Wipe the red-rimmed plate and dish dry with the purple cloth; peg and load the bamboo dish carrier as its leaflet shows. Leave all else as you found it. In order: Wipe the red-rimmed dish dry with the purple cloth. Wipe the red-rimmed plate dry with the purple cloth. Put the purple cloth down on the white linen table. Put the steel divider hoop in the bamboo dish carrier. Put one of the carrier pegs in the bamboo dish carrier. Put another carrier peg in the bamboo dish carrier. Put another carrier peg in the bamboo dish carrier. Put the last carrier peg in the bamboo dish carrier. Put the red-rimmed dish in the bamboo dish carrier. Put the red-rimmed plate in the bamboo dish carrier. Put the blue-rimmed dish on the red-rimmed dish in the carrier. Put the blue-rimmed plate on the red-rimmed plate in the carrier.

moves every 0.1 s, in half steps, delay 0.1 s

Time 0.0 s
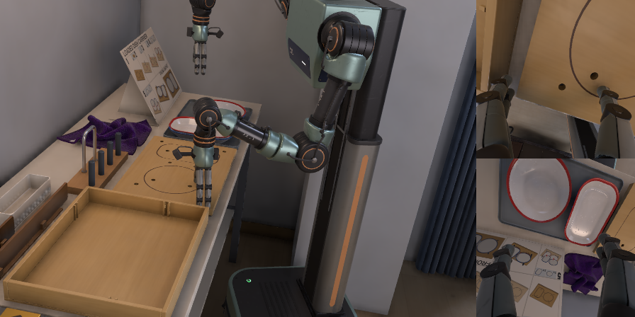C525 R479640735500600500519500402126t500425646i512574647m488574647e525532777 L494687587500600500481500598126t500575645i512426647m488426647e568655601

R503498500 L501498498
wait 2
R502500501 L503500500
R503500503499498502500
R502502504499496504500
R500504506499496504500
R499504507499496504500
R499506507499494504500
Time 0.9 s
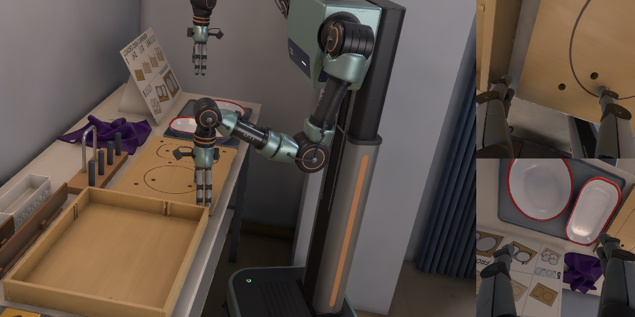C525 R479641736498600499521499402126t500425646i512574647m488574647e527538783 L494688587500600500481500598126t500575645i512426647m488426647e568655601

R499508507499494504500
R496508507498494506500
R496510507499494507500
R495512509498494509500
R494512508498496509500
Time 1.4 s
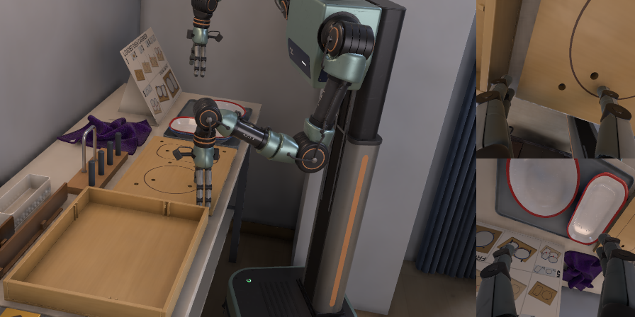C525 R477644738493600497527499404126t500425646i512574647m488574647e532551791 L494688587500600500481500598126t500575645i512426647m488426647e568655601

R491512505499496510500
R489514504500496513500
R489516501500496513500
R489516501498498514500e518582515
R487514500500498516500e521594515
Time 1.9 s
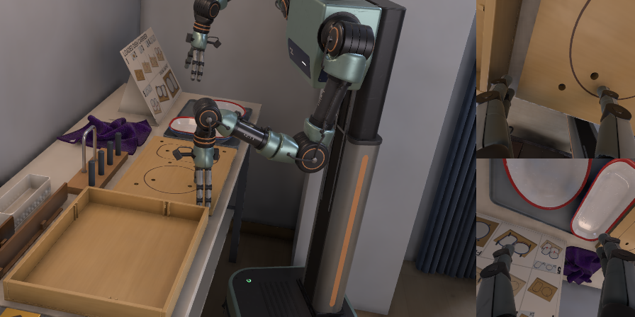C525 R473648740482598495531501405126t500425646i512574647m488574647e537570797 L494687587500600500481500598126t500575645i512426647m488426647e568655601

R484514497500500516500e524590509
R483514496500502516500e520592501
R482512493500504516500e521596494
R484512492500506516500
R483510489500508516500
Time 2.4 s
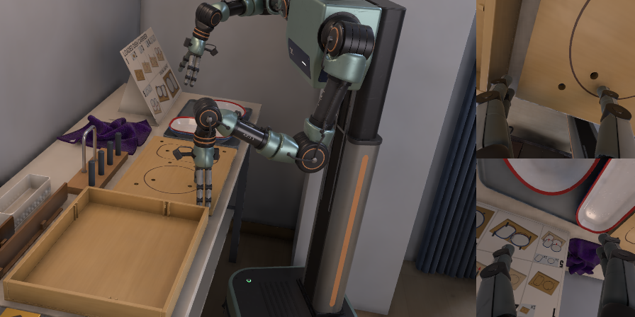C525 R467653739469595495529504404126t500425646i512574647m488574647e543595797 L494687587500600500481500598126t500575645i512426647m488426647e568655601

R483510489500508516500
R483508489500510516500
R485506487500512513500
R489504485498512512500
R490502484498514512500
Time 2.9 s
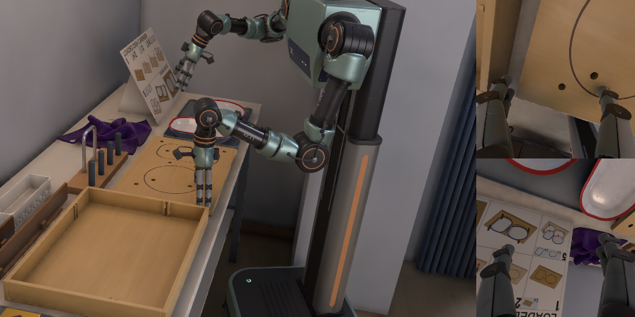C525 R461655735456590497519506402126t500425646i512574647m488574647e546619787 L494688587500600500481500598126t500575645i512426647m488426647e568655601

R490502484499514510500
R493502484498514509500
R494500485498516509500
R497500485498516506500
R499498483496514505500
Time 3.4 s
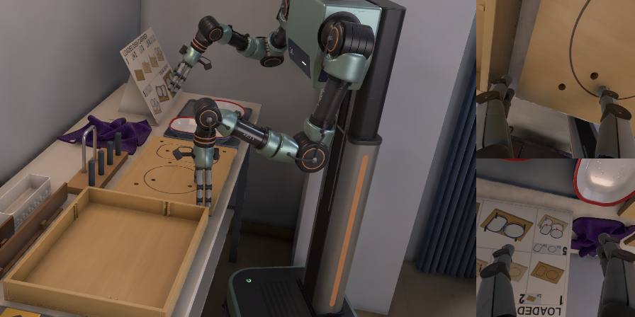C525 R458656731449586502504505400126t500425646i512574647m488574647e548636772 L494688587500600500481500598126t500575645i512426647m488426647e568655601

R499498483497514503500
R500498484497514503500
R504498485497514503500
R506498487499512502500
R505498488497510500500
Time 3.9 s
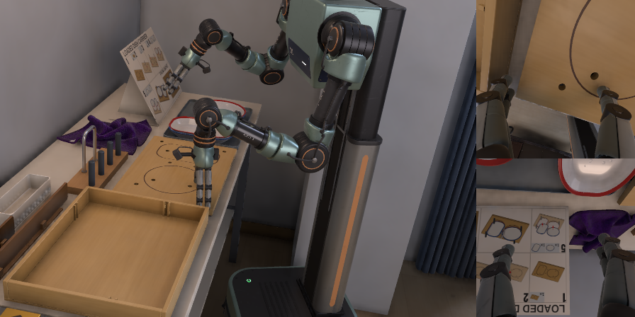C525 R458656727447585507491502400126t500425646i512574647m488574647e548647758 L494688587500600500481500598126t500575645i512426647m488426647e568655601

R503498490497508500500
R504498493497508500500
R504498493
R504496493500504500500
R504496495500504500500
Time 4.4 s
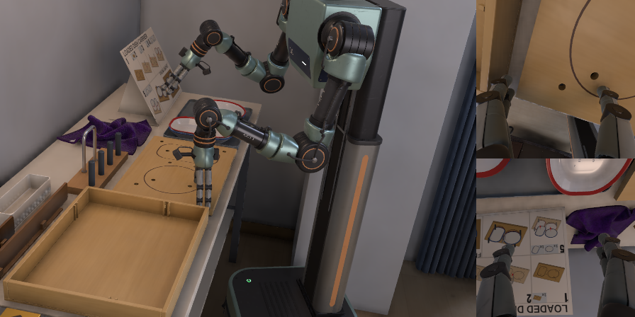C525 R459656725448585508485500401126t500425646i512574647m488574647e548650750 L494688587500600500481500598126t500575645i512426647m488426647e568655601

hold
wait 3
R503498500
hold
hold
R497482495t500507500i500493500m500493500
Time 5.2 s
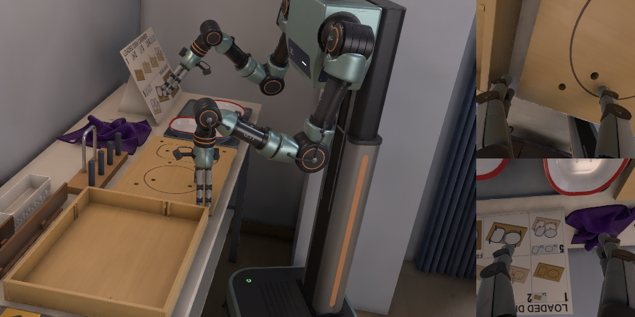C525 R459656725448585509483500401126t500425646i512574647m488573647e548651749 L494688587500600500481500598126t500575645i512426647m488426647e568655601

R484470484500500497500t500512500i500488500m500488500
R457478464498500493500t500511500i500489500m500489500
R433492444498500490500t500509499i500491499m500491499
R421496429497500487500t500505502i500496501m500496501
R421496429499500489500t500497500i500499500m500499500
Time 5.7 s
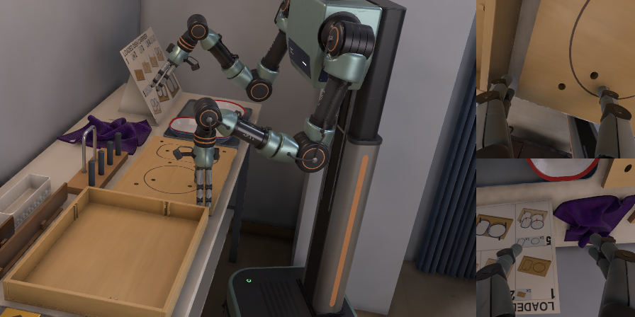C525 R443652711456589507483500401102t500439647i512559647m488559647e531651724 L494688587500600500481500598126t500575645i512426647m488426647e568655601

R423494430499500489500t500499500i500499500m500499500
R425496434499500489500t500501498
R423496436498500490500t500504500i500498500m500498500
R422500435498500490500t500519501i500486501m500486501
R429522441498500490500t500501500i500500499m500500499
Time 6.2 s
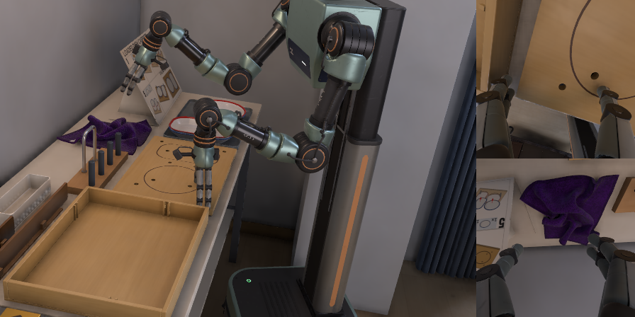C525 R421653693466594506484500401087t500448647i512552648m488552648e511637704 L494688587500600500481500598126t500575645i512426647m488426647e568655601

R439546449496500492500t500510500i500493500m500493500
R463572469t500492499i500507499m500507499
R486588491
R499580502t500493499
R502556504
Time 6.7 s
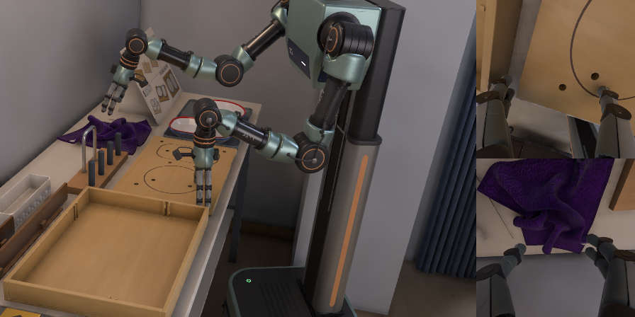C525 R414671687469595505484500401098t500442646i512557647m488557647e507633702 L494688587500600500481500598126t500575645i512426647m488426647e568655601

R503528503500502500500
hold
hold
hold
hold
hold
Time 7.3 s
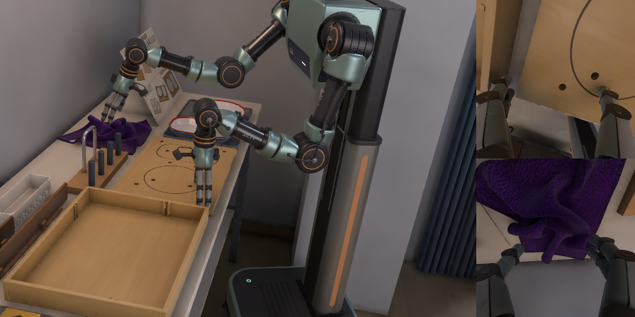C525 R414675687469595505483500401099t500441645i512558647m488558647e508634702 L494688587500600500481500598126t500575645i512426647m488426647e568655601

R502518501t500507500i500495500m500495500 L498484499502500510500
R502540501500498500500 L497470500505500522500
R502554501i500495500m500495500 L506458502508500525500
R503560503t500502500i500495500m500495500 L520448507512498523500
R504554501i500495500m500495500 L539442512517500517500
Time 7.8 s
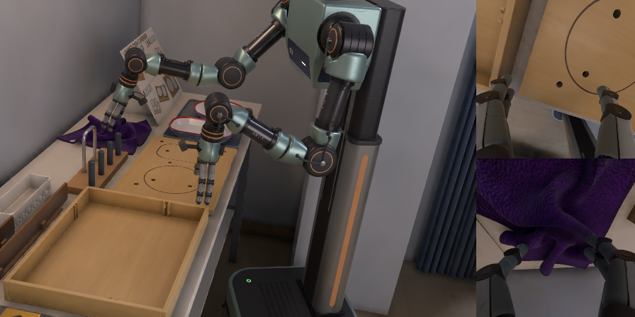C525 R413686687470595505484500401087t500448645i512552647m488552647e509635703 L495679587484598506481491598126t500575645i512426647m488426647e576656594

R503546500i500495500m500495500 L557440516519502511500
R502526501t500502500i500495500m500495500 L571448512517502501500
Rt500503500i500494500m500495500 L575462508514502493500
Rt500504500i500494501m500495500 L557472503511502493500
Rt500504500m500495500 L537476502
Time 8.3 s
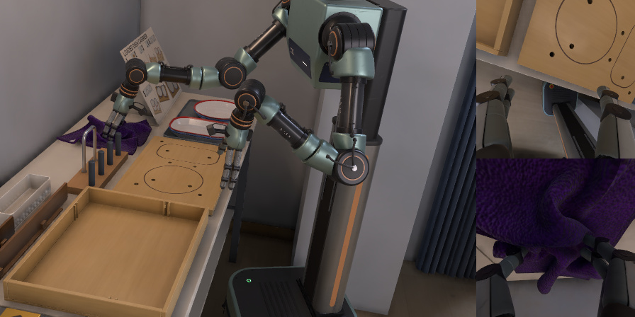C525 R413692687469595504484499401079t500450645i512548646m488545646e509635704 L513666590482596519483477596126t500575645i512426647m488426647e592648569

Rt500504500i500494501m500495500 L519486503504502498500
Rt500504500m500495500
Ri500494500m500495500
Rt500504500m500495500
Rm500495500
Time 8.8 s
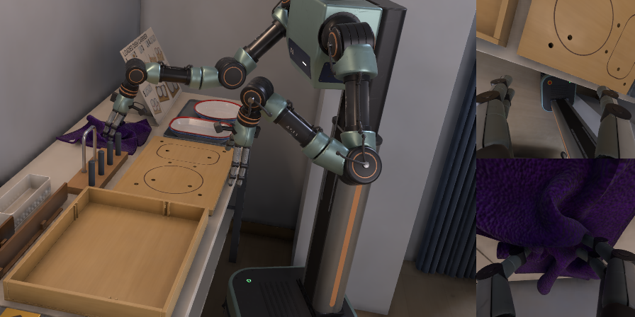C525 R413692687469595504484499401070t500455645i512545646m488538646e509635704 L514665590482596521484476596126t500575645i512426647m488426647e594645563

Rt500505500i500494501m500495500
Rt500505500m500495500
Rt500505500i500494501m500495500
Rt500505500m500495500
Rt500505500m500495500
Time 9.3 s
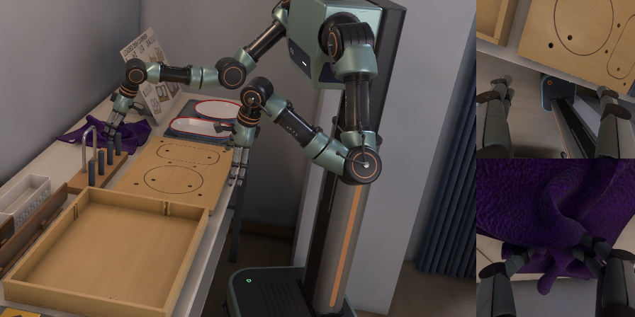C525 R413692687469595504484499401060t500461645i512544646m488532647e509635704 L514665590482596521484476596126t500575645i512426647m488426647e593645563

Rt500505500m500495500
Rt500505500i500499500m500495500
Rt500505500m500495500
Rt500505500m500495500
Rt500505500i500499501m500495500
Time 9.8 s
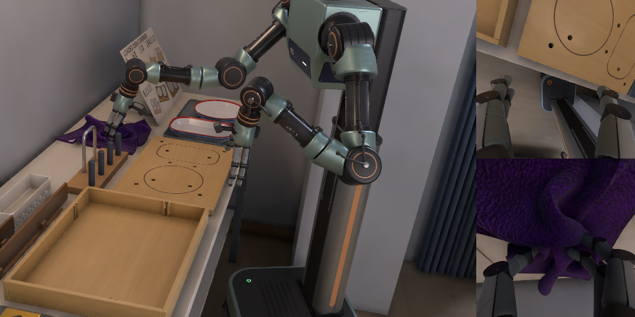C525 R413692687469595504484499401050t500467645i512545646m488525647e509635704 L514665590482596521484476596126t500575645i512426647m488426647e593645563

Rt500505500m500495500
Rt500505500m500495500
Rt500505500m500495500
R503506503t500505500i500499500m500495500
Rt500505500m500495500
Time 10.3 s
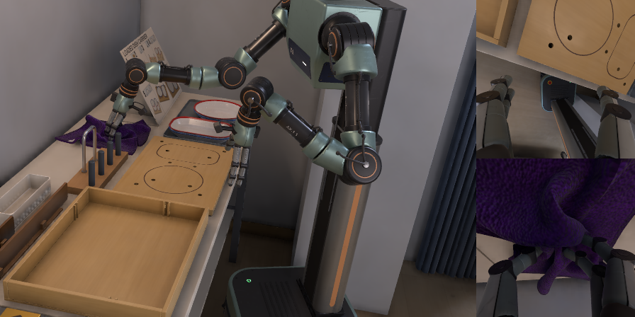C525 R413692687469595504484499401040t500474645i512545646m488518647e509635704 L514665590482596521484476596126t500575645i512426647m488426647e593645563

Rt500505500m500495500
R503502503t500505500m500495500
R503482503t500505500m500495500
R503458503t500505500m500495500
R503424503t500505500m500495500
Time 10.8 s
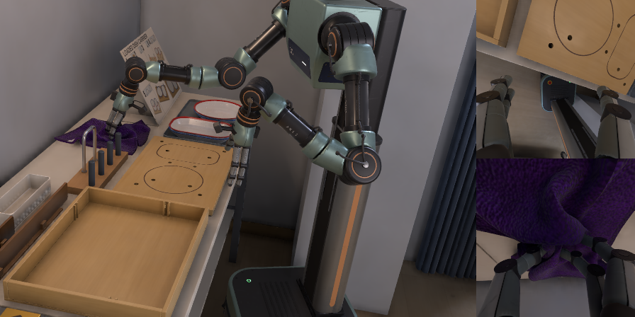C525 R413688687469595505484500401030t500481646i512545646m488512647e509635703 L514665590483596521484476596126t500575645i512426647m488426647e593645563

R503400503t500505500m500494500
R503390500t500506500m500494500
R503390500t500506499m500493499
R502390501t500506500m500492499
R500388503t500507499m500491498
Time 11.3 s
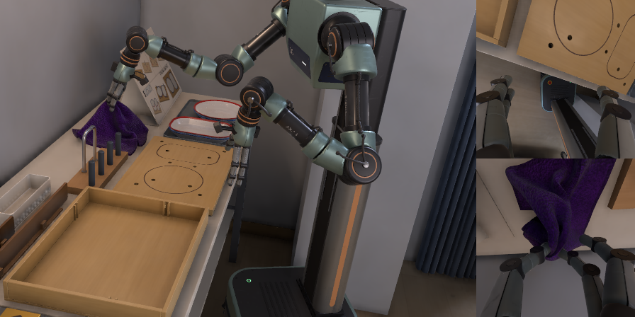C525 R414659687469595505484500401023t500486646i512544646m488508649e505630702 L514665590483596521484476596126t500575645i512426647m488426647e594645563

R502388504t500508497i500494500m500491496
R502386504500500500500t500522489i500482499m500480490
R499390507500496506500t500532480i500472495m500471483
R495394512501490511500t500534478i500473494m500468481
R492400519500484518500t500533479i500482495m500466481
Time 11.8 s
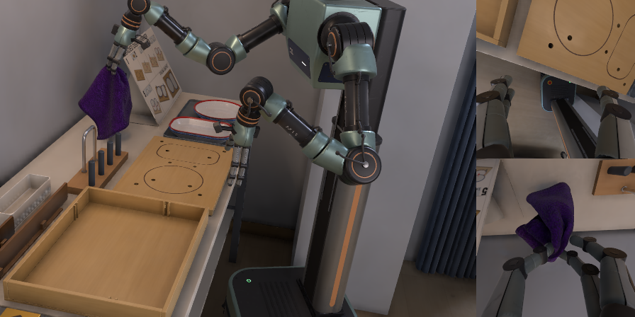C525 R413629688465594504488499401005t500492645i512521643m488508648e497620701 L514665590482596521484476596126t500575645i512426647m488426647e594645563

R491408526502478523500t500532479
R497424534505476525500t500533479i500492498
R503438539506474524500
R511452540508472522500
R518460541509472521500t500532478i500491497
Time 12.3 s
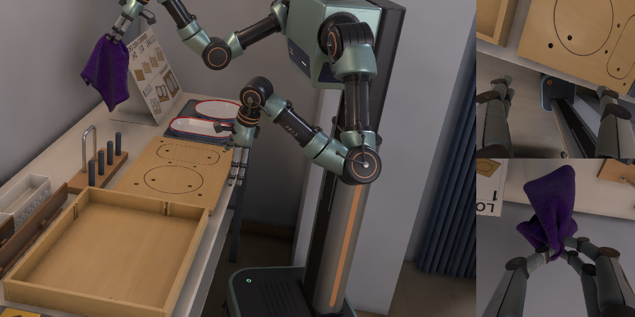C525 R412610697445584497511504401002t500494645i512519643m488509649e495621709 L514665590483596521484476596126t500575645i512426647m488426647e594645563

R523470541510470519500t500532478i500490497
R528476539509468518500
R533480538508468515500
R542484537507468514500
R553492534506466508500
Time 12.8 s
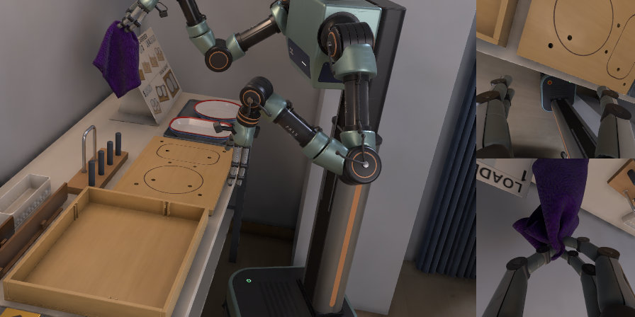C525 R421603708435574484541517410001t500496644i512519643m488510649e499627728 L514665591483596521484476596126t500575645i512426647m488426647e594645563

R561498530506464502500
R571506533507464495500
R579516537510466488500
R581524544514470483500 L503498500
R578530550517476480500
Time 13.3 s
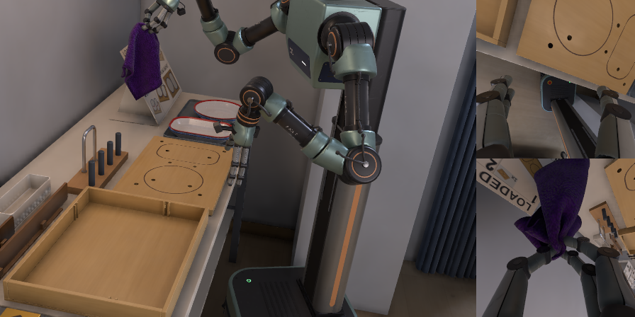C525 R439607716446580473565520427001t500496644i512519643m488510649e509624759 L514665591482596521484476596126t500575645i512426647m488426647e594645563

R575540557521482475500i500489496
R569552558522486474500
R559566554522492474500
R547572547521498478500
R531564528514500486500
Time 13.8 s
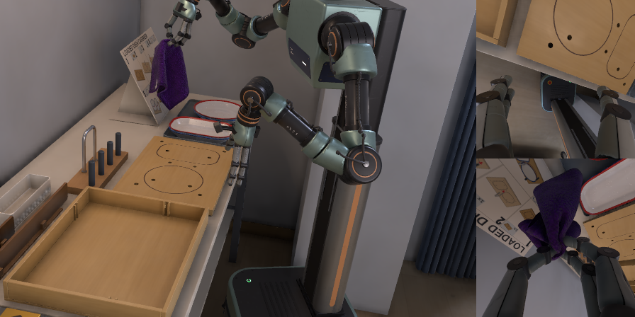C525 R457623731467593485577517438001t500496644i512519643m488509649e524616780 L514665591483596521484476596126t500575645i512426647m488426647e594645563

R517552514508500491500
R507528504
hold
R503498500
hold
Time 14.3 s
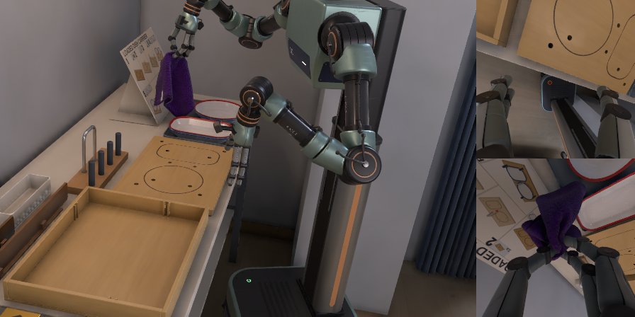C525 R459630732471595488577516439001t500496644i512519643m488509649e528617782 L514665591483596521484476596126t500575645i512426647m488426647e593645563

hold
hold
hold
L504498498
hold
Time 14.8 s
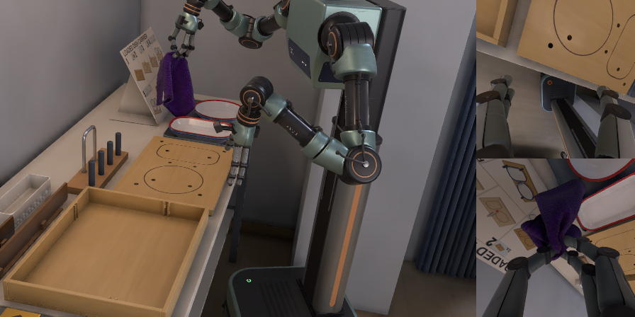C525 R459630732471595488577516438001t500496644i512519643m488509649e528617782 L514665591483596521484476596126t500575645i512426647m488426647e594645562

hold
L503498500
hold
hold
hold
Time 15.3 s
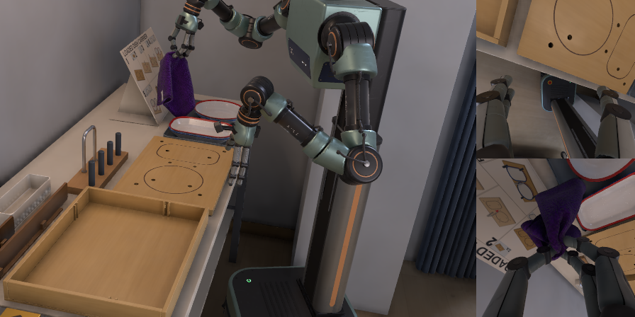C525 R459630732471595488577516438001t500496644i512519643m488509649e528617782 L514665590483596521484476596126t500575645i512426647m488426647e594644562

hold
B501505495
B503515487
B505526477
B507536468
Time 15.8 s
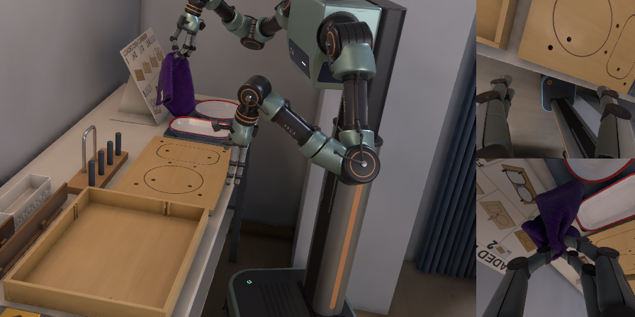C525 R461631733471595489575515436001t500496644i512519643m488510649e532617778 L511664589483596521487477596126t500575645i512426647m488426647e590644556

B509545460
B511551455
R502498501503500500500 B513557449
Rt500531479 B514562445
R500498497 B515563443
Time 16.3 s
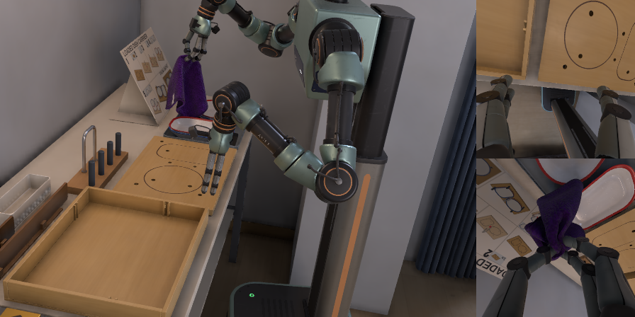C525 R473630724470595495562516423001t500496644i512518643m488510649e551618756 L497665573487596524505476597126t500575645i512426647m488426647e568644528

B515563443
Rt500531478 B515563443
Ri500489496 B514561445
Rm500463479 B512556449
B511549455
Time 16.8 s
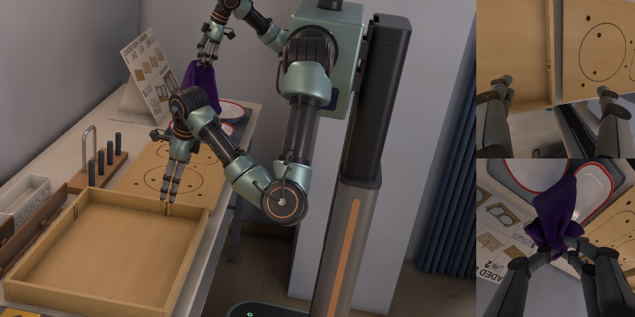C525 R485630712469595502545516412001t500496645i512518643m488510650e567618728 L476665560493596526525476594126t500575645i512426647m488426647e536644501

B509541463
B507533470
B504523479
B502513488
hold
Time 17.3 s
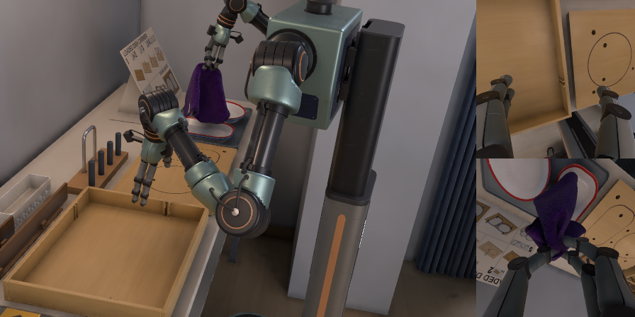C525 R489630706470595505536517408001t500496645i512518643m488510650e574617713 L465665555496596527535476591126t500575645i512426647m488426647e519644491

hold
hold
hold
hold
hold
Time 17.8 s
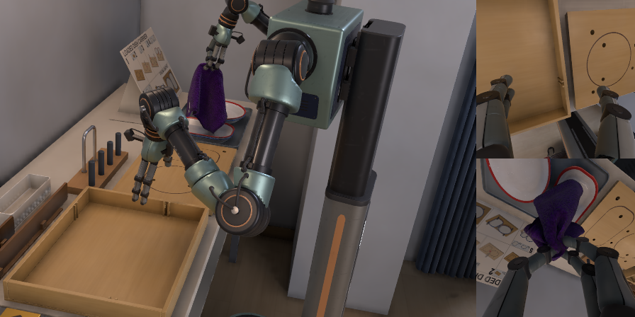C525 R490630707470595505536516408001t500496645i512518643m488510650e573618713 L465665556496596527535476591126t500575645i512426647m488426647e519644491

hold
hold
hold
hold
hold
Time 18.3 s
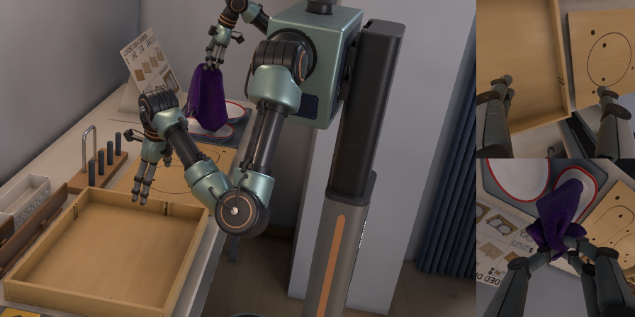C525 R490630707470595505536516408001t500496645i512518643m488510650e573618713 L465665556496596527535476591126t500575645i512426647m488426647e519644491

R503518497
R501542496
R501570496
R500584494
R500572494
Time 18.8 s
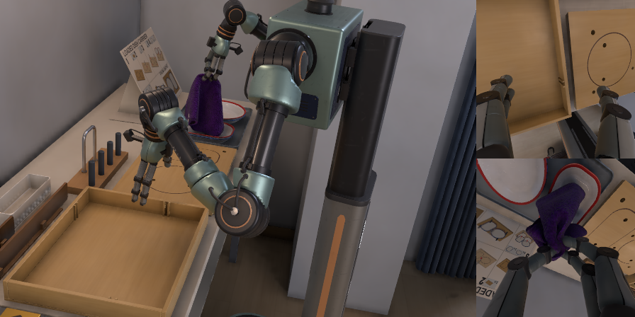C525 R489645706470595505536516408001t500496645i512518643m488510650e578624709 L465665556496596527535476591126t500575645i512426647m488426647e519644491

R501552496
R503524497
R503506497
R501498498
hold
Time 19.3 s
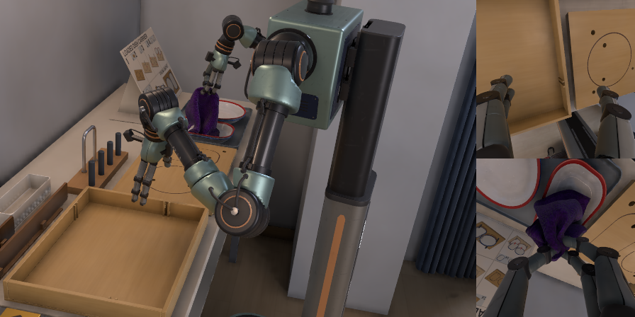C525 R489652705470595505536516408001t500496645i512518643m488510650e580628705 L465665556496596527535476591126t500575645i512426647m488426647e519644491

hold
hold
hold
hold
hold
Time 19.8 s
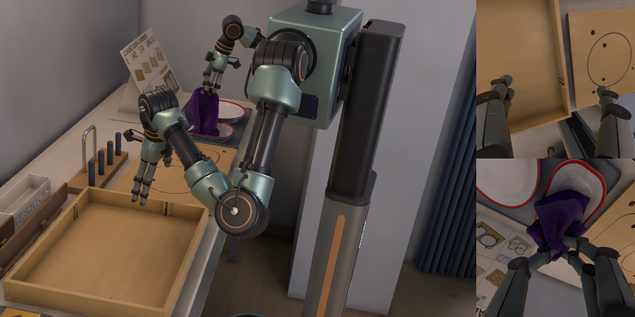C525 R489652705470595505536516408001t500496645i512518643m488510650e580628705 L465665556496596527535476591126t500575645i512426647m488426647e519644491

hold
R501520496
R499546492
R499570486500502500500
R499586483
R500586484
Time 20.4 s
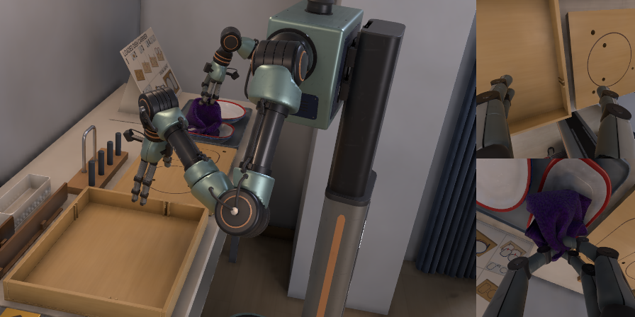C525 R488666703470595505535516408001t500496645i512518643m488510650e581638695 L465665556496596527535476591126t500575645i512426647m488426647e519644491

R502580488
R501568493
R503558497
R515546497
R534538494
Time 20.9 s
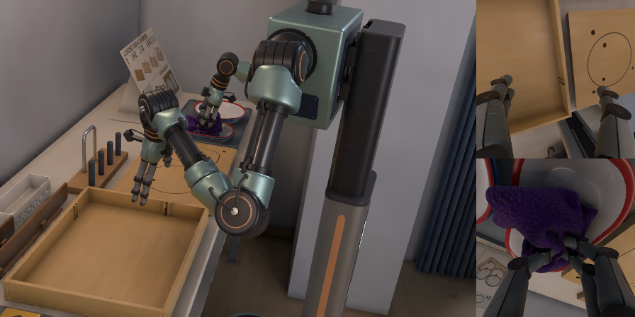C525 R489683701469595506535517408001t500496645i512518643m488510650e583645685 L465665556496596527535476591126t500575645i512426647m488426647e519644491

R565530491
R586524494
R566522524
R530522554
R478522554
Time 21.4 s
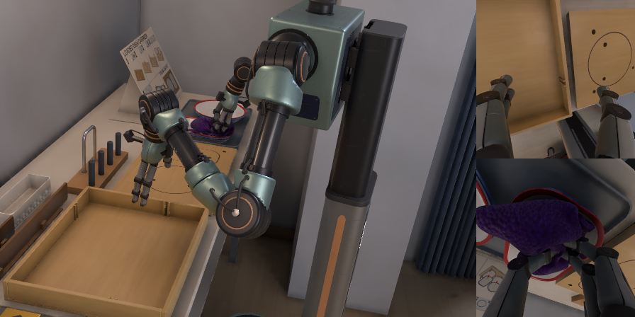C525 R501684705468595506535517408001t500496644i512518643m488511650e599630698 L466665555495596527535476591126t500575645i512426647m488426647e519644491

R433522540t500531478
R410522526
R405522520
R413522508
R427522491
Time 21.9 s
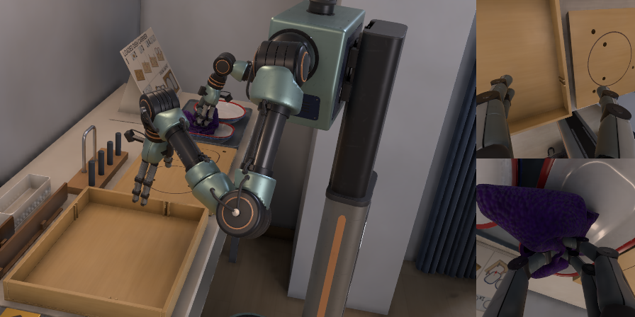C525 R478684710469595505535517408001t500496644i512518643m488510650e573645686 L466665555495596527535476591126t500575645i512426647m488426647e519644491

R463522464
R501522443
R546522448
R569522464
R524524486
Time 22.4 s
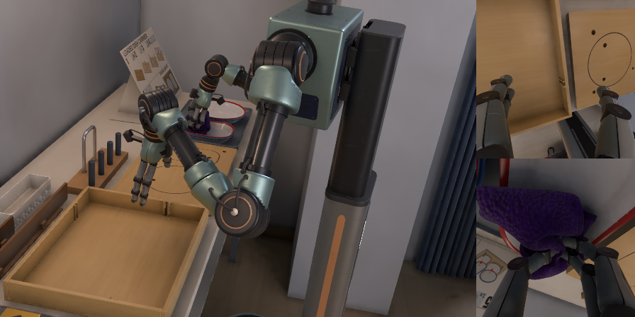C525 R482684699468594507535519408000t500496645i512517643m488510650e575649679 L465665555496596527535476591126t500575645i512426647m488426647e519644491

R460524508
R435522531
R445524550
R483522567
R525522573
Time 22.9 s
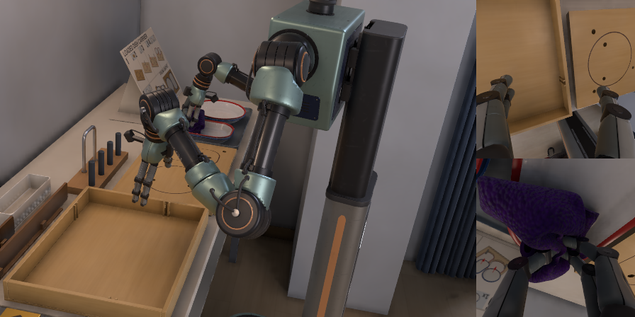C525 R472684708469595505535517408001t500497644i512518643m488511650e564647681 L465665555495596527535476591126t500575645i512426647m488426647e519644491

R564524548
R592524517
R606522495
R608522489
R607524488
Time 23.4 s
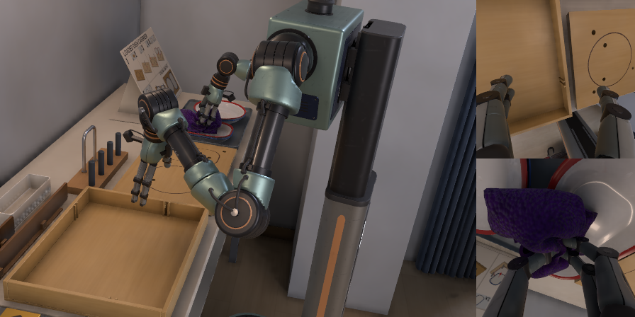C525 R495684711467594506535518408001t500496644i512518643m488510650e589636695 L465665555496596527535476591126t500575645i512426647m488426647e519644491

R598524483
R567522457
R531522435
R489522439
R455522457
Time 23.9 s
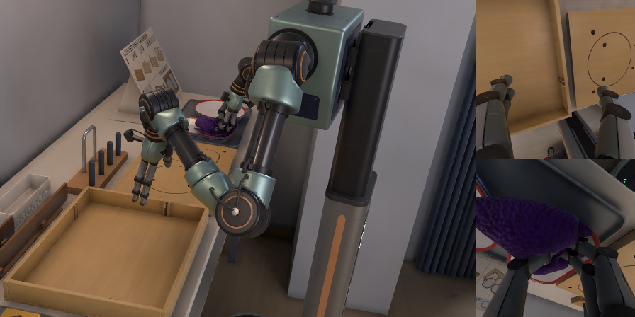C525 R503684699468594507535518408000t500496645i512517643m488510650e601631695 L466665556495596527535476591126t500575645i512426647m488426647e519644491

R429522482
R411522504
R406522518
R407522527
R424522525
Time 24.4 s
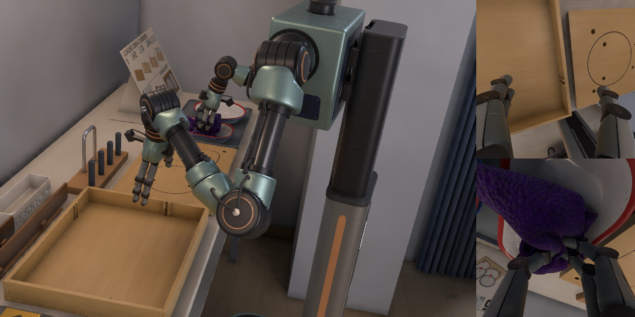C525 R481684701469595506535517408000t500496644i512517643m488510650e574649679 L466665555495596527535476591126t500575645i512426647m488426647e519644491

R445522522
R470522514
hold
hold
hold
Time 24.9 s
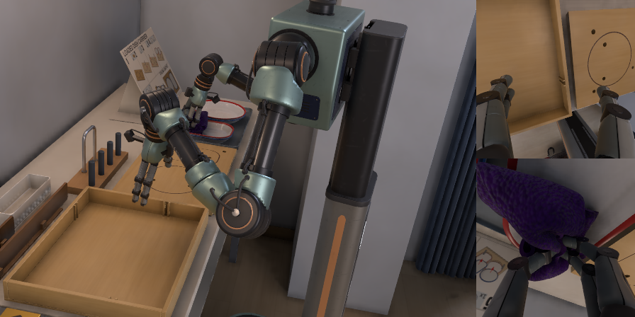C525 R474684703469595506535517408001t500496644i512518643m488511650e565649678 L466665555495596527535476591126t500575645i512426647m488426647e519644491

R499522504487538500500
R499522504475574502500
R499522504472586502500
R500522503470588501500
R502522501469590503500
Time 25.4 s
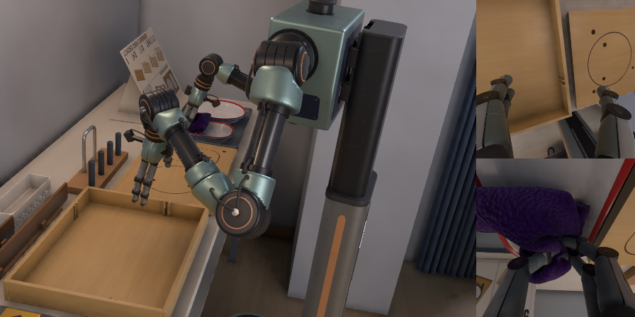C525 R473684703468595506477498403000t500497644i512517643m488511650e565649678 L466665555495596527535476591126t500575645i512426647m488426647e519644491

R502520501469592503500
R502520501469592503500
R502520501469588503500
R502520501467590501500
R503520503467590501500
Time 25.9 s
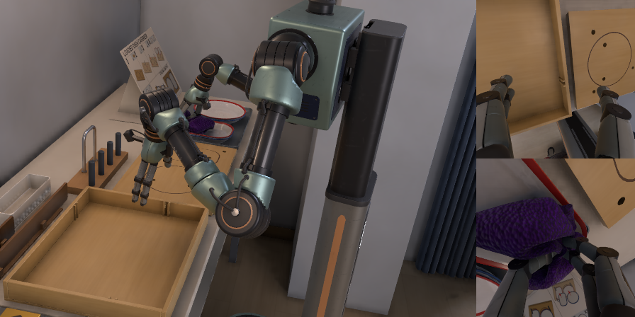C525 R473684703468595506415474455000t500498644i512517643m488513650e565649678 L466665555495596527535476591126t500575645i512426647m488426647e519644491

R503520503470590501500
R504518501470584501500
R517510496480552499500
R532504490491522498500t500528480
R558506481
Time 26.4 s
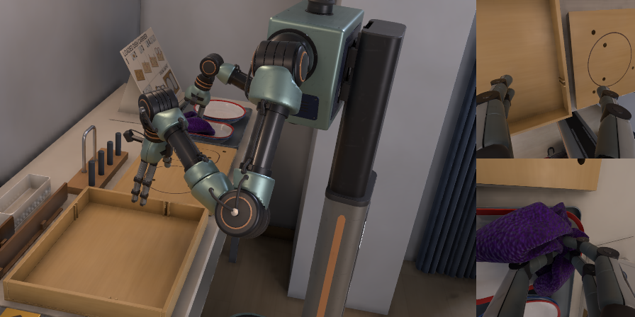C525 R475684702468595506406468512000t500499643i512518643m488514651e568649678 L465665556496596527535476591126t500575645i512426647m488426647e519644491

R581508472
R594508472
R593508479
R594510487
R589510499
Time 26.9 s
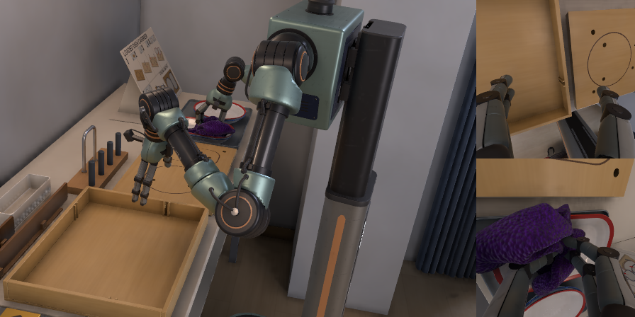C525 R498684697468594507406467512000t500499643i512518643m488514651e595640687 L465665555496596527535476591126t500575645i512426647m488426647e519644491

R568508531
R537508562
R493510567
R457508558
R433508540
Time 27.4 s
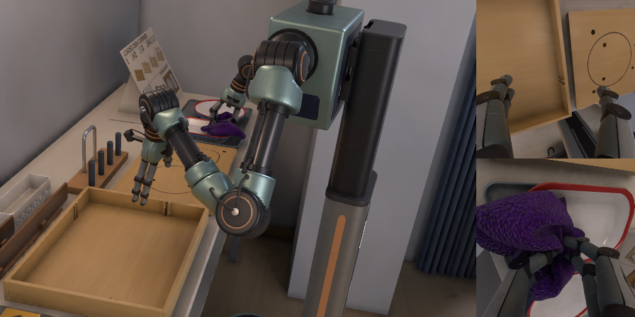C525 R502684709468595506406468512000t500499643i512518643m488514651e599625702 L466665555495596527535476591126t500575645i512426647m488426647e519644491

R417510527
R409508518
R409508515
R413508508
R420508496
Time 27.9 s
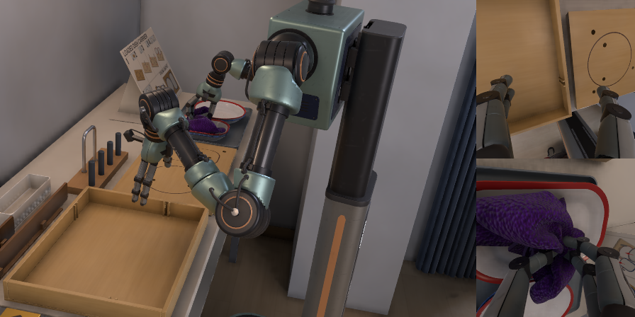C525 R479684714469595506406468512000t500499643i512518643m488514651e571644688 L465665555495596527535476591126t500575645i512426647m488426647e519644491

R446508462
R474508431
R521508434
R560508451
R584510468
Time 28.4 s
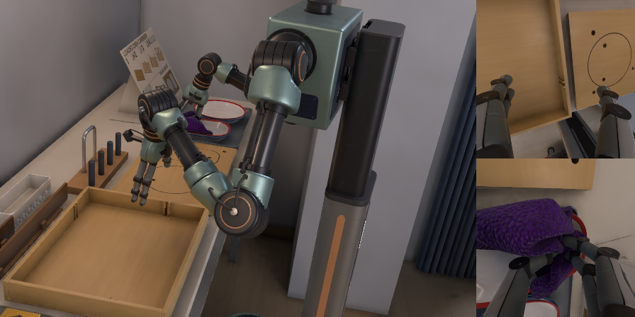C525 R476684701468595507406468512000t500499643i512519643m488514651e569650677 L465665555496596527535476591126t500575645i512426647m488426647e519644491

R594510482
R597510493
R591510498
R577508499
R560508500
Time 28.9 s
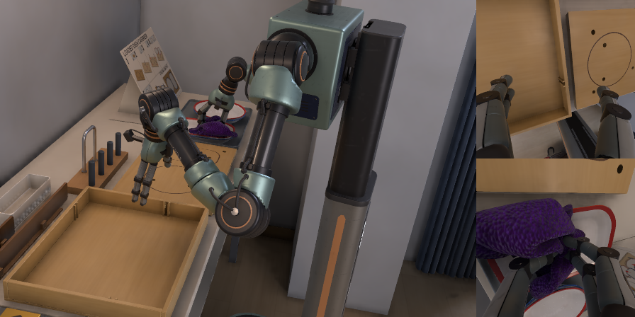C525 R498684698468594507406467512000t500499643i512519643m488514651e596638690 L465665556496596527535476591126t500575645i512426647m488426647e519644491

R536508501
R516508500
hold
hold
hold
hold
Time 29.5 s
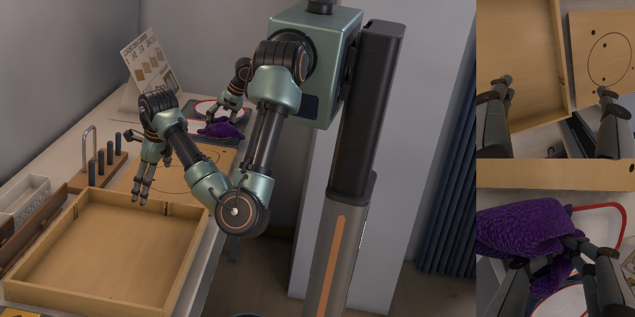C525 R502684698468595506406468512000t500499643i512519643m488514651e600633694 L465665556496596527535476591126t500575645i512426647m488426647e519644491

hold
R506508500486538498500
R506508500473574501500
R504508501469588503500
R506510502469590503500
R506510500469592503500
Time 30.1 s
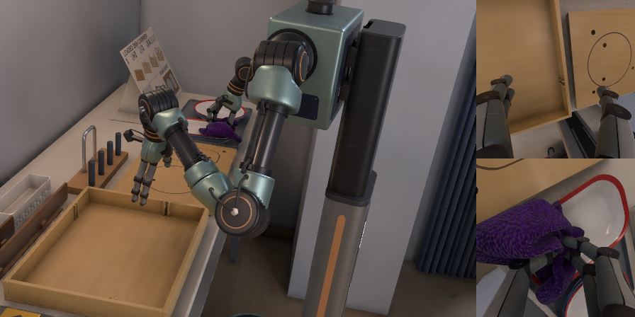C525 R502684698468595506432473568000t500500643i512518643m488514651e600633694 L465665556496596527535476591126t500575645i512426647m488426647e519644491

R506510500469590503500
R506510500468592504500
R504512501468592504500
R506514500466592503500
R506514500466590503500
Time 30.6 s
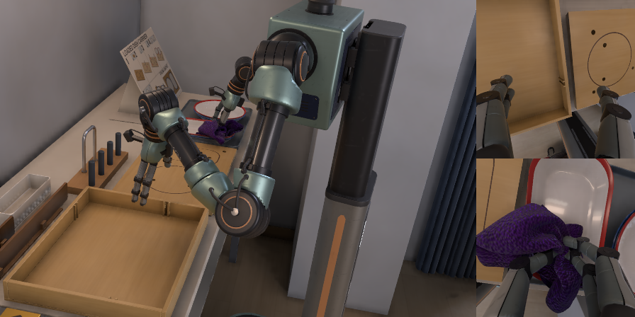C525 R502683698469595507507495600000t500500643i512519643m488514651e600633694 L465665555496596527535476591126t500575645i512426647m488426647e519644491

R506514500468590504500
R503516500469586503500
R483516499479554500500
R460514498490520499500
R432514498
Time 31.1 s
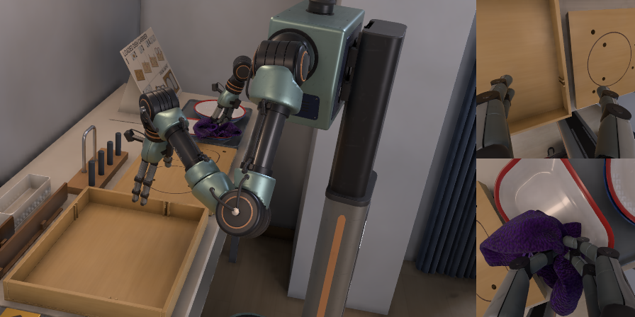C525 R497683698470595506559514580000t500500643i512519643m488513651e594639690 L466665555495596527535476591126t500575645i512426647m488426647e519644491

R411516501
R400516507
R406514515
R422514534
R442516553
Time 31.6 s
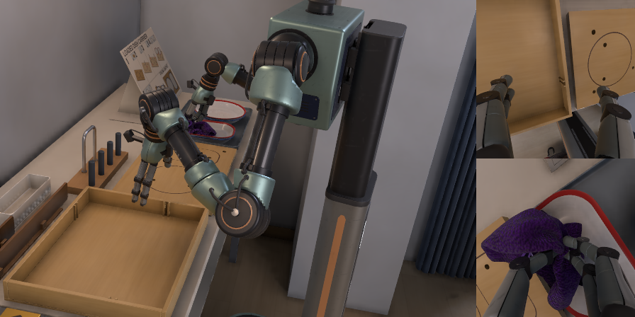C525 R475683702470595505559514580000t500500643i512519643m488513650e566649678 L465665555495596527535476591126t500575645i512426647m488426647e519644491

R483516570
R525514573
R564516548
R589516512
R601514491
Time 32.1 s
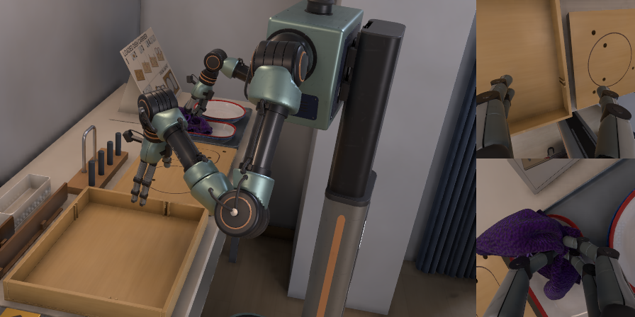C525 R482683713469595506559514580000t500500643i512519643m488513650e576642690 L465665555496596527535476591126t500575645i512426647m488426647e519644491

R602516487
R598516486
R592516483
R566514461
R535514433
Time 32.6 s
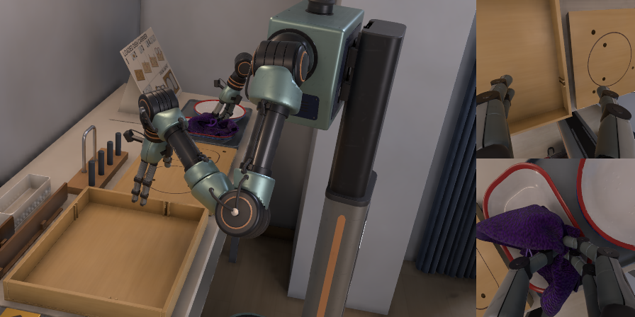C525 R505683707469595507559514580000t500500643i512519643m488513650e602620704 L465665556496596527535476591126t500575645i512426647m488426647e519644491

R496514434
R463514448
R435516475
R416514498
R406514515
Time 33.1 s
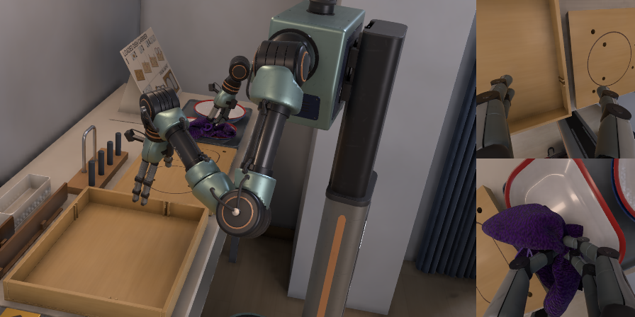C525 R491683698470595506559514580000t500500643i512519643m488513650e588644684 L466665555495596527535476591126t500575645i512426647m488426647e519644491

R403516526
R419514526
R437514523
R462514518
R484514510
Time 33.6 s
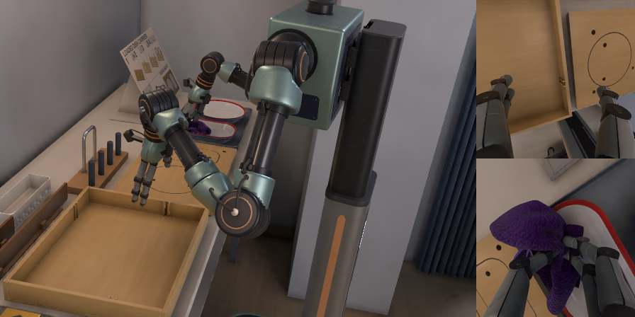C525 R474683703470595505559514580000t500500643i512519643m488513650e565649678 L465665555495596527535476591126t500575645i512426647m488426647e519644491

hold
hold
hold
R500512503
R510496503
R522476505
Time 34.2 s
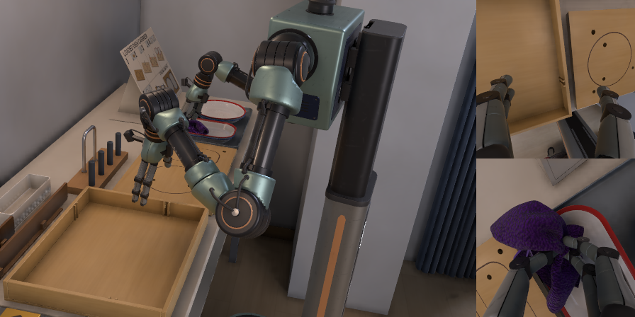C525 R474682703470595506559514579000t500500643i512519643m488513650e565649679 L465665555496596527535476591126t500575645i512426647m488426647e519644491

R536448507
R549422504
R556406505
R551404504
R540400505
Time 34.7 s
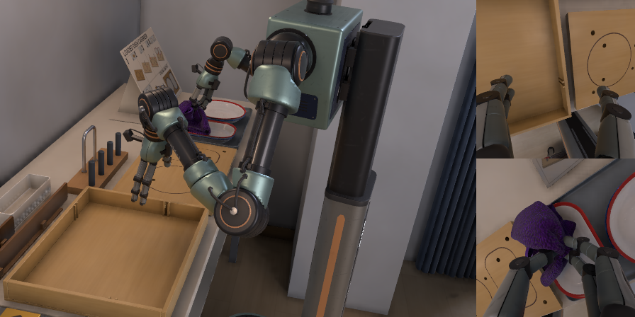C525 R485665705469595506559514579000t500500643i512519643m488513651e577637697 L465665556496596527535476591126t500575645i512426647m488426647e519644491

R527404512498502499500
R524430543497510495500
R528460576493518489500
R534482594492520488500
R536492598492522488500
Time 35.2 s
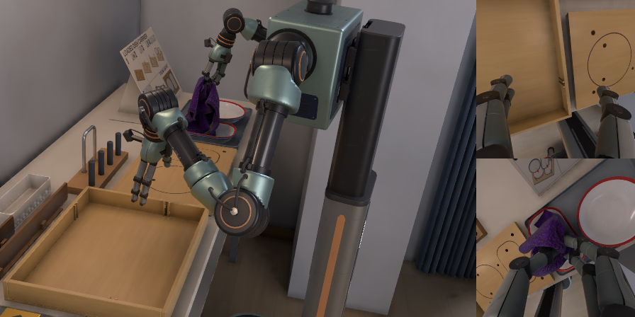C525 R493647717476597505567513573000t500500643i512519643m488513651e584613715 L465665556496596527535476591126t500575645i512426647m488426647e519644491

R536496598492522488500
R534498599495522488500
R534498599495522488500
R532500589495522488500
R524512562498516490500
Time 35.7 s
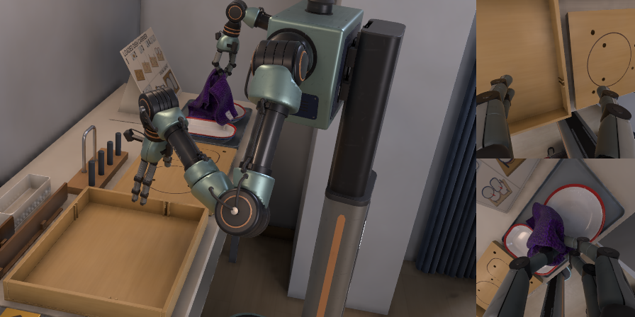C525 R503647744488599502582509557000t500500643i512519643m488513651e582606718 L465665556496596527535476591126t500575645i512426647m488426647e519644491

R514524530500508494500
R507518511
hold
hold
hold
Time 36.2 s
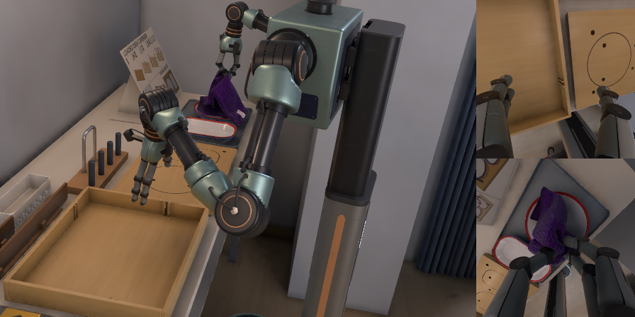C525 R505650751491600502585507552000t500500643i512519643m488513651e581609717 L465665556496596527535476591126t500575645i512426647m488426647e519644491

hold
hold
hold
hold
hold
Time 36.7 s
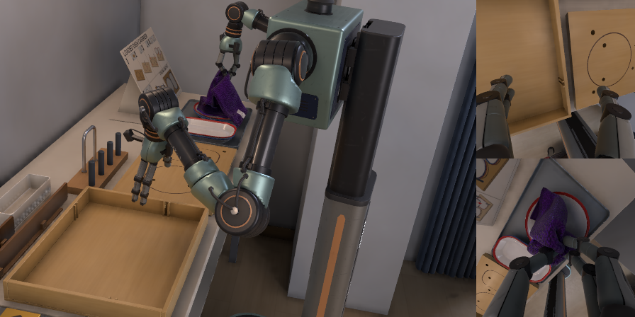C525 R505651751491600502585507552000t500500643i512519643m488513651e581609717 L465665556496596527535476591126t500575645i512426647m488426647e519644491

hold
hold
hold
hold
hold
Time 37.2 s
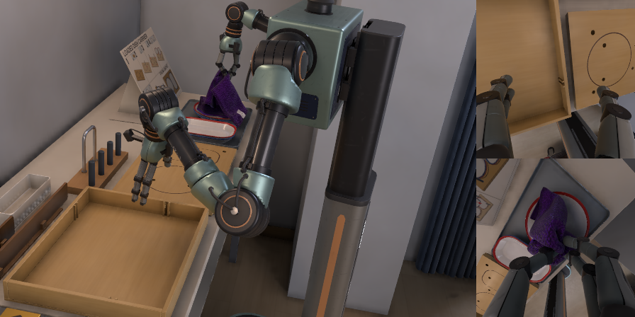C525 R505651751491600502585506552000t500500643i512519643m488513651e581609717 L465665556496596527535476591126t500575645i512426647m488426647e519644491

hold
hold
hold
hold
R501520498
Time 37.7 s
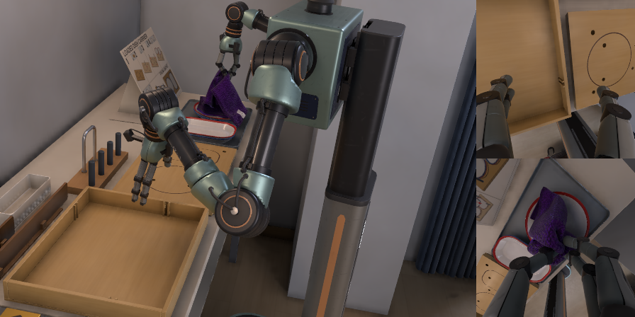C525 R505651751491600502585506552000t500500643i512519643m488513651e581609717 L465665556496596527535476591126t500575645i512426647m488426647e519644491

R503546500
R503572503
R505586504
R504586501
R503580500
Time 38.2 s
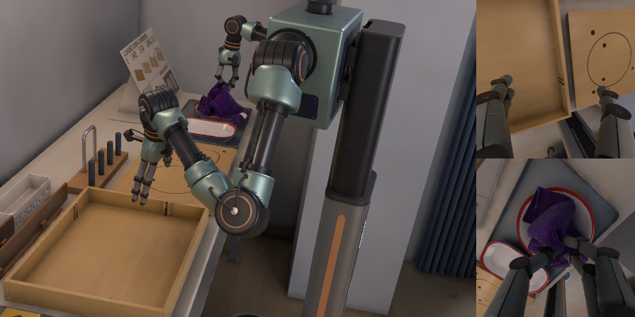C525 R505668752491600501585507552000t500500643i512519643m488513651e580618713 L465665556496596527535476591126t500575645i512426647m488426647e519644491

R501568498
R500554500
R494544510
R486532517
R467516496
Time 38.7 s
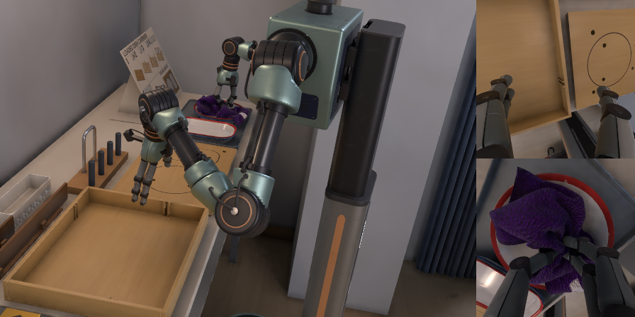C525 R505684754491600501585507553000t500500643i512519643m488513651e574626708 L465665556495596527535476591126t500575645i512426647m488426647e519644491

R459504468
R490504447
R533504442
R567504473
R578504516
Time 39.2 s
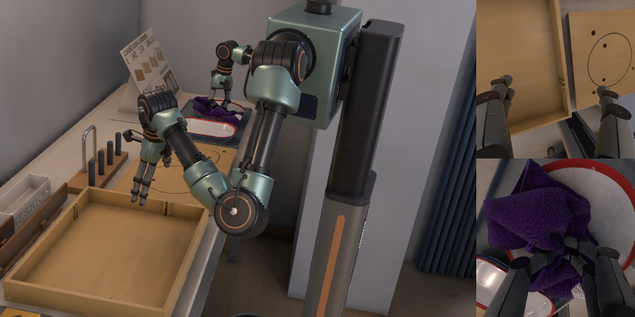C525 R503685745491600503585506553000t500500643i512519643m488513651e581626707 L465665556496596527535476591126t500575645i512426647m488426647e519644491

R556504557
R524504583
R492504587
R479506571
R512506523
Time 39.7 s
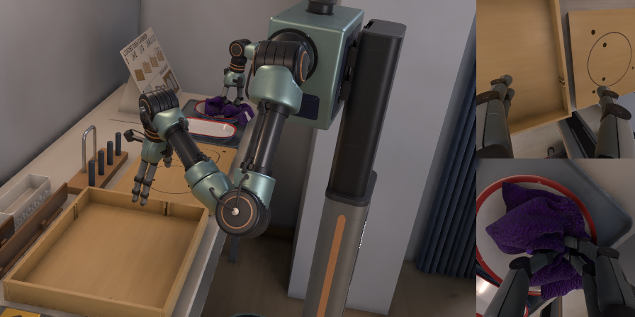C525 R510685762491600501585507552000t500500643i512519643m488513651e574622710 L465665556496596527535476591126t500575645i512426647m488426647e519644491

R551504470
R555504431
R529504409
R488504409
R452504421
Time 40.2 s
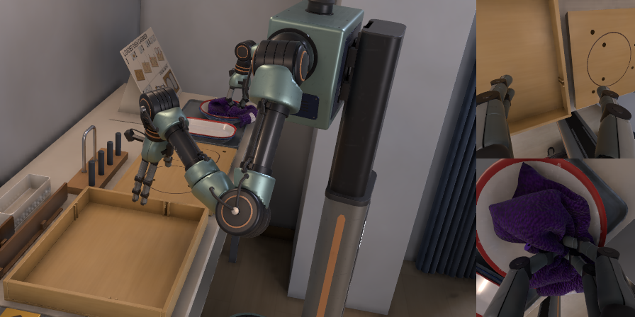C525 R516685748491600503585506553000t500500643i512519643m488513651e591616711 L466665556495596527535476591126t500575645i512426647m488426647e519644491

R427504450
R414504478
R416504513
R428504542
R455504566
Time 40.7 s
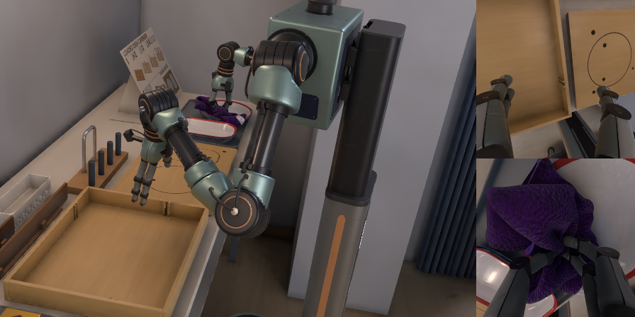C525 R497685745492600502585506552000t500500643i512519643m488513651e568631703 L465665556496596527535476591126t500575645i512426647m488426647e519644491

R483504582
R522504583
R552504572
R576504546
R588504516
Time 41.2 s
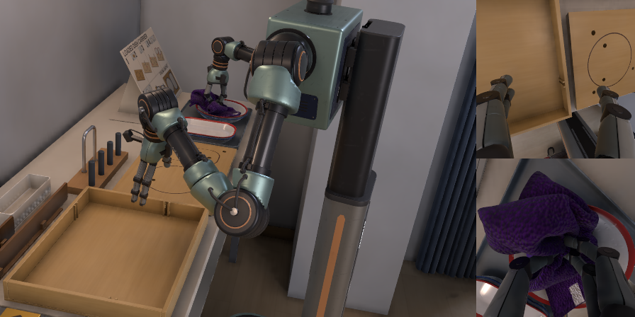C525 R499685764491600501585507553000t500500643i512519643m488513651e564624709 L465665556496596527535476591126t500575645i512426647m488426647e519644491

R571504487
R545504468
R525504474
R510504488
hold
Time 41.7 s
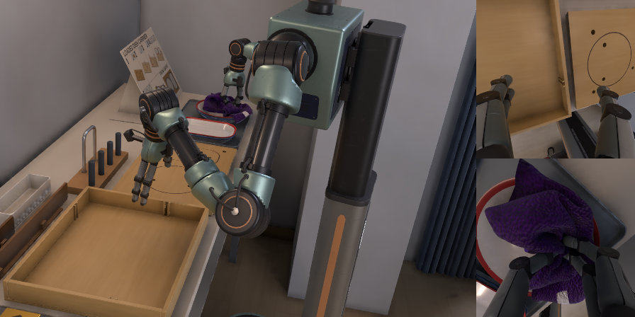C525 R512685761491600502585506553000t500500643i512519643m488513651e580621711 L465665556496596527535476591126t500575645i512426647m488426647e519644491

hold
hold
hold
R505504497501462498500
R505504497504424498500
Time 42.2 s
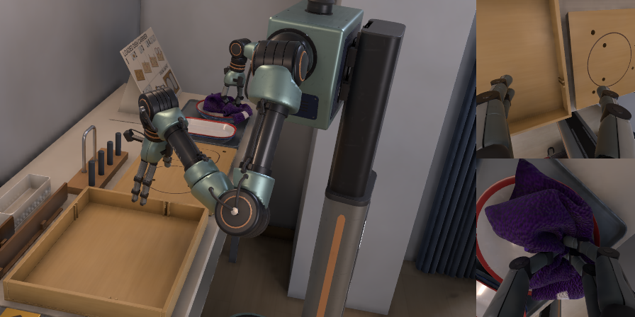C525 R512685761491600502578506562000t500500643i512519643m488513651e580621711 L465665556496596527535476591126t500575645i512426647m488426647e519644491

R504504498507410498500
R503504500508408499500
R503504500508408499500
R503504500507406498500
R503502500507408498500
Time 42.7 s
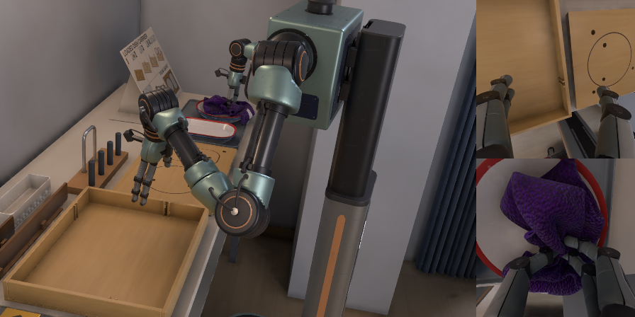C525 R512685760492600502504499600000t500500643i512520644m488511650e579621710 L465665556496596527535476591126t500575645i512426647m488426647e519644491

R503502500508408499500
R504502498508406499500
R504502498507406498500
R503502500507406498500
R499504502506412500500
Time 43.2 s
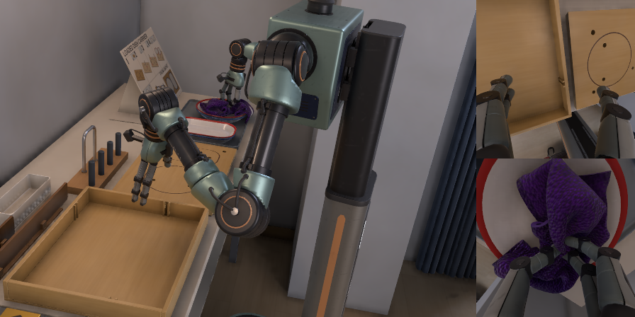C525 R513685761492600502426493567000t500502642i512522644m488511650e580621710 L465665556496596527535476591126t500575645i512426647m488426647e519644491

R491506514504446501500t500525482
R479508525503480500500
R454506524
R430504512
R425506481
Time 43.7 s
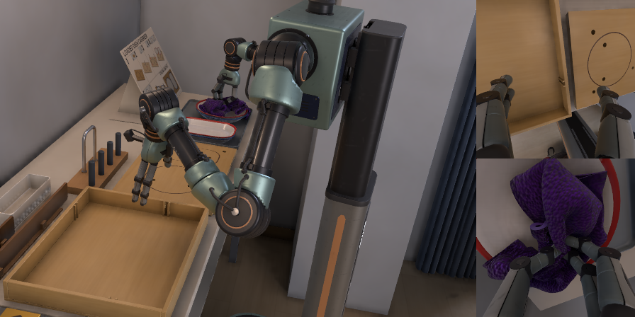C525 R501686765491600502413492548000t500502642i512522644m488511651e564624708 L465665556496596527535476591126t500575645i512426647m488426647e519644491

R433504452
R458504428
R485504415
R520504417
R546504426
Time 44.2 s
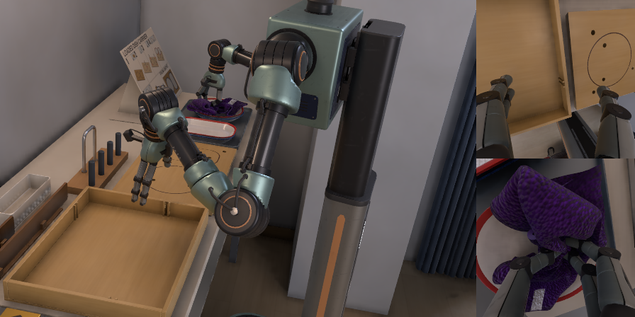C525 R494686748491600503413491548000t500502642i512522644m488511651e566631703 L465665556496596527535476591126t500575645i512426647m488426647e519644491

R571504447
R584504471
R586504504
R580504533496498499500
R558504559
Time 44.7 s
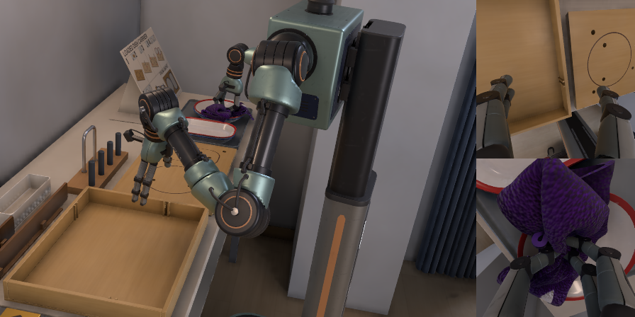C525 R515686746491600502412491547000t500502642i512522644m488512651e590618710 L465665556496596527535476591126t500575645i512426647m488426647e519644491

R534504578
R502504582
R473504576
R446504552
R431506526
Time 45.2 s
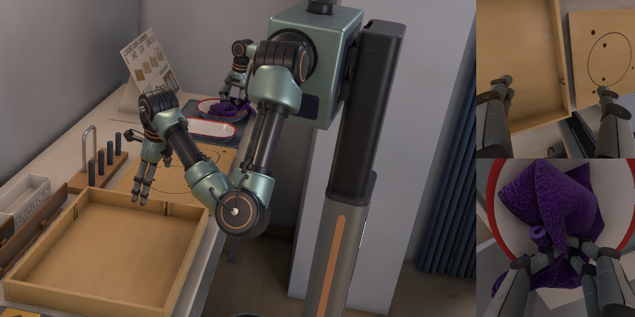C525 R511686764491600501413492548000t500502642i512522644m488512651e575622710 L465665556495596527535476591126t500575645i512426647m488426647e519644491

R438504500
R454502480
R477504481
hold
hold
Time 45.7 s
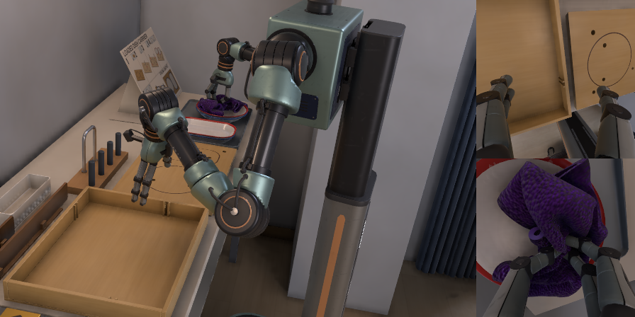C525 R501686763491600502413492548000t500502642i512522644m488512651e564625708 L465665556496596527535476591126t500575645i512426647m488426647e519644491

hold
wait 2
R501504498503462500500
R501504498506422500500
R503504497507408498500
R503502497507408498500
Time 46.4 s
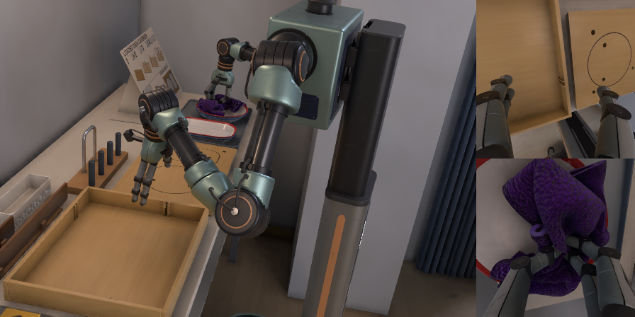C525 R501686763491600502401491513000t500503641i512522645m488511651e564625708 L465665556496596527535476591126t500575645i512426647m488426647e519644491

R503502497507406498500t500523483i500484494
R503504497507408498500
R503504497507406498500t500522484
R503502497507406498500t500521485
R503502497507404498500
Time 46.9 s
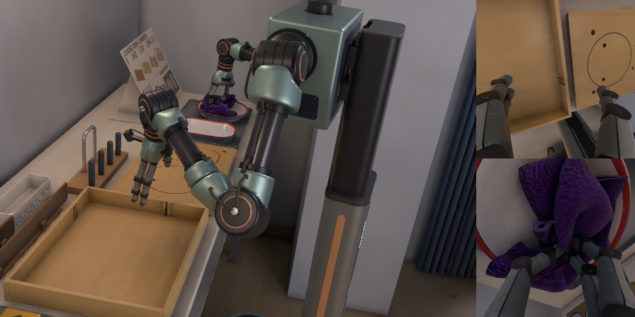C525 R501686763491600502433495426000t500506639i512524645m488511651e564625708 L465665556496596527535476591126t500575645i512426647m488426647e519644491

R503502497507408498500
R504504498507406498500
R506504500507412498500
R518506510506444500500t500516488
R536508517503480500500t500516488i500481493
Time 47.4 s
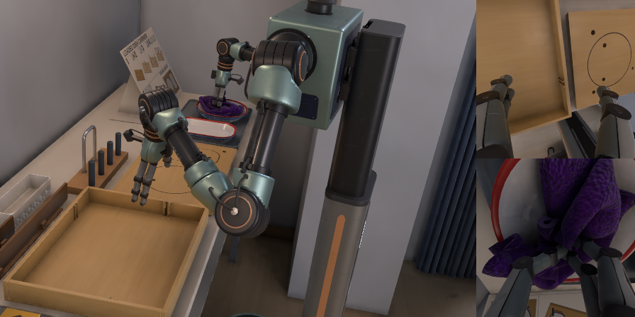C525 R501686763491600502498501400000t500510638i512525645m488508650e565625708 L465665556496596527535476591126t500575645i512426647m488426647e519644491

R560510509t500517488i500479493
R577510489
R575508461
R555508434
R525510414
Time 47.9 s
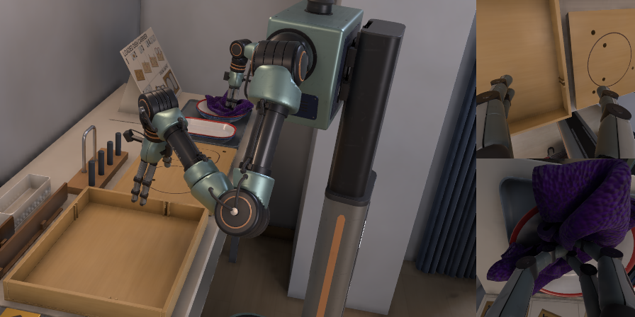C525 R516686760491600503502503400000t500510639i512526646m488510651e587617712 L465665556496596527535476591126t500575645i512426647m488426647e519644491

R495510410496498499500m500463477
R463510422
R438510440
R424510470
R418510499
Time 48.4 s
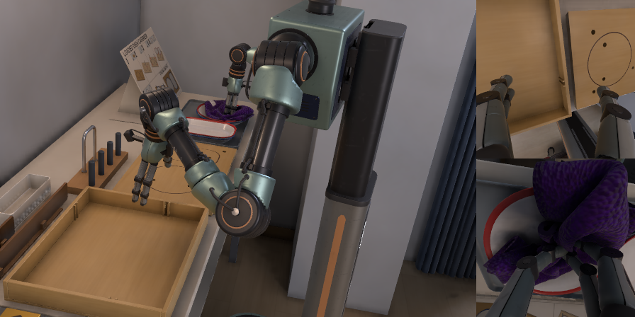C525 R508686742491600502502502400000t500510639i512526646m488510651e582627706 L466665556495596527535476591126t500575645i512426647m488426647e519644491

R425510531
R441510555
R471510572
R499510582
R533510579
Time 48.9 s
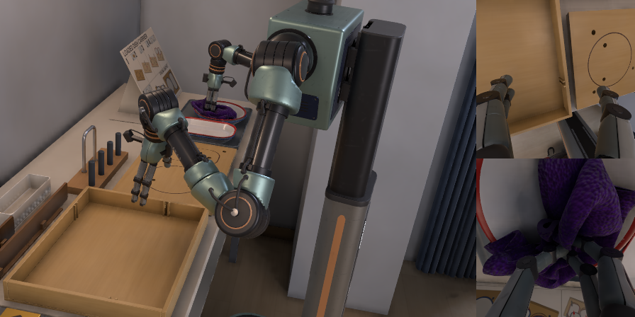C525 R493686754491600501502501400000t500511638i512527646m488510651e558627705 L465665555496596527535476591126t500575645i512426647m488426647e519644491

R560510566
R579510537
R584510508
R569510482
R544510469
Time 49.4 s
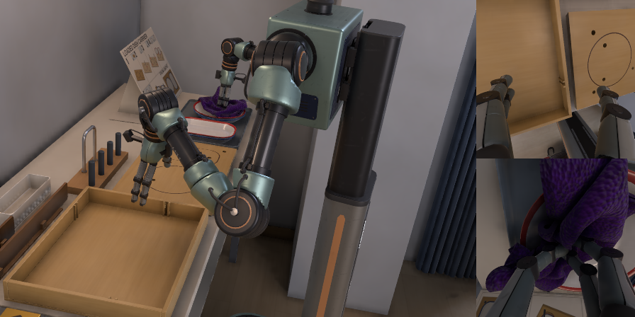C525 R508686764491600502502502400000t500510639i512526646m488510651e574623710 L465665556496596527535476591126t500575645i512426647m488426647e519644491

R523510475
hold
R507510495
hold
R507506495
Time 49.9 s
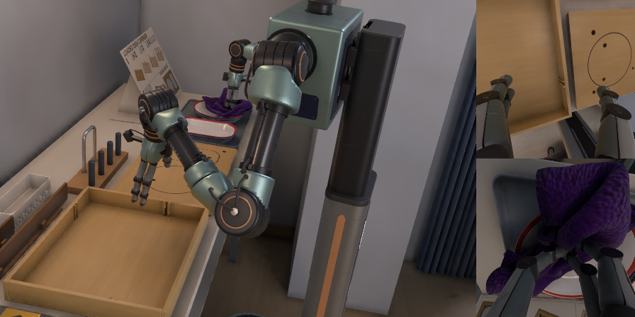C525 R512686761491600502502502400000t500511638i512526646m488510651e579622710 L465665556496596527535476591126t500575645i512426647m488426647e519644491

R501490490
R494466485
R485434480
R479406475
R478394474
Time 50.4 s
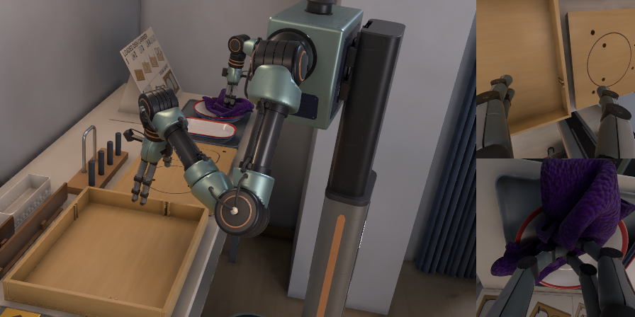C525 R509673757492600502502502400000t500510639i512526646m488510652e581617713 L465665556496596527535476591126t500575645i512426647m488426647e519644491

R481392476
R489392483
R493390489
R497388495
R497392495
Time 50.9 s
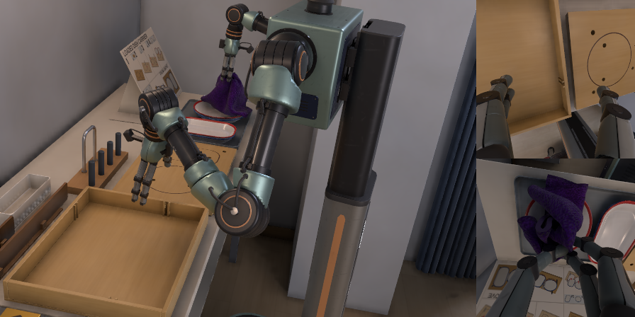C525 R505647753492600502502502400000t500511639i512527646m488510652e579607718 L465665556496596527535476591126t500575645i512426647m488426647e519644491

R484396497502500507500
R465402495504500514500
R444414492505500522500
R429428488507502526500
R419438479507502529500
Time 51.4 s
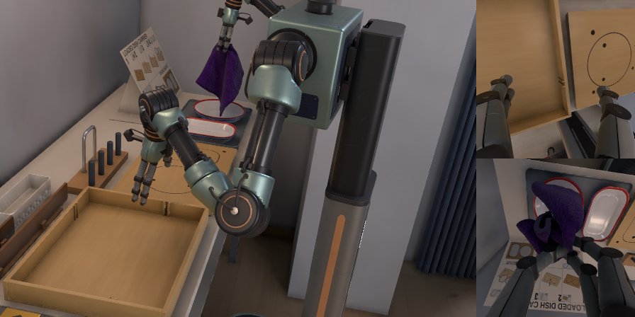C525 R495621753480598505501505400000t500511638i512526646m488510652e566605719 L465665556496596527535476591126t500575645i512426647m488426647e519644491

R416450466504502527500
R411462454504504524500t500516488
R413476445502506520500
R415486439500504518500
R418490436499504517500m500461476
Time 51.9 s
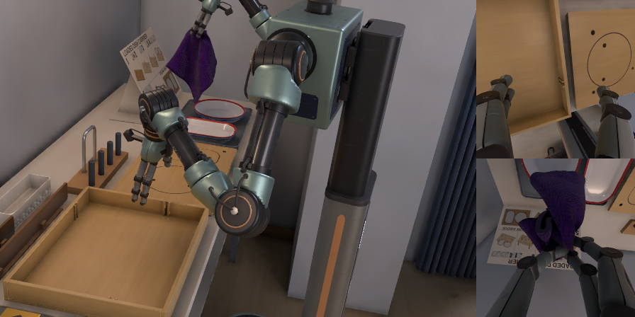C525 R471611742460591509496508400000t500511638i512526646m488512652e546611712 L465665556496596527535476591126t500575645i512426647m488426647e519644491

R419492432497506516500
R420492430498506514500
R421496429499506510500
R424500426499506507500
R426504420496506505500
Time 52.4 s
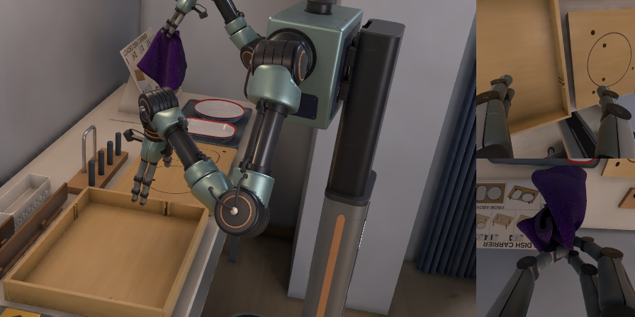C525 R448610724451587510491506401000t500512637i512526646m488513652e525617695 L465665556496596527535476591126t500575645i512426647m488426647e519644491

R432508417496506502500
R437514416495506496500
R441522414495504493500
R448530422495504496500t500516489
R448538431496504499500
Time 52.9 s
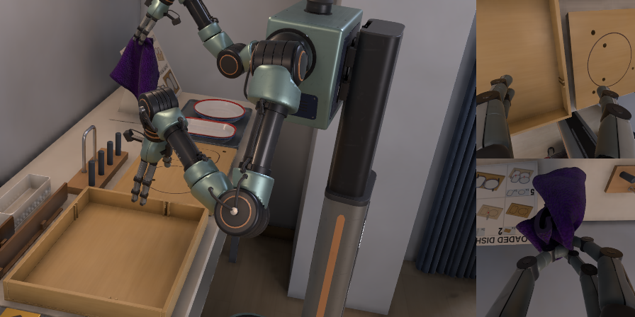C525 R429614701454588508487502401000t500510638i512526646m488513652e509617674 L465665556496596527535476591126t500575645i512426647m488426647e519644491

R453548447499504502500
R455552460499504504500
R463560469499504507500
R474564478
R483568486500502503500
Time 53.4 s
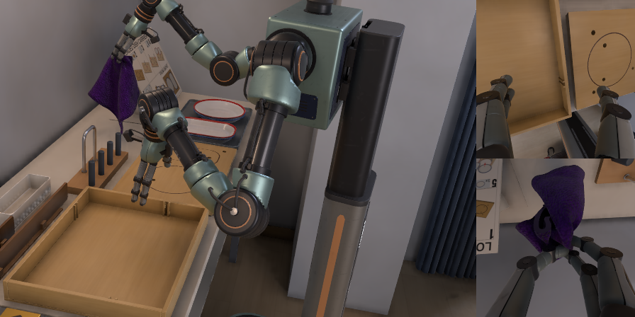C525 R416630689452587508484500401000t500511637i512526646m488514653e508622662 L465665556496596527535476591126t500575645i512426647m488426647e519644491

R491564492500502503500
R498562496
R501562498
R503560500
R503560500
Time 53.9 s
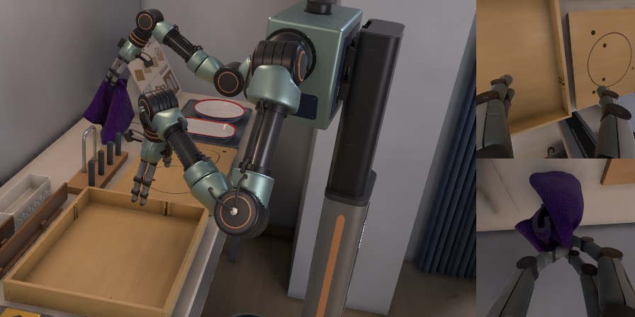C525 R413648687451587508484500401000t500511637i512526646m488514653e512628659 L465665556496596527535476591126t500575645i512426647m488426647e519644491

R502558501
R502558501
R503560500
R504560501
R504558501
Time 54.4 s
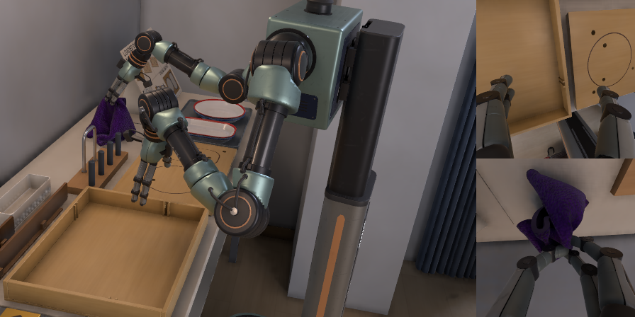C525 R413666687451587508484500401000t500511637i512526646m488514653e516633658 L465665556496596527535476591126t500575645i512426647m488426647e519644491

R503560500
R503562500
R503556500
R503552500
R503542500
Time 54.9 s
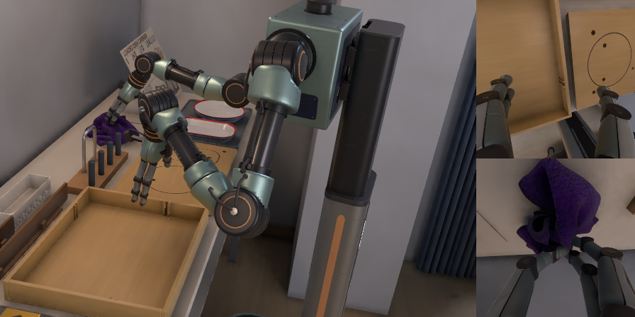C525 R413683687451587508484500401000t500511637i512526646m488514653e518634658 L465665556496596527535476591126t500575645i512426647m488426647e519644491

R503524500
hold
hold
hold
R503478500
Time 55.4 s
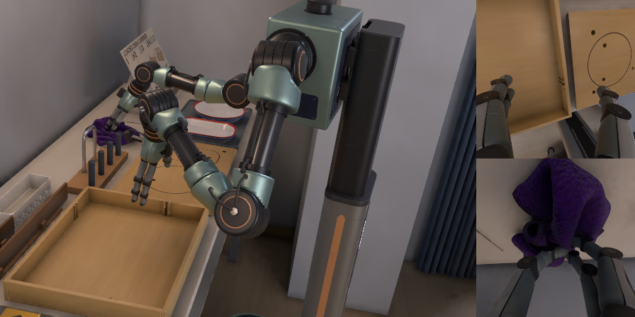C525 R413686687451587508484500401000t500511637i512526646m488514653e518635658 L465665556496596527535476591126t500575645i512426647m488426647e519644491

R502452501
R502422501
R503402500
R501392498
R501390498
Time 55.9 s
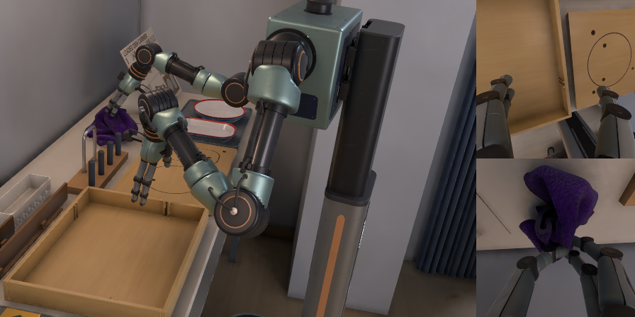C525 R413665687451587508484500401000t500511637i512526646m488514653e516633658 L465665556496596527535476591126t500575645i512426647m488426647e519644491

R503390500
R503388503
R503390503
R503392500
R503392500
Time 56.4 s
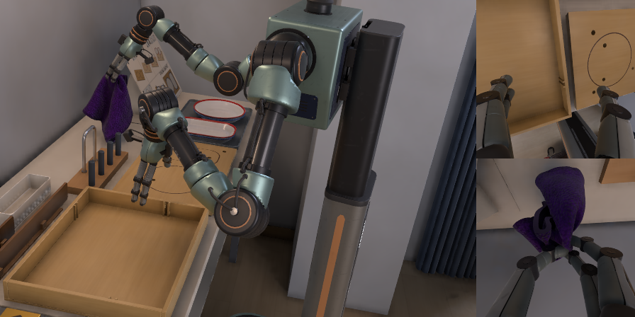C525 R414633687451587508484500401000t500511637i512526646m488514653e509623661 L465665556496596527535476591126t500575645i512426647m488426647e519644491

R509396505
R535416524500500497500
R561444543501498493500
R574468562501496493500
R575482573
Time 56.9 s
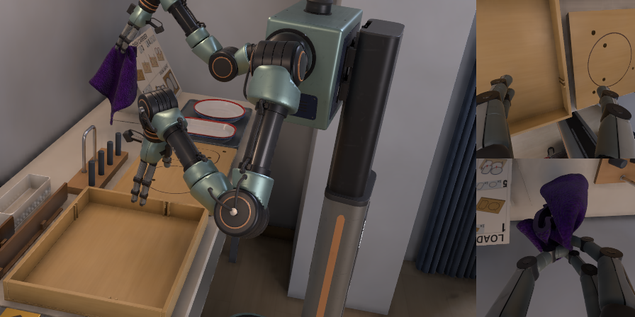C525 R424616695454588508485501401000t500511637i512526646m488514653e507617670 L465665556496596527535476591126t500575645i512426647m488426647e519644491

R570486582503498503500
R566482584505496507500
R568482583506496505500
R571486580506496502500
R574490577503496500500
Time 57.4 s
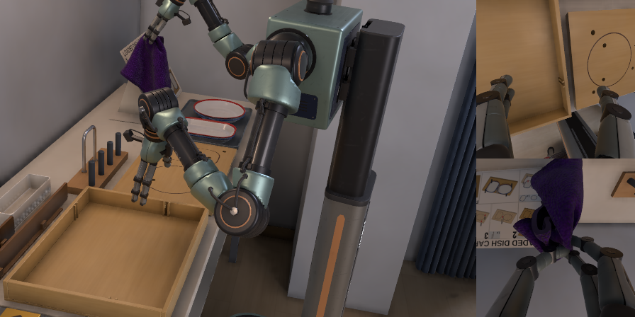C525 R443613718451587510489505401000t500511637i512526646m488514652e523619692 L465665556496596527535476591126t500575645i512426647m488426647e519644491

R577492573503496497500
R583498569502496491500
R585500566501496490500
R587502565502496488500
R588504563502496486500
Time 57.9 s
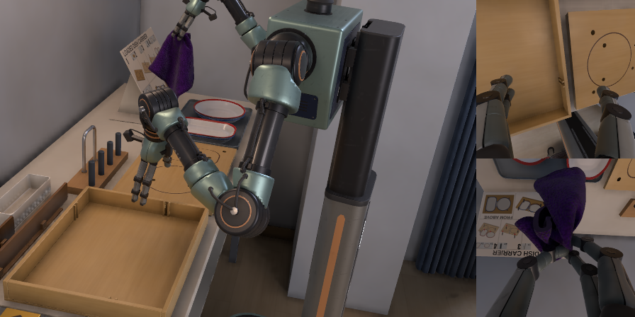C525 R466613737457590509493507401000t500511637i512526646m488514652e546614710 L465665556496596527535476591126t500575645i512426647m488426647e519644491

R588506560500496484500
R589506556501496483500
R590508554500496482500
R588514548498496480500
R584536531496496476500
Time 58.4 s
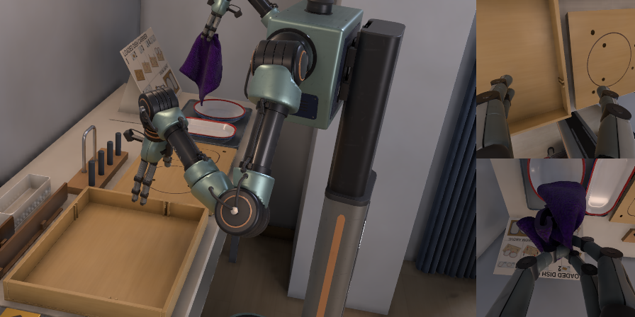C525 R490616752471595507498507400000t500512637i512526646m488513652e566604719 L465665556496596527535476591126t500575645i512426647m488426647e519644491

R578558513495498472500
R562576495493498474500
R548588486494500476500
R526594488496500486500
R508594494
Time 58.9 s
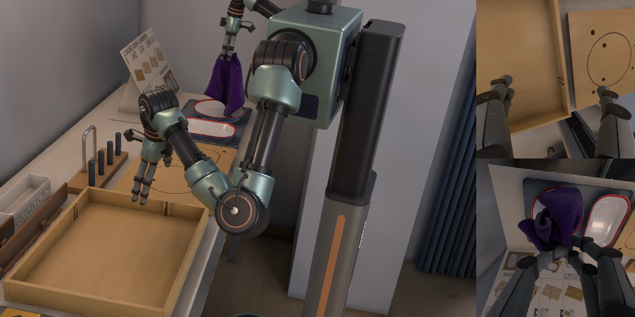C525 R505638753490599502500502400000t500511638i512526646m488512652e579604719 L465665556496596527535476591126t500575645i512426647m488426647e519644491

R504578495
R503552497500500497500
R503526497
hold
hold
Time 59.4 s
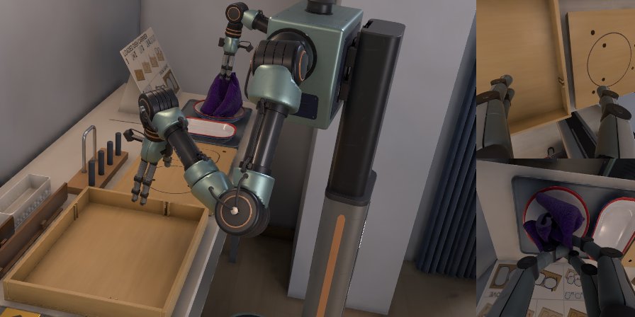C525 R505651752491600501500501400000t500512637i512526646m488513652e580609717 L465665556496596527535476591126t500575645i512426647m488426647e519644491

hold
hold
hold
hold
R503496497
hold
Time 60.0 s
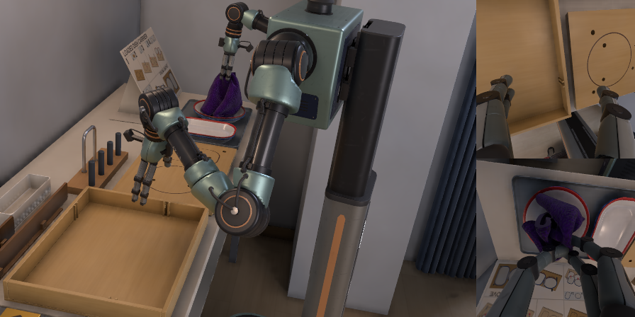C525 R505651752491600501500501400000t500511637i512526646m488512652e580609717 L465665556496596527535476591126t500575645i512426647m488426647e519644491

hold
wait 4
R496518505
R490540512
R485564521
R481578529
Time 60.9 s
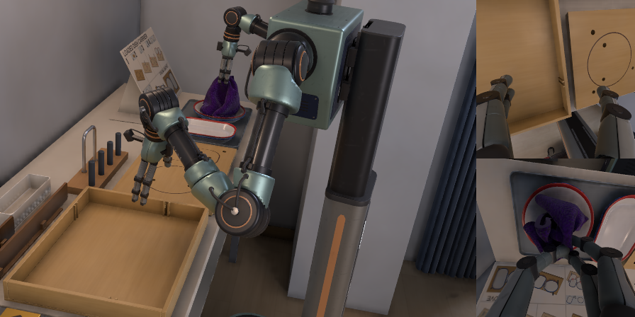C525 R503660756491600501500501400000t500511637i512526646m488512652e575616714 L465665556496596527535476591126t500575645i512426647m488426647e519644491

R480582527
R482580521
R490570512
R498560506
R503552505
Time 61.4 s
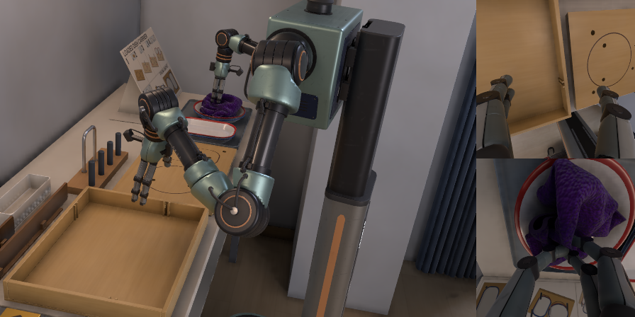C525 R498680761491600501500501400000t500511637i512526646m488512652e564624708 L465665556496596527535476591126t500575645i512426647m488426647e519644491

R512550507
R537532521
R569524529501500496500
R587524508
R586524473
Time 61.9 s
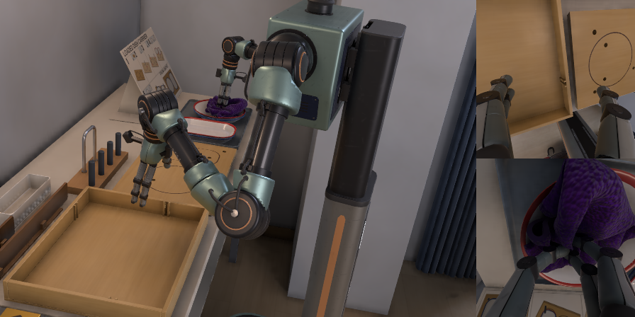C525 R508684764490599502500502400000t500511637i512526646m488512652e573622710 L465665555496596527535476591126t500575645i512426647m488426647e519644491

R570522438
R545522415
R510522407
R479522410
R450522429t500516490
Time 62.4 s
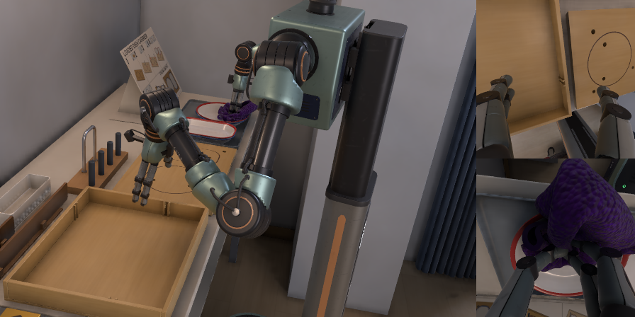C525 R515684745491600503500503400000t500510637i512525646m488512651e592616711 L466665555495596527535476591126t500575645i512426647m488426647e519644491

R429522451
R416522482
R413522511
R424522541
R445522566
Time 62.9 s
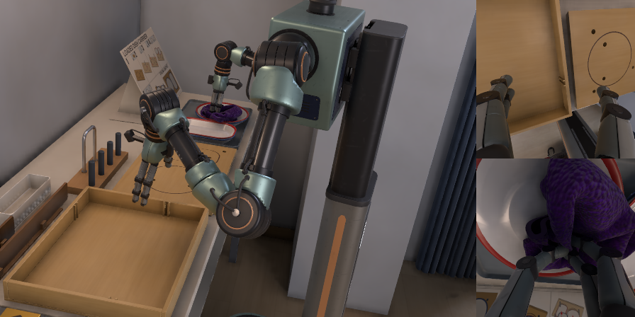C525 R494684743491600501501501400000t500511637i512525646m488512652e567631703 L466665555495596527535476591126t500575645i512426647m488426647e519644491

R475522583
R506522589
R541522582
R569522571
R587522539
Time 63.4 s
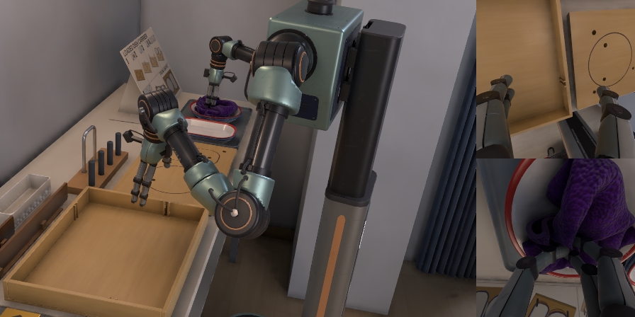C525 R497684763490600501501501400000t500511637i512526646m488512652e559624708 L465665555496596527535476591126t500575645i512426647m488426647e519644491

R593522510
R578522485
R557522469
R533522476
hold
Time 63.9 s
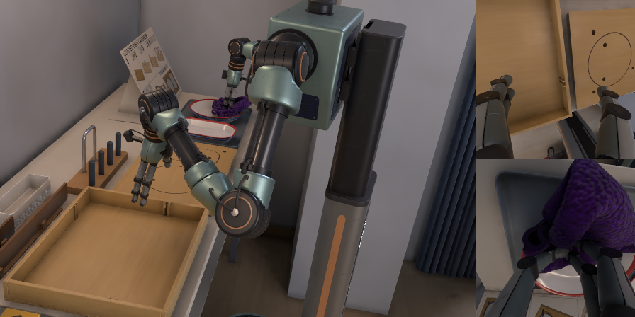C525 R512684761490599502500502400000t500511637i512526646m488512652e579621711 L465665555496596527535476591126t500575645i512426647m488426647e519644491

hold
hold
R509522495
hold
hold
R509522495495538496500
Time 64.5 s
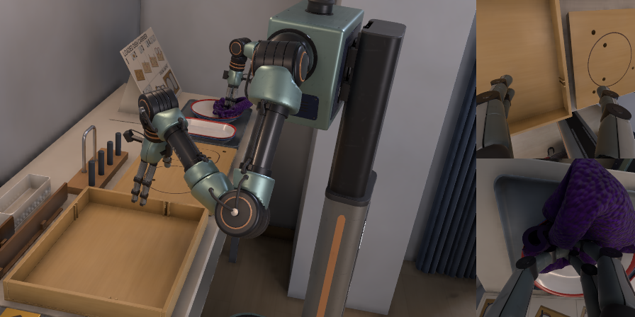C525 R512684761490599502500502400000t500511637i512525646m488512651e579621711 L465665555496596527535476591126t500575645i512426647m488426647e519644491

R509522495493578496500
R507522498491592498500
R504522498493592499500t500517489
R503522500493592499500
R503520503491596498500
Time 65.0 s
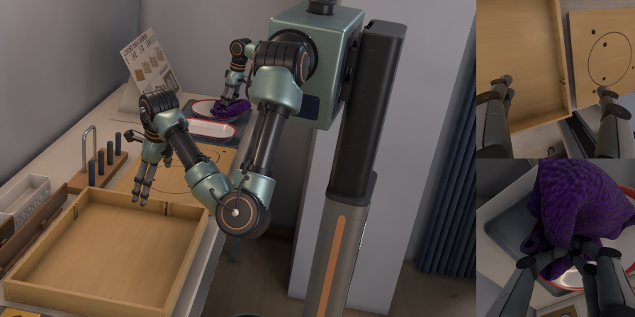C525 R512685760491600502429494430000t500510638i512523645m488518653e580621710 L466665555495596527535476591126t500575645i512426647m488426647e519644491

R503520503491594498500m500454475
R505520504493594499500
R506520505493592499500
R507518504491594498500
R507518504490596497500
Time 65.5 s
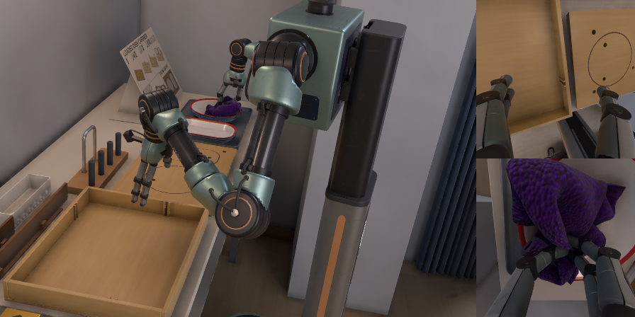C525 R512685760490599502401490508000t500511637i512522645m488521653e580621710 L465665555496596527535476591126t500575645i512426647m488426647e519644491

R506518505490590497500
R498512514494558498500
R487508525497524497500
R462508530
R435510524
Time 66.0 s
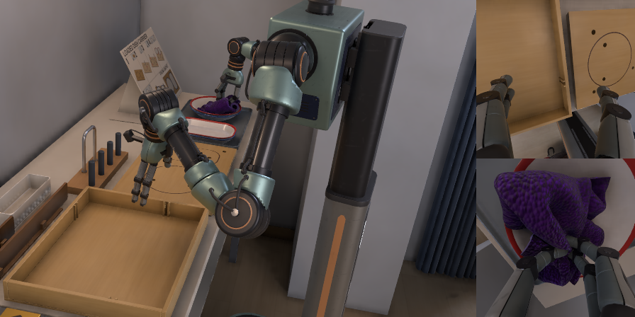C525 R508684765491600502413491549000t500510638i512521645m488520653e571623710 L465665555495596527535476591126t500575645i512426647m488426647e519644491

R421510494
R426508461
R445508435
R466508419
R497510414
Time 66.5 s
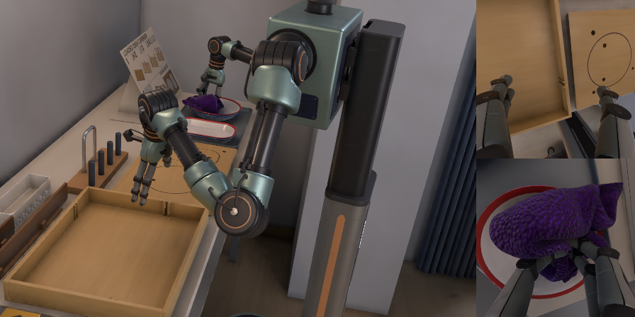C525 R491684755491600503413491549000t500510638i512521645m488521653e559628704 L465665556496596527535476591126t500575645i512426647m488426647e519644491

R524510416
R551510430
R571510447
R587510474
R591510500
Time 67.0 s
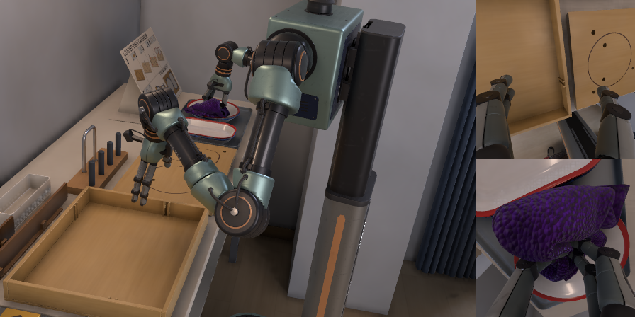C525 R504684739490599503413490549000t500510638i512521645m488521653e582627706 L465665555496596527535476591126t500575645i512426647m488426647e519644491

R582508530
R567508554
R545510574
R520510585
R490508583
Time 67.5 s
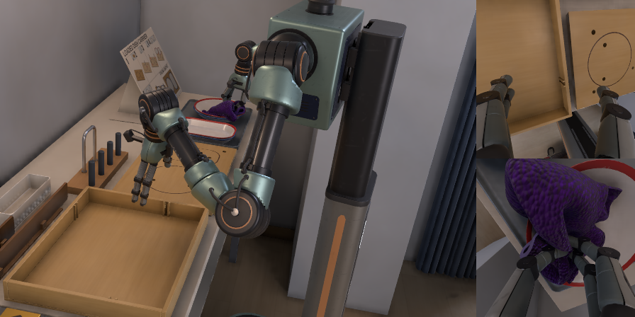C525 R517684754491600502413491549000t500510638i512521645m488521653e590615712 L465665555496596527535476591126t500575645i512426647m488426647e519644491

R464508574
R439510548
R425510521
R435508493
R454508480
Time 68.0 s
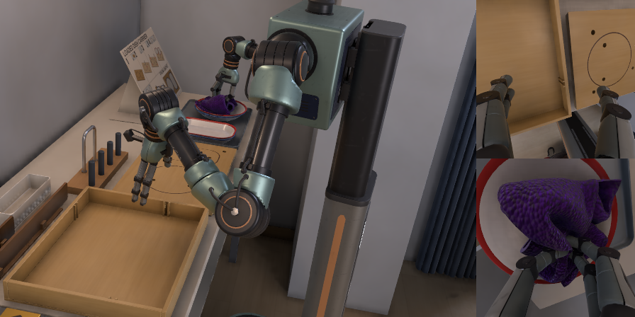C525 R501684764491600502414491550000t500511638i512522645m488521653e565624709 L465665556496596527535476591126t500575645i512426647m488426647e519644491

R477508484
R492508491498500499500
hold
hold
hold
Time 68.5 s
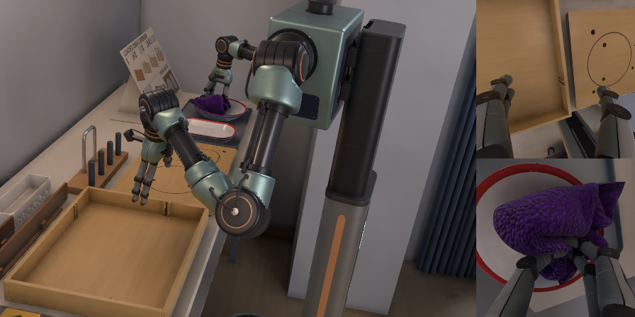C525 R499684763492600502413492549000t500510638i512521645m488520653e562625708 L465665556496596527535476591126t500575645i512426647m488426647e519644491

hold
R501510496496540499500
R501510496492578501500
R501508498492590501500
R504510501490592499500
R506510500489594501500
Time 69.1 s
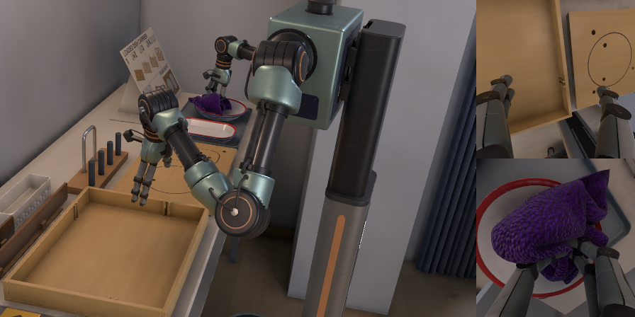C525 R499684763492600503451493587000t500511638i512520645m488521653e562625707 L465665555496596527535476591126t500575645i512426647m488426647e519644491

R506510500490594499500t500516489
R506510500490596499500
R505510497489596501500
R507512498490594502500
R507512498492594501500
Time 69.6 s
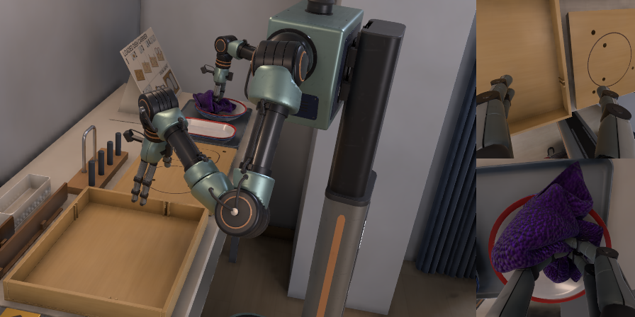C525 R499684763491600502535501594000t500510637i512519644m488521653e562625708 L465665556496596527535476591126t500575645i512426647m488426647e519644491

R505512497489596501500
R507512498489588501500
R519512508492554501500
R538512516496522499500
R563512509
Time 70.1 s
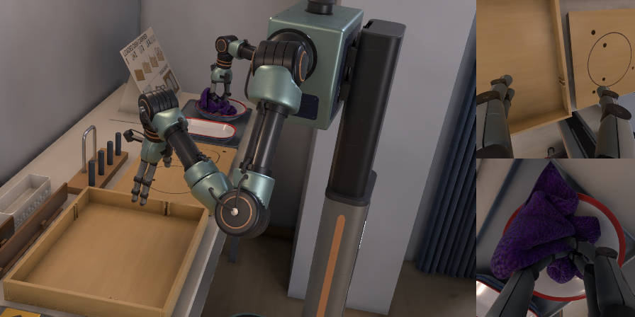C525 R501684764492600502585506552000t500511637i512518644m488520653e564624709 L465665555496596527535476591126t500575645i512426647m488426647e519644491

R579512493
R579512467499502502500
R563512440
R535512417
R508512410494502500500
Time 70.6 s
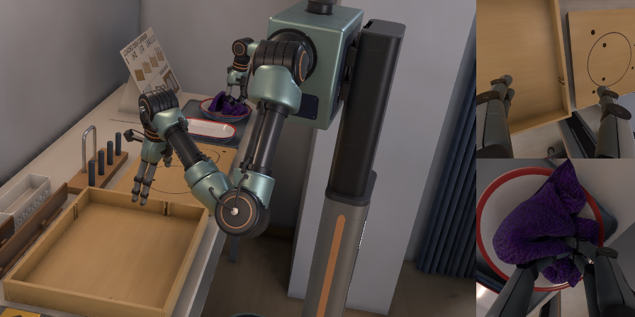C525 R518684757492600504586505551000t500511637i512518644m488520653e590615712 L466665556496596527535476591126t500575645i512426647m488426647e519644491

R478512414
R454512427
R433512449
R419512472
R415512502
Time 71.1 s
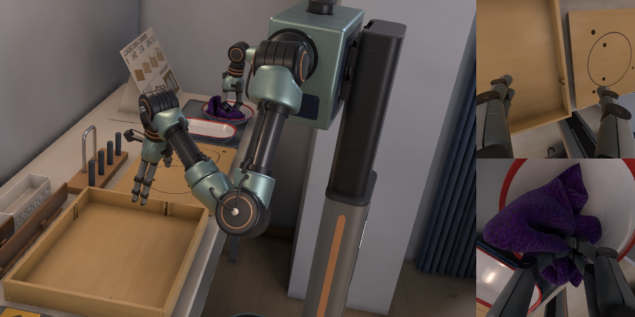C525 R507684740492600503586505551000t500511637i512518644m488521653e581628705 L466665556495596527535476591126t500575645i512426647m488426647e519644491

R422512528
R438512552
R459512570
R489512582
R517512582
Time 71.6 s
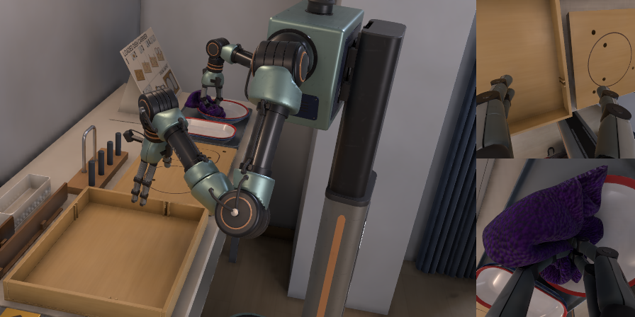C525 R490684752492600501586506551000t500512637i512519644m488521653e557628704 L465665555496596527535476591126t500575645i512426647m488426647e519644491

R548512574
R570512556
R585512529
R584512500t500516490
R566512480
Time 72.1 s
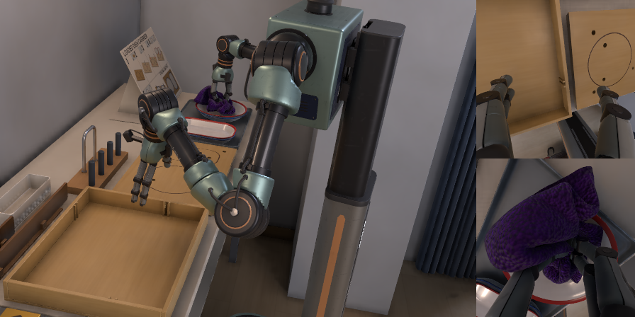C525 R505684765492600502586506551000t500511637i512518644m488520653e570623710 L465665555496596527535476591126t500575645i512426647m488426647e519644491

R544512469
R525512476
R512512489
hold
hold
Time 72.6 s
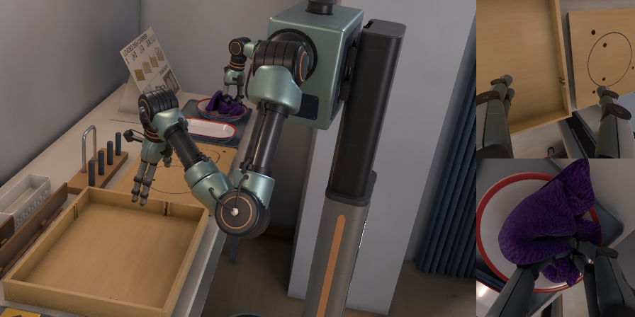C525 R512684761492600503586505551000t500512637i512519644m488520653e579621711 L465665556496596527535476591126t500575645i512426647m488426647e519644491

hold
hold
hold
R499492489
R491466482
R482434477
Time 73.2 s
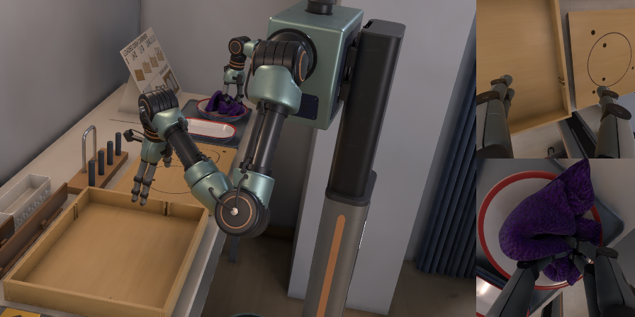C525 R511681759492600502586506551000t500511637i512519644m488520653e580620711 L465665556496596527535476591126t500575645i512426647m488426647e519644491

R476408472
R476394472
R479390475
R485388480
R492392488
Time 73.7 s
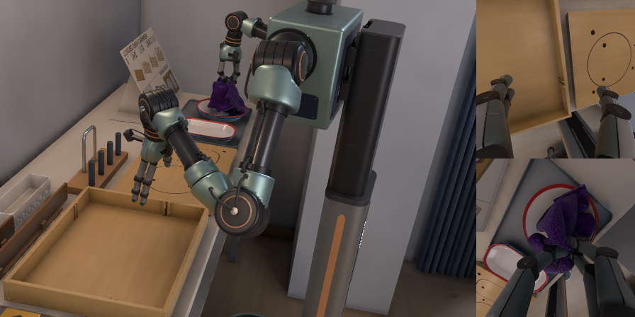C525 R505654753492600502586506551000t500512637i512519645m488521653e579611716 L465665556496596527535476591126t500575645i512426647m488426647e519644491

R496388492
R497390497500500503500
R482394503504498511500
R464404506506496518500
R450412507510490522500
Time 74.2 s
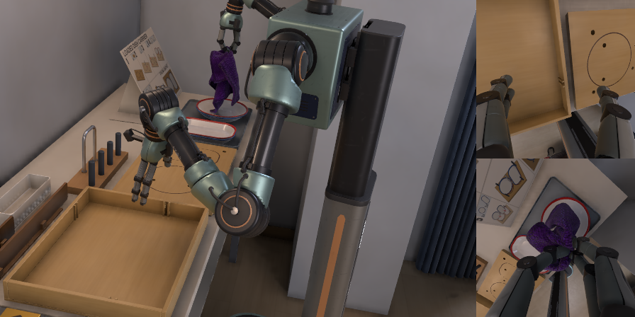C525 R500625753484599504585511552000t500511637i512520645m488520653e572604720 L465665556495596527535476591126t500575645i512426647m488426647e519644491

R441416505514482524500
R440430500516478521500
R444438495517474520500
R449448489518470515500i500484493
R455456486518470513500
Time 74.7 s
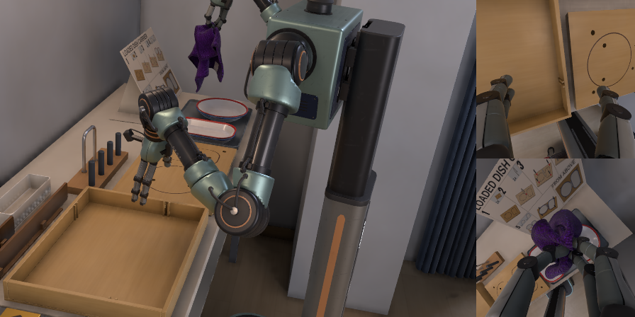C525 R482605754463592513565516574000t500511638i512520646m488519653e558603719 L465665556496596527535476591126t500575645i512426647m488426647e519644491

R459466484518470510500
R462474484518468507500
R464480480519468505500
R467484477519468503500t500515489
R468486476519466503500
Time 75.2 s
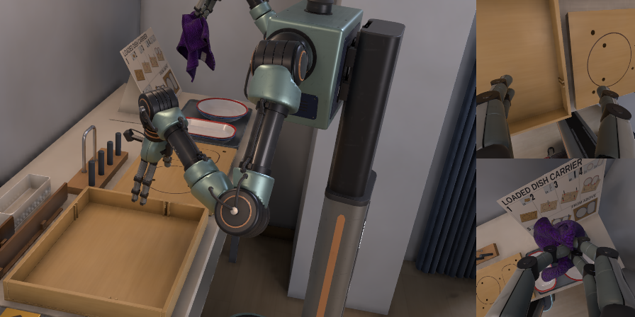C525 R471599749455588515539504592000t500512637i512522646m488518652e548605716 L465665556496596527535476591126t500575645i512426647m488426647e519644491

R470492477517466501500
R471494476517468501500
R472494477517468501500
R472494477517466499500
R472496477517468499500
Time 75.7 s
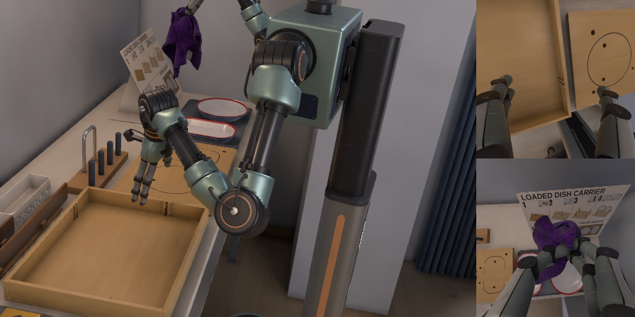C525 R463598743451586514508489599000t500511637i512522646m488515652e540606712 L465665556496596527535476591126t500575645i512426647m488426647e519644491

R472496477518468500500
R472496477518466500500m500458476
R474496475517466499500
R474496475517468499500
R474496478520468498500
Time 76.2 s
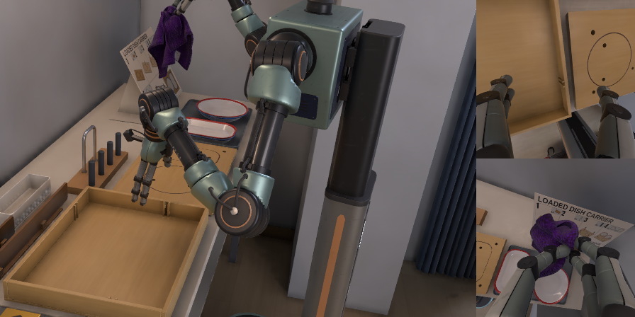C525 R455598738449585512481474595000t500513636i512523646m488514651e533608707 L465665556496596527535476591126t500575645i512426647m488426647e519644491

R472496477520468498500t500514491
R472498477518468497500
R472498477518468497500
R477498478518468497500
R477496478520468498500
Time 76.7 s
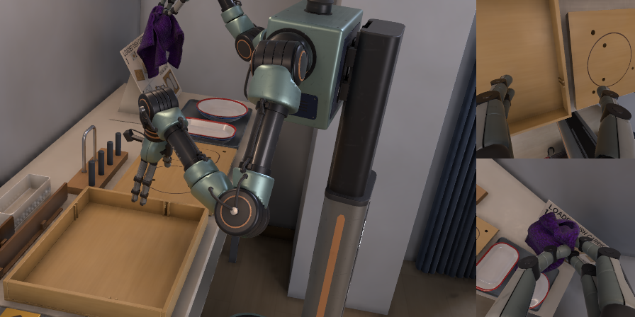C525 R447598732448585511453460579000t500513636i512524646m488512651e525608701 L465665556496596527535476591126t500575645i512426647m488426647e519644491

R477498478521468497500t500513492
R477498478519468495500
R478500476519468495500m500462478
R476500475519468495500t500512493
R478500476519468495500
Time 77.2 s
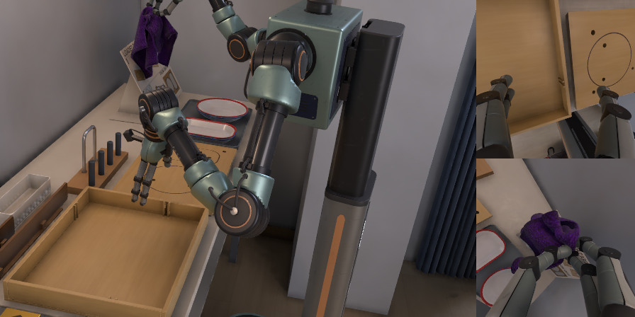C525 R440598726448585511430451552000t500515635i512525646m488511651e518607695 L465665556496596527535476591126t500575645i512426647m488426647e519644491

R480500478518470494500i500479492
R478500476519470493500
R478500476519468493500
R481500476518468494500
R484502476518468494500
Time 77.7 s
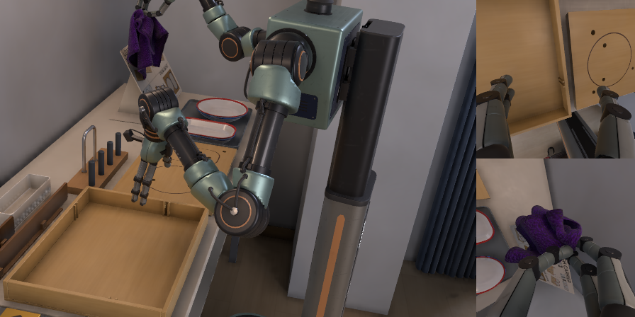C525 R433599720451586511416449520000t500516634i512525646m488510651e512606689 L465665556496596527535476591126t500575645i512426647m488426647e519644491

R484500476519468493500
R484500476518470491500t500510494
R482502475516470493500
R483504473516468493500
R485502474516468493500
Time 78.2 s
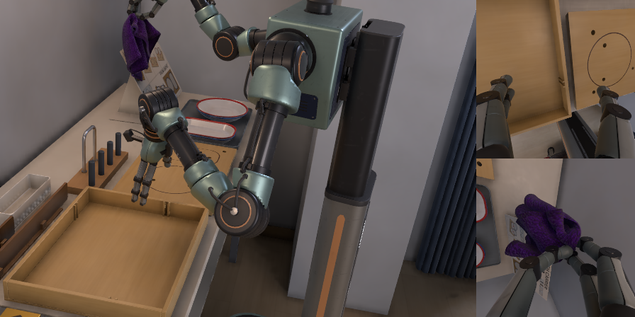C525 R428600713454588511412455486000t500516634i512526646m488510650e507604683 L465665556496596527535476591126t500575645i512426647m488426647e519644491

R485502474516468493500
R485502474518466491500
R486502473516466490500
R488502471515468492500
R488504474514468493500
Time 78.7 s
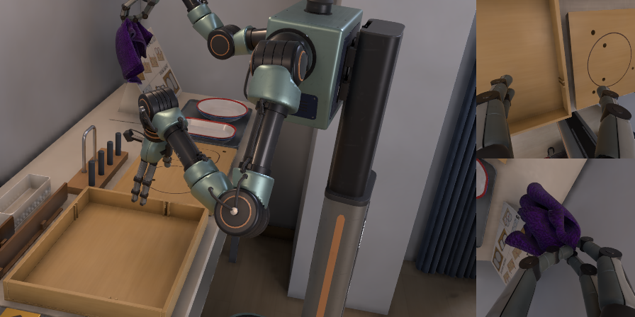C525 R423602706458590511418467452000t500516634i512526646m488509650e503602677 L465665556496596527535476591126t500575645i512426647m488426647e519644491

R488504474512466492500
R491506474513466490500
R492508472513466490500
R490512471512466489500
R492514472511466491500
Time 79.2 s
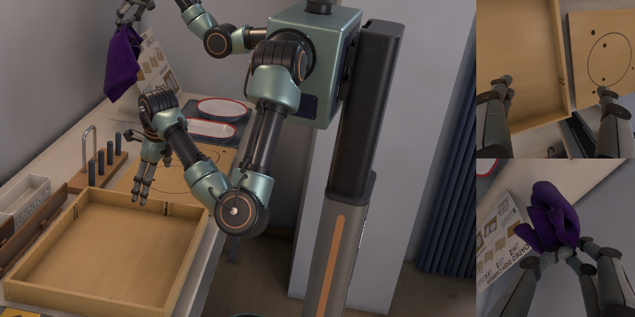C525 R419605697463593509438483423000t500516634i512526646m488507650e500600671 L465665556496596527535476591126t500575645i512426647m488426647e519644491

R495518472511468491500
R496524473509468489500
R498530472507466488500
R495538475508466491500
R489548475508466494500
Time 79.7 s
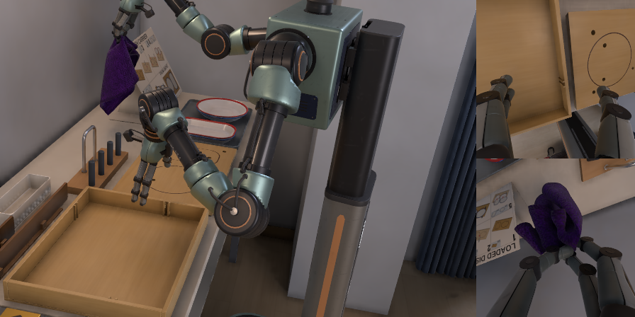C525 R417612691469595506462494408000t500517634i512526646m488506649e499601667 L465665556496596527535476591126t500575645i512426647m488426647e519644491

R485560480508470496500
R486566486508474499500m500468480
R491568489506482500500
R495566493503490500500
R500564497502494501500
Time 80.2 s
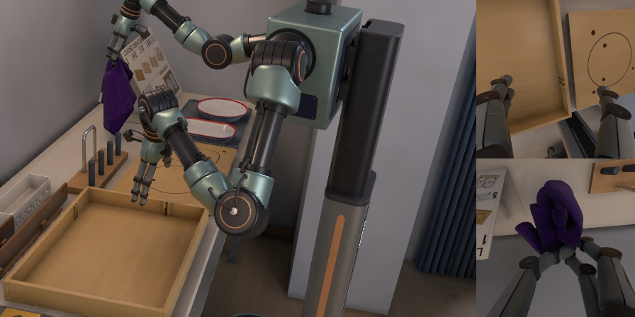C525 R414631687470595505482500402000t500516633i512526646m488505649e500608663 L465665556496596527535476591126t500575645i512426647m488426647e519644491

R501560498
R502560501
R502560501
R504562501
R504560501
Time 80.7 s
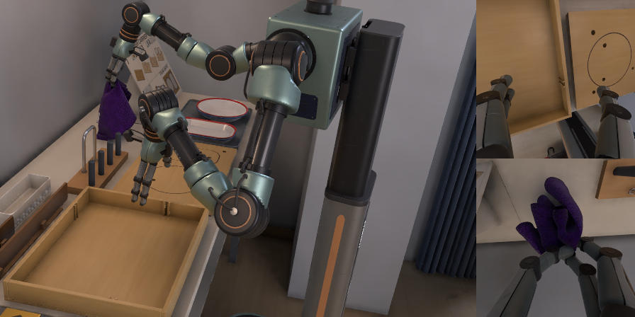C525 R413648687470595505483500401000t500517633i512526646m488505649e504616662 L465665556496596527535476591126t500575645i512426647m488426647e519644491

R504560501
R503556500
R503532500
R503510500
hold
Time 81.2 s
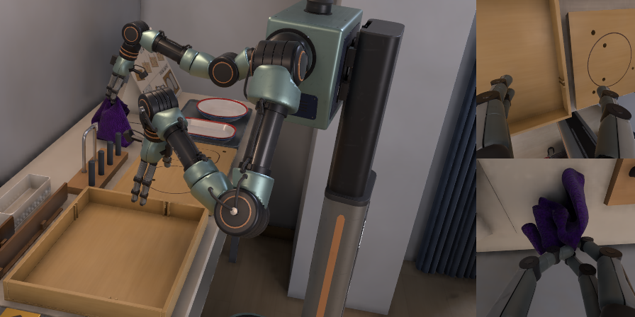C525 R413660687470595505483500401000t500517633i512526646m488505649e506620661 L465665556496596527535476591126t500575645i512426647m488426647e519644491

hold
hold
hold
R503496503
hold
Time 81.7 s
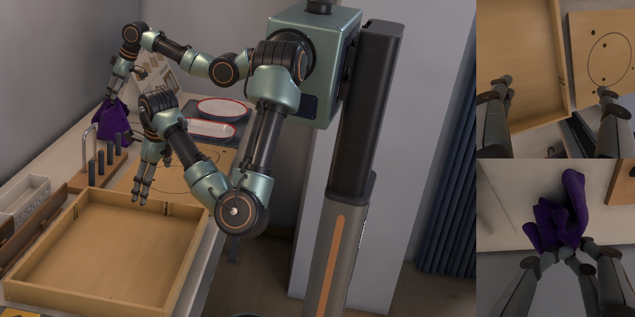C525 R413660687470595505483500401000t500517633i512526646m488505649e506620661 L465665556496596527535476591126t500575645i512426647m488426647e519644491

R503498503
hold
hold
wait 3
R503524500
R503552500
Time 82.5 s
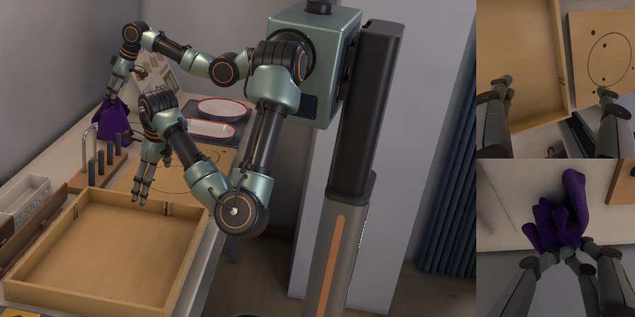C525 R413660687469595505483500401000t500517633i512526646m488505648e506620661 L465665556496596527535476591126t500575645i512426647m488426647e519644491

R504564501
R503560500
R503560500
R503558500
R504552501
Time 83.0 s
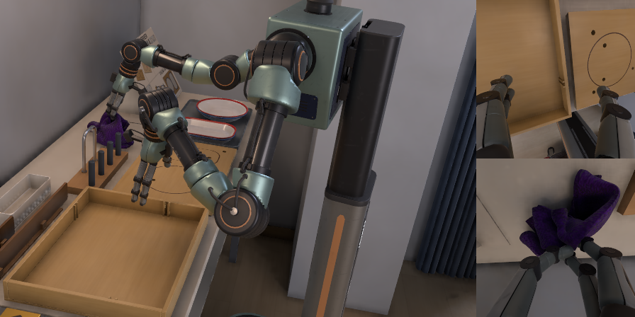C525 R413678687470595505483500401000t500517633i512526646m488505649e508622661 L465665556496596527535476591126t500575645i512426647m488426647e519644491

R503546500
R503526500
hold
hold
hold
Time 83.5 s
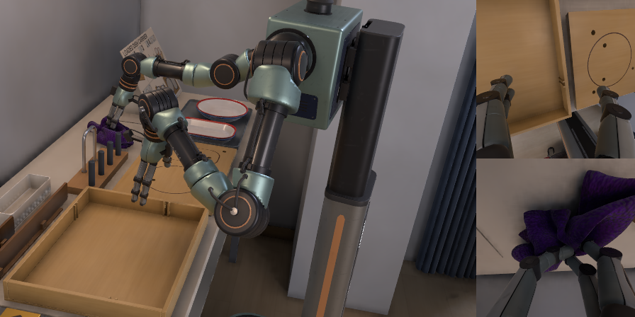C525 R413686687470595505483500401000t500517633i512526646m488505648e507621662 L465665556496596527535476591126t500575645i512426647m488426647e519644491

hold
R504500501i500478492m500470482
R506502500500498500500t500497502i500485495m500484490
Rt500473511i500500499m500512498
Rt500447514i500511501m500532499
Rt500447513i500513501m500533499
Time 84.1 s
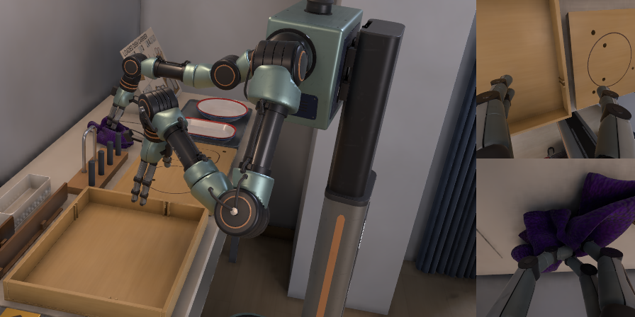C525 R414686687470595505484500401000t500512631i512528646m488504646e508622662 L465665556496596527535476591126t500575645i512426647m488426647e519644491

Rt500439513i500513500m500538499
Rt500448509i500497500m500520501
R502496501t500475504i500482497m500470494
R502488501t500507503i500471494m500453489
R503480500t500525498i500471491m500455485
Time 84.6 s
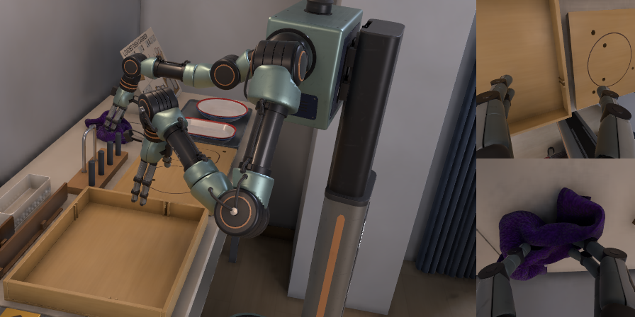C525 R414686687470595505484500401047t500451648i512522644m488509644e508622662 L465665556496596527535476591126t500575645i512426647m488426647e519644491

R504478498t500528494i500477493m500470489
R503470500t500499497i500526505m500537509
R502452501m500553512
R504432501500502500500t500486501m500554508
R506422502498508499500t500494500i500513501m500525501
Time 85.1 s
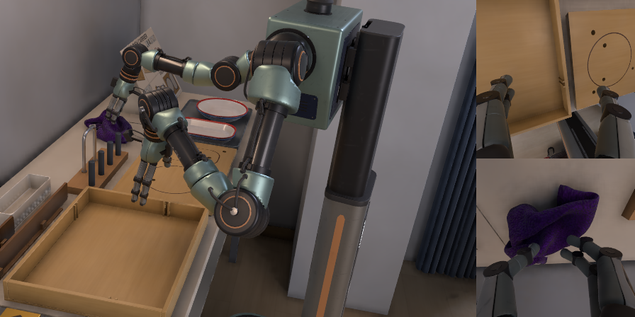C525 R414674687469595505483500401053t500462646i512534647m488531647e508623661 L465665556496596527535476591126t500575645i512426647m488426647e519644491

R509422508497516497500t500499500m500507499
R511436512494526498500
R515462513493532496500m500499500
R517472514494534495500
R517476514494534495500
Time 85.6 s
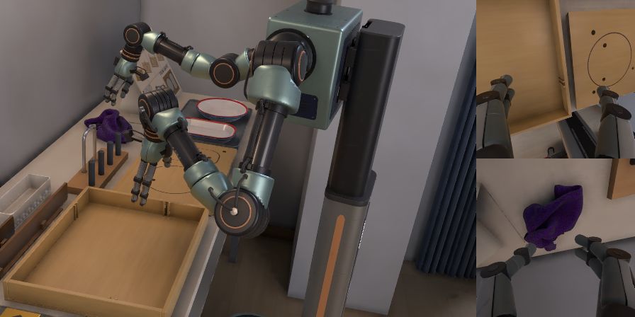C525 R417660690474596508460496409060t500461646i512538647m488538647e507620662 L465665556496596527535476591126t500575645i512426647m488426647e519644491

R517480514495534496500
R516480516495534496500
R516480516493534496500
R517480514493534496500
R517480514494534495500
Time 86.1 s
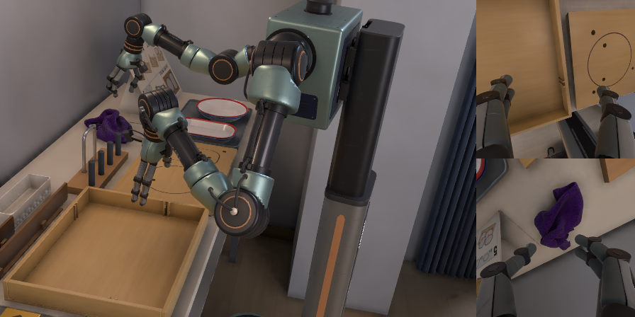C525 R421655694480598509432493427060t500461646i512538647m488538647e506618664 L465665556496596527535476591126t500575645i512426647m488426647e519644491

R516480516494534495500
R517482514494532495500
R517482514495532496500
R517480514494534498500
R517480514493534496500
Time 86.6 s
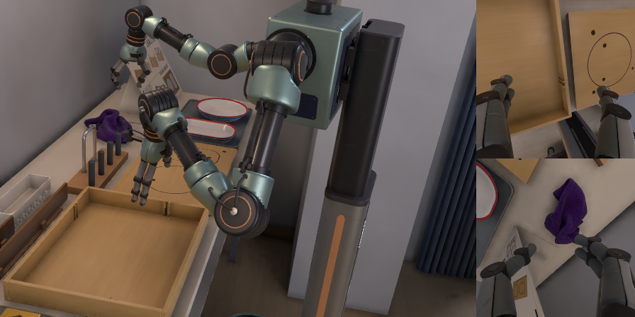C525 R425651698487599509413493452060t500461646i512538647m488538647e505614667 L465665556496596527535476591126t500575645i512426647m488426647e519644491

R516482516494532495500
R513484513495528496500
R508490506498516499500
R504494501500506500500
R504498498
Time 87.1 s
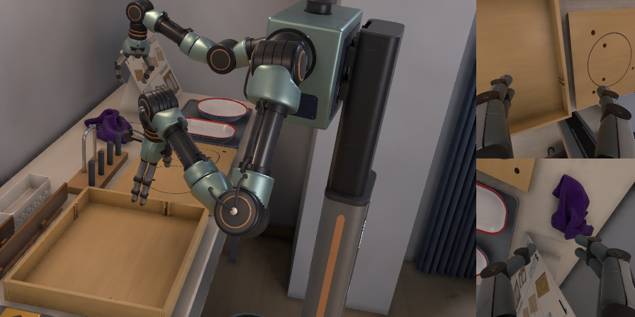C525 R427648700491599508404494471060t500461646i512538647m488538647e504612669 L465665556496596527535476591126t500575645i512426647m488426647e519644491

hold
hold
B499506501
B498516503
B496528505
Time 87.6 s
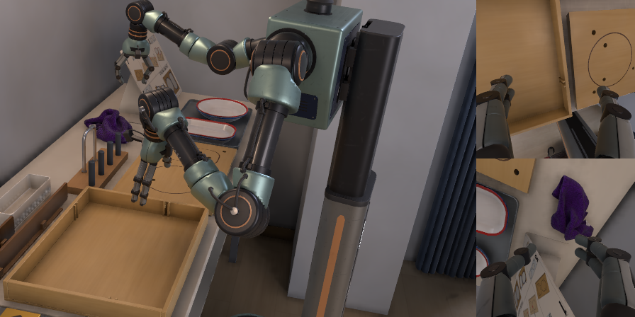C525 R426648698491599507405494471060t500461646i512538647m488538647e503612666 L465665554495596526534477591126t500575645i512426647m488426647e519644487

B495538506
B493548508
R501494493500500500500 B492554509
B492559510
B492563511
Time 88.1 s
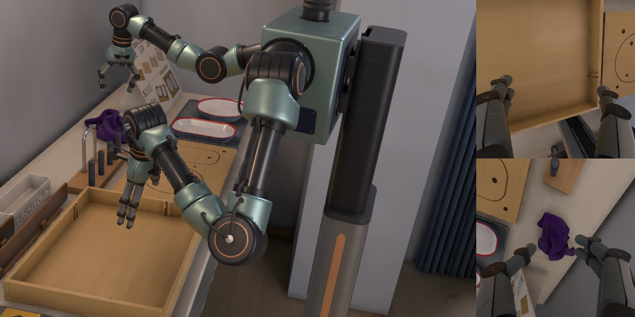C525 R417647666491599507406494468060t500461646i512538647m488538647e495612638 L460665523495596527531476592126t500575645i512426647m488426647e517644460

B491565511
B491561511
B491559511
B492553509
B493547508
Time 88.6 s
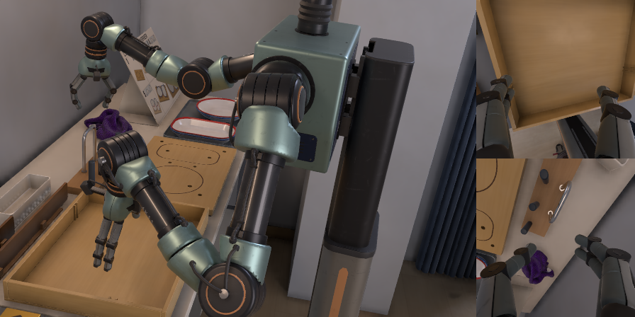C525 R407647626491599507407494464060t500461646i512538647m488538647e486612601 L456665485494596527528476593126t500575645i512426647m488426647e515644424

B495537507
B497528505
B498516503
hold
R505500507
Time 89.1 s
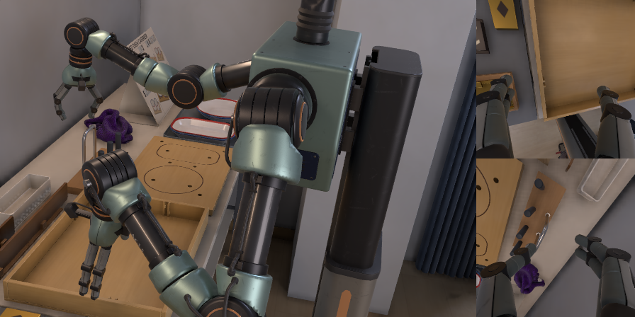C525 R403647610491599507408494462060t500461646i512538647m488538647e483612587 L455665470493596527526476593126t500575645i512426647m488426647e515645411

hold
hold
hold
hold
hold
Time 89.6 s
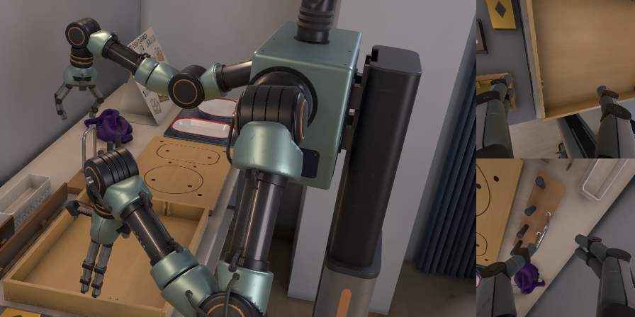C525 R404648611491599507408494462060t500461646i512538647m488538647e483612588 L455665470493596527526476593126t500575645i512426647m488426647e515644411

hold
hold
hold
R506500505498510499500t500506500i500494500m500494500
R511502512497522497500t500512500i500488500m500488500
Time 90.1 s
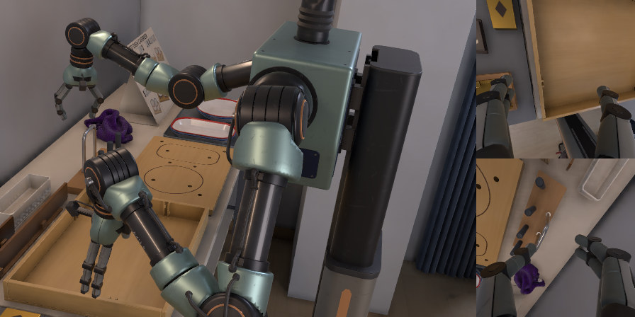C525 R404648612492599506406494468055t500464646i512535647m488536647e483611588 L455665471493596526526476594126t500575645i512426647m488426647e515644411

R513504516495528496500t500512500i500488500m500488500
R514504517495530496500t500504500i500497500m500496500
R514504517495530496500t500510497i500492498m500492498
R514504517495532496500t500504500i500496500m500496500
R513504516494530498500t500509498i500493499m500493499
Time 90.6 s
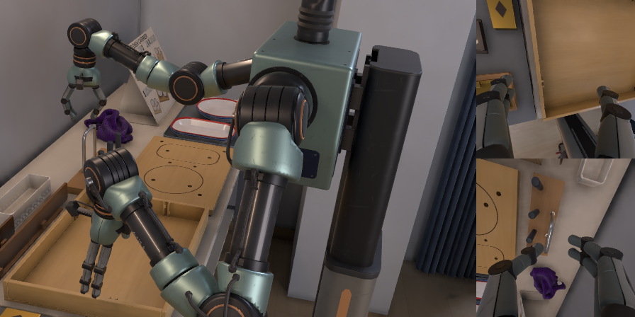C525 R407650616497600504400497493031t500476644i512524646m488525646e484610591 L455665471493596526526476594126t500575645i512426647m488426647e515644411

R514506514494530498500t500519493i500485496m500485496
R514504514495528496500t500503500i500497500m500497500
R511502515495524496500t500493502i500503501m500503501
R508500509497514497500
Rt500493502i500505501
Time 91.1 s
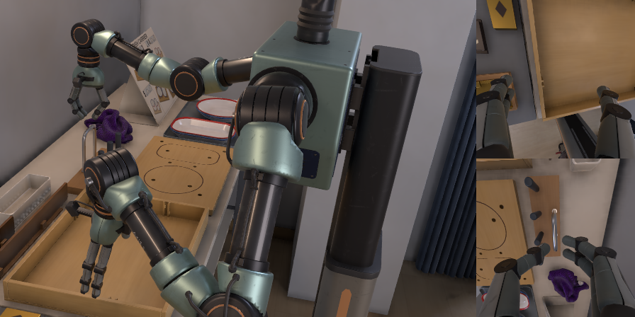C525 R410651620500600500401500516025t500478645i512521646m488521646e484608594 L455665471493596526526476594126t500575645i512426647m488426647e515644411

hold
hold
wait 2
R503510497t500504500i500496500m500497500
R504522495t500505500m500496500
R504530495t500505500i500496500
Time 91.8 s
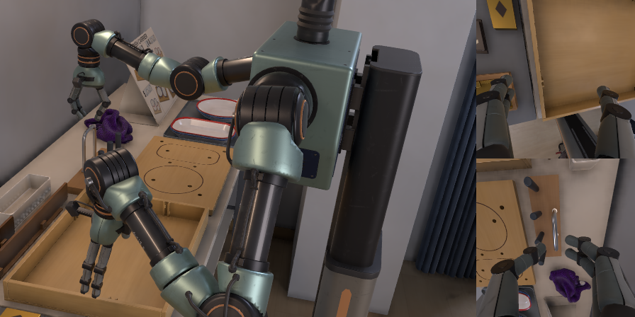C525 R410654619500600500401500516024t500479645i512520646m488521646e484609594 L455665471493596526526476594126t500575645i512426647m488426647e515644411

R502532494t500505500i500496500m500496500
R504530495t500505500i500496500m500496500
R504526495t500505500i500496500m500496500
R504514498t500505500i500496500m500496500
Rt500505500i500496500m500496500
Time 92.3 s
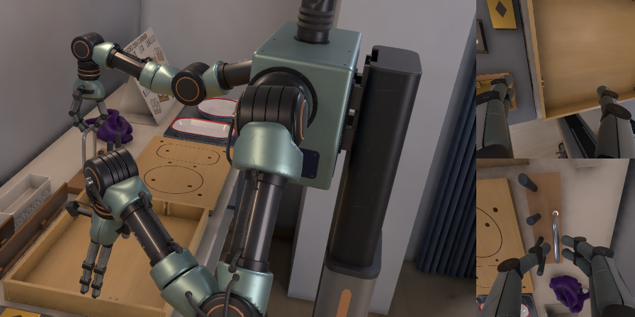C525 R410661618500600500401500516013t500485645i512516646m488516646e485612593 L455665471493596526526476594126t500575645i512426647m488426647e515644411

Rt500505500i500496500m500496500
Rt500505500i500495500m500496500
R503498500t500501500i500499500m500499500
Rt500509495i500493497m500494497
Rt500517490i500487494m500487494
R503496500t500523487i500483492m500483492
R503480500t500521488
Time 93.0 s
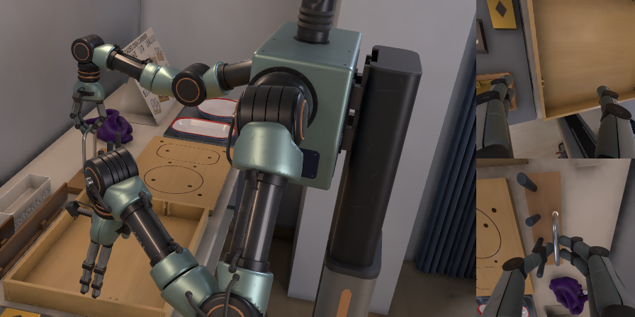C525 R410661618500600500401500516004t500491645i512512646m488512646e485612593 L455665471493596526526476594126t500575645i512426647m488426647e515644411

R503460500i500483492m500483493
R503440500
R503426500500500503500t500520489
R500422506502494507500
R500430513503488513500
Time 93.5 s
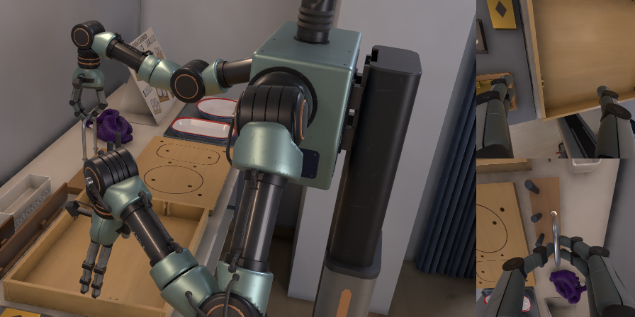C525 R410647618498600500401498516003t500491644i512512646m488512646e484609594 L455665471493596526526476594126t500575645i512426647m488426647e515644411

R503448518504484517500
R510472522505478519500
R519486524506472521500
R526492522506470518500
R532492521506470515500
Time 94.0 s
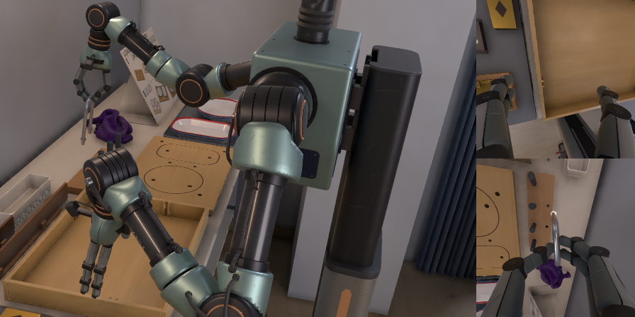C525 R412638624481598503402481494003t500491644i512512646m488512646e491617599 L455665471493596526526476594126t500575645i512426647m488426647e515644411

R534492518506470515500
R540492518505468512500
R544494516504468511500
R548494514504468511500
R552496512504468508500
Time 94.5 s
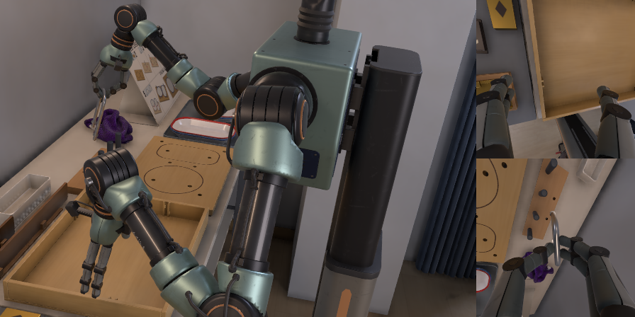C525 R421636628468595500411470465003t500491644i512512646m488512646e504626609 L455665471493596526526476594126t500575645i512426647m488426647e515644411

R558498512502466504500
R563500511502466501500
R570502509501466498500
R573506509500466494500
R580516510499468492500
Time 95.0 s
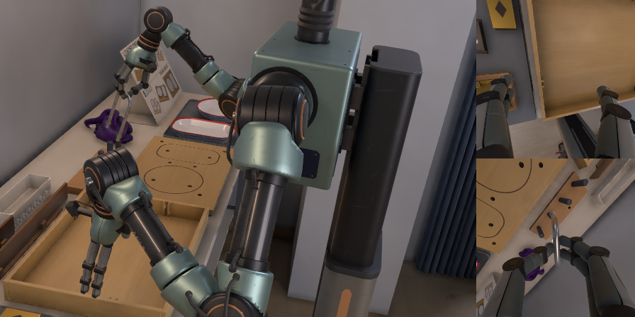C525 R438637631467594492428470438003t500491644i512512646m488512646e523628622 L455665471493596526526476594126t500575645i512426647m488426647e515644411

R580530510500470487500
R566552508499478486500
R546570504499486489500
R523564501500494494500
R508550499500498497500
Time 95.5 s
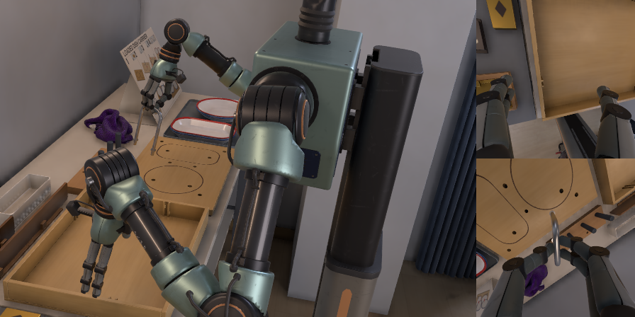C525 R456652633479597486440476424003t500491644i512512646m488512646e538629628 L455665471493596526526476594126t500575645i512426647m488426647e515644411

R501526498
hold
hold
hold
hold
hold
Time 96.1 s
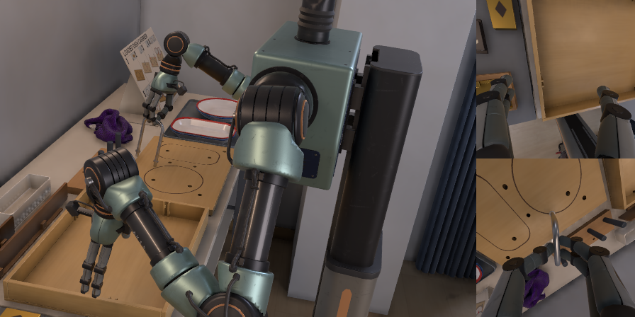C525 R455655633480597486440476424003t500491644i512512646m488512646e539630627 L455665471493596526526476594126t500575645i512426647m488426647e515644411

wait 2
R501494498 L501496498
R501484498e497488497 L501484498e499488502
R501470498t500519490i500483492m500482492e497472497 L501470498e500470503
R503456497e497460497 L503458497e500460500
R503446497e494456500 L504448498e494456498
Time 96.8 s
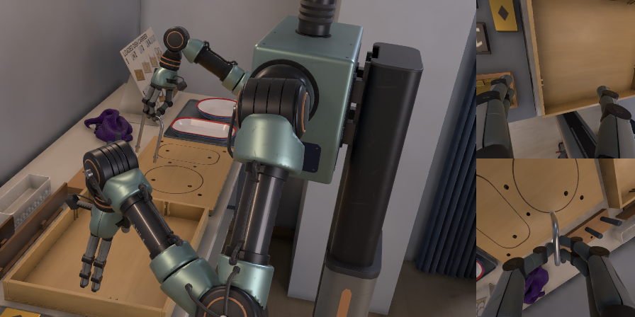C525 R455650633480597486440476424003t500491644i512512646m488512646e539625626 L455659471493596526526476594126t500575645i512426647m488426647e515639411

R503446500e494456500 L503448500e493458499
R503454500e497460500 L501454498e494460500
R503458500e498460499 L501458498e497460500
R501460498e498462499 L501460498e500462503
R501458498e497462497 L501460498e500462503
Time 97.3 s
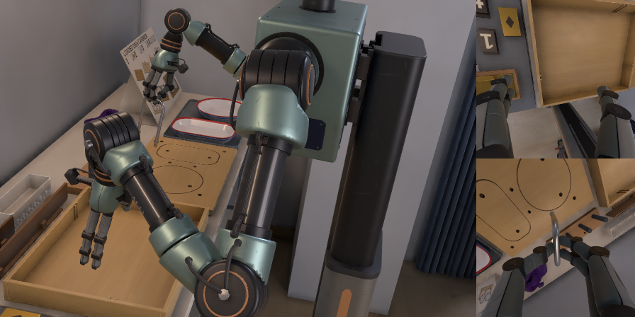C525 R455636633480597486440476424003t500491644i512512646m488512646e538613627 L455645471493596526526476594126t500575645i512426647m488426647e514627410

R504456498e498460499 L501458498e499460502
R504460498e498462499 L503460497e500460500
R501460498e497462497 L503462497e502462501
R501464498e498462496 L501466498e506464505
R503478500e501472496 L503480500e511474509
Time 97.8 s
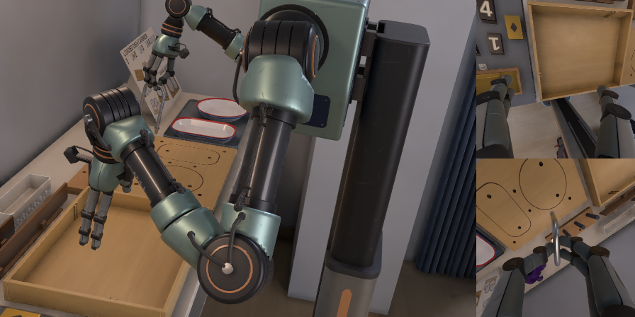C525 R455626633480597486440476424003t500491644i512512646m488512646e538602627 L455636471493596526526476594126t500575645i512426647m488426647e514616410

hold
hold
L501498498
hold
hold
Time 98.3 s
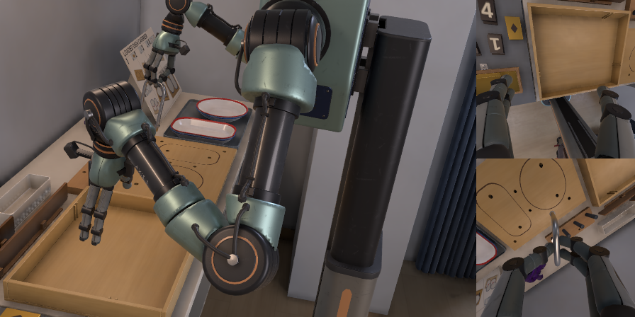C525 R455626633480597486440476424003t500491644i512512646m488512646e539601626 L455635471493596526526476594126t500575645i512426647m488426647e515615411

B500498500
B500494499
R503498500 B499492498
hold
hold
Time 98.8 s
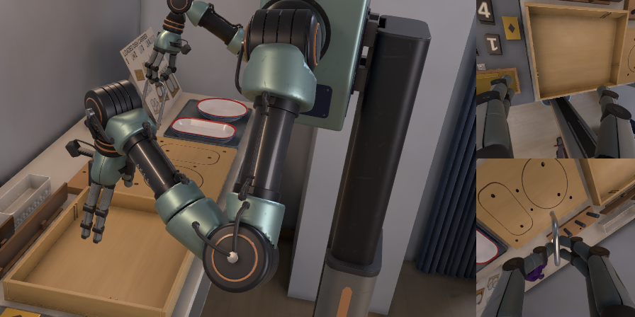C525 R457626636480597486439476424003t500491644i512512646m488512646e540601629 L456635474493596526527477594126t500575645i512426647m488426647e516615413

hold
hold
hold
hold
hold
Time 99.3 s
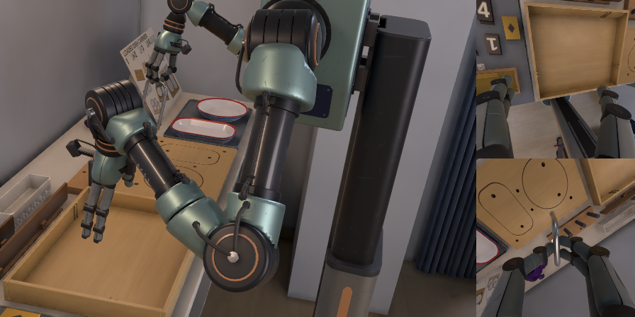C525 R456626635480597486439476424003t500491644i512512646m488512646e540601629 L456635473493596527527476593126t500575645i512426647m488426647e515615413

R516510506497492500500
R528524510494484500500
R538538514493476499500
R544544516492470501500
R548548517492468501500
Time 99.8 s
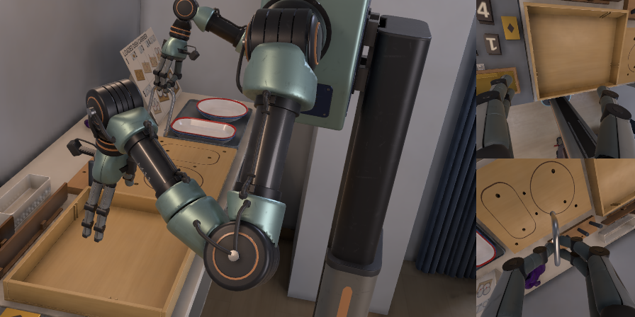C525 R464634638483596477453472416003t500491644i512512646m488512646e549598632 L456635473493596526527476593126t500575645i512426647m488426647e515615413

R550548518492470501500
R547548519490470499500
R547548519490470499500
R542550515492472501500t500518491i500482492m500482491
R538550511493476499500
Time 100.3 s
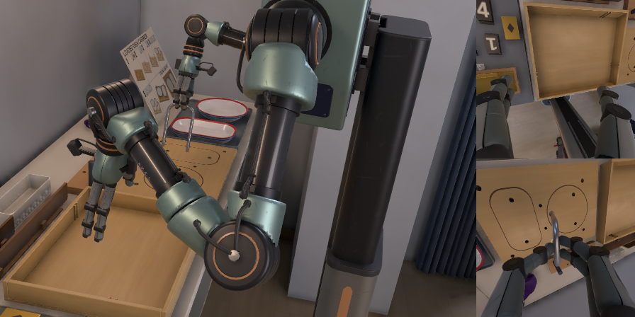C525 R476648643491593465478464409003t500491644i512512646m488512646e556596634 L456635473493596526527476593126t500575645i512426647m488426647e515615413

R523546506496484499500
R509538502
R501518498
hold
hold
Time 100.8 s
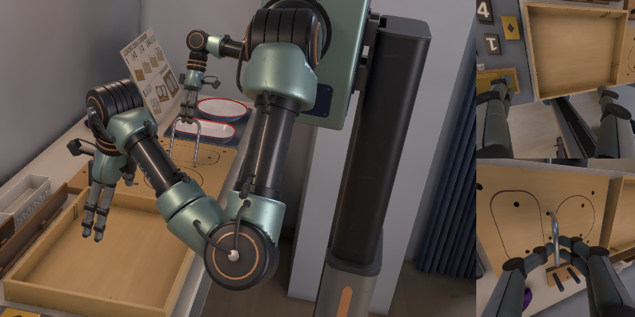C525 R479656644494593463485462409003t500490645i512511646m488511646e555599632 L456635473493596526527476593126t500575645i512426647m488426647e515615413

hold
hold
R505504509493498502500
R507508519489498504500
R506508515492500504500
R504508508497500500500
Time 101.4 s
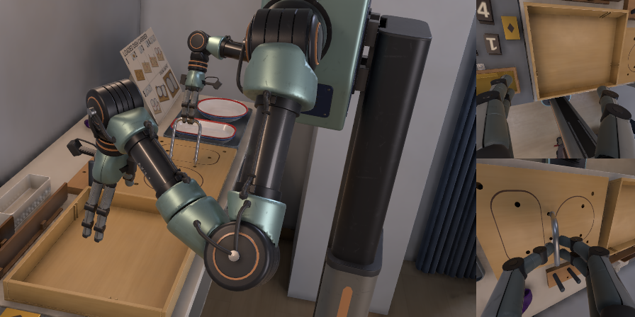C525 R480658646493590458486457411003t500490645i512511646m488511646e554599632 L456635473493596526527476593126t500575645i512426647m488426647e515615413

R503506505
R503504505
R504502508
R504502511
R503502513
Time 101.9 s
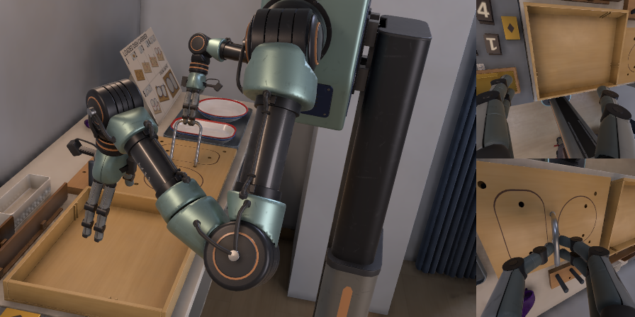C525 R481660649493590458486457411003t500490645i512511646m488511646e552599632 L456635473493596526527476593126t500575645i512426647m488426647e515615413

R504502508503500500500
R501494490514500499500
R499488470527500496500
R496488455534500494500
R496492449534500494500
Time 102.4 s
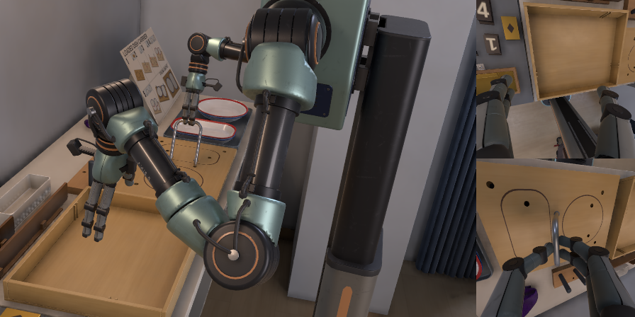C525 R480659647495595470485470406003t500490645i512511646m488511645e556601630 L456635473493596526527476593126t500575645i512426647m488426647e515615413

R494496451529500496500
R495500456527500496500
R497504466521500497500
R498506475515500497500
R500506484
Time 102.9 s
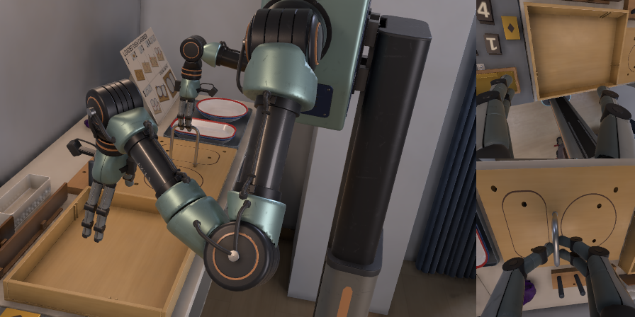C525 R479660636499600495484495401003t500490645i512511646m488511645e556610621 L456635473493596526527476593126t500575645i512426647m488426647e515615413

R501504496
hold
hold
R501498498
R503498497502500501500
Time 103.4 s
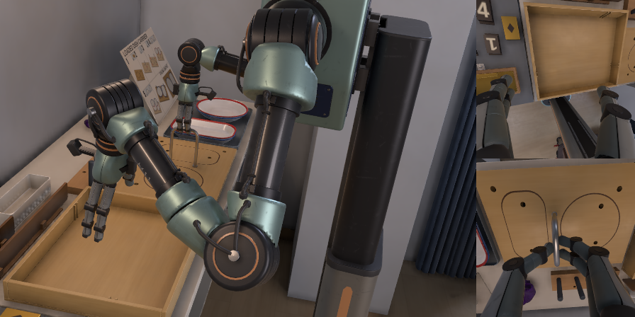C525 R478661635500600497484497401003t500490645i512511646m488511645e556610620 L456635473493596526527476593126t500575645i512426647m488426647e515615413

hold
hold
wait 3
R503500500
hold
hold
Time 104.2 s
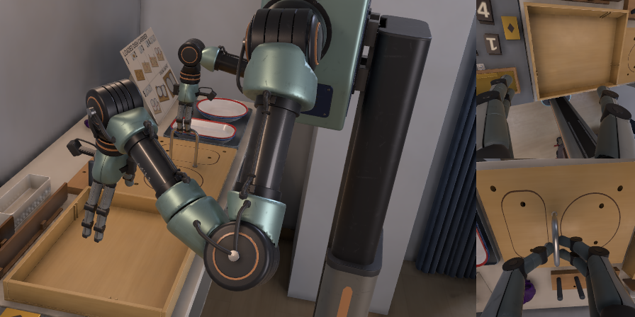C525 R478661635499600498484498401004t500490645i512511646m488511645e556610620 L456635473493596526527476593126t500575645i512426647m488426647e515615413

Rt500515493i500487494m500488495
Rt500505498i500495498m500496498
Rt500499500i500501500m500501500
Rt500498500i500502500m500502500
Rt500497500i500503500m500503500
Rt500496500i500504500m500504500
Rt500488500i500511500m500511500
Rt500489500i500509500m500509501
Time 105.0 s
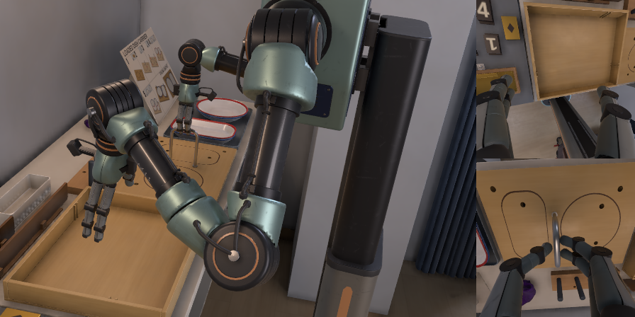C525 R479661635499600497484497401021t500481645i512519646m488519646e557610620 L456635473493596526527476593126t500575645i512426647m488426647e515615413

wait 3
Ri500501500m500501500
hold
hold
R501494498
R503476500
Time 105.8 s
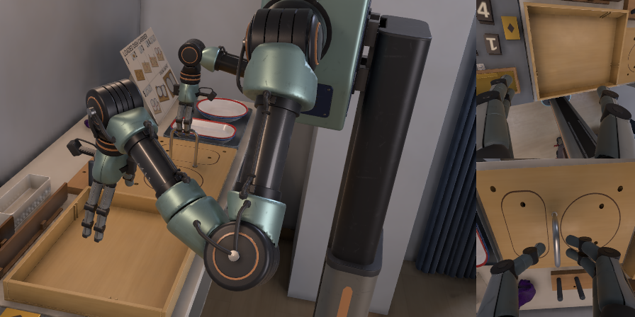C525 R478661635499600498484497401031t500475645i512524646m488524646e556610620 L456635473493596526527476593126t500575645i512426647m488426647e515615413

R501456498
R497440495
R485434487
R456456468502500501500
R426482448502500504500
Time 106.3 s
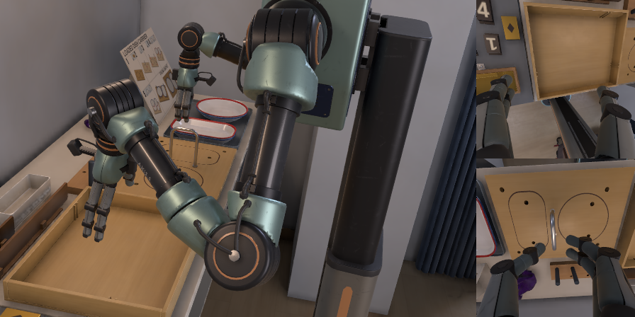C525 R474648632498600498484498401031t500475645i512524646m488524646e550610621 L456635473493596526527476593126t500575645i512426647m488426647e515615413

R409496440502500507500
R407498443502500510500
R408498441504500508500
R417498441
R419498432501500498500
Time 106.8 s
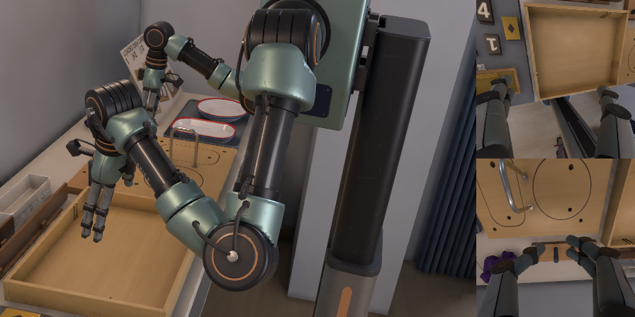C525 R448647616493600500484499401031t500475645i512524646m488524646e524617597 L456635473493596526527476593126t500575645i512426647m488426647e515615413

R424498429502500494500
R425498424501500493500
R425498421499500492500
R425506427
R428518437501500498500
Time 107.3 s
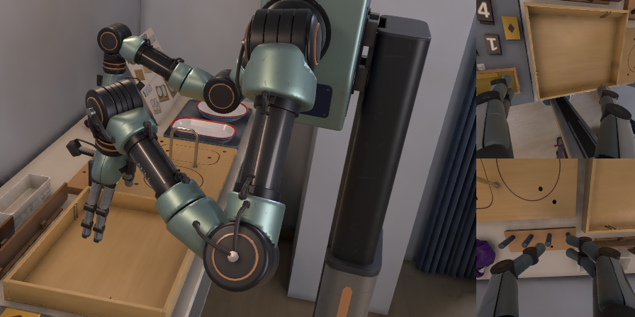C525 R424649594500600500485500401031t500475645i512524646m488524646e502608579 L456635473493596526527476593126t500575645i512426647m488426647e516615413

R450550460
R473578480
R492578494
R502558501
R505530504
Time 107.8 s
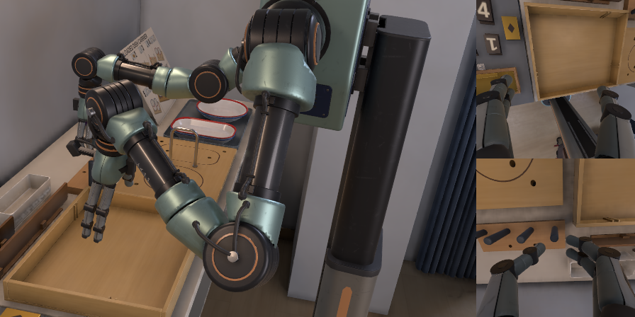C525 R418666590500600500485500401031t500475645i512524646m488524646e497603576 L456635473493596526527476593126t500575645i512426647m488426647e516615413

hold
hold
hold
hold
hold
R503498503
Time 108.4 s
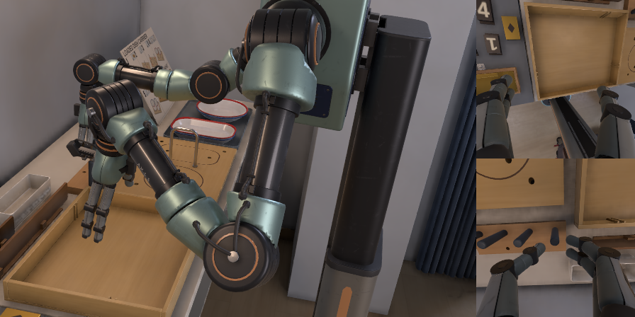C525 R418666590500600500484500401031t500475645i512524646m488524646e497603576 L456635473493596526527476593126t500575645i512426647m488426647e516615413

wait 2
R502498501
hold
R502500501t500504500i500497500m500496500
R503516503t500505500i500496500m500495500
R502532504
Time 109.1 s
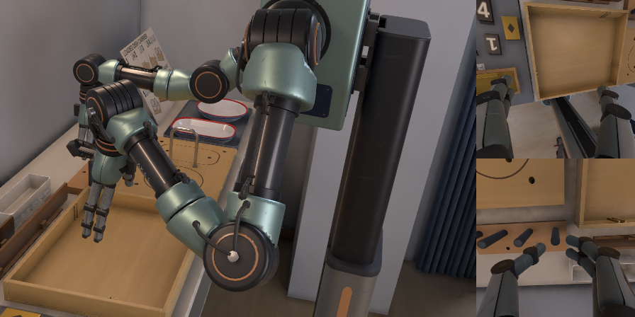C525 R418669590500600500484500401024t500479645i512521646m488521647e497603576 L456635473493596527527476593126t500575645i512426647m488426647e516615413

R503540505t500505500i500496500m500495500
R500536506t500505500i500496500m500495500
R502520504t500505500i500496500m500495500
Rt500505500i500496500m500495500
Rt500505500i500496500m500495500
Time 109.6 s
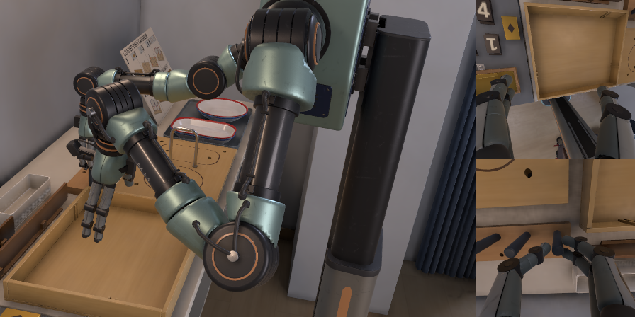C525 R418675591500600500484500401012t500486645i512516646m488514647e495601578 L456635473493596527527476593126t500575645i512426647m488426647e516615413

Rt500505500i500496500m500495500
Rt500499500i500496500m500499500
Rt500512495i500492497m500491496
Rt500524487i500483492m500481491
R503496500t500533479i500476488m500475487
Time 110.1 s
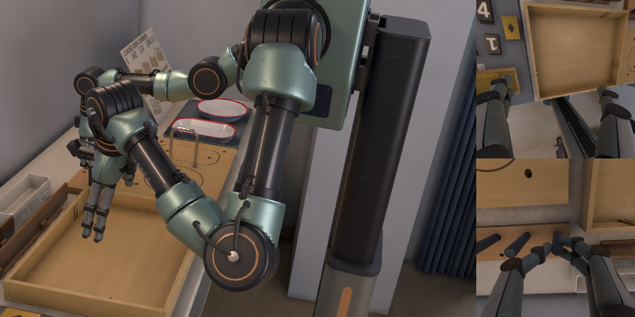C525 R418675591500600500484500401006t500489645i512514646m488511646e495601578 L456635473493596526527476593126t500575645i512426647m488426647e516615413

R503478500i500476488
R509462502499500502500i500475487m500477488
R526466509498500506500t500529481i500474487
R547476516497500510500
R558482518494500513500
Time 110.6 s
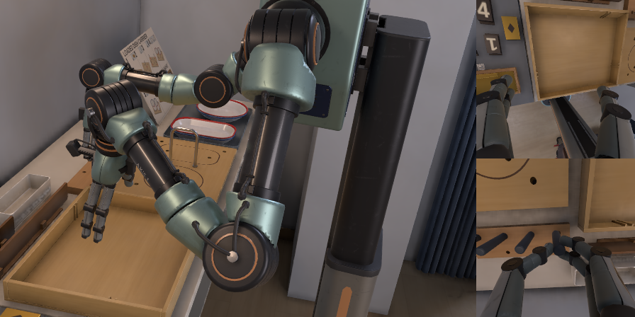C525 R423669593496600499484498401004t500490644i512514646m488510646e504609577 L456635473493596527527476593126t500575645i512426647m488426647e516615413

R569482521494498516500
R582482524492498519500
R590484526490500521500
R592486527490500521500
R582496524492500519500
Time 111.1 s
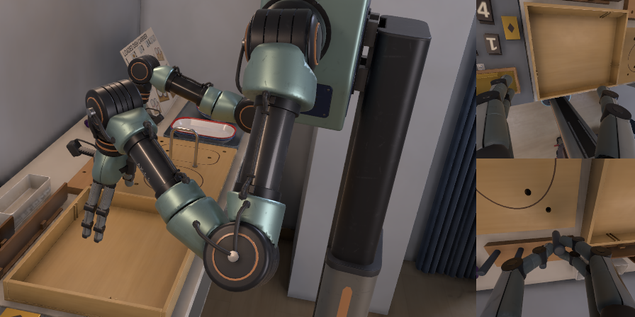C525 R445664599477597492486488402004t500490644i512514646m488510646e534623584 L456635473493596527527476593126t500575645i512426647m488426647e515615413

R545518512
R513530503
R500520500
hold
hold
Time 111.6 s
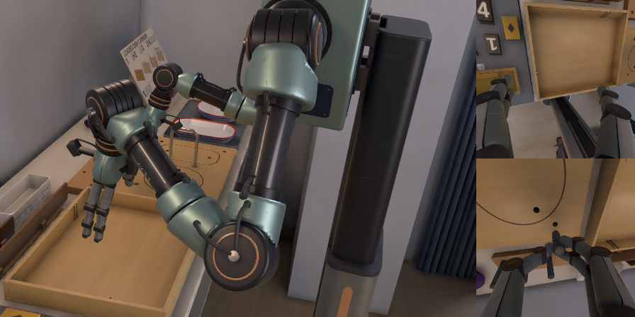C525 R450669600473596490487486402004t500490644i512514646m488510646e542625587 L455635473493596526526476593126t500575645i512426647m488426647e515615414

R504498501
hold
hold
hold
hold
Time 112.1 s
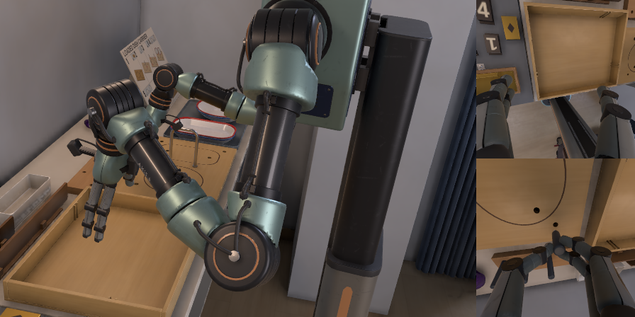C525 R450669600473596490487486402004t500490644i512514646m488510646e542625587 L456635473493596526527476593126t500575645i512426647m488426647e515615413

R501498498t500528482i500473486
hold
R503498497
hold
R501498498
hold
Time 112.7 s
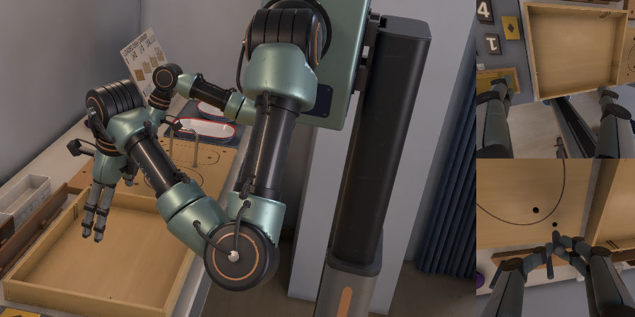C525 R450669600473596490487486402004t500490644i512514646m488510646e542625586 L456635473493596526527476593126t500575645i512426647m488426647e515615413

hold
R513506497496498505500
R523512498493498505500
R520514501
R509510502499500502500
R506508500
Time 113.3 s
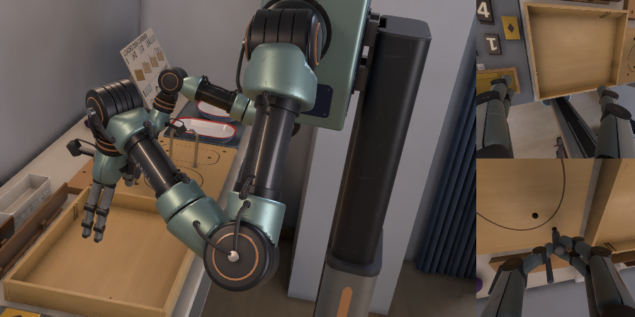C525 R453672600471595487488483402004t500490644i512514646m488510646e547625588 L456635473493596526527476593126t500575645i512426647m488426647e515615413

R507506501
R509502502
R506500502
R497498500503500490500
R487498497505500478500
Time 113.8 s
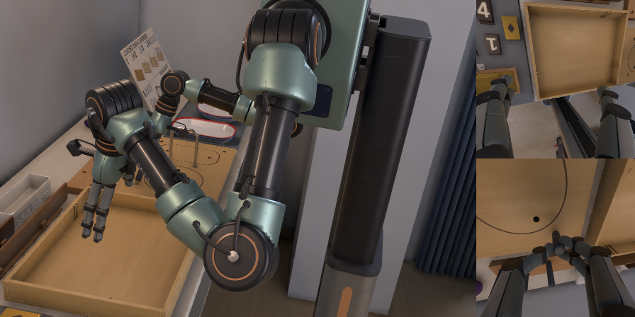C525 R454673600472595487488483402004t500490644i512514646m488510646e546625588 L456635473493596526527476593126t500575645i512426647m488426647e515615413

R480498493507500472500
R478500492509500474500t500528483i500472485
R480504493508500478500
R484506494505500481500
R493508496503500490500
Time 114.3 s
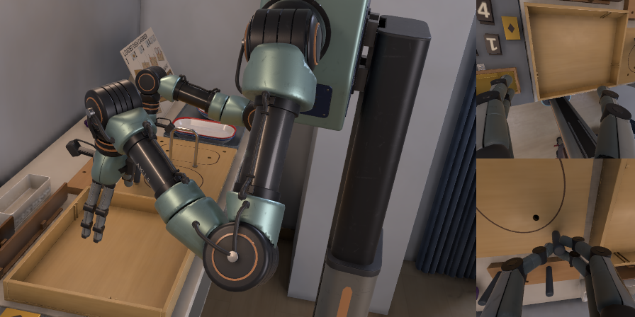C525 R448674598496600493485493401004t500490644i512514646m488510646e528622581 L456635473493596527527476593126t500575645i512426647m488426647e515615413

R498508499
hold
R503500500
hold
hold
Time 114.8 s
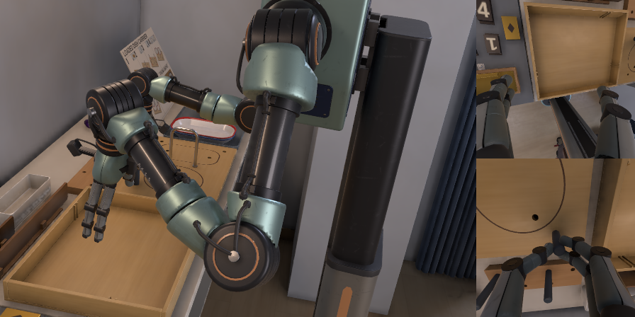C525 R448675598497600494485494401004t500490644i512514646m488510646e527622581 L456635473493596526527476593126t500575645i512426647m488426647e516615413

Rt500522488i500478489m500483492
Rt500508497i500492497m500494498
Rt500499500i500501500m500501500
R503502500t500498500i500502500m500502500
Rt500497500i500503500m500503500
Rt500497500i500503500m500504500
Rt500488500i500510500m500513500
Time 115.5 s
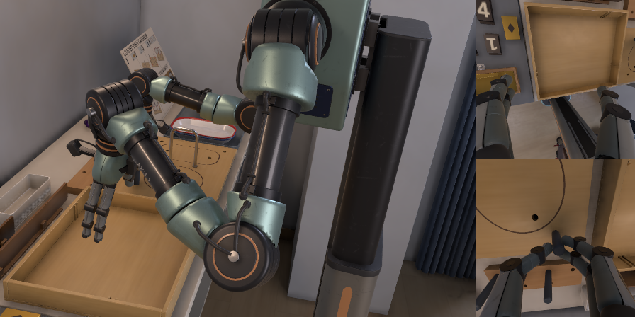C525 R448676598497600494485494401011t500487645i512517646m488512646e527622581 L456635473493596526527476593126t500575645i512426647m488426647e515615413

Rm500513500
Ri500505500m500509500
Rt500497501m500503501
R500498500i500499500
hold
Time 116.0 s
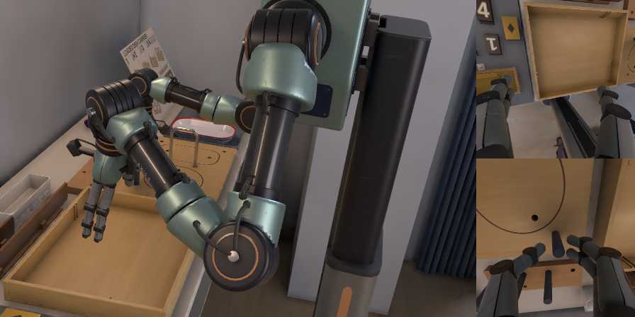C525 R448676598497600494485494401032t500475645i512525646m488524646e527622581 L456635473493596527527476593126t500575645i512426647m488426647e515615413

hold
hold
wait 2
R503494500
R503478500
R502458501
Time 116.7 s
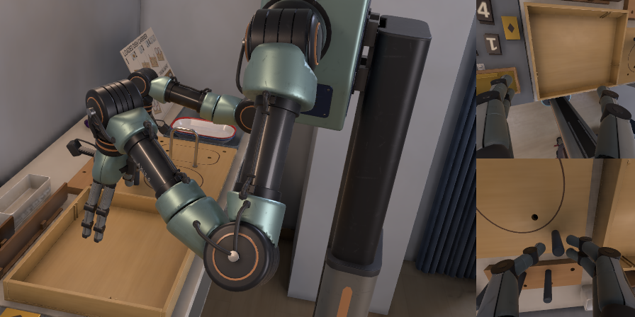C525 R448674598497600494485494401031t500475646i512524646m488524647e527622581 L456635473493596526527476593126t500575645i512426647m488426647e515615413

R489440507
R471434512501500498500
R441458521504500498500
R414484527505500497500
R410498529505500497500
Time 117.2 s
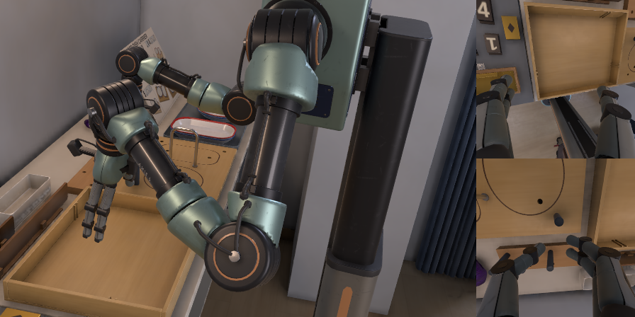C525 R436662602499600496485496401031t500475646i512524646m488524647e513614584 L456635473493596526527476593126t500575645i512426647m488426647e515615413

R413498529506500500500
R437508523506500500500
R468520513
R488518505
R499506502
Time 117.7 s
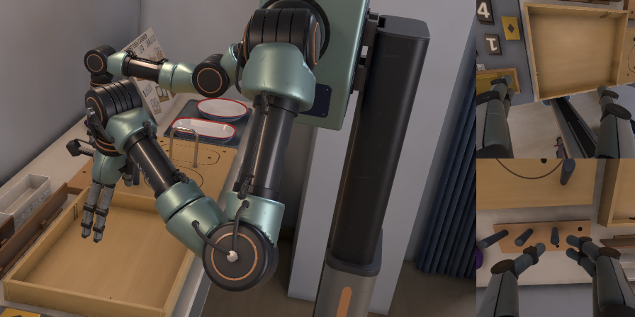C525 R421666607500600499485500401031t500475646i512524646m488524647e498602587 L456635473493596527527476593126t500575645i512426647m488426647e516615413

hold
R504500501
hold
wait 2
R503498500
R503504500t500505500i500495500m500495500
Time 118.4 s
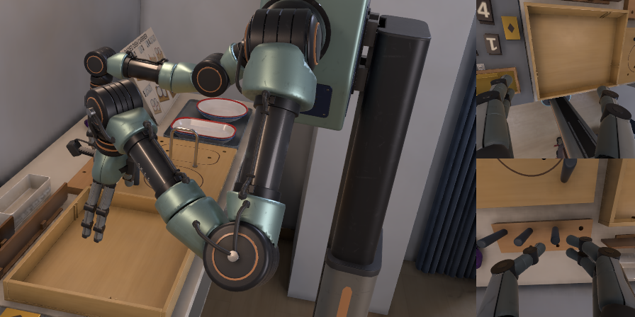C525 R421666608500600500485500401031t500475646i512524646m488524647e498602587 L456635473493596526527476593126t500575645i512426647m488426647e516615413

R502520501
R502534504t500506500m500494500
R503540505t500506500i500495500m500494500
R505534504t500505500i500495500m500494500
R503518503t500505500m500494500
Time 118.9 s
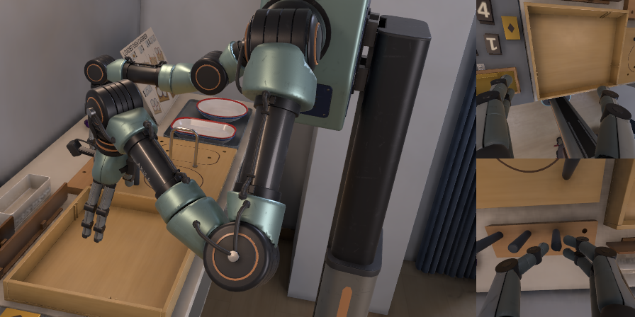C525 R421674608500600500485500401017t500483646i512518646m488517647e496600588 L456635473493596526527476593126t500575645i512426647m488426647e516615413

Rt500505500i500495500m500494500
R503498500t500505500i500495500m500494500
Rt500500499i500495500m500499499
Rt500504498i500498499m500496498
Rt500517492i500489495m500486494
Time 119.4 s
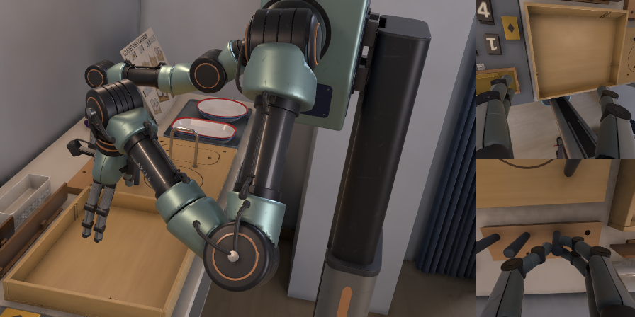C525 R421676608500600500485500401010t500486646i512513647m488513647e496600588 L456635473493596527527476593126t500575645i512426647m488426647e516615413

Rt500527486i500483492m500480491
R503492500t500525487i500483492
R503472500i500482492
R503448500
R503422500
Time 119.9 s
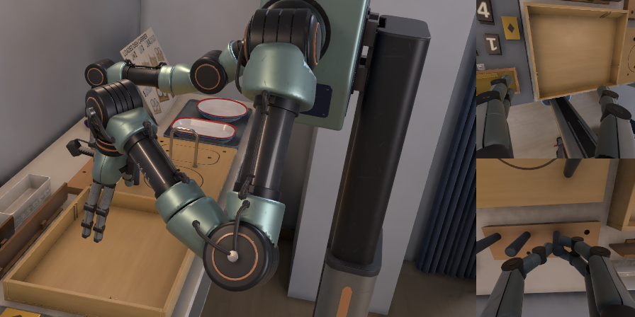C525 R421672608500600500485500401005t500489645i512513646m488510646e497601587 L456635473493596526527476593126t500575645i512426647m488426647e516615413

R508402499
R521400497500500500500t500525486i500480491m500480491
R540412492499500504500t500528483i500477489m500478489
R567444488498500506500t500530480i500475487m500475487
R587474484496500507500t500531480
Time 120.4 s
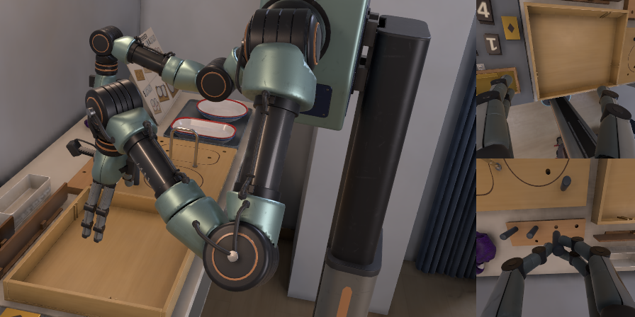C525 R427648607497600500485499401005t500489645i512513646m488510646e506609587 L456635473493596527527476593126t500575645i512426647m488426647e516615413

R598490483494500513500t500530481
R605496481495500519500i500474486
R609498479494500516500
R610500477494500510500
R607502478493498505500
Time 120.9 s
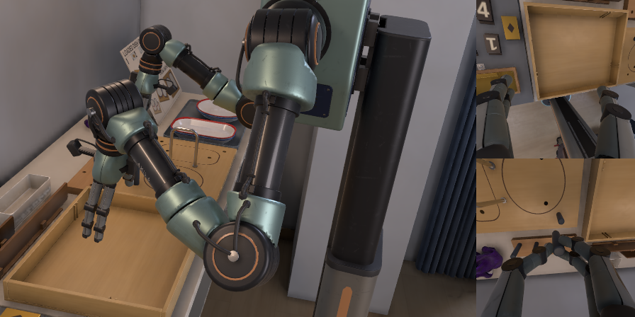C525 R457646601482598496485493401004t500490644i512513646m488510646e537623589 L456635473493596527527476593126t500575645i512426647m488426647e515615413

R608504481
R609504482495500503500
R608504481494500508500
R605512481494500510500
R596522482495500509500
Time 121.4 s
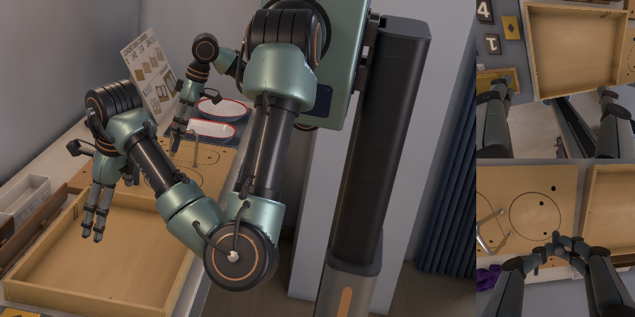C525 R483647596477597492487489402004t500490644i512513646m488510646e575617605 L456635473493596527527476593126t500575645i512426647m488426647e515615413

R571540484495500506500
R537556490
R515564494499498502500
R504560498
R503554500500500500500
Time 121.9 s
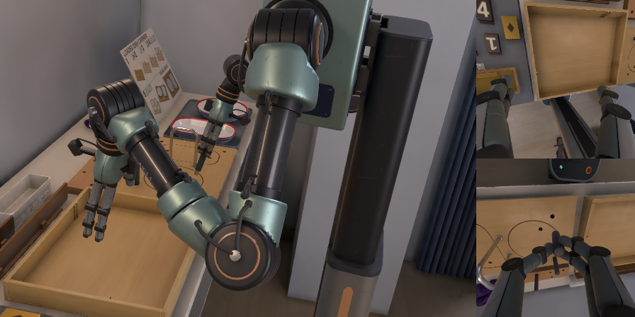C525 R496660593473596489488486402004t500490644i512513646m488510646e591611603 L456635473493596526526476593126t500575645i512426647m488426647e515615414

R503548500
R503530500
hold
hold
hold
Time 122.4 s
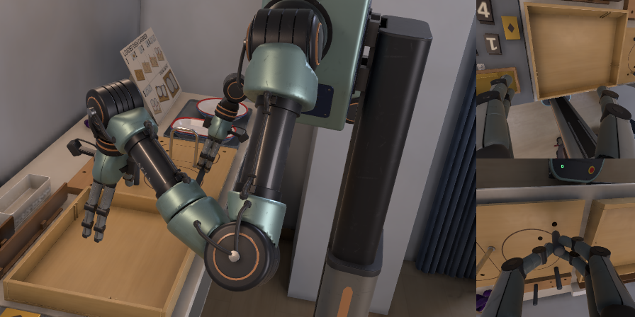C525 R496669593473596489488486402004t500490644i512513646m488510646e591613597 L456635473493596526527476593126t500575645i512426647m488426647e515615414

hold
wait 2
R502498501
hold
hold
R514504499496500502500
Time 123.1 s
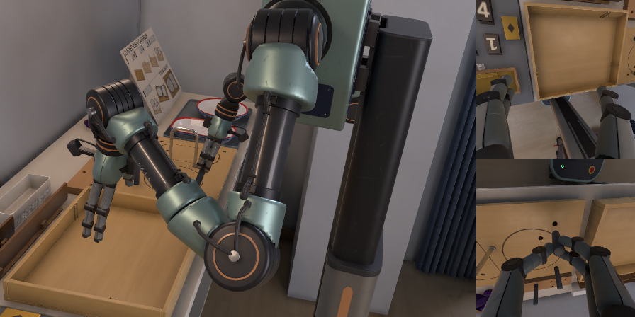C525 R496669593473596489488485402004t500490644i512513646m488510646e591613597 L456635473493596526527476593126t500575645i512426647m488426647e515615414

R525512498492500504500
R521514500
R510512501t500529482i500473485
R507508501
R507506501
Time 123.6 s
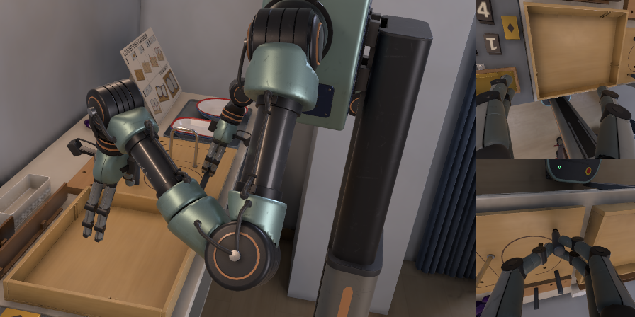C525 R500672593472595486488482402004t500490644i512513646m488510646e595609601 L456635473493596526527476593126t500575645i512426647m488426647e515615414

R507502501
R507502501
R497500500503500490500
R487498497505500478500
R480498493507500472500
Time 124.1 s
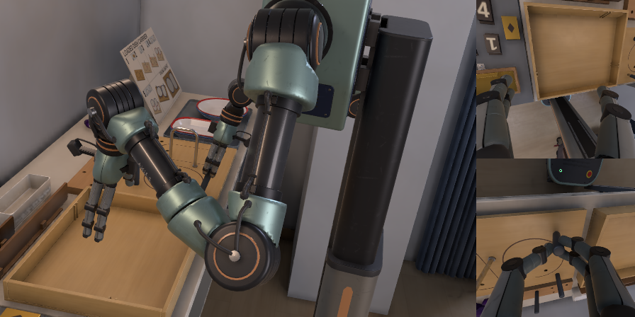C525 R499673593481597488486485402004t500490644i512513646m488510646e591614597 L456635473493596526527476593126t500575645i512426647m488426647e515615414

R477500494509500474500
R478506495509500476500
R484508494505500481500
R491508495502500488500
R498510499
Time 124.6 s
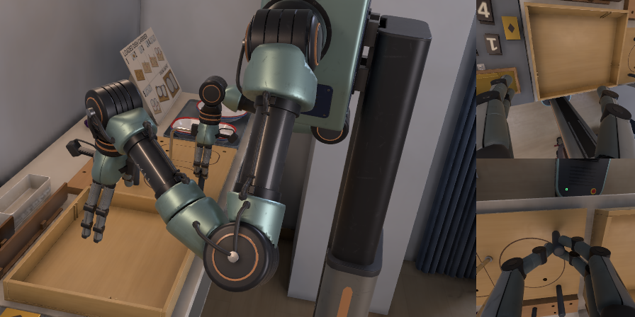C525 R494675591498600493485492402004t500490644i512513646m488510646e574624581 L456635473493596526527476593126t500575645i512426647m488426647e515615414

hold
hold
hold
hold
Rt500515493i500485494m500487495
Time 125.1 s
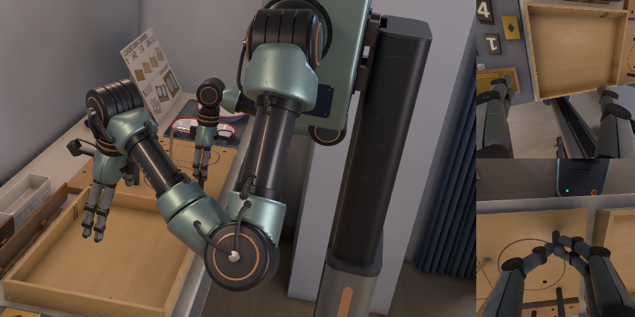C525 R494675591498600493485493401004t500490644i512513646m488510646e574624581 L456635473493596526527476593126t500575645i512426647m488426647e515615414

Rt500499500i500499500m500499500
Rt500499500i500501500m500501500
Rt500498500i500503500m500503500
R502502501t500498500i500504500m500504500
Rt500492500i500508500m500510500
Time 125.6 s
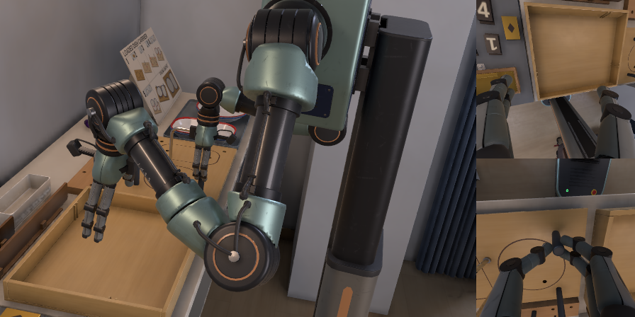C525 R494676591498600493485493401011t500486645i512516647m488513647e574624581 L456635473493596526527476593126t500575645i512426647m488426647e515615414

Rt500487500i500511500m500514500
Rt500490500i500507500m500510500
Ri500503500m500505500
Ri500499500
Ri500499500
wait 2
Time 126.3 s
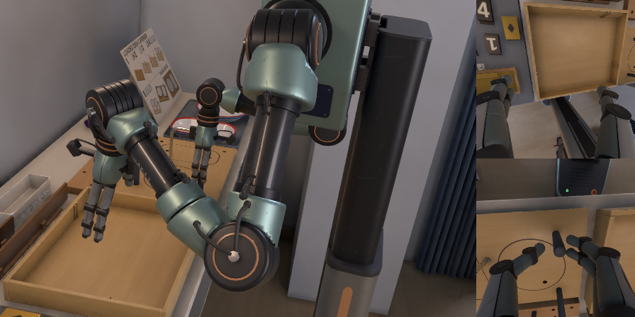C525 R494676591498600493485493401032t500475645i512524647m488524647e574624581 L456635473493596526527476593126t500575645i512426647m488426647e515615414

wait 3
R503486500
R501468498
R482458503
R450458510503500500500
R423466514
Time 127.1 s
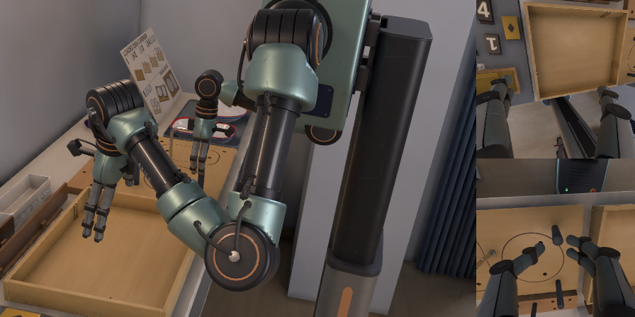C525 R489668592497600494485493401032t500475645i512524647m488524647e567625582 L456635473493596526527476593126t500575645i512426647m488426647e515615414

R408474514501500498500
R402478514504500498500
R401478516
R405478514503500500500
R406478515503500500500
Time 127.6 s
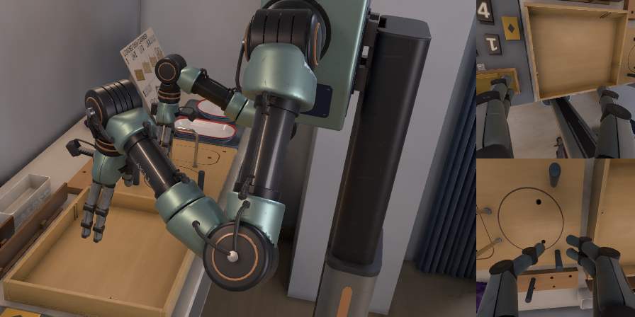C525 R460661597499600496485496401032t500475645i512524647m488524647e537625580 L456635473493596526527476593126t500575645i512426647m488426647e515615413

R403478516503500500500
R401480516504500501500
R401480516
R406480515503500500500
R418480514
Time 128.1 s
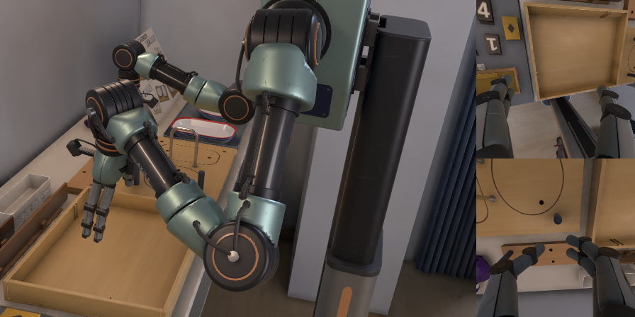C525 R435657601500600498485498401032t500475645i512524647m488524647e510613582 L456635473493596526527476593126t500575645i512426647m488426647e516615413

R440484510503500503500
R464490506
R487494503
hold
hold
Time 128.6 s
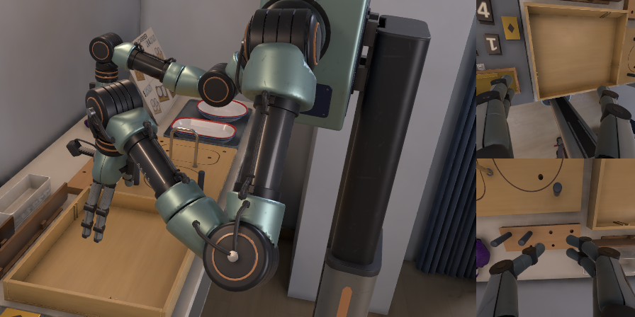C525 R426655603500600500485500401032t500475645i512524647m488524647e502607583 L456635473493596527527476593126t500575645i512426647m488426647e516615413

R504500501500500500500
B500497501
B501487503
B502473506
B502460510
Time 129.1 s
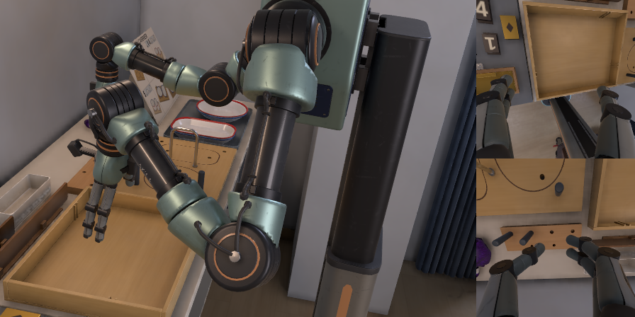C525 R426655605500600500486500401032t500475645i512524647m488524647e503607588 L457636476493596527526476594126t500575645i512426647m488426647e517615419

B503449512
B504444513
R502498501 B504440514
B503442514
B503446513
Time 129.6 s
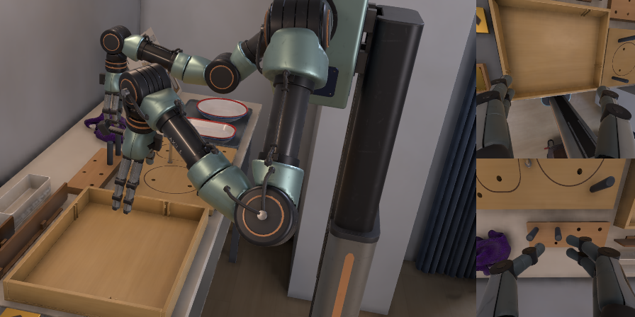C525 R427655631500600499491499400032t500475645i512524647m488524647e504607616 L465635503492596526521476595126t500575645i512426647m488426647e528615447

B503455511
B502467508
B501481505
hold
hold
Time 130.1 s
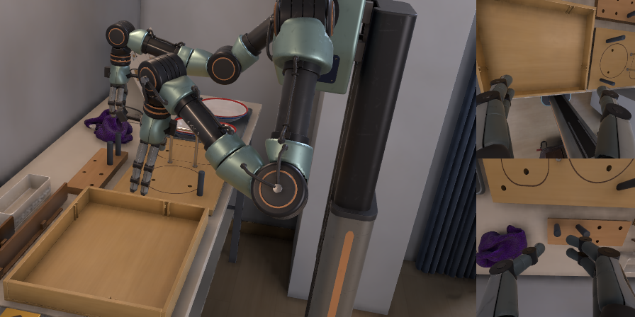C525 R427655643500600499493499400032t500475645i512524647m488524647e505607629 L468635517491596525518477595126t500575645i512426647m488426647e532614461

hold
hold
hold
hold
hold
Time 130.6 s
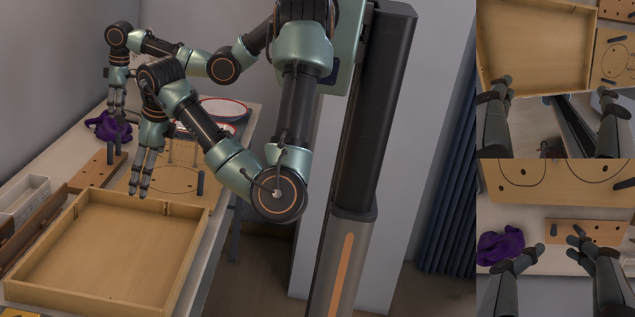C525 R426655642500600500493500400032t500475645i512524647m488524647e505607629 L468635515491596526518476595126t500575645i512426647m488426647e532615461

hold
hold
R501518498
R502540501
R503548503
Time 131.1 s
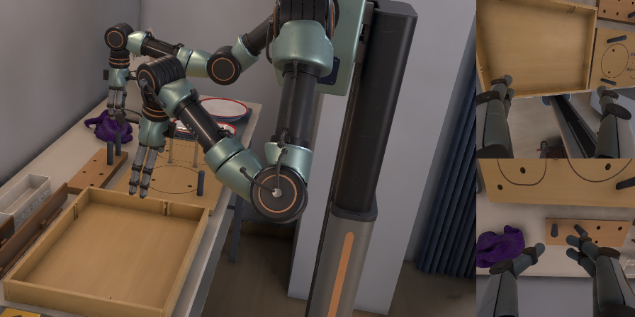C525 R426659642500600500493500400032t500475645i512524647m488524647e505607629 L468635515491596526518476595126t500575645i512426647m488426647e532615461

R503546503
R502526501
R503506500
hold
hold
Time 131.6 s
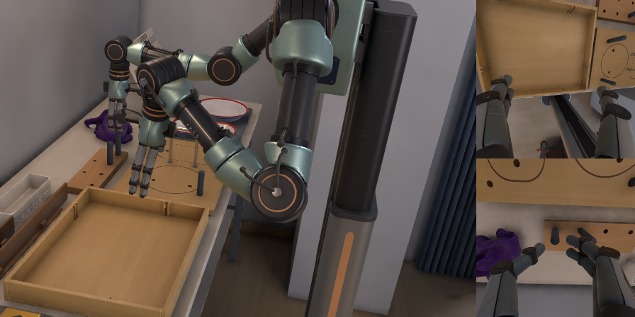C525 R426666642500600500493500400032t500475645i512524647m488524647e505608629 L468635515491596526518476595126t500575645i512426647m488426647e532615461

hold
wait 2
R500516503t500503500i500496500m500495500
R502534504501498498500t500504500i500495500
R503542505i500495500m500495500
R503538505t500504501i500495500m500495500
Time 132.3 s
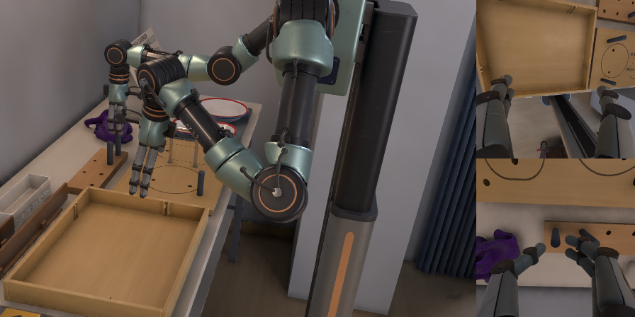C525 R426672643501600500494500400025t500478645i512520647m488520647e504607630 L468635515491596526518476595126t500575645i512426647m488426647e532615461

R502522504t500504501i500495500m500495500
Rt500504500i500495500m500495500
Rt500506500i500495500m500495500
Rt500506500i500495500m500495500
Rt500505500i500495500m500495500
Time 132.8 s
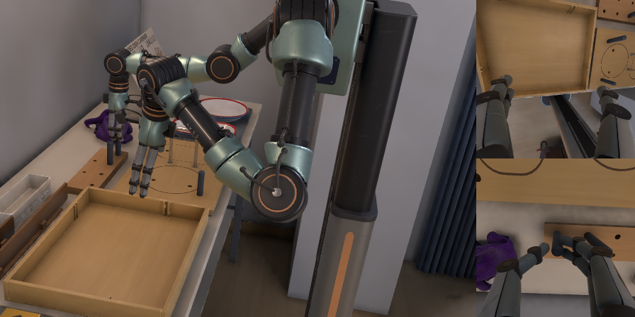C525 R426675643501600500494500400011t500485646i512513647m488513647e504606630 L468635515491596526518476595126t500575645i512426647m488426647e532615461

Rt500501500i500499500m500494500
Rt500507497i500494498m500494498
R504496501t500520490i500485493m500486493
R503478503t500530482i500477488m500479488
R508462506500500503500t500524487i500482491m500483491
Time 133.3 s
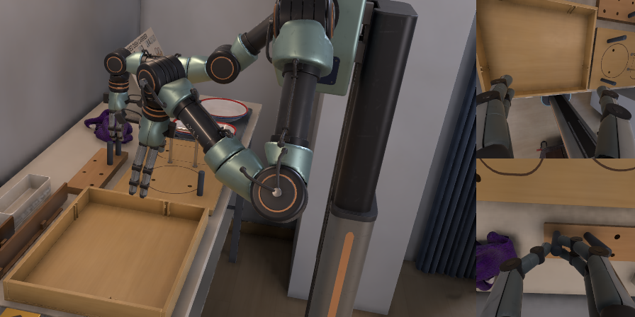C525 R426675643501600500494500400006t500487645i512511646m488510647e504607630 L468635515491596526518476595126t500575645i512426647m488426647e532615461

R532462530501500508500t500523488i500482492m500482492
R559474554500500513500t500526486i500479490m500480490
R573480572500500516500t500529483i500477488m500477488
R578482578500500518500t500531481i500475487m500475487
R579482580502500520500
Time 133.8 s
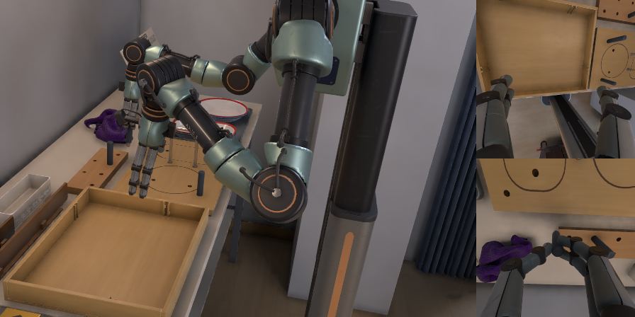C525 R438667655490599501494500400005t500488644i512511646m488510646e525618641 L468635515491596526518476595126t500575645i512426647m488426647e532615461

R578482575500500518500
R576486571500498516500
R568492565500498516500
R545512543501500511500
R518532515
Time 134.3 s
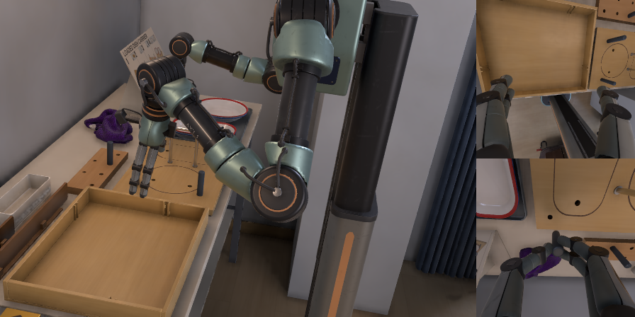C525 R458664675474596502495501400005t500489644i512511646m488510646e552616662 L468635515491596526518476595126t500575645i512426647m488426647e532615461

R504526501
hold
hold
R503498500
hold
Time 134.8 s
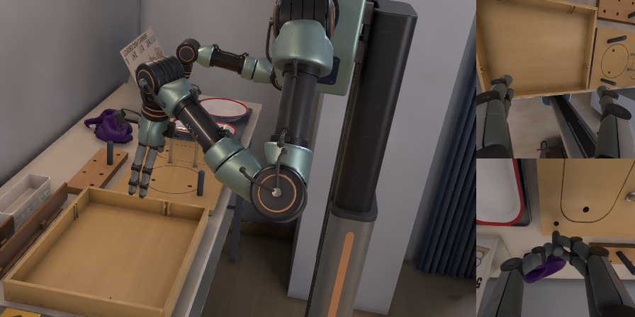C525 R458668675473596502494501400005t500489644i512511646m488510646e553616661 L467635515491596526518476595126t500575645i512426647m488426647e532615461

hold
hold
hold
R513506497499500502500
R524514496496500502500
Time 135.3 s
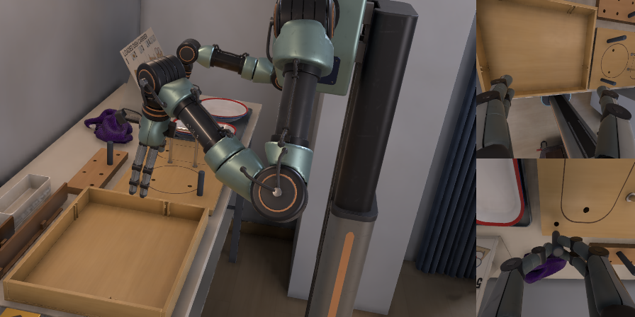C525 R459669675473596502494500400005t500489644i512511646m488510646e554616661 L468635515491596526518476595126t500575645i512426647m488426647e532615461

R521514497
R510510501
R506508500
R507506498
R508502496
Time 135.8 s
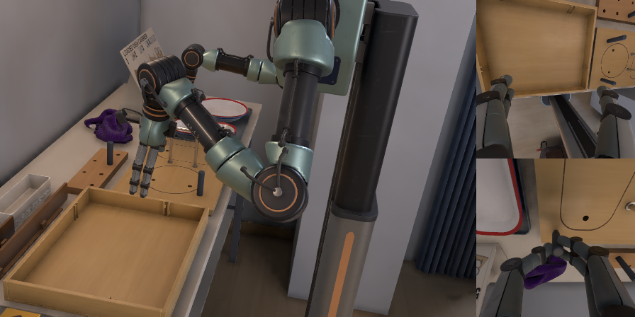C525 R462673675472596500494499400005t500489644i512511646m488510646e557616661 L468635515491596526518476595126t500575645i512426647m488426647e532615461

R507500498501500498500t500529482i500474486m500475486
R499498502499500489500
R486498504495500478500
R478498505495500472500
R476500504496500473500
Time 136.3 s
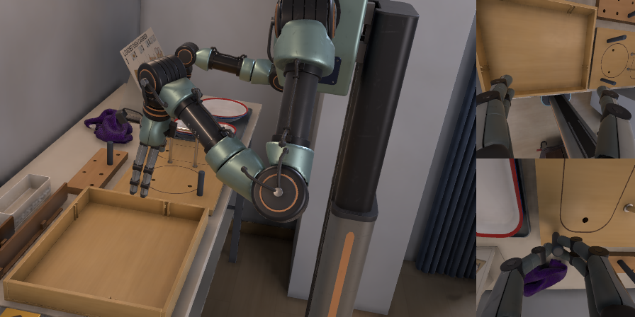C525 R460673675485599498494497400005t500489644i512511646m488510646e546617659 L468635515491596526518476595126t500575645i512426647m488426647e532615461

R479504503496500476500
R484506500498500480500
R493508499
R500508500500500497500
R503504500500500500500
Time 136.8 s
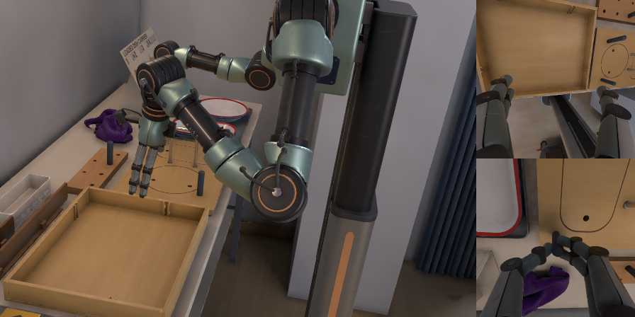C525 R457675676500600496494496400005t500489644i512511646m488510646e533616655 L468635515491596526518476595126t500575645i512426647m488426647e532615461

hold
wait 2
Rt500516493i500486494m500486494
Rt500499500i500499500m500499500
Rt500499500i500501500m500501500
Rt500498500i500503500m500503500
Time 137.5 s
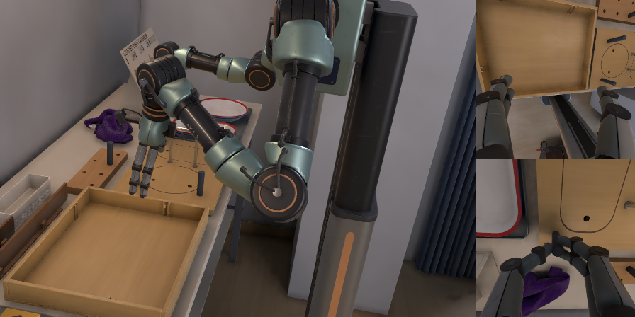C525 R457675676500600496494496400007t500487645i512512646m488511647e533616655 L468635515491596526518476595126t500575645i512426647m488426647e532615461

Rt500497500i500504500m500504500
Rt500492500i500508500m500509500
Rt500488500i500512500m500513500
Rt500492500i500508500m500509500
hold
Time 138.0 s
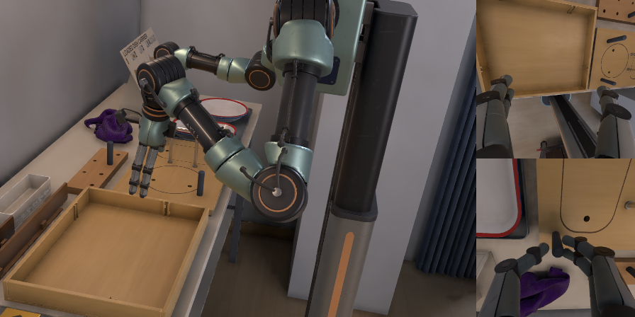C525 R457676676500600496494496400030t500476645i512523647m488523647e533616655 L468635515491596526518476595126t500575645i512426647m488426647e532615461

Rm500501500
hold
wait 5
R500488500
R501470498
R500450494
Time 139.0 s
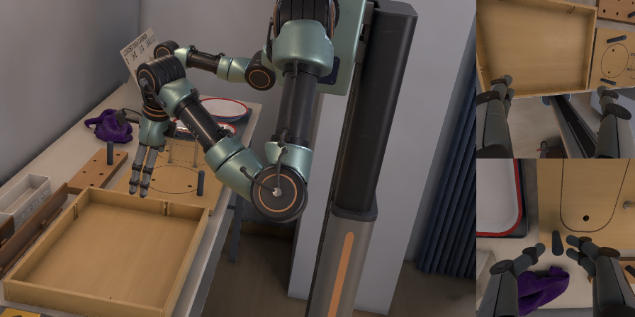C525 R457673675499600496494496400032t500475645i512524647m488524647e533615656 L468635515491596526518476595126t500575645i512426647m488426647e532615461

R493434486
R479442466
R462470437
R449494418503500500500
R444498411
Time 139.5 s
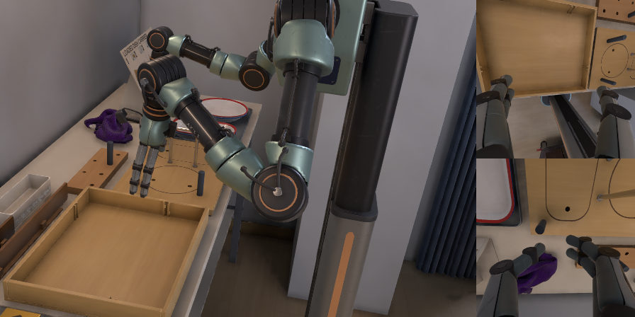C525 R448662663499600496494496400032t500475645i512524647m488524647e525616647 L468635516491596526518476595126t500575645i512426647m488426647e532615461

R445498413503500500500
R450498416
R450496416
R447496414503500500500
R447498414
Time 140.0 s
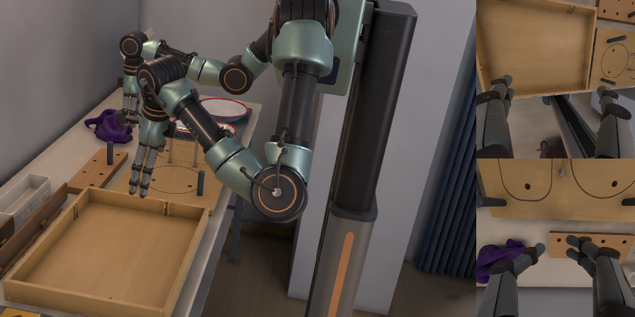C525 R431662637500600499494499400032t500475645i512524647m488524647e511612628 L468635515491596526518476595126t500575645i512426647m488426647e532615461

R447498414
R459506434502500501500
R478520464
R493520486
R501510498
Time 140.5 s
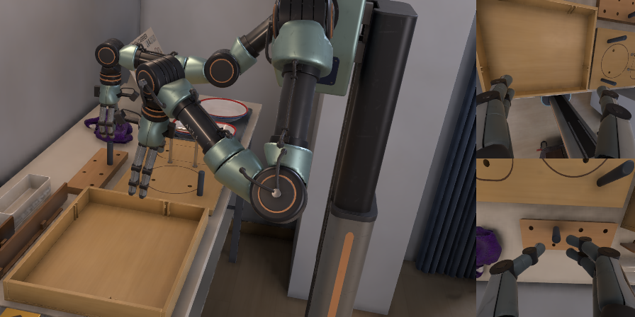C525 R423665625500600500494500400032t500475645i512524647m488524647e503606619 L468635515491596526518476595126t500575645i512426647m488426647e532615461

hold
hold
hold
hold
hold
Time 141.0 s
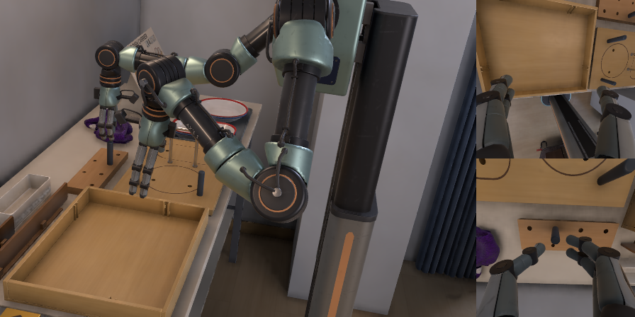C525 R423666625500600500494500400032t500475645i512524647m488524647e503606619 L468635515491596526518476595126t500575645i512426647m488426647e532615461

R503498503
hold
hold
hold
R503516503t500504500i500495500m500495500
R505536504
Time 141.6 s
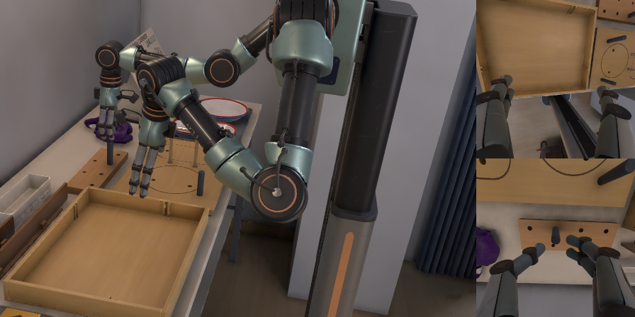C525 R423667625500600500494500400030t500476645i512523647m488523647e503606619 L468635515491596526518476595126t500575645i512426647m488426647e532615461

R503542505i500495500m500495500
R503538505t500504501i500495500m500495500
R503522503t500504501i500495500m500495500
R503506500t500504500i500495500m500495500
R503498500t500506500i500495500m500495500
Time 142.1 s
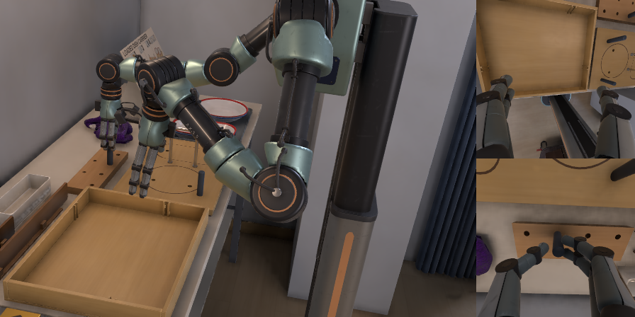C525 R424676626500600500494500400016t500482646i512516647m488516647e503606620 L468635515491596526518476595126t500575645i512426647m488426647e532615461

Rt500506500i500495500m500495500
Rt500505500i500495500m500495500
Rt500500499i500498500m500499500
Rt500513494i500491496m500490496
R502494501t500525487i500482491m500481491
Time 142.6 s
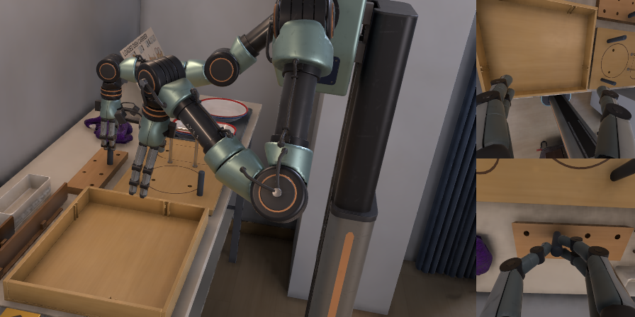C525 R424676626500600500494500400009t500486645i512512647m488512647e503606620 L468635515491596526518476595126t500575645i512426647m488426647e532615461

R502478501t500533479i500475486m500474485
R503456500t500531480m500474486
R504432501t500530481m500474486
R506412502i500475487
R524408509503500500500t500529482
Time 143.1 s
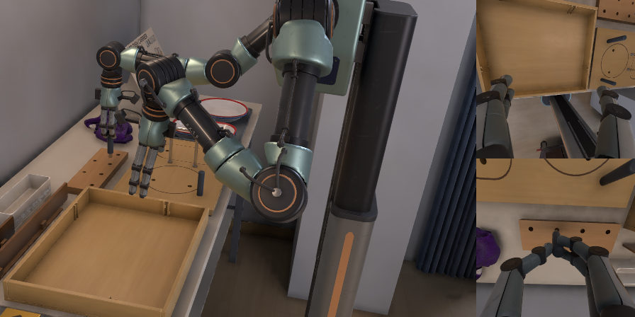C525 R424662626500600500494500400004t500489644i512511646m488512646e504607619 L468635515491596526518476595126t500575645i512426647m488426647e532615461

R544416519504500501500
R571450531506500502500
R590480542507500504500
R598496551509500508500
R597498555511500512500
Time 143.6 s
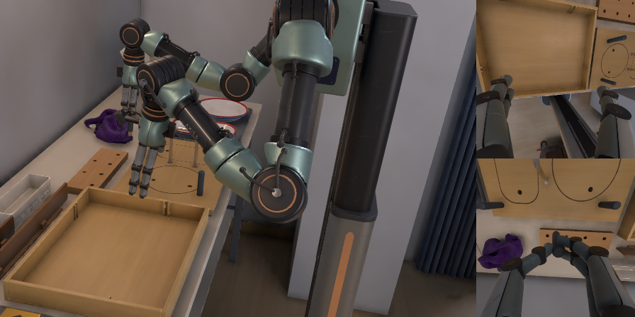C525 R443650635495600506494505400004t500489644i512511646m488512646e520618619 L468635515491596526518476595126t500575645i512426647m488426647e532615461

R594498556511498512500
R597498552511498509500
R596498547509500508500
R597500542507500504500
R600500539506500500500
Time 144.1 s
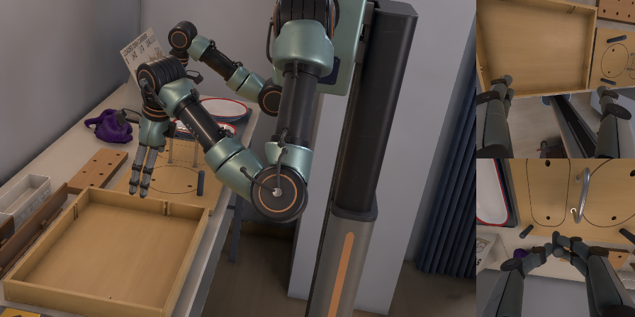C525 R469649648486598515494514401004t500489644i512511646m488512646e549626631 L468635515491596526518476595126t500575645i512426647m488426647e532615461

R598500535505502497500
R601502532504502493500
R599504531503502490500
R588504532505502494500
R574502530504500498500
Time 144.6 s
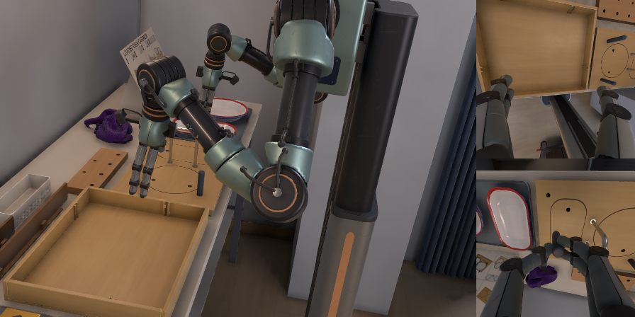C525 R495650657491598520493519402004t500489644i512511646m488512646e576617656 L468635515491596526518476595126t500575645i512426647m488426647e532615461

R566510527504500501500
R554530519
R542550515503500500500
R522558508
R507556501
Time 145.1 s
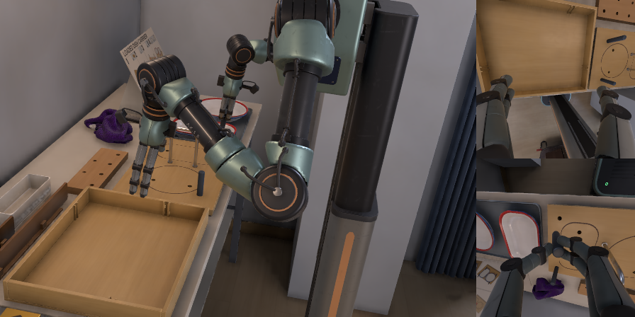C525 R508662662491597522493522403004t500489644i512511646m488512646e591603668 L468635515491596526518476595126t500575645i512426647m488426647e532615461

R501550498
R501540498
R501518498
R503504500
Rt500528483m500473486
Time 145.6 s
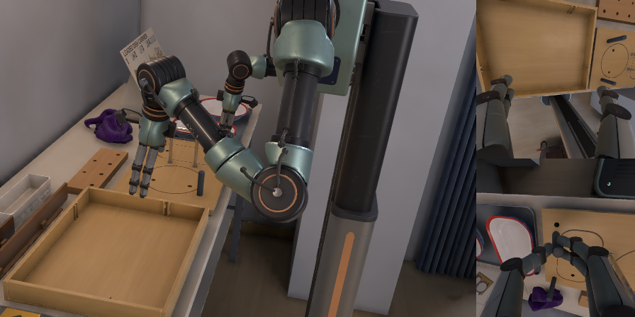C525 R508669662491597523493522403004t500489644i512511646m488512646e593608659 L468635515491596526518476595126t500575645i512426647m488426647e532615461

hold
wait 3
R500498500
hold
hold
R514504499497500500500
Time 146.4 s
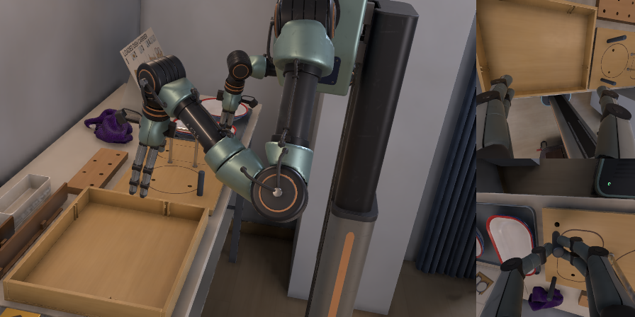C525 R508669662490597523493522403004t500489644i512510646m488511646e592608659 L468635515491596526518476595126t500575645i512426647m488426647e532615461

R526510501
R520512501498502499500
R508512499
R504508495500500500500
R504506493
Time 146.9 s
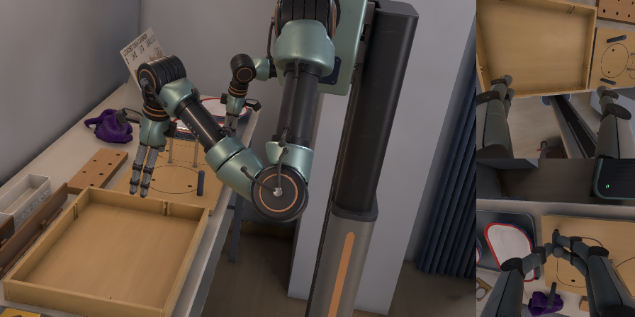C525 R512672662491597521493521402004t500489644i512510646m488511646e595606660 L468635515491596526518476595126t500575645i512426647m488426647e532615461

R504504493
R504502495498500499500
R500500506488500495500
R496500515478500492500t500528484i500474486m500472485
R492500522474500491500
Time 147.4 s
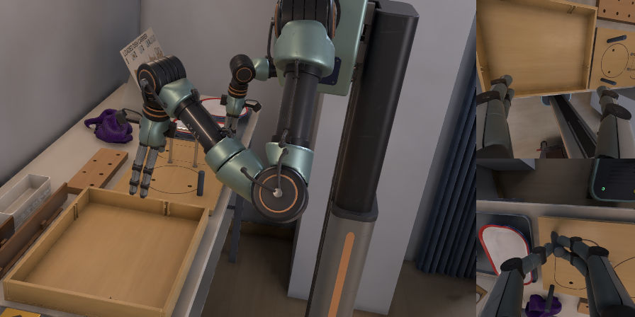C525 R511673663495599511493511401004t500489644i512511646m488512646e593603666 L468635515491596526518476595126t500575645i512426647m488426647e532615461

R491500524474500491500
R493504520476500491500
R494506516481500495500
R498508509490500497500
R500508503
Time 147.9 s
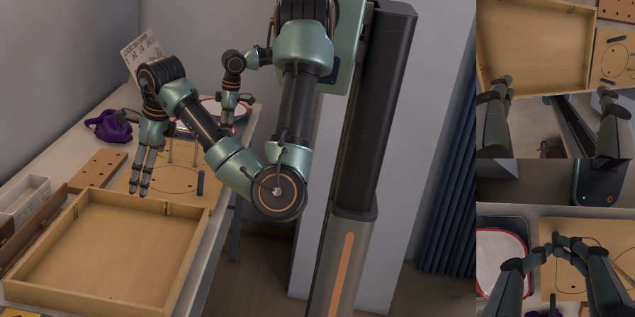C525 R510675667501600495494495400004t500489644i512510646m488511646e586596678 L468635515491596526518476595126t500575645i512426647m488426647e532615461

R501506498
R501500498502500501500
hold
hold
R501500498t500522489i500480490m500479489
Rt500508497i500493497m500492497
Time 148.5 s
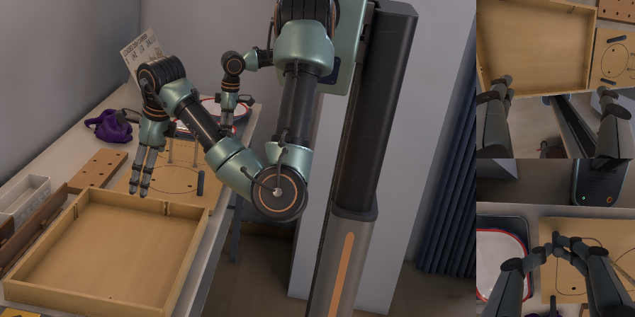C525 R510675667501600495494495400006t500488645i512511646m488512647e586597677 L468635515491596526518476595126t500575645i512426647m488426647e532615461

Rt500499500i500501500m500501500
Rt500498500i500502500m500502500
Rt500497500i500503500m500503500
Rt500497500i500504500m500504500
Rt500489500i500512500m500511500
Rt500489500i500512500
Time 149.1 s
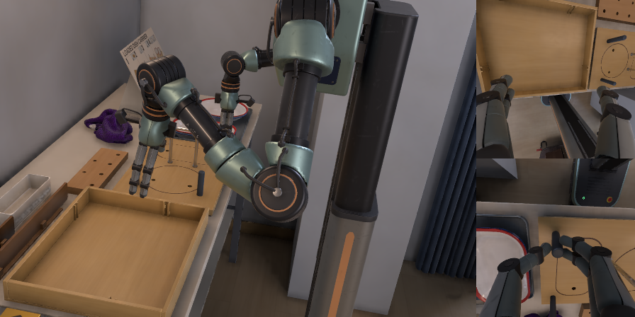C525 R510676667501600495494495400017t500483645i512517646m488518647e586597677 L468635515491596526518476595126t500575645i512426647m488426647e532615461

Rt500492500i500508500m500507500
Ri500503500m500502500
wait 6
R503494500
R502476501
R500456503
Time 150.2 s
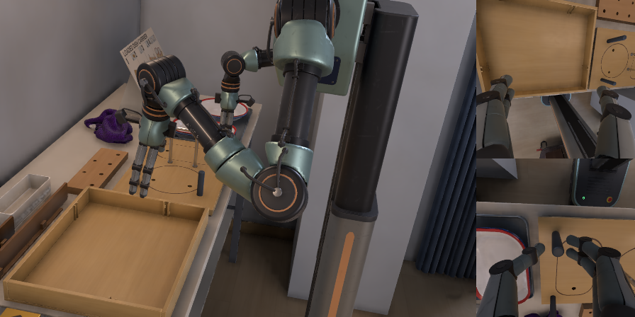C525 R510675667501600495493495400032t500475645i512524646m488524647e586594679 L468635515491596526518476595126t500575645i512426647m488426647e532615461

R492450519500502500500
R480450543502504501500
R465470570503504500500
R457488589503506500500
R453498594502508501500t500500501
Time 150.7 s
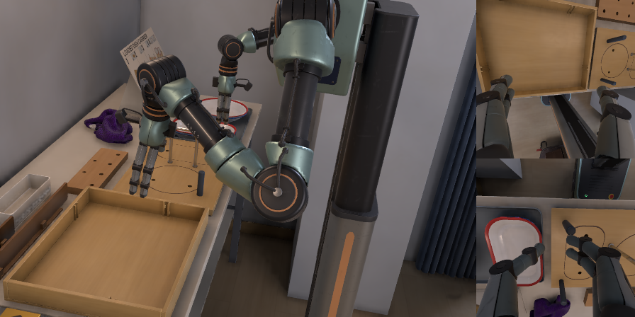C525 R504664679501600497491497400032t500475645i512524646m488524647e578581691 L468635515491596526518476595126t500575645i512426647m488426647e532615461

R453500596504508501500
R456506593506506502500
R461514584506506502500
R475530552
R492542516
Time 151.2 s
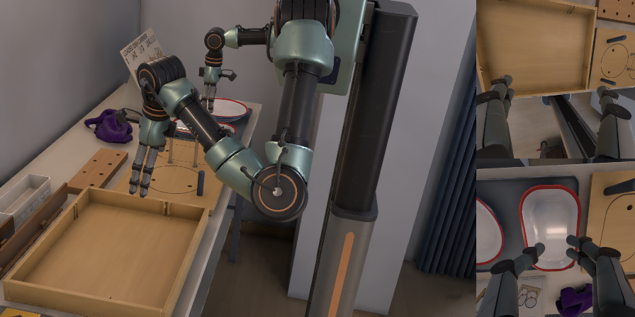C525 R492667704499600499484499401032t500475646i512524646m488524647e567594686 L468635516491596526518476595126t500575645i512426647m488426647e532615461

R500530500
hold
hold
hold
hold
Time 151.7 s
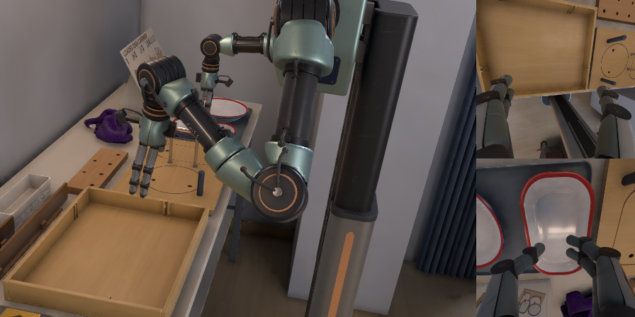C525 R491672705499600500484500401032t500475646i512524646m488524647e566597683 L468635515491596526518476595126t500575645i512426647m488426647e532615461

Rm500501500
Rt500488502i500512502m500512502
Rt500461501i500538502m500538501
Rt500438490i500556494m500555494
Rt500438479i500560484m500563482
Rt500459479i500545480m500544481
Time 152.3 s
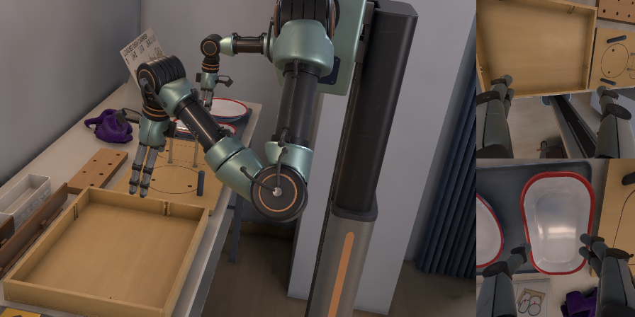C525 R491672705499600500484500401120t500429645i512566647m488566647e566597683 L468635515491596526518476595126t500575645i512426647m488426647e532615461

Rt500479485i500526484m500526484
Ri500512491
Rm500505496
Rt500494494
hold
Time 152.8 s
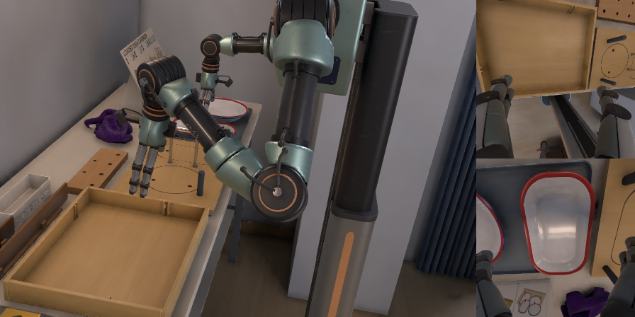C525 R491672705499600500484500401126t500399627i512602629m488600630e566597683 L468635516491596526518476595126t500575645i512426647m488426647e532615461

R501502498t500505504i500494504m500494504
R500516497t500512510i500487508m500487508
R498530496500502500500t500512510i500487508m500487508
R497540495i500494504m500495503
R497544495501502498500t500508505i500494503m500494503
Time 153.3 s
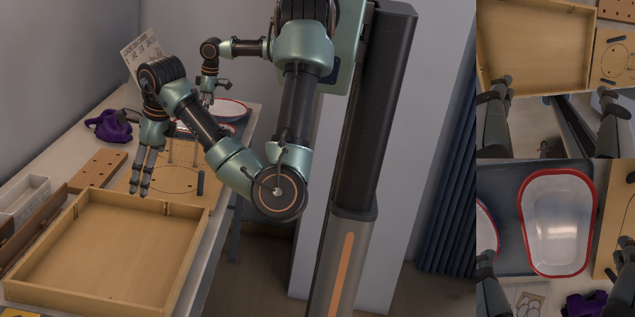C525 R491678705499600500483500401126t500409635i512590636m488589637e564602679 L468635515491596526518476595126t500575645i512426647m488426647e532615461

R500542494t500503503i500496503m500497503
R501534496t500508504i500492504m500492504
R501526498500500500500t500521509i500482508m500483508
R501520498t500499500i500500501m500501500
R503512500t500494497m500505498
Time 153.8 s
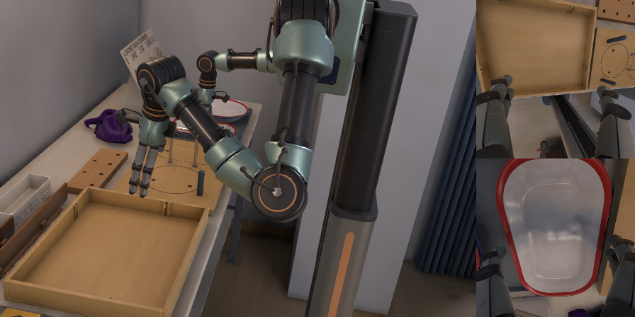C525 R490688704500600500483500402126t500421642i512580642m488580642e560607674 L468635515491596526518476595126t500575645i512426647m488426647e532615461

R504506498t500490496i500507497m500507497
R501498498t500496497i500503498m500503498
Rt500499499i500501499m500501499
hold
Rt500501501i500499501m500499501
Rt500509506i500490506m500490506
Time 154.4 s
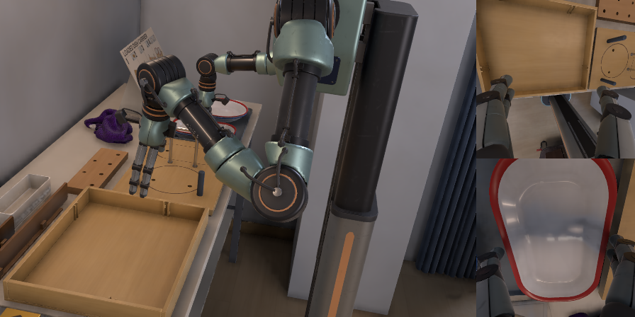C525 R490688704500600500483500402126t500413638i512586640m488586640e560607674 L468635515491596526518476595126t500575645i512426647m488426647e532615461

Rt500511507i500488507m500488507
Rt500512506i500487506m500487506
Rt500504502i500500499m500501500
Rt500506502i500496501m500497501
Rt500512504i500491503m500491503
Rt500515505i500487505m500486505
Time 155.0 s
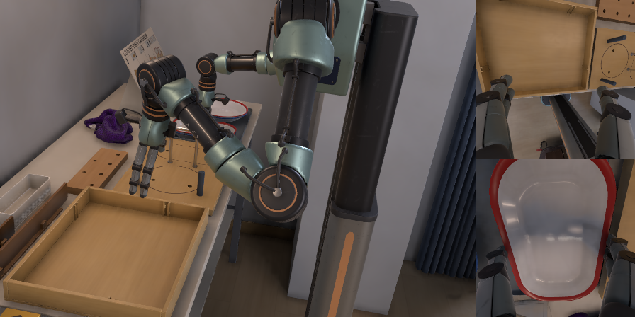C525 R490688704500600500483500402126t500420642i512580643m488580643e560607674 L468635515491596526518476595126t500575645i512426647m488426647e532615461

hold
R501486498t500515506i500487505m500487505
R501470498
R501450498
R503434500t500516506m500488504
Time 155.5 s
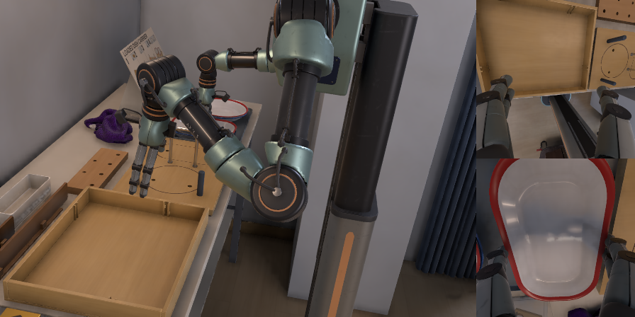C525 R490683704500600500482500402126t500420642i512578644m488578644e562605677 L468635516491596526518476595126t500575645i512426647m488426647e532615461

R501418498
R501408498
R498410480
R491420451
R488450424
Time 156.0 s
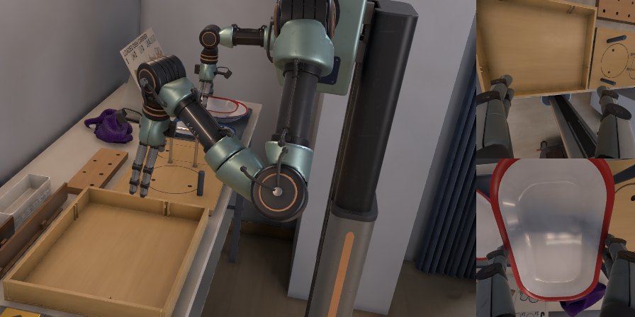C525 R489660699500600500483500402126t500420643i512578644m488578644e567592687 L468635516491596526518476595126t500575645i512426647m488426647e532615461

R485478409500498500500
R481494401
R481498398
R482498397
R484498398498498499500
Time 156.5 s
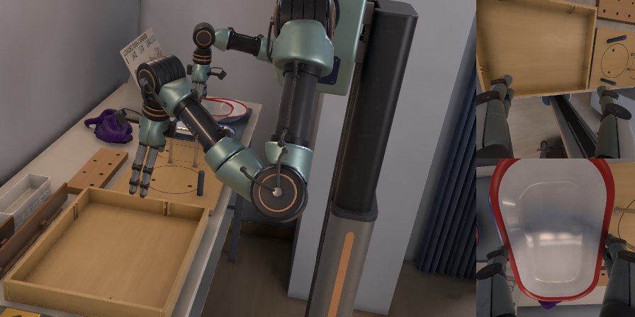C525 R483658670500600500484500401126t500420643i512578644m488578644e563609671 L468635515491596526518476595126t500575645i512426647m488426647e532615461

R487506422
R493520455
R498520480
R501510496
hold
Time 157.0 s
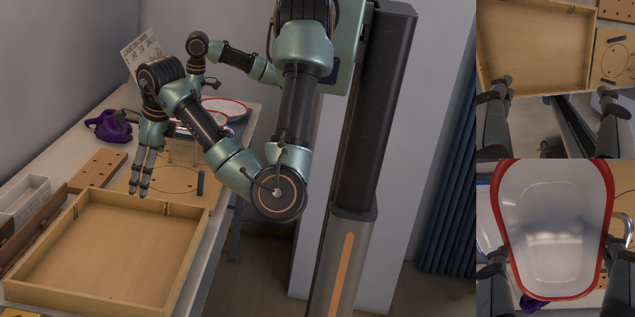C525 R482662661501600500484500401126t500420643i512578644m488578644e559618657 L468635515491596526518476595126t500575645i512426647m488426647e532615461

hold
hold
R503500497
R502512491
R500526487502500501500
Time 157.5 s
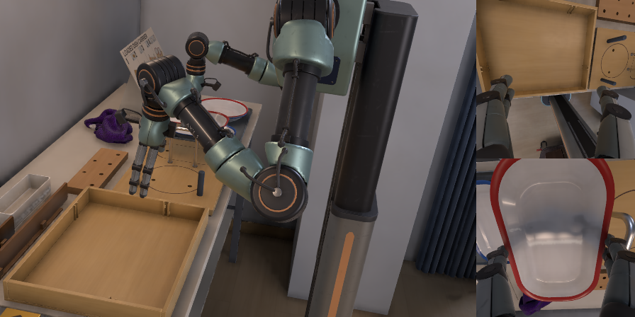C525 R482663660501600500484500401126t500420643i512578644m488578644e559619656 L468635515491596526518476595126t500575645i512426647m488426647e532615461

R500536482
R501542477
R500544479
R500544484
R501544493
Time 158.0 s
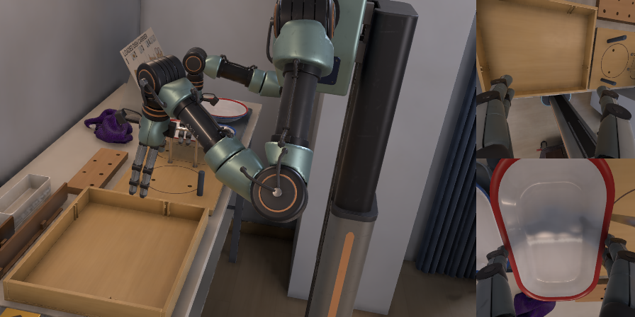C525 R481675655501600500484500401126t500420643i512578644m488578644e559623646 L468635515491596526518476595126t500575645i512426647m488426647e532615461

R501542498
R503534500
R503524500
R501516498
R500512500
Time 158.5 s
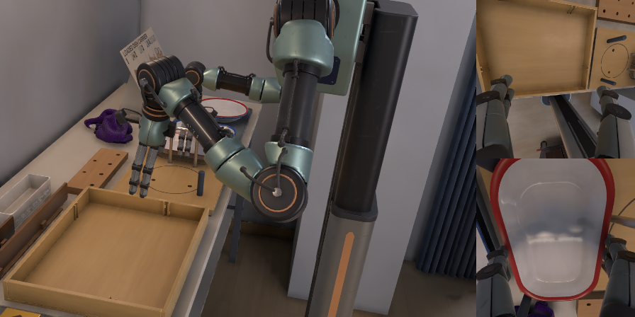C525 R481684655501600500484500401126t500420643i512578644m488578644e559624643 L468635515491596526518476595126t500575645i512426647m488426647e532615461

R500506500
hold
hold
Rt500508503i500494502m500495502 L490504512503500500500t500492500i500509500m500509500
Rt500499500i500500501m500500501 L476510529507498498500t500488500i500512500m500512500
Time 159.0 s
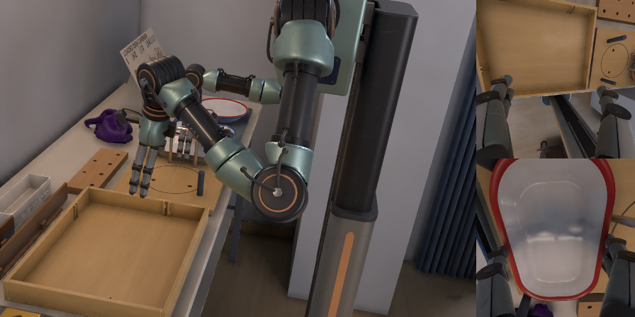C525 R481685655500600500484500401126t500419642i512578644m488578644e559624642 L466636517491596527518474595123t500571646i512431647m488431647e532616464

Rt500498499i500502499m500502499 L457514548511498499500t500489500i500511500m500511500
Rt500498498i500503498m500502498 L443518562516496500500t500491499i500511499m500511499
Rt500497498i500503497m500503497 L442524566515496497500t500493500i500511500m500511500
Rt500497498i500503498m500503498 L442530569515498494500t500494500i500511500m500511500
R503498500t500496497i500502499m500503498 L447532570513500490500t500494500i500512500m500512500
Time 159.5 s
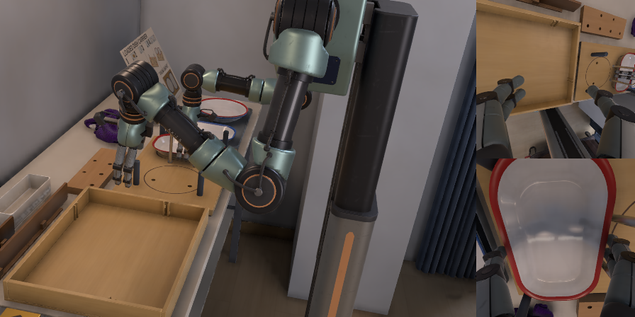C525 R481685655500600500484500401126t500415640i512582641m488582641e559624642 L451643535495591540514461591092t500557646i512448647m488448647e524625493

R503494500t500498498m500502499 L448534571513500487500t500493500i500512500m500512500
R503480500t500499499i500502499 L445534572515500489500t500492500i500512500m500512500
R502462501m500501499 L444530567516498493500t500492500i500512500m500512500
R504450511m500502500 L444528567515496494500t500491500i500512500m500512500
R506442521t500500501 L447526563515496494500t500491500i500512500m500512500
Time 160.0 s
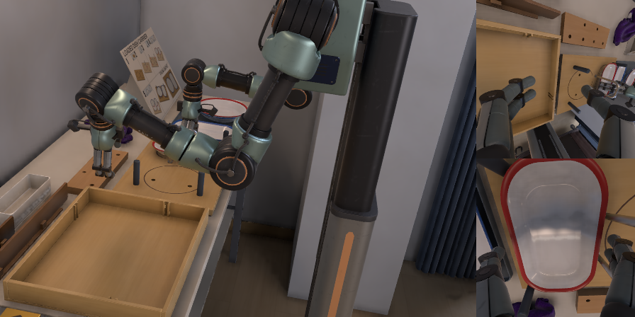C525 R481677657500600501484501401126t500414638i512584640m488585640e560623646 L435652555504585553509447585062t500546646i512466647m488466647e511623510

R507434529i500501500m500501500 L458520551512498495500t500491500i500512500m500512500
R507428529 L472514534510498498500t500489500i500511500m500511500
R506416524 L484506516t500488500i500505500m500505500
R501410511 Lt500488500i500504500m500504500
R477426484499500504500 Lt500488500
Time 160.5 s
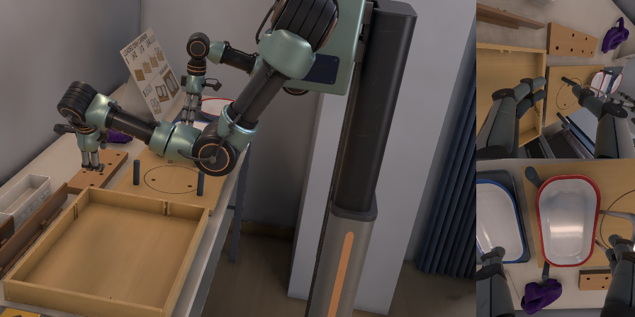C525 R482658663500600500484500401126t500414639i512585640m488585640e560616661 L430655562505582557507442581037t500531646i512477647m488477647e504619514

R451450459497500510500 Lt500493498i500508498m500508498
R432476441495500512500 Lt500497500i500501500m500501500
R423490430494500513500 Lt500492498i500505499m500505499
R422496425495500512500 Lt500483494i500511496m500511496
R428498421496500507500 Lt500499500i500498500m500498500
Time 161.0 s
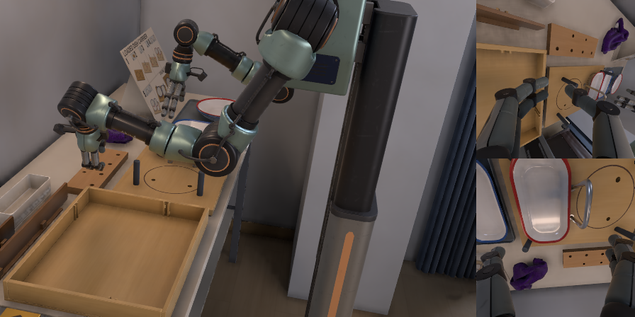C525 R463651648490599496484495401126t500414639i512585640m488585640e543623642 L429655562505582557507442581016t500517644i512484645m488484645e504620514

R436498415495500503500 Lt500505502
R446502418493500499500
R465514442 Li500496501m500496501
R484524469498500499500
R497518487498500499500
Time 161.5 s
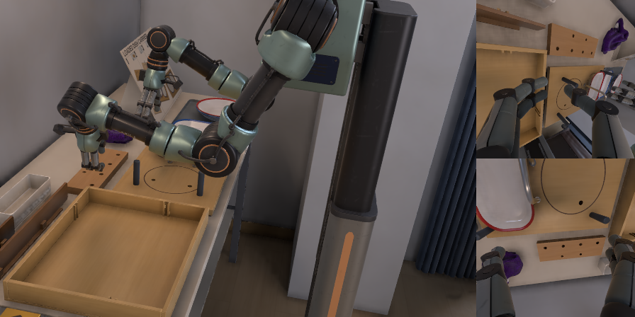C525 R450654630490599492485490402126t500414639i512585640m488585640e530623622 L429655562505582557507442581026t500522645i512479646m488479646e504620514

hold
hold
L503498500
B500500499
B502497494
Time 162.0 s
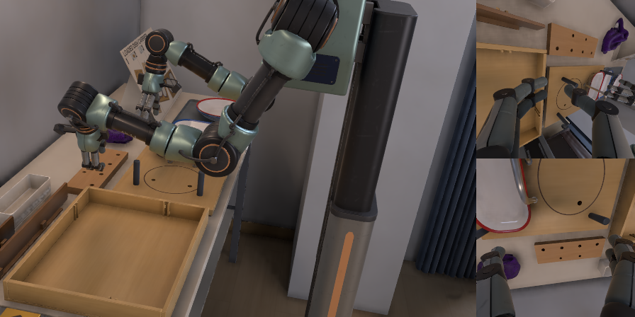C525 R450655630490599491484490402126t500414639i512585640m488585640e530623621 L430655562505582557507442581026t500522645i512479646m488479646e505620514

B505492486
B508486475
B511481465
R501500508 B514475455
B516471446
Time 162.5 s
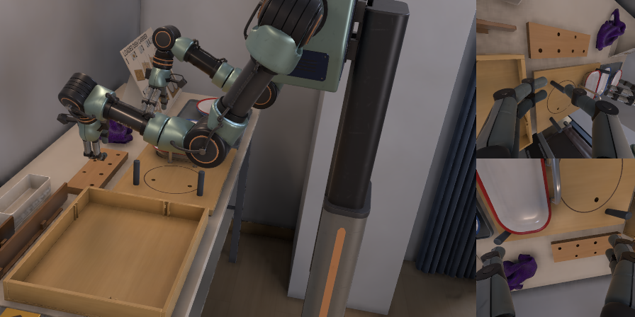C525 R455655650489599493474490404126t500414639i512585640m488585640e534623634 L428655585511582557516442580026t500522645i512479646m488479646e497620530

B517467440
B519464434
B521460427
B521459424
B522457421
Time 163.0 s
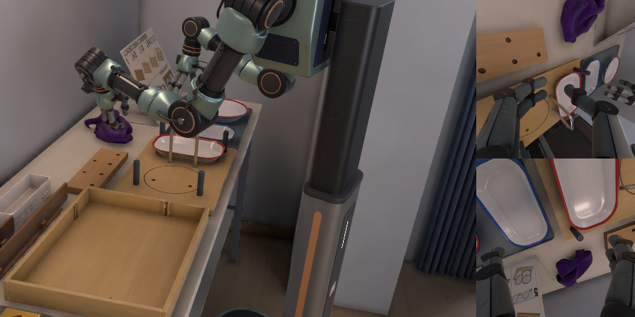C525 R477655698488599496450490414126t500414639i512585640m488585640e549623662 L433655642526582552536442573026t500522645i512479646m488479646e486620571

B522458423
B522458423
B521458424
B520461429
B519464434
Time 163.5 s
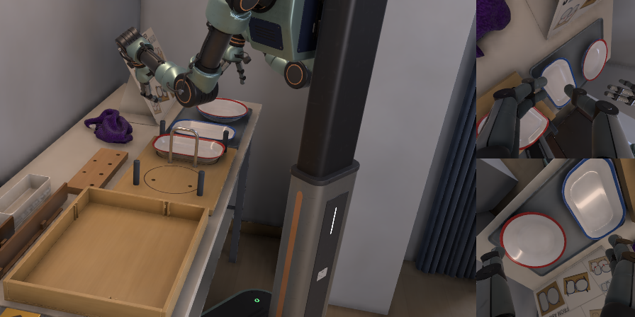C525 R519655747487599499426490434126t500414639i512585640m488585640e573623687 L460655707540582541557443558026t500522645i512479646m488479646e487620618

B517468440
B516471446
B513476456
B511481464
B508487474
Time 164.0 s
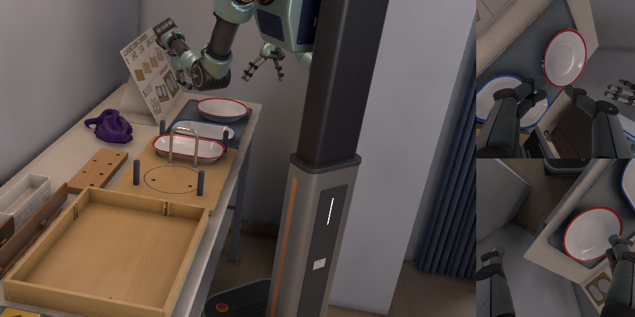C525 R547655766487599502416490447126t500414639i512585640m488585640e593623699 L482655737546582534566443548026t500522645i512479646m488479646e495620648

B505493485
hold
hold
hold
hold
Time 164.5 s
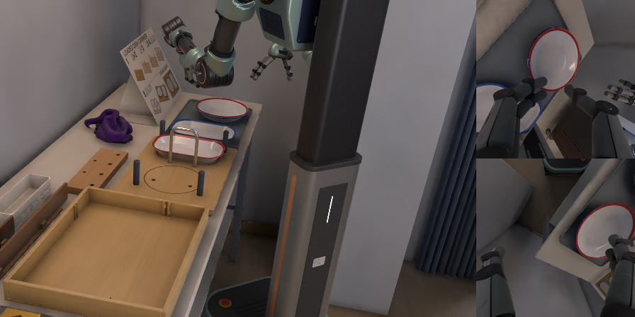C525 R550655767487599502414490450126t500414639i512585640m488585640e595623700 L485655740547582533567442546026t500522645i512479646m488479646e496620652

hold
R485504503495498506500t500504502i500497501m500498501 L500516503
R465506505487496513500t500512506i500489506m500490506 L496534502500498500500
R446510505482492519500t500514506i500488506m500488506 L493548499
R437512507479492522500i500490505m500489505 L493554499499498502500
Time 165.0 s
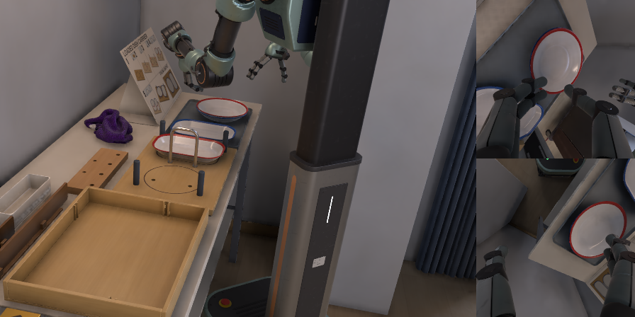C525 R543657768479598493417479448126t500423644i512577644m488578644e594621706 L485662741547582533567442547026t500522645i512479646m488479646e495620652

R434514507478492523500t500506502i500491503m500489503 L498550499
R437514507479492522500i500487501m500488501 L501538498
R446524505482492519500t500503500i500487500m500487500 L503520497
R456534502486494517500t500505500i500489500m500489500
R476538501492496509500t500510500i500489500m500488500
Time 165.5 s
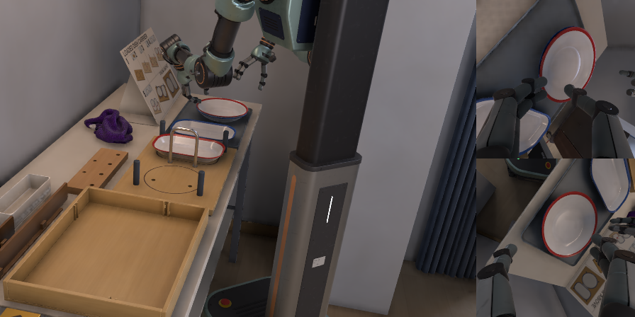C525 R526663770463589473427454449111t500431646i512560647m488560647e589614717 L484671741547582533567443548026t500522645i512479646m488479646e495620652

R496536499t500510500i500488500m500488500
R503520497t500509500i500489500m500488500
R503506497t500508500i500490500m500495500
Rt500508500i500495500m500495500
Rt500509500i500496500m500496500
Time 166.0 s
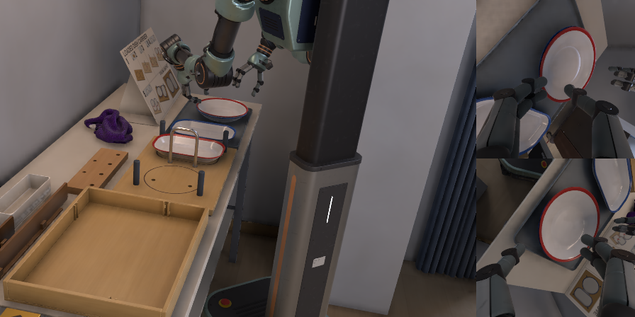C525 R526668770462588472428453449083t500445646i512545647m488547647e588613718 L484671741546582533567443548026t500522645i512479646m488479646e495620651

Rt500510500
Rt500503500i500496500m500496500
Rt500498500i500499500m500499500
Rt500502500
Rt500504500
Ri500497500m500497500
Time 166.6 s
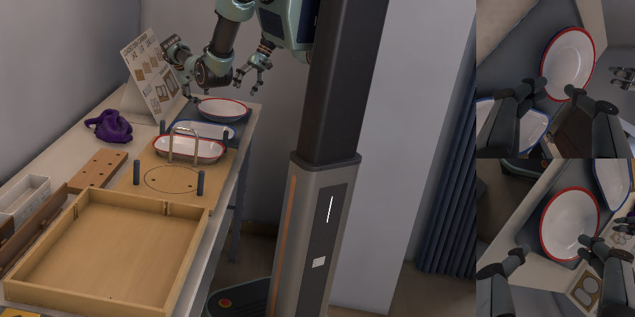C525 R526668770462588473428453449071t500454646i512542647m488543647e588613717 L484671741546582533567443548026t500522645i512479646m488479646e495620651

Rt500516498i500488499m500487499
Rt500501500i500501500m500501500
Rm500504500
R498510496t500494500 L497510497
R492526494500502503500m500503500 L493526496501500498500
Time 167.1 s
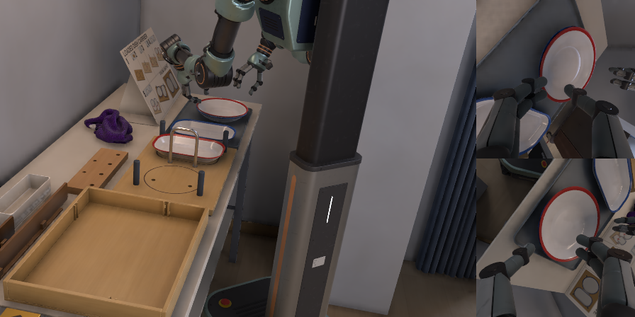C525 R525669770462588473428453449068t500457646i512542647m488542647e588613717 L484672741546582533567443548026t500522645i512479646m488479646e495620652

R488536493 L491536498
R488538493 L497540500
R490534494 L505536504
R492530491 L510530503
R492518491 L512518505
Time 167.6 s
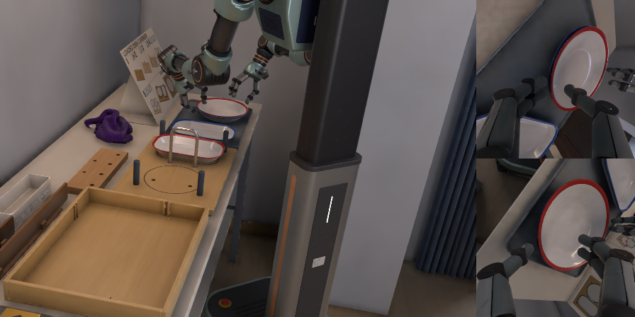C525 R522680768461588472428452449069t500456645i512543647m488543647e586613718 L484683742547582533567442547026t500522645i512479646m488479646e494619653

R492506491 L513506506
R491498489 L512498507
R491498489 L512496507
R492498491 L509492505
L506484500
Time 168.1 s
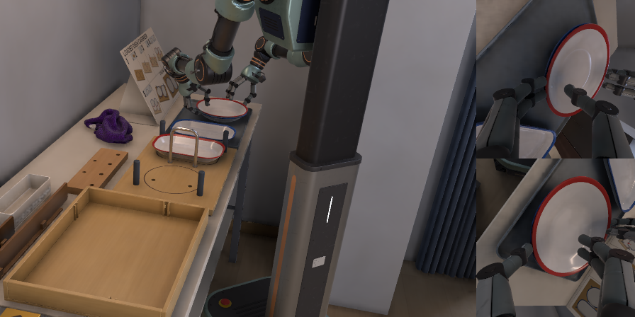C525 R520681767461588473428453449071t500454645i512543647m488543647e584613717 L486682744547582533567443547027t500522645i512478646m488478647e495618655

L504478498i500501500
R500496497500500500500 L504478498i500502500m500502500
Rt500503500 L503478500503500497500m500503500
Rt500504500 L501480498505500494500
L500488497510500488500i500503500
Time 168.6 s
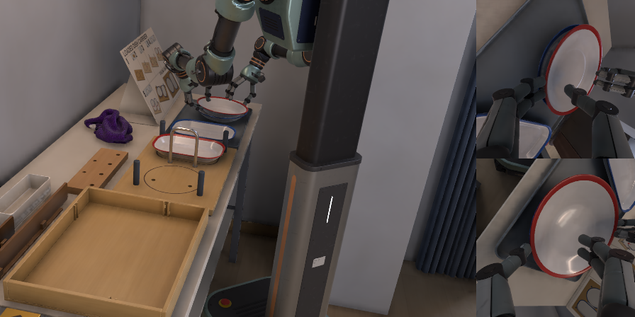C525 R520681767461588473428453449072t500454645i512543647m488543647e584612716 L487677744549580535566440547028t500522645i512478647m488478647e495619653

L498496496516500477500i500503500m500503500
Rt500504501 L497500495519500474500
Rt500504501 L497500495520500473500
Rt500505500 L497500495520500473500m500502499
L497500495519500474500
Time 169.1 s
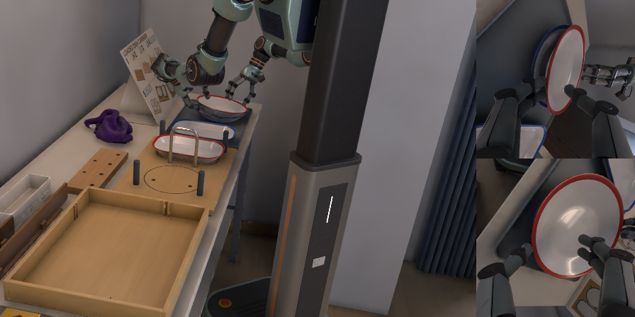C525 R519681767461588473428453449070t500456646i512543647m488543647e584612716 L486677743565560546549420535026t500522645i512479647m488479647e488618651

L503502500514500480500i500502499
L507506504509498489500
L513508506i500501499
L516510506
Rt500502500 L515508507
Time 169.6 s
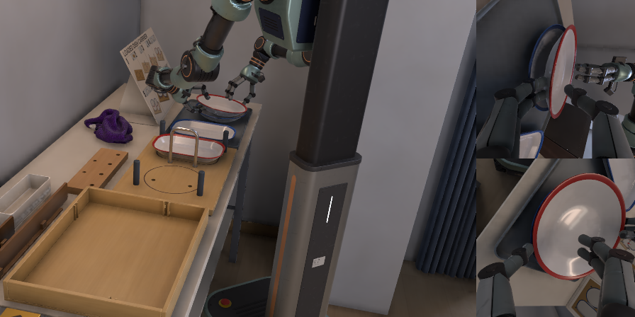C525 R519681767461588473428453449068t500457646i512543647m488543647e584613716 L488679744570550551540413529025t500522645i512480646m488480646e485617653

L512506507
L507504504m500499500
Li500499501m500499500
hold
Lm500498501
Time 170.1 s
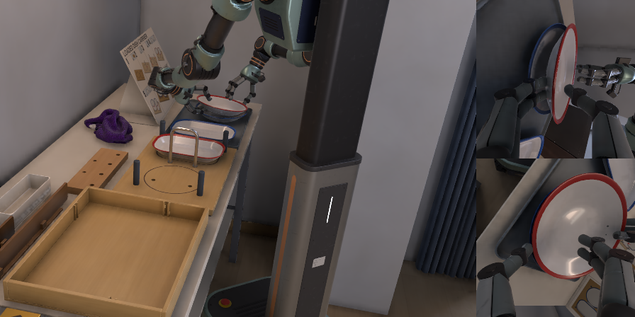C525 R520680767461588473428453449069t500456646i512543647m488543647e584612717 L489680745570550551541413529024t500522645i512481646m488481646e485616655

Li500498501m500497501
Lt500498500i500499501
Lt500495500i500499500m500498501
L505504497
Rt500503499 L503508497t500495500
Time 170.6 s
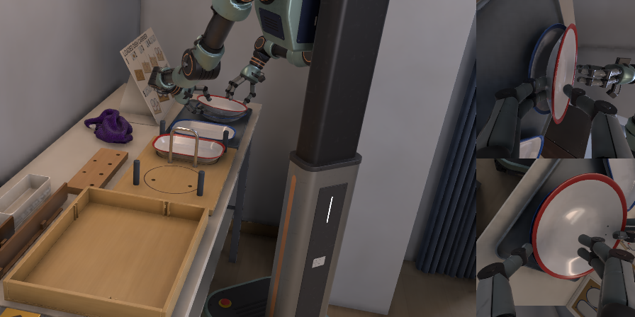C525 R520680767461588473428453449069t500456646i512543647m488543647e584612717 L489680745570550551541414529020t500518645i512481646m488481646e485616655

L503508497t500495500
L504508495t500495500
Rt500502500 L501510496t500495500
L501512496t500495500
L502512494t500495500m500495501
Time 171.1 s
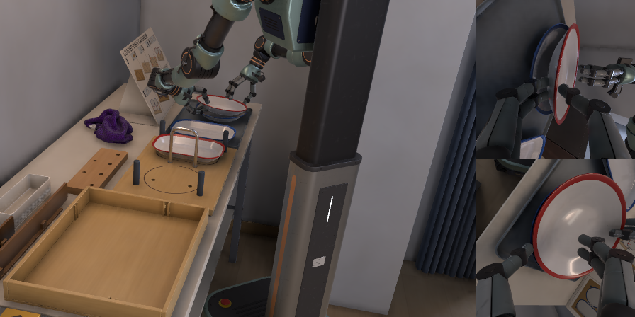C525 R520680767461588473428453449069t500457645i512543647m488543647e584612717 L488681745570550551541413529010t500511645i512484645m488485645e484615656

R509496505500500500500 Lt500495500
R526488516503500497500t500501501 Li500497502m500497501
R539466528506500492500 L503494497t500492495i500504499m500504499
R550440534512500486500t500498500 L504472498t500482489i500514495m500515495
R555426533514500483500 L504456495t500474481i500522490m500522490
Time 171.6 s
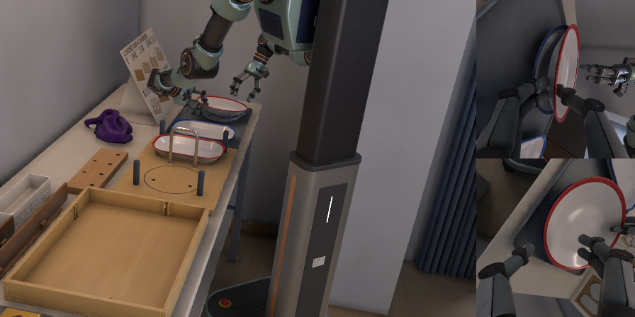C525 R527673773467592478425460447068t500457646i512543647m488543647e588614717 L488680745570550551541414529000t500503643i512486645m488486645e485616654

R555424533515500482500 L502446494t500476483m500522490
R557430535518500479500 L501444496t500475482i500521490m500522489
R562436539521500475500 L500442497t500476484m500522490
R562456539522500474500 L500434497
R561478536523500472500 L501422498
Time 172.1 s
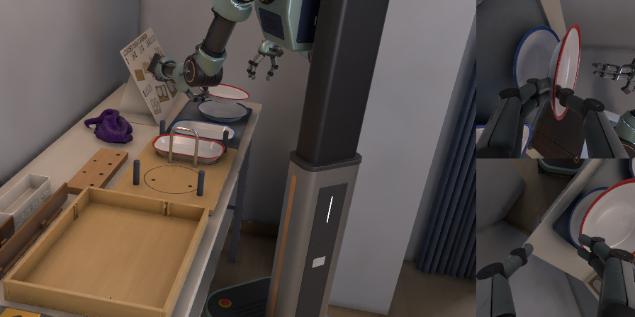C525 R544656783487599495419487442069t500456645i512543647m488543647e590614718 L488664745570551551541414529000t500502642i512487644m488488645e488620648

R562492531523500472500 L501410498
R562496531524500471500 L501398498
R557498529522500474500 L503414497
R549498525519500477500 L503434497
R531498516513500485500 L501462498
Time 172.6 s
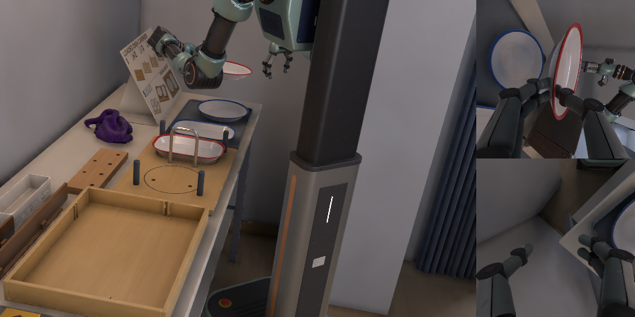C525 R560655793511598516420518443069t500456645i512543647m488543647e592616716 L488642744570551551541414529000t500502642i512487644m488488645e488620646

L501484498
R501498498
hold
L501498498501502498500
R503498497
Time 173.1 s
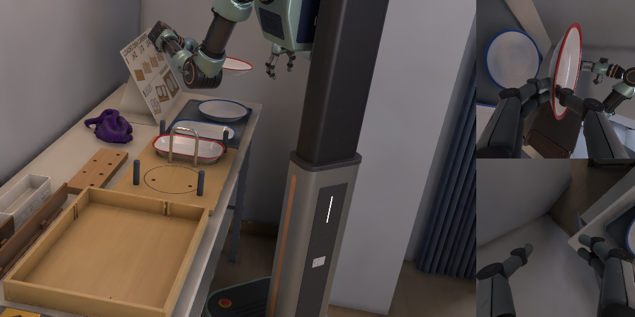C525 R562655793514597518421522443069t500456645i512543647m488543647e592616715 L488640745571550550541413529000t500502642i512487644m488488645e487620647

B499501501
B496504508
B490509519
B483514531
B477518542
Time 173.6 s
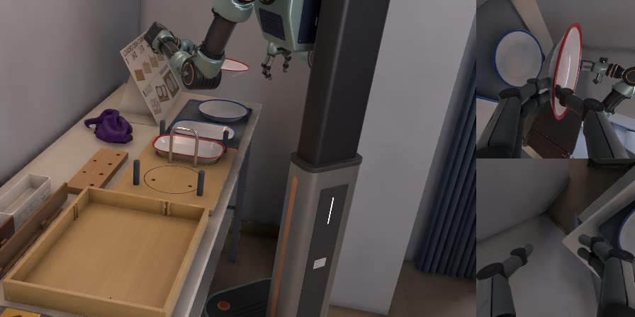C525 R550656786513598518425521438069t500456645i512543647m488543647e587616711 L480641733567550555539414532000t500502642i512487644m488488645e486620637

B472522552
L499496492t500477484m500523489 B467526560
B463529567
B460530572
B459531574
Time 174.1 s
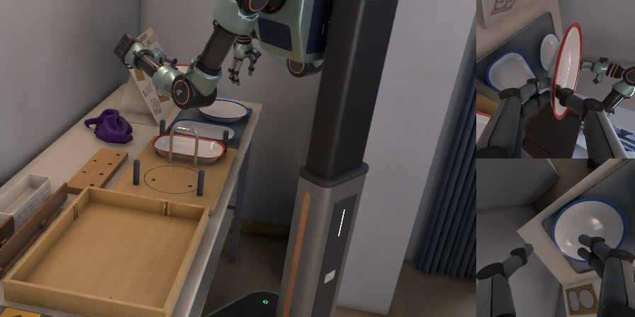C525 R515655756509597521440522423069t500456645i512543647m488543647e566616690 L458641688553550568531413539000t500502642i512487644m488488645e486620594

B458532577
B458532576
B460530573
B464528566
B467526561
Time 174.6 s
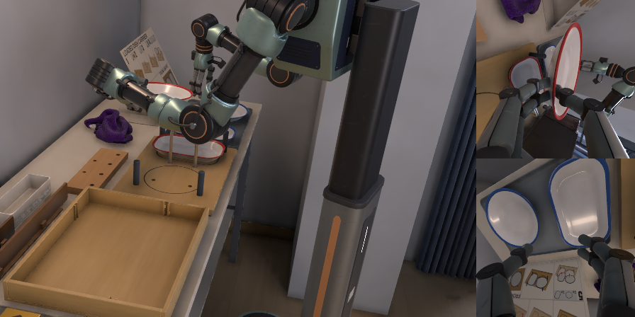C525 R481655707502597523464522409069t500456645i512543647m488543647e549616659 L446640626532550581519413546000t500502642i512487644m488488645e499620544

B471523553
B476518544
B482514533
B490509520
B496504509
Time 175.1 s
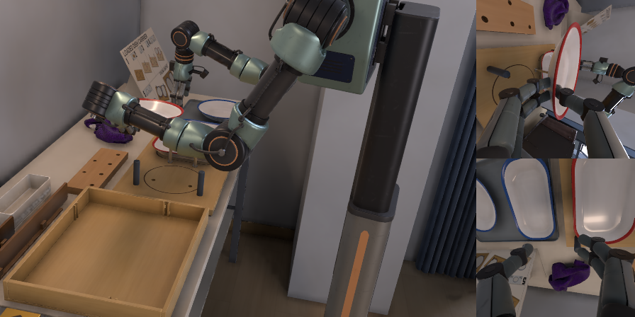C525 R470655678499597523478522405069t500456645i512543647m488543647e544616641 L447640593520550585512413548000t500502642i512487644m488488645e511620520

hold
hold
hold
hold
hold
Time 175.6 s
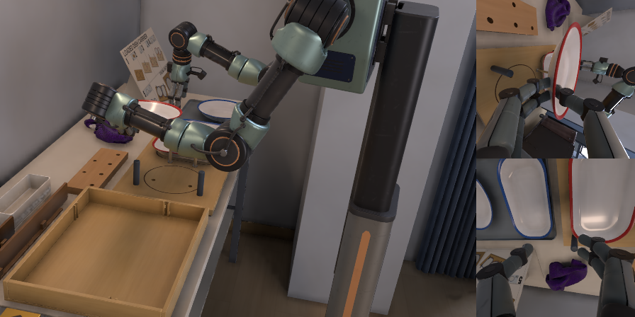C525 R469655679499597522479522405069t500456645i512543647m488543647e544616641 L447641594519550584511413549000t500502642i512487644m488488645e511620520

Lt500478485m500523488
hold
hold
hold
L523504491500498500500
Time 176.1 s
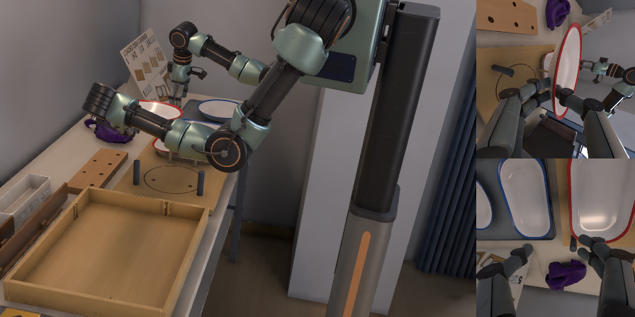C525 R469655679499597522479522405069t500456645i512543647m488543647e544616641 L447641593519550584511413549000t500502642i512487644m488488645e511620520

L547514482
L571526471502496501500
L586532465503492500500
L584542468501492498500
L567546476
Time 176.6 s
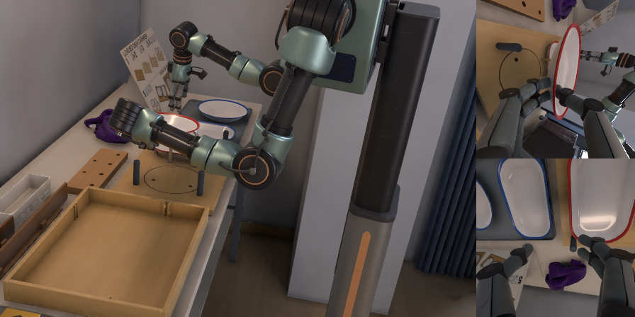C525 R470655678499597522479522405069t500456645i512543647m488543647e544616641 L465648586515550585509413549000t500502642i512487644m488488645e531626510

L538548485
L511542496
L502526501
hold
hold
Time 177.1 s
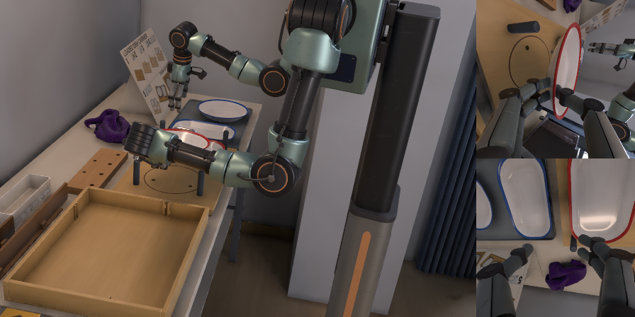C525 R469655679499597522479522405069t500456645i512543647m488543647e544616641 L469658584515550585508413549000t500502642i512487644m488488645e536627509

hold
hold
hold
L500498500500498500500
hold
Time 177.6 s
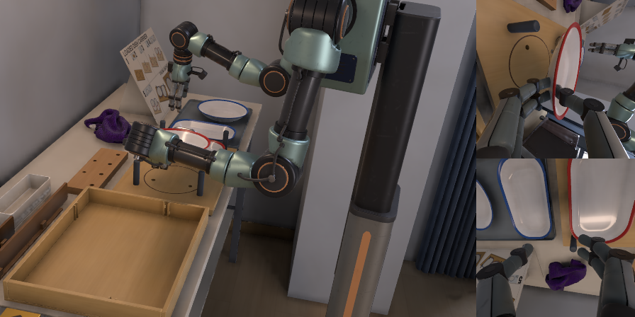C525 R469655679499597522479522405069t500456645i512543647m488543647e544616641 L469658584514550585508414550000t500502642i512487644m488488645e536627509

L503506503t500478486m500524487
L505522507
L504536511
L503542513
L502542510
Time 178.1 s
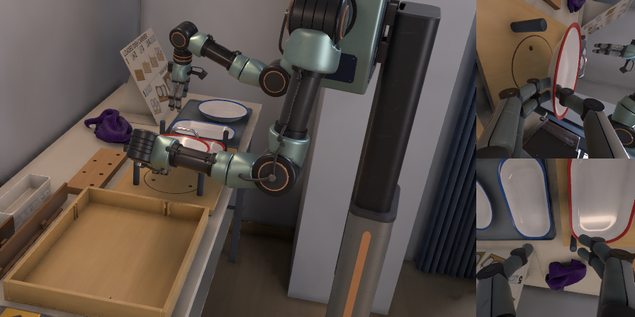C525 R469655679499597522479522405069t500456645i512543647m488543647e544616641 L470665587514550585508414550000t500502643i512488644m488488645e537627512

L504542508
L502540504
L503540503
L503534500499498502500
L503526500493498502500
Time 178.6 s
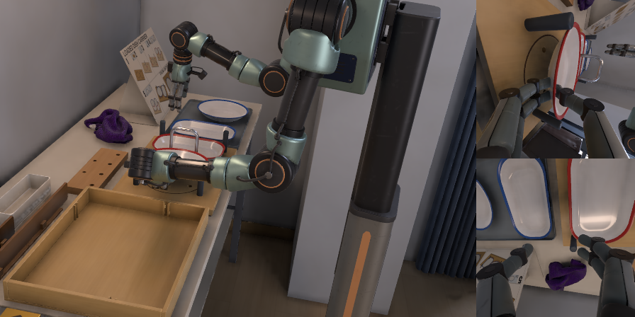C525 R469655679499597522479522405069t500456645i512543647m488543647e544616641 L470677588514551585508414550000t500502643i512488644m488488645e535627514

L502520501487500503500
L502518501482500503500
L502516501479500503500
L502516501479500503500
L502512501485500503500
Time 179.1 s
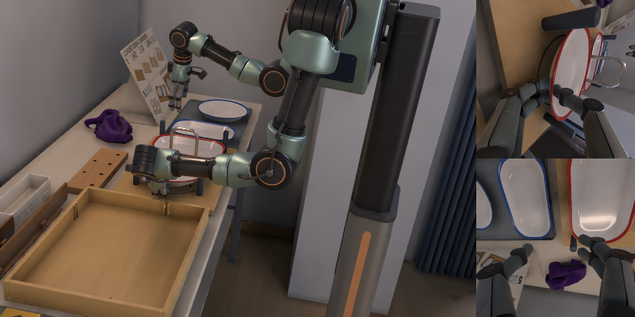C525 R469655679499597522479522405069t500456645i512543647m488543647e544616641 L470683588512564576510423563000t500501642i512488644m488488645e536627519

hold
hold
hold
R512506510497500500500t500492500i500508500m500508500 Lt500489494i500511496m500513494
R522516524494498500500t500483500i500517500m500517500 L503498500t500499500i500501500m500501500
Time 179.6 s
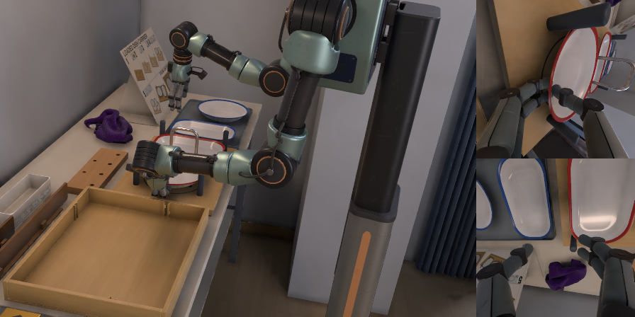C525 R470656679499598522479521405072t500455645i512544647m488544647e545616642 L470684588512566574511425566000t500501642i512487645m488488645e536627520

R535528542490498499500t500476500i500523500m500523500 Lt500502500i500499500m500499500
R545536556486498498500t500474499i500527498m500527498 Lt500503500i500498500m500498500
R551540564483498499500t500476495i500527493m500527493 Lt500504499i500497499m500497499
R551542561484496500500t500482493i500520492m500520492 Lt500512501i500493500m500494500
R549540560484496500500t500488494 Lt500513502i500492501m500492501
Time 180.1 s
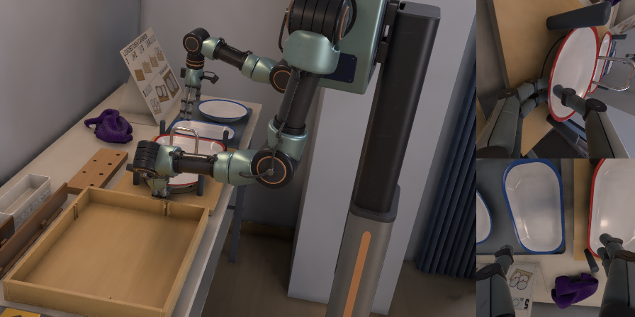C525 R482666694499600509481509402126t500419642i512581642m488581642e555616658 L470684589512566574511425566007t500507642i512483645m488483645e536627520

R548538555486498498500t500492496 L501496496t500512502m500493501
R538530545490498499500 L500488487t500507502i500498501m500498501
R525518529493498499500t500500499 L498478477i500502501m500503501
R514508514t500501500 L498472472t500502501i500504500
L497468469i500503500
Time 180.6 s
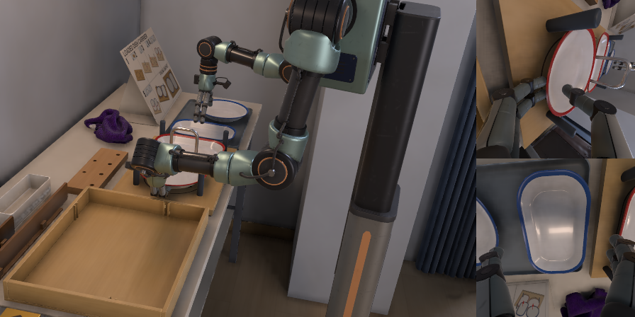C525 R490674704500600500483500401126t500413638i512586639m488586639e561613667 L469679584512567574511425566022t500519645i512480646m488480647e537627516

L498452475500500500500
L500436479
L500422487
L501416496
L501428498
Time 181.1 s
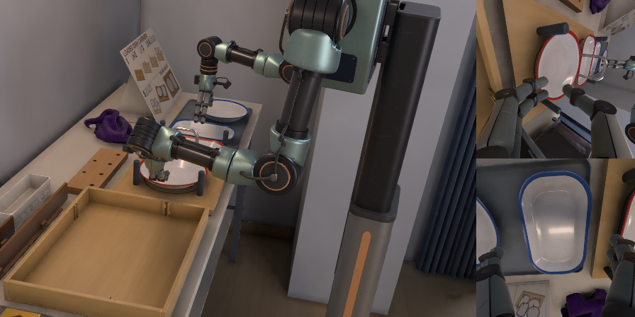C525 R490674704500600500483500401126t500413638i512586639m488586639e561613667 L469662581511567573511426566022t500520645i512481646m488481647e537627512

L501450498
L501474498
hold
L503498500
hold
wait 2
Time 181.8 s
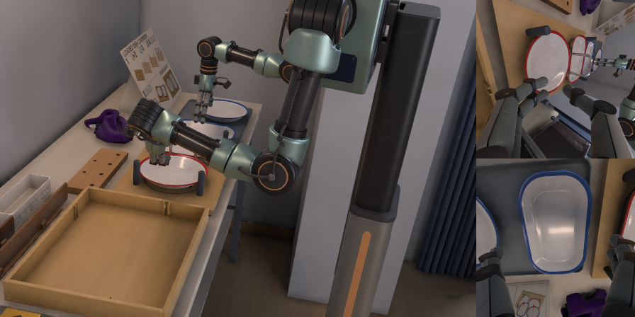C525 R490674704500600500483500401126t500413638i512586639m488586639e561613667 L469655581512567574511426566022t500520645i512481646m488481647e537627511

R503498497
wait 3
R503512497
R503528497
R503540497499500502500
R501544498500502503500
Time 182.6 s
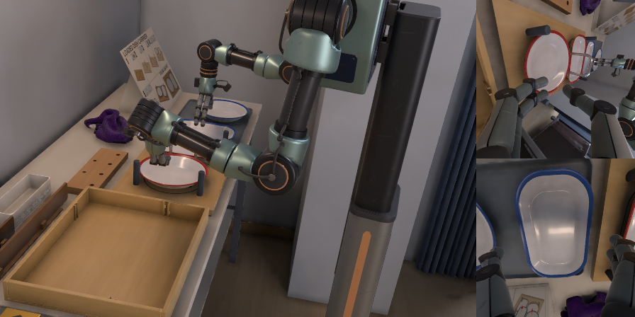C525 R490678704500600500483500401126t500413638i512586639m488586639e560613666 L469655581512567574511426566022t500520645i512481646m488481647e537627511

R501542498
R503534497 L501498498
R501526498
R501522498
R501510498
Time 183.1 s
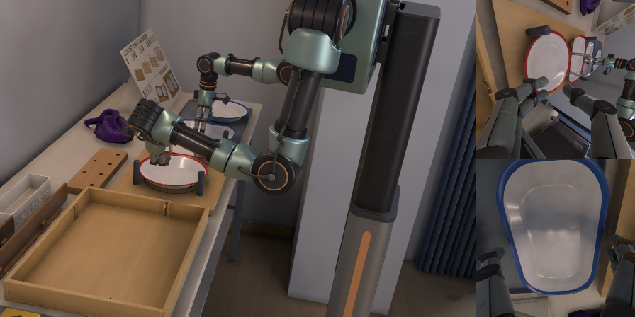C525 R490689704500600500482500402126t500413638i512586639m488586639e558614664 L469655581512567574511426566022t500520645i512481646m488481647e537627511

R503502497
hold
hold
Rt500505503i500495503m500497502
Rt500513508i500488508m500490507
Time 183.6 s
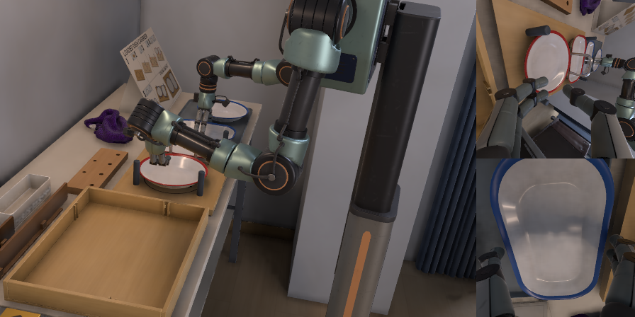C525 R491690704499600500482500402126t500413639i512586640m488585639e558614664 L469655581512567574511425566022t500520645i512481646m488481647e537627511

Rt500512507i500488507m500490507
Rt500511505i500488505m500489506
Rt500501500i500496501m500498500
Rt500508503i500492503m500494502
Rt500515506i500487505m500490504
Rt500518506i500486505m500489504
R501494498i500484506m500488505 L501498498
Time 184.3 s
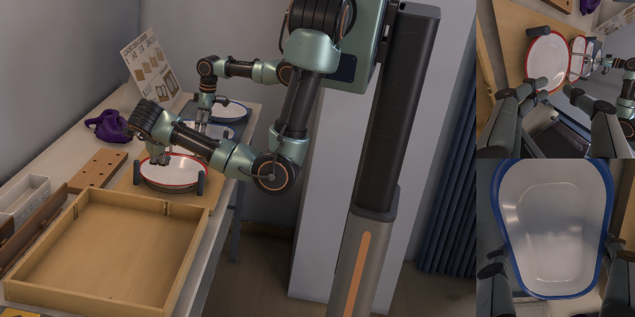C525 R491690704499600500482500402126t500420643i512578644m488579644e558614664 L469655581512567574511426566022t500520645i512481646m488481647e537627511

R501480498t500518506
R500460500m500488505
R502442501
R503426500
R503412497
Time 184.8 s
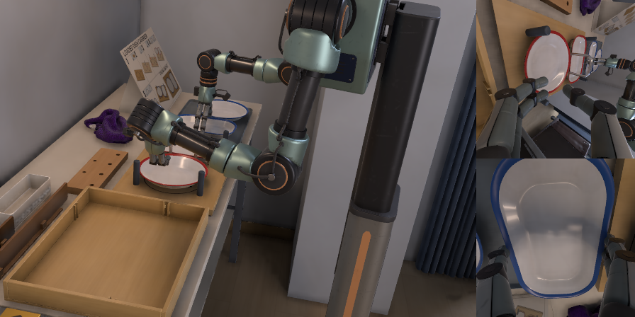C525 R491680704499600500482500402126t500421643i512578644m488579644e561614666 L469655581512567574511425566022t500520645i512481646m488481647e536627511

R501404493
R496408471
R489424444
R486456418498498499500
R483484402
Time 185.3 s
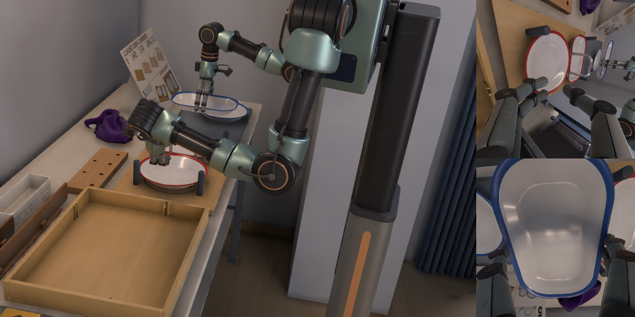C525 R489658696499600500482500402126t500421643i512578644m488579644e561615664 L469655581512567574511426566022t500520645i512481646m488481647e536627511

R481494398
R481496395500498500500
R481498398
R482500404
R487512432
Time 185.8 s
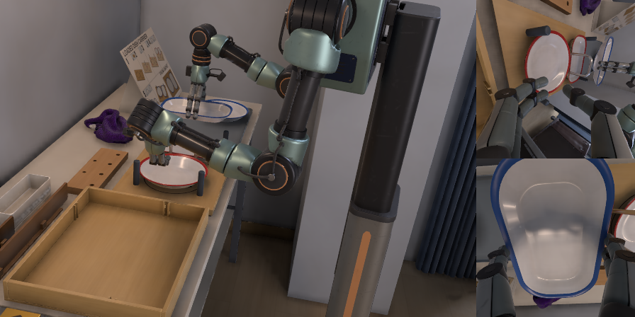C525 R483657668499600500484500401126t500421643i512578644m488579644e555621641 L469655581512567574511426566022t500520645i512481646m488481647e536627511

R495522465
R500518487
hold
R503498500
hold
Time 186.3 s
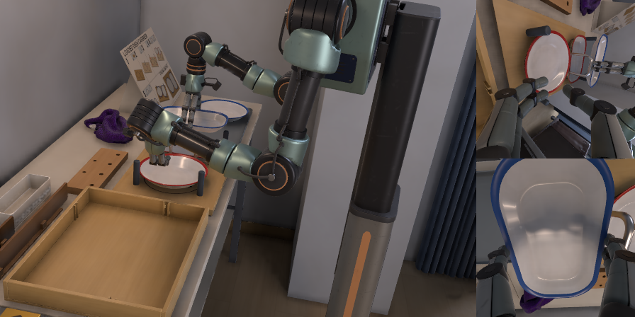C525 R481661661500600500484500401126t500421643i512578644m488579644e555622636 L469655581512567574511425566022t500520645i512481646m488481647e536627511

hold
Rt500518506m500489504
R503500500
R504516495500500503500
R503532490502500504500
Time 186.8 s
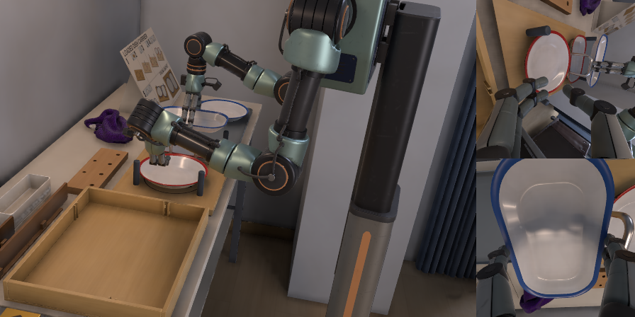C525 R482662661499600500484500401126t500421643i512578644m488579644e556622636 L469655581512567574511425566022t500520645i512481646m488481647e536627511

R501542483502500504500
R500550479
R500550482
R500548487
R501540496
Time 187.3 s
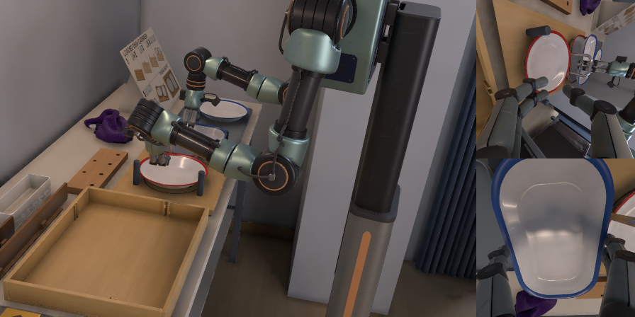C525 R481675656498600501484500401126t500421643i512578644m488579644e558623631 L469655580512567574511425566022t500520645i512481646m488481647e536627511

R501530498
R503520500
R503514500
hold
hold
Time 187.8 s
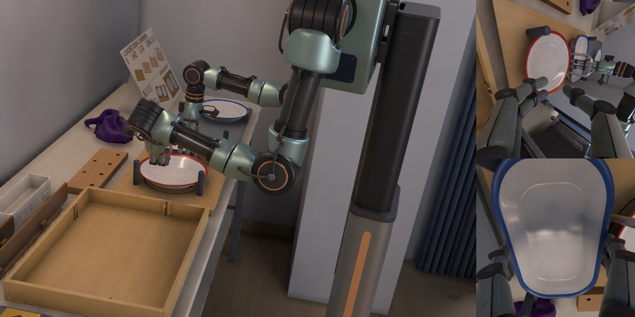C525 R481682656497600500484500401126t500422643i512579644m488579644e559623631 L469655581512567574511425566022t500520645i512481646m488481647e536627511

R502500501
hold
Rt500513505i500487505m500492503 L499498502t500503500i500498500m500498499
Rt500504502i500496502m500497501 L486498507494502500500
Rt500499500i500501500m500501500 L471498512490504502500t500502500m500498500
Rt500498499i500502499m500502499 L454496521486504504500
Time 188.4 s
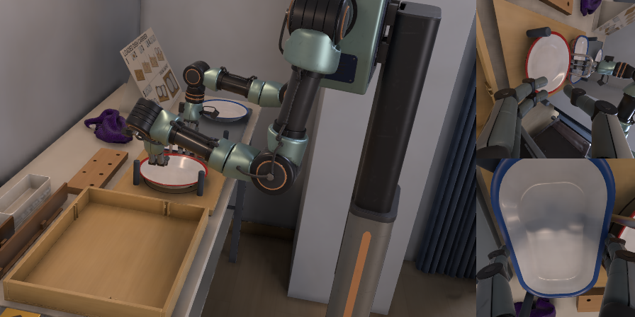C525 R481683656497600500484500401126t500421643i512580644m488580644e559623631 L466655581512569572512427568025t500522645i512479646m488480646e533626515

R503498503t500497498i500503498m500503498 L441496526482506503500
Rt500496497i500503497m500504497 L448496524485506503500
R502498501t500496497i500503497m500504497 L465498517487504503500
L485498506
R503494500i500500499 L497496500
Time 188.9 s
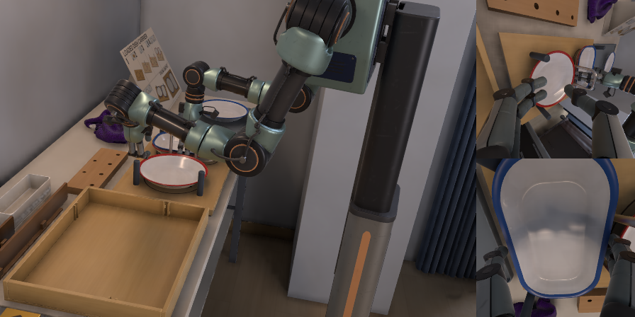C525 R481683656497600501484500401126t500416640i512584640m488584641e559623631 L454655587514577562517437576026t500522645i512479646m488479647e520623525

R503478503i500499500
R503458505i500499501
R504444517m500499500
R505438528m500499501
R505426525
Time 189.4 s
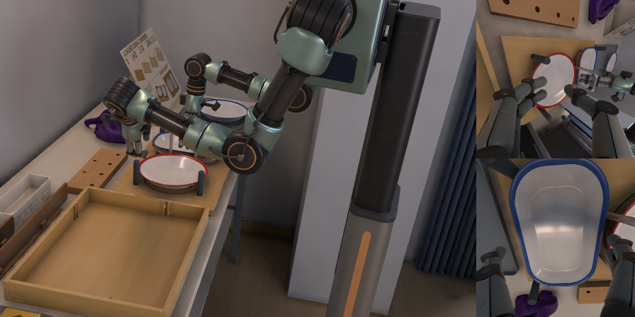C525 R482673659497600501484500401126t500415639i512584641m488584640e559623634 L454655587513577562517437576026t500522645i512479646m488479647e520623525

R500416516497500500500m500499501
R481430489486502501500
R458454463473504504500
R443474447466504503500
R439488441463504503500
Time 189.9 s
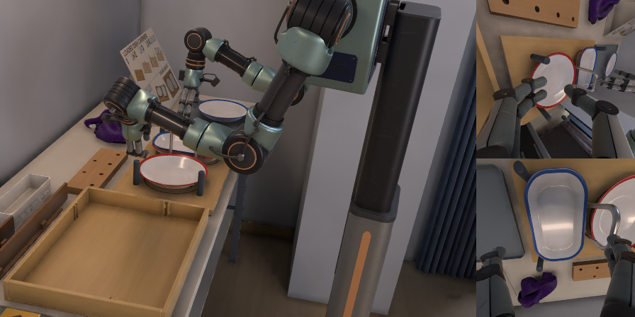C525 R476656657495599488482487402126t500415639i512583641m488584641e550619640 L454655587513578562517437576026t500522645i512479646m488479647e520623525

R439494439462506505500
R444496443464506506500
R453496450469504506500
R464496462478502505500
R481496479486502504500
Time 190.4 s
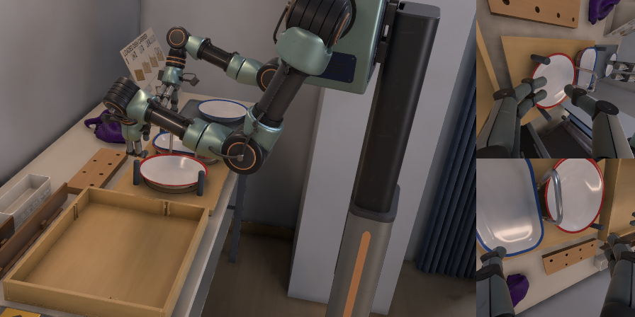C525 R459655641490589456479455413126t500415639i512583641m488584641e540613641 L454655587513578562517437576026t500522645i512479646m488479647e520623525

hold
R503498500
hold
hold
B503497494
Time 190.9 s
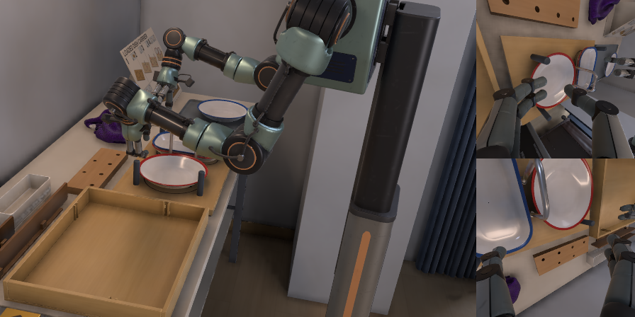C525 R458655640489588454479453414126t500415639i512583641m488584641e540613641 L454655587513578562517437576026t500522645i512479646m488479647e520623525

B509492483
R502500501 B515486471
B520481460
B524475450
R503500505500500500500 B529470441
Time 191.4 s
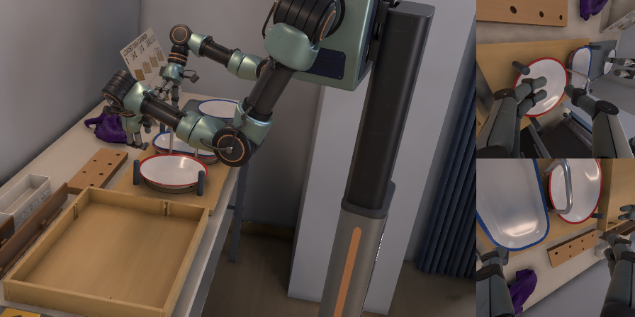C525 R462655660484588456471453417126t500415639i512583641m488584641e544613657 L452655608520577560524437573026t500522645i512479646m488479647e510623544

B532467435
B534464428
B535463426
B536463425
B536462423
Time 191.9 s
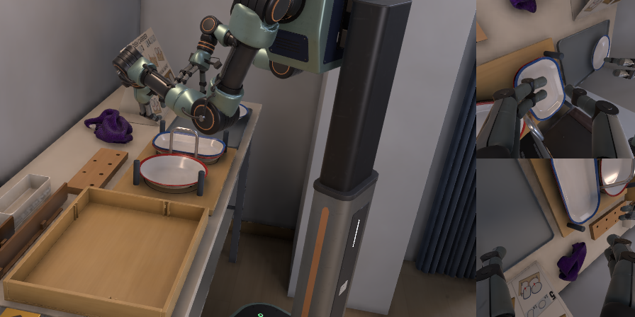C525 R484655718472588462448453429126t500415639i512583641m488584641e560613688 L460655671536577552544437563026t500522645i512479646m488479647e498623589

B535463426
B533465431
B529470439
B525474447
B521479456
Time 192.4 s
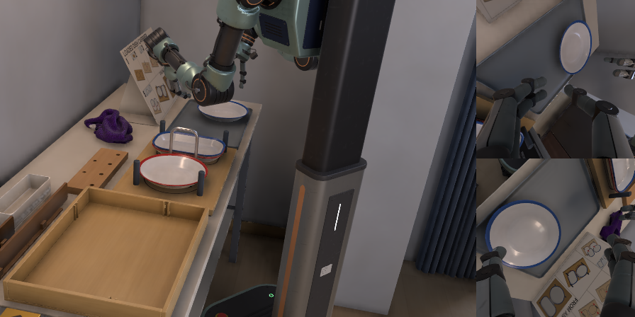C525 R514656759464588469433453443126t500415639i512583641m488584641e583614712 L480655719547578542558437552026t500522645i512479646m488479647e498623632

B516484467
B511490479
B505496491
hold
hold
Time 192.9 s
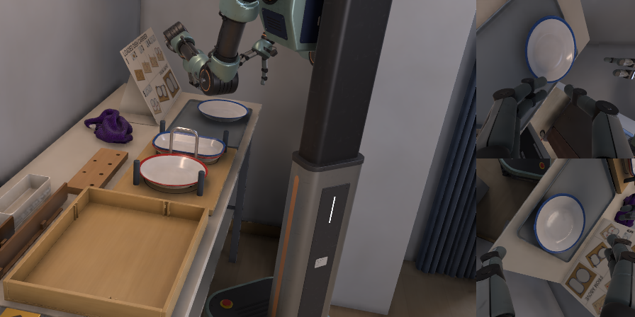C525 R528655771461588473428453449126t500415639i512583641m488584641e590614718 L490655735551578537563437546026t500522645i512479646m488479647e499623644

hold
hold
hold
hold
hold
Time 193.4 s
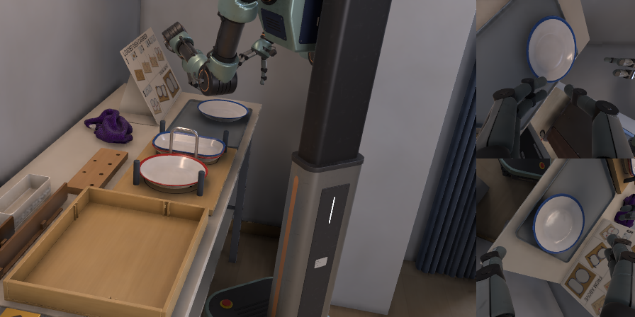C525 R528655771462588473428453449126t500415639i512583641m488584641e590613718 L490655734551578538562437546026t500522645i512479646m488479647e499623644

hold
hold
R498514499t500501501i500498502m500497502 L494514510497500503500
R496532502t500509506i500489506m500488506 L485532527495502506500
R495546503t500511506i500487505m500487505 L479550535495502509500
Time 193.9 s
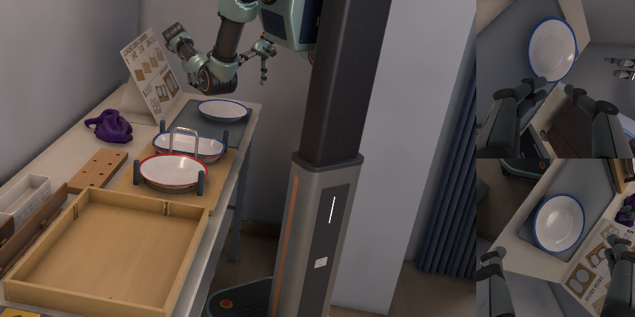C525 R527657771462588473428453449126t500416640i512583642m488582642e590613718 L488658736550579537563438547026t500522645i512479646m488479647e498621647

R495554503t500511505i500486504m500488504 L477562533495502509500
R497548500t500509502i500490501m500490501 L487558518
R500536497i500487500m500487500 L497544503
R502518494t500504500i500488500m500488500 L501524496
Rt500507500i500488500m500488500
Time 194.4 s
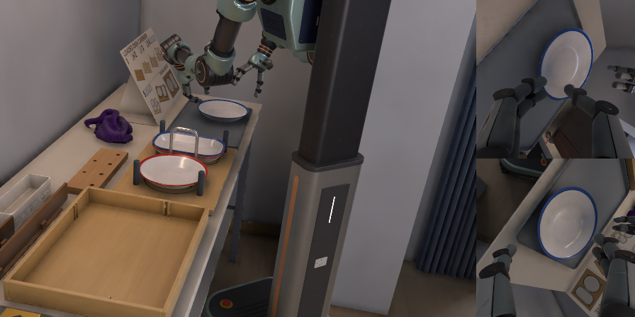C525 R526670771462588473428453449112t500431646i512560647m488560647e589613718 L485673742547582533567442547026t500522645i512479646m488479647e496619652

Rt500510500i500488500m500488500
Rt500510500i500488500m500488500
Rt500509500i500490500m500490500
Rt500509499i500495500m500495500
Rt500509499i500497500m500496500
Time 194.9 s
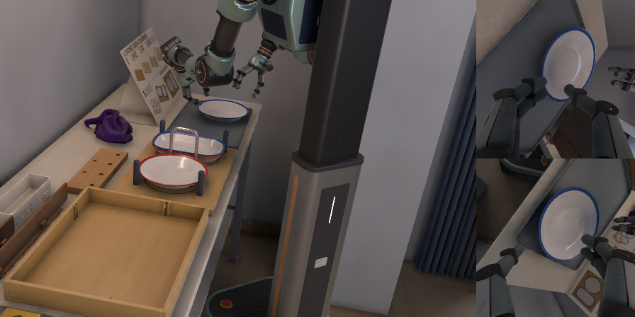C525 R526670771462588473428453449085t500443646i512545647m488545647e589613718 L485673742547582534567443547026t500522645i512479646m488479647e496619652

Rt500510500m500498500
Rt500501500i500496500m500497500
Rt500512500i500487499m500488499 L503496500
Rt500503500i500499500m500499500
Rt500504500i500499500m500499500
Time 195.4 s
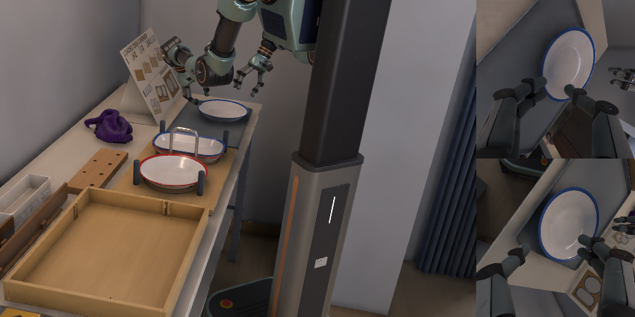C525 R526670771462588473428453449062t500457646i512537646m488537646e589613718 L485672742547582534567442547026t500522645i512479646m488479647e496619652

Rt500499500i500506500m500506500
Ri500504500m500504500
R501506498 L498508496
R496524499500498500500 L494524498
R491536498 L493536499
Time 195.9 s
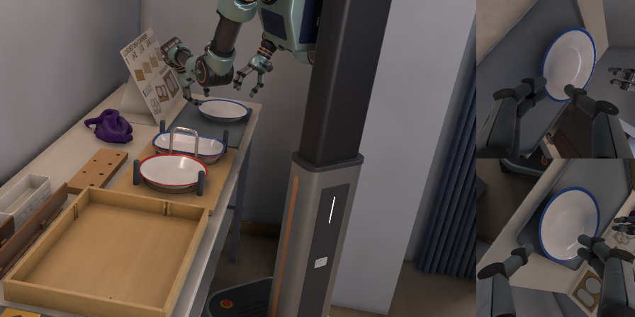C525 R526673771462588473428453449069t500456646i512542646m488543646e589612719 L484675742547582534567443547026t500522645i512479646m488479647e495619653

R488538495 L496540502
R491536492 L503538503
R492532491 L509532502
R492522491 L512522505
R491508489 L513508506
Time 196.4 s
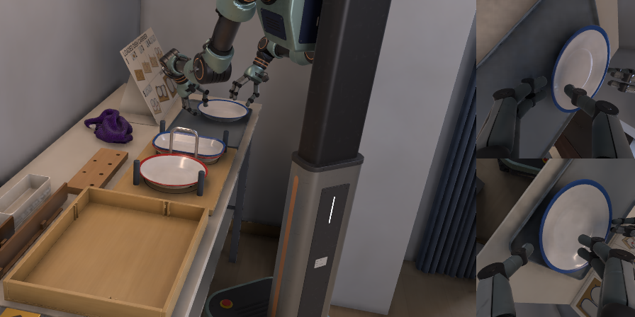C525 R523682770462588472428453448069t500456646i512543646m488543646e586610720 L485685743547582533567442547026t500522645i512479646m488479647e494617655

R491498489 L512500507
R491496489 L513498506
R494498492 L510494503
R497498495 L506486500
L503480500i500501500
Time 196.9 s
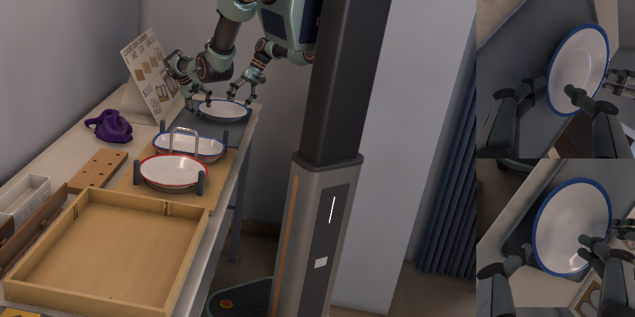C525 R521683768462588473428453448071t500455646i512543646m488543646e585611719 L487684745547582534567443547027t500522645i512478646m488478647e496617656

L503478500
Rt500502500 L501478498501500498500
L501478498504502495500i500502500
Rt500503500 L500484497507502488500m500502499
L498494496514500480500
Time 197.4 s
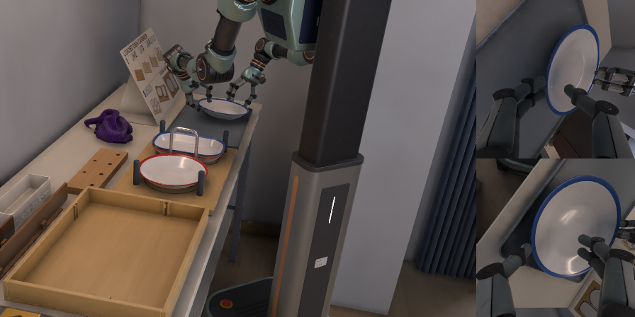C525 R521683768462588473428453448071t500454646i512543646m488543646e585611719 L488679745550579535564438545027t500522645i512478647m488478647e495617655

L497500495519500474500i500502500
Rt500504500 L497500495520500473500i500502500
L497500495520500473500
L498500496520500473500
L501502498516498477500
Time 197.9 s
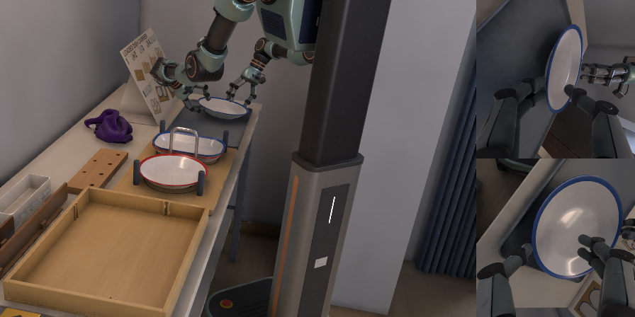C525 R521683768462588473428453448070t500455646i512543646m488543646e585611719 L487679744568556547546417532026t500522645i512479647m488479646e487616654

L507506504510498488500
L512508505
Rt500503499 L515506504
L513506506m500501500
Rt500503499 L513506506
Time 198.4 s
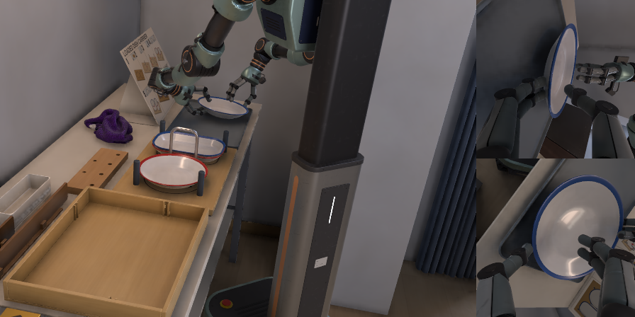C525 R521683768462588473428453448069t500456645i512543646m488543646e585611719 L489682746570550550541414529026t500522645i512479647m488479646e485613657

Rt500503500 L510504503i500501499
hold
hold
hold
hold
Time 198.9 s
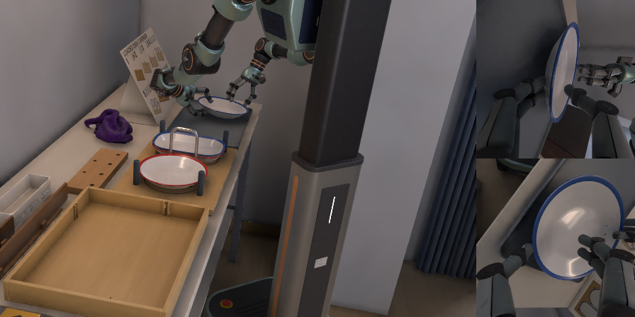C525 R521683768462588473428453448069t500456645i512543646m488543646e585611719 L490683747570551550541414529026t500522645i512479646m488479646e485613658

L503500497t500495500i500499500m500500501
L500502497m500499500
L500502497t500495500
L500500497t500495500
Rt500501500 L498502496t500495500i500499500
L498502496t500495500
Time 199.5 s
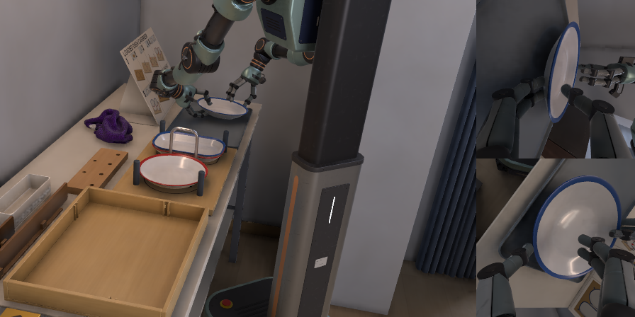C525 R521683768462588473428453448068t500457645i512543646m488543646e585611719 L490684747570550550541414529021t500516645i512477646m488477647e484611660

Rt500501501 L500502494t500495500
R504496501t500499500 L500500494t500495500
R516490508501500498500 Lt500495500
R531480519504500495500t500498500 Lt500495500
R545458527509500489500 L501480498t500497498i500503499m500503499
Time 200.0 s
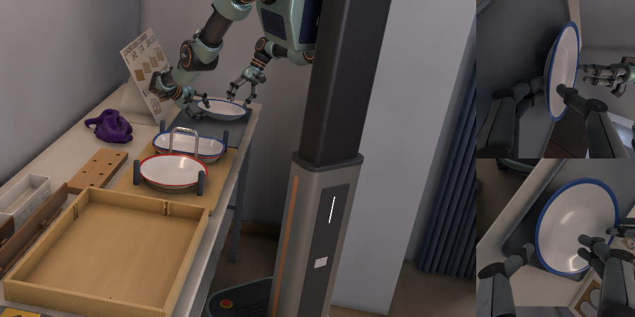C525 R524681771463589474428455448069t500457645i512543646m488543646e586611719 L489685746570550550541414529014t500507645i512476646m488477647e483611660

R550434534513500485500 L501462498t500489493i500511497m500512496
R553424534515500482500 L504452495t500479486i500520493m500520493
R554422535515500482500 L504444495501500498500t500475482i500524490m500524490
R547430531514500480500 L501444496i500520492
R538440526512500479500 L498442490t500478484i500520492m500521491
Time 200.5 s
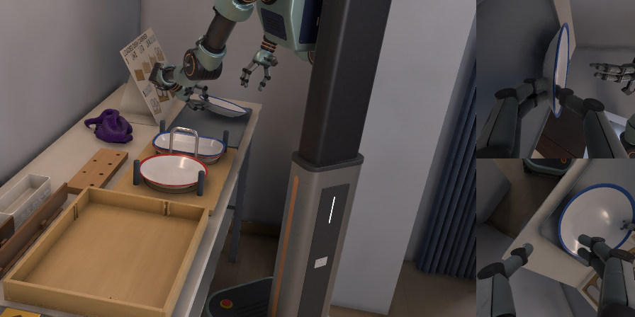C525 R537664780477596485422473444069t500456646i512543646m488543646e590613719 L489674746570551550541414529000t500499641i512484644m488485644e488617652

R523454516511500475500 L492442470503494497500t500479486
R506468505507498472500 L484444445502490494500
R498482496504498483500 L476450423502486494500
L471456407505482494500
L472462403505482494500
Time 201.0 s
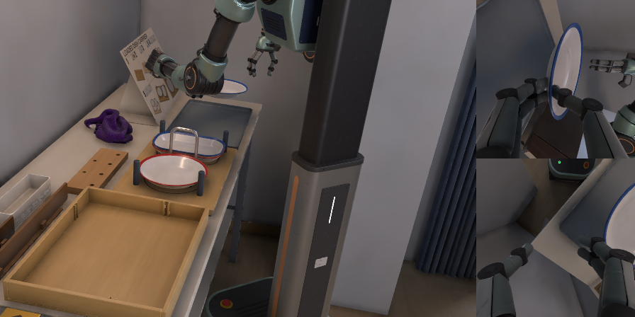C525 R541655783495600492419492442069t500456646i512543646m488543646e585610720 L483659730565548559536412532000t500499641i512484645m488485644e488624628

L473462404504482493500
L473462407505482494500
L472464406505482494500
L472464403506482492500
L472462406506484492500
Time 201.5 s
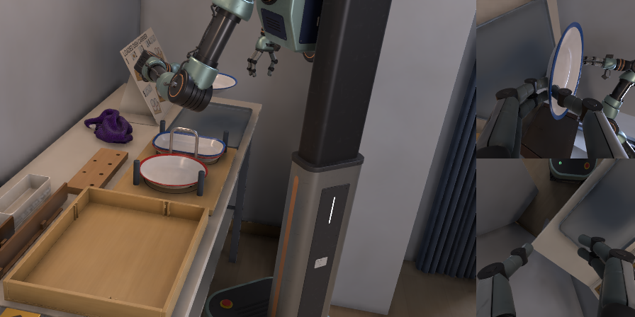C525 R541655783495600492419492442069t500456646i512543646m488543646e585610720 L476650707557544570526410535000t500498641i512484645m488485644e477614591

L475464414504484493500
L479468422504486495500
L483474433504488495500
L487478450504490495500
L490482463503492497500
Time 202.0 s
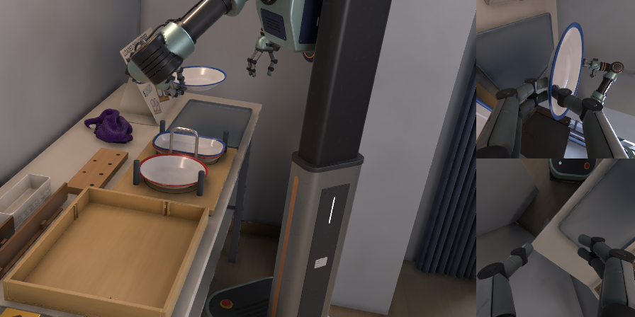C525 R541655783495600492419492442069t500456646i512543646m488543646e585610720 L469642686549540578518408536000t500498641i512484645m488485644e457582570

L495490481
L502494494501498498500
Lt500480486i500521491m500522491
L504496498501500498500
hold
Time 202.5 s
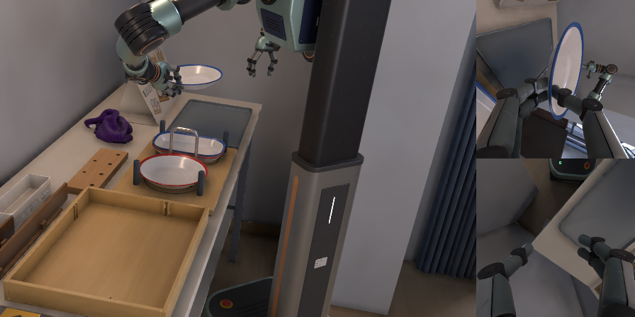C525 R541655783495600492419492442069t500456646i512543646m488543646e585610720 L467641682547539579516408536000t500499641i512484645m488485645e453575570

hold
hold
hold
hold
R504498501 L504496498503500500500
hold
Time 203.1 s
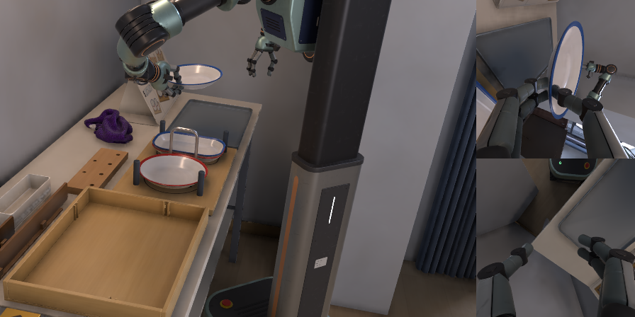C525 R541655783495600492419492442069t500456646i512543646m488543646e585610720 L467641682547538580515408535000t500499641i512484645m488485645e454576570

hold
hold
B497502504
B487507513
B475513525
B464518536
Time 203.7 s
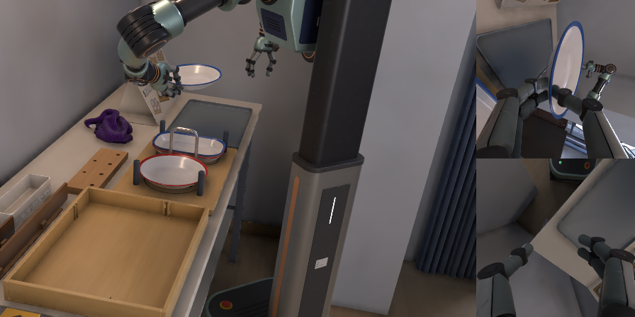C525 R535656778496600491422491439069t500456646i512543646m488543646e582610715 L466641674544539581514408536000t500499641i512484645m488485645e457575559

R501490483 B454522545
B448525552
B445526555
B445526555
B450524551
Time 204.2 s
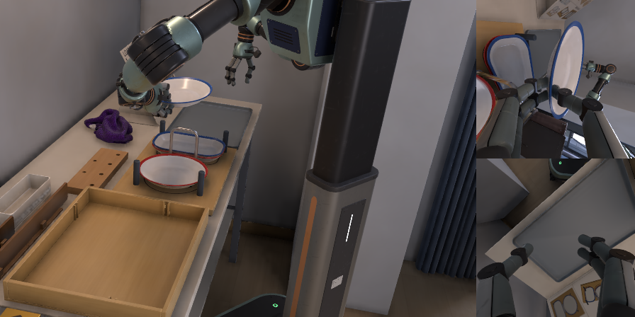C525 R514655739497600492433492426069t500456646i512543646m488543646e570610684 L464641625529538588507408537000t500499641i512484645m488485645e477575508

B456521546
B465517536
B475512525
Lt500480486m500522489 B487506513
hold
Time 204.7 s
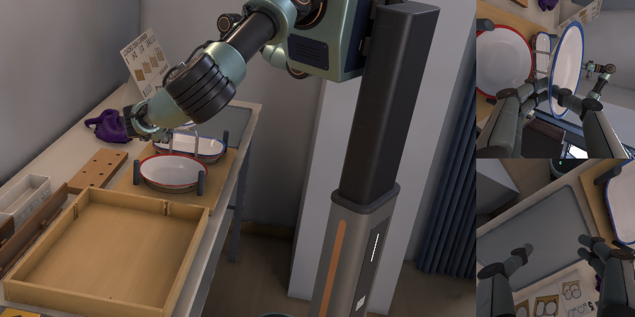C525 R503654708498600492445492417069t500456646i512543646m488543646e565610666 L469640587516538591502407538000t500499641i512484645m488485645e495576478

hold
hold
hold
hold
hold
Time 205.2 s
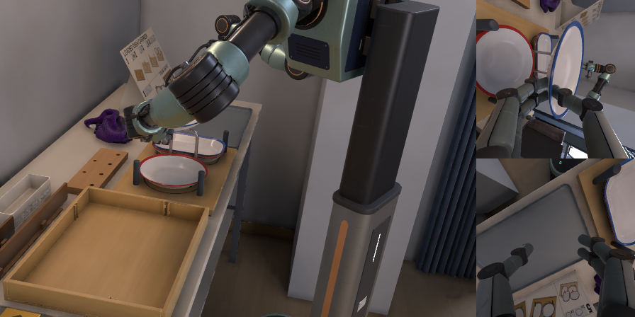C525 R502655710498600491445492417069t500456646i512543646m488543646e565610666 L468641590517538591502408538000t500499641i512484645m488485645e495576479

hold
hold
hold
L503500500500500500500
L503514490495500503500
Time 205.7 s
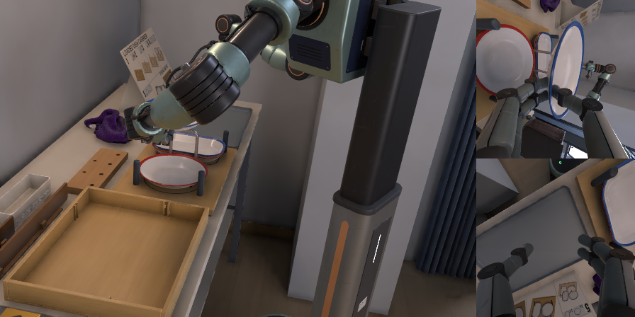C525 R503655709498600491445492417069t500456646i512543646m488543646e565610666 L469641589517538591502408538000t500499641i512484645m488485645e495576479

L505530481488500508500
L508548478485500508500
L508558481485500508500
L505554488491500505500
L503540497
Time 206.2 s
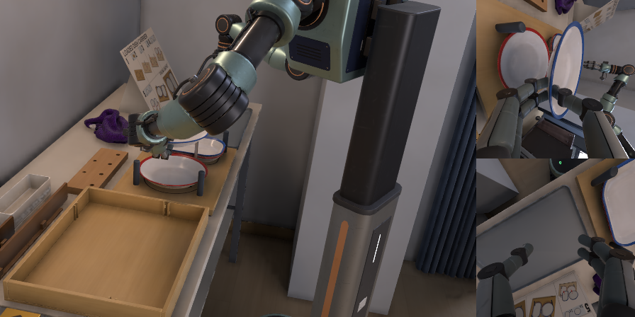C525 R503655709498600491445492417069t500456646i512543646m488543646e565610666 L469654584514549586508413549000t500499641i512484645m488485645e503585480

L502522501
hold
Lt500481487
hold
L504496498500500500500
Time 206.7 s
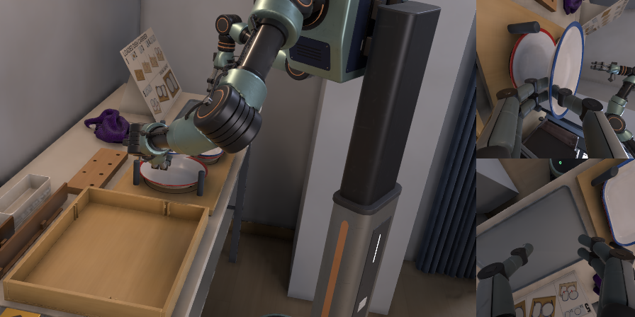C525 R503655709498600491445492417069t500456646i512543646m488543646e565610666 L469658584514550586508413549000t500499641i512484645m488485645e507590481

hold
L504500501
L503512505
L505526509
L507536511
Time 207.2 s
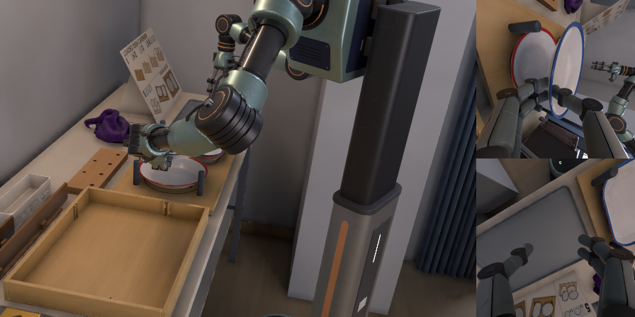C525 R503655709498600491445492417069t500456646i512543646m488543646e565610666 L469660585514550585508413549000t500499641i512484645m488485645e510595484

L508540512
L507540511
L505538509
L505532507
L503528503
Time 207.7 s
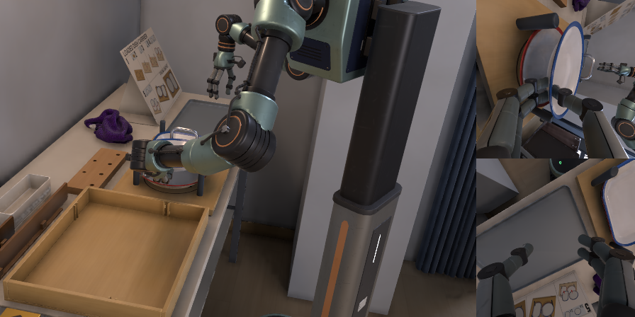C525 R503655709498600491445492417069t500456646i512543646m488543646e565610666 L471672588514550586508413549000t500499641i512484645m488485645e517606493

L503520500
L503516500
L503512500
L503512500
L503514500
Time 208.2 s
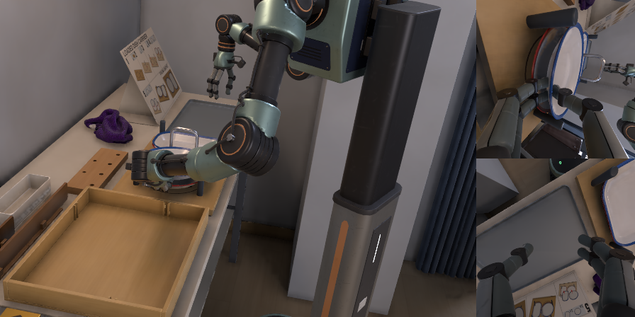C525 R503655709498600491445492417069t500456646i512543646m488543646e565610666 L471677588514550585508413550000t500499641i512485645m488485645e518609496

L503514503
hold
L503504505
hold
hold
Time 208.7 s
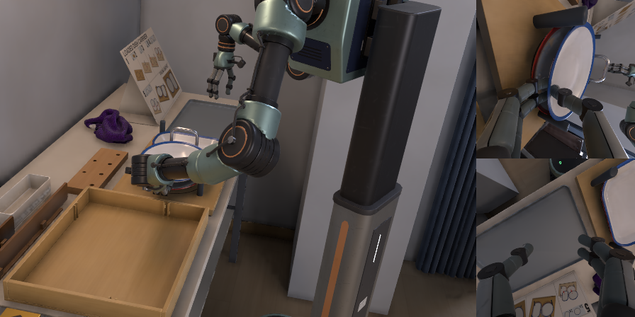C525 R503655709498600491445492417069t500456646i512543646m488543646e565610666 L471679588514550585508414550000t500499641i512485645m488486645e519610497

L503500505t500486491i500514494m500517492
L503498505t500495497i500505498m500506498
L502496507t500501500i500499500m500499500
L503498505500500500500t500502500i500498500m500498500
L503498505t500503500i500497500m500497500
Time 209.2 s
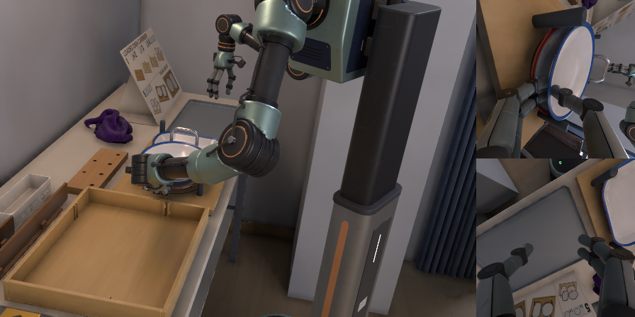C525 R503655709498600491445492417069t500456646i512543646m488543646e565610666 L471678588514550585508414550000t500501641i512485645m488485645e519610497

L503498505t500503500i500495500m500495500
L503498505t500515502i500491501m500492501
L502498504t500518503i500488503m500490502
L501494498497500500500t500514503i500487503m500489502
L500490494493500502500i500488503m500491502
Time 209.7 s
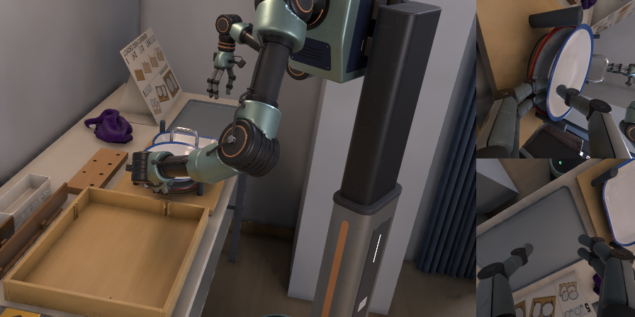C525 R503655709498600491445492417069t500456646i512543646m488543646e565610666 L471677589514551585508414550021t500516644i512479645m488478645e518610496

L499490492490500502500i500490502m500493502
L499492489489500501500
L500498487482500503500
L502504488473500504500i500495501m500498501
L502506491468500504500i500496501
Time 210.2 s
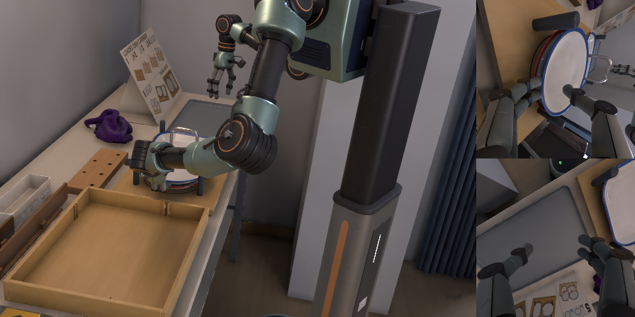C525 R503655709498600491445492417069t500456646i512543646m488543646e565610666 L470676586513562577510422561030t500520645i512472647m488472647e516606493

L501506493468500504500m500499500
L499496489478498505500i500505499m500505499
R503498500 L498480480489498504500i500509499m500508499
L499454476496500502500i500511499m500509499
L501434477497500500500
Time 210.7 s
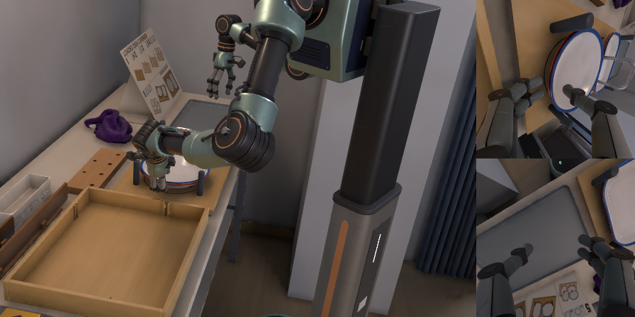C525 R503655709498600491445492417069t500456646i512543646m488543646e565610666 L469675582509577563512436576027t500520645i512474647m488476647e512600488

L507430480491500498500i500505500
L514432480483500496500
L517440486475502492500
L518450491470502493500
L521458491467500493500
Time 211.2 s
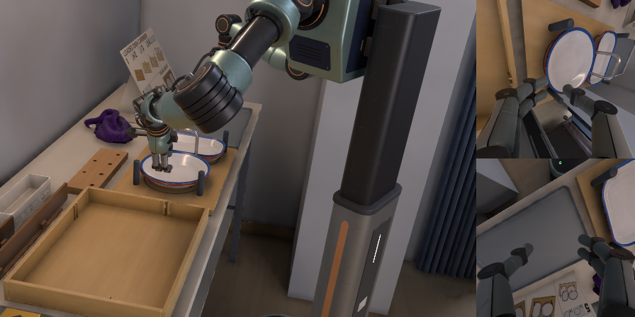C525 R503655709498600491445492417069t500456646i512543646m488543646e565610666 L471657577513585550511448585022t500520645i512481647m488480646e493576480

L526458485465500495500
L531460476465500495500
L537464471467500493500
L537466474470500493500
L531468479471500494500
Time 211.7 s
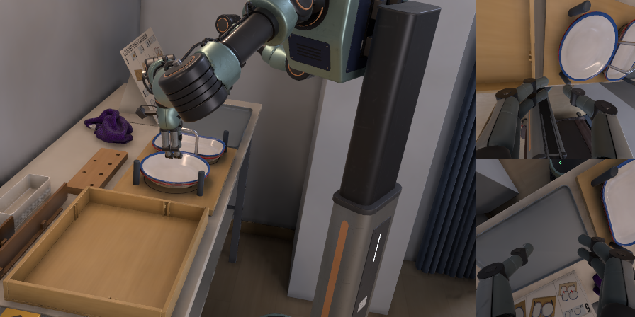C525 R503655709498600491445492417069t500456646i512543646m488543646e565610665 L479648571518596521508477597022t500520645i512481647m488481646e491580483

L520478485480500496500
L509490495491500498500
hold
hold
hold
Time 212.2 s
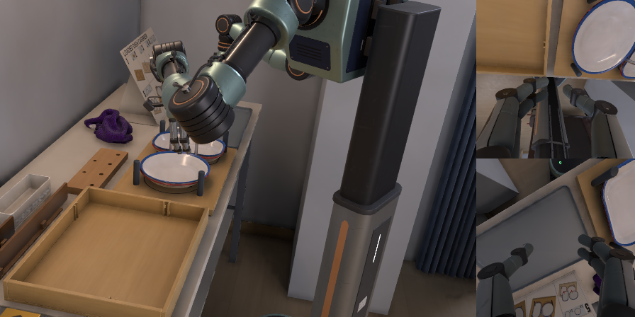C525 R503655709498600491445492417069t500456646i512543646m488543646e565610665 L482644568520597510507489599022t500520645i512481647m488481646e494589487

hold
hold
hold
hold
hold
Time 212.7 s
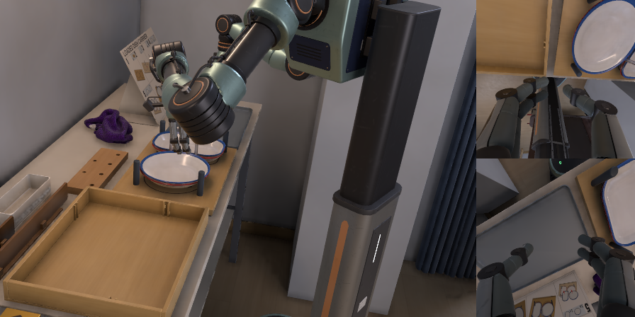C525 R503655709498600491445492417069t500456646i512543646m488543646e565610665 L482644568520597510507489599022t500520645i512481647m488481646e494589487

hold
hold
hold
hold
hold
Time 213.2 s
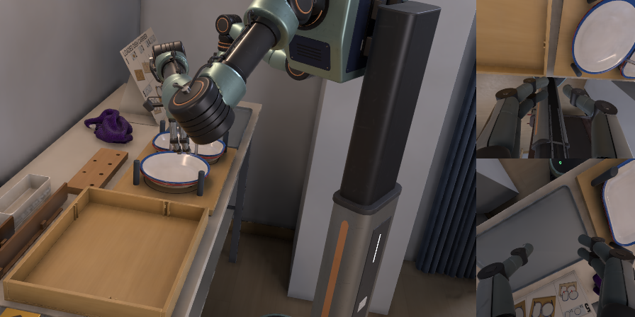C525 R503655709498600491445492417069t500456646i512543646m488543646e565610665 L482644568520597510507489599022t500520645i512481647m488481646e494589487

done
